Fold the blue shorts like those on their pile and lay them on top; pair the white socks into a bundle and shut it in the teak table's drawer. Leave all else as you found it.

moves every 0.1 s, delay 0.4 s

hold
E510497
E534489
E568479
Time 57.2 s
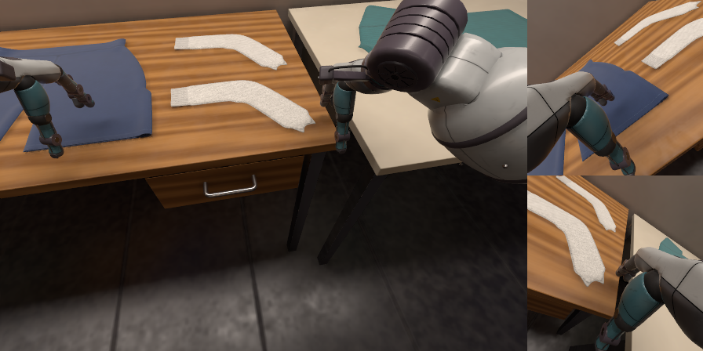C554 R540594354499600500496500600119t521486652i530630654m506630655e640585284 L404588346500600500504500400119t521513652i530370654m506370654e357601240 E498554

E601469
E622462
E628460
E616464
E587473
hold
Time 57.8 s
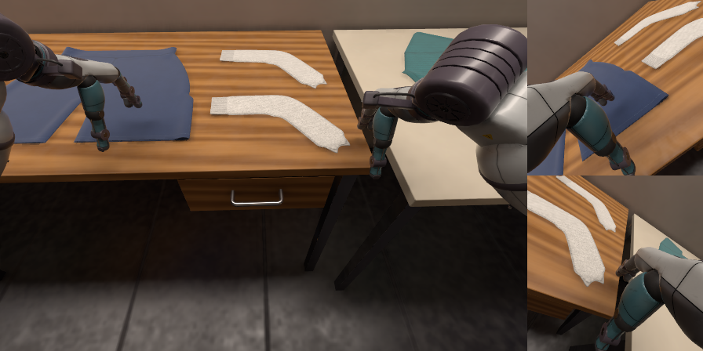C550 R565595343499600501517500599119t521486652i530630654m506630655e648586253 L431589363500600500483500401119t521513652i530370654m506370654e362603270 E510550

hold
hold
hold
hold
hold
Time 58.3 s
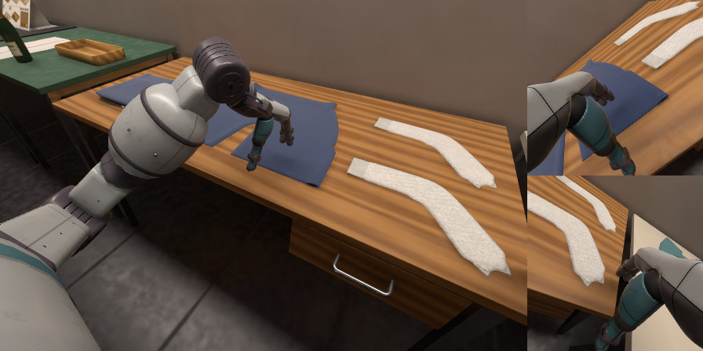C541 R615599292500600501565500576119t521486652i530630654m506630655e639589173 L510593379500600500434500424119t521513652i530370654m506370654e403606335 E541541

hold
R500499500 L500499500
R500494500e503487497 L500494500e497491501
R500487500e505474495 L500487500e494482502
R501479500e505465494 L499479500e493474502
R500476499e504465495 L499475500e495471502
R500470500e503464497 L500470500e496469504
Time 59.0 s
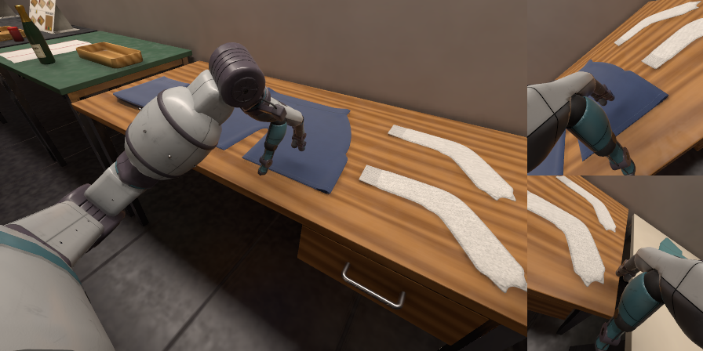C540 R616599289500600501567500574119t521486652i530630654m506630655e637590169 L514593379500600500432500426119t521513652i530370654m506370654e406606338 E543540

R500473500501500500500e502468497 L501473500e497471502
R500475500e501470497 L501475500501500499500e497473501
R500479500e500473497 L500479500e497476499
R500478500e500473498 L500479500e497476500
R500479500e500474498 L500479500e498476500
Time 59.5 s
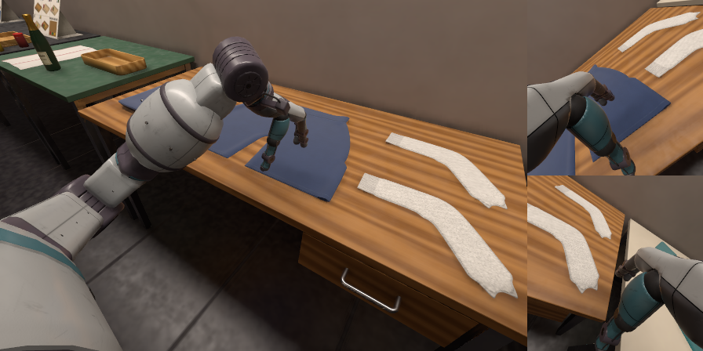C540 R618597291500600501567499574119t521486652i530630654m506630655e641584170 L516591381500600500432500426119t521513652i530370654m506370654e406604341 E543540

R500479500e500474498 L500479500e499476500
R500479500e500474498 L500479500e498476500
R500480500e499475498 L500480500e498476500
R500479500e499474498 L500478500e498475500
R500479500e499473497 L500479500e498475499
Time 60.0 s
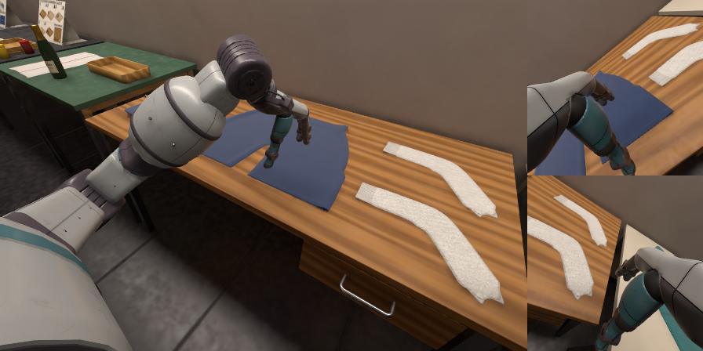C540 R620596293500600501567499574119t521486652i530630654m506630655e643580170 L518590383501600501432501426119t521513652i530370654m506370654e406602344 E543540

R500480500e499472497 L500480500e497475499
R500485499e498475496 L500485500499500500500e496476497
R500492499e498481496 L499492500e495481497
R500498500e499490497 L499499500e496489497
R500503500499500501500 L500502500500500501500
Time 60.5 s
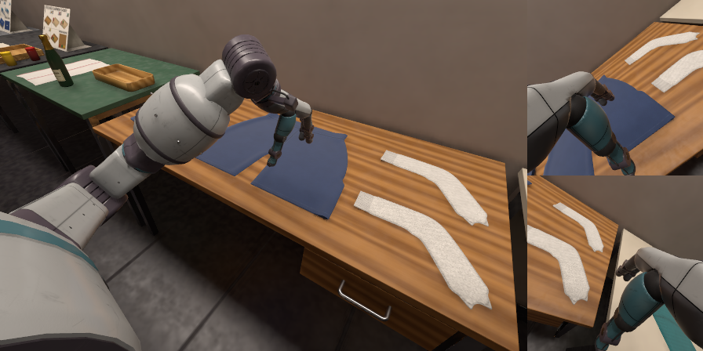C540 R622597295500600502567499574119t521486652i530630654m506630655e645578171 L520591385501600501432501426119t521513652i530370654m506370654e407601346 E543540

hold
hold
R500498500 L500499500
hold
B500502500
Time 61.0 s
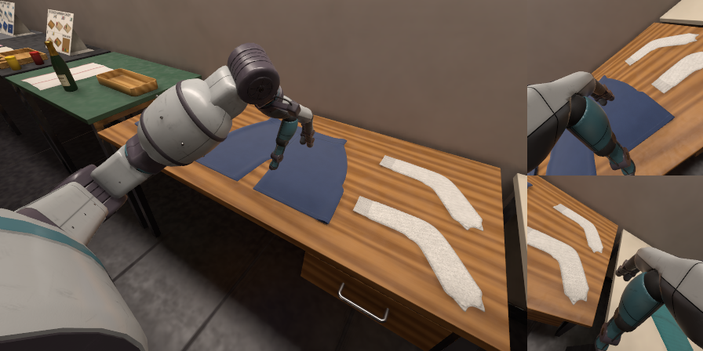C540 R623601297500600501567500574119t521486652i530630654m506630655e646577171 L521595387500600500433500426119t521513652i530370654m506370654e406599346 E543540

B500504501
B500507501
B500509501
B501512501
B501515502
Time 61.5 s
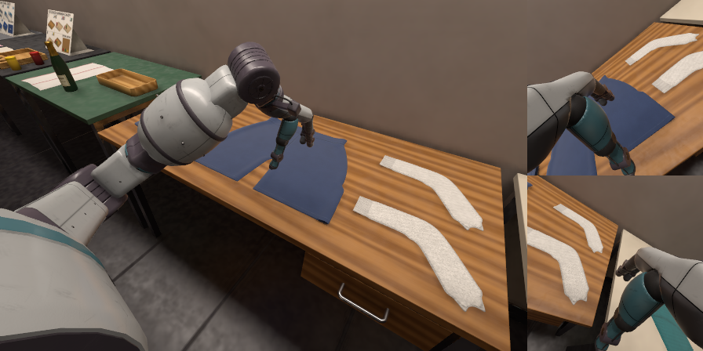C540 R623601297499600501567500574119t521486652i530630654m506630655e646577171 L521595387500600500433500426119t521513652i530370654m506370654e407599346 E543540

B501517503
B500519503
B500522503
B501525504
B501526504
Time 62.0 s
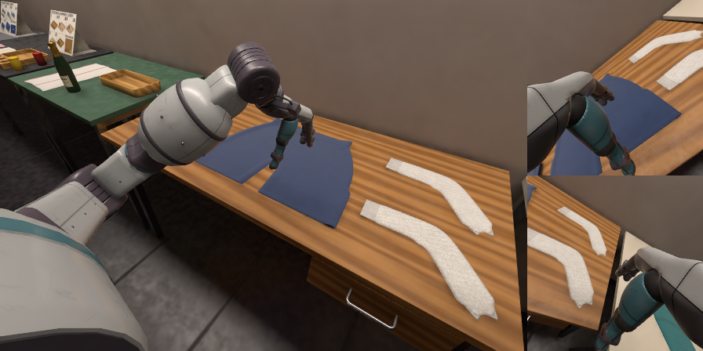C540 R623601297499600501567500574119t521486652i530630654m506630655e646577171 L521595387500600500433500426119t521513652i530370654m506370654e407599346 E543540

B501528504
B501530504
B501532505
B501534505
B501536505
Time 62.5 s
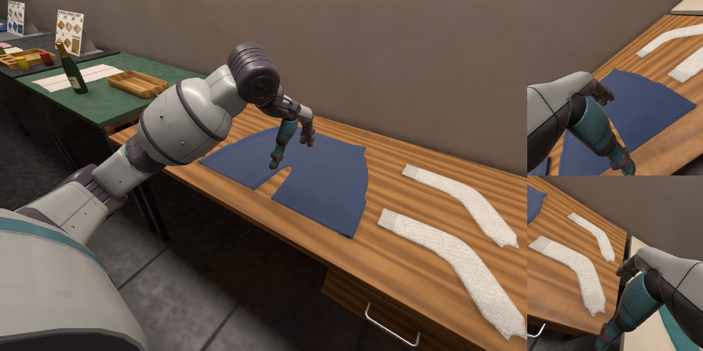C540 R623600297499600501567500574119t521486652i530630654m506630655e647577170 L521595387500600500433500426119t521513652i530370654m506370654e408599345 E543540

B501537505
B501538506
B501539506
B501540506
B501541506
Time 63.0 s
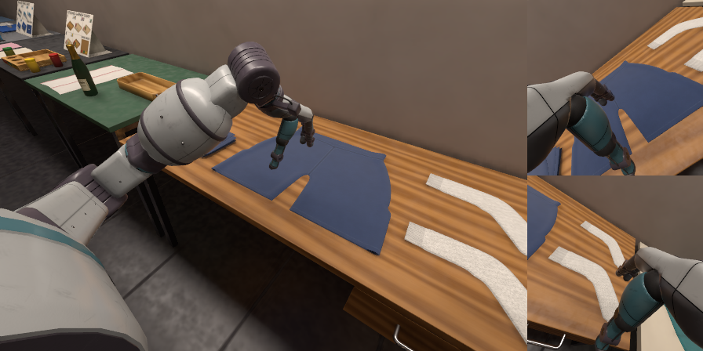C540 R623600297499600501567500574119t521486652i530630654m506630655e647577170 L521595387500600500433500426119t521513652i530370654m506370654e408599345 E543540

B502542506
B502543506
B501543506
B501543506
B501542506
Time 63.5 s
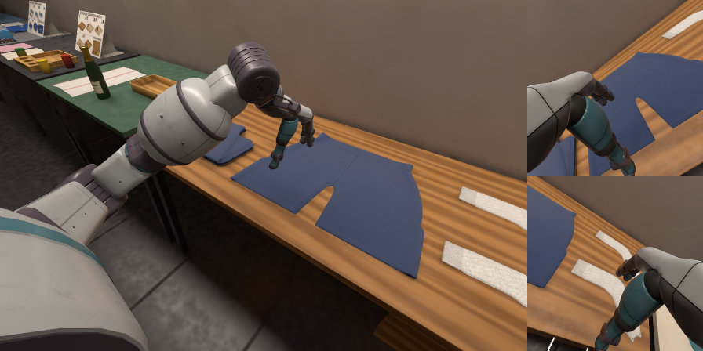C540 R623600297499600501567500574119t521486652i530630654m506630655e647577170 L521595387500600500433500426119t521513652i530370654m506370654e408599345 E543540

B501542506
B501542506
B502542506
B502541506
B501540506
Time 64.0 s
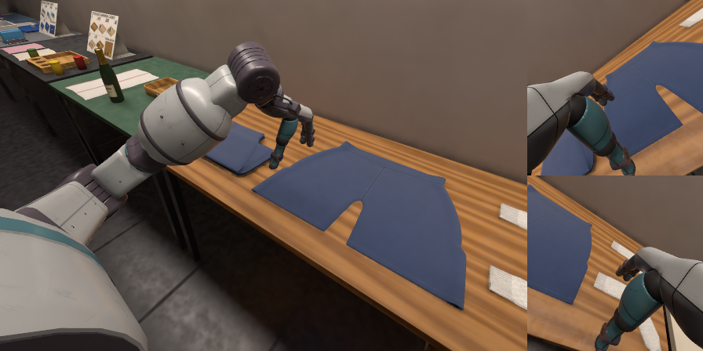C540 R623600297500600501567500574119t521486652i530630654m506630655e647577170 L521595387500600500433500426119t521513652i530370654m506370654e409599345 E543540

B501539506
B501538506
B501537506
B501536505
B501534505
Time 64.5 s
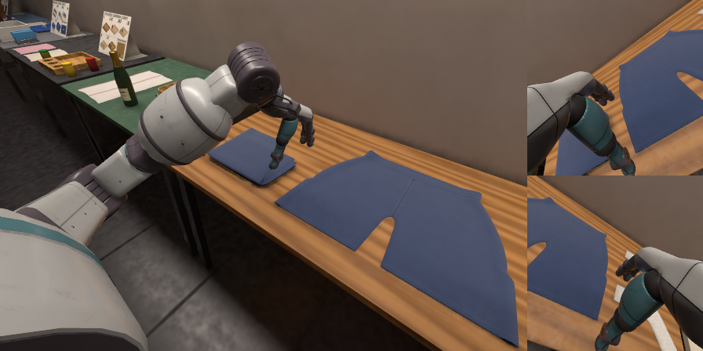C540 R623601297499600501567500574119t521486652i530630654m506630655e647577169 L521595386500600500433500426119t521513652i530370654m506370654e408599345 E543540

B501532504
B501530504
B501528504
B501526504
B501524504
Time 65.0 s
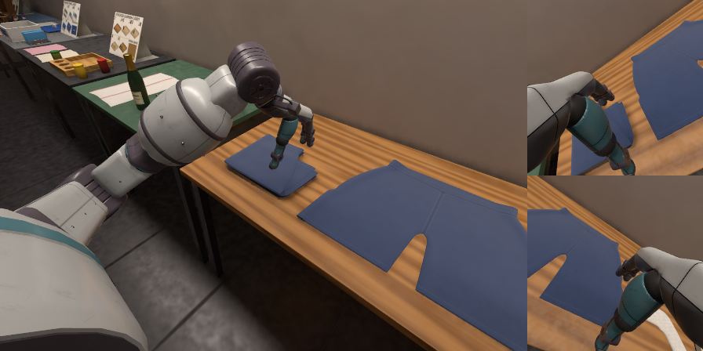C540 R623600297500600501567500574119t521486652i530630654m506630655e647577170 L521595386500600500433500426119t521513652i530370654m506370654e408599345 E543540

B501522503
B501520503
B500517502
B500514502
B500512502
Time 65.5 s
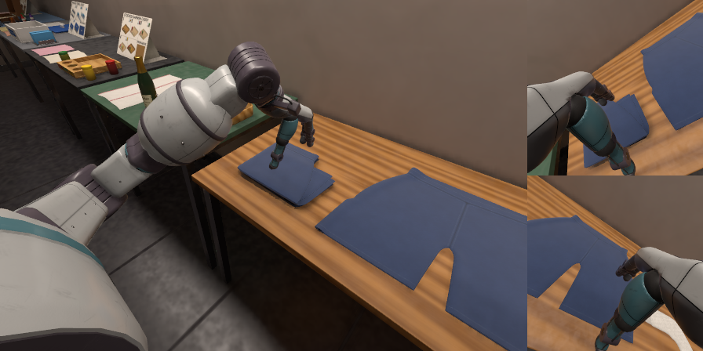C540 R623600297500600501567500574119t521486652i530630654m506630655e647577170 L521595387500600500433500426119t521513652i530370654m506370654e408599345 E543540

B501509502
B500507501
hold
hold
hold
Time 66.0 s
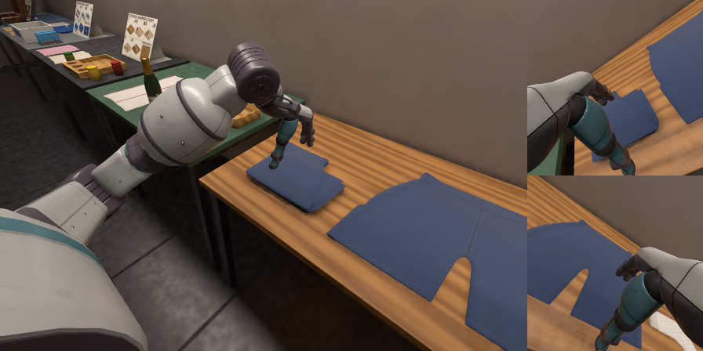C540 R623600297500600501567500574119t521486652i530630654m506630655e646577171 L521595387500600500432500426119t521513652i530370654m506370654e407599346 E543540

hold
hold
hold
hold
hold
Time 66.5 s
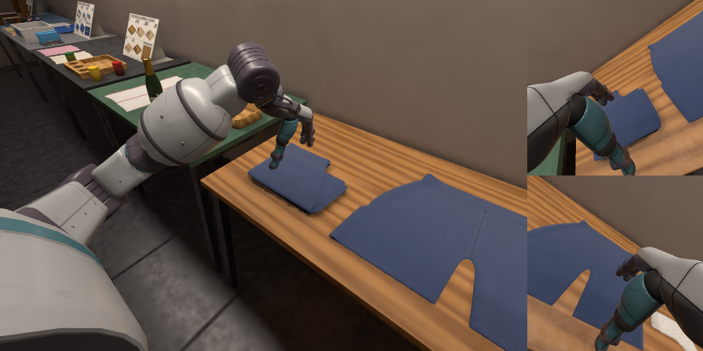C540 R623600297499600501567500574119t521486652i530630654m506630655e646577172 L521594387500600500432500426119t521513652i530370654m506370654e407599346 E543540

hold
B502500498
B509501488
B522503471
B535504453
B545504439
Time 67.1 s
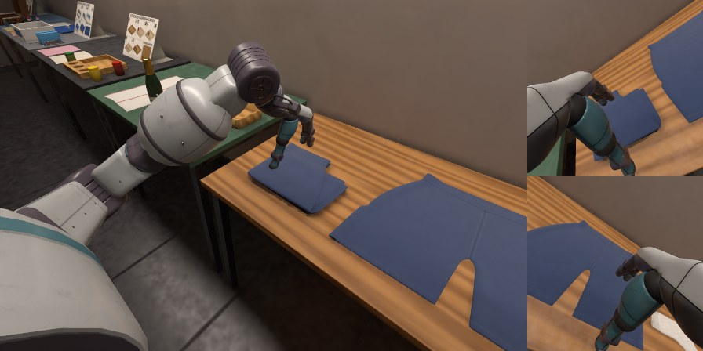C540 R623600297499600501567500574119t521486652i530630654m506630655e646577171 L521594387500600500433500426119t521513652i530370654m506370654e407599346 E543540

B551504433
B551504432
B546504439
B537503450
B525502467
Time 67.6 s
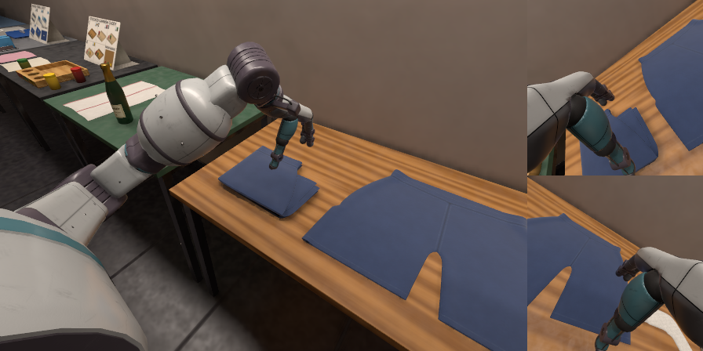C540 R623600297500600501567499574119t521486652i530630654m506630655e647577172 L521594387500600500433500426119t521514652i530370654m506370654e407599346 E543540

B511501485
hold
hold
hold
hold
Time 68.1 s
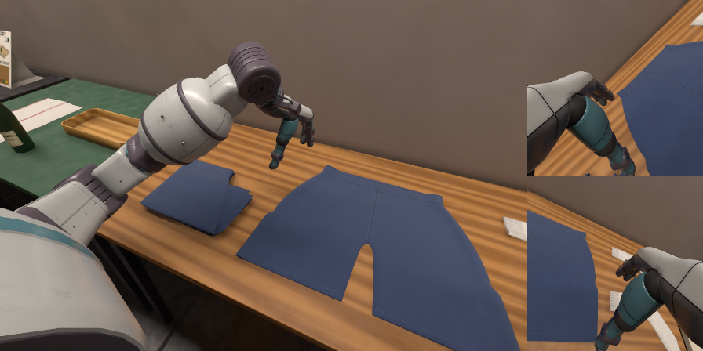C540 R623601296499600501567500574119t521486652i530630654m506630655e645576170 L521595386499600500433499426119t521514652i530370654m506370654e406599346 E543540

hold
hold
hold
hold
hold
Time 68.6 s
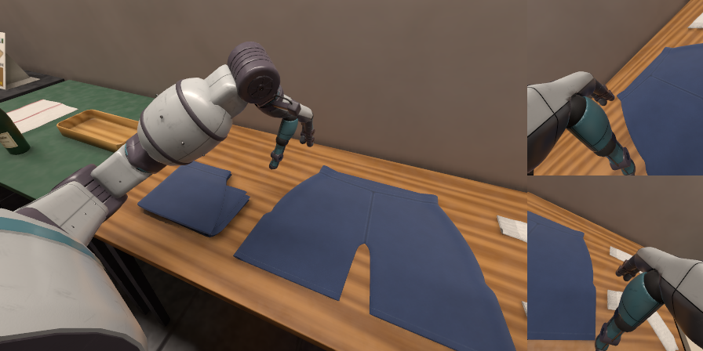C540 R623600297500600501567500574119t521486652i530630654m506630655e646577172 L521594387500600500433500426119t521514652i530370654m506370654e407599347 E543540

hold
E492502
E468510
E437520
E411528
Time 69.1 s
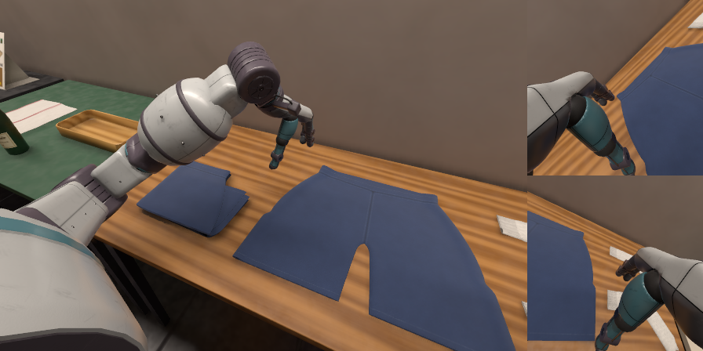C540 R623600297500600501567500574119t521486652i530630654m506630655e646577172 L521594387500600500433500426119t521514652i530370654m506370654e407599346 E543540

E403530
E419525
hold
hold
hold
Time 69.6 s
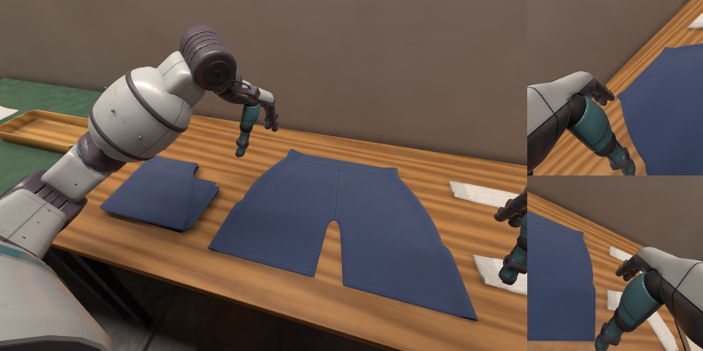C544 R608599319499600501552500586119t521486652i530630654m506630655e654575201 L490593388500600500448500415119t521514652i530370654m506370654e386598326 E532544

hold
hold
hold
hold
hold
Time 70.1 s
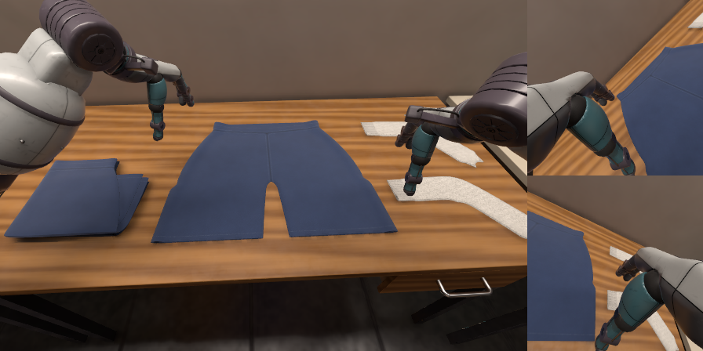C549 R579597345499600500526500597119t521486652i530630654m506630655e656573244 L447591379500600500474500404119t521514652i530370654m506370654e363596291 E516549

Le492489499
Le487481499
Le485477498
R497501500t500501501i500499501m500498500 L501500501t500499500i500501500m500502500e488481499
R482504498500498500500t500505501i500495501m500495500 L502503508500498500500t500495501i500505501m500505500e497491503
R464509497500497500500t500508501i500492501m500492500 L503507517500497500500t500492501i500508501m500508500
R454511497500496500500t500511501i500491500m500490500 L504509522500496499500t500490501i500509501m500510500
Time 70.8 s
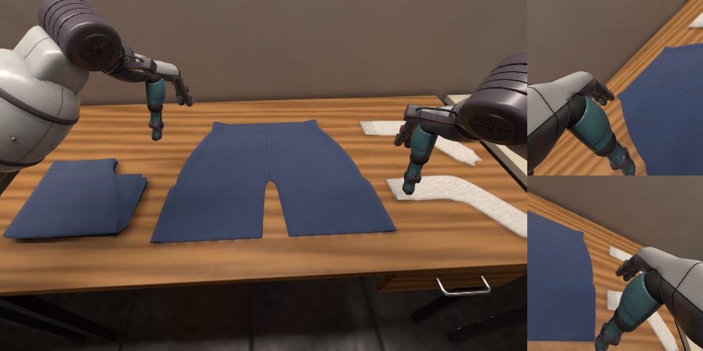C549 R578597345499600500526500597119t521486652i530630654m506630655e656573244 L446591379499600500474500403119t521514652i530370654m506370654e360592290 E516549

R452513497500496500500t500512501i500495499m500489500 L504510522500496499500t500490500i500510500m500511500
R453512496500496500500i500497498m500489500 L504508521501496500500t500490500i500510500m500511500
R453511495500495500500i500496499m500489500 L505508521501496500500t500489500i500510500m500511500
R454511495500495500500t500501498i500493499m500489500 L505508521501496500500t500489500i500510500m500511500
R454511496500496500500t500504499i500491500m500489500 L505508521500496500500t500489500i500511500m500511500
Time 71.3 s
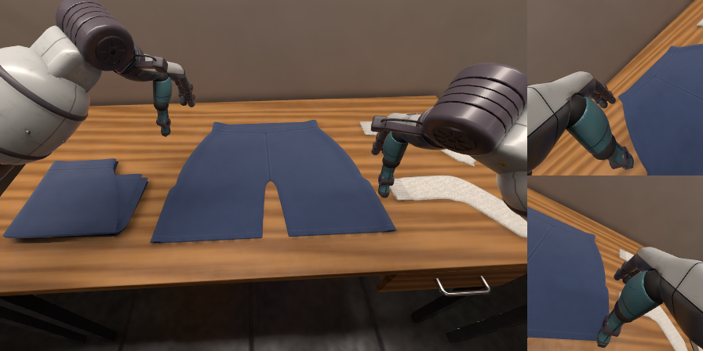C549 R564601344499600500522500598103t521495653i530617657m506620654e651577251 L448594385500600500478499402103t522504653i530381655m506380654e361589293 E516549

R454511496500496500500t500508500i500490500m500495500 L504509521500495500500t500495500i500504500m500501500
R453511496500496500500t500510500i500489500m500495500 L504509522501495500500t500492500i500503500m500502500
R453512496500496500500t500511500i500496500m500496500e475499531 L505509521501496500500t500501500m500502500
R454511496500496500500i500496500e476493531 L505507521501496500500t500498500i500504500m500505500
R454510496500495500500t500505500i500495500m500497500e477485532 L504508521501496500500t500499500i500501500m500501500
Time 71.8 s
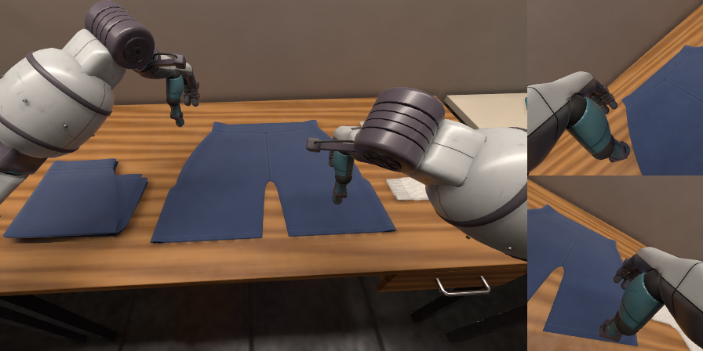C549 R540607342499600500515500599079t522505653i530608655m506603654e639584266 L450598396500600499485499401070t522487653i530397655m506397654e368593299 E516549

R453511495499495500500t500499500i500499500m500499500e473491530 L504508521501496500500t500485499i500509499m500504499
R454511496500496500500t500501500i500499500e472489530 L505509521501496500500t499500500i500502500m500501500
R454511496500496501500i500501500e470489529 L505509521500496500500t500497500i500503500m500502500
R454511496500496501500 L505508522501496500500t500505500i500497500
R454511495500496501500e466493526 L504508521501496500500
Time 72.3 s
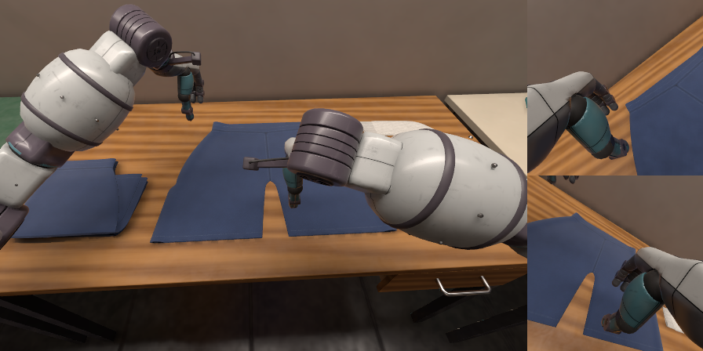C549 R516612339500600500507500600060t522517653i530597655m506598655e626584281 L452602407500600500493500400064t522484653i530400655m506399654e376596305 E516549

R454511496500496500500e465488526 L504509521501496500500
R454510496500495500500e463492523 L504508521501496500500
R453511496500495500500e462492522 L505509521501495500500
R454512495500496501500e462488522 L505510520500496501500
R458510497 L504513514
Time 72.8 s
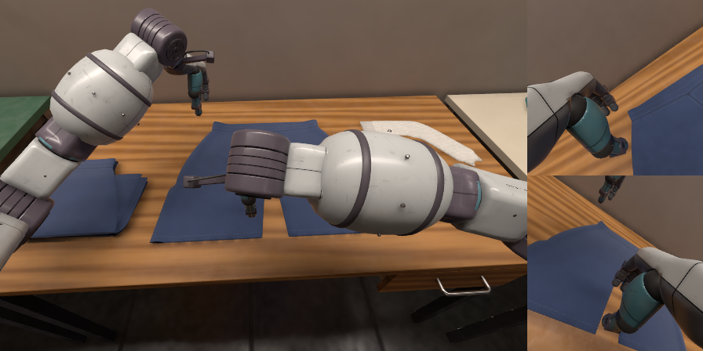C549 R492618337500600500500500600060t522518653i530598655m506598655e609579296 L454607418500600499500499400059t521481653i530402654m506401654e384598311 E516549

R462512497 L502519507501499500500
R463512498 L501522504
R463512498 L502521503
R463512498 L502522503
R464512498 L502522504
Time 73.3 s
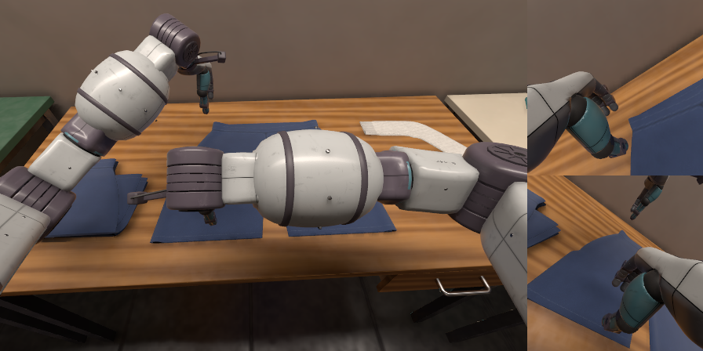C549 R469624334500600500494500600060t522518653i530598655m506598655e590574308 L456613427499600499506499400060t521482653i530402654m506401654e392598316 E516549

R463512498e463516501 L502522504
R463512498e463521498 L502522503e500504497
R463512497e464518498 L502522503e496498499
R466511498e467509499 L501520504e493493500
R478508499e479504499 L501513502e494494501
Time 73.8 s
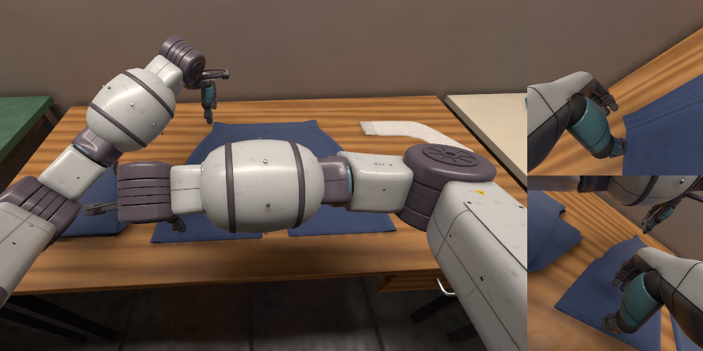C549 R451630333500600500494500600060t522518653i530598655m506598655e571578312 L457624430500600500506500400060t521482653i530402654m506401654e394603314 E516549

Re492502500
hold
hold
hold
hold
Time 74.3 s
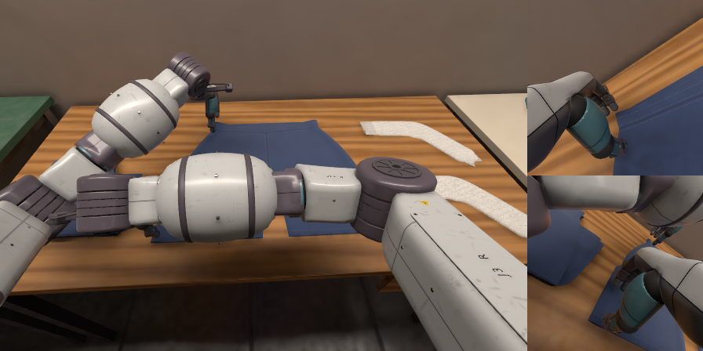C549 R435635332500600500494500600060t522518653i530598655m506598655e554585311 L458633431500600500507500400060t521482653i530402654m506401654e393602313 E516549

L499501500
L499500500
L499500500
hold
hold
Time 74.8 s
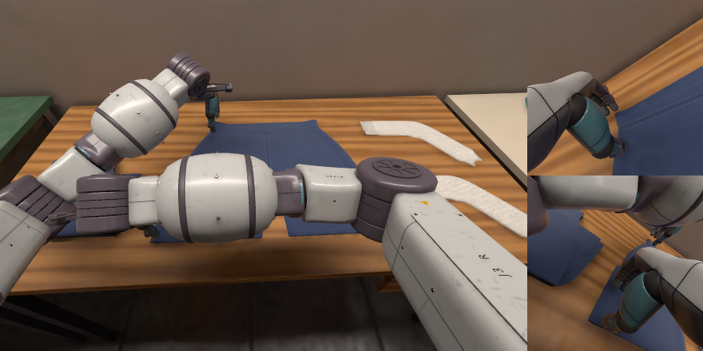C549 R435635332500600500494500600060t522518653i530598655m506598655e554585311 L458633431500600500506500400060t521482653i530402654m506401654e392602313 E516549

R499504501 L500506499
R499509502 L501512499
R499511502 L501516498
R499511503 L501515498
R499511503 L501515498
R499511503 L501514498
L501509498
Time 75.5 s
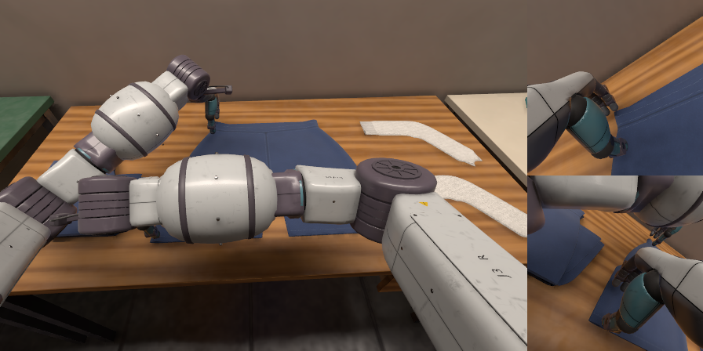C549 R435637333500600500494500600060t522518653i530598655m506598655e554585311 L458635431500600500506500400060t521482653i530402654m506401654e392603313 E516549

R500502501
L500500500
hold
hold
R500502500 L500502500
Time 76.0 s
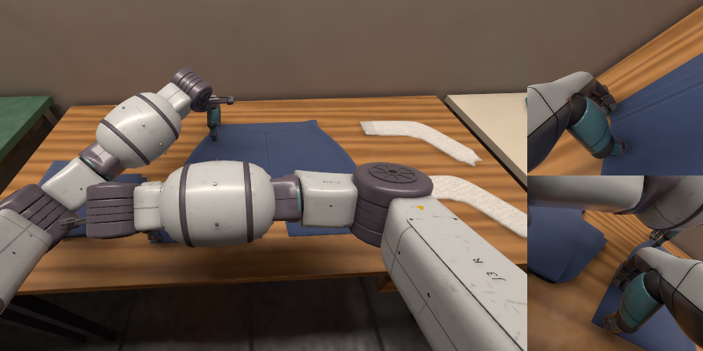C549 R435642334500600500494500600060t522518653i530598655m506598655e553587310 L458642430500600500506500400060t521482653i530402654m506401654e392605311 E516549

R500504500 L500503500
L500503500
hold
hold
Lt500501500
hold
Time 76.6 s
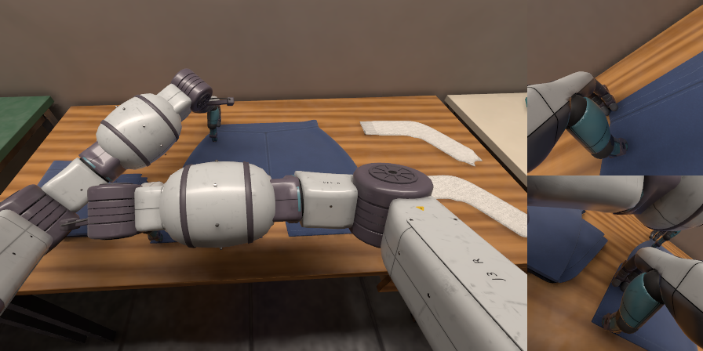C549 R435642334500600500494500600060t522518653i530598655m506598655e554587310 L458642430500600500506500400060t521482653i530402654m506401654e392606310 E516549

R500501500m500501500 L500503500
R500503500 L500504500
L500505500t500501501
R500503500
Rt499499500 Li500501501
hold
Lm499501501
R500503501t500503500i500496500m500497500 Lt500497500i500503500m500503501
R500503503t500505500i500495500m500495500 L500505498t500495499i500506499m500505500
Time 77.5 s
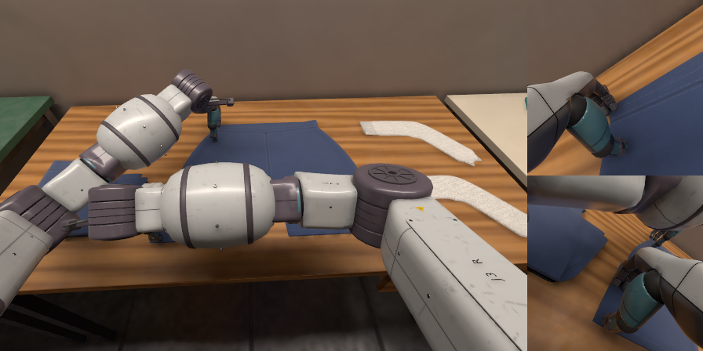C549 R435643334499600500494500600059t521518653i530598655m506599654e553587310 L458642430500600501507501400060t521482654i530402654m506401654e392606311 E516549

Ri500495500 L500505497m500506499
R500503504i500495500m500495500 L500505497t500495500i500506500m500506500
R500503504t500504500i500495500m500495500 L500505498t500496500i500505500m500505500
R500503504t500504500i500495500 L500504498t500496500m500505500
R500503503t500505500i500494500m500496500 L500505497t500495500i500506500m500506500
R500503503t500505500i500494500m500495500 L500504497m500505500
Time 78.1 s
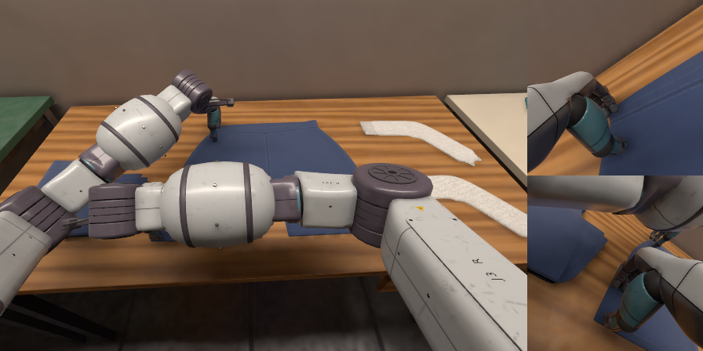C549 R434643335500600500494500600053t521521653i529594655m506595654e553587310 L458642429500600501507501400052t521479653i530406654m506407654e392606310 E516549

R500503504t500505500i500494500 L500504497t500495500i500505500m500505500
R500503504t501506500i500494500m500496501e500503498 L500504497t500495500i500506500m500506500
R500503504i500493499m500496500 L500504497t500495500i500506500m500505500
R500503503t501506499i500493499m500495500 Lt500495500i500506500m500506500
R499503503t500507500i500493500m500495500 L500504497t500494500i500506500m500506500
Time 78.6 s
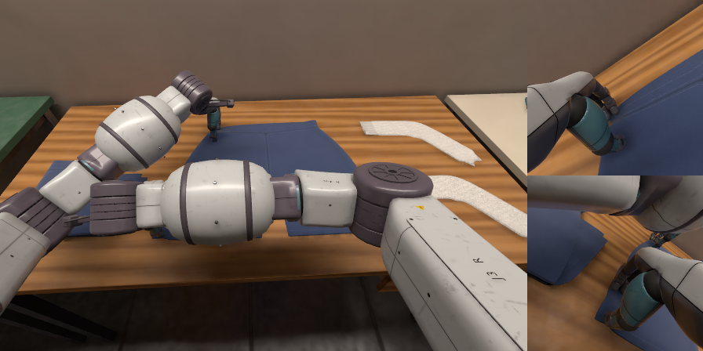C549 R434643336500600500494500600043t521524654i529586655m506589654e553587310 L458642428500600501507501400040t521474653i529412655m506415655e391606310 E516549

R499503504m500495500 L500504497t501494500i500507500m500506500
R499502504t500505500i501494500m500495500 L499504497t501494500i500507500m500506500
R500503503t501507499i501493499m500495500 L499504497t501494500i500507500m500506500
R500503503t501507499i500493499m500495500 Lt500494500i500507500m500506500
R500502504i500493500m500495500 L500504497t500493499i500508499m500506499
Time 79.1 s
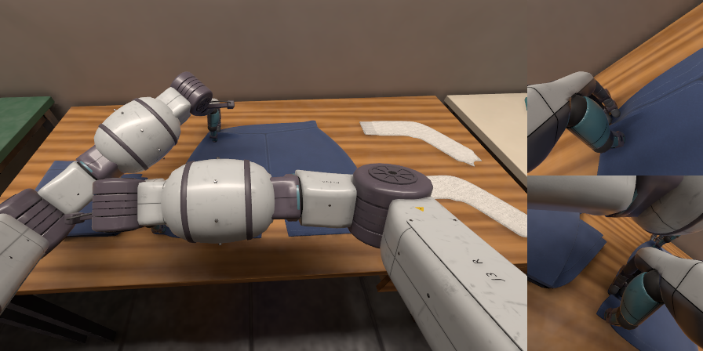C549 R434643337500600500494500600030t521530654i529578655m506582654e553587310 L459643427500600501506501400026t521468654i529419655m506424655e390606309 E516549

R499502504t500505500i500494500m500495500 L500504497t500493499i500508499m500506499
R499502504t500504500i500493499m500495500 L500504497t500493499i500508499m500505500
R499502503t500504500i500492499m500495500 L499503498t500494500i500506500m500505501
R500502503t500505500i500493499m500495500 L499503498t500494500i500506500m500504500
Rt500506500i500494499m500495500 L499504498t500493500i500506499
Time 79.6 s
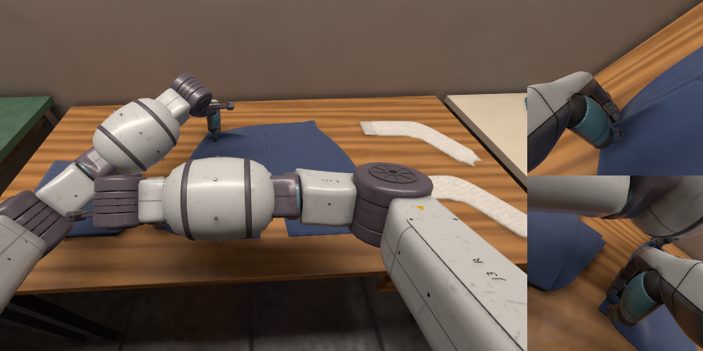C549 R434643339500600500494500600015t521537653i530570655m506575654e553587310 L459643425500600501506501400010t521461654i529429655m506433654e390607308 E516549

R500502502t500506500m500495500 Lt501491498i500507498m500504499
Rt500502500m500495500 Lt502478493i500515494m501508496
Rm500494500 Lt504466487i499523490m501511494
Rt501506499m500499499 Lt504463484i498525488m501512493
Rt502518495i499489496m500496497
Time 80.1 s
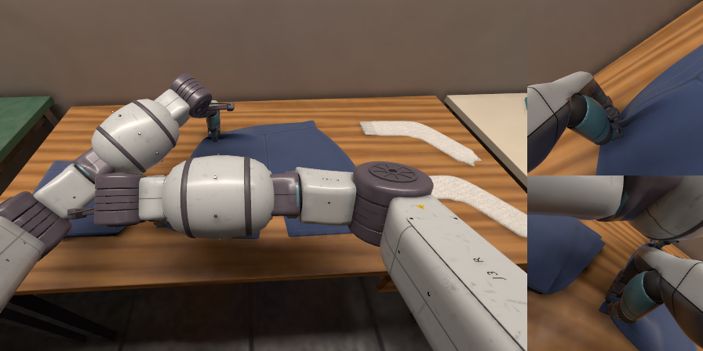C549 R434643340500600500494500600005t521540654i530564655m506568655e553587310 L459642424500600501507501400001t521458655i530435656m505438655e389607308 E516549

Rt503530490i498482492m501493495
Rt505538485i498476489m501489494
Rt505537485
hold
hold
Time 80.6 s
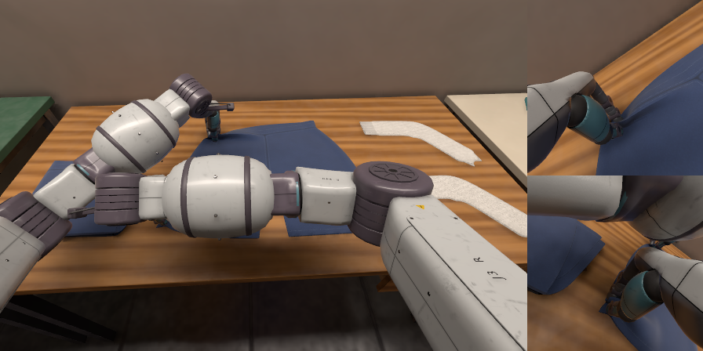C549 R434643340500600500494500600002t521541654i530562655m506565654e553586311 L459643424500600500507500400000t521455654i530436655m503440654e389607308 E516549

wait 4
L500503501e495492503
Le490485505
Le489482506
Re499505498 Le490485505
R499503500e499513495
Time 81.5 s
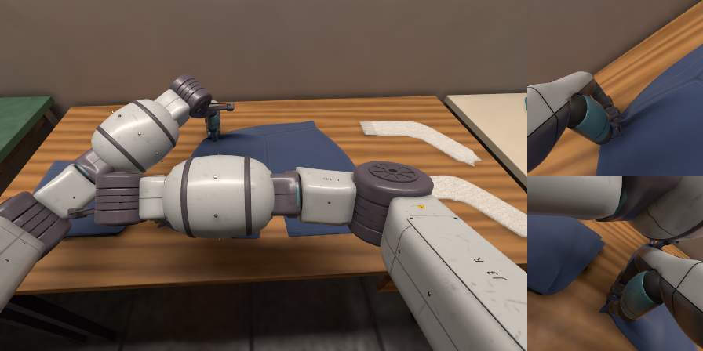C549 R434643340500600500494500600000t520542654i530561654m506564654e553587311 L459643424500600500507500400000t521455654i530436655m503440654e389607308 E516549

Re499520491
Re499522489
R500502500e499520489 L500503500
R502494500t505537485e503504498 L501498500500500501500
R504483500500499501500 L502491500500500502500
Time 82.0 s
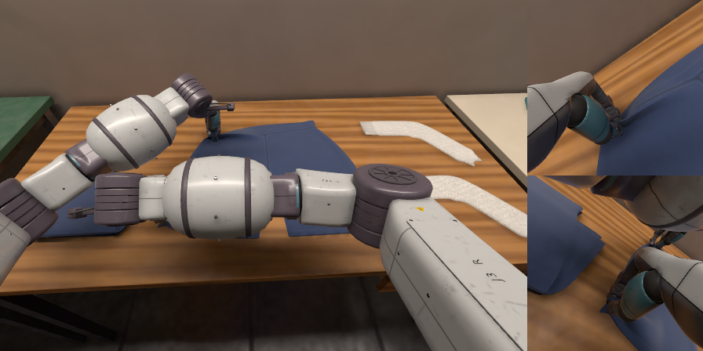C549 R434643340500600500494500600000t520542654i530561654m506564654e553588310 L459642424500600501507501400000t521455654i530436655m503440654e385600310 E516549

R505475501500499502500 L504485501
R505473500500500503500e510481508 L504483500501500502500
R505473500500500503500e510473512 L505483500501500502500
R506473501500500503500e510476510 L504483500501500503500e499487508
R508472501499500503500e510493502 L505483501e497479511
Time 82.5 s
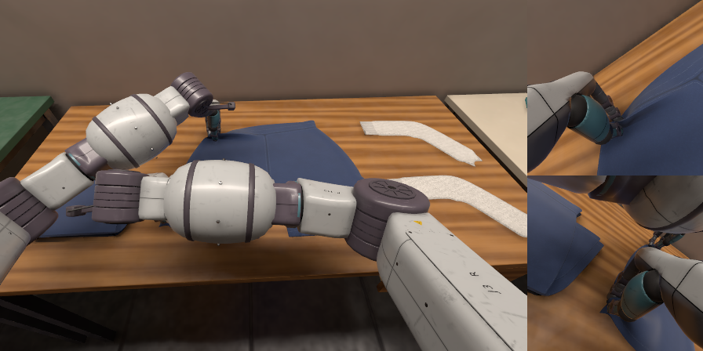C549 R435640340499600500494500600000t520543654i530561654m506564654e554593307 L459641424499600501507501400000t521455654i530436655m503440654e385599310 E516549

R511470500499500503500e512499499 L506482501501500503500e496475512
R512469500499500503500e514496500 L508482500501501503500e498476513
R513468500500500503500e515492502 L509481500501500503500e499477513
R514469501500500504500 L509481501501500503500e503483511
R516471501500500504500 L510483500501500503500e507491510
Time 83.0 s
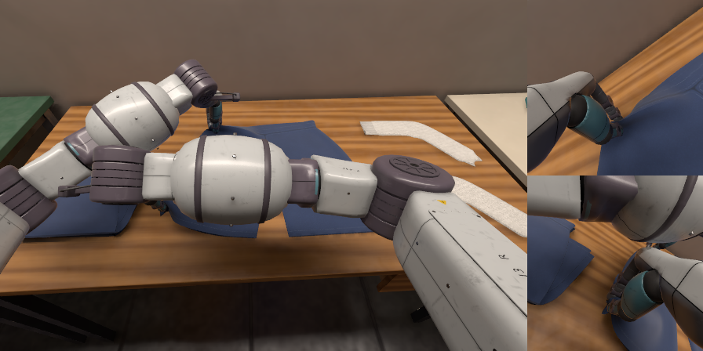C549 R438626340494600500493500600000t520543654i530561654m506564654e560584311 L461632424495600502507502400000t521455654i530436655m504440654e385594314 E516549

R518471502499500504500e521486502 L511484500501501503500
R519472501499500503500e525470506 L512483501501500503500
R520472501499500503500e529460506 L512483501501500503500
R522474501499500503500e529469502 L514485500501500503500
R523475501499500504500e527486497 L514486500501500503500
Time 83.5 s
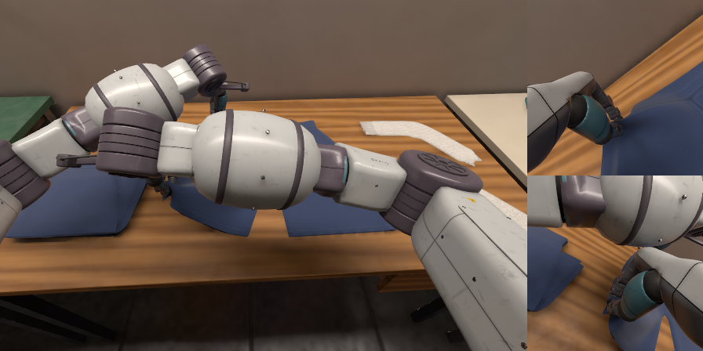C549 R445610341487599500493499600000t520543654i530561654m506564654e568581311 L465623424489599504506505400000t521455654i530436655m504440654e386585320 E516549

R524476501499500504500 L514487501501500504500
R525477501499500504500 L515486502501501504500
R526479501499500503500 L516487501501501503500
R527481501499500503500 L516489500501500503500
R525481501500500503500 L516489500501500503500
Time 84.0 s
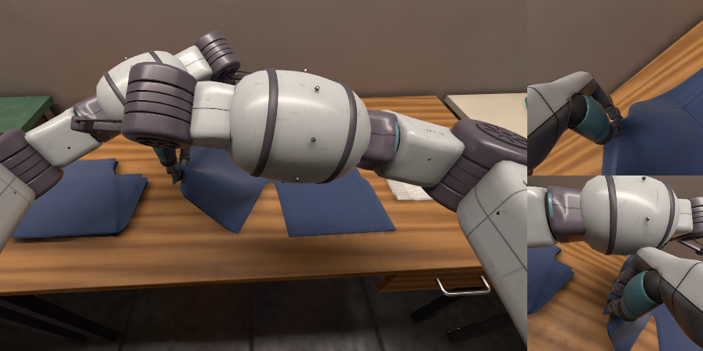C549 R455596341481598499493500600000t519543654i530561654m506564654e582568312 L472615424484599506506507400000t521455654i530436655m504440654e391582324 E516549

R517488501 L511493500
R507495501499500501500
hold
hold
hold
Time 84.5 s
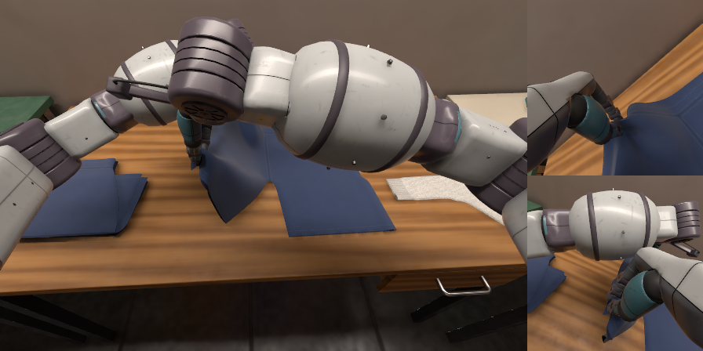C549 R468585342475597498493500600000t519543654i530561654m506564654e596565308 L479608425478597508505509401000t521455654i530436655m504440654e399581329 E516549

hold
R501500499 L502500500
R501500499
L501500500
hold
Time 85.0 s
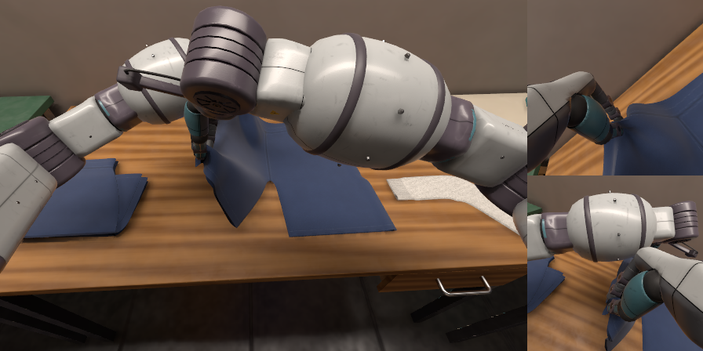C549 R470584342474597498493501600000t519543654i530561654m506564654e598565307 L480608425478597508504509401000t521455654i530436655m504440654e400580330 E516549

hold
hold
hold
hold
hold
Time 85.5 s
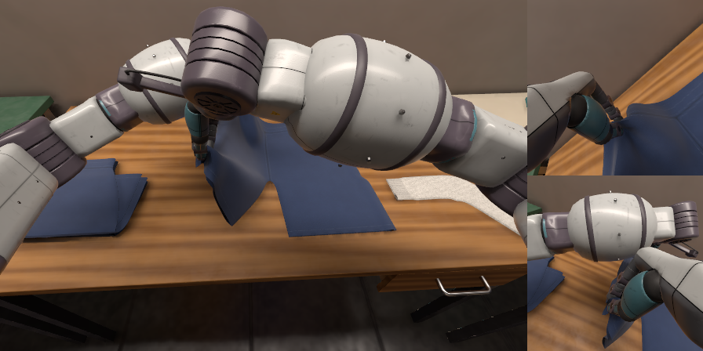C549 R470584342474597498493501600000t519543654i530561654m506564654e598565307 L481608425478597508504509401000t521455654i530436655m504440654e400580330 E516549

hold
hold
hold
hold
R512494500500500502500 L507496501500500502500
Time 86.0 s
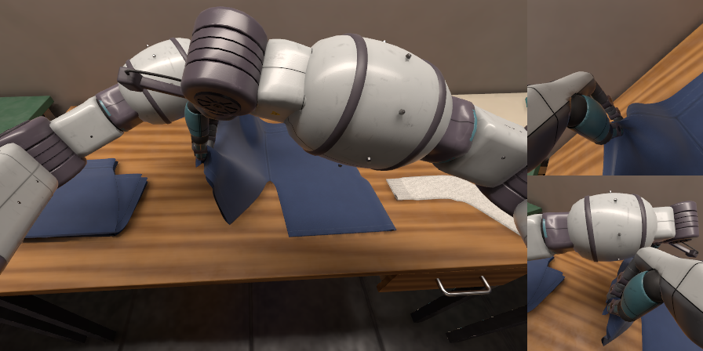C549 R470584342474597498493501600000t519543654i530561654m506564654e598565307 L481608425478597508504509401000t521455654i530436655m504440654e400580330 E516549

R524488501500500503500 L514493501501500503500
R532485502500500504500 L520491501502501503500
R532485501500500504500 L521492500501501503500
R531488501500500504500e529504481 L519493500501500503500e517494509
R531490501499500504500 L518494501501500503500
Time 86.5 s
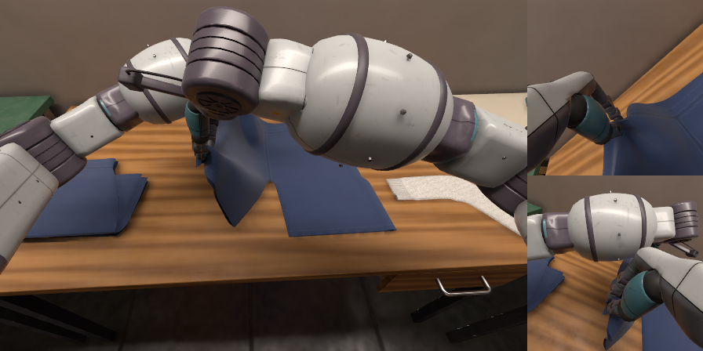C549 R472583342473596498493501600000t519543654i530561654m506564654e600565306 L482607425477597508504509401000t521455654i530436655m504440654e402580330 E516549

R531492501499500504500 L518495501501500503500
R532491502499500503500 L519495501501501503500
R533493502500500503500 L520496501502501504500
R533496501500500504500 L519498501
R533497501499500504500 L520499501501500503500
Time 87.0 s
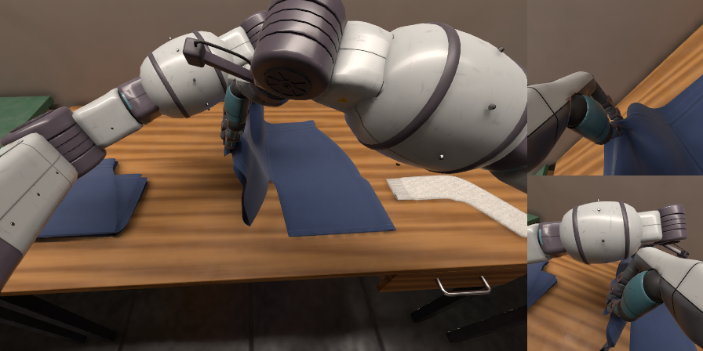C549 R487577343467594498493500600000t519543654i530561654m506564654e615566297 L491603425472595510503512401000t521455654i530436655m504440654e410578335 E516549

R533497501499500504500 L520499501501500503500
R532499502500500504500 L520500501501501504500
R533502501500500504500 L519501501501501504500e518496505
R533503502499500503500 L519501501502501503500e518495505
R533504501499500503500 L520502501502500503500
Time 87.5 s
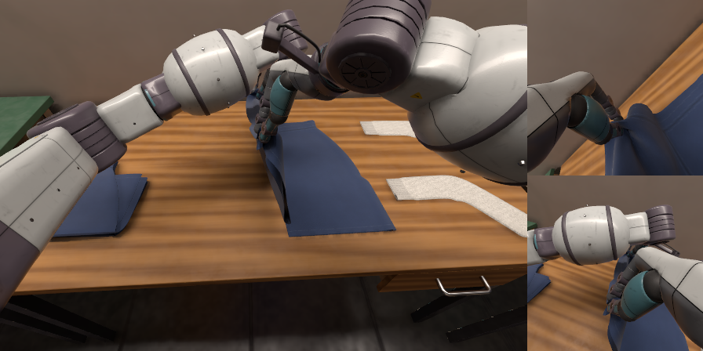C549 R504574344461592497493500600000t519543654i530561654m506564654e630567285 L500602426467594512502513401000t521455654i530436655m504440654e420577338 E516549

R532505502500500504500 L519504501501501503500
R532508501500501504500 L519505501501501503500
R532508501499501504500 L519506501501501503500
R532509501499500504500 L520506500501501503500
R532511501500500504500 L518507501501501503500
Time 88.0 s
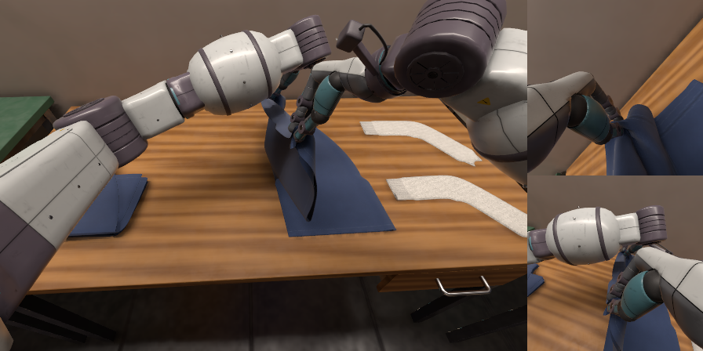C549 R520575346455589497493500600000t519543654i530561654m506564654e643569270 L510602427461591514500516401000t521455654i530436655m504441654e430576341 E516549

R531513501500500504500 L518508501502501503500
R530514501499500503500 L517509501502501503500
R530515502499500503500 L517510501501501503500e518499501
R529517501500500504500 L516510501501501503500e518498501
R528519501500500504500 L516511501502501503500
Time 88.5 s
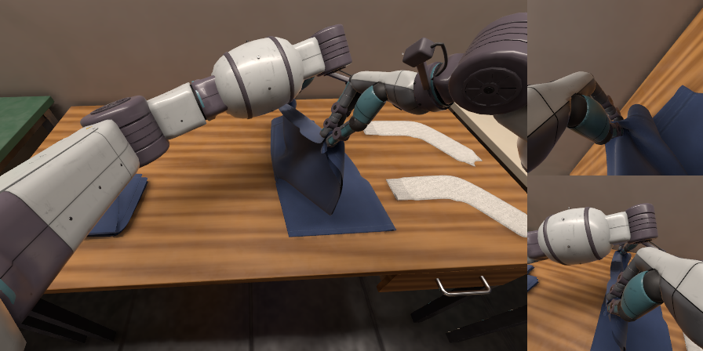C549 R536579346449586497494500600000t519543654i530561654m506564654e652572253 L520605427457589516498517401000t521455654i530436655m504441654e440576342 E516549

R527520501499500504500 L516512501502501503500
R525519501499500503500 L515512501501501503500
R516512501500501502500 L509508501
R507505500
R500500499
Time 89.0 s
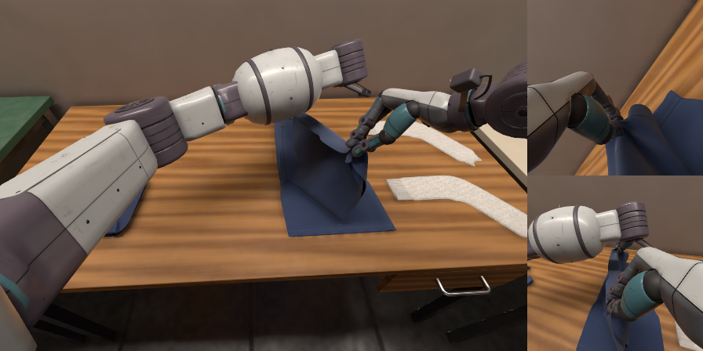C549 R551587348443582496493500600000t519543654i530561654m506564654e658574239 L528610428452586518496519402000t521455654i530436655m504441654e449577342 E516549

hold
hold
hold
hold
hold
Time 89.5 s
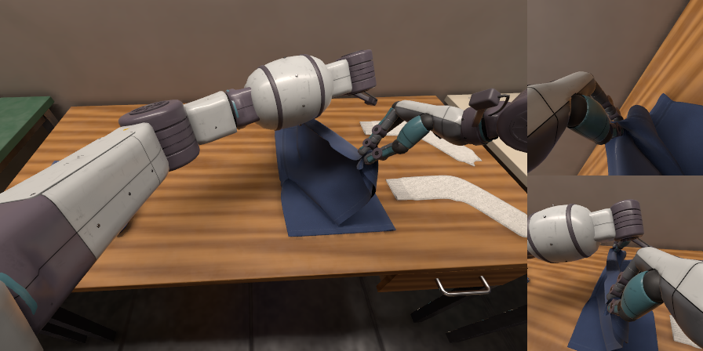C549 R558593348440580497494500600000t519543654i530561654m506564654e660575232 L533613428450584519495519402000t521455654i530436655m504441654e454577341 E516549

hold
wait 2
R488494499499500499500 L492496500500500499500
R476487498499500497500 L485493500500500498500
R467482497500499496500 L479491500500499497500
R467482497500500496500 L479492500499499497500
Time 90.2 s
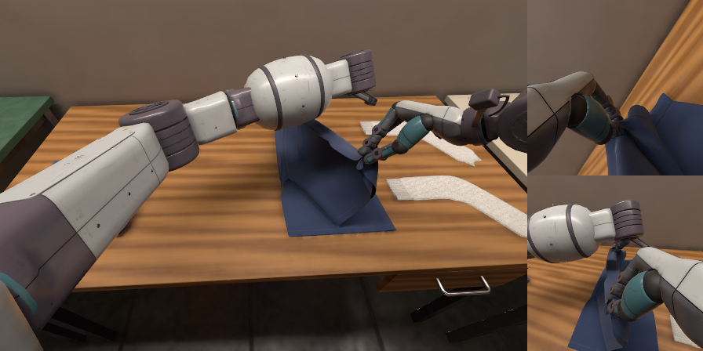C549 R558593348441580497494500600000t519543654i530561654m506564654e660575232 L533613428450584519495519402000t521455654i530436655m504441654e454578341 E516549

R468483497500500497500 L480491500499500497500
R470483497500500497500 L482490500499500498500e479496501
R470483497500500497500 L481490500499499498500e479495501
R468483497500500496500 L482491499499499497500
R466487497e485494532 L480494500
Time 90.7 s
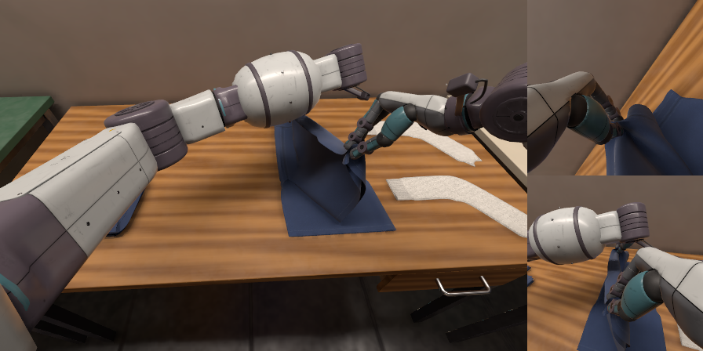C549 R547587347444583496494500600000t519543654i530561654m506564654e657575241 L526610428453586518496519402000t521455654i530436655m504441654e448578341 E516549

R465491497500500498500 L479495500499500498500
R465494497500500498500 L478496500499500498500
R465495496500500498500 L479496499499500498500
R465495496500500498500 L479496499499499498500
R465495496500500497500 L479496499
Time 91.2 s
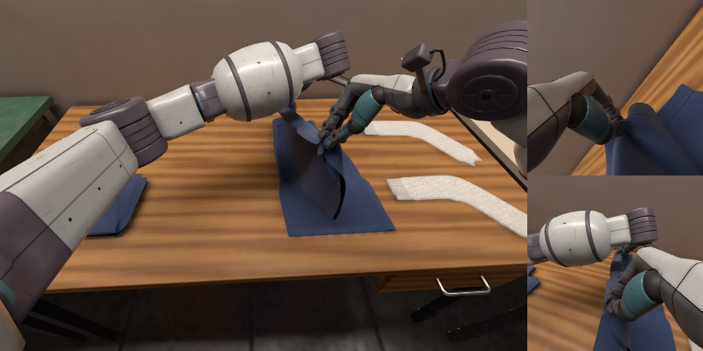C549 R532579346448585497494500600000t519543654i530561654m506564654e650573256 L518606427456588517498518402000t521455654i530436655m504441654e438577341 E516549

R465494496 L479496499499500498500
R467494497500499498500 L480497499499500498500e480497497
R478497498 L486498500
hold
hold
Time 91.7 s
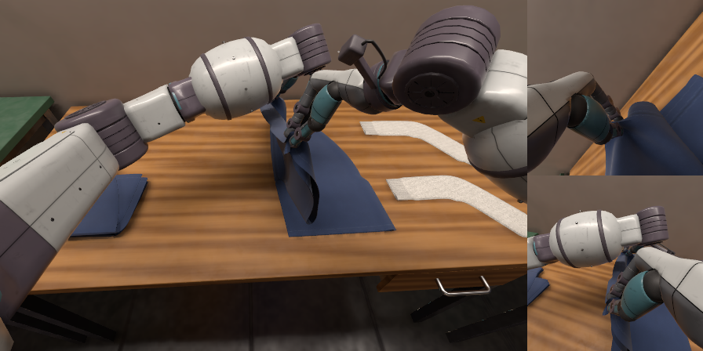C549 R515577344451587497494500600000t519543654i530561654m506564654e641573271 L507604426459590515499516401000t521455654i530436655m504441654e428577340 E516549

hold
hold
hold
hold
hold
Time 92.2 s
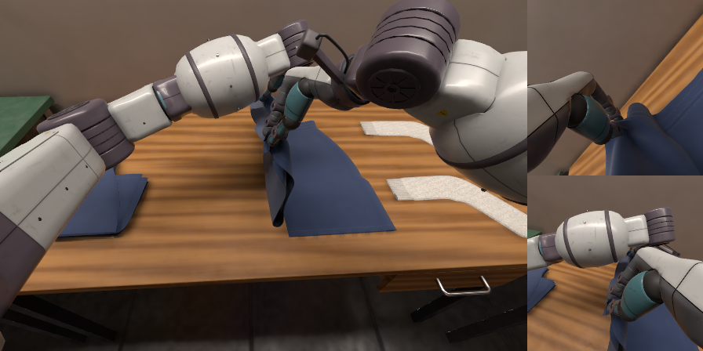C549 R506576343452588497493500600000t519543654i530561654m506564654e635573278 L502604426460591514500516401000t521455654i530436655m504441654e422577339 E516549

hold
hold
hold
hold
hold
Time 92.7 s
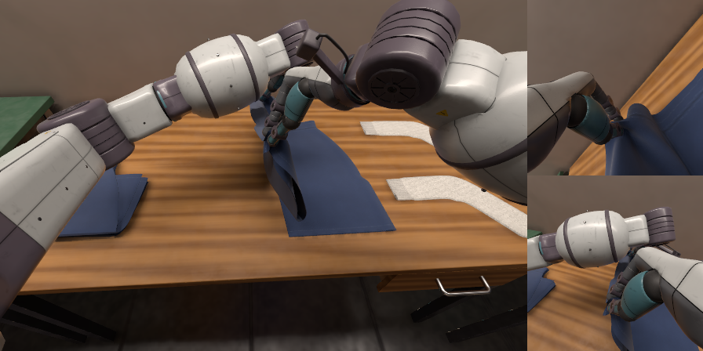C549 R506575343452588497493500600000t519543654i530561654m506564654e635573278 L502603426460591514500516401000t521455654i530436655m504441654e422576339 E516549

hold
hold
hold
hold
hold
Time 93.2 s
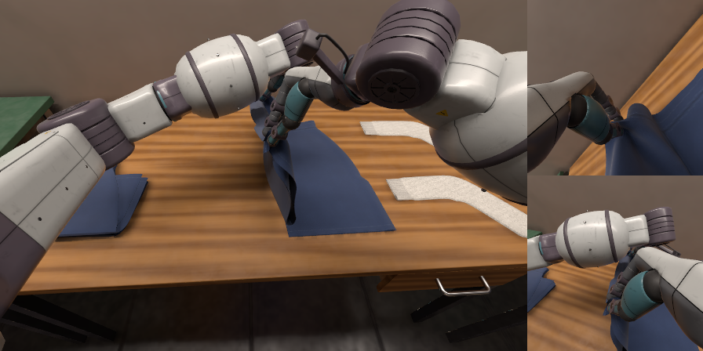C549 R506575343452588497493500600000t519543654i530561654m506564654e634573278 L502603426460591514500516401000t521455654i530436655m504441654e422576339 E516549

hold
hold
hold
hold
hold
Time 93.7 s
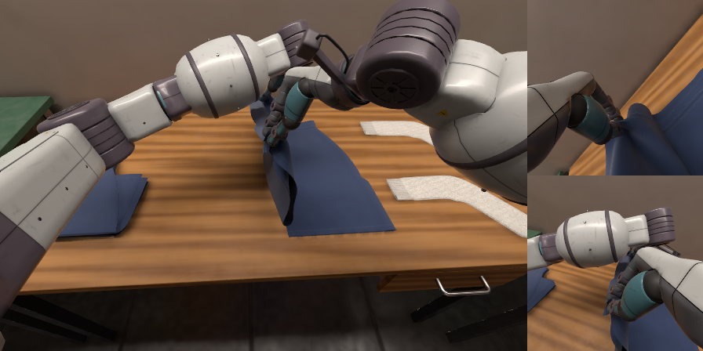C549 R506575343452588497493500600000t519543654i530561654m506564654e634573278 L502603426460591514500516401000t521455654i530436655m504441654e422576339 E516549

hold
hold
hold
hold
hold
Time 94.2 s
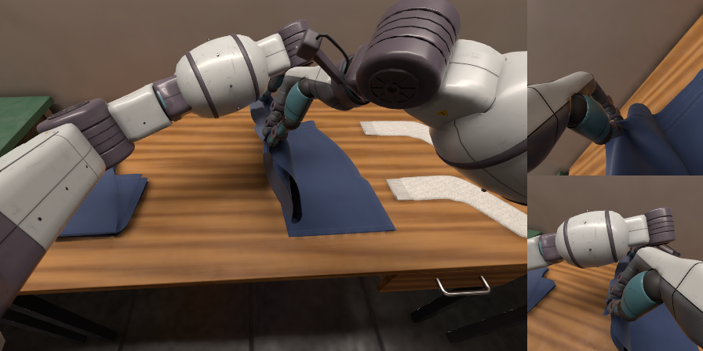C549 R506575343452588497493500600000t519543654i530561654m506564654e634573278 L502603426460591514500516401000t521455654i530436655m504441654e422576339 E516549

hold
hold
hold
hold
hold
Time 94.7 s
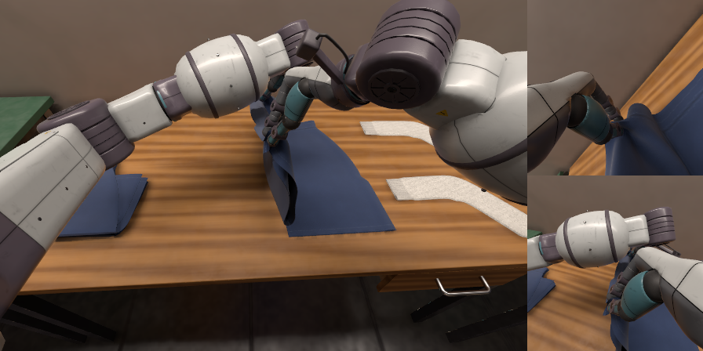C549 R506575343452588497493500600000t519543654i530561654m506564654e634573278 L502603426460591514500516401000t521455654i530436655m504441654e422576339 E516549

hold
hold
hold
hold
hold
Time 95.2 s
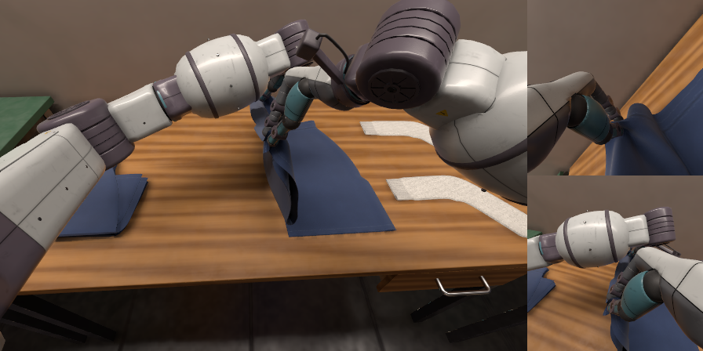C549 R506575343452588497493500600000t519543654i530561654m506564654e634573278 L502603426460591514500516401000t521455654i530436655m504441654e422576339 E516549

hold
hold
hold
hold
hold
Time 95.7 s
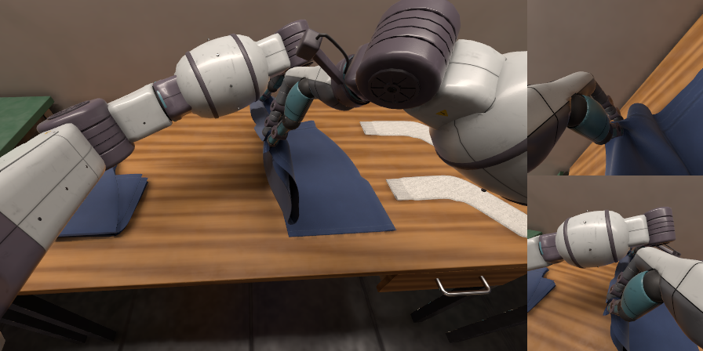C549 R506575343452588497493500600000t519543654i530561654m506564654e634573278 L502603426460591514500516401000t521455654i530436655m504441654e422576339 E516549

hold
hold
hold
hold
R502508499499500501500 L501504500
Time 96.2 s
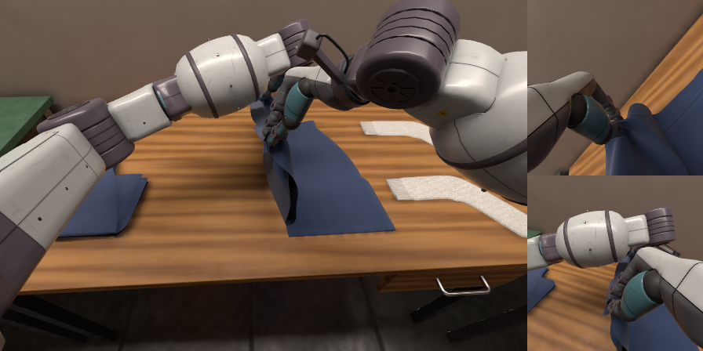C549 R506575343452588497493500600000t519543654i530561654m506564654e634573278 L502603426460591514500516401000t521455654i530436655m504441654e422576339 E516549

R504516499499500503500 L503508500501500501500
R506521500500501504500 L504510500
R507521500500501504500 L504509501501501502500
R506521500500500504500 L503509501
R506521500500500504500 L503509500500500501500
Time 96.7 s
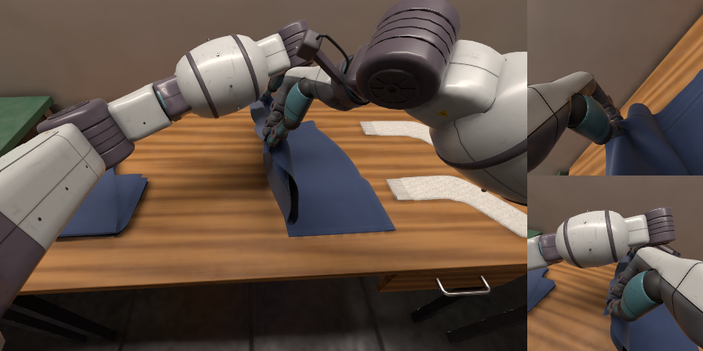C549 R506576343452588496493500600000t519543654i530561654m506564654e635573278 L502604426460591514500516401000t521455654i530436655m504441654e422577339 E516549

R509520500500500504500 L505509500500500502500
R513519500499500504500 L507509500
R515519500499500505500 L509510500501501502500
R515519501500500505500 L509509500501501503500
R514519501500500505500 L508510500501501503500
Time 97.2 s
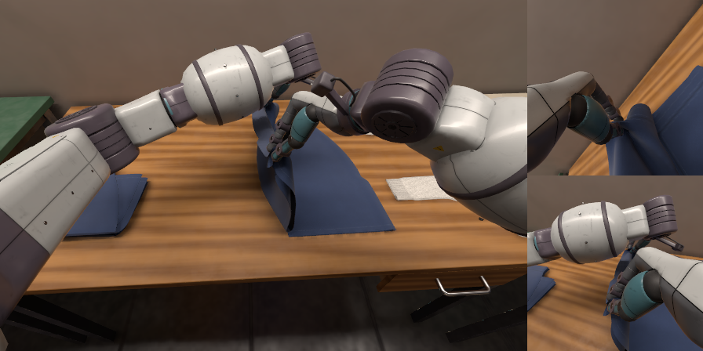C549 R509587343446584496494500600000t519543654i530561654m506564654e638582269 L504609426458590515499516401000t521455654i530436655m504441654e424579339 E516549

R514518501500500505500 L508509501501500502500
R516517501500501505500 L508509501501500502500
R517515501500501505500 L509508500501501503500
R518515500500500505500 L509508500
R517514500500500505500 L509507500501500502500e510499502
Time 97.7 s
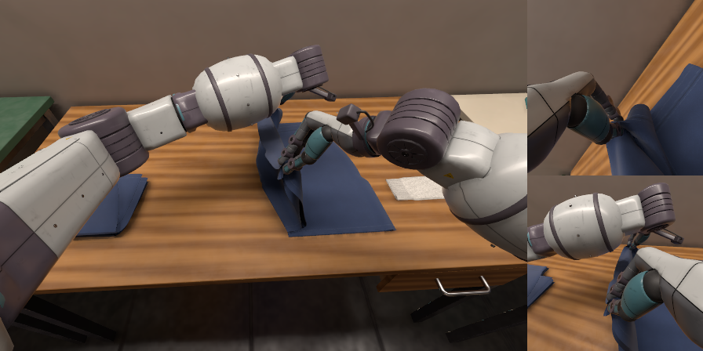C549 R515596344439579496493500600000t519543654i530561654m506564654e643587258 L507614426454587517497517402000t521455654i530436655m504441654e429581339 E516549

R518514501499500505500 L509507500500500502500
R518514501499500505500 L509507500500501503500
R518514501500500505500 L509508501501501503500
R516514501500500505500 L509507500501500502500
R511509501 L506504500500500501500
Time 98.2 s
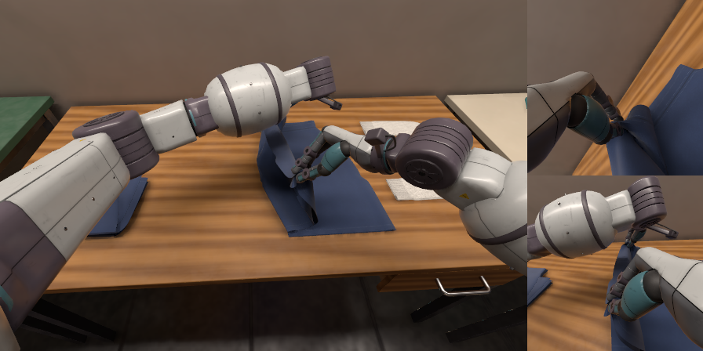C549 R523604344433574496494500600000t519544653i530561654m506564654e648590246 L512618427451585518496518402000t521455654i530436655m504441654e434582339 E516549

R504503500
hold
hold
hold
hold
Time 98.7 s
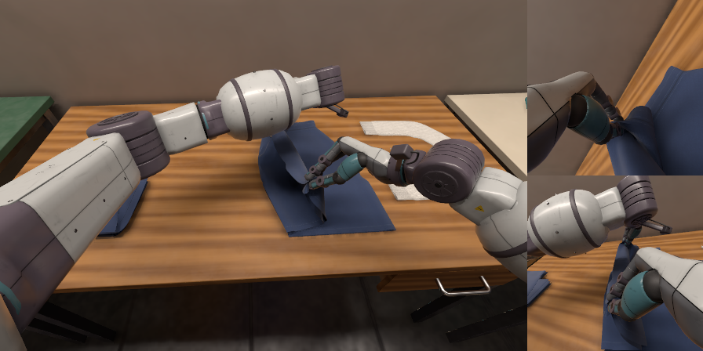C549 R531610345427568495493500600000t519544653i530561654m506564654e651590237 L516621427448583519495519402000t521455654i530436655m504441654e439582340 E516549

hold
hold
hold
R508505500500500502500 L504503500500500502500
R516510500500500504500e507495486 L508506501500500503500
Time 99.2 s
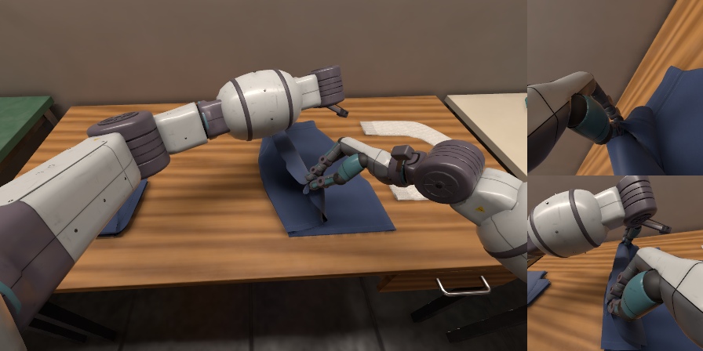C549 R531611345427568495493500600000t519544653i530561654m506564654e652590237 L516621427448583519495519402000t521455654i530436655m504441654e439582339 E516549

R522513500500500505500 L511507501499500504500
R521512500500500506500 L512506501499500504500
R520513500500500506500 L511507501500499504500
R519513499500500505500 L510508501500499503500
R520513500499501505500 L509507502500500503500
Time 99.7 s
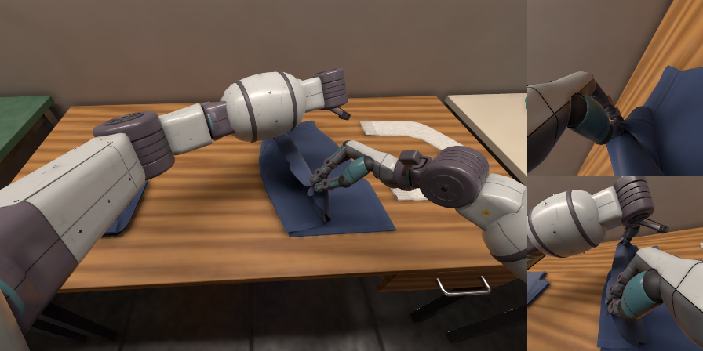C549 R535613345425566495493500600000t519544653i530561654m506564654e653590234 L518623427445582518494518402000t521455654i530436655m504441654e442582340 E516549

R520513500499500505500 L510507501499500504500
R520513500500500505500 L510507501499500504500
R521512499500500505500 L511507501500500504500
R521512499499500506500 L511507502500500504500
R521511499499500506500 L512506502500500504500
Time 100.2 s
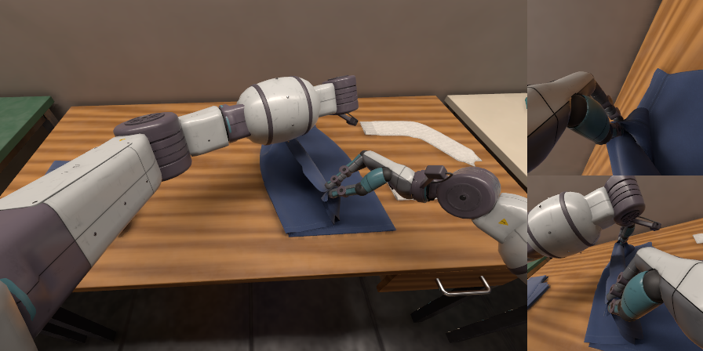C549 R545620345419558495494500600000t518544653i530561654m506564654e656589226 L523626428440578517494517402000t521455654i530436655m504441654e450583340 E516549

R521511499499500505500 L512506502500501503500
R522511499500500505500 L512506501500501503500
R521510499500500506500 L512506502500501504500e519496499
R521511498499500506500m501488494 L512506502500500504500
R521511499499499505500e486526488 L512506503500500504500
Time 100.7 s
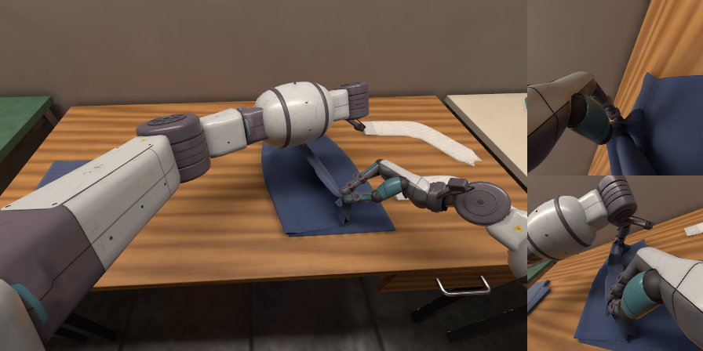C549 R555625345414550495494500600000t518544653i530561654m506565654e655592220 L528629428435574515494515401000t521455654i530436655m504441654e460583339 E516549

R520511499499499505500e473545485 L512506502500501504500
R520511499499499506500e461557485 L512506503500501504500
R520511498499500505500e458555488 L511506503500501504500
R514508498499500503500e471535493 L507503502
Re488514497
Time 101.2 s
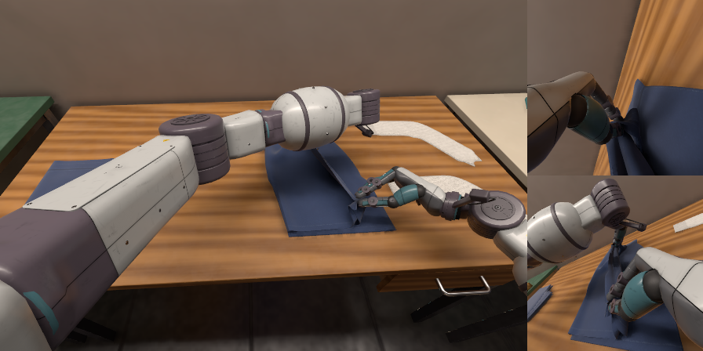C549 R566630345409542494494499600000t518544653i530560654m507566655e652600214 L535632429430570515493514401000t521455654i530436655m504441654e471582338 E516549

L498499502
hold
hold
hold
R505503498500499500500e489512499 L503503503500500501500
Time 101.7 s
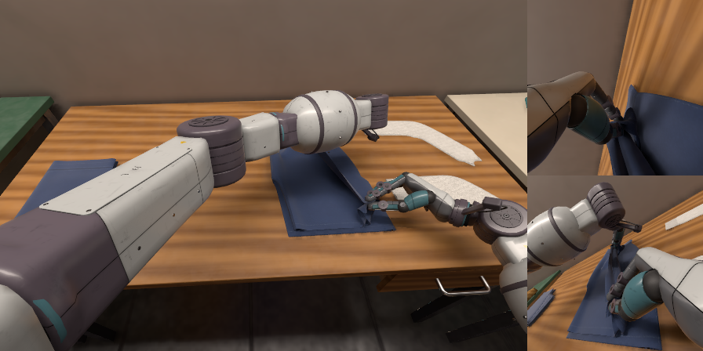C549 R573633345407536495494500600000t517545653i530560654m507567656e637621209 L539634429427567515492513401000t521455654i530436655m504441654e479581336 E516549

R509507497e475524498 L506507504500499502500
R511510496499499501500e465532500 L509509504499499503500
R512510497e460534503 L509508505499500503500
R511510497e448539509 L509509505499500503500
R511510496499499500500e440539514 L507508505500500503500
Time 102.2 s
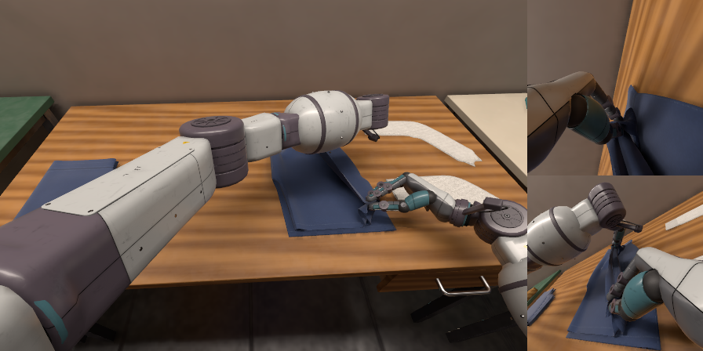C549 R574634345407536495494499600000t517545653i530560654m507567656e636622209 L540635429427566514492513401000t521455654i530436655m504441654e480581335 E516549

R507508496e457525511 L505505504
Re483509505
hold
hold
R502501498t508533486i498479490e498501500 Lt504465485i498524489m503508495
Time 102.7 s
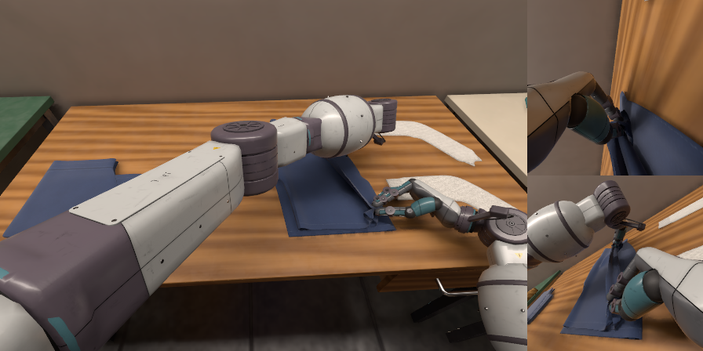C549 R579639344406534495494499600000t517546653i530561654m507568657e611641211 L545638430423563511494511401000t521455654i530436655m504441654e495580330 E516549

R503500497t507521492i499491496m499494495e495503501 L498500504t503478491i499512495m502500498
R503500497t505496499i500516502m499513499e493504502 Lt501502498i500489500m501481501
R503500497t505477501i499530501m499521498e493503502 L499500505t500519500i500478500m500471503
R502500497499500500500t504472501i499529498m500518498e493503502 Lt500522500i499473500m501469501
R502500498t501479501i499523497m500516497e492503502 L501501502t500522499i499479499m501481499
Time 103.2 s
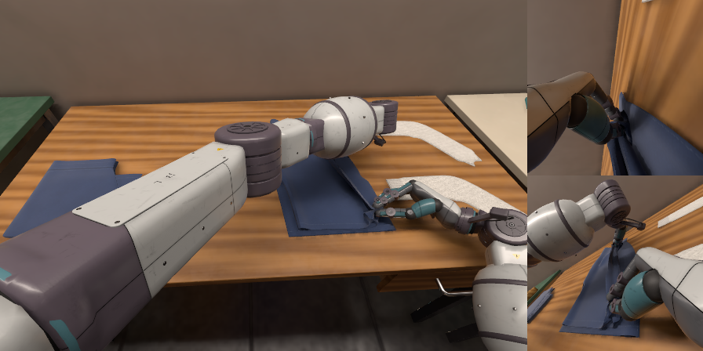C549 R579639344406534495494499600000t517546653i530561654m507569657e606643213 L545639430423563512494511401000t521456654i530436655m505441654e496580330 E516549

R501501499t500493500i500508499m500507499e491504504 L500502501t500510499i500489499m501493498
R501500499i500501500m500502500e491504505 L501500502t500502500
R501500499i500497501e493503504 Lt500498500
R502499499e496502502 L501500501t500498500
L501500502t500498500
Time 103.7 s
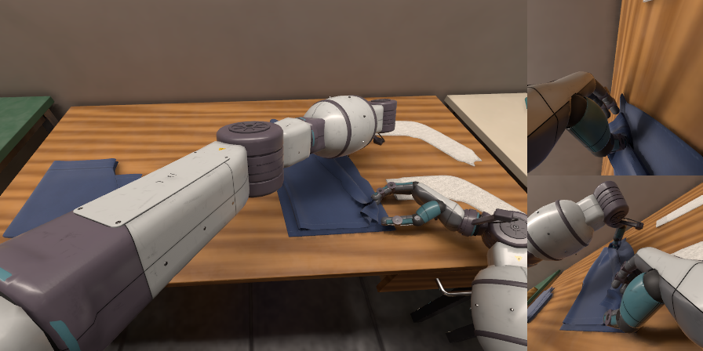C549 R581639343406534495494500600051t521522653i529595654m506594654e602645214 L545639432423562512493511401050t521479653i530409654m506407654e497580329 E516549

R502500498
Re498501501 L501500502
R502501498e492503503
R501501498e491503504 L501500501
R501501498499500500500e494502501
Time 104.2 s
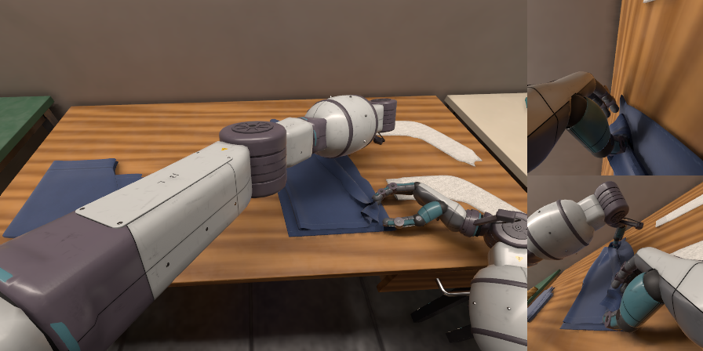C549 R581639342406534494494500600050t521522653i529593655m506594654e599647215 L545639433423563512493511401051t522478653i530406654m506407654e498579329 E516549

R501501498 L501500501
R501501499
hold
hold
hold
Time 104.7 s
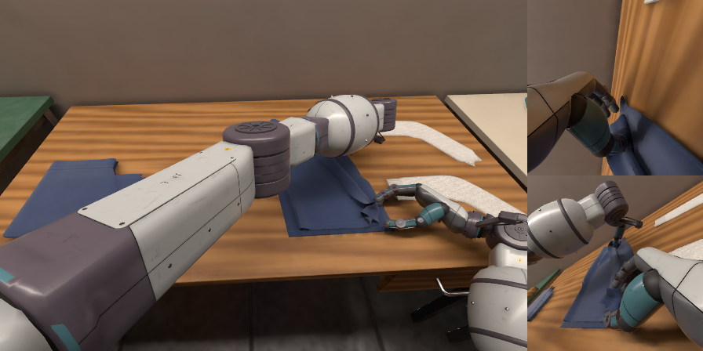C549 R582640341406534494494501600050t521522653i529593655m506594654e596648215 L546639433423563512493511401050t522477653i530406654m506407654e500579328 E516549

hold
R500498501 L499500500
R499497503501500500500e505498501
hold
R500499501
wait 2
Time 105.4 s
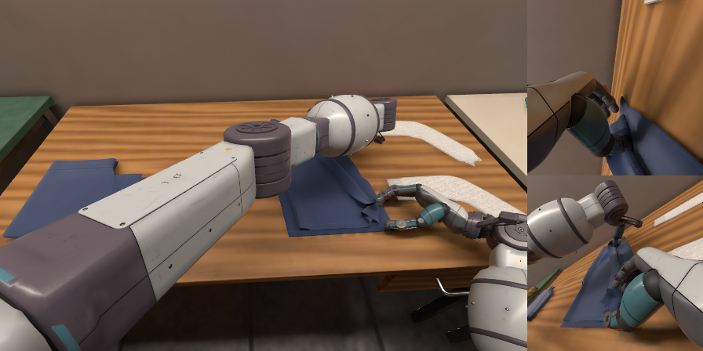C549 R582639341406534494494501600050t521522653i529593655m506594654e596648215 L546639433423563512493511401050t522477653i530406654m506407654e500579328 E516549

R503484500500500494500 L501485500500500496500
R507467501500500488500 L501469499500500493500e471487519
R510456501501500484500 L500458499501500491500e466478523
R508460500501499484500 L498462497500499490500
R508471501501500484500 L484471495499499489500
R507483502501500485500e520487507 L467481493498498488500
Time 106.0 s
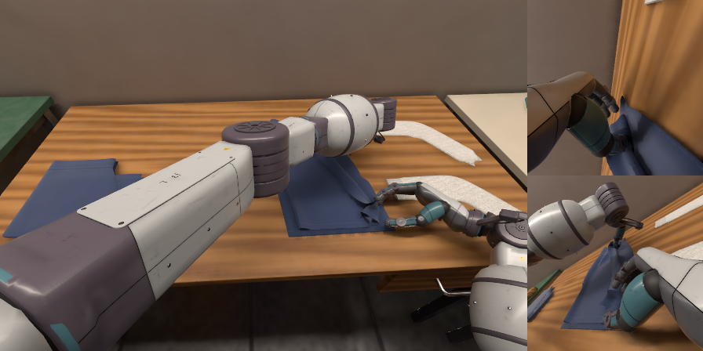C549 R582637341407536494494500600050t521522653i529593655m506594654e599647215 L546637433424564512493511401050t522477653i530406654m506407654e498578329 E516549

R505490503501500485500e516489506 L455488492497498487500
R504489503501500484500e517487507 L453487491497498486500
R505490503501500484500e518486506 L454486490497498486500
R506490502501500484500e517486507 L456487490497498487500
R506490502501499484500 L456488490497498487500
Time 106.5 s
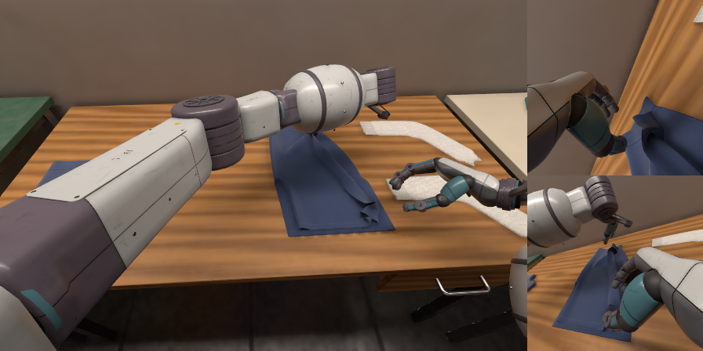C549 R587622342421561495494500600050t521522653i529593655m506594654e613638219 L540622431437576513495513401050t522477653i530406654m506407654e474573340 E516549

R506491503501500484500 L455488491497498487500e440504494
R504491503501500484500 L454488491497498487500e441503492
R504491502501500485500 L454488491497498487500e443503489
R505490502501500485500 L455488491497498487500e444504485
R505491503501500484500 L455488491497498486500e446503483
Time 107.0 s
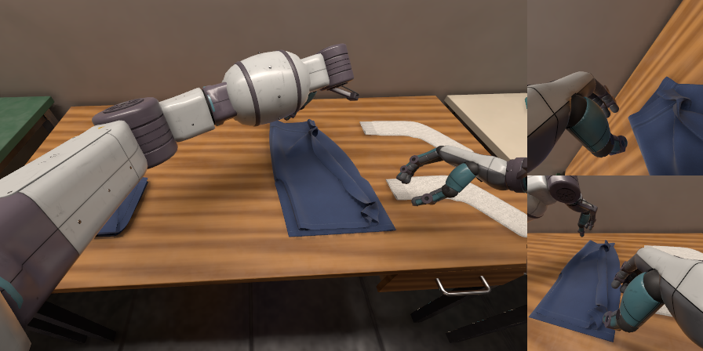C549 R591617344441581496494500600050t521522653i529593655m506594654e622632222 L519616426457590509500510400050t522477653i530406654m506407654e440577342 E516549

R505491503501500484500 L455488491497499486500
R504492502501500484500e520479506 L455490490497499487500e450508477
R504491502501500484500e527470503 L455489490497499487500e453507475
R505492502501500485500e528468502 L458490491497498487500
R503495501500499491500e517479502 L473492495
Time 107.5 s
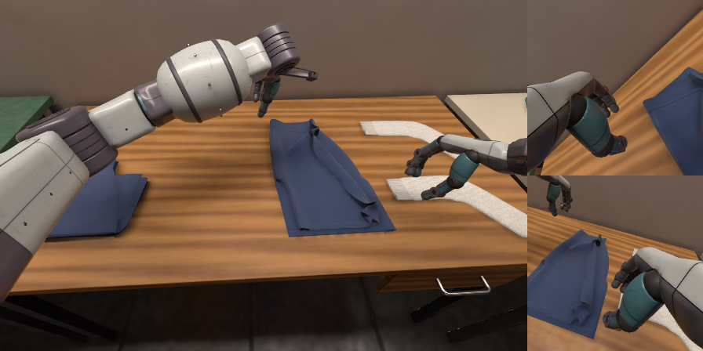C549 R595613345465594498494500600050t521522653i529593655m506594654e629624226 L498610421479598504504505400050t522477653i530406654m506407654e411579335 E516549

Re507492501 L489498498499500497500
R501501501500500500500
hold
L501499500
hold
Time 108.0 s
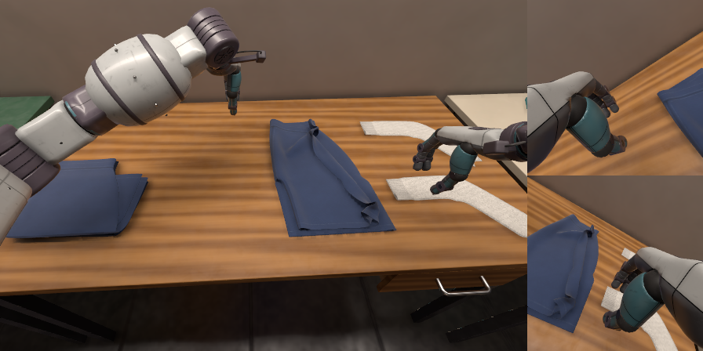C549 R598609346490599499494500600050t521522653i529593655m506594654e641612228 L478605416499600501507501400050t522477653i530406654m506407654e390581324 E516549

hold
R499501500
R499502499
hold
hold
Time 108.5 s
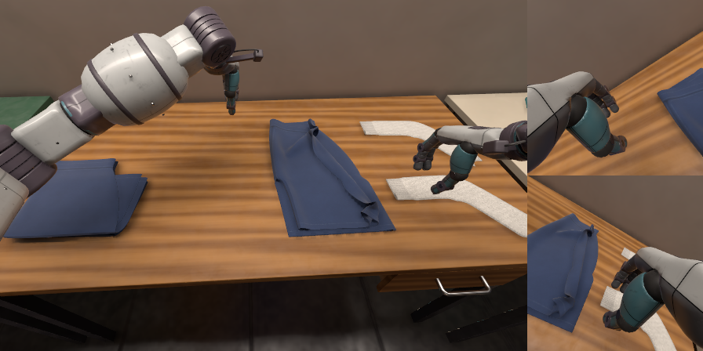C549 R598609346490600499494500600050t521522653i529593655m506594654e641612228 L478605416500600500506500400050t522477653i530406654m506407654e389581324 E516549

R500500500
hold
R495502503500499500500t500497500i500504500m500503500
R483507510500496499500t500494500i500507500m500506500
R472511517500494498500t500490500i500510500m500509500e497496518
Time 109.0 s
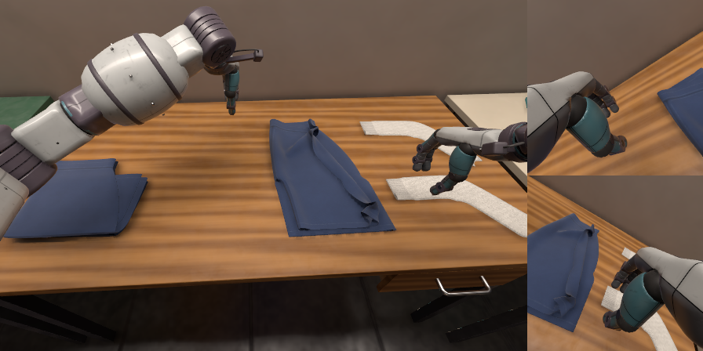C549 R598610346490599499494500600050t521522653i529593655m506594654e641612228 L478605416500600500506500400050t522477653i530406654m506407654e389581324 E516549

R468514521500493498500t500489500i500511500m500511500e497494521
R469512521501493498500t500488500i500511500m500511500e497494521
R468513520501493498500t500489500i500511500m500511500e498493521
R468513519501493498500t500489500i500511500m500511500e495495522
R468513519501493499500t500492500m500508500e490500522
R467514520501493499500t500495500e492496522
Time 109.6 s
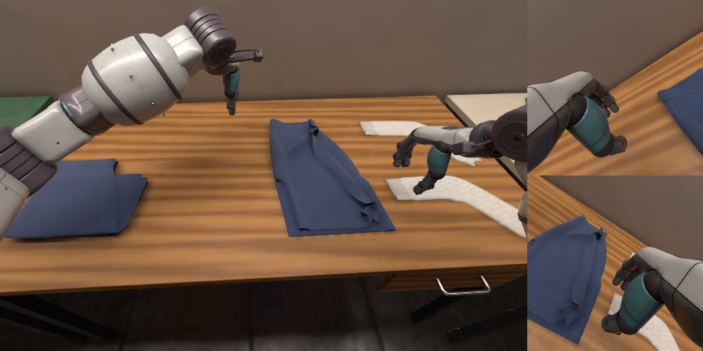C549 R588614352492600498487501599069t521513653i529603655m506603654e639611234 L478605416499600500506500400050t522477653i530406654m506407654e389581324 E516549

R467512520501493498500e495491524
R469512520501493498500e497486524
R468513519501493499500e494490524
R468512520502493499500e490492524
R468514520501493499500e491491525
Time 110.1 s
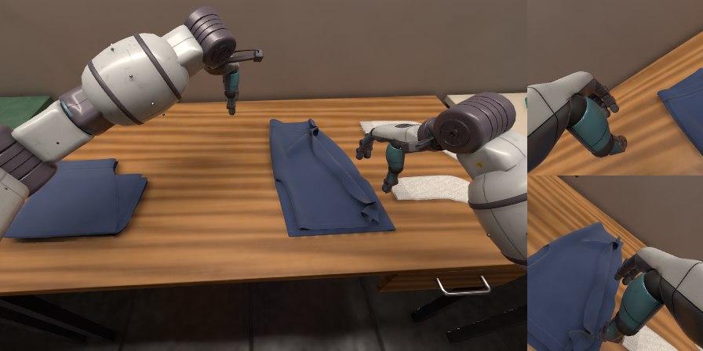C549 R571621362496600498474500597098t521498653i530618655m506618654e635609246 L478605416499600500506500400050t522477653i530406654m506407654e389581324 E516549

R472513517501494499500e491492522
R482514509
R490514503
R494515499e503497499
R495515499e506492500
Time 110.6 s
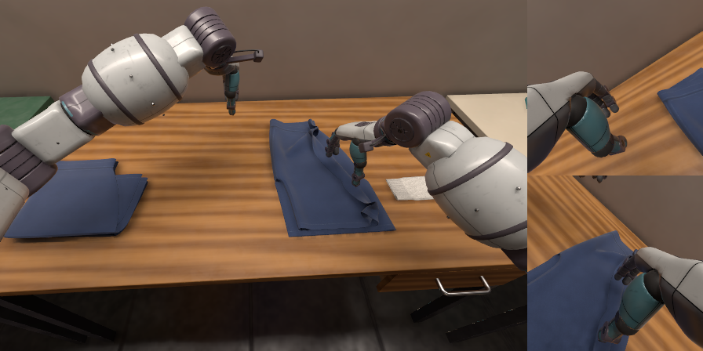C549 R555627372499600499462501593099t521498653i530618655m506618654e631603260 L478605416499600500506500400050t522477653i530406654m506407654e389581324 E516549

R496515500e503496499
R494516499
R494515500
R495513499
R497507500
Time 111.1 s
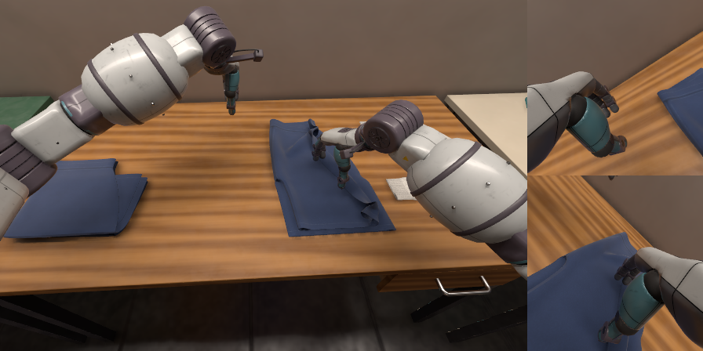C549 R549635374500600500460500591099t521498653i530618655m506618654e631601263 L478605416499600500506500400050t522477653i530406654m506407654e389581324 E516549

R499502500
hold
hold
hold
hold
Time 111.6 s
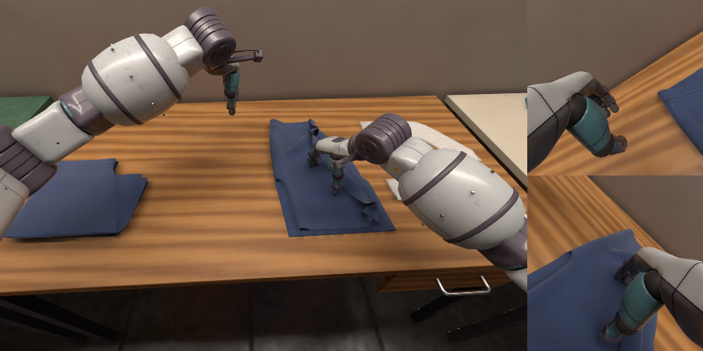C549 R546642374500600500460500592099t521498653i530618655m506618654e629604262 L478605416499600500506500400050t522477653i530406654m506407654e389581324 E516549

R501500500
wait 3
R505500502
R510500504
R514500506
R514500506
R514500506
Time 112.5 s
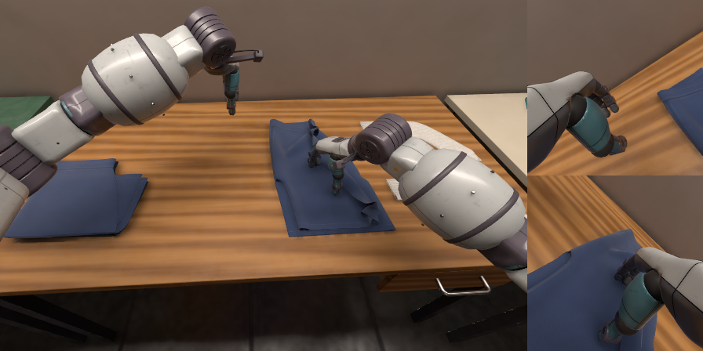C549 R546641374500600500460500591099t521498653i530618655m506618654e629604262 L478605416500600500506500400050t522477653i530406654m506407654e389581324 E516549

R513500505
R513500505
R513500506
R513500506
R513500506
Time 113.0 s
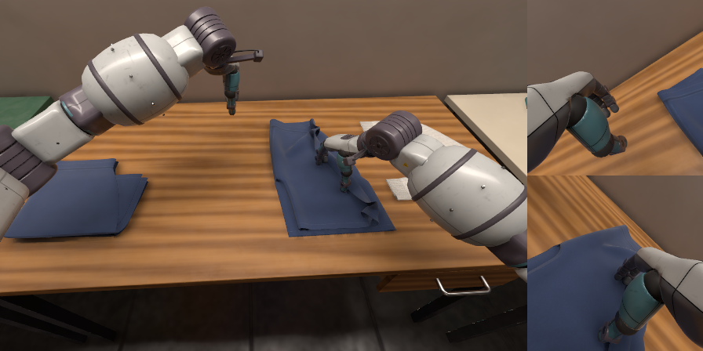C549 R553641377500600500460500591099t521498653i530618655m506618654e631602262 L478605416500600500506500400050t522477653i530406654m506407654e389581324 E516549

R513499506
R512499505
R508499503
hold
hold
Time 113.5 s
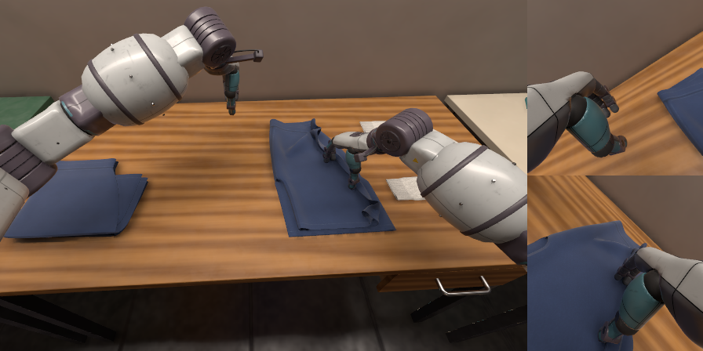C549 R560642380500600500460500591099t521498653i530618655m506618654e633600261 L478605416500600500506500400050t522477653i530406654m506407654e389581324 E516549

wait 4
R505501500500501500500
R511500501500503500500
R514500501500503500500
R514500500500503500500
R513501499500503500500
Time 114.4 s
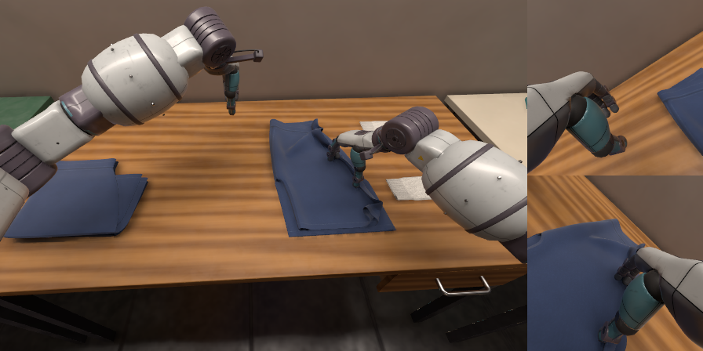C549 R562641381500600500460500591099t521498653i530618655m506618654e634599261 L478605416500600500506500400050t522477653i530406654m506407654e389581324 E516549

R513500500500503500500
R513500500500503500500
R514500500500503499500
R514500500500503499500
R513500500500503500500
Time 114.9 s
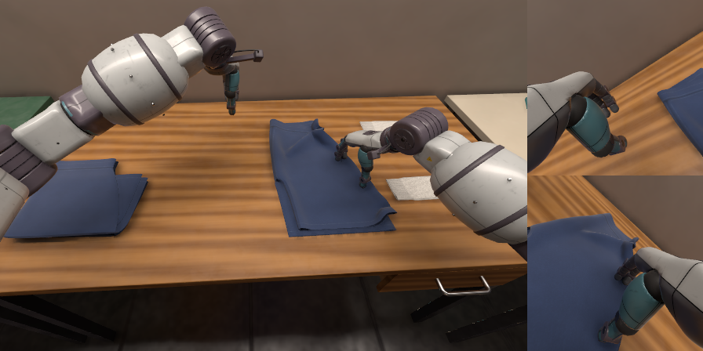C549 R569641381500600500464500593099t521498653i530618655m506618654e636598258 L478605416500600500506500400050t522477653i530406654m506407654e389581324 E516549

R513500500500503500500e502502495
R513500500500503500500
R513500500500503500500
R513500500500503500500
hold
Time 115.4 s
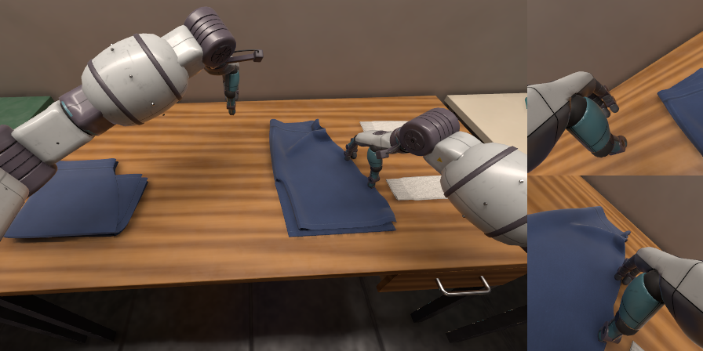C549 R576641381500600500469500595099t521498653i530618655m506618654e638597256 L478605416500600500506500400050t522477653i530406654m506407654e389581324 E516549

R503500500
hold
hold
R500496500500501500500t500503500i500497500m500496500 L510507491500501500500t500505500i500496500m500496500
R500492500t500506500i500494500m500495500 L521513482500502500500t500508500i500492500m500492500
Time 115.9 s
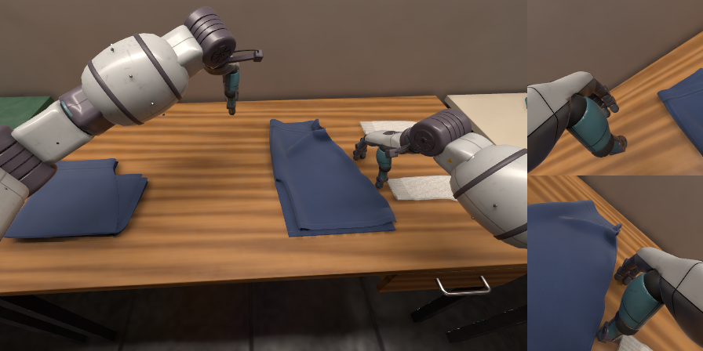C549 R582641381500600500474500597099t521498653i529618655m506618654e640597254 L478605416500600500506500400050t522477653i530406654m506407654e389581324 E516549

R500489500500501500500t500509500i500496500m500495500 L527516476500503500500t500511500i500490500m500489500
R501489500500501500500t500504500i500496500m500495500 L526515477500504500500t500512500i500489500m500489500
R500489500500502500500t500504500i500495500m500495500 L526515477500504500500
R500489500t500499500i501500500m500500501 L525515477500504500500e508509500
R500489500500501500500t500508500i500496500m500498500 L525515477500503500500t500501500e508508500
R499489501500501500500t500500499i500499500 L525516477499503500500
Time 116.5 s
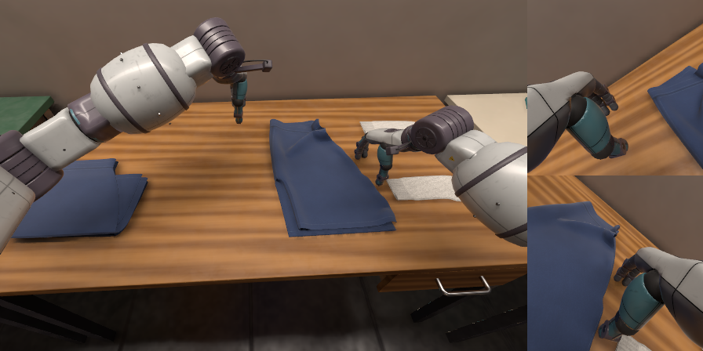C549 R582639381500600500475500597089t521504653i529613655m506613654e640596254 L485609410500600500504500400065t521484653i530399654m506399654e391584323 E516549

R494494501t500504500i500497500 L526516479
R489500501t500498500i500499500 L525517482
R486503501 L524518483
R486503502 L523517483
R486503501 L523517483e514511501
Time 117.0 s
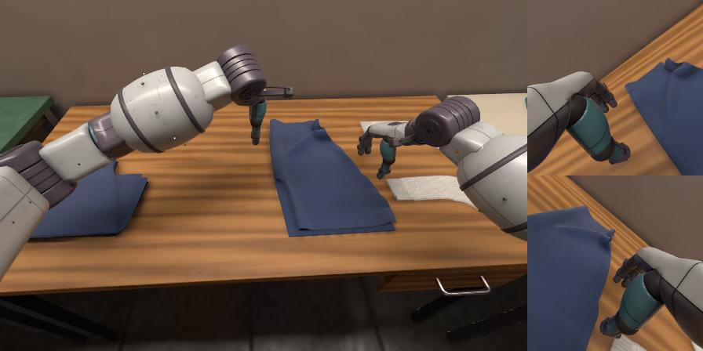C549 R582633382500600500477500597078t521510653i530608655m506609654e641595255 L498617398500600501497501400080t521492653i530392654m506392654e395589323 E516549

R486503501 L524517483e515510501
R486503501 L524517483e516511500
R486502502 L525517483e517513499
R486503501 L524518483e517513499
R487503501 L522517484
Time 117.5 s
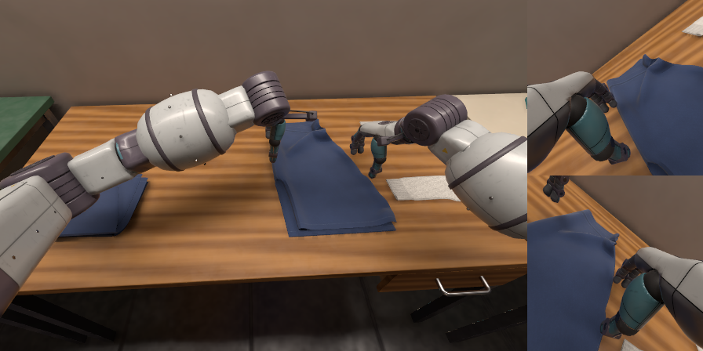C549 R575634382500600500478500597079t521508653i530608655m506609654e638596258 L510626389500600500497500400080t521492653i530392654m506392654e403596323 E516549

R492507501 L514515490
R497512500 L506515496
R499515500 L500515499
R500513500 L499514500
R500509500 L499509500
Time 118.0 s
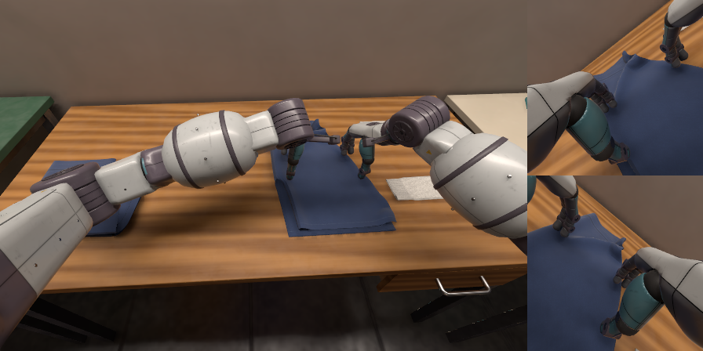C549 R568635383500600500478500597079t521508653i530608655m506609654e635598261 L523635381499600500497500400080t521492653i530392654m506392654e412602323 E516549

hold
hold
hold
R500503500 L500503500
R500506500 L501505500
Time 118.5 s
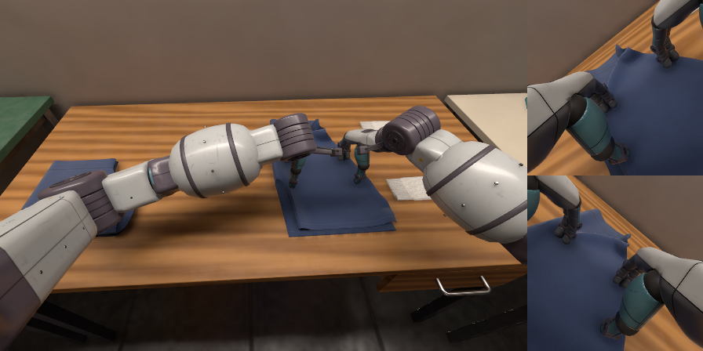C549 R567641383500600500478500597079t521508653i530608655m506609654e634600260 L524642380499600500497500400080t521492653i530392654m506392654e413605321 E516549

R500506500 L501505500
hold
Ri500501500
hold
Rt500501500i500499500m500498500 Lt500497501i500503501m500502501
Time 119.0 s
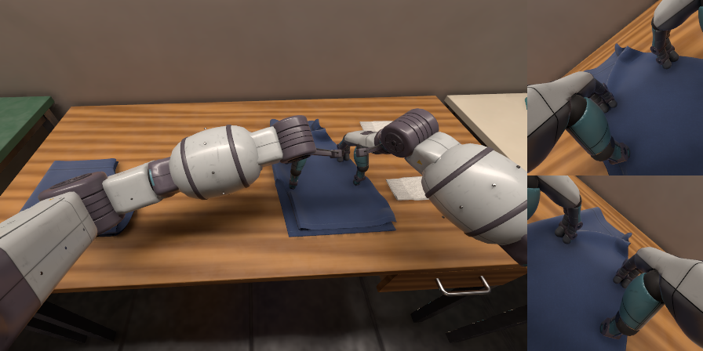C549 R567643383500600500478500597079t521508653i530608655m506609654e634600260 L524643380499600500497500400080t521492653i530392654m506392654e413606321 E516549

Rt500505500i500495500m500495500 L500503500t500493500i500506500m500505500
R500502500 L500504500t500494500
Ri500495500m500495500 Lm500505500
Rt500504500i500495500m500495500 Lt500495500i500505500m500505500
Rt500504500i500495500m500495500 Li500506500
Rt500504500i500495500m500495500 Lm500505500
Rt500504500i500495500m500495500 Lt500495500i500505500m500505500
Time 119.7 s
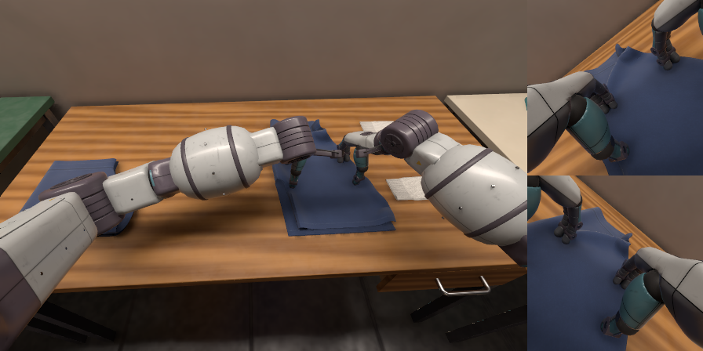C549 R567643383500600500477500597073t521511653i530605655m506605654e634601260 L524643380500600500497500400072t521488653i530396654m506396654e413606321 E516549

Rt500504500i500495500m500495500 Li500505500m500505500
Rt500504500i500495500m500495500 Lt500495500i500505500m500505500
R501502501t500504500i500495500m500495500 Lt501495500i500505500m500505500
Rt500504500i500495500m500495500 Li500505500m500505500
Rt500504500i500495500m500495500 Lt500495500m500505500
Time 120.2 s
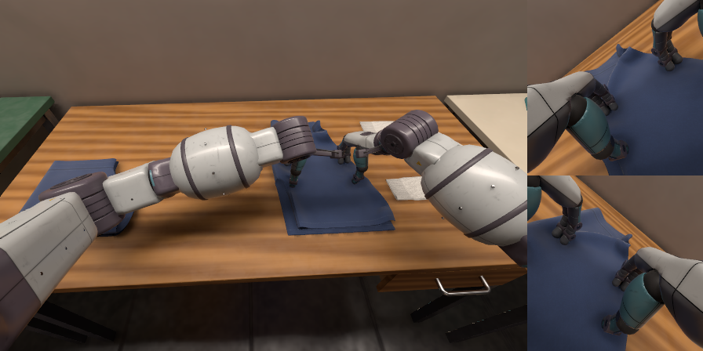C549 R567643383500600500477500597063t521515653i530599655m506598654e634601260 L524643380500600500497500400064t521486653i530401654m506401654e413606321 E516549

Rt500505500i500494500m500495500 Lt500495500i500505500m500505500
Rt500505500i500494500m500495500 Lt500495500m500505500
Rt500505500i500494500m500495500 Lt500495500i500505500m500505500
Rt500505500i500494500m500495500 Lt500495500i500505500m500505500
Rt500505500i500493500m500495500 Lt500494500m500505500
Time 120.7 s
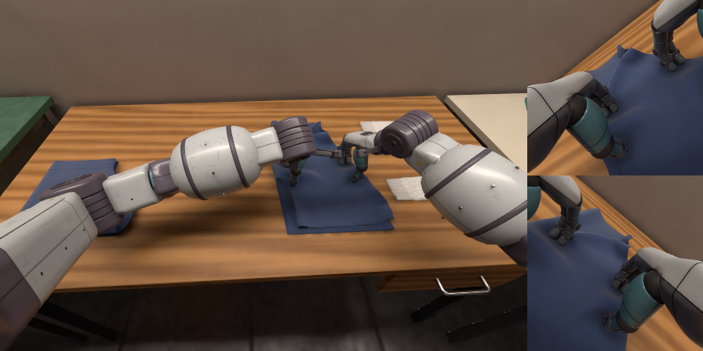C549 R567643383500600500477500597052t521519653i530593655m506592654e634601260 L524643380500600500497500400056t521483653i530405654m506407654e413606321 E516549

Rt500506500i500493500m500495500 Li500505500m500505500
Rt500506500i500493500m500495500 Lt501494500i500505500m500505500
Rt500506499i500492499m500495500 Lt501494500i500505500m500505500
Rt500506499i500492499m500495500 Lt500494500i500505500m500505500
Rt500506500i500492499m500495500 L499505500500500500500t500494500i500505500m500506500
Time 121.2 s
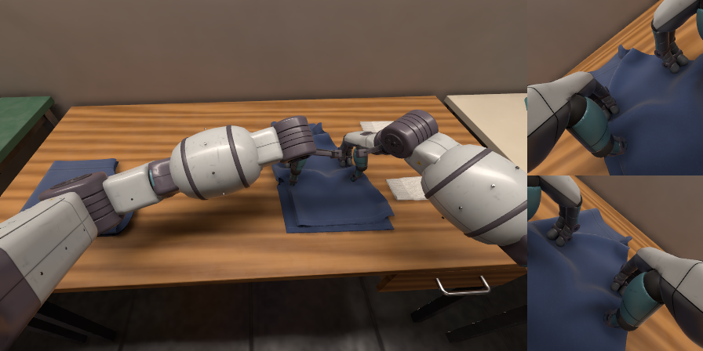C549 R567643383500600500477500597039t521525654i530585655m506584654e634601260 L524643380500600500497500400047t521479653i530411655m506413655e413606321 E516549

Rm500495500 Lt500493500i500505500m500506500
Rt500505500i500494500m500495500 Lt500493500i500506500m500506500
Rt500506500i500495500m500495500 Lt500492500i500506500m499506500
Rt500507500i500494500m500495500 Lt500492499i500506499m499506499
Rt500507500i500493500m500495500 Lt500491499i500506499m500507499
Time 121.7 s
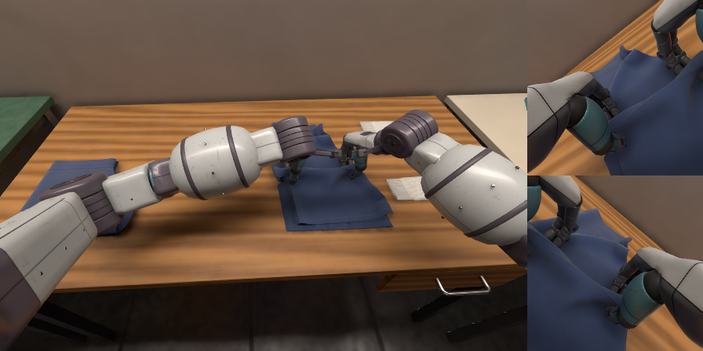C549 R567643383500600500477500597024t522532653i530576655m506577654e634601260 L524643380500600501496501400036t521475654i530417655m506420655e413606321 E516549

Rt500508499i500493499m500494499 L499505500t501492499i500506500m500506499
Rt500509499i500492499m500494499 Lt501497500m500506500
Rt500504499i500496499m500494500 Li500505500m500506500
Rm500494500 Li500506500m500506500
Rt500512497i499492497m500497498 Li500506500m500501499
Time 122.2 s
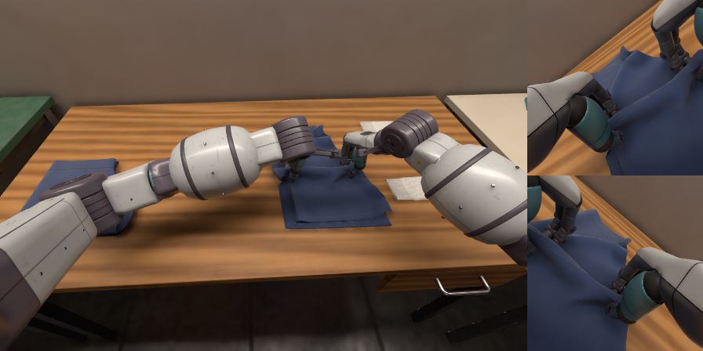C549 R567643383500600500477500597012t522537654i530570656m506571655e634601260 L524643380500600500496500400020t521467654i530425654m506427655e413606321 E516549

Rt501525493i499484494m500494496 Lt500499500i500506500m500500499
Rt503536487i498477491m500491494 Li500508499
Rt504538485i498476489m501489494 Lt500494499i500504498m500502499
R501503500 Lt501481496i499511495m500506498
Lt503469491i498518492m501511496
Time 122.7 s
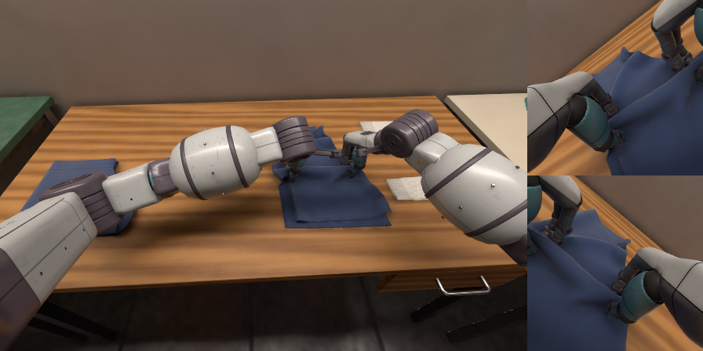C549 R567643383500600500477500597008t522538654i530566655m506567655e634601260 L524642380500600501496501400015t521467654i530432656m506432655e413606321 E516549

Lt504463487i498521490m501512495
Ri498477489 Lt504464486i499520490m501511495
Lt504464487i500521490
Rt504537485i498476489
hold
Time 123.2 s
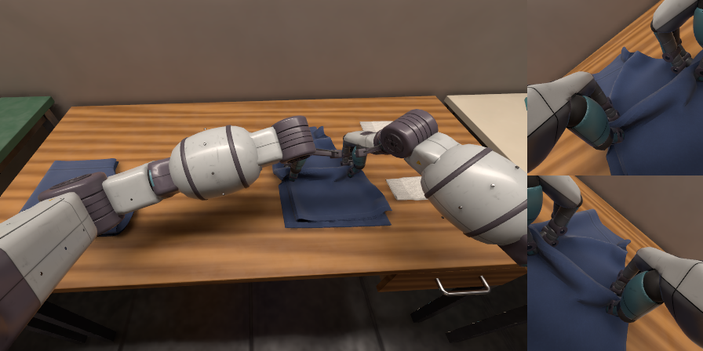C549 R567643383500600500478500597004t522541654i531565655m507566654e634601260 L524642380500600501496501400004t521463654i528440654m506436653e413606321 E516549

Lt503466487m500511495
Li499524489
R501501501 L498504500
R501498500 L498501500i499525489m502511495
R501494500 L498497500t503465486
R501491501e500500501 L499494500m502511495e499495504
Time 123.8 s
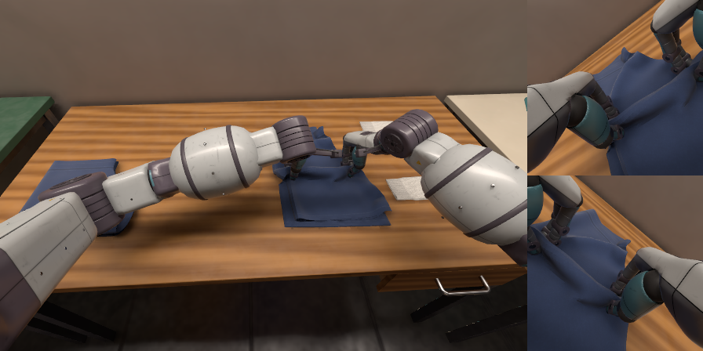C549 R567643383500600500478500597004t522541654i531565655m507566654e634601260 L524642380500600501496501400002t523459653i529437655m506436654e413606321 E516549

R501489501 L499492500
R501490500 L499491500
R501489500 L499490500
R501490500m500489495 L499490500
R501487501 L500488500
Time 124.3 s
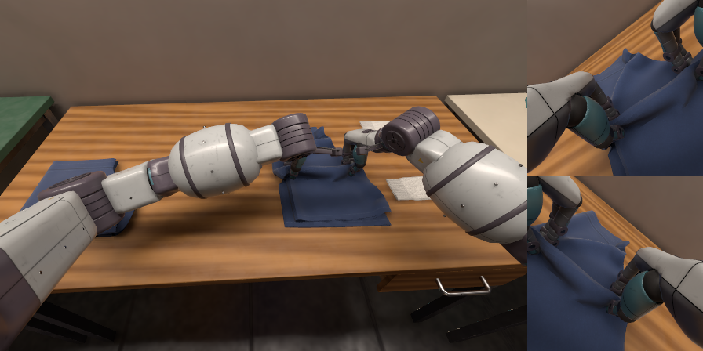C549 R567640383500600500478500597004t522541654i531565655m507566654e634600260 L524640380500600500496500400001t523460653i529438655m506438654e413605321 E516549

R500482501 L500483501
R500477500 L500478500
R500476499 L499475500e501488508
R501475500 L500475500
R501476500 L500476500
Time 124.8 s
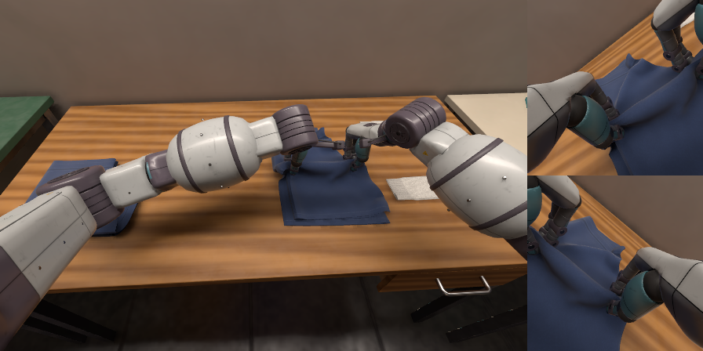C549 R567635383500600500478500597004t522541654i531565655m507566654e634598261 L524635380500600501497501400001t523460653i529438655m506438654e413603323 E516549

R500476500 L500476500
R500475500 L500475500
R500475500 L499475500m501511494
R500475500 L500475500
R500480500 L500480500t503464486e502489506
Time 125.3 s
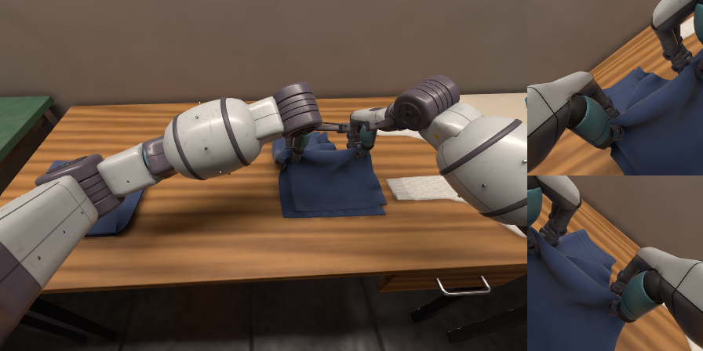C549 R567623383500600500478500597004t522541654i531564655m507566654e636593263 L524623380500600501497501400001t523460653i529438655m506438654e414598326 E516549

R501489500e499498503
L499497500
hold
hold
hold
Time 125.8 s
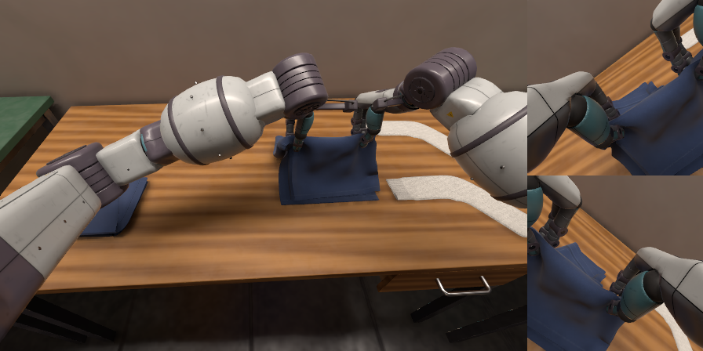C549 R567611383500600500478500597004t522541654i531564655m507566654e637588266 L524611380500600501496501400001t522460653i529438655m505439654e416594330 E516549

hold
hold
hold
hold
hold
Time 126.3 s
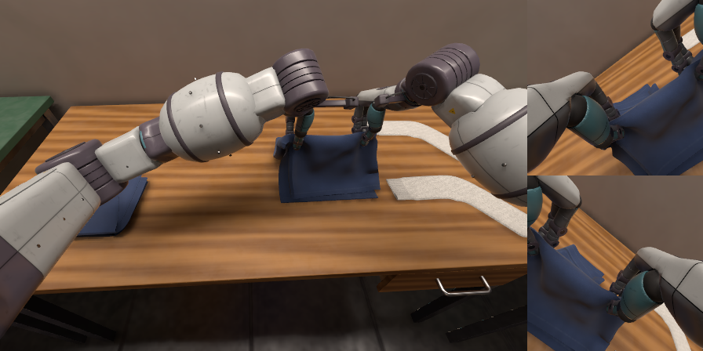C549 R567610383500600500478500597004t522541654i531564655m507566654e637588267 L524610380500600500497500400001t522460654i529438655m505439654e416593330 E516549

hold
R500488500 L500489500
R500476500 L500477500
R500468500 L500469500
R500470499 L499470499
R500470500 L500470500e505484509
R500470500 L500470500
R500470501 L500470500
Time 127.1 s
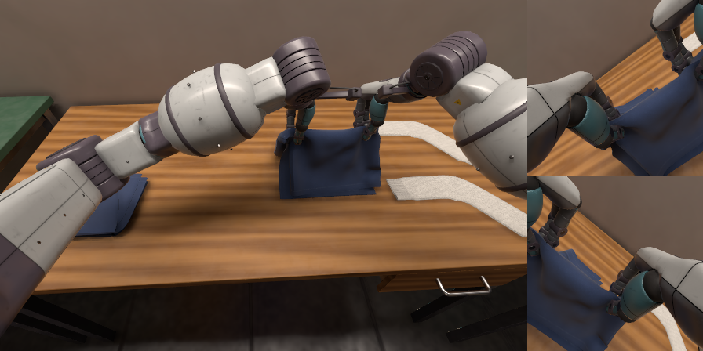C549 R567604383500600500478500597004t522541654i531564655m507566654e637586268 L524604380500600501497501400001t522460654i529438655m505439654e417592331 E516549

R500470500 L500470500e502477510
R500470500e498488509 L500470500e497467512
R500470500e498488509 L499470500e495462512
R500470500e498487509 L499470500e495463511
R500469500 L500469500e496461510
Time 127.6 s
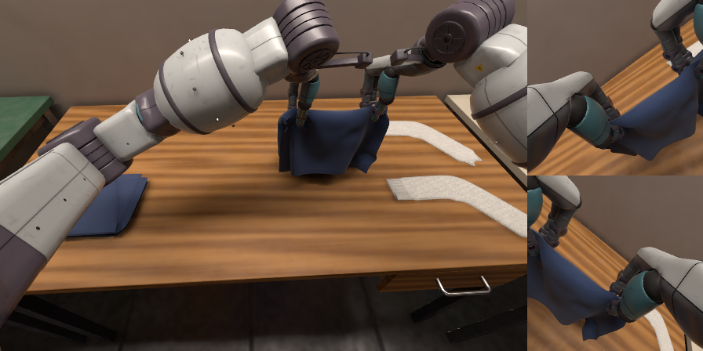C549 R567589383500600500478500597004t522541654i531564655m507566654e637579272 L524589380500600500497500400001t522460654i529438655m505439654e419585335 E516549

R500470500 L500469500e496462508
R501472499 L500472500e496465506
R501481500 L500482500e498476504
R500493500 L500492500
hold
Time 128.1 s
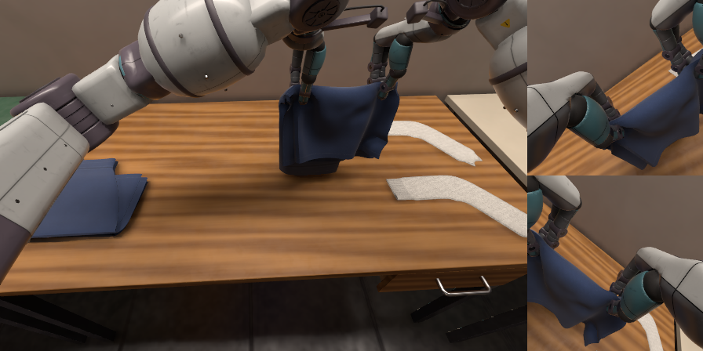C549 R567573383500600500478500597004t522541654i531564655m507566654e636572276 L524574379500600501497501400001t522460654i529438655m505439654e418567341 E516549

hold
hold
hold
hold
hold
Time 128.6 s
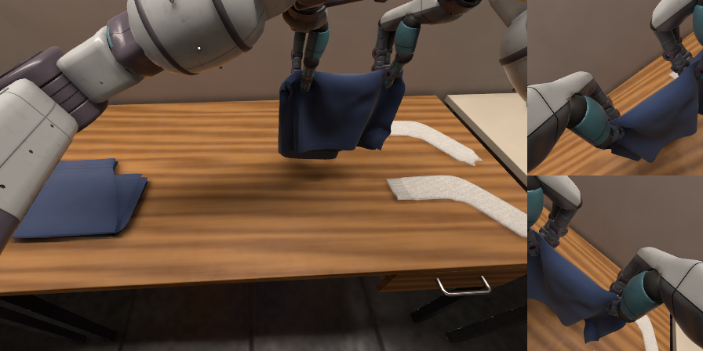C549 R567567383500600500478500597004t522541654i531564655m507566654e636568278 L524568380500600500497500400001t522460654i529438655m505439654e417557342 E516549

hold
hold
hold
hold
hold
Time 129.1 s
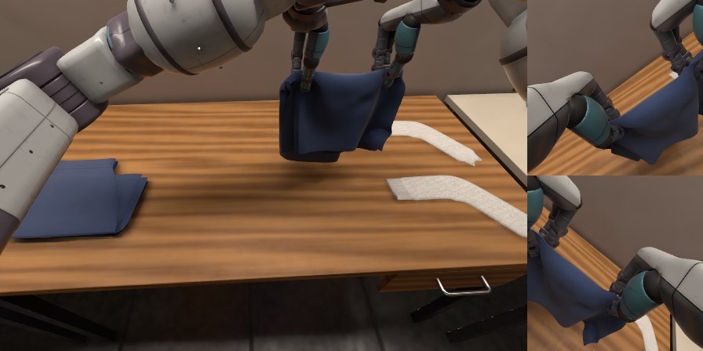C549 R567567383500600500478500597004t522541654i531564655m507566654e636568278 L524568380500600500497500400001t522460654i529438655m505439654e417557342 E516549

hold
hold
hold
hold
hold
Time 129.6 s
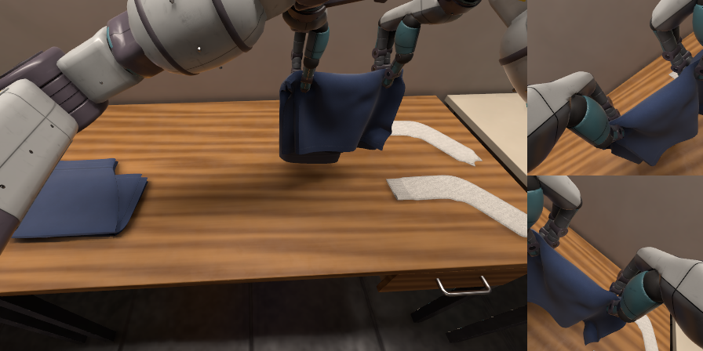C549 R567567383500600500478500597004t522541654i531564655m507566654e636568278 L524568380500600500497500400001t522460654i529438655m505439654e417557342 E516549

hold
hold
hold
hold
hold
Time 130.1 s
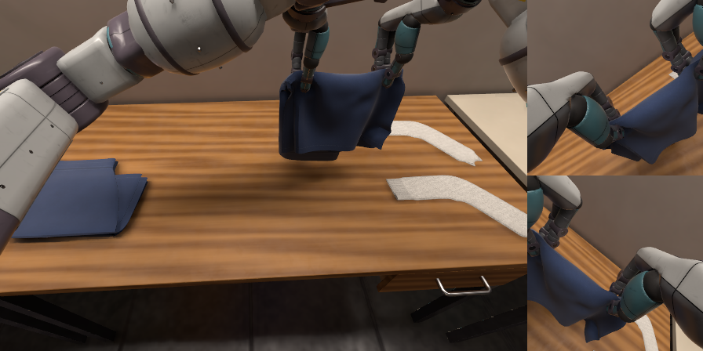C549 R567567383500600500478500597004t522541654i531564655m507566654e636568278 L524568380500600500497500400001t522460654i529438655m505439654e417557342 E516549

hold
hold
hold
hold
hold
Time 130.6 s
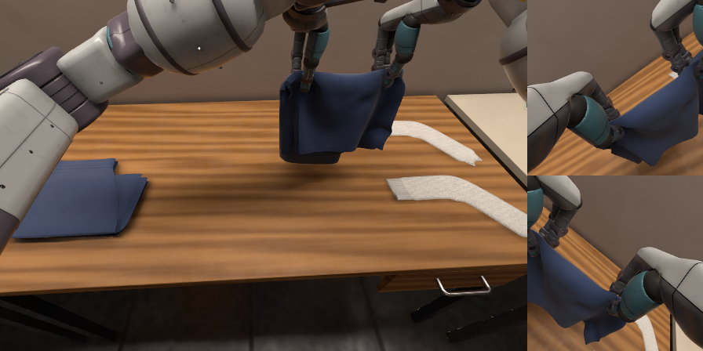C549 R567567383500600500478500597004t522541654i531564655m507566654e636568278 L524568380500600500497500400001t522460654i529438655m505439654e417557342 E516549

hold
hold
hold
hold
hold
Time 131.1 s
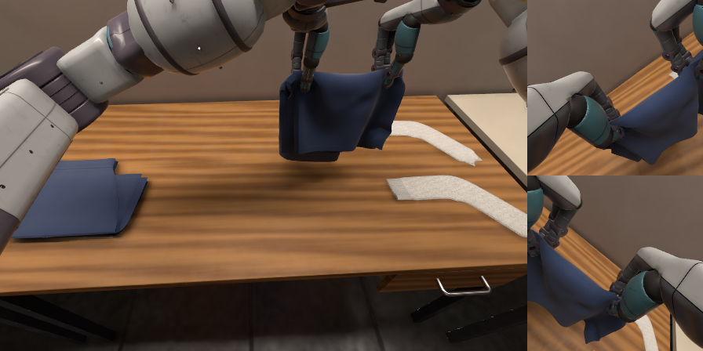C549 R567567383500600500478500597004t522541654i531564655m507566654e636568278 L524568380500600500497500400001t522460654i529438655m505439654e417557342 E516549

hold
hold
hold
hold
hold
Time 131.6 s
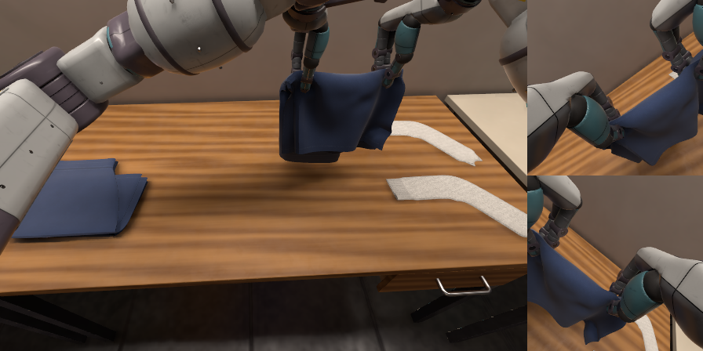C549 R567567383500600500478500597004t522541654i531564655m507566654e636568278 L524568380500600500497500400001t522460654i529438655m505439654e417557342 E516549

hold
hold
hold
hold
hold
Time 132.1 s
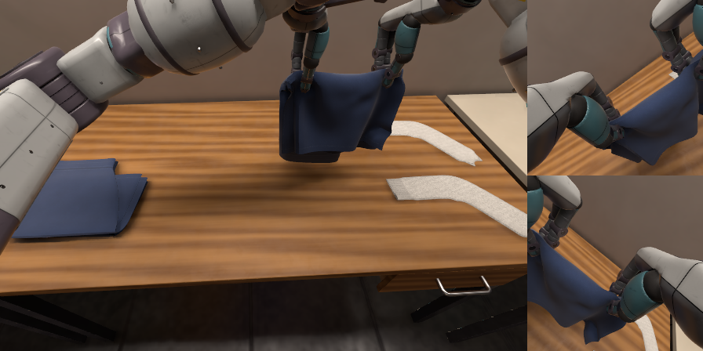C549 R567567383500600500478500597004t522541654i531564655m507566654e636568278 L524568380500600500497500400001t522460654i529438655m505439654e417557342 E516549

hold
hold
hold
B499501505
B496503516
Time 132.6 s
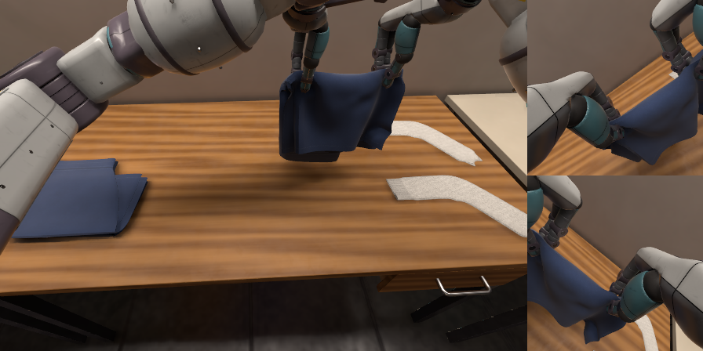C549 R567567383500600500478500597004t522541654i531564655m507566654e636568278 L524568380500600500497500400001t522460654i529438655m505439654e417557342 E516549

B493505530
B489507544
B486509555
B483511565
B482511572
B481512577
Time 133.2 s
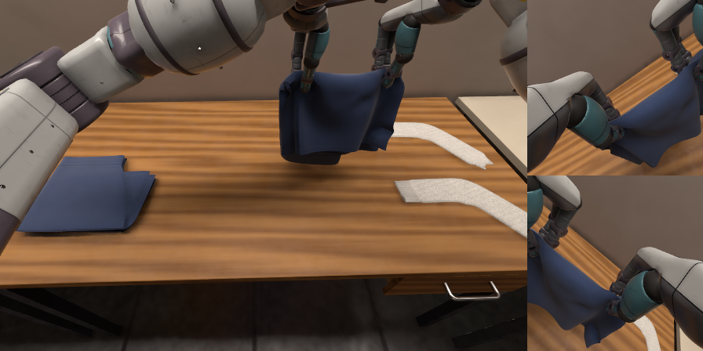C549 R567568383499600500478500597004t522541654i531564655m507566654e635568278 L524568380499600500497500400001t522460654i529438655m505439654e416557342 E516549

B480512580
B480512579
B481512577
Rt503537485 B482511571
B484510563
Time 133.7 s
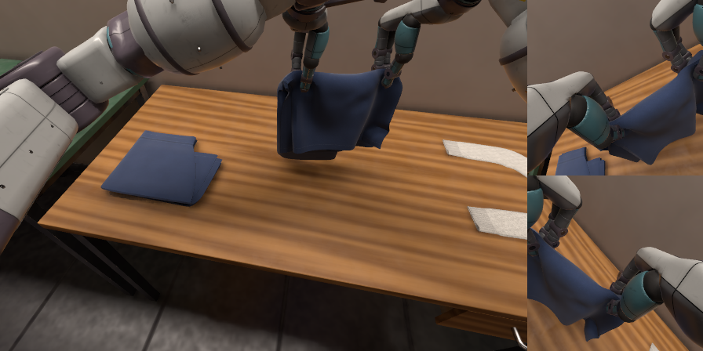C549 R567567383500600500478500597004t522541654i531565655m507566654e636568278 L524568380500600500497500400001t522460653i529438655m505439654e417557342 E516549

B487509553
B490507542
B493504528
B497502514
hold
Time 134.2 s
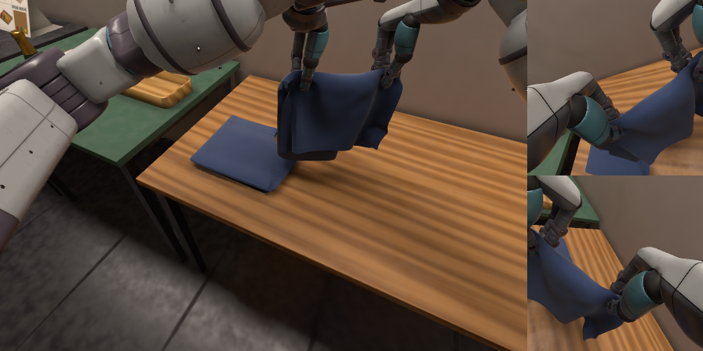C549 R567567383500600499478501597003t523541654i531565655m507565654e636568278 L524568380500600500497500400001t522460653i529438655m505439654e417557342 E516549

hold
R502500500500500500500
hold
hold
R499499500
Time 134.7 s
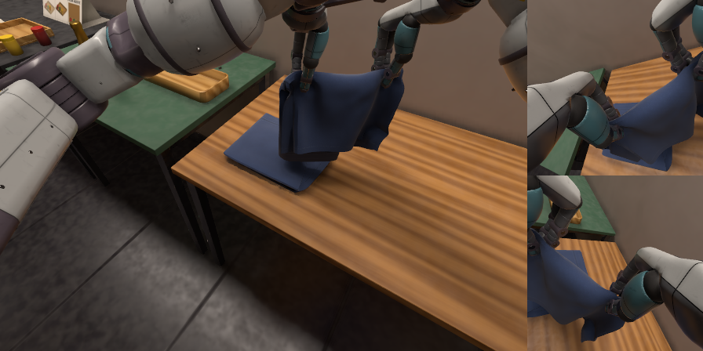C549 R567567383500600500478500597003t523541654i531565655m507565654e636568279 L524568380500600501497501400001t522460653i529438655m505439654e417557343 E516549

hold
hold
L500500500
hold
hold
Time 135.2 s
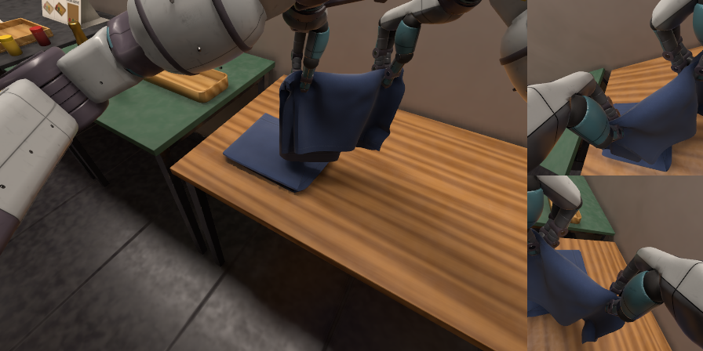C549 R567567383500600500478500597003t523541654i531565655m507565654e636568279 L524568380500600500497500400001t522460653i529438655m505439654e417557343 E516549

R498500506500503500500 L498500510500503500500
R497501512500506500500 L496500521500506500500
R495502517500507500500 L494502528500507500500
R494502517500507499500 L494502529500507500500
R495501516500507499500 L494501528500507500500
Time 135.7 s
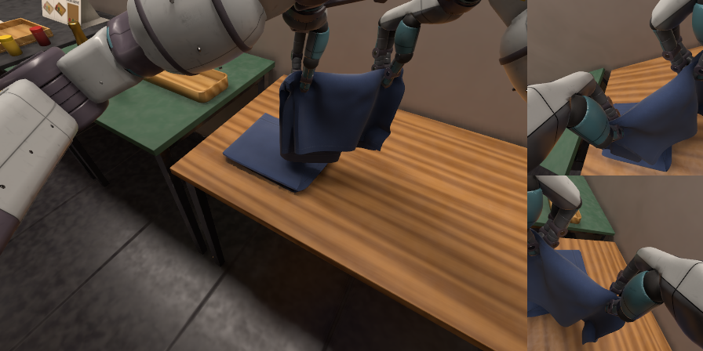C549 R567567383500600500478500597003t523541654i531565655m507565654e636568279 L524568380500600500497500400001t522460653i529438655m505439654e417557342 E516549

R495500515501507500500 L495500527500507500500
R496501515501507500500 L495500527501508499500e492498498
R495502515500507500500 L495500528501508499500e493498498
R494501515500508500500 L495500528501507499500e495498499
R494500516500508499500 L495501528500507500500
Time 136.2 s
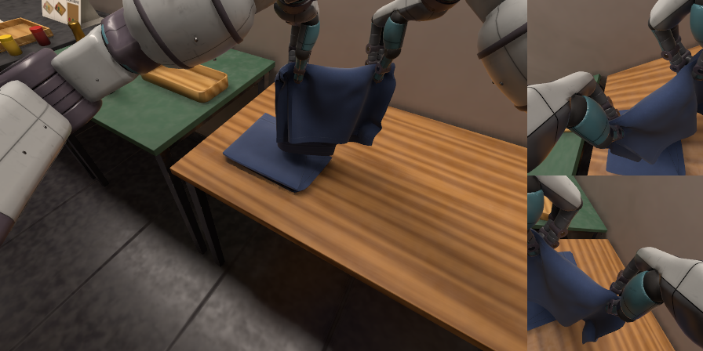C549 R565568390500600499489501599003t523541654i531565655m507565654e631566284 L522569392499600500485500401001t522460653i529438655m505439654e414557341 E516549

R494501516501507499500 L495502527500507500500
R495500516501507499500 L496500527501508499500
R494502515501507500500 L497501527501507499500
R494501515500507500500 L496500528501507500500
R494501516500507500500 L496501528500507500500
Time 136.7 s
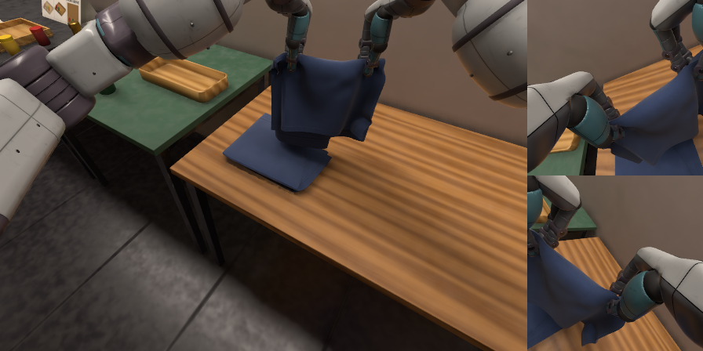C549 R562569398500600499503501600003t523541654i531565655m507565654e625565290 L520569406499600500472499404001t522460654i529438655m505439654e412556341 E516549

R494501516500507500500 L496501528500508499500
R494501516501507499500 L496502527501508499500
R493501516501507499500e483498511 L497501527501507500500e506496502
R493501515501508499500 L497500527501507500500e509494503
R493501515500508500500 L497500527501507500500e510495503
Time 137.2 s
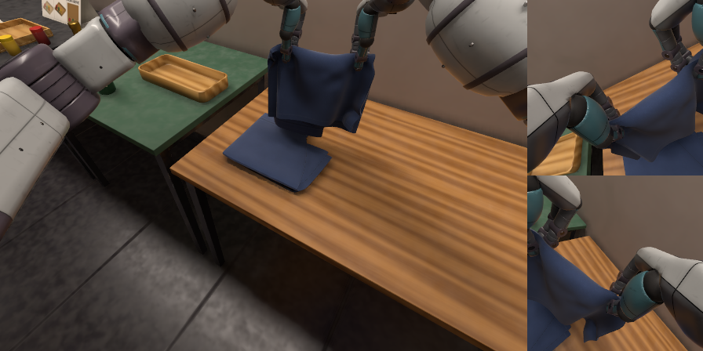C549 R559569406500600499515501599003t522541654i531565655m507565654e618563296 L518569419499600500460499408001t522460654i529438655m505439654e414556342 E516549

R493501516500507500500 L497503527500507500500e512497503
R493502517500507500500 L497501528501507500500t503463486e514496504
R493501517501507499500 L498500527501508499500e515495504
R493500515501507499500 L498501525501507499500
R496499509 L498499516501504500500
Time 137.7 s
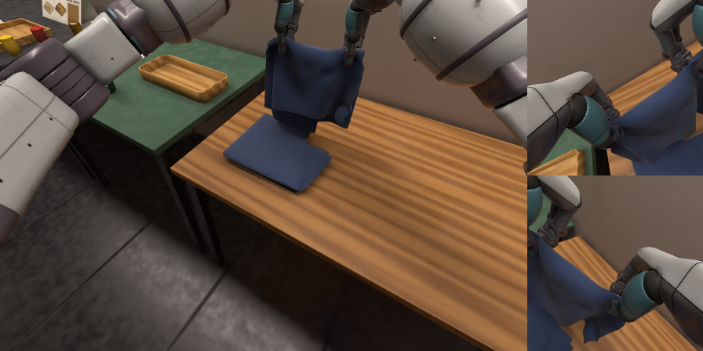C549 R555570415500600500528500596003t522541654i531565655m507566654e610561302 L516571433499600500448499414001t522460654i529438655m505439654e419554344 E516549

Rt504537485 Lm502511495
hold
hold
L500499500500500500500
hold
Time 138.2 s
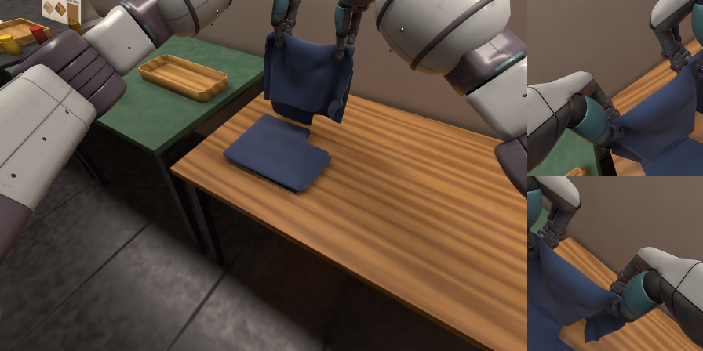C549 R552571422500600500539500592003t522541654i531565655m507566654e601558307 L515572445500600500439500421001t523459654i529438655m505439654e426552345 E516549

hold
hold
hold
R500499499
hold
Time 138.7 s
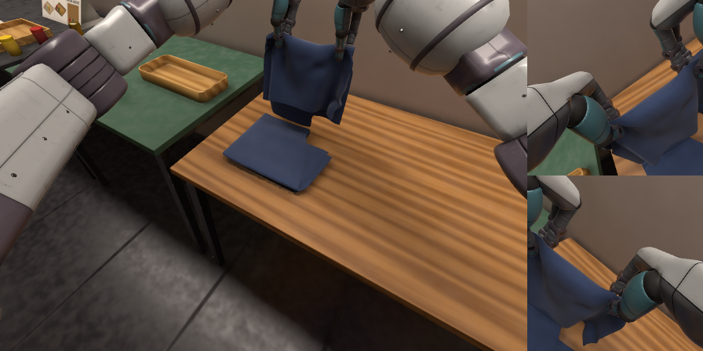C549 R552571422500600500539500592003t522541654i531565655m507566654e601558307 L515571445500600500439500421001t523460654i529438655m506439655e426552345 E516549

hold
hold
hold
hold
hold
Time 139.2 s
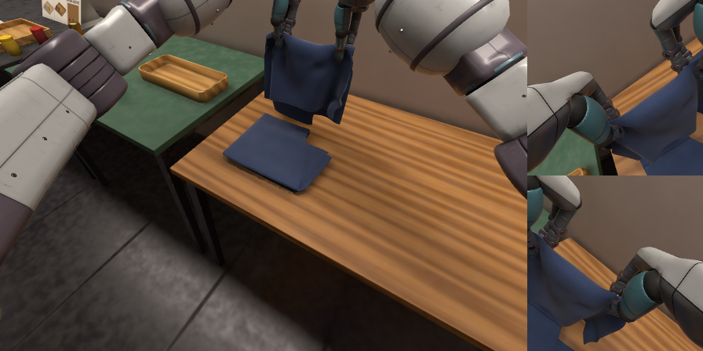C549 R552571422500600500539499592003t522541654i531565655m507566654e601558307 L515571445500600500439500421001t523460654i529438655m506439655e426552345 E516549

hold
hold
hold
hold
hold
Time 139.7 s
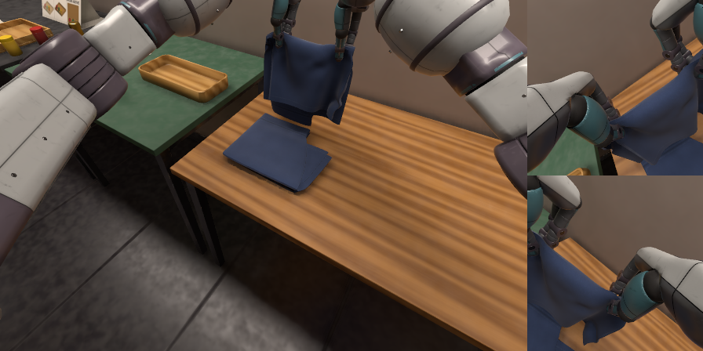C549 R552571422500600500539499592003t522541654i531565655m507566654e601558307 L515571445500600500439500421001t523460654i529438655m506439655e426552345 E516549

hold
hold
hold
hold
hold
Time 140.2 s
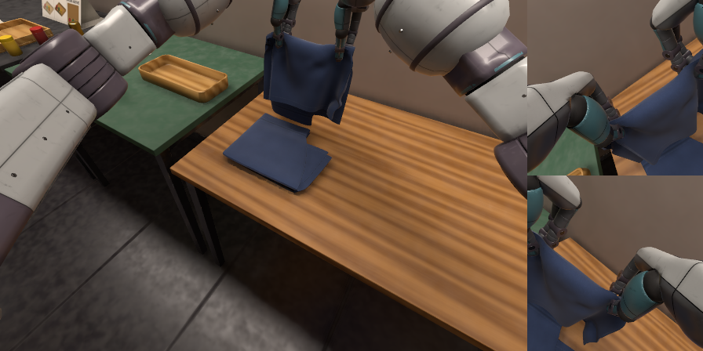C549 R552571422500600500539500592003t522541654i531565655m507566654e601558307 L515571445500600500439500421001t523460654i529438655m506439655e426552345 E516549

hold
hold
hold
hold
hold
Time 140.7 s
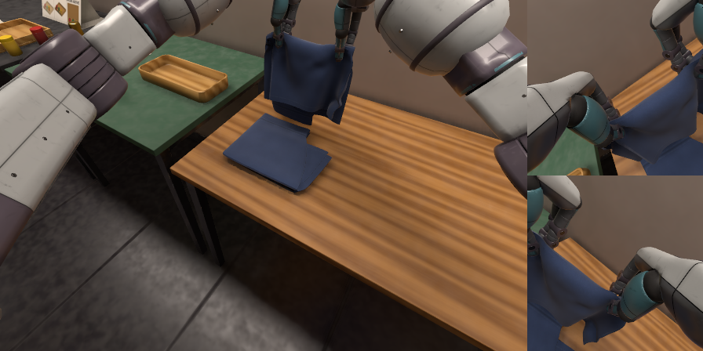C549 R552571422500600500539499592003t522541654i531565655m507566654e601558307 L515571445500600500439500421001t523460654i529438655m506439655e426552345 E516549

hold
hold
R502504503502502499500 L500504503502500499500
R503508506504504498500e504499498 L502508507504499497500
R504512507505505497500e505498498 L502512508504498497500
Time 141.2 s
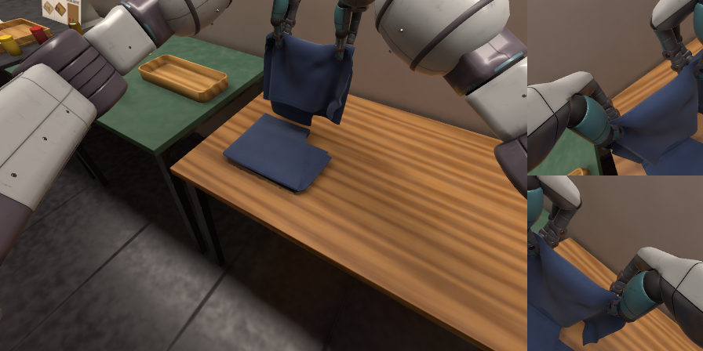C549 R552571422500600500539499592003t522541654i531565655m507566654e601558307 L515571445500600500439500421001t523460654i529438655m506439655e426552345 E516549

R505510507505504497500e506496498 L502511509505498497500
R505510507505504497500m500489494e505497498 L503510508505498497500
R505510507505504498500e504497499 L502510508505498496500
R505511507505505498500e503497499 L502511508505497497500
R505511508505505497500e502497499 L501512509505497497500
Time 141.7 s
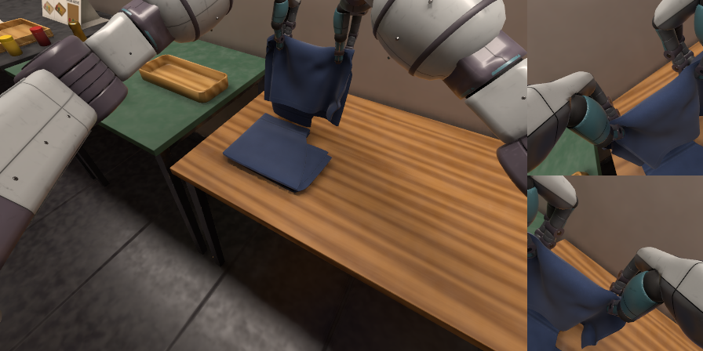C549 R553574425503600505543494590003t521541654i531565655m507566655e602558306 L516574448503600504440505420001t523460654i529438655m506439655e425554345 E516549

R506511508505505497500e502496499 L502511509505498497500
R505511507505504497500e503496499 L501512508505498497500
R504512503505503497500e506494498 L500513504505499497500
R502514499504501498500e508492498 L499515501504499498500
R500514498503500498500e509491496 L497515499503500498500
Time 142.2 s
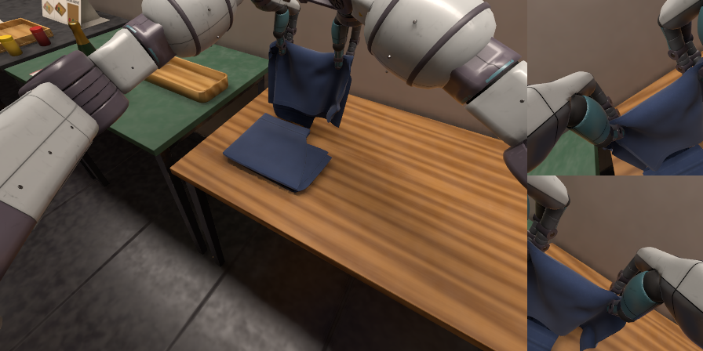C549 R555579429508599513549485586003t521542654i531565655m506566655e604557306 L518579452508599512444514418001t523460654i529438655m506439655e424559344 E516549

R500515497503500498500e506495498 L497515498503500498500
R500516497503500498500 L497515498503500498500
R501516498503500498500e505500497 L497516499503500498500
R501516498502500498500e505495498 L497516499503500498500
R501514498502500498500i497475489e504497498 L498515498503500498500
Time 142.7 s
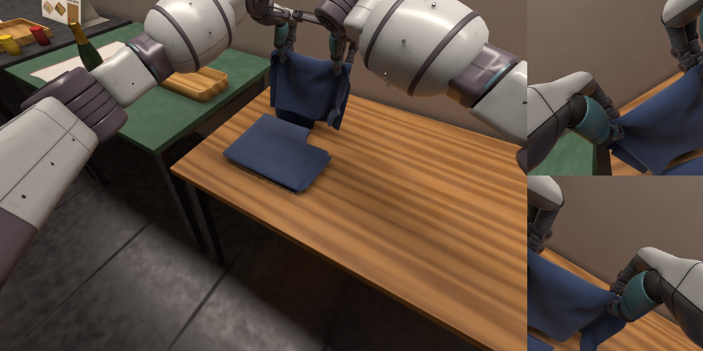C549 R556586431512597520552477582003t521542654i531565655m506566655e606553305 L519586454512597519446522419001t523460654i530438655m506439655e422565342 E516549

R500509498e502500499 L498510499
hold
Rm501488494 L498500500501500500500
Rt504537485
hold
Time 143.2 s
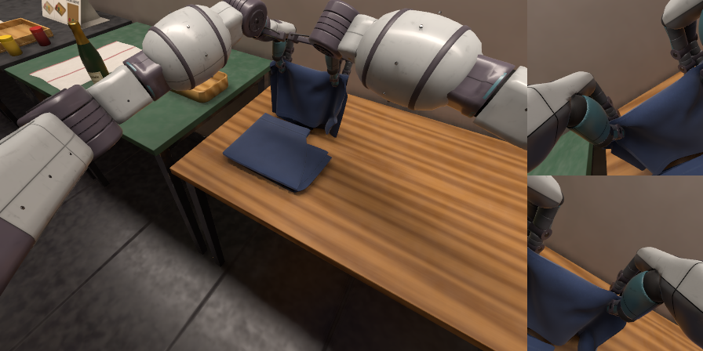C549 R556594430515596525551471581003t521542654i531565655m506566655e608553304 L519594454515596524447528420001t523459654i530438655m506439655e418572339 E516549

hold
hold
hold
hold
hold
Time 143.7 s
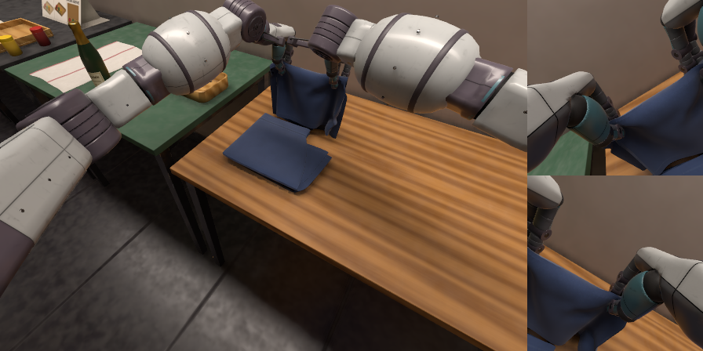C549 R556595430516596525551470581003t521542654i531564655m506566655e608553304 L518595453516595525447530420001t523459654i530438655m506439655e417573339 E516549

hold
R503503502502500499500e501498500 L500503504501500500500
R505507505503500498500e501496500 L502507506502500499500
R506510507503500498500e500495501 L504510508503500499500
R506510506503500498500e500494501 L503510507504500498500
R502510500503500498500e501491501 L499511501504500498500
R497510493503500497500e503488499 L494511493504500498500
R493507487502500498500e504492499 L490507488
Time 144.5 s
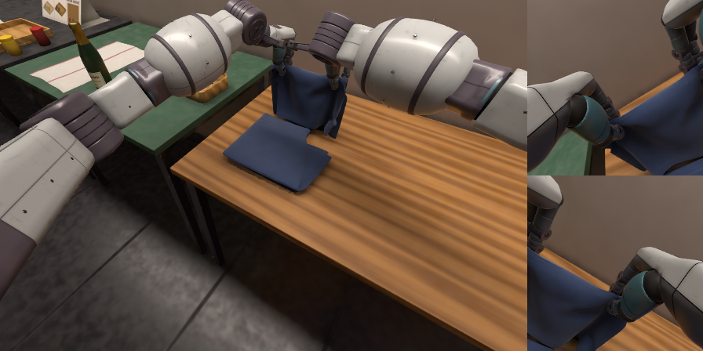C549 R557597431517595528550468580003t521542654i531564655m506566655e608552304 L519597455517595527448531421001t523459654i530438655m506439655e418573339 E516549

R492503484502500499500e505497498 L488502486502500499500
R492501484501501499500 L488501485501500499500
R493500485 L489500485501500499500
R492501485500500499500 L489501486
R491501484e503492499 L489501486501500500500
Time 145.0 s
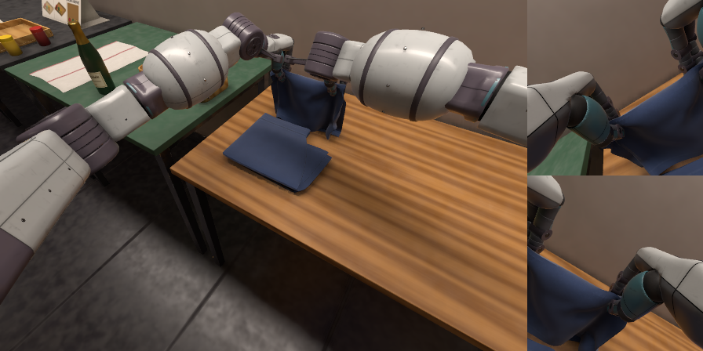C549 R555601429520593532549462579003t521542654i531564655m506566655e609548304 L518601453519593532449537423001t523459654i530438655m506439655e415578336 E516549

R491500484501500499500e502484500 L488500485501500499500
R492499484e502486500 L488501485501500499500
R491501484500500499500 L488500485
R492501485500500499500 L489501485501500500500
R492500485 L489500486e482500491
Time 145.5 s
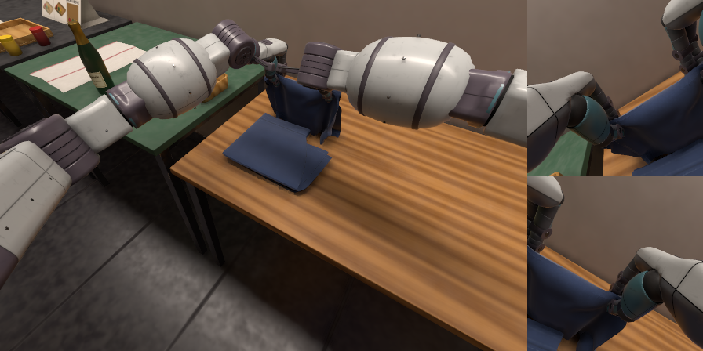C549 R551602422521592534549460578003t521542654i531564655m506566655e611548303 L513601445521592534449540423001t523459654i530438655m506439655e405581332 E516549

R491500484501501499500 L489501486501500500500e482500491
R491500484 L489500485501500499500e482500490
R491501484500500499500e499490501 L488501484
R492500485500500498500e496481503 L488500485
R492500485e497485502 L489501486501500500500
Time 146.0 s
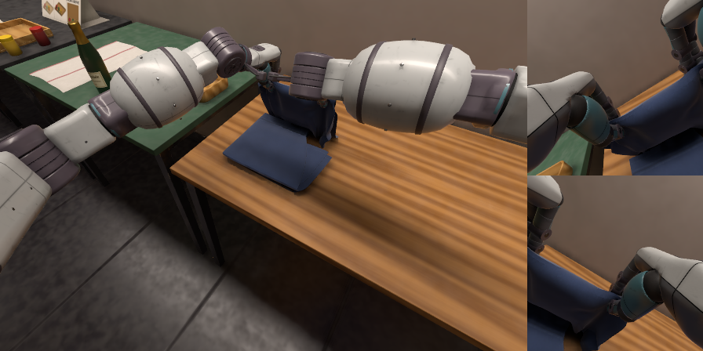C549 R546602414521591536548458577003t521542654i531564655m506566655e612544303 L509601438522591535450542424001t523459654i530438655m506439655e397583327 E516549

R495500490500500499500e499494501 L493501491
Re500498500
hold
R501500500
hold
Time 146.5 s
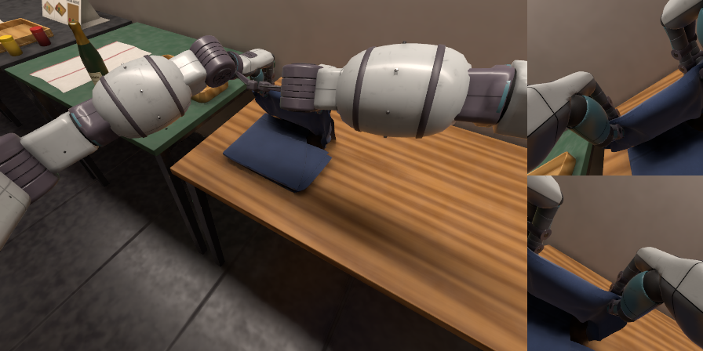C549 R541602407523590537548456576003t521542654i531564656m506566655e611540303 L504602430523590537450544425001t523459654i530438655m506439655e389584322 E516549

hold
hold
hold
hold
R498501495501500500500e499496501 L495500496
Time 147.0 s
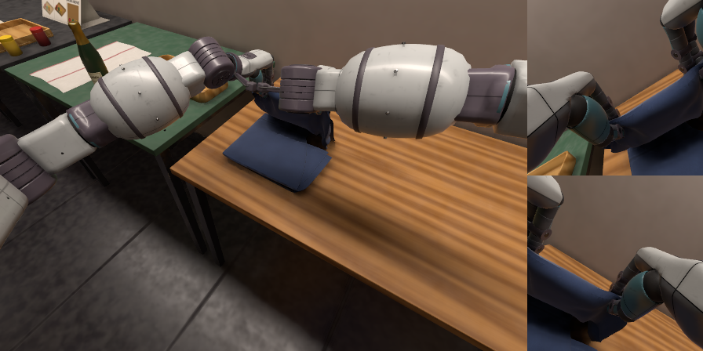C549 R541602407523590537548456576003t521542654i531564656m506566655e611540303 L504602430523590537450544425001t523459654i530438655m506439655e388584321 E516549

R494501489501500499500e497491502 L492501491501500499500
R492501486502500498500e495489503 L490501487502500499500
R492500487e496488502 L489500487502500499500
R492502486501500499500e494489503 L490501487502500499500
R493502487501501499500e494488503 L491503488
R493502487501501499500e492488504 L491503488501500499500
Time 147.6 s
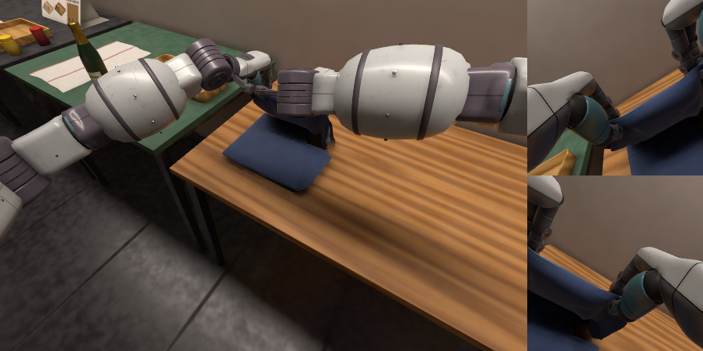C549 R539602404524589538547455576003t521542654i531564656m506566655e611538303 L502602428524590538451544425001t523459654i530438655m506439655e386584320 E516549

R493502487501500498500e492489504 L490501488502500499500
R492502487501500498500e491488504 L490501487502500499500
R492502487501500498500e491488504 L490502487502500499500
R493504487502500498500e488486505 L491505488502500499500
R494510488502500498500e485484506 L492510489502500499500
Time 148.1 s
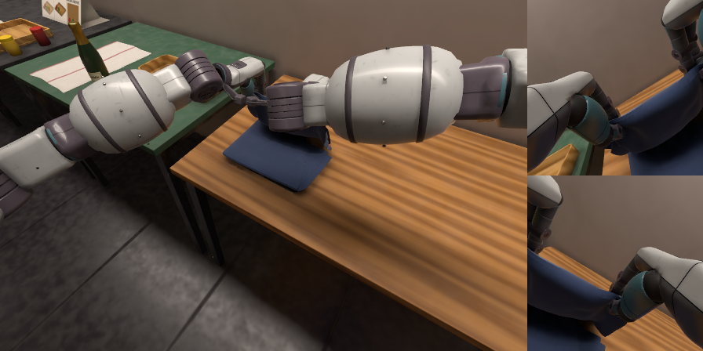C549 R536603398525588541547452574003t521542654i531564656m506566655e608533305 L498603421525588540452548427001t523459654i530438655m506439655e379585314 E516549

R494510489503501498500e481481507 L492510490503500498500
R494511489502501498500e485490506 L491511490503500498500
R493511488502500498500 L491512489503500498500
R494512488502500497500 L492511489503500498500
R494511489503500497500 L492511490503500498500
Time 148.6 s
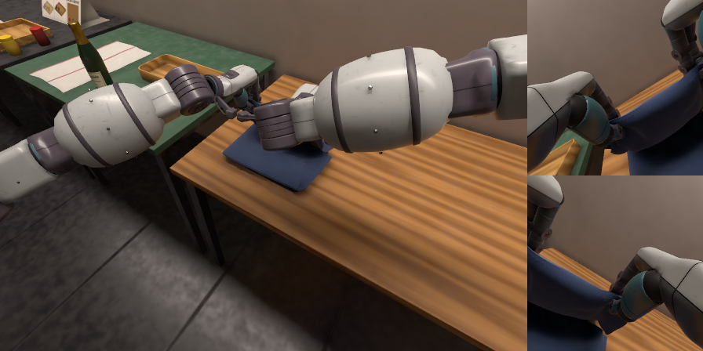C549 R532606392527585545545448572003t521542654i531565656m506566655e603526307 L494606415527586544453551429001t523459654i530438655m506439655e373587308 E516549

R495511490 L492511490503500499500
R497507493501501499500 L494507493
R499502497501501499500 L497502497501500500500
hold
hold
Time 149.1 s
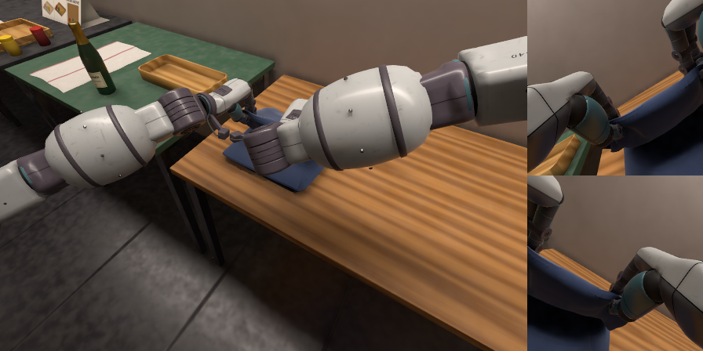C549 R528611386530582549543443569002t521542654i531565656m506566655e597526310 L491611410531582548455557431001t523459654i530438655m506439655e368591301 E516549

L499500501
hold
R499504497 L497503498501500500500
R497509493501500499500 L495507494502500499500
R495512491502500498500 L493512492502500498500
R494512490502500498500 L492513491503500498500
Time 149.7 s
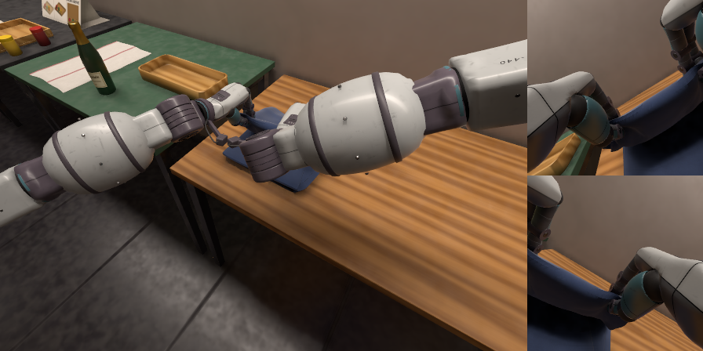C549 R528612385531581550543441568002t521542654i531565656m506566655e595527311 L490613409531582549455558432001t523459654i530438655m506439655e367593298 E516549

R495513491502500498500 L492512491
R495513490502500498500 L493513491502500499500
R495513490502500498500 L494512492503500499500
R495513491502500498500 L493514492503499499500
R496513492503500498500 L493513492503499499500
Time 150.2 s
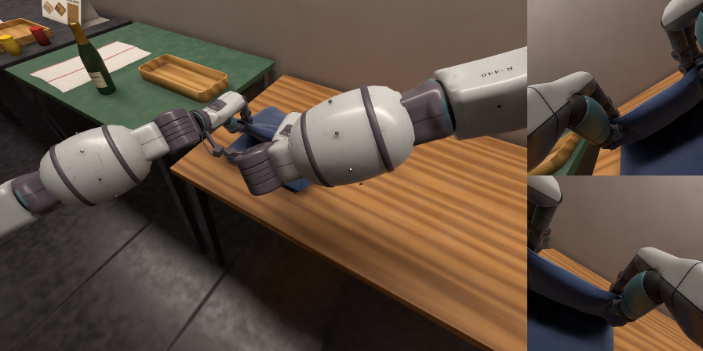C549 R526617382532579552542439567002t521542654i531565656m506566655e593530312 L488617405533579552456561434001t523459654i530438655m506439655e366596293 E516549

R496513492503500498500 L494513493502500498500
R496514492502501498500 L494513493502500498500
R496514492502501498500t505537485 L494513494503500499500
R496514493502500498500 L494514493503500499500
R496514493502500498500 L494514494503500499500
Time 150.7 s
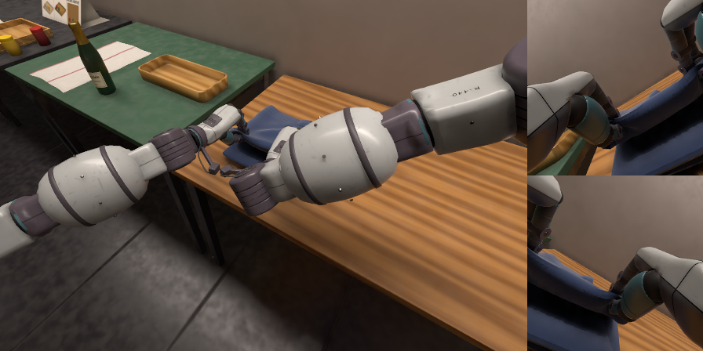C549 R523623378534576556540435564002t521542654i531565656m506566655e588536314 L486623401534576555458565437001t523459654i530438655m506439655e365603286 E516549

R498510494502500498500 L495510495
L497505498
R500501499
hold
Ri497475488
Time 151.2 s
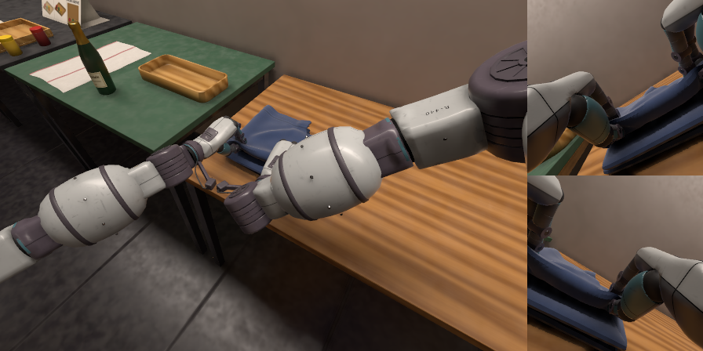C549 R521630374536573558539431562002t520543654i531565656m506567655e584542315 L484630398537573558459569440001t523459654i530437655m506439655e365610277 E516549

hold
R500500499 L498501499
R499500497 L496501497e497499496
R498500494 L495500495e495498495
R497500493 L494499494e495498494
R497501494 L495500495e496498495
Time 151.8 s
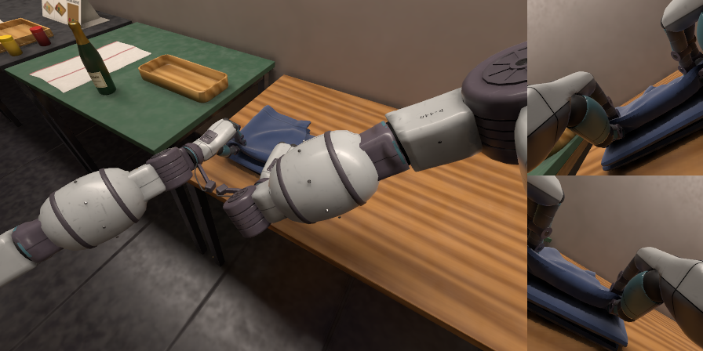C549 R521631374536572559538431561002t520543654i530565656m506567655e582543316 L483630398537573558459569440001t523459654i530437655m506439655e365611276 E516549

Le497498497
hold
hold
R501499499t505532487i498478490m500490494 L499499501500500499500t502467487i499520491m500509494
Rt503512495i499498497m500505498 Lt500487495i500501498m499492499
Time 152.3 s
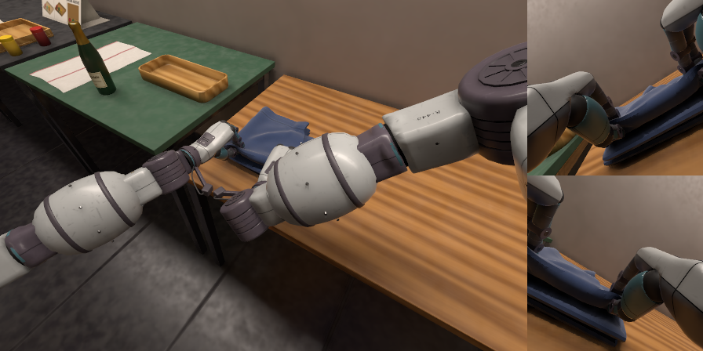C549 R519631372536572559538431561002t520543654i530565656m506567655e582543316 L482631395537573558459569440001t523459654i530437655m506439655e364611274 E516549

R500498499t501485500i499524501m500517499 L498499500t499514500i500476501m499476501
R500499500t500473500i499530499m501530500 L499498500t498526500i500467499m500467500
R500498500t500471500i499529499m501527500 L499498500t498529500i500469498m501472499
Rt500484500i499516498m500516500 L500498500t499515500i500483499m501484499
R500499500t500496500i499505500m500504500 L500500500t500509500i500495500m500495500
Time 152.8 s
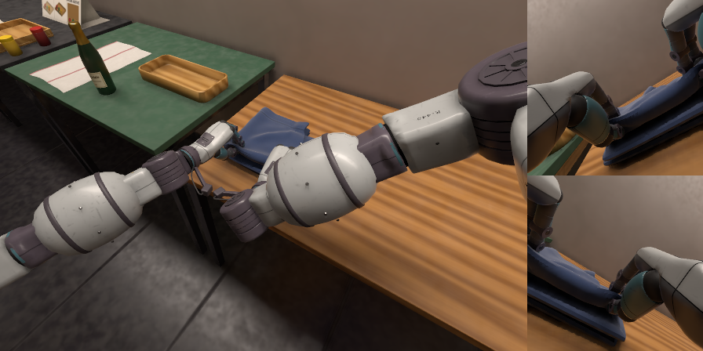C549 R519630372536572559538431561005t521544653i531568656m505570654e582543316 L482631395537572558460569440004t523457653i530433656m505433655e364611273 E516549

R500499500t500501500 L500500500m500499500
Ri500499500 Lt500506500i500501500
R499498500 L500500500i500501500
R499498500 L500499500
R500498500 L500498500t501500500
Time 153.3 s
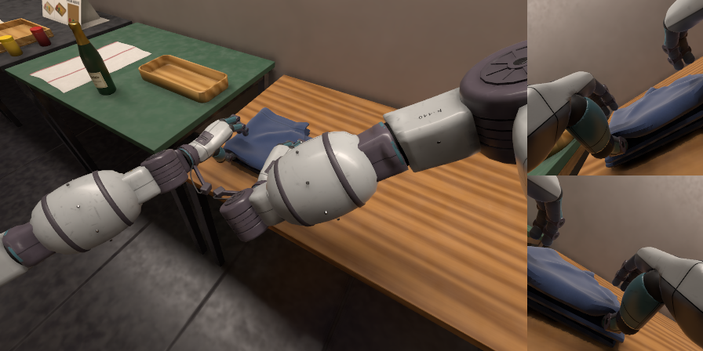C549 R520630372537572559538431561062t521516653i530599655m506599654e582543316 L481629396537572558460569440060t521481653i530401655m506402655e363610274 E516549

R500498499 L499498499t501497500
R499497498 L498497498t500496500
R498497497 L498497498t500497500
R499497497e495493502 L498497497e496495500
R499497497e493490502 L498498497
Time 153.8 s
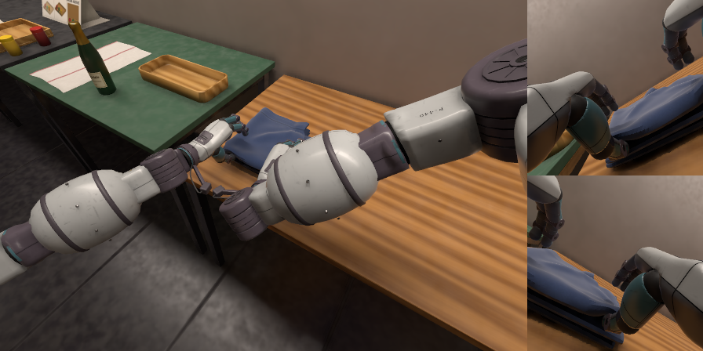C549 R519629372537572559538431561060t521517653i530598654m506598655e582542316 L481629395537572558460569440064t521486653i530402655m506402654e363610274 E516549

R499497497e492489502 L498497497
R498497497e493491502 L498497498
R499497496 L497498497
R497498494499501500500 L495499495
R495498491 L494498492
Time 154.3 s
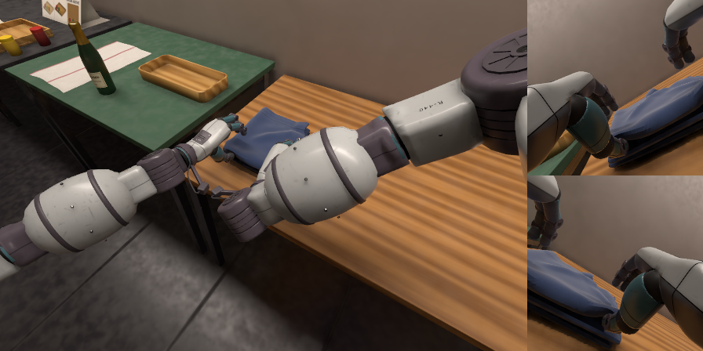C549 R519627370537572559538431561060t521517653i530598654m506598655e580540316 L480627394537572558460569440061t521483653i530402655m506402654e361608273 E516549

R494498490e495499501 L493498490499500501500
R494498489500500501500e491493502 L493498490
R494498490499500501500e489490502 L493498490
R494499489e490492502 L493500490
R494498490e489492502 L493497491
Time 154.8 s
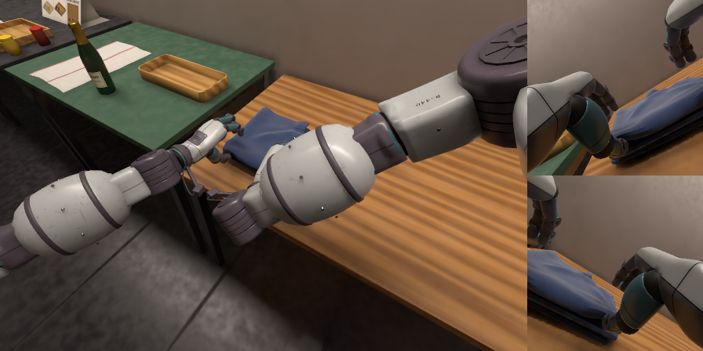C549 R517626367537573558539431561060t521517653i530598654m506598655e578537317 L478626391537572558460569440061t521483653i530402655m506402654e359606271 E516549

R495499490e489493502 L493499491499500501500
R497499494e492492502
Re496495501 L498499498
hold
hold
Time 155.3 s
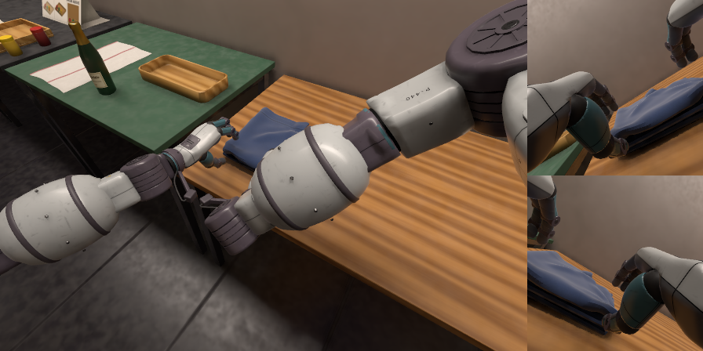C549 R514626361536573558539432562060t521517653i530598654m506598655e573534318 L475626386537573558459568439061t521483653i530402655m506402654e355603267 E516549

R510488499494498503500 L500489503495500502500
R520476498488497505500 L499476506491499505500
R528467499485496507500 L498467508489499507500e487446536
R528470497485496507500 L499471505488499508500e494458530
R527468498485496507500 L498469506487499507500e498466527
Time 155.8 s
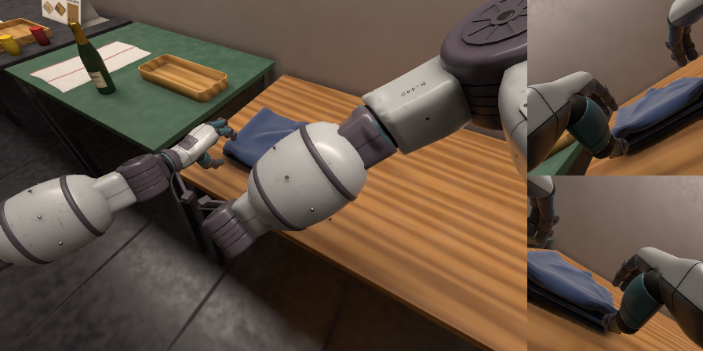C549 R514625360536574557539433563060t521518653i530598654m506598655e571531318 L474625385536574557459567438061t521483653i530402655m506402654e353601266 E516549

R527471497485496507500 L497471506488499507500
R534477497488496506500 L497477509489499506500
R542484497491496505500 L499484510491499505500
R548488496492496505500 L500489511492499505500
R549489496493496505500 L499489511492498505500
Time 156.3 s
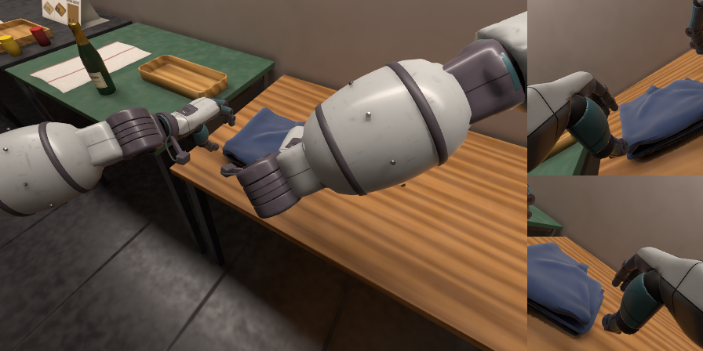C549 R527611359524589538540455580060t521518653i530598654m506598655e595512308 L472611388526588541454548426061t521483653i530402655m506402654e349581281 E516549

R548489496493496504500 L499489511492498505500
R546489496493496504500 L499488511492498505500
R546488496493496504500 L499489511492498505500
R547489496493496504500e546509447 L498489511492498505500
R548489496492496504500e543516447 L499489511492498505500
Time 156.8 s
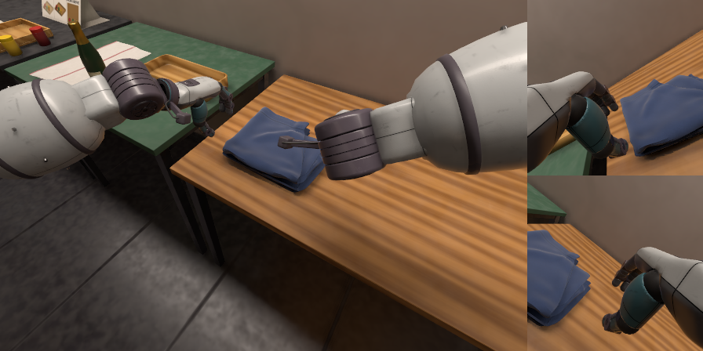C549 R548603356514596525537472588060t521518653i530598654m506598655e623502288 L471603392517595527452532418061t521483653i530402655m506402654e353576291 E516549

R548490496492497504500e542524447 L499489512493498505500
R548490496493497504500e533518450 L500490512493498504500
R547490496493496504500e525510454 L498489512492498505500
R546489497493496504500 L498490511492498505500
R543489497494496504500e518513462 L499489511493498505500
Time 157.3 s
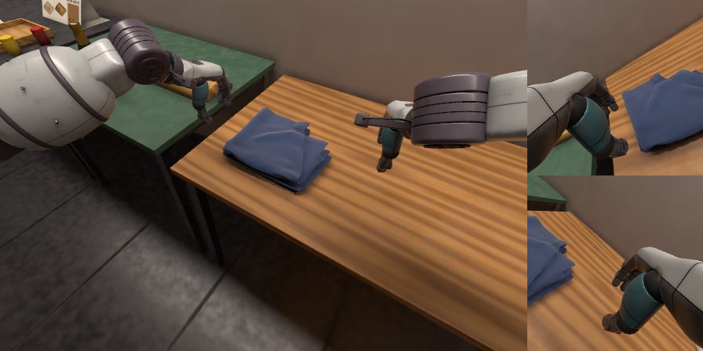C549 R572598354507599512532486594060t521518653i530598654m506598655e647503262 L470598397508599514453516413061t521483653i530402655m506402654e360575301 E516549

R529494498496498503500e513515475 L500494506495498503500
Re506510490
hold
hold
hold
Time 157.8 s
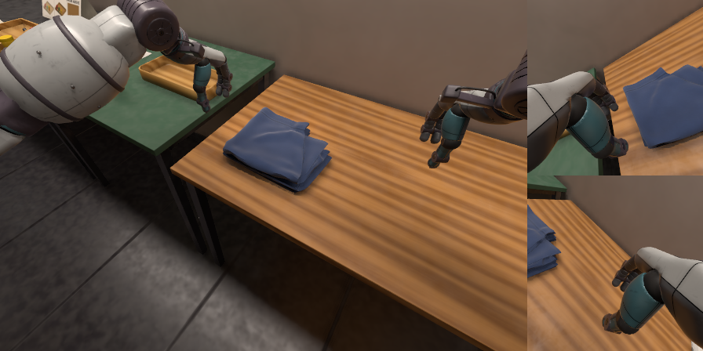C549 R595593352501600501526499597060t521518653i530598654m506598655e660510240 L469593402501600501455501411061t521483653i530402655m506402654e369574311 E516549

hold
hold
B500498499
R500500500 B500496499
B500494498
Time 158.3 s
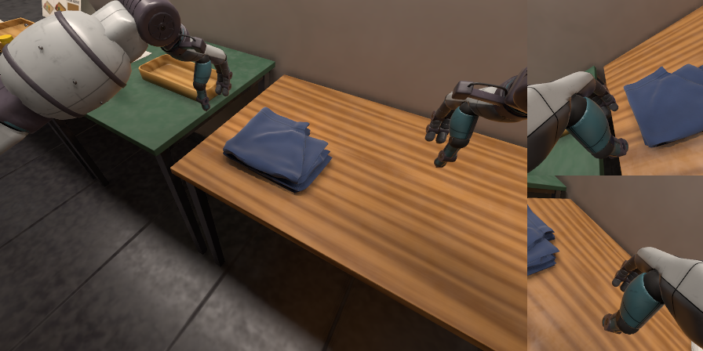C549 R596592352500600500526500597060t521518653i530598654m506598655e661512237 L469592402500600500456500410061t521483653i530402655m506402654e370573312 E516549

B500492498
B500489497
B500487496
B500486495
B500484495
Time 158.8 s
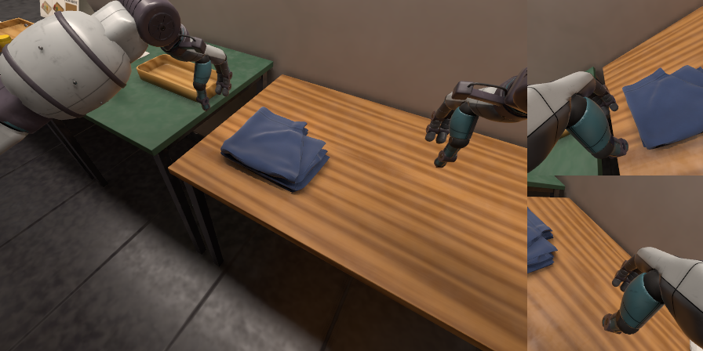C549 R596592352500600500526500597060t521518653i530598654m506598655e661512237 L469592402500600500456500410061t521483653i530402655m506402654e370573312 E516549

B500482494
B500479494
B501477493
B501476493
B500474492
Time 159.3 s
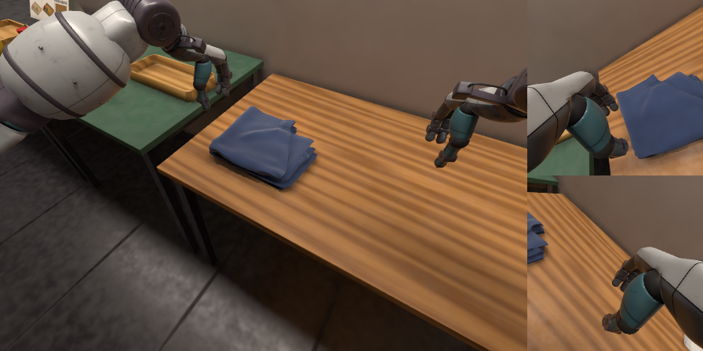C549 R596592352500600500526500597060t521518653i530598654m506598655e660512237 L469592402500600500456500410061t521483653i530402655m506402654e369573312 E516549

B500473491
B500471491
B500469490
B500468490
B500466489
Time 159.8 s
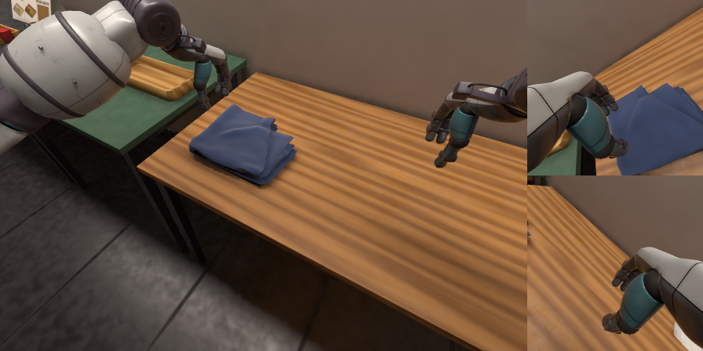C549 R596592352500600500526500597060t521518653i530598654m506598655e660512238 L469593402500600500456500410061t521483653i530402655m506402654e368573312 E516549

B500465489
B500464489
B500463488
B500462488
B500461488
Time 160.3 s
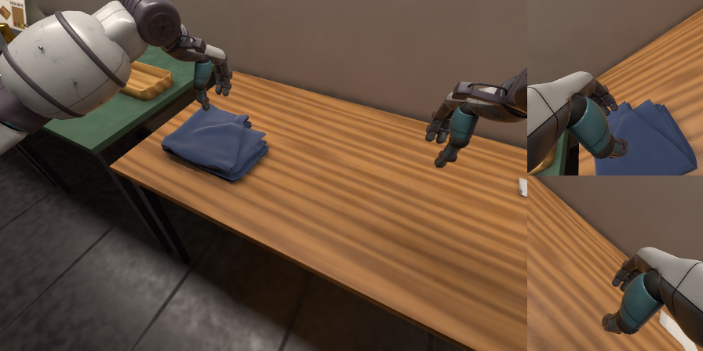C549 R596592352500600500526500597060t521518653i530598654m506598655e659512238 L469593402500600500456500410061t521483653i530402655m506402654e368573312 E516549

B500460488
B500459487
B500458487
B500458487
B500457487
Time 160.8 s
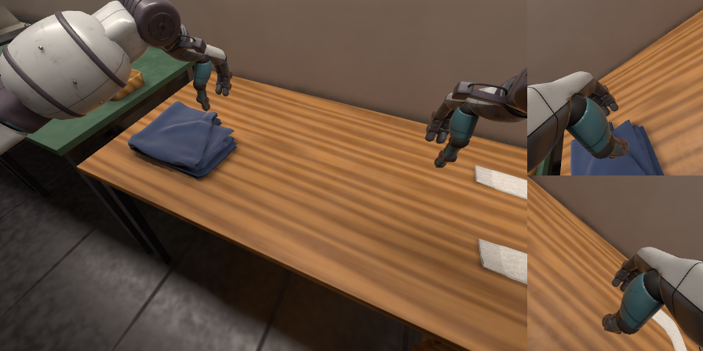C549 R596592352500600500526500597060t521518653i530598654m506598655e659512238 L469592402500600500456500410061t521483653i530402655m506402654e368573312 E516549

B500457486
B500457486
B500457486
B500457487
B500457487
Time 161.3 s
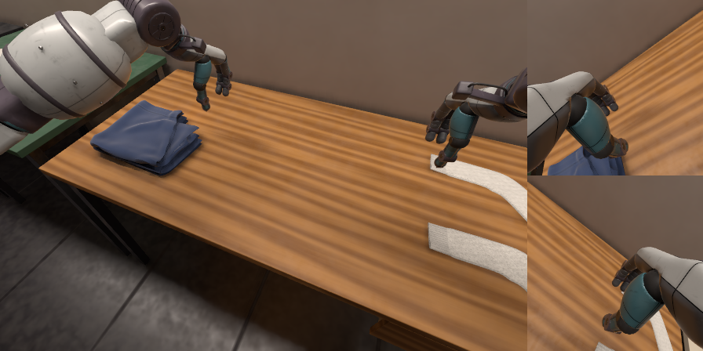C549 R596592352500600500526500597060t521518653i530598654m506598655e659512238 L469592402500600500456500410061t521483653i530402655m506402654e367573312 E516549

B500457487
B500457486
B500457486
B500458487
B500459487
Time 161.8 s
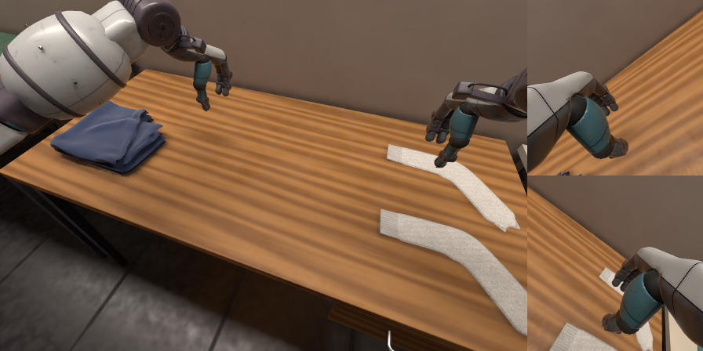C549 R596592352500600500526500597060t521518653i530598654m506598655e659512238 L469592402500600500456500410061t521483653i530402655m506402654e367573312 E516549

B500460487
B500460488
B501461488
B501462488
B500464488
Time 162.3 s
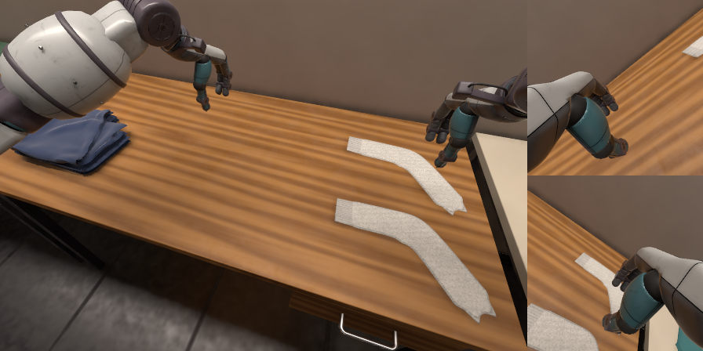C549 R596592352500600500526500597060t521518653i530598654m506598655e659512238 L469592402500600500456500410061t521483653i530402655m506402654e367573312 E516549

B500465489
B500466490
B500467490
B500469490
B500470490
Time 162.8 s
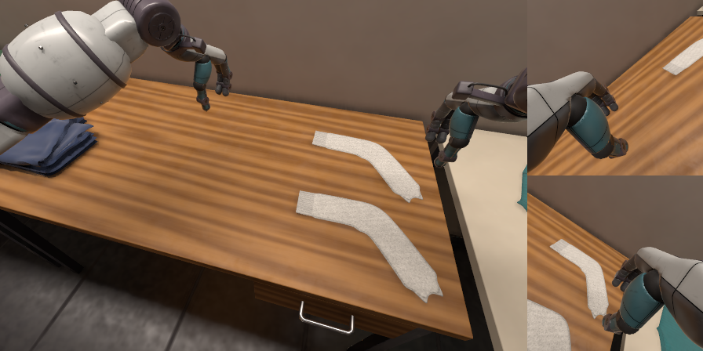C549 R596593352500600500526500597060t521518653i530598654m506598655e659512238 L469593402500600500456500410061t521483653i530402655m506402654e367573312 E516549

B500472491
B500473492
B500475493
B500477493
B500479493
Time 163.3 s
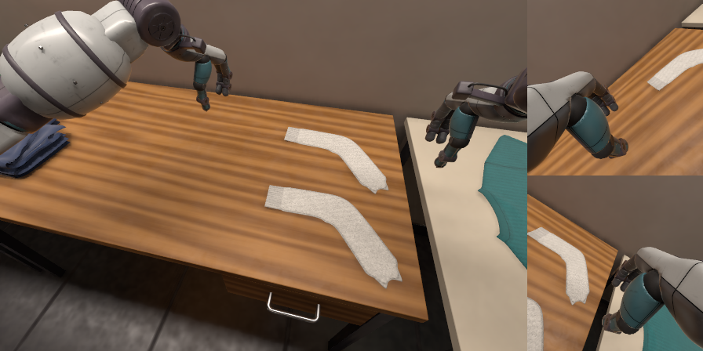C549 R596592352500600500526500597060t521518653i530598654m506598655e659512238 L469592402500600500456500410061t521483653i530402655m506402654e368573312 E516549

B500481494
B501483495
B501485495
B500487496
B500489497
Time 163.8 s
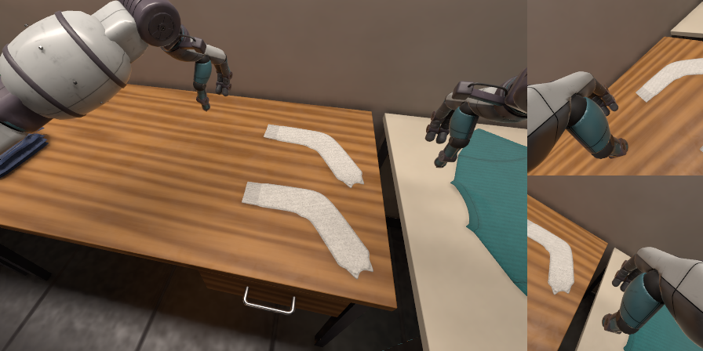C549 R596592352500600500526500597060t521518653i530598654m506598655e660512238 L469592402500600500456500410061t521483653i530402655m506402654e369573312 E516549

B500491497
B500493497
B500495498
hold
hold
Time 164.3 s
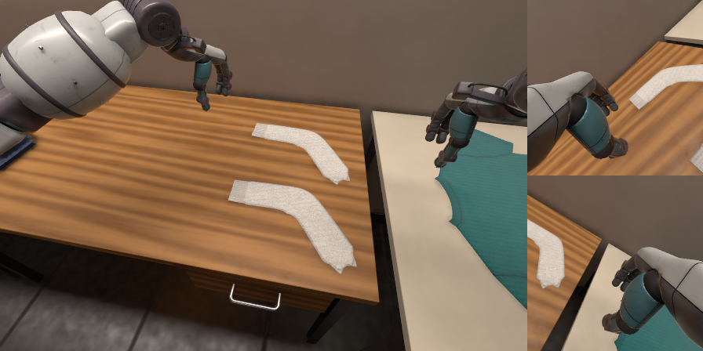C549 R596592352500600500526500597060t521518653i530598654m506598655e660512237 L469592402500600500456500410061t521483653i530402655m506402654e369574312 E516549

hold
E498501
E486505
E470510
E462513
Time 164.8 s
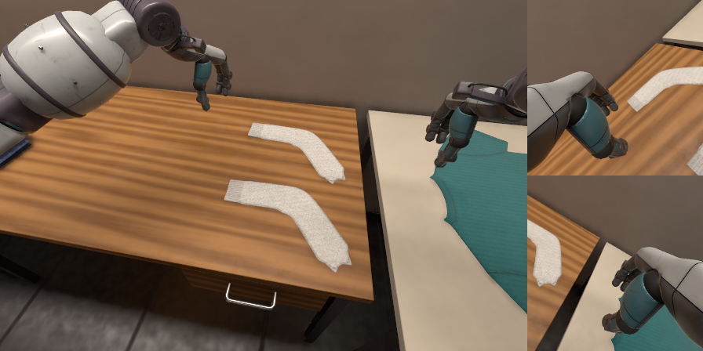C549 R596592352500600500526500597060t521518653i530598654m506598655e661512237 L469592402500600500456500410061t521483653i530402655m506402654e370573312 E516549

E469510
hold
hold
hold
hold
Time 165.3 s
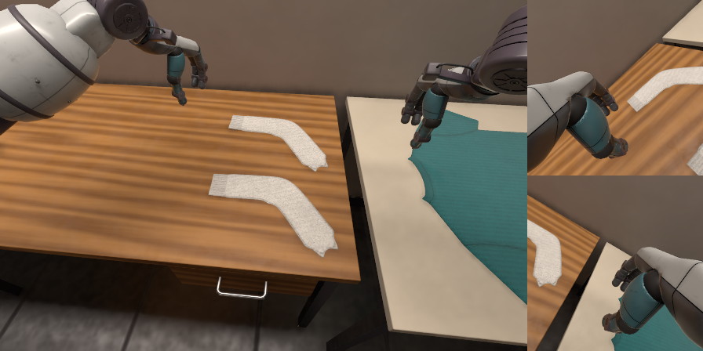C551 R582592362500600500516500599060t521518653i530598654m506598655e659512254 L450592398500600500465500406061t521483653i530402655m506402654e362573298 E509551

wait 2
R491508506500496500500t500502500i500498500m500498500 L505508507500507500500t500498500i500502500m500502500
R481515512500493500500t500505500i500495500m500495500 L510516514500514500500t500495500i500505500m500505500
R476521516500491500500t500501500i500499500m500499500 L513522519500518500500
R476520517500491500500t501508499i500495499m500498499 L513521520500518500500i500502500m500501500
R477520515500491500500t500501500i500499500m500499500e487504523 L513519519500517500500t501488499i500508499m500503500
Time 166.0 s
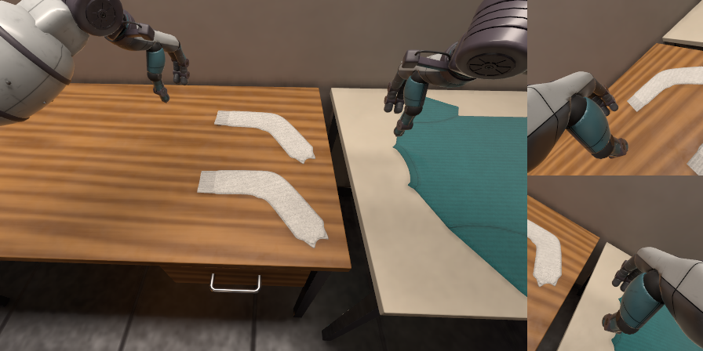C552 R577591365500600500511500599060t521518653i530598654m506598655e658511261 L443591396500600500469500405061t521483653i530402655m506402654e359572292 E507552

R477518514501491500500t500503500i500498500e487504522 L514518517500517499500t500499500i500501500m500501500
R477519513501490501500t500512498i500492499m500495499e486506522 L513518517501518499500t500494499i500505499m500504499
R477520514500490501500t500502500i500499500m500499500e485505522 L513520517501518500500t499505500i500496500m500499500
R477519515500491501500t500497501i500502501e485507522 L513519519501517500500
R477521515501491500500e485510522 L513522518500517500500
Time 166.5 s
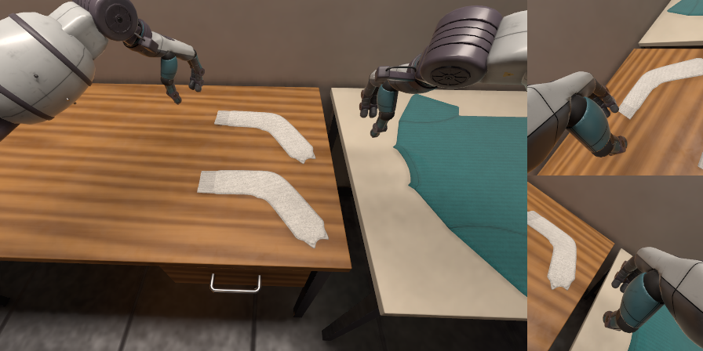C552 R566601372500600499497501600049t522524653i530593654m506595654e652513272 L449601404499600499444499417049t522476653i530408655m506406654e366577298 E507552

R477518516501491500500e485508521 L513517519500517499500
R477521513500491500500e484508522 L514521517500518500500
R477519514501491501500 L513519518500518500500
R477518515501491501500 L512518519500518500500
R477519515500491501500 L513519518500517500500
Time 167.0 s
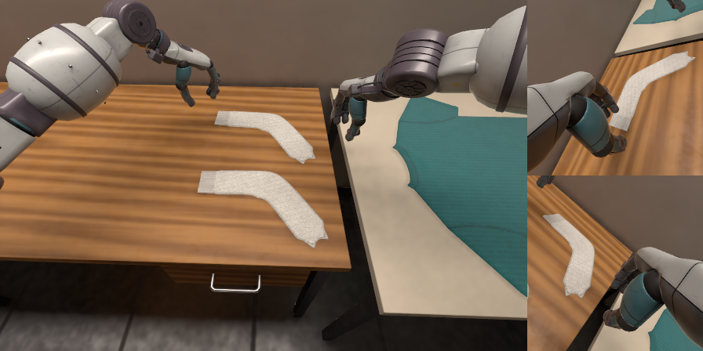C552 R554611379500600500480500598048t521524653i530593655m506593654e644517284 L456611414500600500421500439049t521477653i530407654m506407654e377581306 E507552

R476520514500491500500 L514520518501517500500
R477520514501491500500 L513520518501517501500
R477520514501491500500e479509519 L513519518500517501500
R477519515501491501500e477506519 L513519518500518501500
R478519514500491501500e479508517 L513519517500517500500
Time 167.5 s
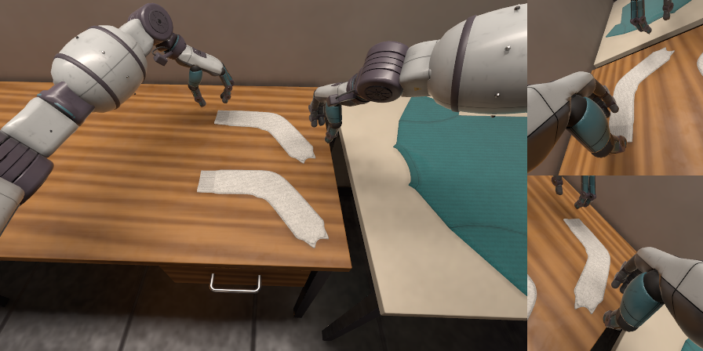C552 R541620386500600500464500593049t521523654i530593655m506593654e635520295 L462620423501600499406500467050t521477653i530407654m506407654e393582317 E507552

R487517509500494500500e485509512 L509518510500510501500
R495515503 L503515504501504501500
R500512500 L499512500
R500513498 L499513498
R500513500 L500514500
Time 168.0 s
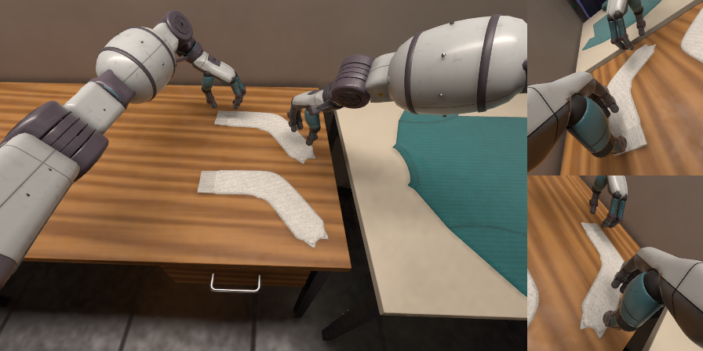C552 R529630394500600500450500586049t521523654i530593655m506593654e623525305 L469630432501600499400501498050t521477653i530407654m506407654e416577329 E507552

R500513501 L500513501
R500509501 L500510500
R500503500
hold
hold
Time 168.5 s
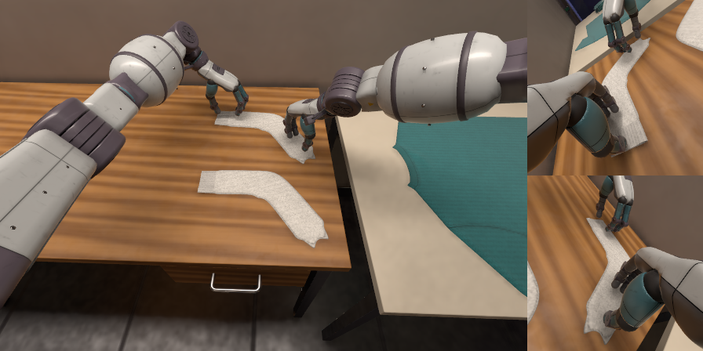C552 R528638395500600500448500585049t521523654i530593655m506593654e621530308 L470638433500600500400500501050t521477653i530407654m506407654e421578330 E507552

R500504500 L500504500
R500508501 L500508501
R500508500
hold
L500503500t500500501
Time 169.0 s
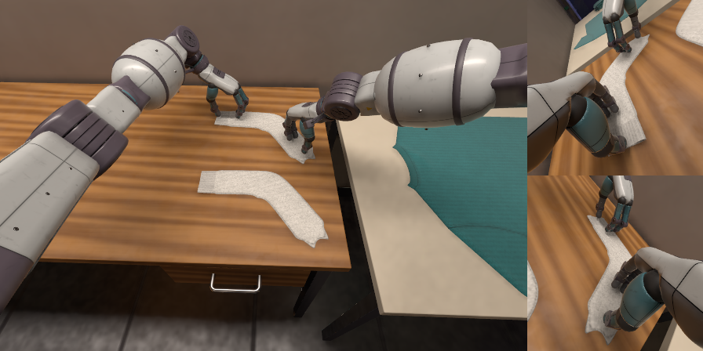C552 R528640395500600500448500585049t521523654i530593655m506593654e621531308 L470640433500600500400500501050t521477653i530407654m506407654e421579330 E507552

Li500500501
hold
Ri500500499 L500503500
R500501502
Ri500499499
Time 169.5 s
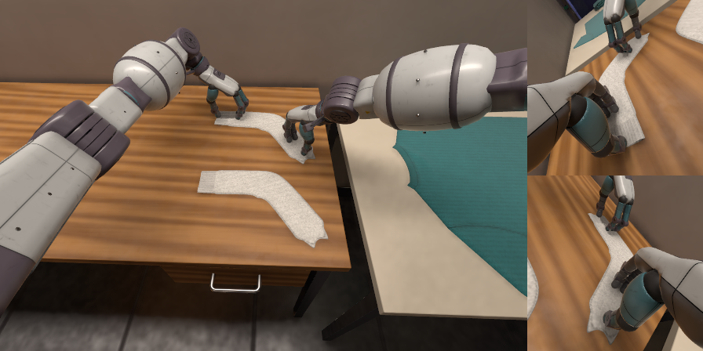C552 R528642395500600500448500585049t521523654i530593655m506593654e621533308 L470641434500600500400500501050t521477653i530407654m506407654e422579330 E507552

hold
Ri500500501
hold
Li500500499
hold
R501503501
R501504501
R500504500
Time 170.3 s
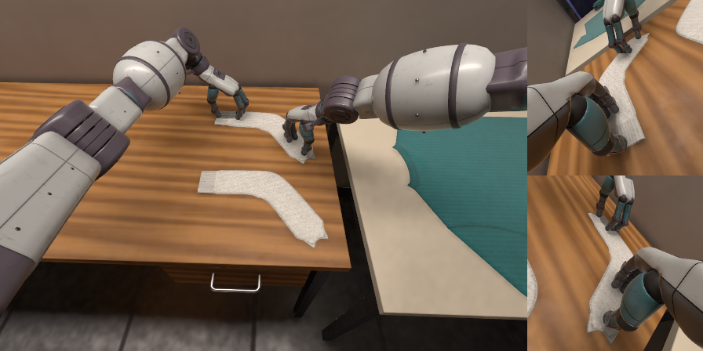C552 R528642395500600500448500585049t521523654i530593655m506593654e621533308 L470641433500600500400500501050t521477654i530407655m506407654e422579330 E507552

Lt500500499
Ri500501499
Rt500500499
hold
R500504501t500504500i500497501m500497501 L501503500t500497500i500502500m500503500
R500503502m500496501 L502503500t500496500i500504500m500504500
R499503502i500497500m500496500 L503503500t500496501m500504501
R499504502t500504500i500494500m500494500 L503503501i500504500m500504500
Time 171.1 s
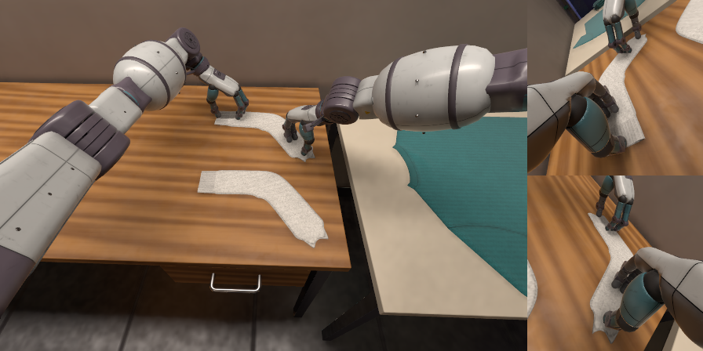C552 R528643395500600500448500585049t521523653i530593654m506593654e621533308 L470642433500600501400500501050t521477653i530407654m506407654e422580330 E507552

R499504502t500504500 L503503501t500496500m500505500
R499504503t500505500m500495500 L503503500t500495500i500503501m500505500
R499504503t500505500i500495500m500495500 L503503500t500495500i500503501m500505500
R499504502t500505500i500495500m500495500 L503503500t501495500i500504500m500505500
R499504502t500505500i500495500m500495500 L503503501t501495500i500506500m500505500
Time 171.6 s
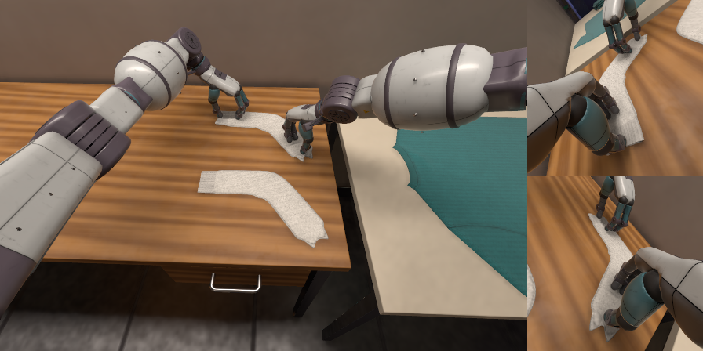C552 R528643396500600500448500585040t521527653i530588655m506587655e620534309 L471641434500600501400500501043t521475653i530412654m506412654e423580330 E507552

R499504503t500505500i500494500m500495500 L503503501t500495500i500506500m500505500
R499504503t500505500i500494500m500495500 L503503500t500495500i500505500m500505500
R499504503t500506500i500494500m500495500 L503503500t500495500i500506500m500505500
Rt500506500i500494500m500495500 L503503500t500495500i500506500m500505500
R500504502t500506500i500494500m500495500 L504503501t500494500i500506500m500505500
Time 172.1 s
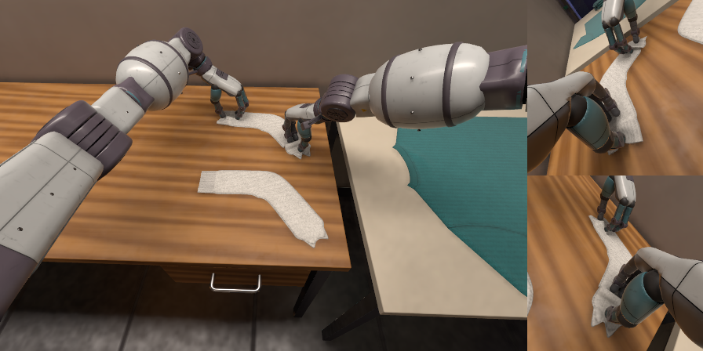C552 R527642397500600500448500585027t521533654i530581655m506580655e619534309 L472641434500600501400500501030t521469653i530418655m506419655e423580330 E507552

R499504502t500506500i500494500m500495500 L504503501t500494500i500507500m500505500
R499504503t500506500i500493500m500494500 L503503501t500494500i500507500m500505500
R499504503t500506500i500493500m500494500 L502503500t500494500i500507500m500505500
R499504502t500507499i500493499m500494499 L502503500t500494499i500508499m500506499
Rt500507499i500493498m500494499 L502503500t500493500i500508499m500506500
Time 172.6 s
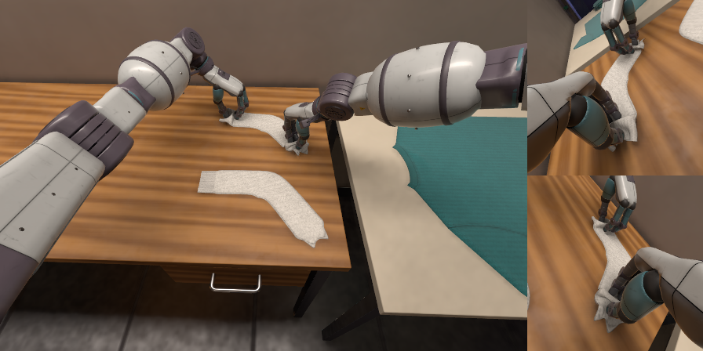C552 R526642398500600500448500585011t521540654i530572655m506572655e618534310 L474641433500600501400500501016t521462654i530426655m506427655e424580330 E507552

R500504501t500507500i500495499m500494500 Lt501494500i500507499m500505500
Rt500503499i500497499m499500500 Lt501494500m500505500
Rt501516495i499488496m500496498 Lt501490497i500507497m500503498
Rt503530489i499480492m501490495 Lt503477492i499516494m500508496
Rt505539484i499475489m501487494 Lt504466486i498523490m501511494
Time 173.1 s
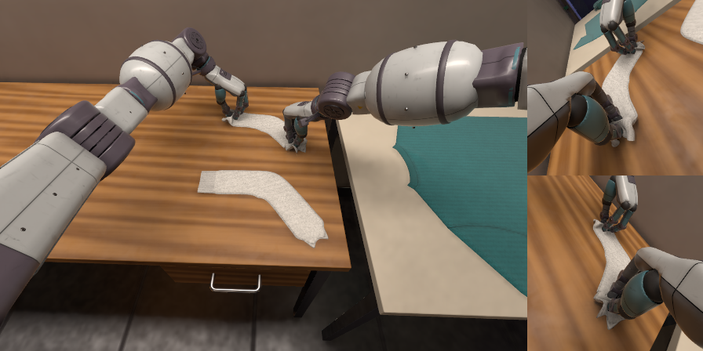C552 R526642399500600500448500585000t521546654i530565655m506564655e617534311 L475641433500600500400500501000t521456654i530435655m506435655e424580330 E507552

Ri497476489m501490495 Lt505463484i498525488m501512494
hold
Rt506537484 Li497524489m501509495
hold
R501502500 L500502501
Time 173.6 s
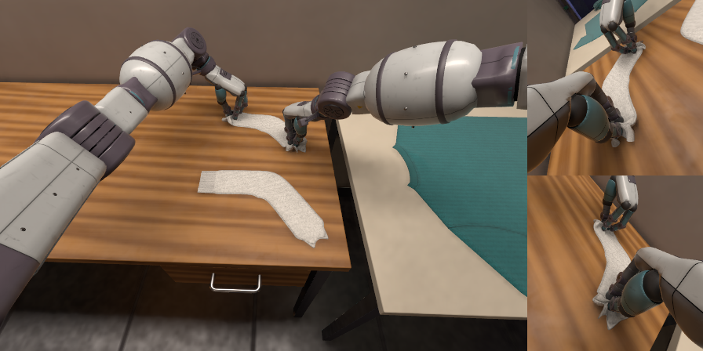C552 R526642399500600500448500585000t520547654i531562655m506560654e617534311 L475641433500600501400500501000t521454654i531437655m506439654e424580330 E507552

R500496499 L500496499
R500490498 L500490498
R500485497 L499485497
R500484496e503487497 L500483497e490495500
R500484496 L500484497
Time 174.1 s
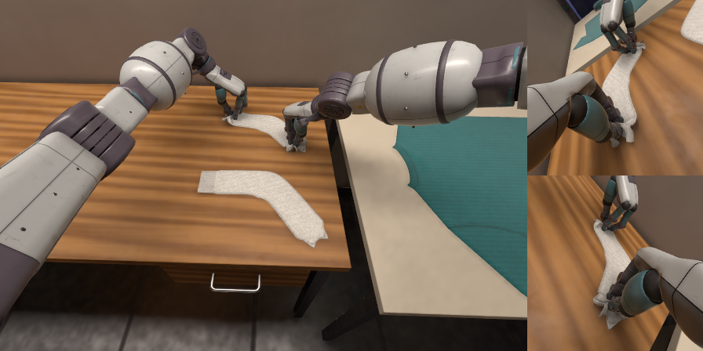C552 R526642399500600500448500585000t520548654i531562655m507561654e617534311 L475641433500600500400500501000t521454654i531437655m506440653e424580330 E507552

R500485497 L500485497
R500484498 L500485497
R500485496 L500484496
R500484489 L499484489
R499485482 L499485482
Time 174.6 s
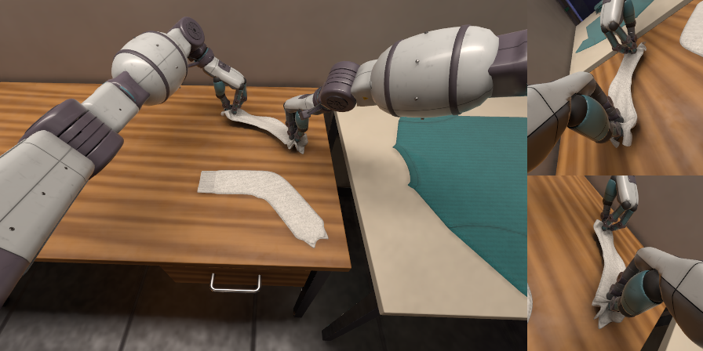C552 R526634397500600500448500585000t520548654i531562655m507561654e619529309 L475633432500600501400500501000t521454654i531437655m506440653e420578330 E507552

R499485478 L499485478
R499485478 L499485478
R499485479e511489490 L499485479
R499486479e509488491 L500486479
R499486479e510488490 L499485480
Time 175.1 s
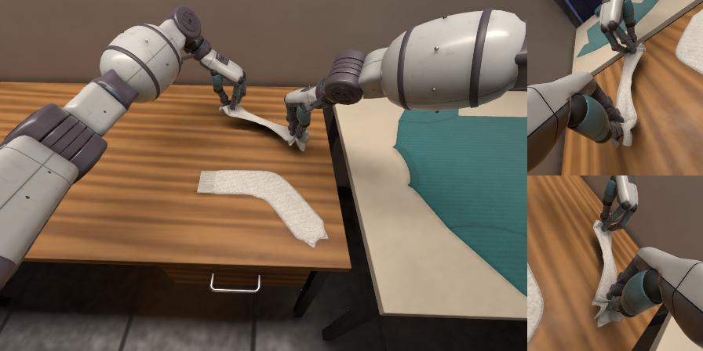C552 R526627392500600500448500585000t520548654i531562655m507561654e622524306 L475626426500600501400500501000t521454654i531437655m506440653e412579327 E507552

R500486478e510490490 L500486478e480500491
R502493474499499500500e512495489 L500493473499499500500
R503497471e515499487 L502496469499498500500
R505500469499498500500e516502486 L503500466
R505500469e515500486 L504500466499499499500
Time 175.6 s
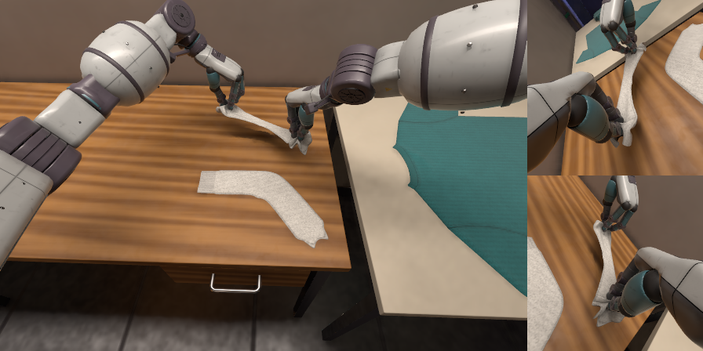C552 R525619381500600501448499585000t520548654i531562655m507561654e628519301 L475618415500600501400500501000t521454654i531437655m506440653e401582321 E507552

R505500470500498500500e516500485 L503500466499498499500
R504501469e514501486 L503500466
R505502468499498500500 L503501466499498500500
R505500469499498500500 L503499467
R505501470499498500500 L503500467500499499500
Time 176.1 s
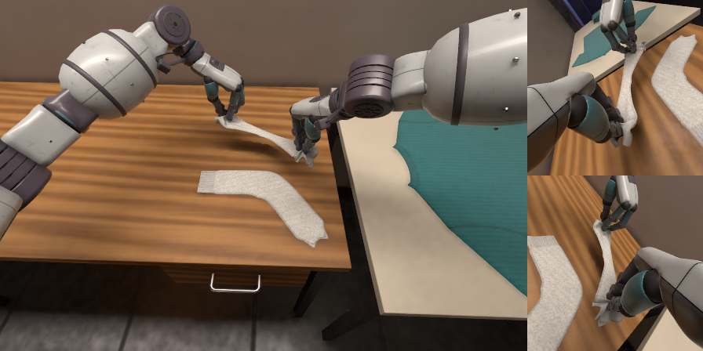C552 R527617366500600500446500584000t520548654i531562655m507561654e636518294 L476616399500600501400500499000t521454654i531437655m506440653e389585314 E507552

R505501470 L503500467500499499500
R504500469499498500500e513500485 L503500466499498500500
R504500471e512499486 L503500469
R503500483 L501501481
L500500494
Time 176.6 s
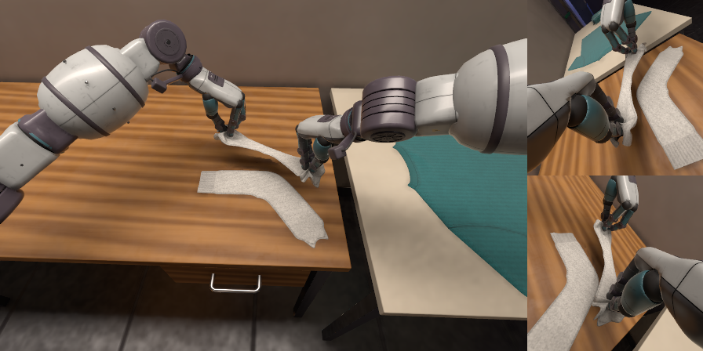C552 R530618350500600500443499582000t520548654i531562655m507561654e643520286 L478616382500600501400500496000t521454654i531437655m506440653e379588304 E507552

R500500501 L500500501
hold
hold
hold
R500499499 L500499500
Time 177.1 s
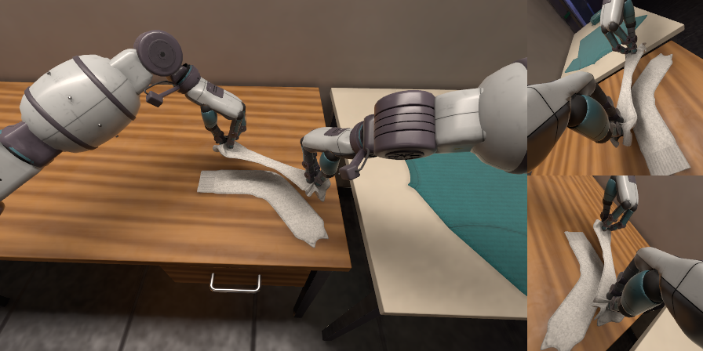C552 R532617341500600500442500582000t520548654i531562655m507561654e648520280 L478616371500600500400500494000t521454654i531437655m506440653e373588299 E507552

R500499499 L501499500
hold
L500500500
hold
hold
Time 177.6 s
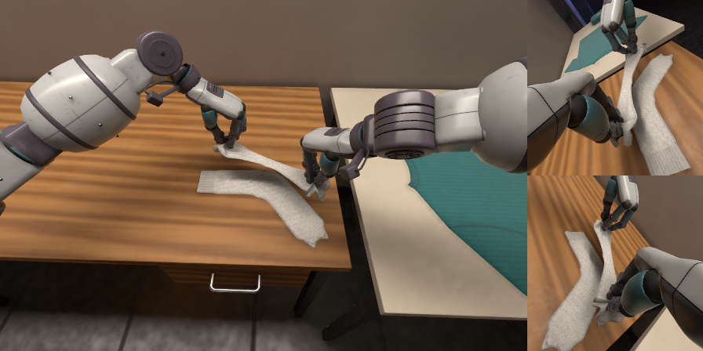C552 R532617341500600500442500582000t520548654i531562655m507561654e648519280 L479616371500600500400500494000t521454654i531437655m506440653e374588299 E507552

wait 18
R499506499 L499506498
R498513497 L498513497e496501494
R497517496 L497517496
R497516496501500500500 L497516496
R497516496 L497517495
R498515495 L497516496
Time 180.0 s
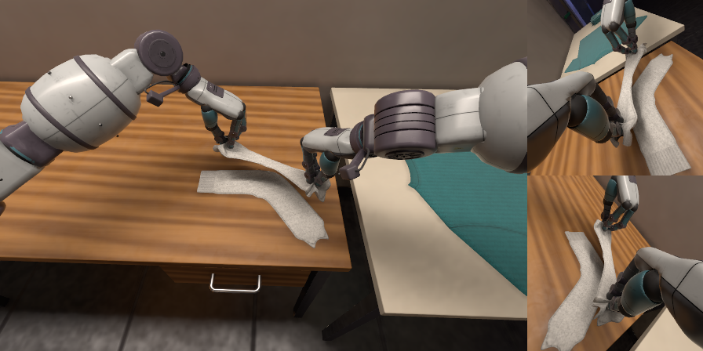C552 R532617341500600500442500581000t520548654i531562655m507561654e648520280 L479616371500600500400500494000t521454654i531437655m506440653e373589299 E507552

R497513495 L497514495
R496512494 L496512494
R496511493 L496510493
R496511493 L496510493
R496510493 L496510493
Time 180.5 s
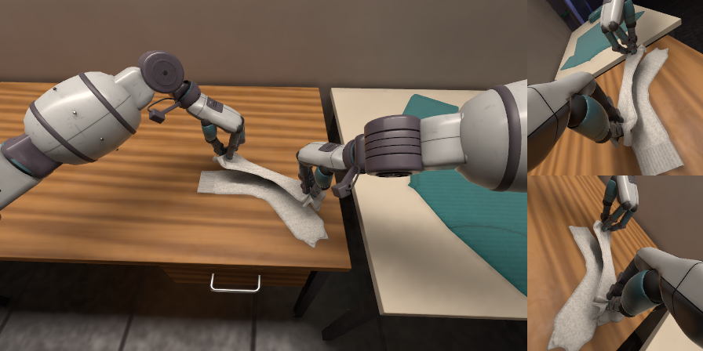C552 R530626339500600500442500581000t520548654i531562655m507561654e648527282 L477625369500600500400500494000t521454654i531437655m506440653e372591295 E507552

R496510493 L495511494
R496510493 L495511494
R496511494e495506505 L496511494
R496511494e495506505 L496511493
R496511494e496508504 L496511493
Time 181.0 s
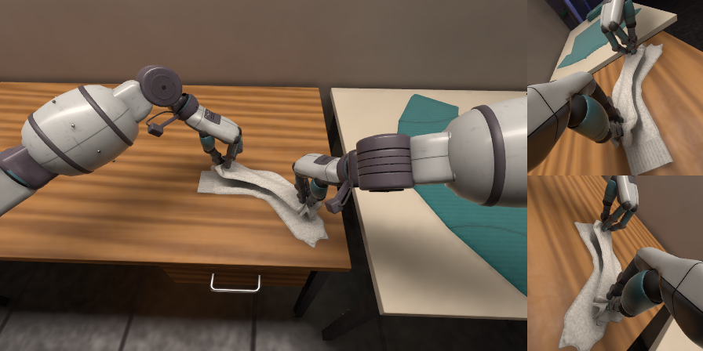C552 R528632335500600500442500582000t520548654i531562655m507561654e647532284 L475631366500600500400500494000t521454654i531437655m506440653e369593291 E507552

R496512493e497511503 L496511494
R496511494e499511502 L497510495
R498507497e499507501 L498507496
Re498503501 L499503498
R500500500
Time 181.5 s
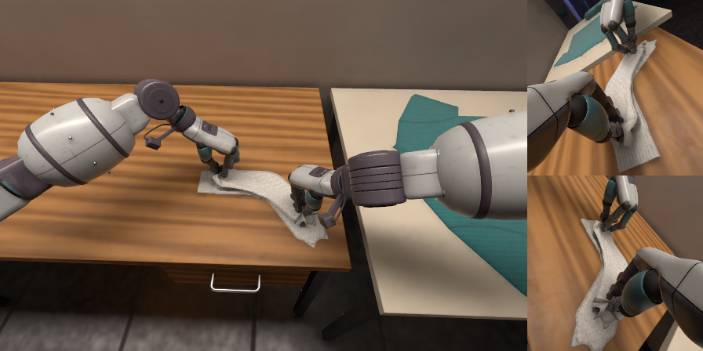C552 R526637332500600500442500582000t520548654i531562655m507561654e646536285 L473637362500600500400500494000t521454654i531437655m506440653e367594287 E507552

hold
hold
hold
L500500501
R500501500 L500501501
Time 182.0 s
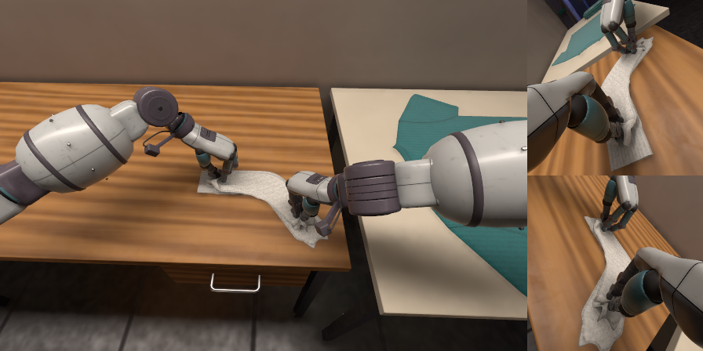C552 R525640330500600500442500581000t520548654i531562655m507561654e645539286 L472640361500600500400500494000t521454654i531437655m506440653e366594286 E507552

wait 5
R500501500t505533486i497480491m500493496 L500501500t504468486i498521490m500506496
R500503500t503512494i498499498m499508500 L500502500t502488494i499501498m500491500
R501503499t501483500i499523501m499525502 L499502500t501515500i500476502m500474503
R502501498t502475500i500532500m499529501 L497501500t501528500i500470499m500471502
R502500498t502467501i499531499m500524500 L496500500t500530501i500471499m500479500
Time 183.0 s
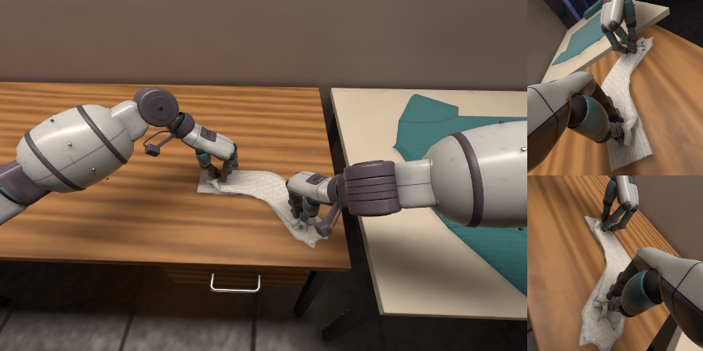C552 R525640330500600500442499581000t520548654i531562655m507561654e645539286 L472640361500600500400500494000t521454654i531437655m506440653e366594286 E507552

R502500498t500482499i498522497m500521498 L497500500t500516500i500485498m500486499
R502500497t500493500m500509500 L497500500i500495500
R502500497i500501500m500502501 L497500500
R502500497t500501500i501495501m500497501 L497500500t500499500
R502500497 L497500499i500501500
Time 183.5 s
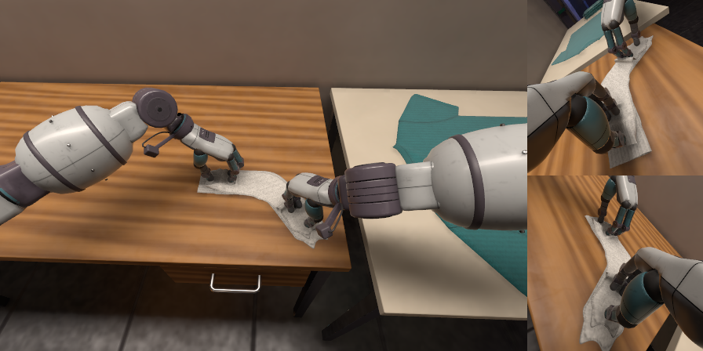C552 R526641330500600500442499581043t522526654i531592655m506589655e646540285 L471640361500600500400500494045t521476654i530409655m506412655e365594285 E507552

R502500497i500497501 L497500499
L497500500
R501500498 L497500500
R502500497 L496500500
R502500497e503503496 L496500500
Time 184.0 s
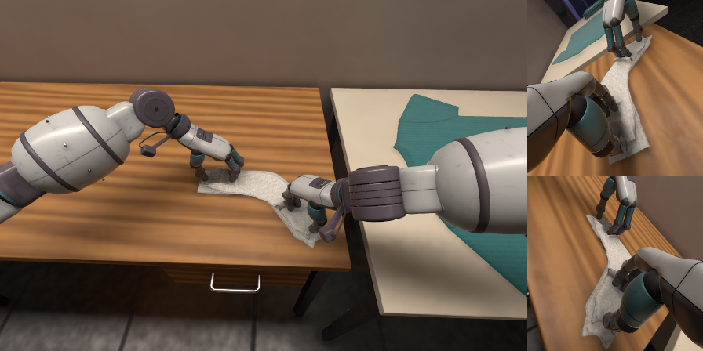C552 R527641328500600500442499581056t522520653i530597654m506596655e647540284 L470640361500600500400500494056t521480653i530404655m506404654e364594284 E507552

R502500497e504508494 L496500500
R502500497e504508494 L497500500
R503501497e504509493 L497500500
R502500498e504507494 L497500500
R502500498 L497500500
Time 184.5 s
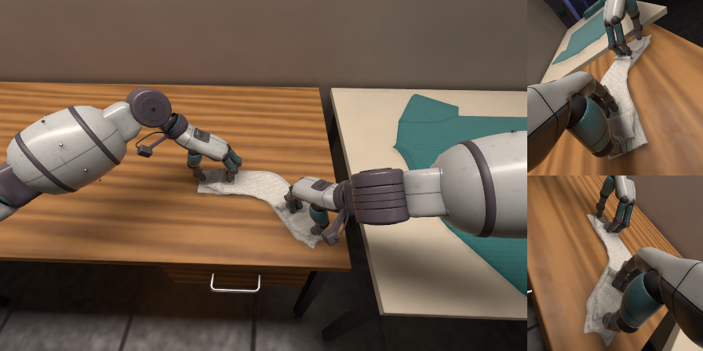C552 R527641327499600500442499581055t522520653i530596655m506596655e648541283 L468640361500600500400500494055t521480653i530404655m506404654e363593284 E507552

L498500499
R500500499
hold
hold
R500494500 L500494500
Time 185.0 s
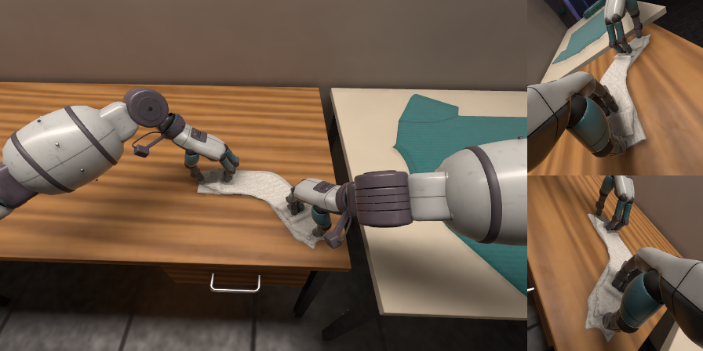C552 R528641326500600500442499582055t522520653i530596655m506596655e650544280 L466640361500600500400500494055t521480653i530404655m506404654e362593283 E507552

R500488499 L499488500
R500484499 L499484500
R501484499 L499485500
R501484500 L499485501
R500485501 L497485500500499500500
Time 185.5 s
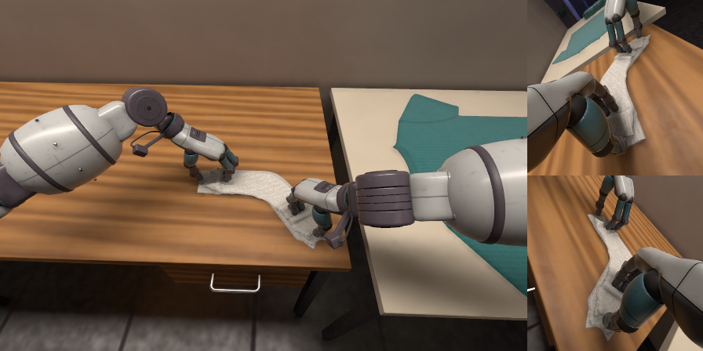C552 R529640325500600500442499581055t522520653i530596655m506596655e650544279 L466639360500600500400500494055t521480653i530404655m506404654e362592283 E507552

R496487507500497500500 L487484497500495500500e486486492
R492491513500494500500 L475481494500491500500e476479482
R489493516499493499500 L468479492500489500500e472475476
R489493516499493499500 L467479491500488499500
R489492516500493500500 L468480492500488499500
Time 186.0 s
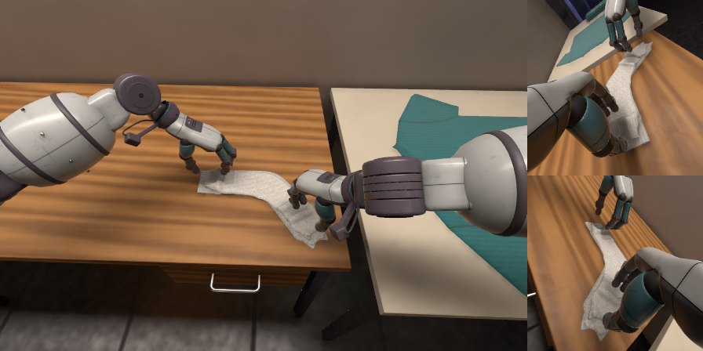C552 R529632325499600500442499581055t522520653i530596655m506596655e651539278 L465631360500600500400500493055t521480653i530404655m506404654e361590283 E507552

R490493517500493501500e488485513 L468480492499488500500
R490493517500493501500 L469479492499489500500
R490492517500493500500 L468479492500489500500
R489493517500493500500 L468480492500488500500
R489492517500493500500 L468479492500488500500
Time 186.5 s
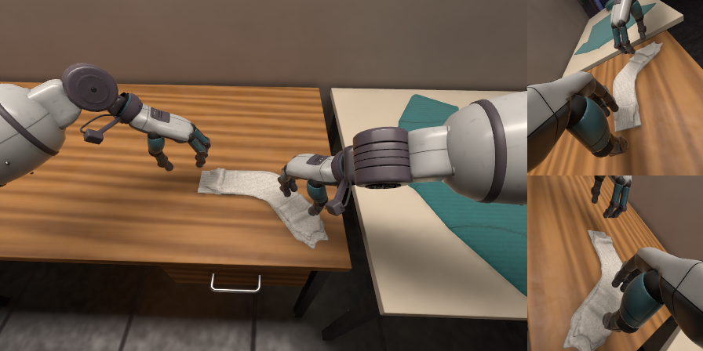C552 R523628333500600500432500573055t522520653i530596655m506596655e647532284 L449621356500600500404500473055t521480653i530404655m506404654e348578272 E507552

R490493516500493500500 L468480491500488500500
R490493517501493500500 L468479492500489500500
R490493516500493500500e483482513 L468479492499489500500
R490493515500493500500e483480512 L471480493500489500500
R493495511 L481488495500493500500
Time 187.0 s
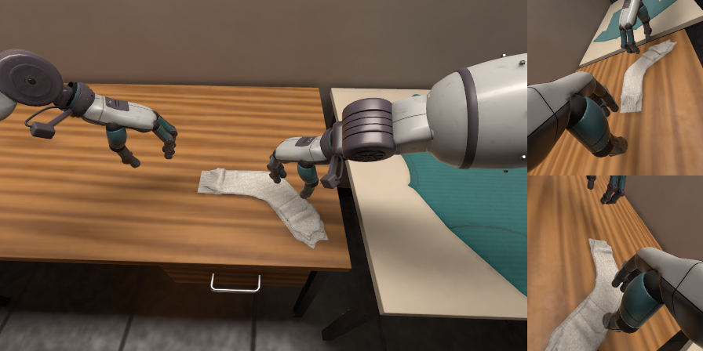C552 R518624342500600500423500564055t522520653i530596655m506596655e640524291 L433610352500600500411500453055t521480653i530404655m506404654e337561258 E507552

L492495498
hold
hold
R498506503500498501500t500498500i500502500m500502500
R494512505500497500500t500494500i500505500m500505500
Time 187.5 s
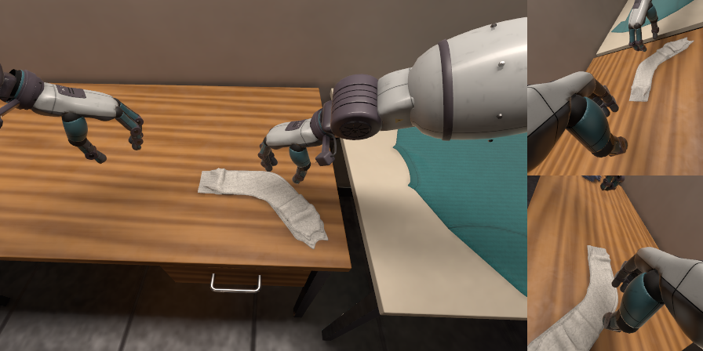C552 R514621349500600500417500556055t522520653i530596655m506596655e632516297 L420601349500600500420500440055t521480653i530404655m506404654e331540245 E507552

R492516507500496500500t500491500i500508500m500509500
R492515509500497500500t500492500i500508500m500508500
R493515509500497500500
R494515508500497500500
R493516507500496500500
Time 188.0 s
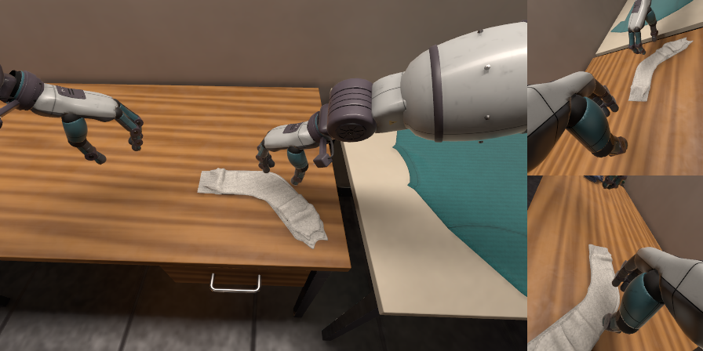C552 R512625350500600500416500554062t522517653i530599655m506599655e630518299 L420601349500600500420500440055t521480653i530404655m506404654e331540245 E507552

R493515507500496500500e488505510
R496513505e491504507
R498511502e498507503
R500510501e501508501
R501513499e499509502
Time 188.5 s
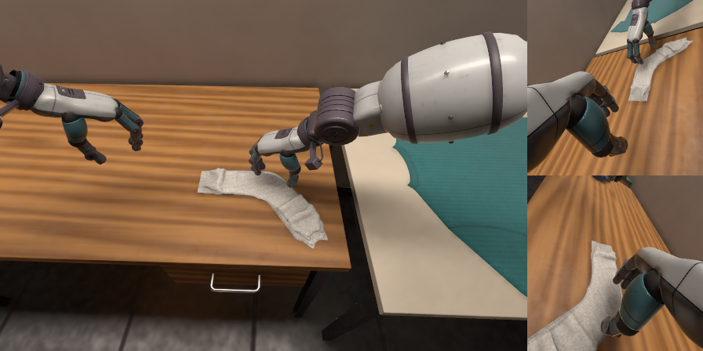C552 R508633354500600500412500548074t521511653i530606655m506606655e624521304 L420601349500600500420500440055t521480653i530404655m506404654e331540244 E507552

R500508501e499506501
R500510500e500507501
R500508499e500506501
Re501502500
hold
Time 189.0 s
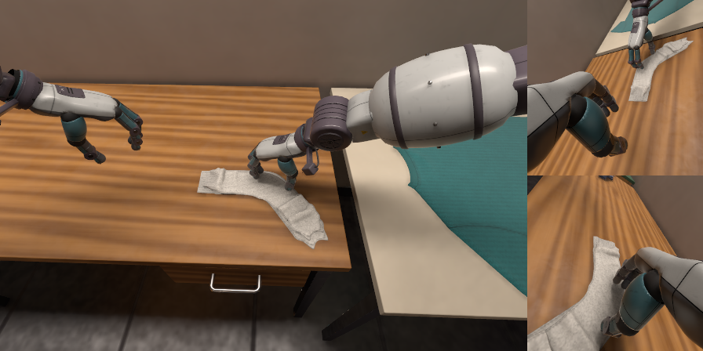C552 R507638355500600500412500547075t521511653i530606655m506606655e622524306 L420601349500600500420500440055t521480653i530404655m506404654e331540244 E507552

hold
hold
R500504500
R500507500
R500507500
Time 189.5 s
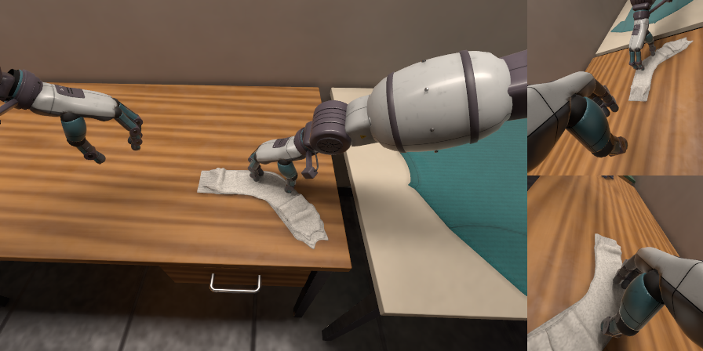C552 R508640355500600500412500547075t521511653i530606655m506606655e622526307 L420601348500600500420500440055t521480653i530404655m506404654e331539244 E507552

hold
hold
Rt500506500i500497500m500496500
Rt500507500i500496500m500495500
Rt500507500i500496500
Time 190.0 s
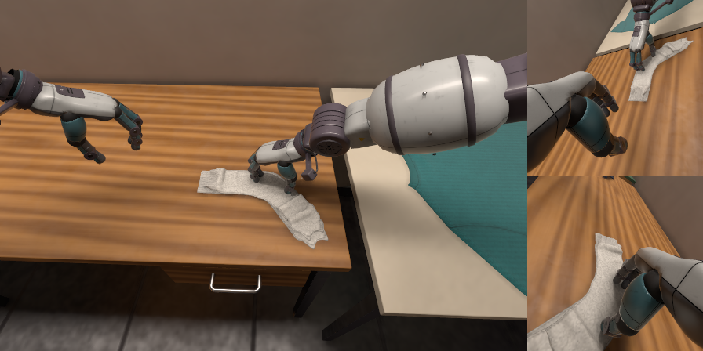C552 R507642355500600500412500547075t521510653i529606655m506606654e622527307 L420601348500600500420500440055t521480653i530404655m506404654e331539244 E507552

Rt500505500i500495500m500495500
Rt500504500i500495500m500495500
Rm500495500
Rt500503500i500495500m500495500
Rt500504500i500495500m500495500
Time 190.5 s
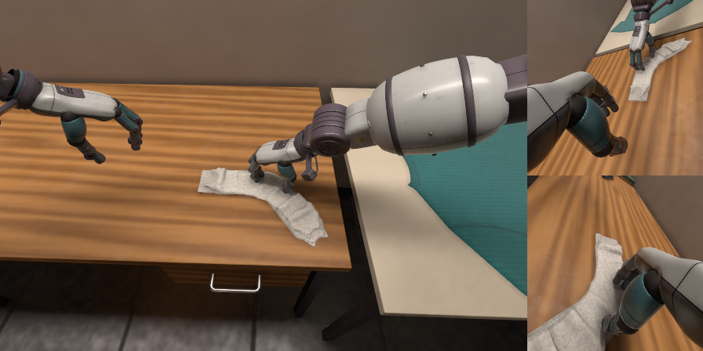C552 R507642355499600500412499547066t522516653i529603655m506602654e622527307 L420601348500600500420500440055t521480653i530404655m506404654e331539244 E507552

Ri500495500m500495500
Rt500504500i501495500m500495500
Rt500504500i501495500m500496500
Rt500504500i500495500m500496500
Rt500504500i500494500m500496500
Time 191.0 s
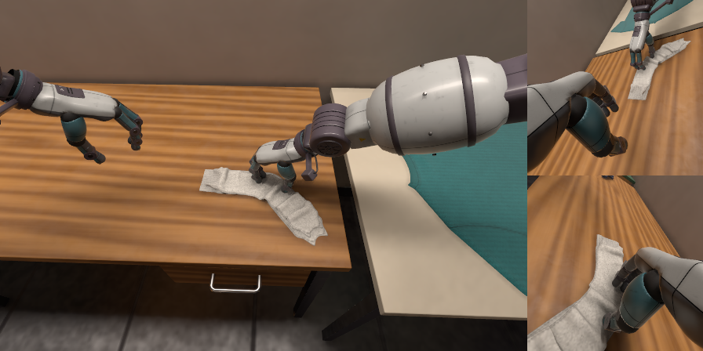C552 R507641355499600500412499547056t522520653i529597655m506595654e622527307 L420601348500600500420500440055t521480653i530404655m506404654e331539244 E507552

Rt500504500m500496500
Rt500504500i500494500m500496501
Rt500505500i500494500m500496501
Rt500505500i500494500m500495500
Rt500505500i500494500m500494500
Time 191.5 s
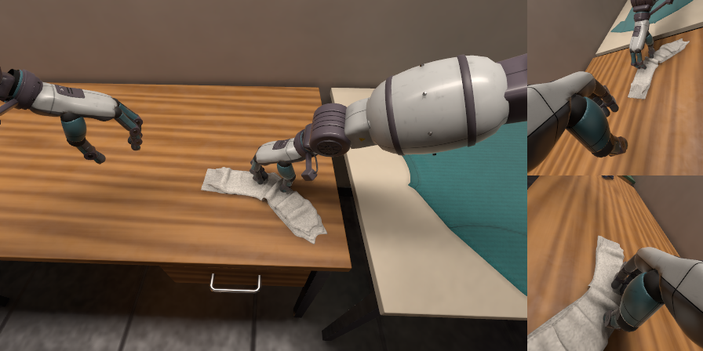C552 R507641355500600500412500547045t522524653i530591655m506589654e622527307 L420601348500600500420500440055t521480653i530404655m506404654e331539244 E507552

Rt500505500i500494500m500495500
Rt500505500i500493500m500495500
Rt500506500i500493500m500495500
R501503500t500506500i500493500m500495500
Rt500506500i500493500m500495500
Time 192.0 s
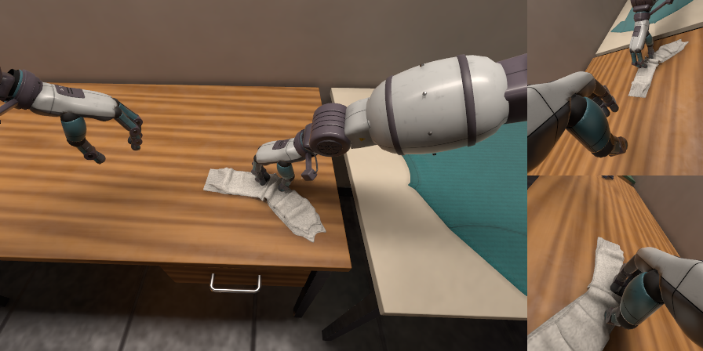C552 R507641355500600500412500547033t522529654i530584655m506582655e622527307 L420601348500600500420500440055t521480653i530404655m506404654e331539244 E507552

Rt500507499i500492499m500495500
Rt500507499i500492499m500495500
Rt500507499i500492499m500495500
Ri500493500m500495500
Rt500501500i500498500m500494500
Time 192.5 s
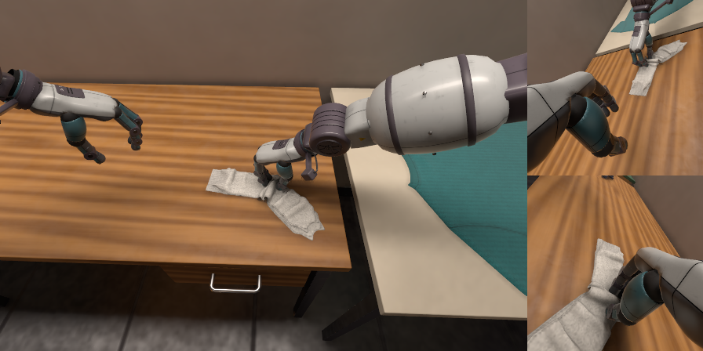C552 R507641355500600500412500547018t521536654i530575656m506575655e622527307 L420601348500600500420500440055t521480653i530404655m506404654e331539244 E507552

Ri500499499m500494500
Rm500494499
Rm500496499
Rt502515496i500489497m500496497
Rt503527491i499482493m500492495
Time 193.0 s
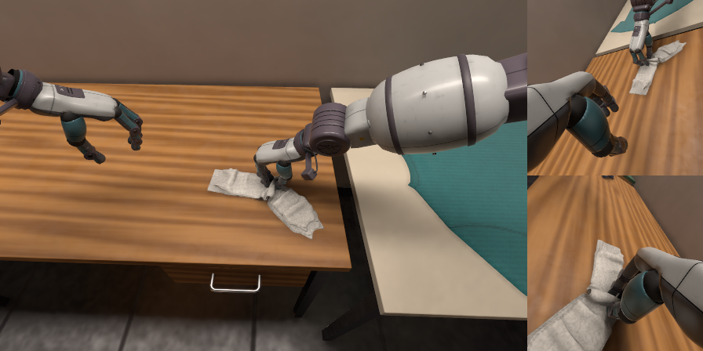C552 R507641355500600500412500547009t521539654i530569656m506569655e622527307 L420601348500600500420500440055t521480653i530404655m506404654e331539244 E507552

R501503500500500500500t504536486i499477490m501489494
hold
hold
Ri502478491
hold
Ri501478490
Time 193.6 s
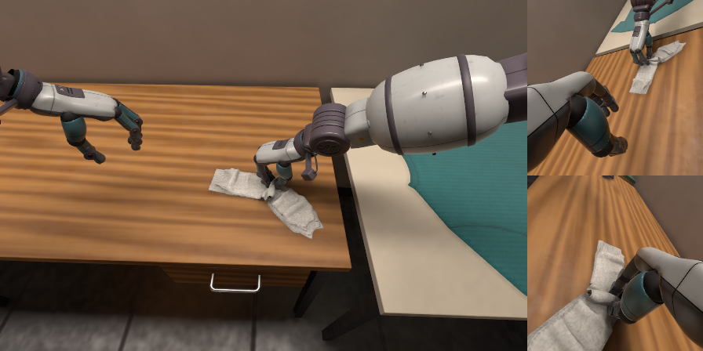C552 R507641355500600500412500547004t520541653i528566654m506566654e622527307 L420601348500600500420500440055t521480653i530404655m506404654e331539244 E507552

Rt504535486m500488494
hold
hold
Ri501478490
hold
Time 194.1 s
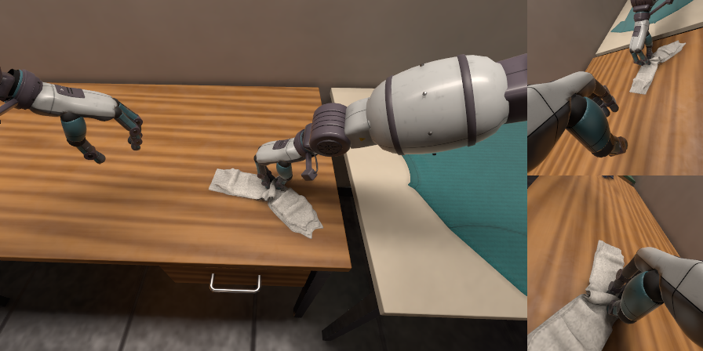C552 R507641355500600500412500547003t522541653i533564655m507566654e622527307 L420601348500600500420500440055t521480653i530404655m506404654e331539244 E507552

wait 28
R501497501
R501491501
R500487501m501488495
R500486500
R500486499e500487498
R499485500e498486499
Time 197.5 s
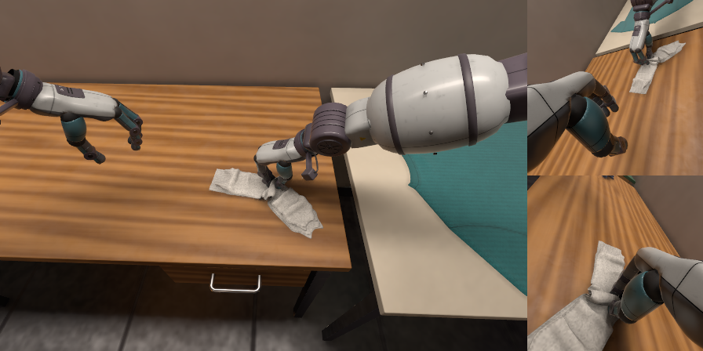C552 R508641355500600500412500547003t519541653i527565655m506565654e622527307 L420601348500600500420500440055t521480653i530404655m506404654e331539244 E507552

R493482501
R488481500500500501500i501477490
R484477501
R484478500t505536486m501488494
R483478500501500501500
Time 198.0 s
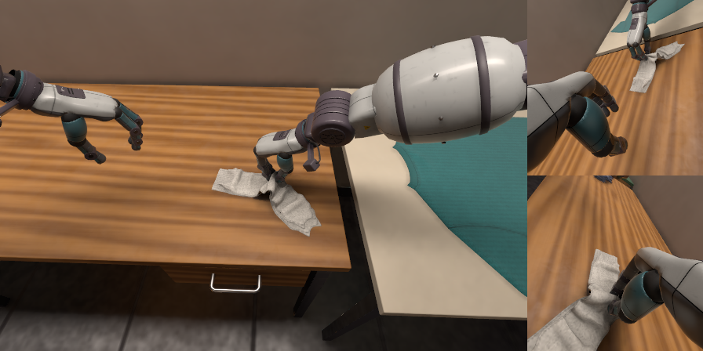C552 R507634355500600500412500547003t520541653i527565655m506565655e622522306 L420601349500600500420500440055t521480653i530404655m506404654e331539244 E507552

R483478500m500487493
R484477501501500501500e492487503
R484478501e492486502
R484478500500500501500e492487502
R484479500500500501500i496477490e492488502
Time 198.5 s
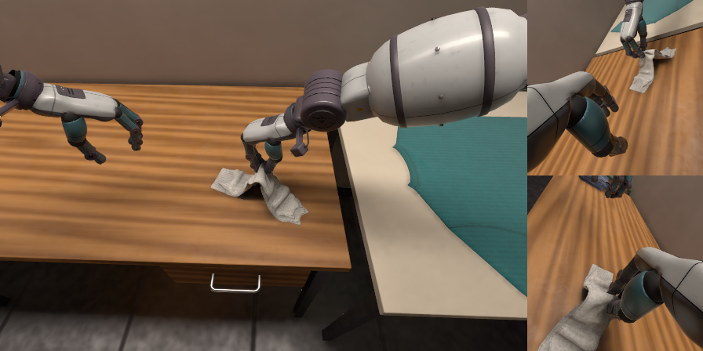C552 R499622355498600501412498547003t522541654i533564655m507565655e619516307 L420601349500600500420500440055t521480653i530404655m506404654e331539244 E507552

R484477501501500502500e493487501
R484479500t504536485i497476489m502487494
R483481501501500502500t505537485
R482486501
R482488502501500502500i500475489m503488494
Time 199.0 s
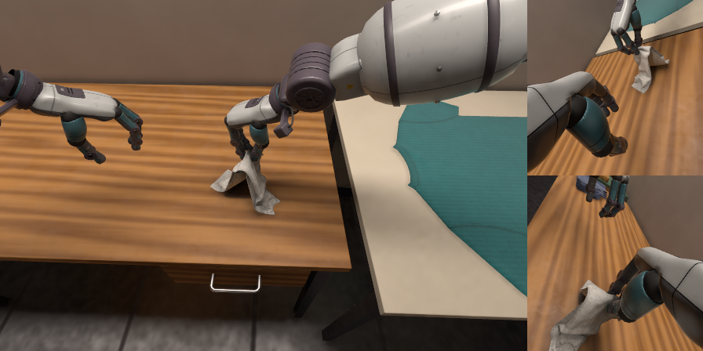C552 R491611355497600502412496547002t521542654i530565655m504564655e615510308 L420601349500600500420500440055t521480653i530404655m506404654e331539244 E507552

R482488502501500502500
R483488501501500503500
R483488501t505538485
R482488501502500502500
R482488501502500502500e489495504
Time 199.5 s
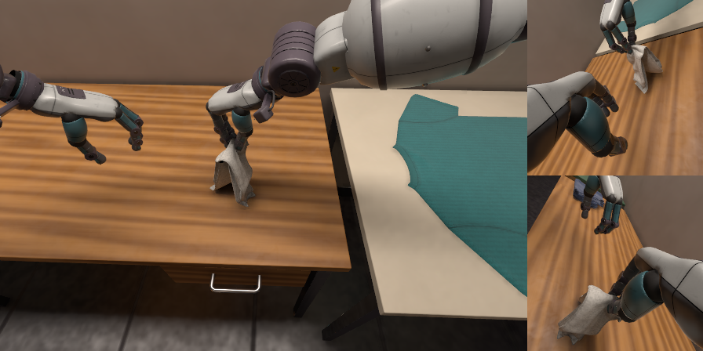C552 R482603356493600504412493548001t521542654i529565655m504563655e610506309 L420601349500600500420500440055t521480653i530404655m506404654e331540244 E507552

R482488501501500503500m502487493e488495504
R482488502501500503500i499475488m502486493
R482487502502500502500
R484489501502500502500
R489492501
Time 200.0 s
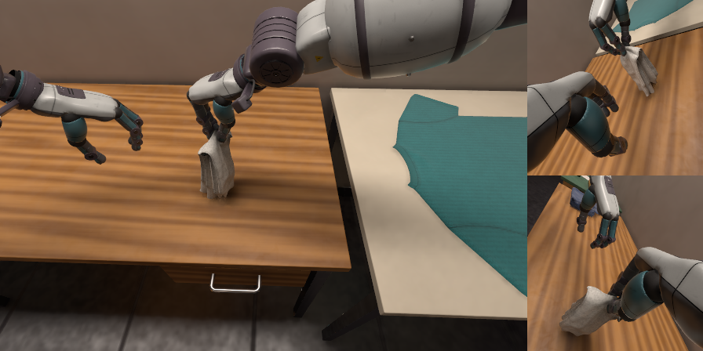C552 R473596357490599506413488547001t521542654i529564655m505563655e606505312 L420601349500600500420500440055t521480653i530404655m506404654e331539244 E507552

hold
hold
hold
hold
hold
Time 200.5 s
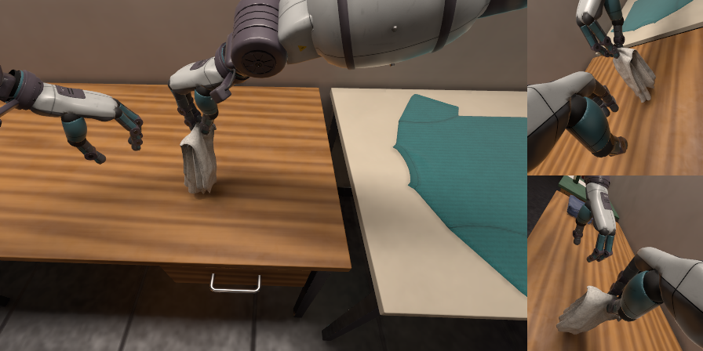C552 R465591357487599508413485547001t521542654i530565655m506564656e601503313 L420601349500600500420500440055t521480653i530404655m506404654e331539244 E507552

hold
hold
hold
hold
hold
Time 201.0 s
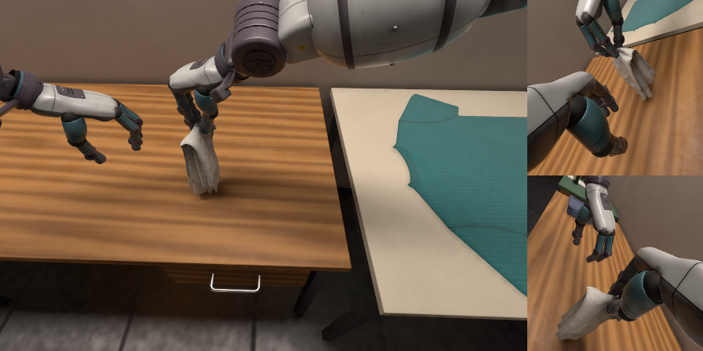C552 R465591357487599508413485547001t521542654i530564655m506564656e601504313 L420601349500600500420500440055t521480653i530404655m506404654e331539244 E507552

hold
hold
hold
hold
hold
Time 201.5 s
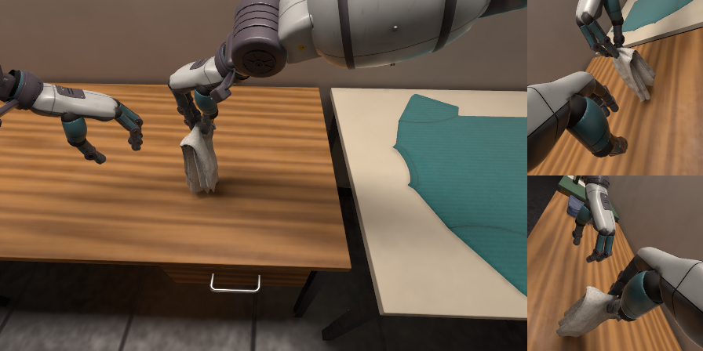C552 R465591357487599508413485547001t521542654i530564655m506563656e601504313 L420601349500600500420500440055t521480653i530404655m506404654e331539244 E507552

hold
R503504500
R507508499500500501500
R509511499501500502500
R509511500501500503500
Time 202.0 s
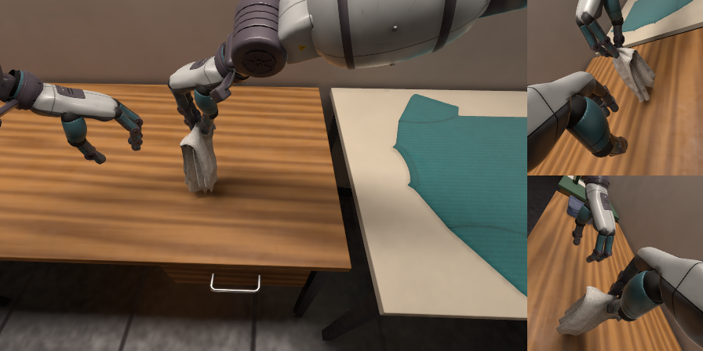C552 R465591357487599508413485547001t521542654i530564655m506563656e601504313 L420601349500600500420500440055t521480653i530404655m506404654e331539244 E507552

R509511500501500502500
R509510499501500502500
R511508498502499503500
R515506498502500503500
R518505499502500503500
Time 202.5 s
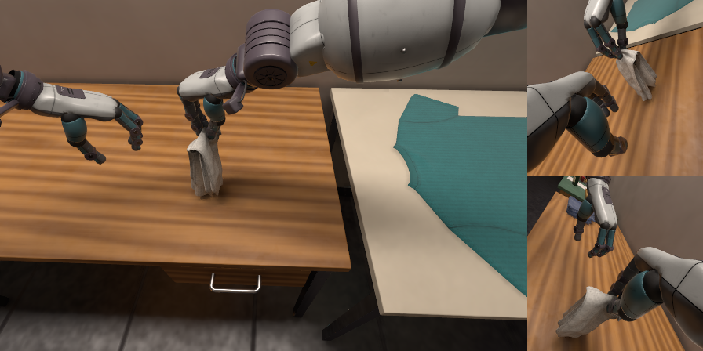C552 R469595357484598509414482547001t521542654i530564655m506563656e605508313 L420601349500600500420500440055t521480653i530404655m506404654e331539244 E507552

R518505498501500503500
R517505498501500503500
R517505498501500503500
R517505497502500503500e518509489
R517505498502500503500e520511488
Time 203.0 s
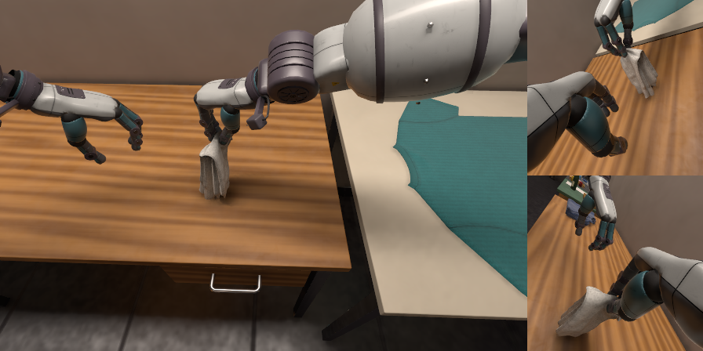C552 R475599357479597512414476546001t521542654i530564655m506564656e613515310 L420601349500600500420500440055t521480653i530404655m506404654e331539244 E507552

R516509498502500504500e518518489
R514514498502500504500e519524489
R513515498502500504500e518526489
R513515498502500504500e517528488
R513515498502500504500
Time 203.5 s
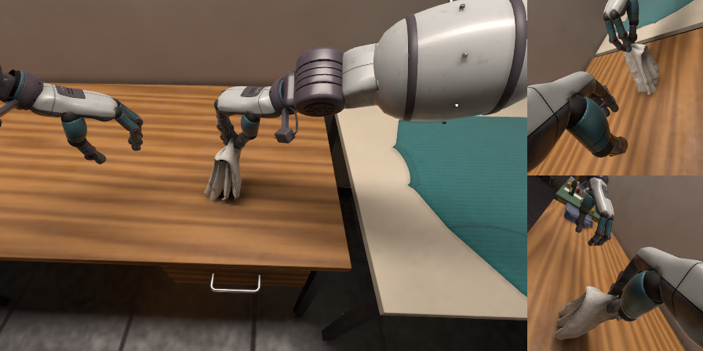C552 R484601356474595514416470545001t521542654i530564655m506564656e624521304 L420601349500600500420500440055t521480653i530404655m506404654e331539244 E507552

R513513498502500504500
R513516497502500504500
R513515498503500505500
R513515498503500505500
R513515498502500504500
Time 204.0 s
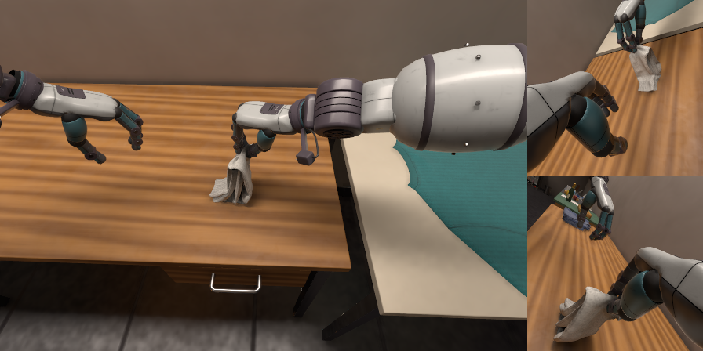C552 R490609355467593518418463544001t521542654i530565655m506564656e633534298 L420601349500600500420500440055t521480653i530404655m506404654e331539244 E507552

R513515498502500504500
R512515498502500504500
R512516498502500505500
R511516499503500505500
R511518499503500505500
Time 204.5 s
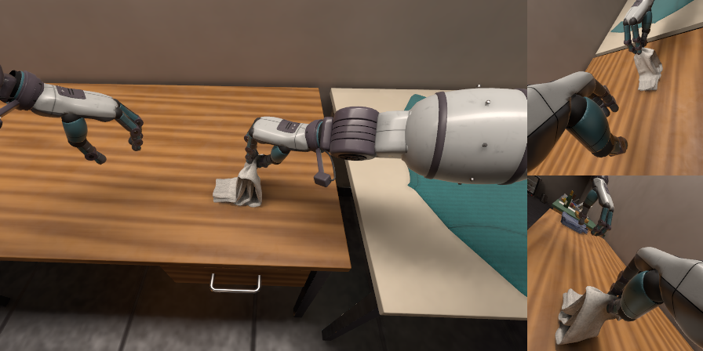C552 R497616354461589521421455542001t521542654i530565655m506564656e640547291 L420601349500600500420500440055t521480653i530404655m506404654e331540244 E507552

R509517498503500505500
R509517498503500505500
R509517498503500505500
R510517498503500506500
R510517498503500506500
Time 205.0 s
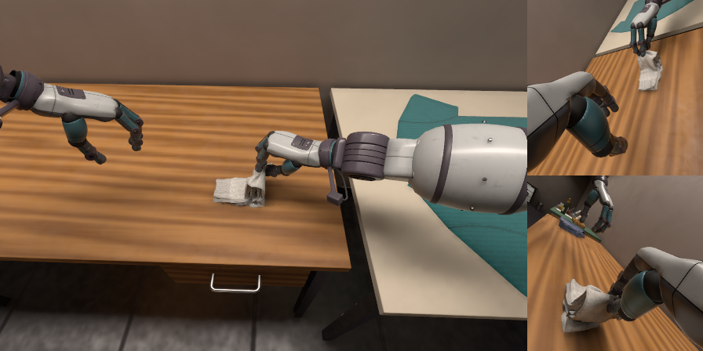C552 R502624354454585525425447540001t521542654i530565655m506564656e645559283 L420601349500600500420500440055t521480653i530404655m506404654e331540244 E507552

R510516498503500505500
R509515499503500505500
R506510499
R502505500
hold
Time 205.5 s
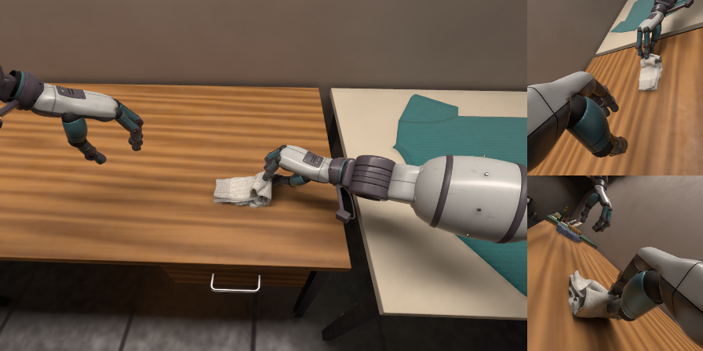C552 R507632353446579529430439537001t521543654i530565655m506564656e648572273 L420601349500600500420500440055t521480653i530404655m506404654e331540244 E507552

hold
hold
hold
hold
R501500500
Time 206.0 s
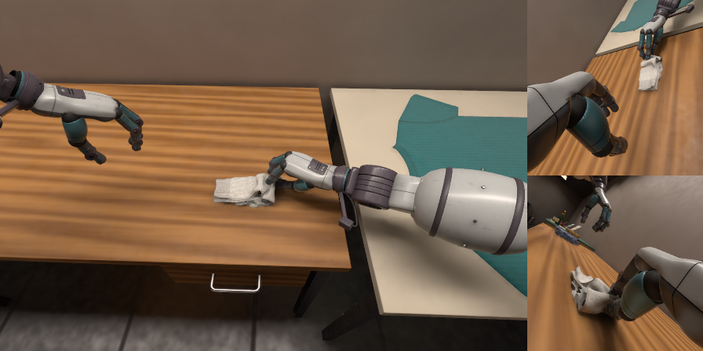C552 R508636353443577530433436536001t521543654i530565655m506564656e649577269 L420602349500600500420500440055t521480653i530404655m506404654e331540244 E507552

R505500500
R509500499
R511500499
R511500499
R511499500
R512499500
R512500499
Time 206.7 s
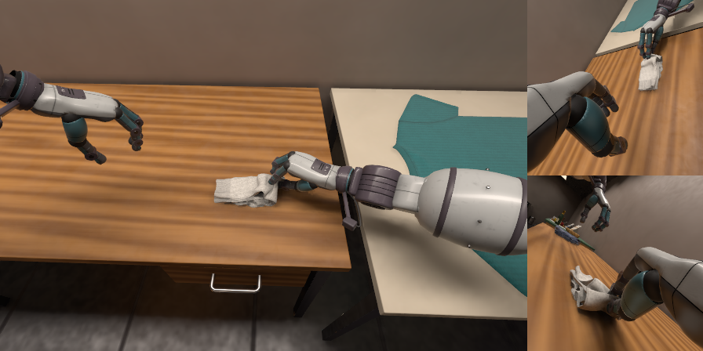C552 R511636352443577531433436536001t521543654i530565655m506564656e650576269 L420602349500600500420500440055t521480653i530404655m506404654e331540244 E507552

R511500498
R507500499
hold
hold
hold
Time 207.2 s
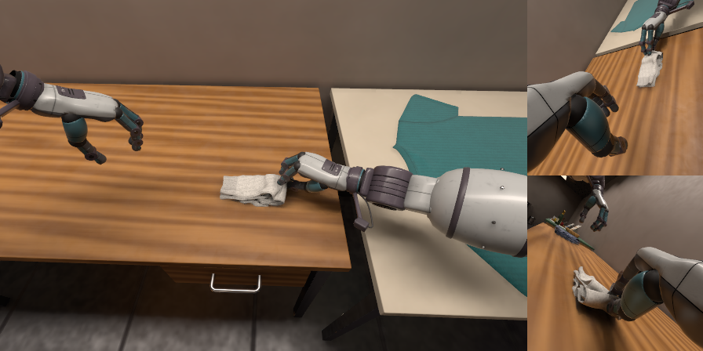C552 R517636352443577531433436536001t521543654i530565655m506564656e653572266 L420602349500600500420500440055t521480653i530404655m506404654e331540244 E507552

R500499500i498475489m501486492
R500498500t502521493i499491496m500500497
R500498500t500484502i500526503m498532502
R500498500t500454500i499547501m498554499
Rt501448499i500553498
R500498500t500463497i500535496m501525497
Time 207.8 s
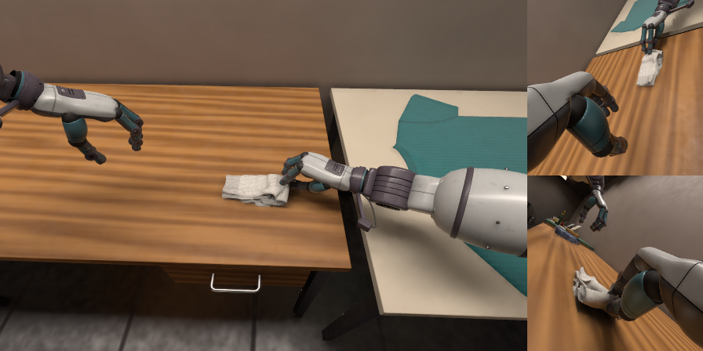C552 R518635352443577530433436536001t522543654i531565656m507564656e654571266 L420602349500600500420500440055t521480653i530404655m506404654e331540244 E507552

Rt500481497i500516497m501512498
R501502500t500484497i500504499m500506499
R501502500t500484497
R502501500t500483496
R506500498t500483496
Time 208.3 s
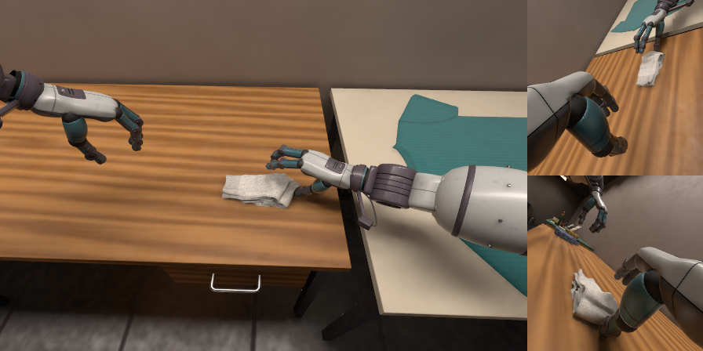C552 R518634352443576531433435536096t521503655i530621655m506618655e654570266 L420602349500600500420500440055t521480653i530404655m506404654e331540244 E507552

R509499496500500499500t500484496
R511498494499500499500t500486496
R511498494499500499500
R511496495499500499500t500494498
R511495494499500498500t500499499
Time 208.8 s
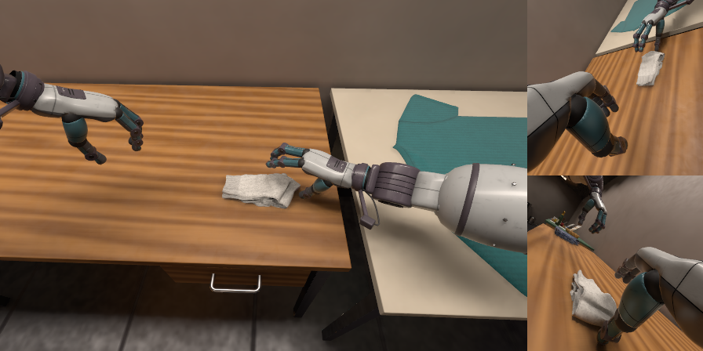C552 R519632351444577530432436536109t521493654i530623655m506623655e655568266 L420602349500600500420500440055t521480653i530404655m506404654e331540244 E507552

R510494494t500506502e506480498
R509494494499500498500t500509503e505480499
R504490498497499496500t500509503e501471509
R498486501496498493500
R494484502495497491500
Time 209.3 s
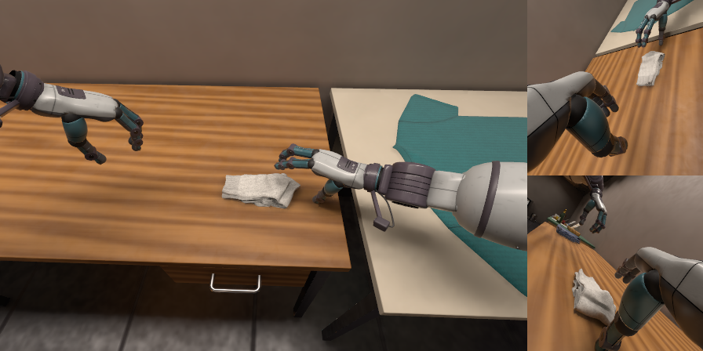C552 R525630348446579529431439537119t521483650i530623655m506623655e658562263 L420601349500600500420500440055t521480653i530404655m506404654e331540244 E507552

R494484502495497490500t500501500
R494484502495497489500
R494484502495497489500
R494482502494497489500
R494482503494497488500
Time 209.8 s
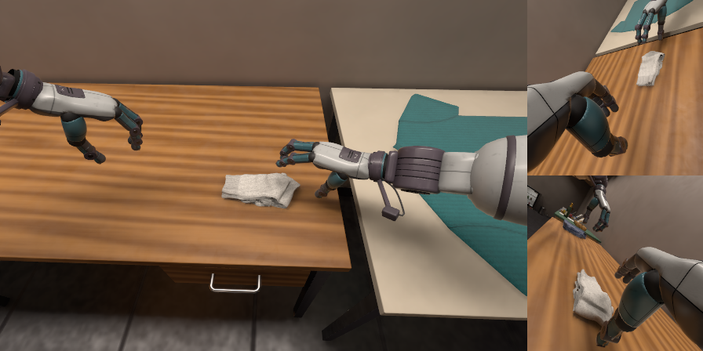C552 R525624347453585524424448539110t521492654i530623655m506623655e657546268 L420601348500600500420500440055t521480653i530404655m506404654e331539244 E507552

R493481503494497488500
R493482503494498488500e452428523
R494483502495498489500e454439517
R497489501497498492500e468460510
hold
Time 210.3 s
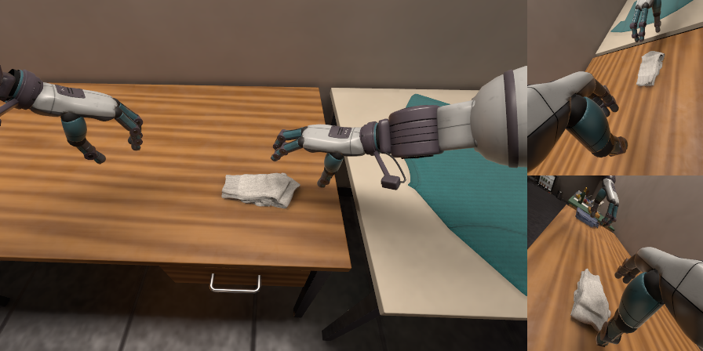C552 R524617348470594514414467538110t521493653i530623655m506623655e645513282 L420601348500600500420500440055t521480653i530404655m506404654e331539244 E507552

R500500500499500499500
hold
hold
hold
R498499499499500501500
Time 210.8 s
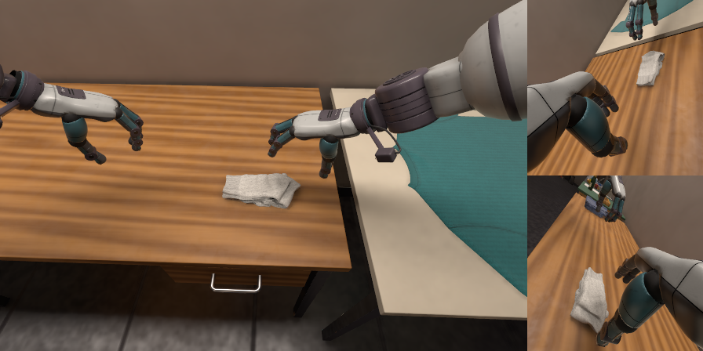C552 R523612348482598508409480537110t521493653i530623655m506623655e629489289 L420602349500600500420500440055t521480653i530404655m506404654e331540244 E507552

R497499499498501502500
R496499498497502502500
R494499497496503503500
R492498496494504504500
R491498496493505505500
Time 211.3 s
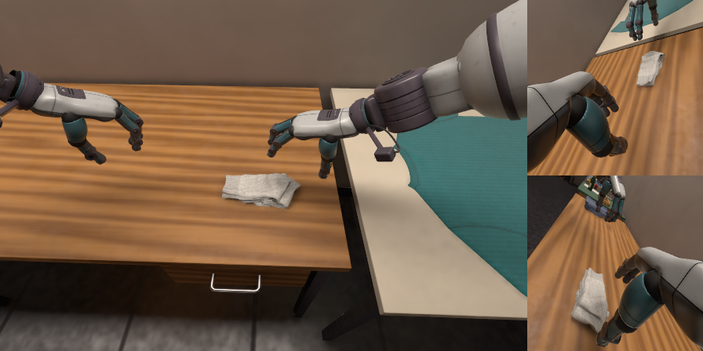C552 R522611348481598507410480538110t521493653i530623655m506623655e628489289 L420601349500600500420500440055t521480653i530404655m506404654e331540244 E507552

R489496496492506506500
R487496495491506507500
R486495494490507507500e499505503
R485494494489507508500e500506503
R483493494487508509500e499506504
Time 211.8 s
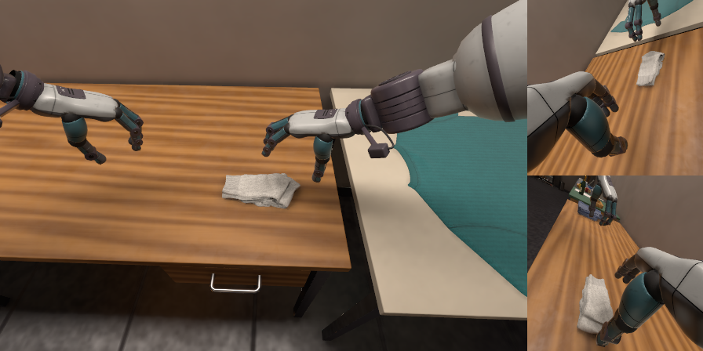C552 R518611346475597499414478546110t521493653i530623655m506623655e628490290 L420601349500600500420500440055t521480653i530404655m506404654e331540244 E507552

R482492494486509510500e500508504
R481490494485510511500e500508504
R480488495484510511500e501510504
R479487496483511512500e502511504
R479487497482511513500
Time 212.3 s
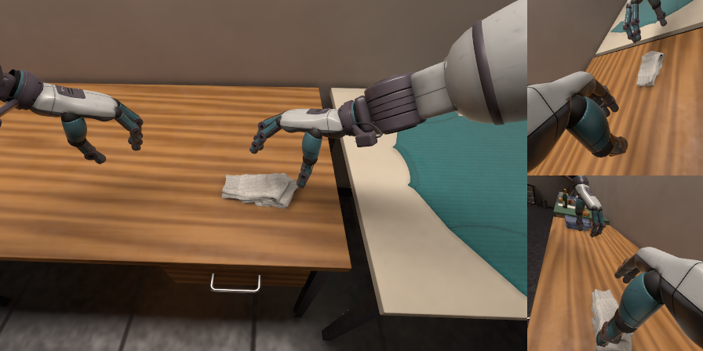C552 R510607342461591484424479561110t521493653i530623655m506623655e628493292 L420601349500600500420500440055t521480653i530404655m506404654e331539244 E507552

R479485499481512513500
R479484500480512514500e503513504
R480483501479513515500e500512505
R480481504478513515500
R481481506477514515500e503516504
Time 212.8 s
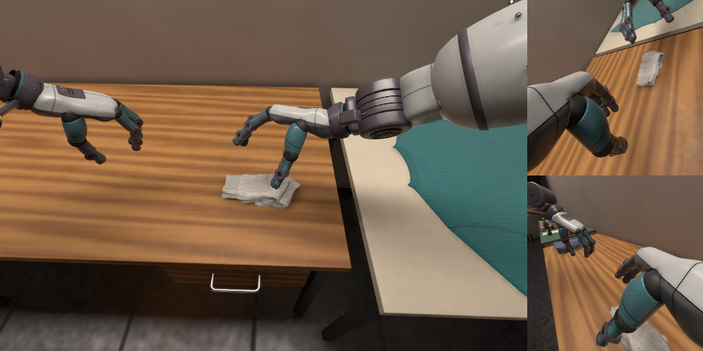C552 R498600339440573468441486580110t521493653i530623655m506623655e627497294 L420601349500600500420500440055t521480653i530404655m506404654e331540244 E507552

R482481508476514516500e504517504
R485481510475514516500e503518504
R487481513475515517500e502516504
R488482515474515517500e502515504
R490484517473515517500
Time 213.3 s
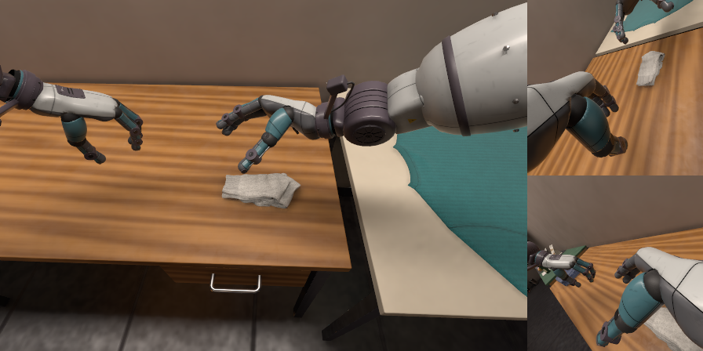C552 R487589341417541462462509592110t521493653i530623655m506623655e627502297 L420601349500600500420500440055t521480653i530404655m506404654e331539244 E507552

R492485519473516517500
R496488520472516517500
R498491521471516518500
R500494522471516518500e498514505
R501498522471516517500e497514505
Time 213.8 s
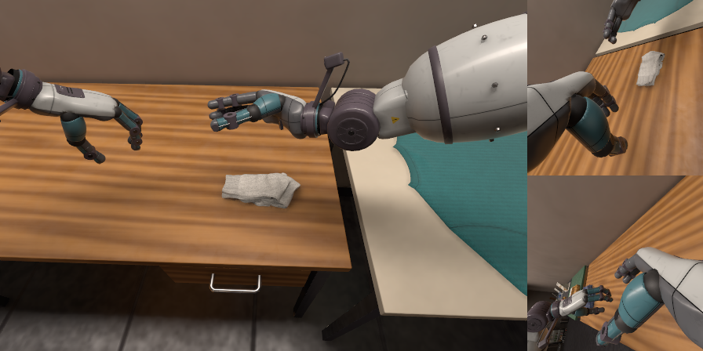C552 R479577349403499476478544587110t521493653i530623655m506623655e627509299 L420601348500600500420500440055t521480653i530404655m506404654e331539244 E507552

R503501522471517517500e499515504 L500500500
R505505521470517517500e498516504
R507512519469517517500e499514504
R508512518470517517500e497512504
R508517515469517516500e497514504
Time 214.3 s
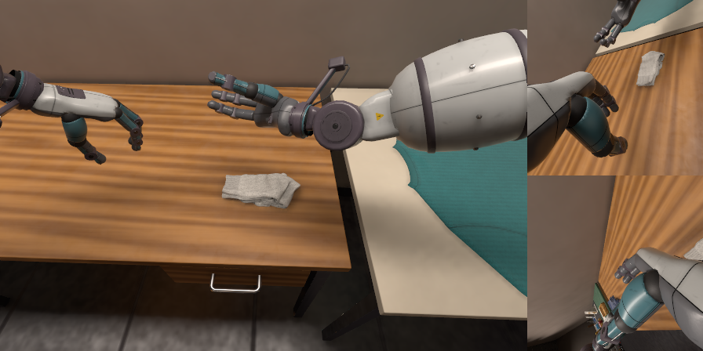C552 R479573362407466514481578560110t521493653i530623655m506623655e627518301 L420602349500600500420500440055t521480653i530404655m506404654e331540244 E507552

R509519512469516515500e499514502
R509525508469516515500e500516502
R509525505470516515500e499514502
R508529501470516514500e497514503
R508528499470516513500e500514501
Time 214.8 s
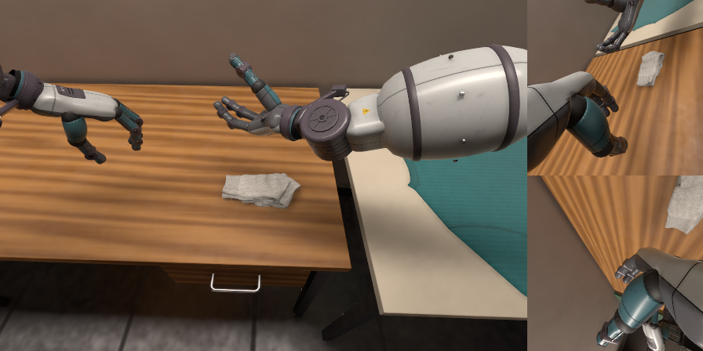C552 R484579373429462560467592520110t521493653i530623655m506623655e627525303 L420601349500600500420500440055t521480653i530404655m506404654e331539244 E507552

R507529496470516513500e500514501
R507528494470517512500e500514501
R507527492471517511500e497513502
R506524493472517511500e499514501
R506521494474518511500e498515501
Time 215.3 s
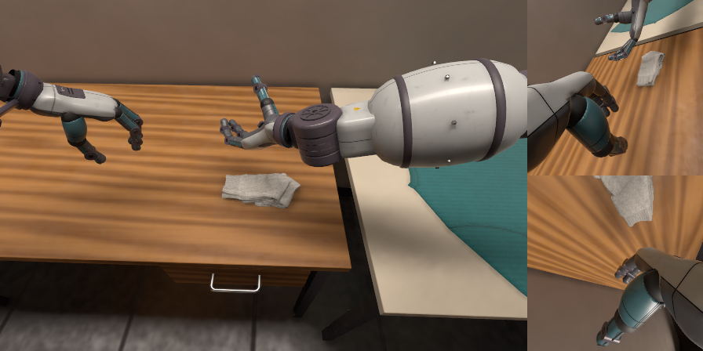C552 R489594376458490590445582484110t521493653i530623655m506623655e627534304 L420601349500600500420500440055t521480653i530404655m506404654e331539244 E507552

R507518494474518510500e499515500
R507514495475518509500e499513500
R507512496476518509500e500516499
R507508496477518509500e500517498
R507507495477517508500e500516498
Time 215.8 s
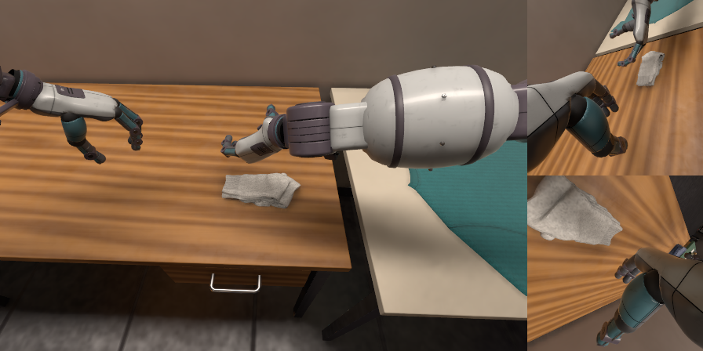C552 R494608372485531594423556469110t521493653i530623655m506623655e626542304 L420601349500600500420500440055t521480653i530404655m506404654e331539244 E507552

R506504495478516507500e499514499
R504503493478515507500e499514499
R504500492479514507500e500514498
R503498492480513507500e500513498
R503497491481511506500e500512498
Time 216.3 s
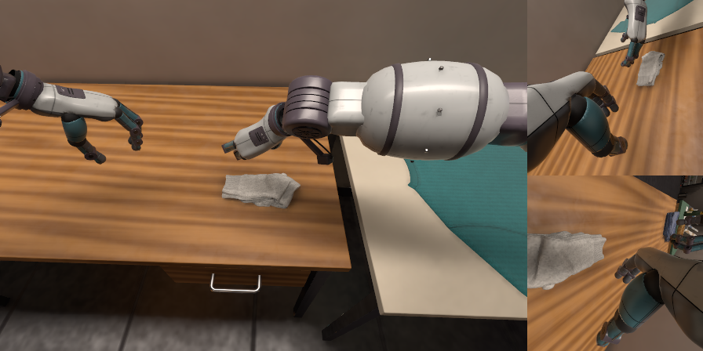C552 R499615369504567574408531477110t521493653i530623655m506623655e626550303 L420601349500600500420500440055t521480653i530404655m506404654e331539244 E507552

R502496491482510506500e499511498
R501495490483509505500e500511497
R501495490484508505500e499510498
R500494490485507505500e500509498
R500494492486506504500e500509498
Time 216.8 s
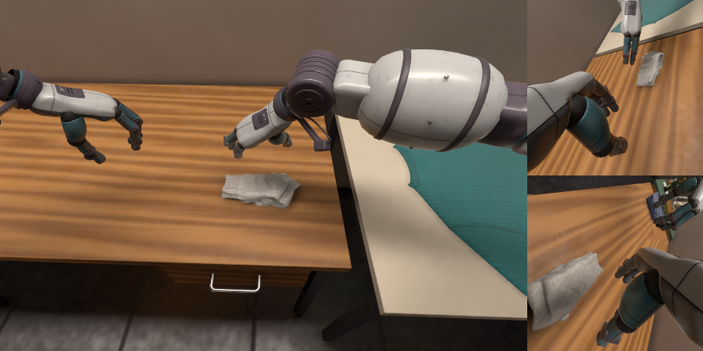C552 R501615363509589544401514491110t521493653i530623655m506623655e626556302 L420601348500600500420500440055t521480653i530404655m506404654e331539244 E507552

R500492493488505504500e499506499
R500493492489504504500e500506498
R500494493490504503500e501506498
R500494495492503503500e500505499
R500495496494502502500e500504499
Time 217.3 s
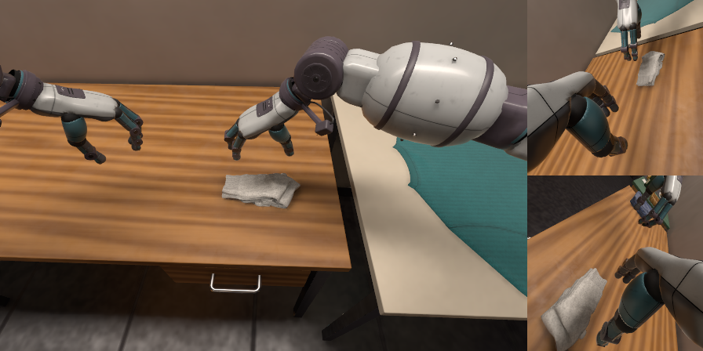C552 R501613357505598517400505501110t521493653i530623655m506623655e626561301 L420601349500600500420500440055t521480653i530404655m506404654e331540244 E507552

R500496496495502501500e500503499
R500497498496501501500
R500499498
hold
R500500500
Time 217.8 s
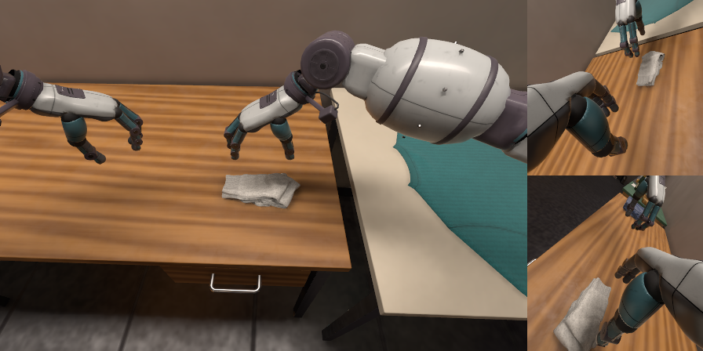C552 R501610353501600503400501506110t521493653i530623655m506623655e626564300 L420601349500600500420500440055t521480653i530404655m506404654e331539244 E507552

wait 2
R499511500t500501500i500498500m500499500
R498522500t500505500i500495500m500495500
R497529500i500495500
R496527501t500504500i500495500m500495500
R496527500t500499500i500499500m501500500
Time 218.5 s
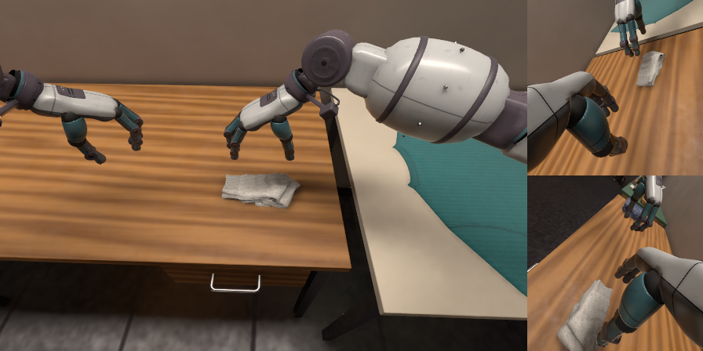C552 R501609353500600500400500507110t521493653i530623655m506623655e626565300 L420601349500600500420500440055t521480653i530404655m506404654e331539244 E507552

R497527500t500508501i500495501m500497500e498511498
R497527500500501500500t500501500i500499500m500499500e498510498
R497526500t500501500i500499500e497511498
R498521500t500509501i500493500m500496500e498510497
R500517500t500499500i500501500m500499500
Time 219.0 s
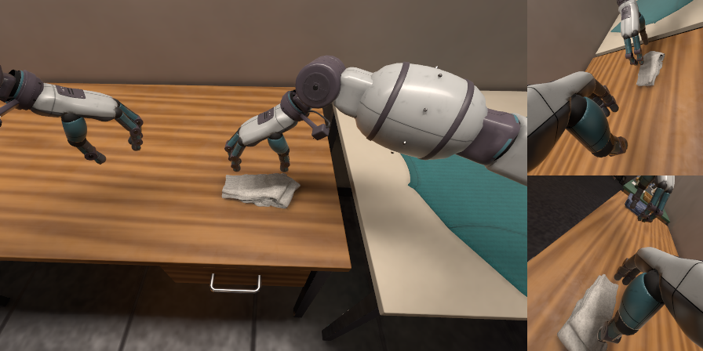C552 R499622353500600500400500507099t521498653i530616655m506618655e624571299 L420601349500600500420500440055t521480653i530404655m506404654e331539244 E507552

R501513500t500501500i500499500m500499500
R500513499t500495499i500505500m500501500
R500513500
R500512500
R500508500
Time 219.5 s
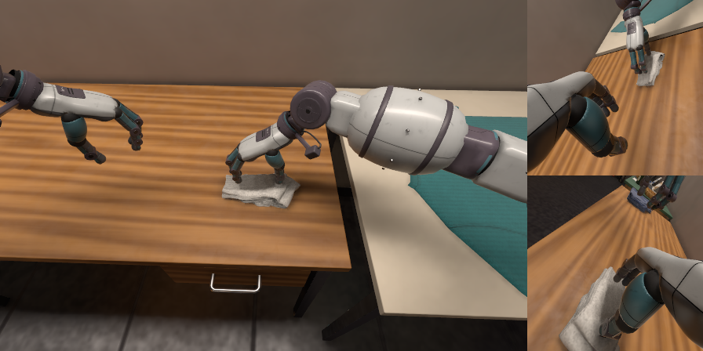C552 R498634353500600500400500508087t521505655i530611655m506614655e623576298 L420601349500600500420500440055t521480653i530404655m506404654e331539244 E507552

Rt500502500m500499500
Rt500508501i500496500m500497500
Rt501513501i500493501m500495500
hold
R500503501t500503500i500498500
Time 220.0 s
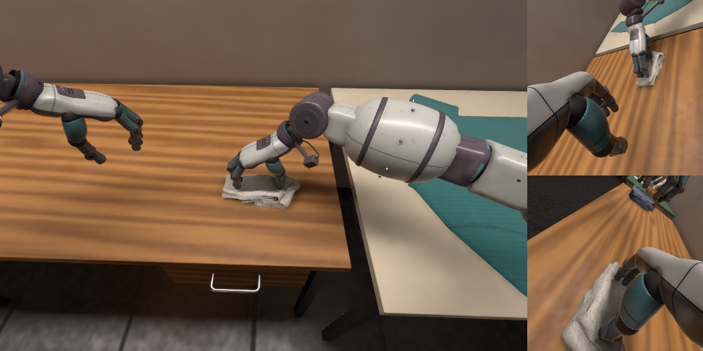C552 R498640353500600500400500508095t521500654i530616655m506615655e622580297 L420601349500600500420500440055t521480653i530404655m506404654e331539244 E507552

R500507501t500498499m500498500
R500509500t499496499i500501499m500499500
Rm500499500
Rt499499500i500500499m500498500
Ri500499500
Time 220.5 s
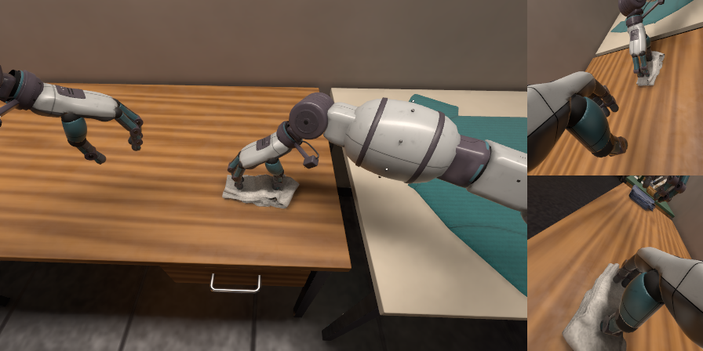C552 R498640353500600500400500508078t522511655i530609656m506611655e622580297 L420601349500600500420500440055t521480653i530404655m506404654e331539244 E507552

Rt500499500m500498500
Rt500507500i500495500m500495500
Rt501518499i500487500m500492499
Rt501531497i500480499m500488499
Rt502533494i500479497m500486498
Rt502529493i500479496m500484498
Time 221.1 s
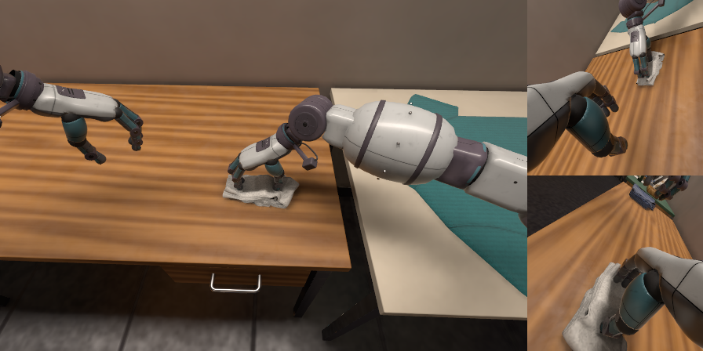C552 R498641353500600500400500508079t522509654i530609655m506609654e622580297 L420601349500600500420500440055t521480653i530404655m506404654e331540244 E507552

Rt502521494i500482496m500484498
Rt501514496i500485497m500487499
Rt501513496i499486497m500490499
Rt501516495i499486497m500491499
Rt501517494i500485496m500491498
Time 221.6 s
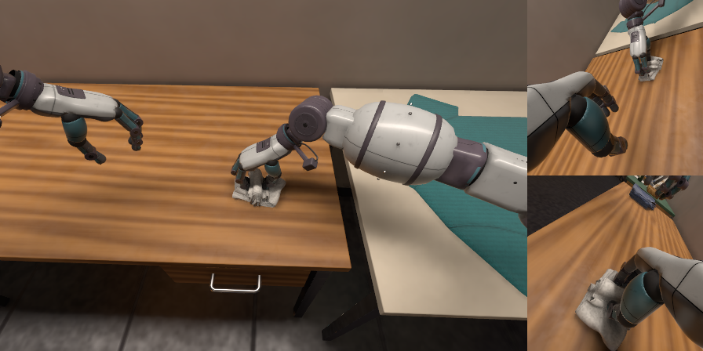C552 R498642353500600500400500508022t523544648i530584652m506589652e622581297 L420601349500600500420500440055t521480653i530404655m506404654e331539244 E507552

Rt501519494i500484496m500490498
Ri500483496
Rt501520493i500483495m501490498
Rt501522492i500482494m501489497
Ri499481494
Rt501523492i499481494m500489496
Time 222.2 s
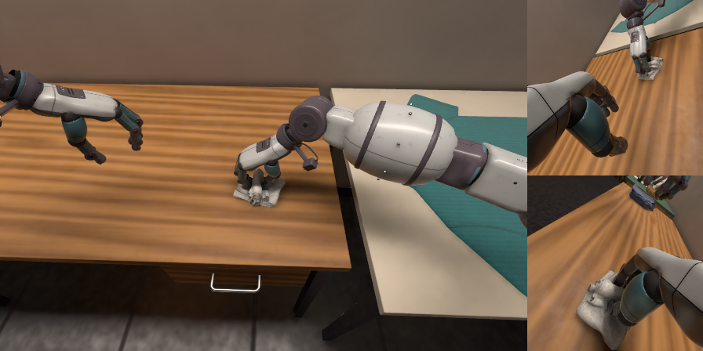C552 R498641353500600500400500508014t523545650i530579653m505579653e622581297 L420601349500600500420500440055t521480653i530404655m506404654e331540244 E507552

hold
Rt502524491i500481493m501489496
Ri500480493
Rm501488496
hold
Rt501525490
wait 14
R501500500
R501496500
R501493500
R500491500i499480493
R500490500
R500490500e502492502
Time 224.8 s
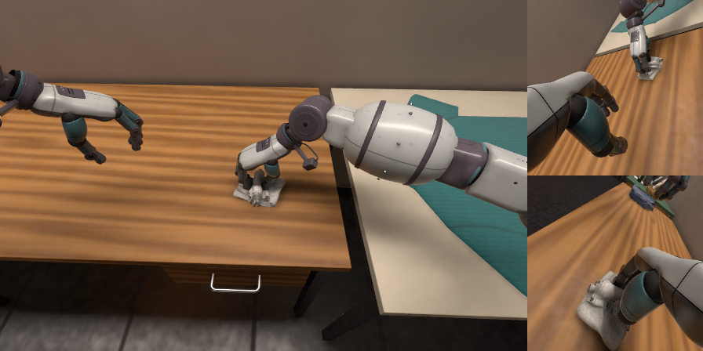C552 R498641353500600500400500508013t524544651i530578654m506577654e622580297 L420601349500600500420500440055t521480653i530404655m506404654e331540244 E507552

R500490500t501526490m500488495
R500490500
R500485499i501479493
R500479500t502527490
R500475500
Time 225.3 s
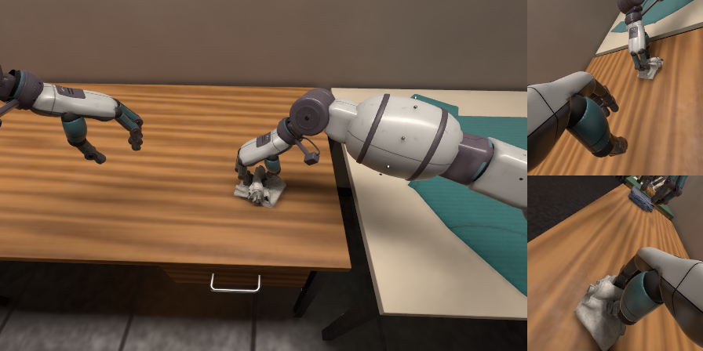C552 R498637353500600500400500508012t524544651i529578654m506576654e622578298 L420601349500600500420500440055t521480653i530404655m506404654e331539244 E507552

R500476500
R500476500t501528489m501488495
R500476500i498479492e502486504
R499475500
R499477500
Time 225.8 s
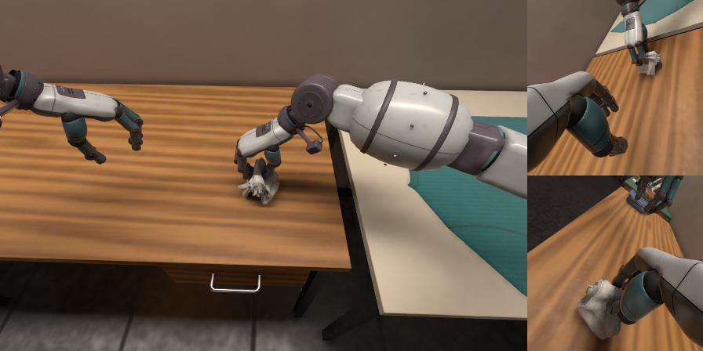C552 R498628353500600500400500508012t524543652i531577654m505576654e623574299 L420601349500600500420500440055t521480653i530404655m506404654e331539244 E507552

R500486500
hold
R500500500
hold
hold
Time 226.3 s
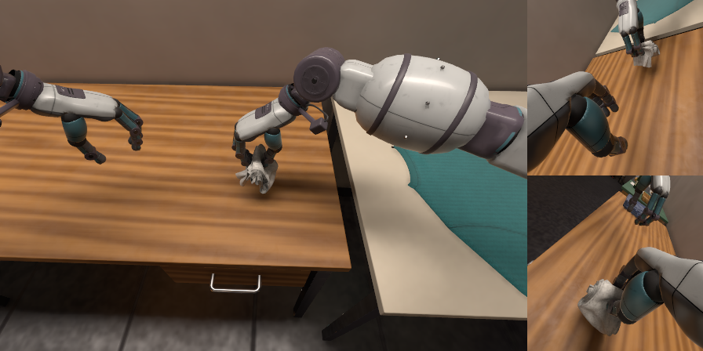C552 R498616353500600500400500508012t524543652i529577654m505575654e624568301 L420601349500600500420500440055t521480653i530404655m506404654e331539244 E507552

hold
hold
hold
hold
hold
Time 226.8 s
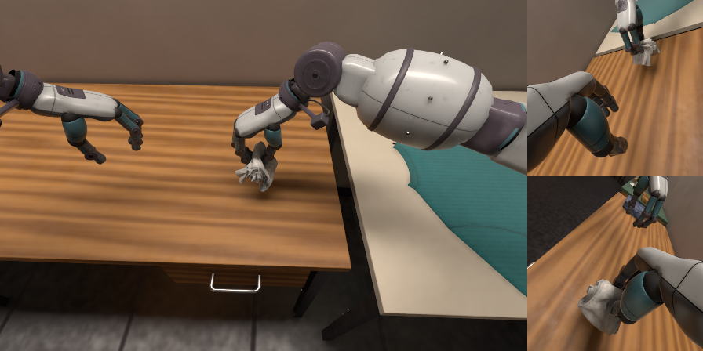C552 R498614353500600500400500508012t524543652i529577654m505575654e624567301 L420601349500600500420500440055t521480653i530404655m506404654e331539244 E507552

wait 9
B497500500
B488500500
B477500500
B466500500
B456500500
B447500500
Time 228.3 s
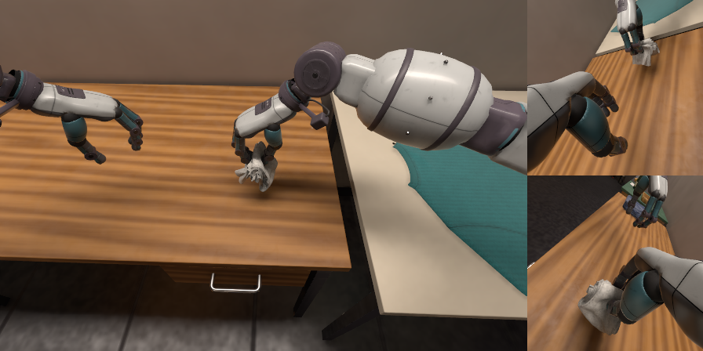C552 R498614352500600500400500508012t524543652i529577654m505575654e624567301 L420601348500600500420500440055t521480653i530404655m506404654e331539244 E507552

B440500500
B435500500
B431500500
B428500500
B428500500
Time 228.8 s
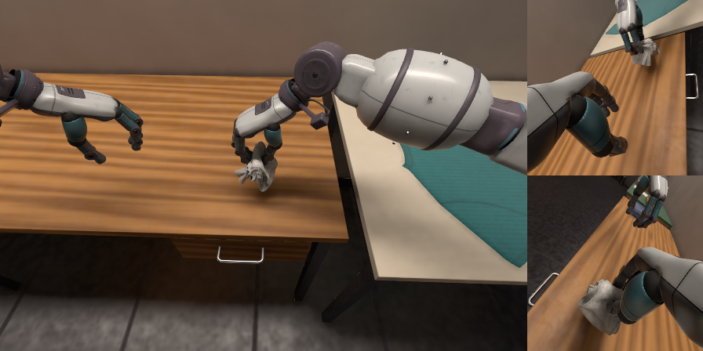C552 R498614353500600499400500508012t524543652i529577654m505575654e624567304 L420601348500600500420500440055t521480653i530404655m506404654e331540247 E507552

B430500501
B434500501
B439500500
B445500500
B453500500
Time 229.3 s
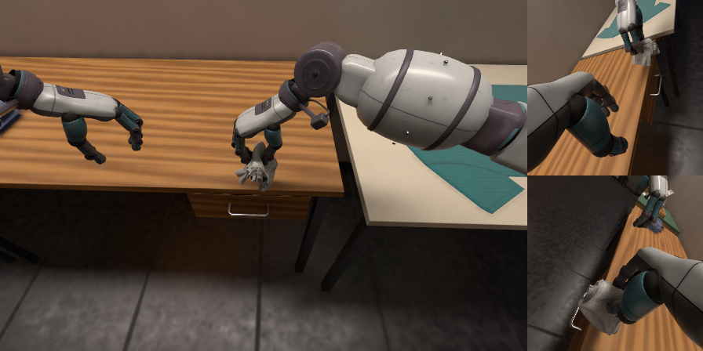C552 R498614353500600500400500508012t524543652i529577654m505575654e624568305 L420601349500600500420500440055t521480653i530404655m506404654e332540248 E507552

B463500500
B474500500
B485500500
hold
hold
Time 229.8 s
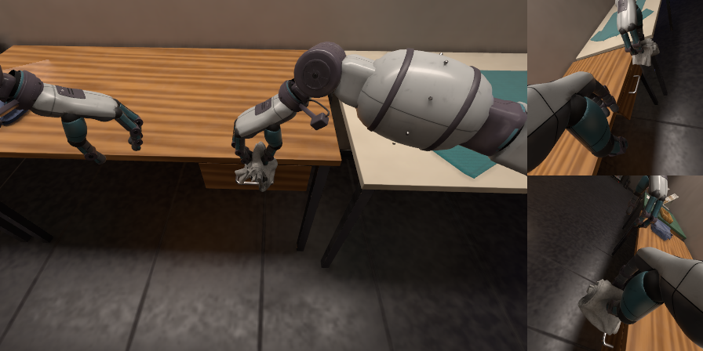C551 R498614353500600500400500508012t524543652i529577654m505575654e624568304 L420601349500600500420500440055t521480653i530404655m506404654e331540247 E507552

hold
hold
hold
B500500500
hold
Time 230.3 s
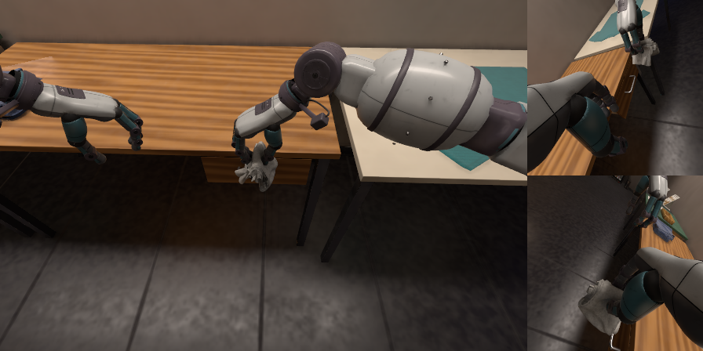C552 R498614353500600500400500508012t524543652i529577654m505575654e624567301 L420601348500600500420500440055t521480653i530404655m506404654e331539244 E507552

hold
R501495506 L510512503503496497500t500497500i500504500m500503500
R502488509 L520522504507491495500t500495500i500505500m500505500
R502484511 L526529503509489493500t500495500i500505500m500505500
R503486511 L527528503510489493500t500495500i500506500m500505500
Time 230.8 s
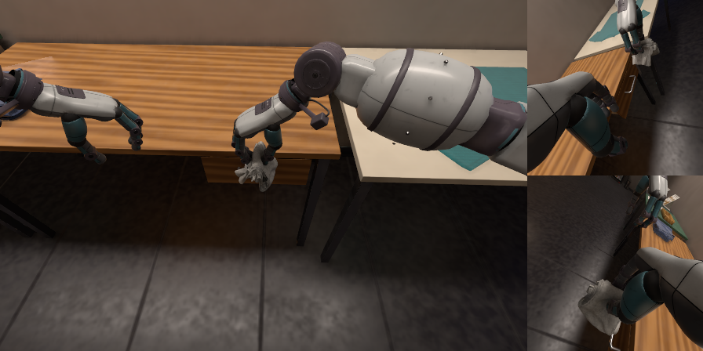C552 R498614353500600500400500508012t524543652i529577654m505575654e624567301 L420601349500600500420500440055t521480653i530404655m506404654e331539244 E507552

R503486512 L528529504510490493500t500496500m500505500
R503486513 L528528504510490493500t500496500m500504500
R502486512 L527528504509490493500t500496499i500503499m500501499
R502487511 L526527503509490493500t499500500i500501500m500501500e505537503
R502487510 L526527503509490493500t500498500i500502500e507548500
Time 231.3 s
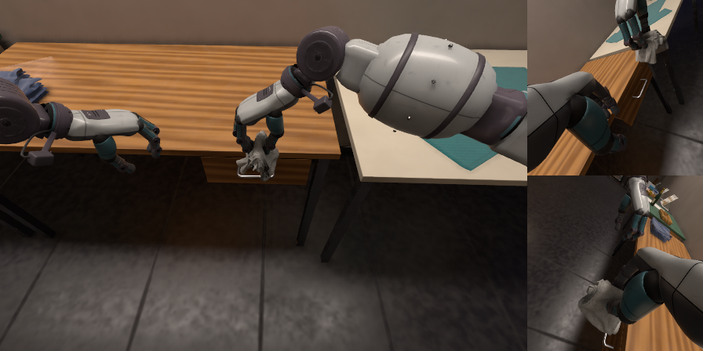C552 R499608357500600500400500508012t524543652i529577654m505575654e623565302 L430613351508599513431515429043t522474653i530412655m506410654e331542245 E507552

R502486512 L527528503510490493500t500493499i500505499m500503500
R502486512 L528528504510489493500t500499500i500499500m500501500
R503485512e498489504 L528528504510489493500
R503486512 L527529504510489493500
R503485511501500500500 L527529505510488493500m500499500
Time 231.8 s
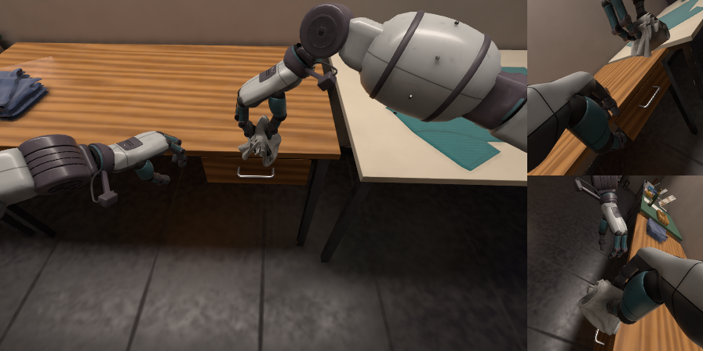C552 R500602363500600500400500508012t524543652i529577654m505575654e621562304 L444627354515594529447533422036t521470653i530415655m506414654e334558247 E507552

R502489508 L530526506510488495500t500501500e548585476
R501494505 L533521509510489497500e555579481
R500498503 L536518511509490498500
R500499503 L537518512509490498500
R500497503 L536517512509489499500
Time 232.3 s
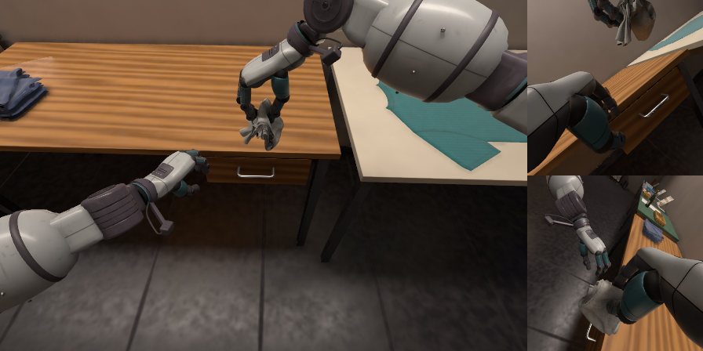C552 R502594369500600500400500508012t524543652i529577654m505575654e619557307 L458640358520586547468551420035t521470653i530414655m506414654e347597239 E507552

R500497502 L536517511509489499500e573555482
R500497502 L537517511509490499500
R500497502 L537518511509490499500
R500498502 L536518512509490498500e581536480
R501498502 L536517512509490498500e578528483
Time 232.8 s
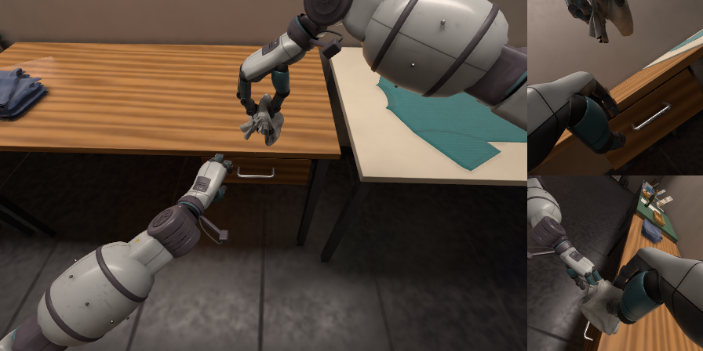C552 R501593371500600500400500508012t524543652i529577654m505575654e618556307 L475649364513577562483563425036t521470653i530414655m506414654e377633231 E507552

R501498502 L525512508506493499500
L512506502
R499500500 L501501500501499500500
hold
L500500500
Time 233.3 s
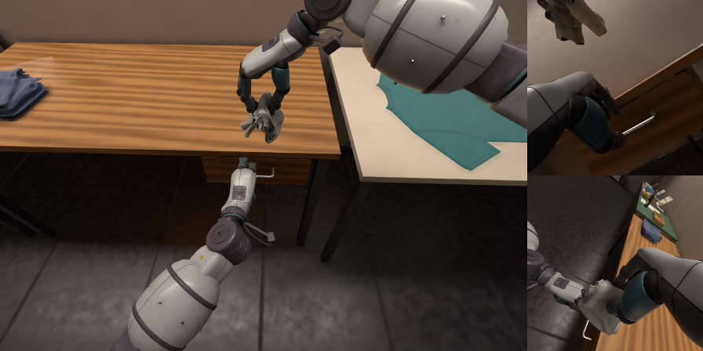C552 R502591372500600500400500508012t524543652i529577654m505575654e618556308 L493657371503567574497574433036t521470653i530414655m506414654e415652223 E507552

hold
hold
hold
hold
hold
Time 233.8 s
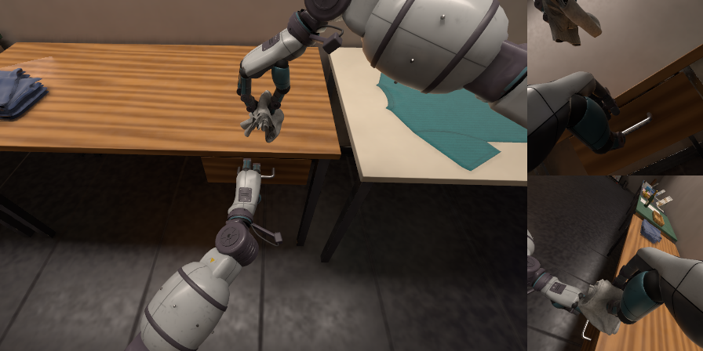C552 R502591372500600500400500508012t524543652i529577654m505575654e618556308 L494658371502566575498575434036t521470653i530414655m506414654e421654222 E507552

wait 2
L501506507t500498500i500502500m500502500
L501512514t500497500m500501500
L501516518t501487497i500508498m500504499
L502515518t500498500i500502500m500502500
L502515517t501494499i500504500m500502500
L501514516t501488497i500508498m500505499e506501512
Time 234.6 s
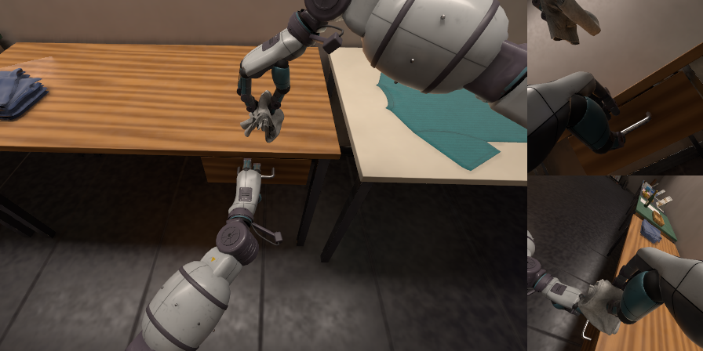C552 R502591372500600500400500508012t524543652i529577654m505575654e618556308 L495660373502566575498575434034t521469653i530415655m506415654e421654222 E507552

L500509510t500501500i500501500m500500501e503500509
L500503504t499507502i500496501m500499501
Lt499511503
L500500500t500506501
Lt500502500
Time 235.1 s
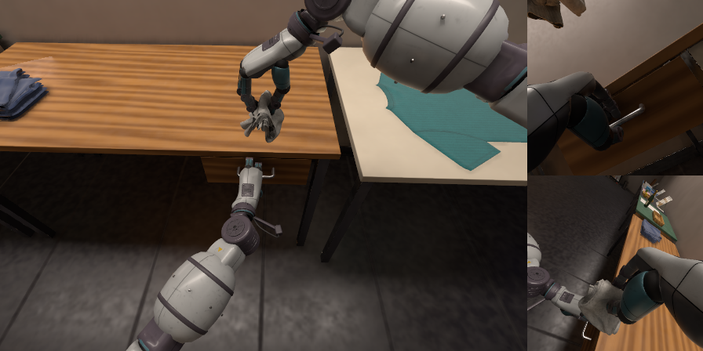C552 R502591372500600500400500508012t524543652i529577654m505575654e618556308 L495667382502566575498575434016t522458651i530424653m506419654e426655228 E507552

Lt500494500i500503500m500504500
Li500505500m500506500
Li500505500
Lt500495500i500505500m500506500
Lt500495500i500505500m500506500
Lt500495500i500505500m500506500
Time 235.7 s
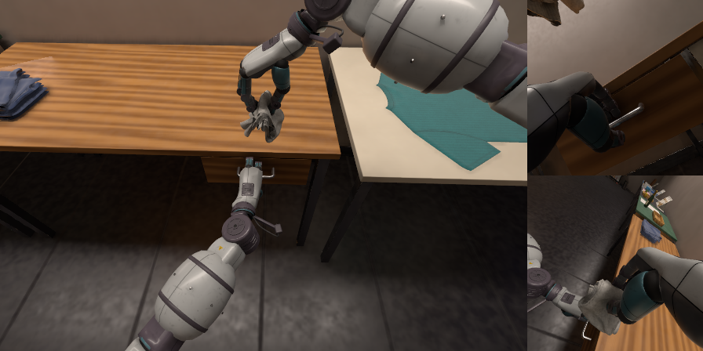C552 R502591372500600500400500508012t524543652i529577654m505575654e618556308 L495667382502566575498575434028t521466653i530418655m506418655e426655229 E507552

Lt500495500i500506500m500506500
Lt500499500i500506500m500506500
Li500506500m500506500
Lt500497499i500503500m500502499
Lt501485496i500507497m500504497
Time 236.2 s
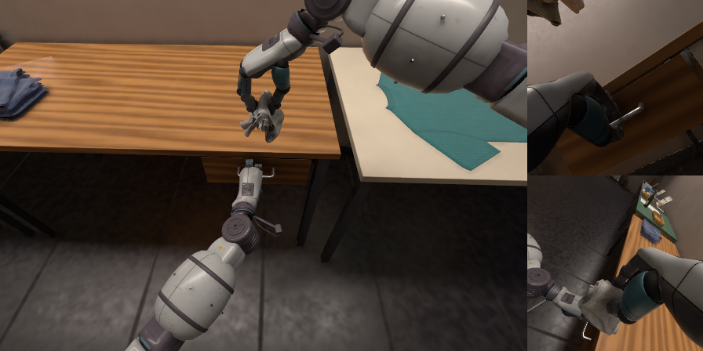C552 R502591372500600500400500508012t524543652i529577654m505575654e618556308 L495667382502566575498575434010t522458654i530427655m506428655e426655229 E507552

Lt502474490i499514493m501507495
Lt504466485i499520490m501512494
Lt504468486
hold
Lt503472488m500507496
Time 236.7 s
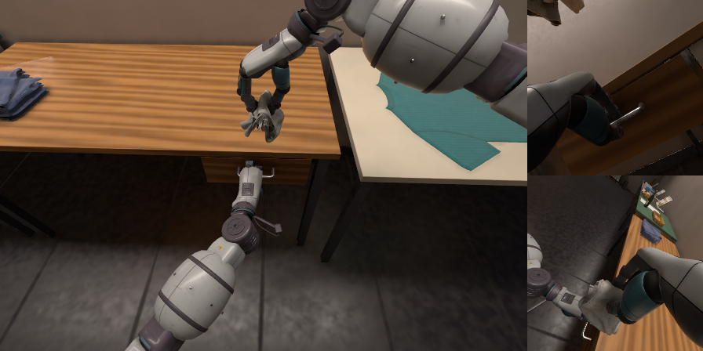C552 R502591372500600500400500508012t524543652i529577654m505575654e618556308 L495667382502566575498575434004t522456654i530432655m506432655e426655229 E507552

hold
hold
L500497496
L500499494
L500498489
L500496485t503475489i499519492m501506497
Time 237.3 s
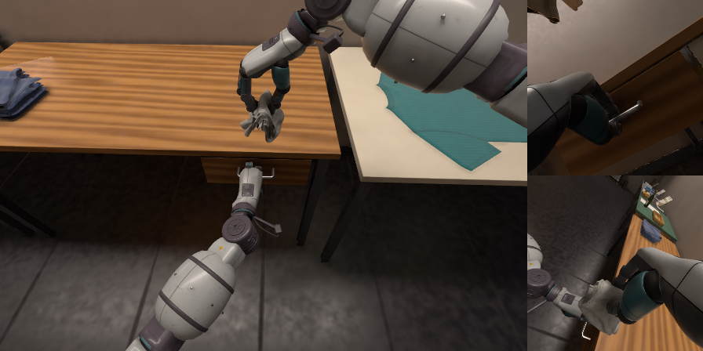C552 R502591372500600500400500508012t524543652i529577654m505575654e618556308 L495669382502566575498575434000t522451652i529434653m506436653e426655229 E507552

L500496479
L499496476e493499480
L499495472e492499477
L498495470i504520491e492498475
L498496470e493498475
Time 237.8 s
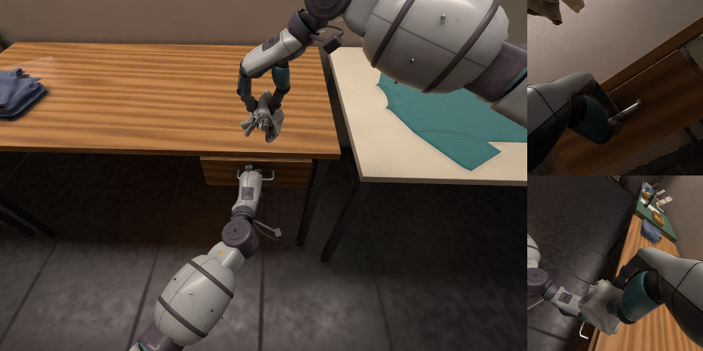C552 R502591372500600500400500508012t524543652i529577654m505575654e618556308 L495670379502566575498575434000t522448651i528434653m506437652e426655226 E507552

L499496472e494497476
L499495473e495497477
L499495473e494497477
L499496473e494497478
L499495475e495496479
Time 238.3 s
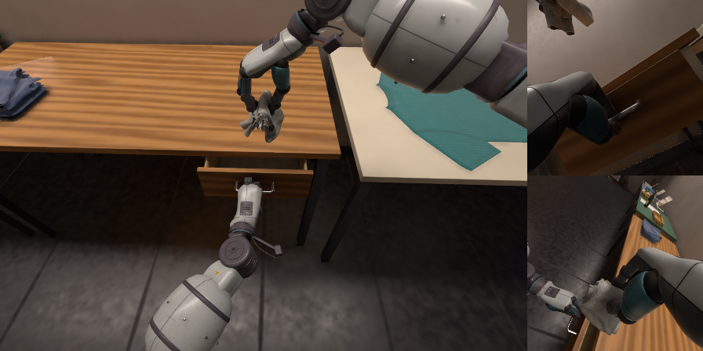C552 R502591372500600500400500508012t524543652i529577654m505575654e618556308 L495670366502566575498575434000t521448651i525435653m506438652e423654215 E507552

L499495483e497497486
Le498498494
hold
Lt503475489i503520490m500504498
hold
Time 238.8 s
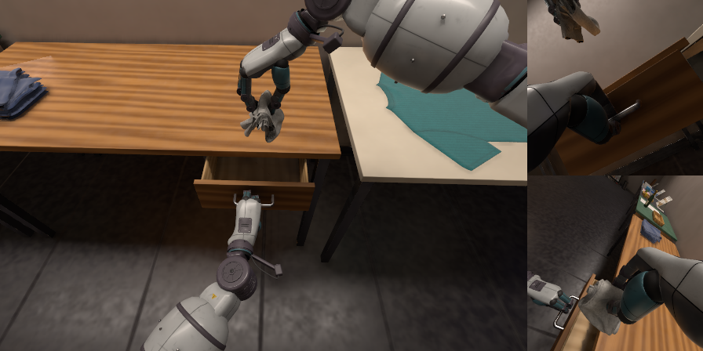C552 R502591372500600500400500508012t524543652i529577654m505575654e618556308 L494670354502566575498575434000t521448651i525435653m506438652e421653204 E507552

hold
Lt501474489i497516493
hold
hold
L500496497i499519491m501503499
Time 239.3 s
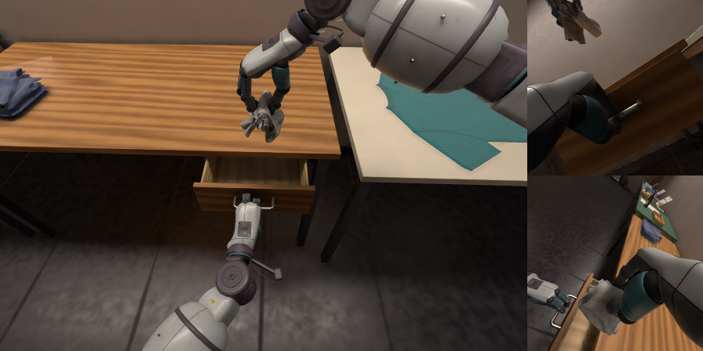C552 R502592372500600500400500508012t524543652i529577654m505575654e618556308 L494670352502566575498575434000t522449651i532436653m506439652e421652202 E507552

L500497493
L500498488
L500499485t503474489m500506497
L500500484
L500500481
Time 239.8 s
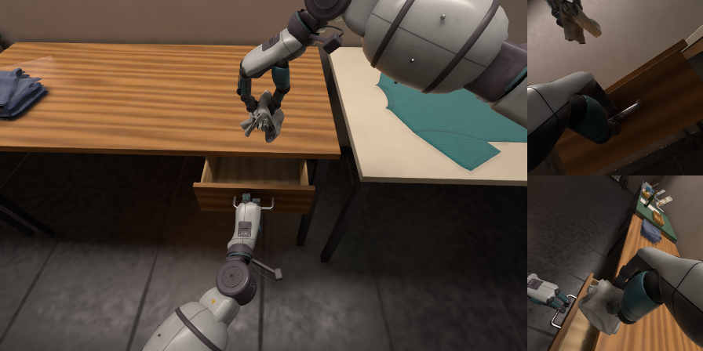C552 R502591372500600500400500508012t524543652i529577654m505575654e618556308 L494670352502566575498575434000t521449652i529436653m506439652e421652202 E507552

L500499477
L499499474e493494480
L499499473e492493480
L499499473e493493480
L500499473e493492479
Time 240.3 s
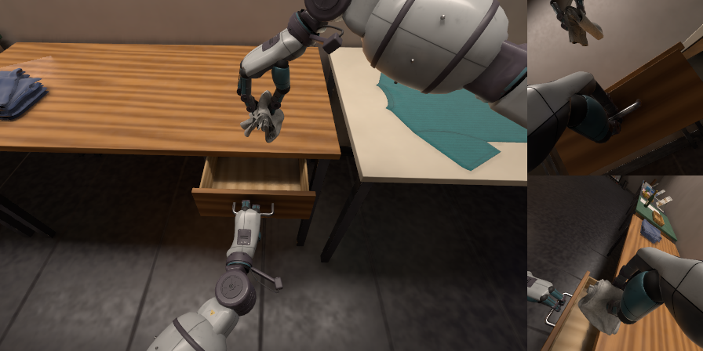C552 R502591372500600500400500508012t524543652i529577654m505575654e618556308 L494670346502566575499575434000t521447652i530435653m506439652e420651197 E507552

L500499473e493492480
L500499475
L500499483
L500499492
L500499497
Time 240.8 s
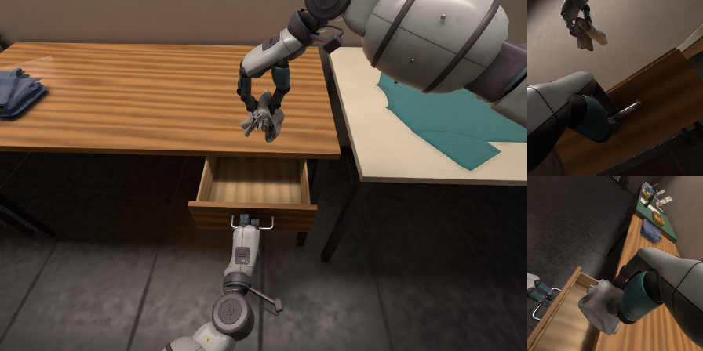C552 R502591372500600500400500508012t524543652i529577654m505575654e618556308 L494670334502566575499575434000t521447652i530435653m506439652e417648187 E507552

hold
hold
Lt504475489i499521491m501506497
hold
hold
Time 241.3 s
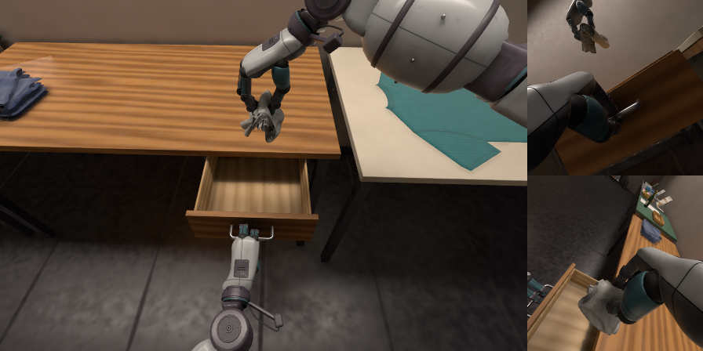C552 R502591372500600500400500508012t524543652i529577654m505575654e618556308 L494670327502566575499575434000t521448652i530436653m506439652e415646182 E507552

hold
R491514498500499503500
R482529496500499506500
R477539495500499507500e494529497
R477536496501500507500e493527497 Lt504474489i499522490
R476536496501499507500e492528496
R476537495501499508500e491530495
R477537495501499508500 Li497521490m500506497
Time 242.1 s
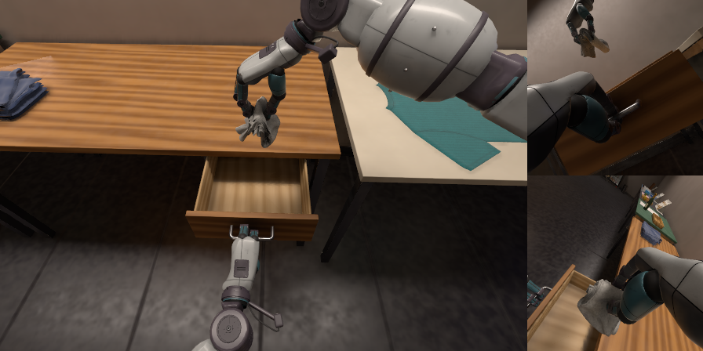C552 R498597371497600500400497507012t524544652i529577654m505575654e616561308 L494670327502566575499575434000t521448652i529436654m506440652e415646182 E507552

R479537496501500508500 Lt503473488
R482540497501500508500
R486543499501500508500
R488545500501500509500e492535487
R488545500501500509500e491535486
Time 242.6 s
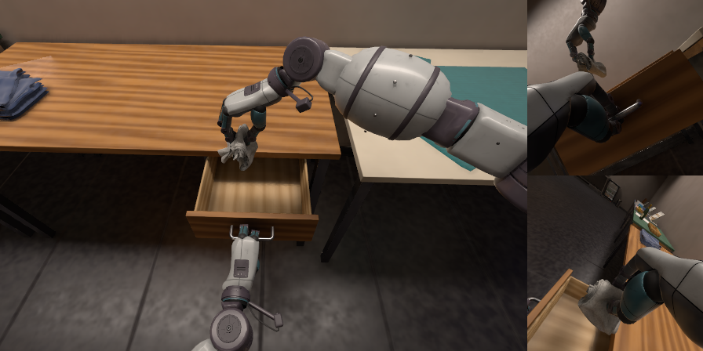C552 R485616369484599501401484505012t524544652i529577655m505576654e612575306 L494670327502566575499575434000t522448652i532436654m506440652e416646182 E507552

R488545500501500509500e488536485
R488545499501500508500e486536484
R492540500501501507500e488531485
R495536499501501505500e489526487 Lt505473488i498522489
R498533500501500504500e490522488
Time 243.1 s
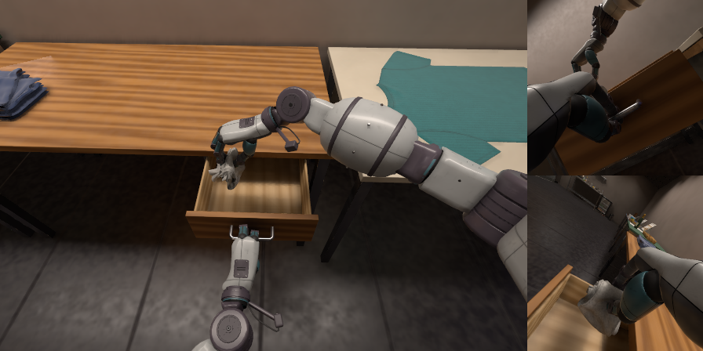C552 R477637369470596501405470505012t524544652i529577655m505576655e607593301 L494670327502566575499575434000t521448652i531436654m506440652e415646182 E507552

R498531500501500504500
R499520500
hold
R500499500
R500500499
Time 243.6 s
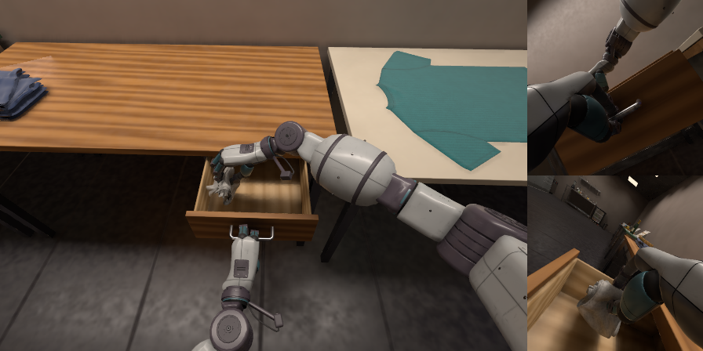C552 R472658369460592502408460505011t524544652i529577655m505576655e600607294 L494670327502566575499575434000t521448652i530436654m506440652e415646182 E507552

hold
hold
hold
hold
hold
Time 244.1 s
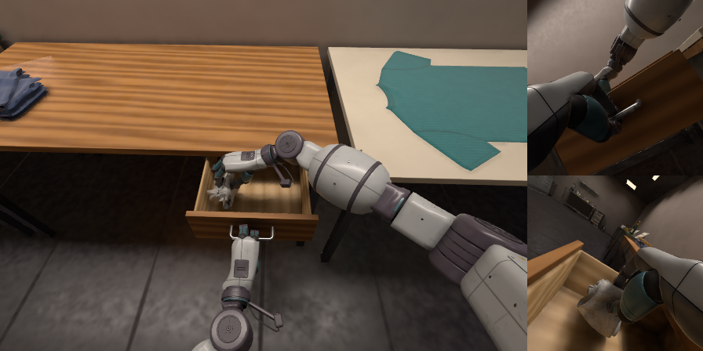C552 R472663369459591502409458505011t524544652i529577655m505576655e598611292 L494670327502566575499575434000t521448652i530436654m506441652e415646182 E507552

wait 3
Li499522489
hold
R501500500
R502504500 Lt506474489
R504509499
R504511499
R505510500
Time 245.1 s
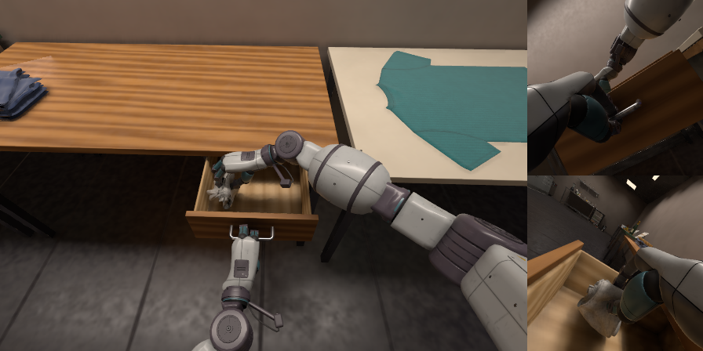C552 R472663369459591502409459505011t524544652i529577655m505576655e598611292 L494670327502566575499575434000t521448652i529436654m506441652e415646182 E507552

R508509500
R511509499
R513509499
R512509499
R512508499e506500496
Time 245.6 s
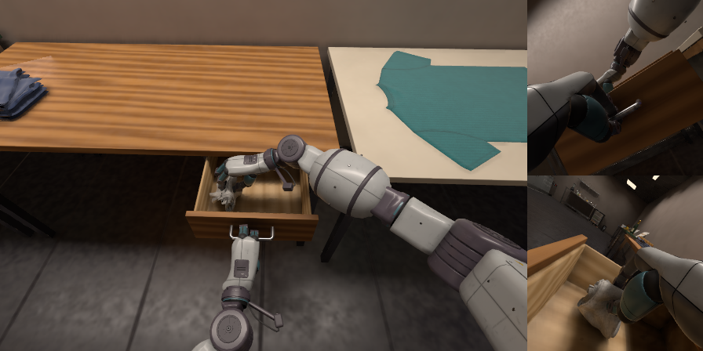C552 R474667369458591502409458505011t524544652i529577655m505576655e598613290 L494670327502566575499575434000t521448652i529436654m506441652e415646182 E507552

R512507499
R514508500
R515510499
R517509499 Li499523489
R516508499
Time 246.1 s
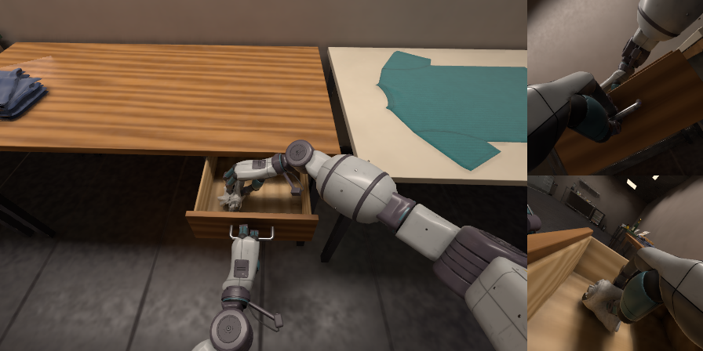C552 R480672368458591502409458505011t524544652i529577655m505576655e600614287 L494670327502566575499575434000t521448652i529436654m506441652e415646182 E507552

R510505500
hold
hold
hold
Rm501488495
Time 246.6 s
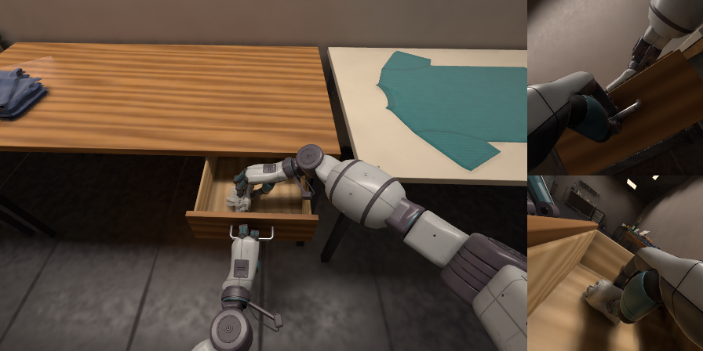C552 R488676368458591502409458505011t524544652i529577655m505576655e603616284 L494670327502566575499575434000t521448652i531437654m506441652e415646182 E507552

R501499500t500512496i501491497m501499499
R501498500t498483502i501515501m500517501
R502498500t498463502i501527501m500533500
R501498499t498460501i500530500m500530499
R501499499t499471499i500522499m500519499
R501499500t499490499i500509499
R502499500t500499500
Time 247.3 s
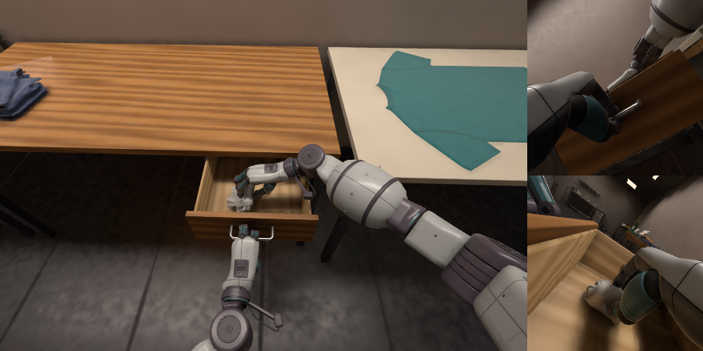C552 R489676368458591502409458505027t523537653i530585655m506586655e604616284 L494670327502566575499575434000t521448652i531437654m506441652e415646182 E507552

R502498500t500502500
hold
R501498500t500501500 Lt506473489
Li498523488
R502498500
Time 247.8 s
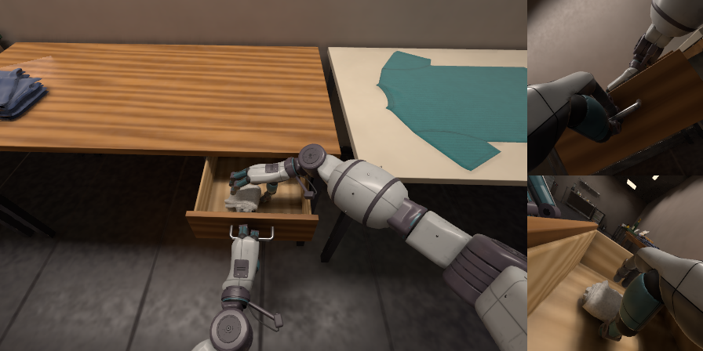C552 R489676368458591502409458505087t521504653i530611655m505611655e604616284 L494670327502566575499575434000t521448652i531437654m506441652e415646182 E507552

Lm501506497
R501498500
R501498499 Lt505470487i500522490
Lt505470486
R501499499 Lt505471487i500523489
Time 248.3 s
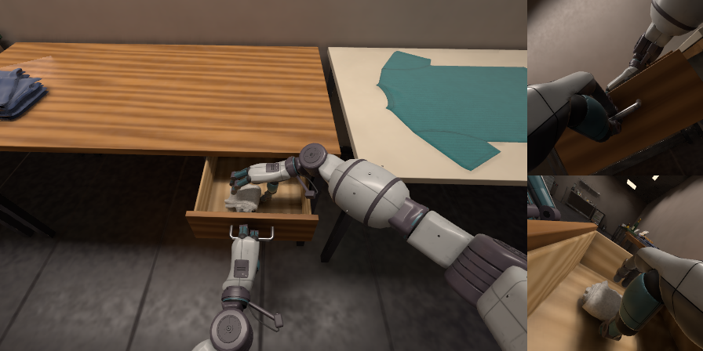C552 R490675368458591502409458505085t521505653i530611655m505611655e605615284 L494670327502566575499575434000t521448652i529436654m506441652e415646182 E507552

R500498500 Lt505471487
R501498500
hold
hold
hold
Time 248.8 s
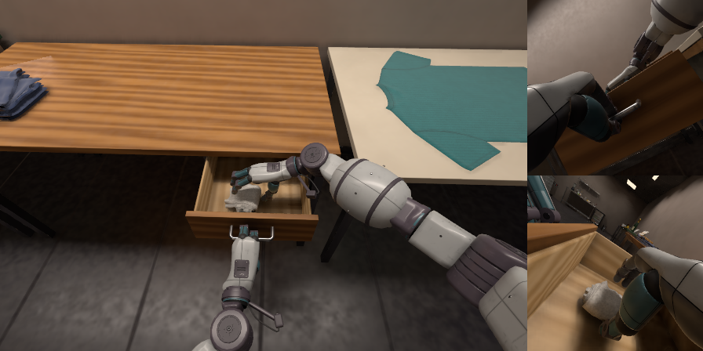C552 R490674368458591502409458505085t521505653i530611655m505611655e606615283 L494670327502566575499575434000t520448652i529436654m506441652e415646182 E507552

hold
hold
hold
R499499499 Lt504471487
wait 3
R503490500t500496500i500504500m500504500
R505481499t500492500i500507500m500507500e512489503
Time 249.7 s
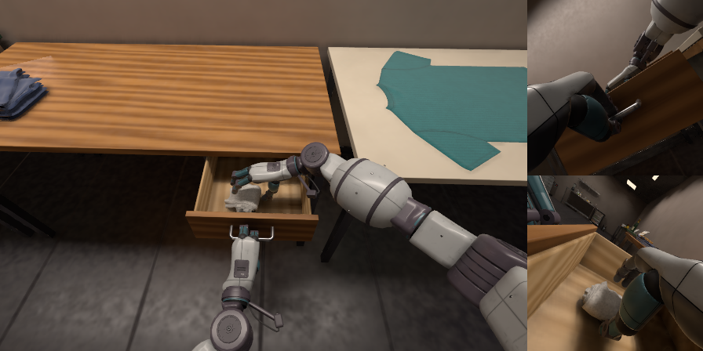C552 R490674368458591502409458505085t521505653i530611655m505611655e606615283 L494670327502566575499575434000t520448652i529436654m506441652e415646182 E507552

R506474499t500490500i500510500m500510500
R506475498t500489500i500508500m500511500
R506471498500501499500t500490499i500506500m500511500
R506466498500501498500t500492498i500506499m500509499
R506463498500501498500i500507499e517479505
R506463499499502498500e516478506
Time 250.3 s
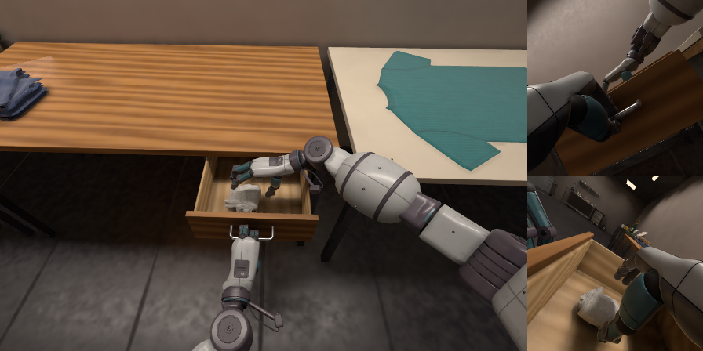C552 R492666368459591503409458505103t521496653i530620655m505620655e610611284 L494670327502566575499575434000t520448652i529436654m506441652e415646182 E507552

R506463499499502498500e515479506
R507464498499502498500e515480504
R514467497499504497500e520478500
R522470495499506496500
R527473494499508495500
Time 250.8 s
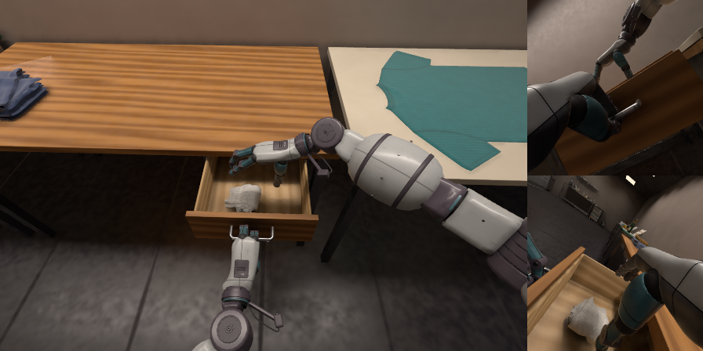C552 R496649367462592503408462508119t521486652i530630653m505630654e618603286 L494670327502566575499575434000t520448652i529436654m506441652e415646182 E507552

R527473494498508495500
R527472495498508495500
R527473495498508495500 Li499523489
R527473494498508495500e522474490
R527473494498507495500e521474491
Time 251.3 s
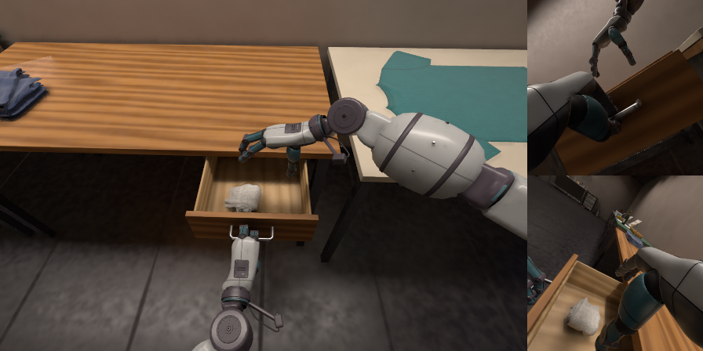C552 R505633365469595506407469518119t521486652i530630653m505630654e629591285 L494670327502566575499575434000t520448652i529436654m506441652e415646182 E507552

R527473495499507495500e520475490
R527474495498508495500 Li497522489
R527472495498508495500
R525475495498507495500
R516484496499505497500
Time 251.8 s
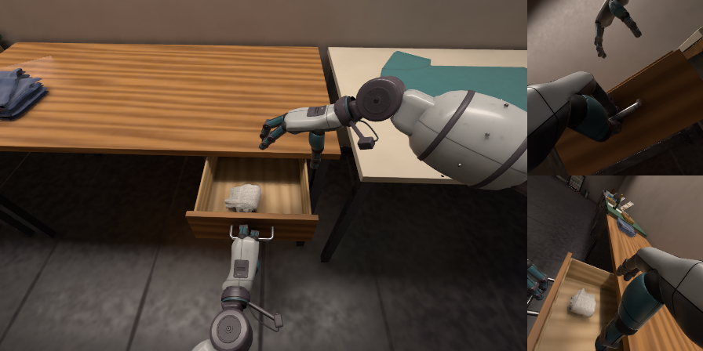C552 R520619363479597507408478532119t521486652i530630653m505630654e641578280 L494670327502566575499575434000t521448652i531436654m506441652e415646182 E507552

hold
hold
R500500501
Lt504470486
hold
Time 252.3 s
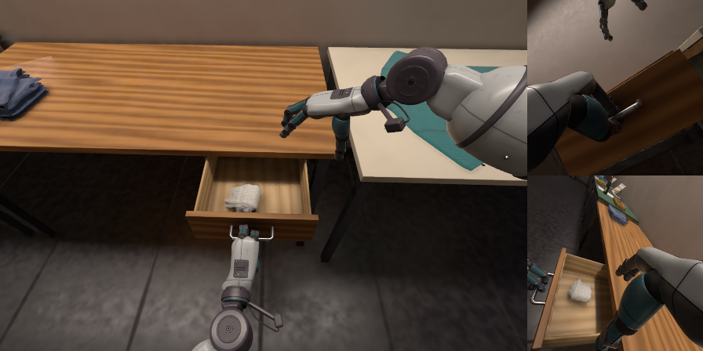C552 R531609361486599507411485543119t521486652i530630653m505630654e649569275 L494670327502566575499575434000t521448652i531436654m506441652e415646182 E507552

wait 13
Lt505470486
hold
hold
hold
hold
hold
hold
hold
hold
hold
hold
hold
L501499502
L501499506
L501499512i497521490
L501498519
L501498525
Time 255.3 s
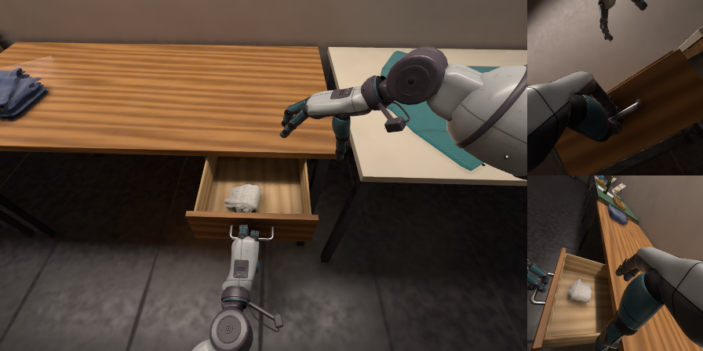C552 R531609361486599506411485543119t521486652i530630653m505630654e649569275 L494670327502566575499575434000t521448652i531436654m506441652e415646182 E507552

L501498530t504470487
L501498534e507509529
L501498537i498521490e507509533
L501497539t505470486m501506497e507509534
L501497539e508508534
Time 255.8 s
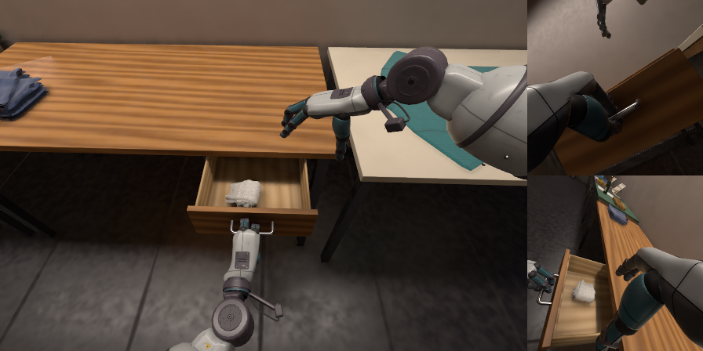C552 R531609361486599506411485543119t521486652i530630653m505630654e649568275 L494670334502566575499575434000t521448652i531437654m506442652e417648187 E507552

L501498539e507507534
L501498539e507506534
L501498538e507505533
L501497536e506504532
L501497533e505502530
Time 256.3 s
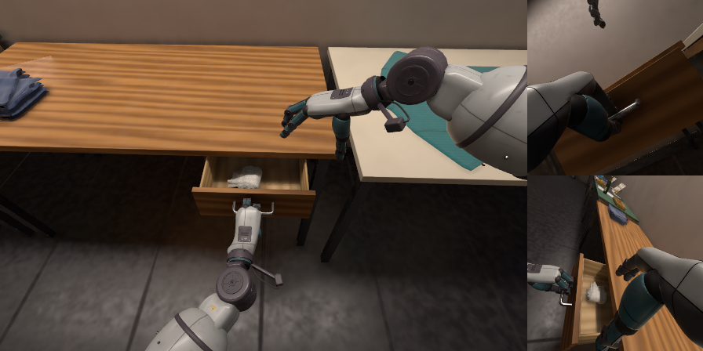C552 R531609361486599506411485543119t521486652i530630653m505630654e649569275 L495671351502566575498575434000t520448652i530437654m507441653e421652202 E507552

L500498530e505501527
L500498526e505501524
L500497523e504501521
L500497519e503500517
L500497516e502500515
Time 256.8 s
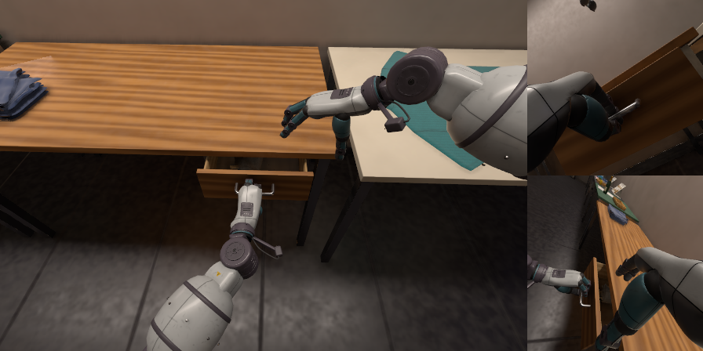C552 R531609361486599506411485543119t521486652i530630653m505630654e649568275 L495670369502566575498575434000t521448652i530437654m507441653e425655217 E507552

L500498512e501500512
L500498510
L500497508
L500497506
hold
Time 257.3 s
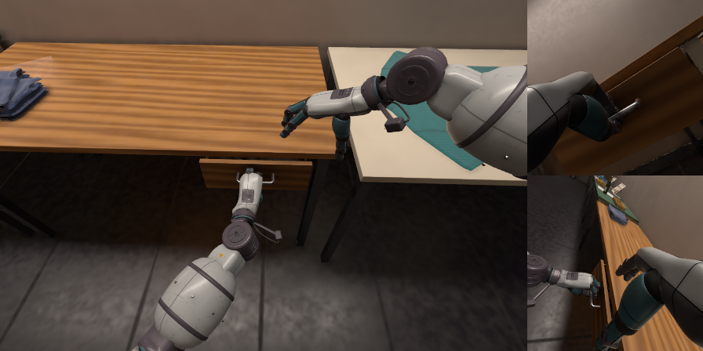C552 R531609361486599506411485543119t521486652i530630653m505630654e649568275 L495670379502566575498575434000t521448652i530437654m507441653e427655226 E507552

hold
hold
hold
Lt505469485
hold
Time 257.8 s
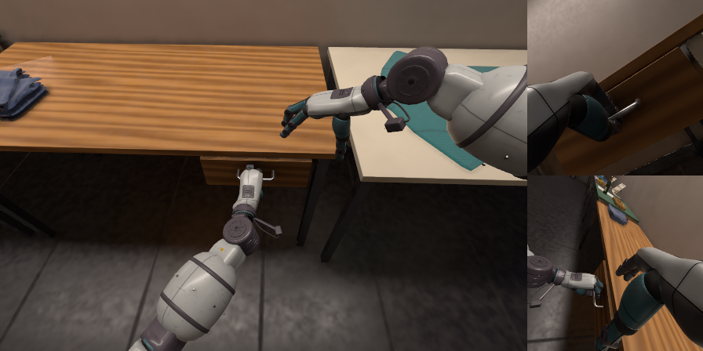C552 R531609361486599506411485543119t521486652i530630653m505630654e649568275 L495670382502566575498575434000t520448652i529437654m507441653e427655228 E507552

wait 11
Li499520490
hold
Lt506469485
hold
hold
hold
hold
hold
hold
hold
hold
hold
Lt506468485
L499498502
L499498503
L499498505
L500498506
L500498507t505468485
L500498507
L499497506
hold
hold
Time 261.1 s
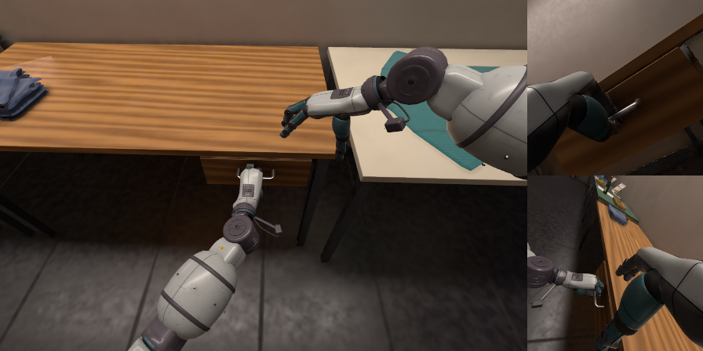C552 R531609361486599506411485543119t521486652i530630653m505630654e649568275 L495670383502566575498575434000t520448652i528437654m507441653e428655229 E507552

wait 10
L499498500t503477490i501514494m500505497
L499498498t501493498i500504499m500501500
L499497497t500501500i499500500m500499500
L500497497i499500500
L500497497t500500499i499500499
L500497497t499500499i500499499m500498500
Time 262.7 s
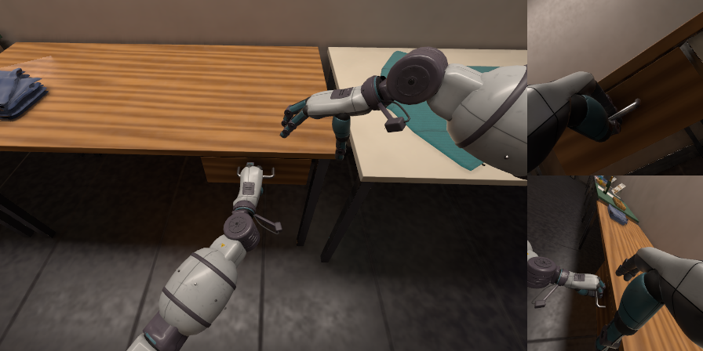C552 R531609361486599506411485543119t521486652i530630653m505630654e649568275 L495670385502566575498575434000t520448652i529437654m507441653e428655231 E507552

L500497497t499502499i499497499m500496500
L500496496t500507500i500493500m500491501
L500496495t500512500i501490500m500485501
L500495495t501516501i502488501m500486501
L500496495i501488501m499482501
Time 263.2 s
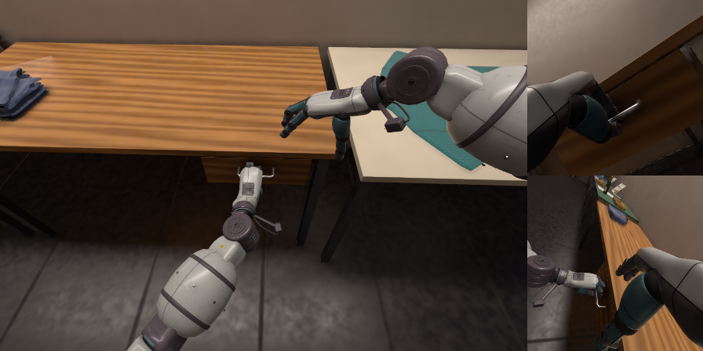C552 R531609361486599506411485543119t521486652i530630653m505630654e649569275 L495669384502566575498575434000t521451653i528435654m507440653e428655230 E507552

L500496495t501506501i501492501m499490501
L500495493t501500500
L500492491t500499500
L500490489m500501500e493498494
L499488488e492498494
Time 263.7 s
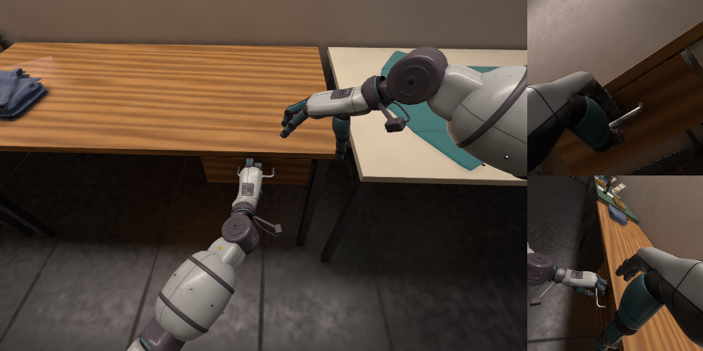C552 R531609361486599506411485543119t521486652i530630653m505630654e649569275 L495667382502566575498575434027t521468653i529420655m506421654e427655228 E507552

L499486485e492499491
L499487484e493499489
L500490489e496499493
Le499500498
hold
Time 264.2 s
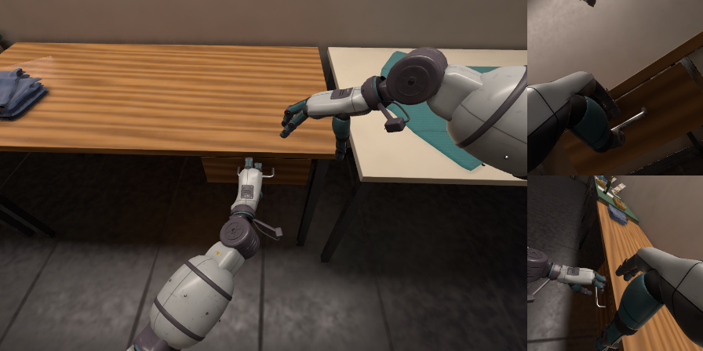C552 R531609361486599507411485543119t521486652i530630653m505630654e649569275 L495663377502566575498575434032t521468653i530417655m506416655e424655225 E507552

hold
hold
L496493493499501500500t500501500i500499500m500499500
L492487486498502500500t500504500i500495500m500495500
L489483482498502500500t500507500i500492500m500492500
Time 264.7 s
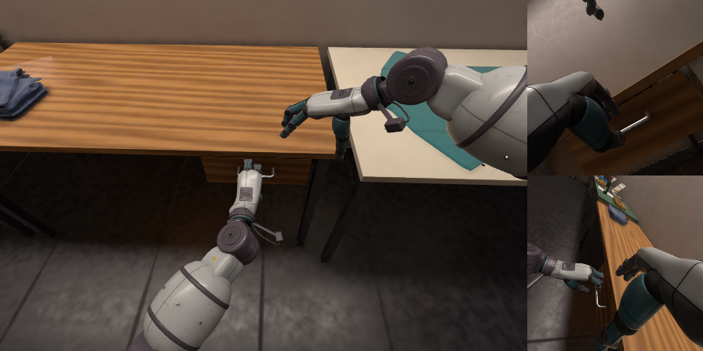C552 R531609361486599506411485543119t521486652i530630653m505630654e649569275 L495659372502566575498575434031t521468653i530417655m506416655e422654222 E507552

L489483482498502500500t500510500i500490500m500490500
L490483483498502500500t500511500i500489500m500489500e474492497
R500500500 L489483484497502500500t500512500i500489500m500489500e472490499
L485483487497503501500t500512500i500489500m500489500
L480483491496504501500t500511500i500489500m500489500
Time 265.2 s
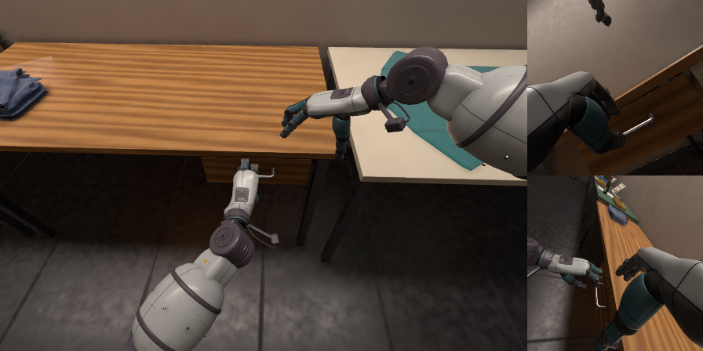C552 R531609361486599506411485543119t521486652i530630653m505630654e649569275 L492655368504568574497574433039t521472653i530412655m506412655e417653220 E507552

L478483493496505501500t500511500i500489500m500489500
L478483493496505501500t500511500i500489500m500489500
L478483492495504501500t500511500i500489500m500489500
L478482492495504501500t500511500i500489500m500489500
L478482493496504501500t501511499m500489500e457472512
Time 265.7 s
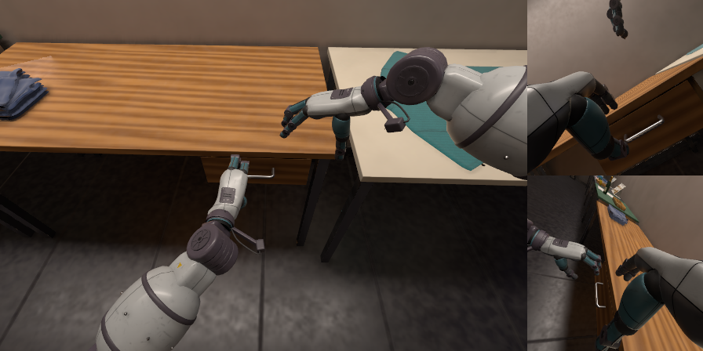C552 R531609361486599506411485543119t521486652i530630653m505630654e649569275 L485647360507571570493570429074t521489654i530395655m506395655e401648220 E507552

L479483493496505501500t501510498i500492499m500489500e457469511
L478483493495504501500i500493498e459468510
L478482492495504501500t500504499
L478483492496505501500
L478483493496505501500
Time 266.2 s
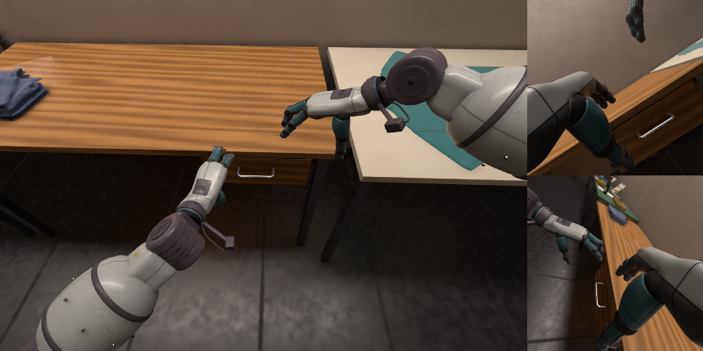C552 R531609361486599506411485543119t521486652i530630653m505630654e649569275 L474638356511576564486565425110t521507653i530377655m505377655e380636225 E507552

L478483493495504501500
L479482493495504501500
L479483492495504501500
L480484493496504500500e467449504
L487489495497503500500e478464503
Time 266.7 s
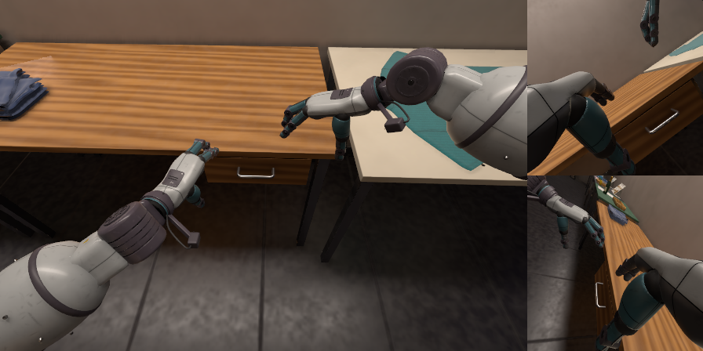C552 R531609361486599506411485543119t521486652i530630653m505630654e649569275 L463629351514581557479559422119t521514652i530370653m505370655e360618228 E507552

Le491485502
hold
hold
hold
hold
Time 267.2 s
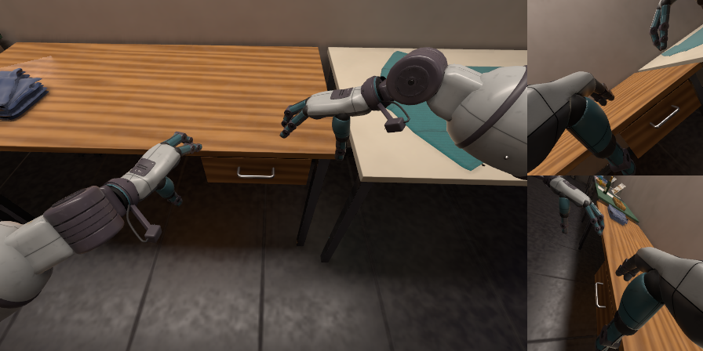C552 R531609361486599506411485543119t521486652i530630653m505630654e649569275 L453621348517585550473553419119t521514652i530370653m505370655e344595230 E507552

hold
hold
hold
hold
hold
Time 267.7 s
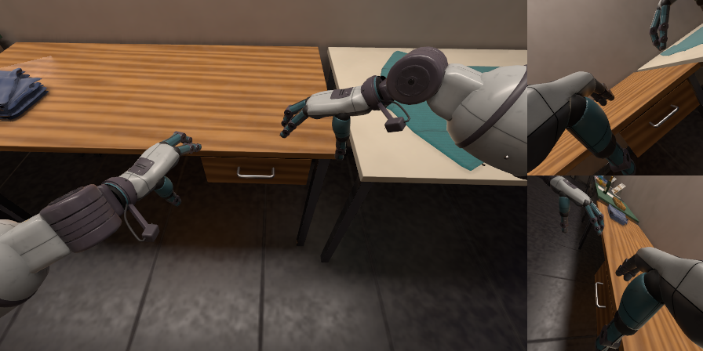C552 R531608361486599506411485543119t521486652i530630653m505630654e649568275 L453621347517585549473552419119t521514652i530370653m505370655e344595230 E507552

hold
hold
hold
hold
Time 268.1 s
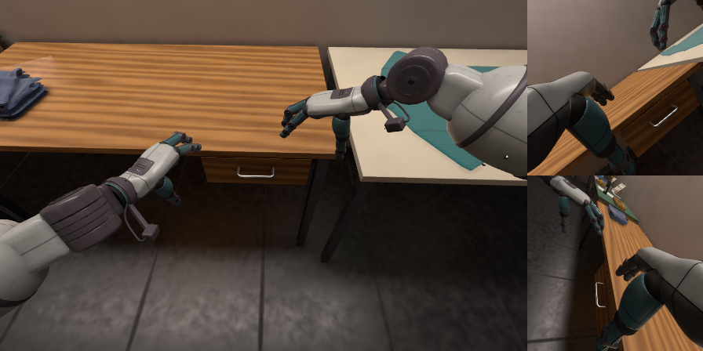C552 R531609361486599506411485543119t521486652i530630653m505630654e649568275 L453621347517585549473552419119t521514652i530370653m505370655e344595230 E507552

hold
hold
hold
hold
hold
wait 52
done
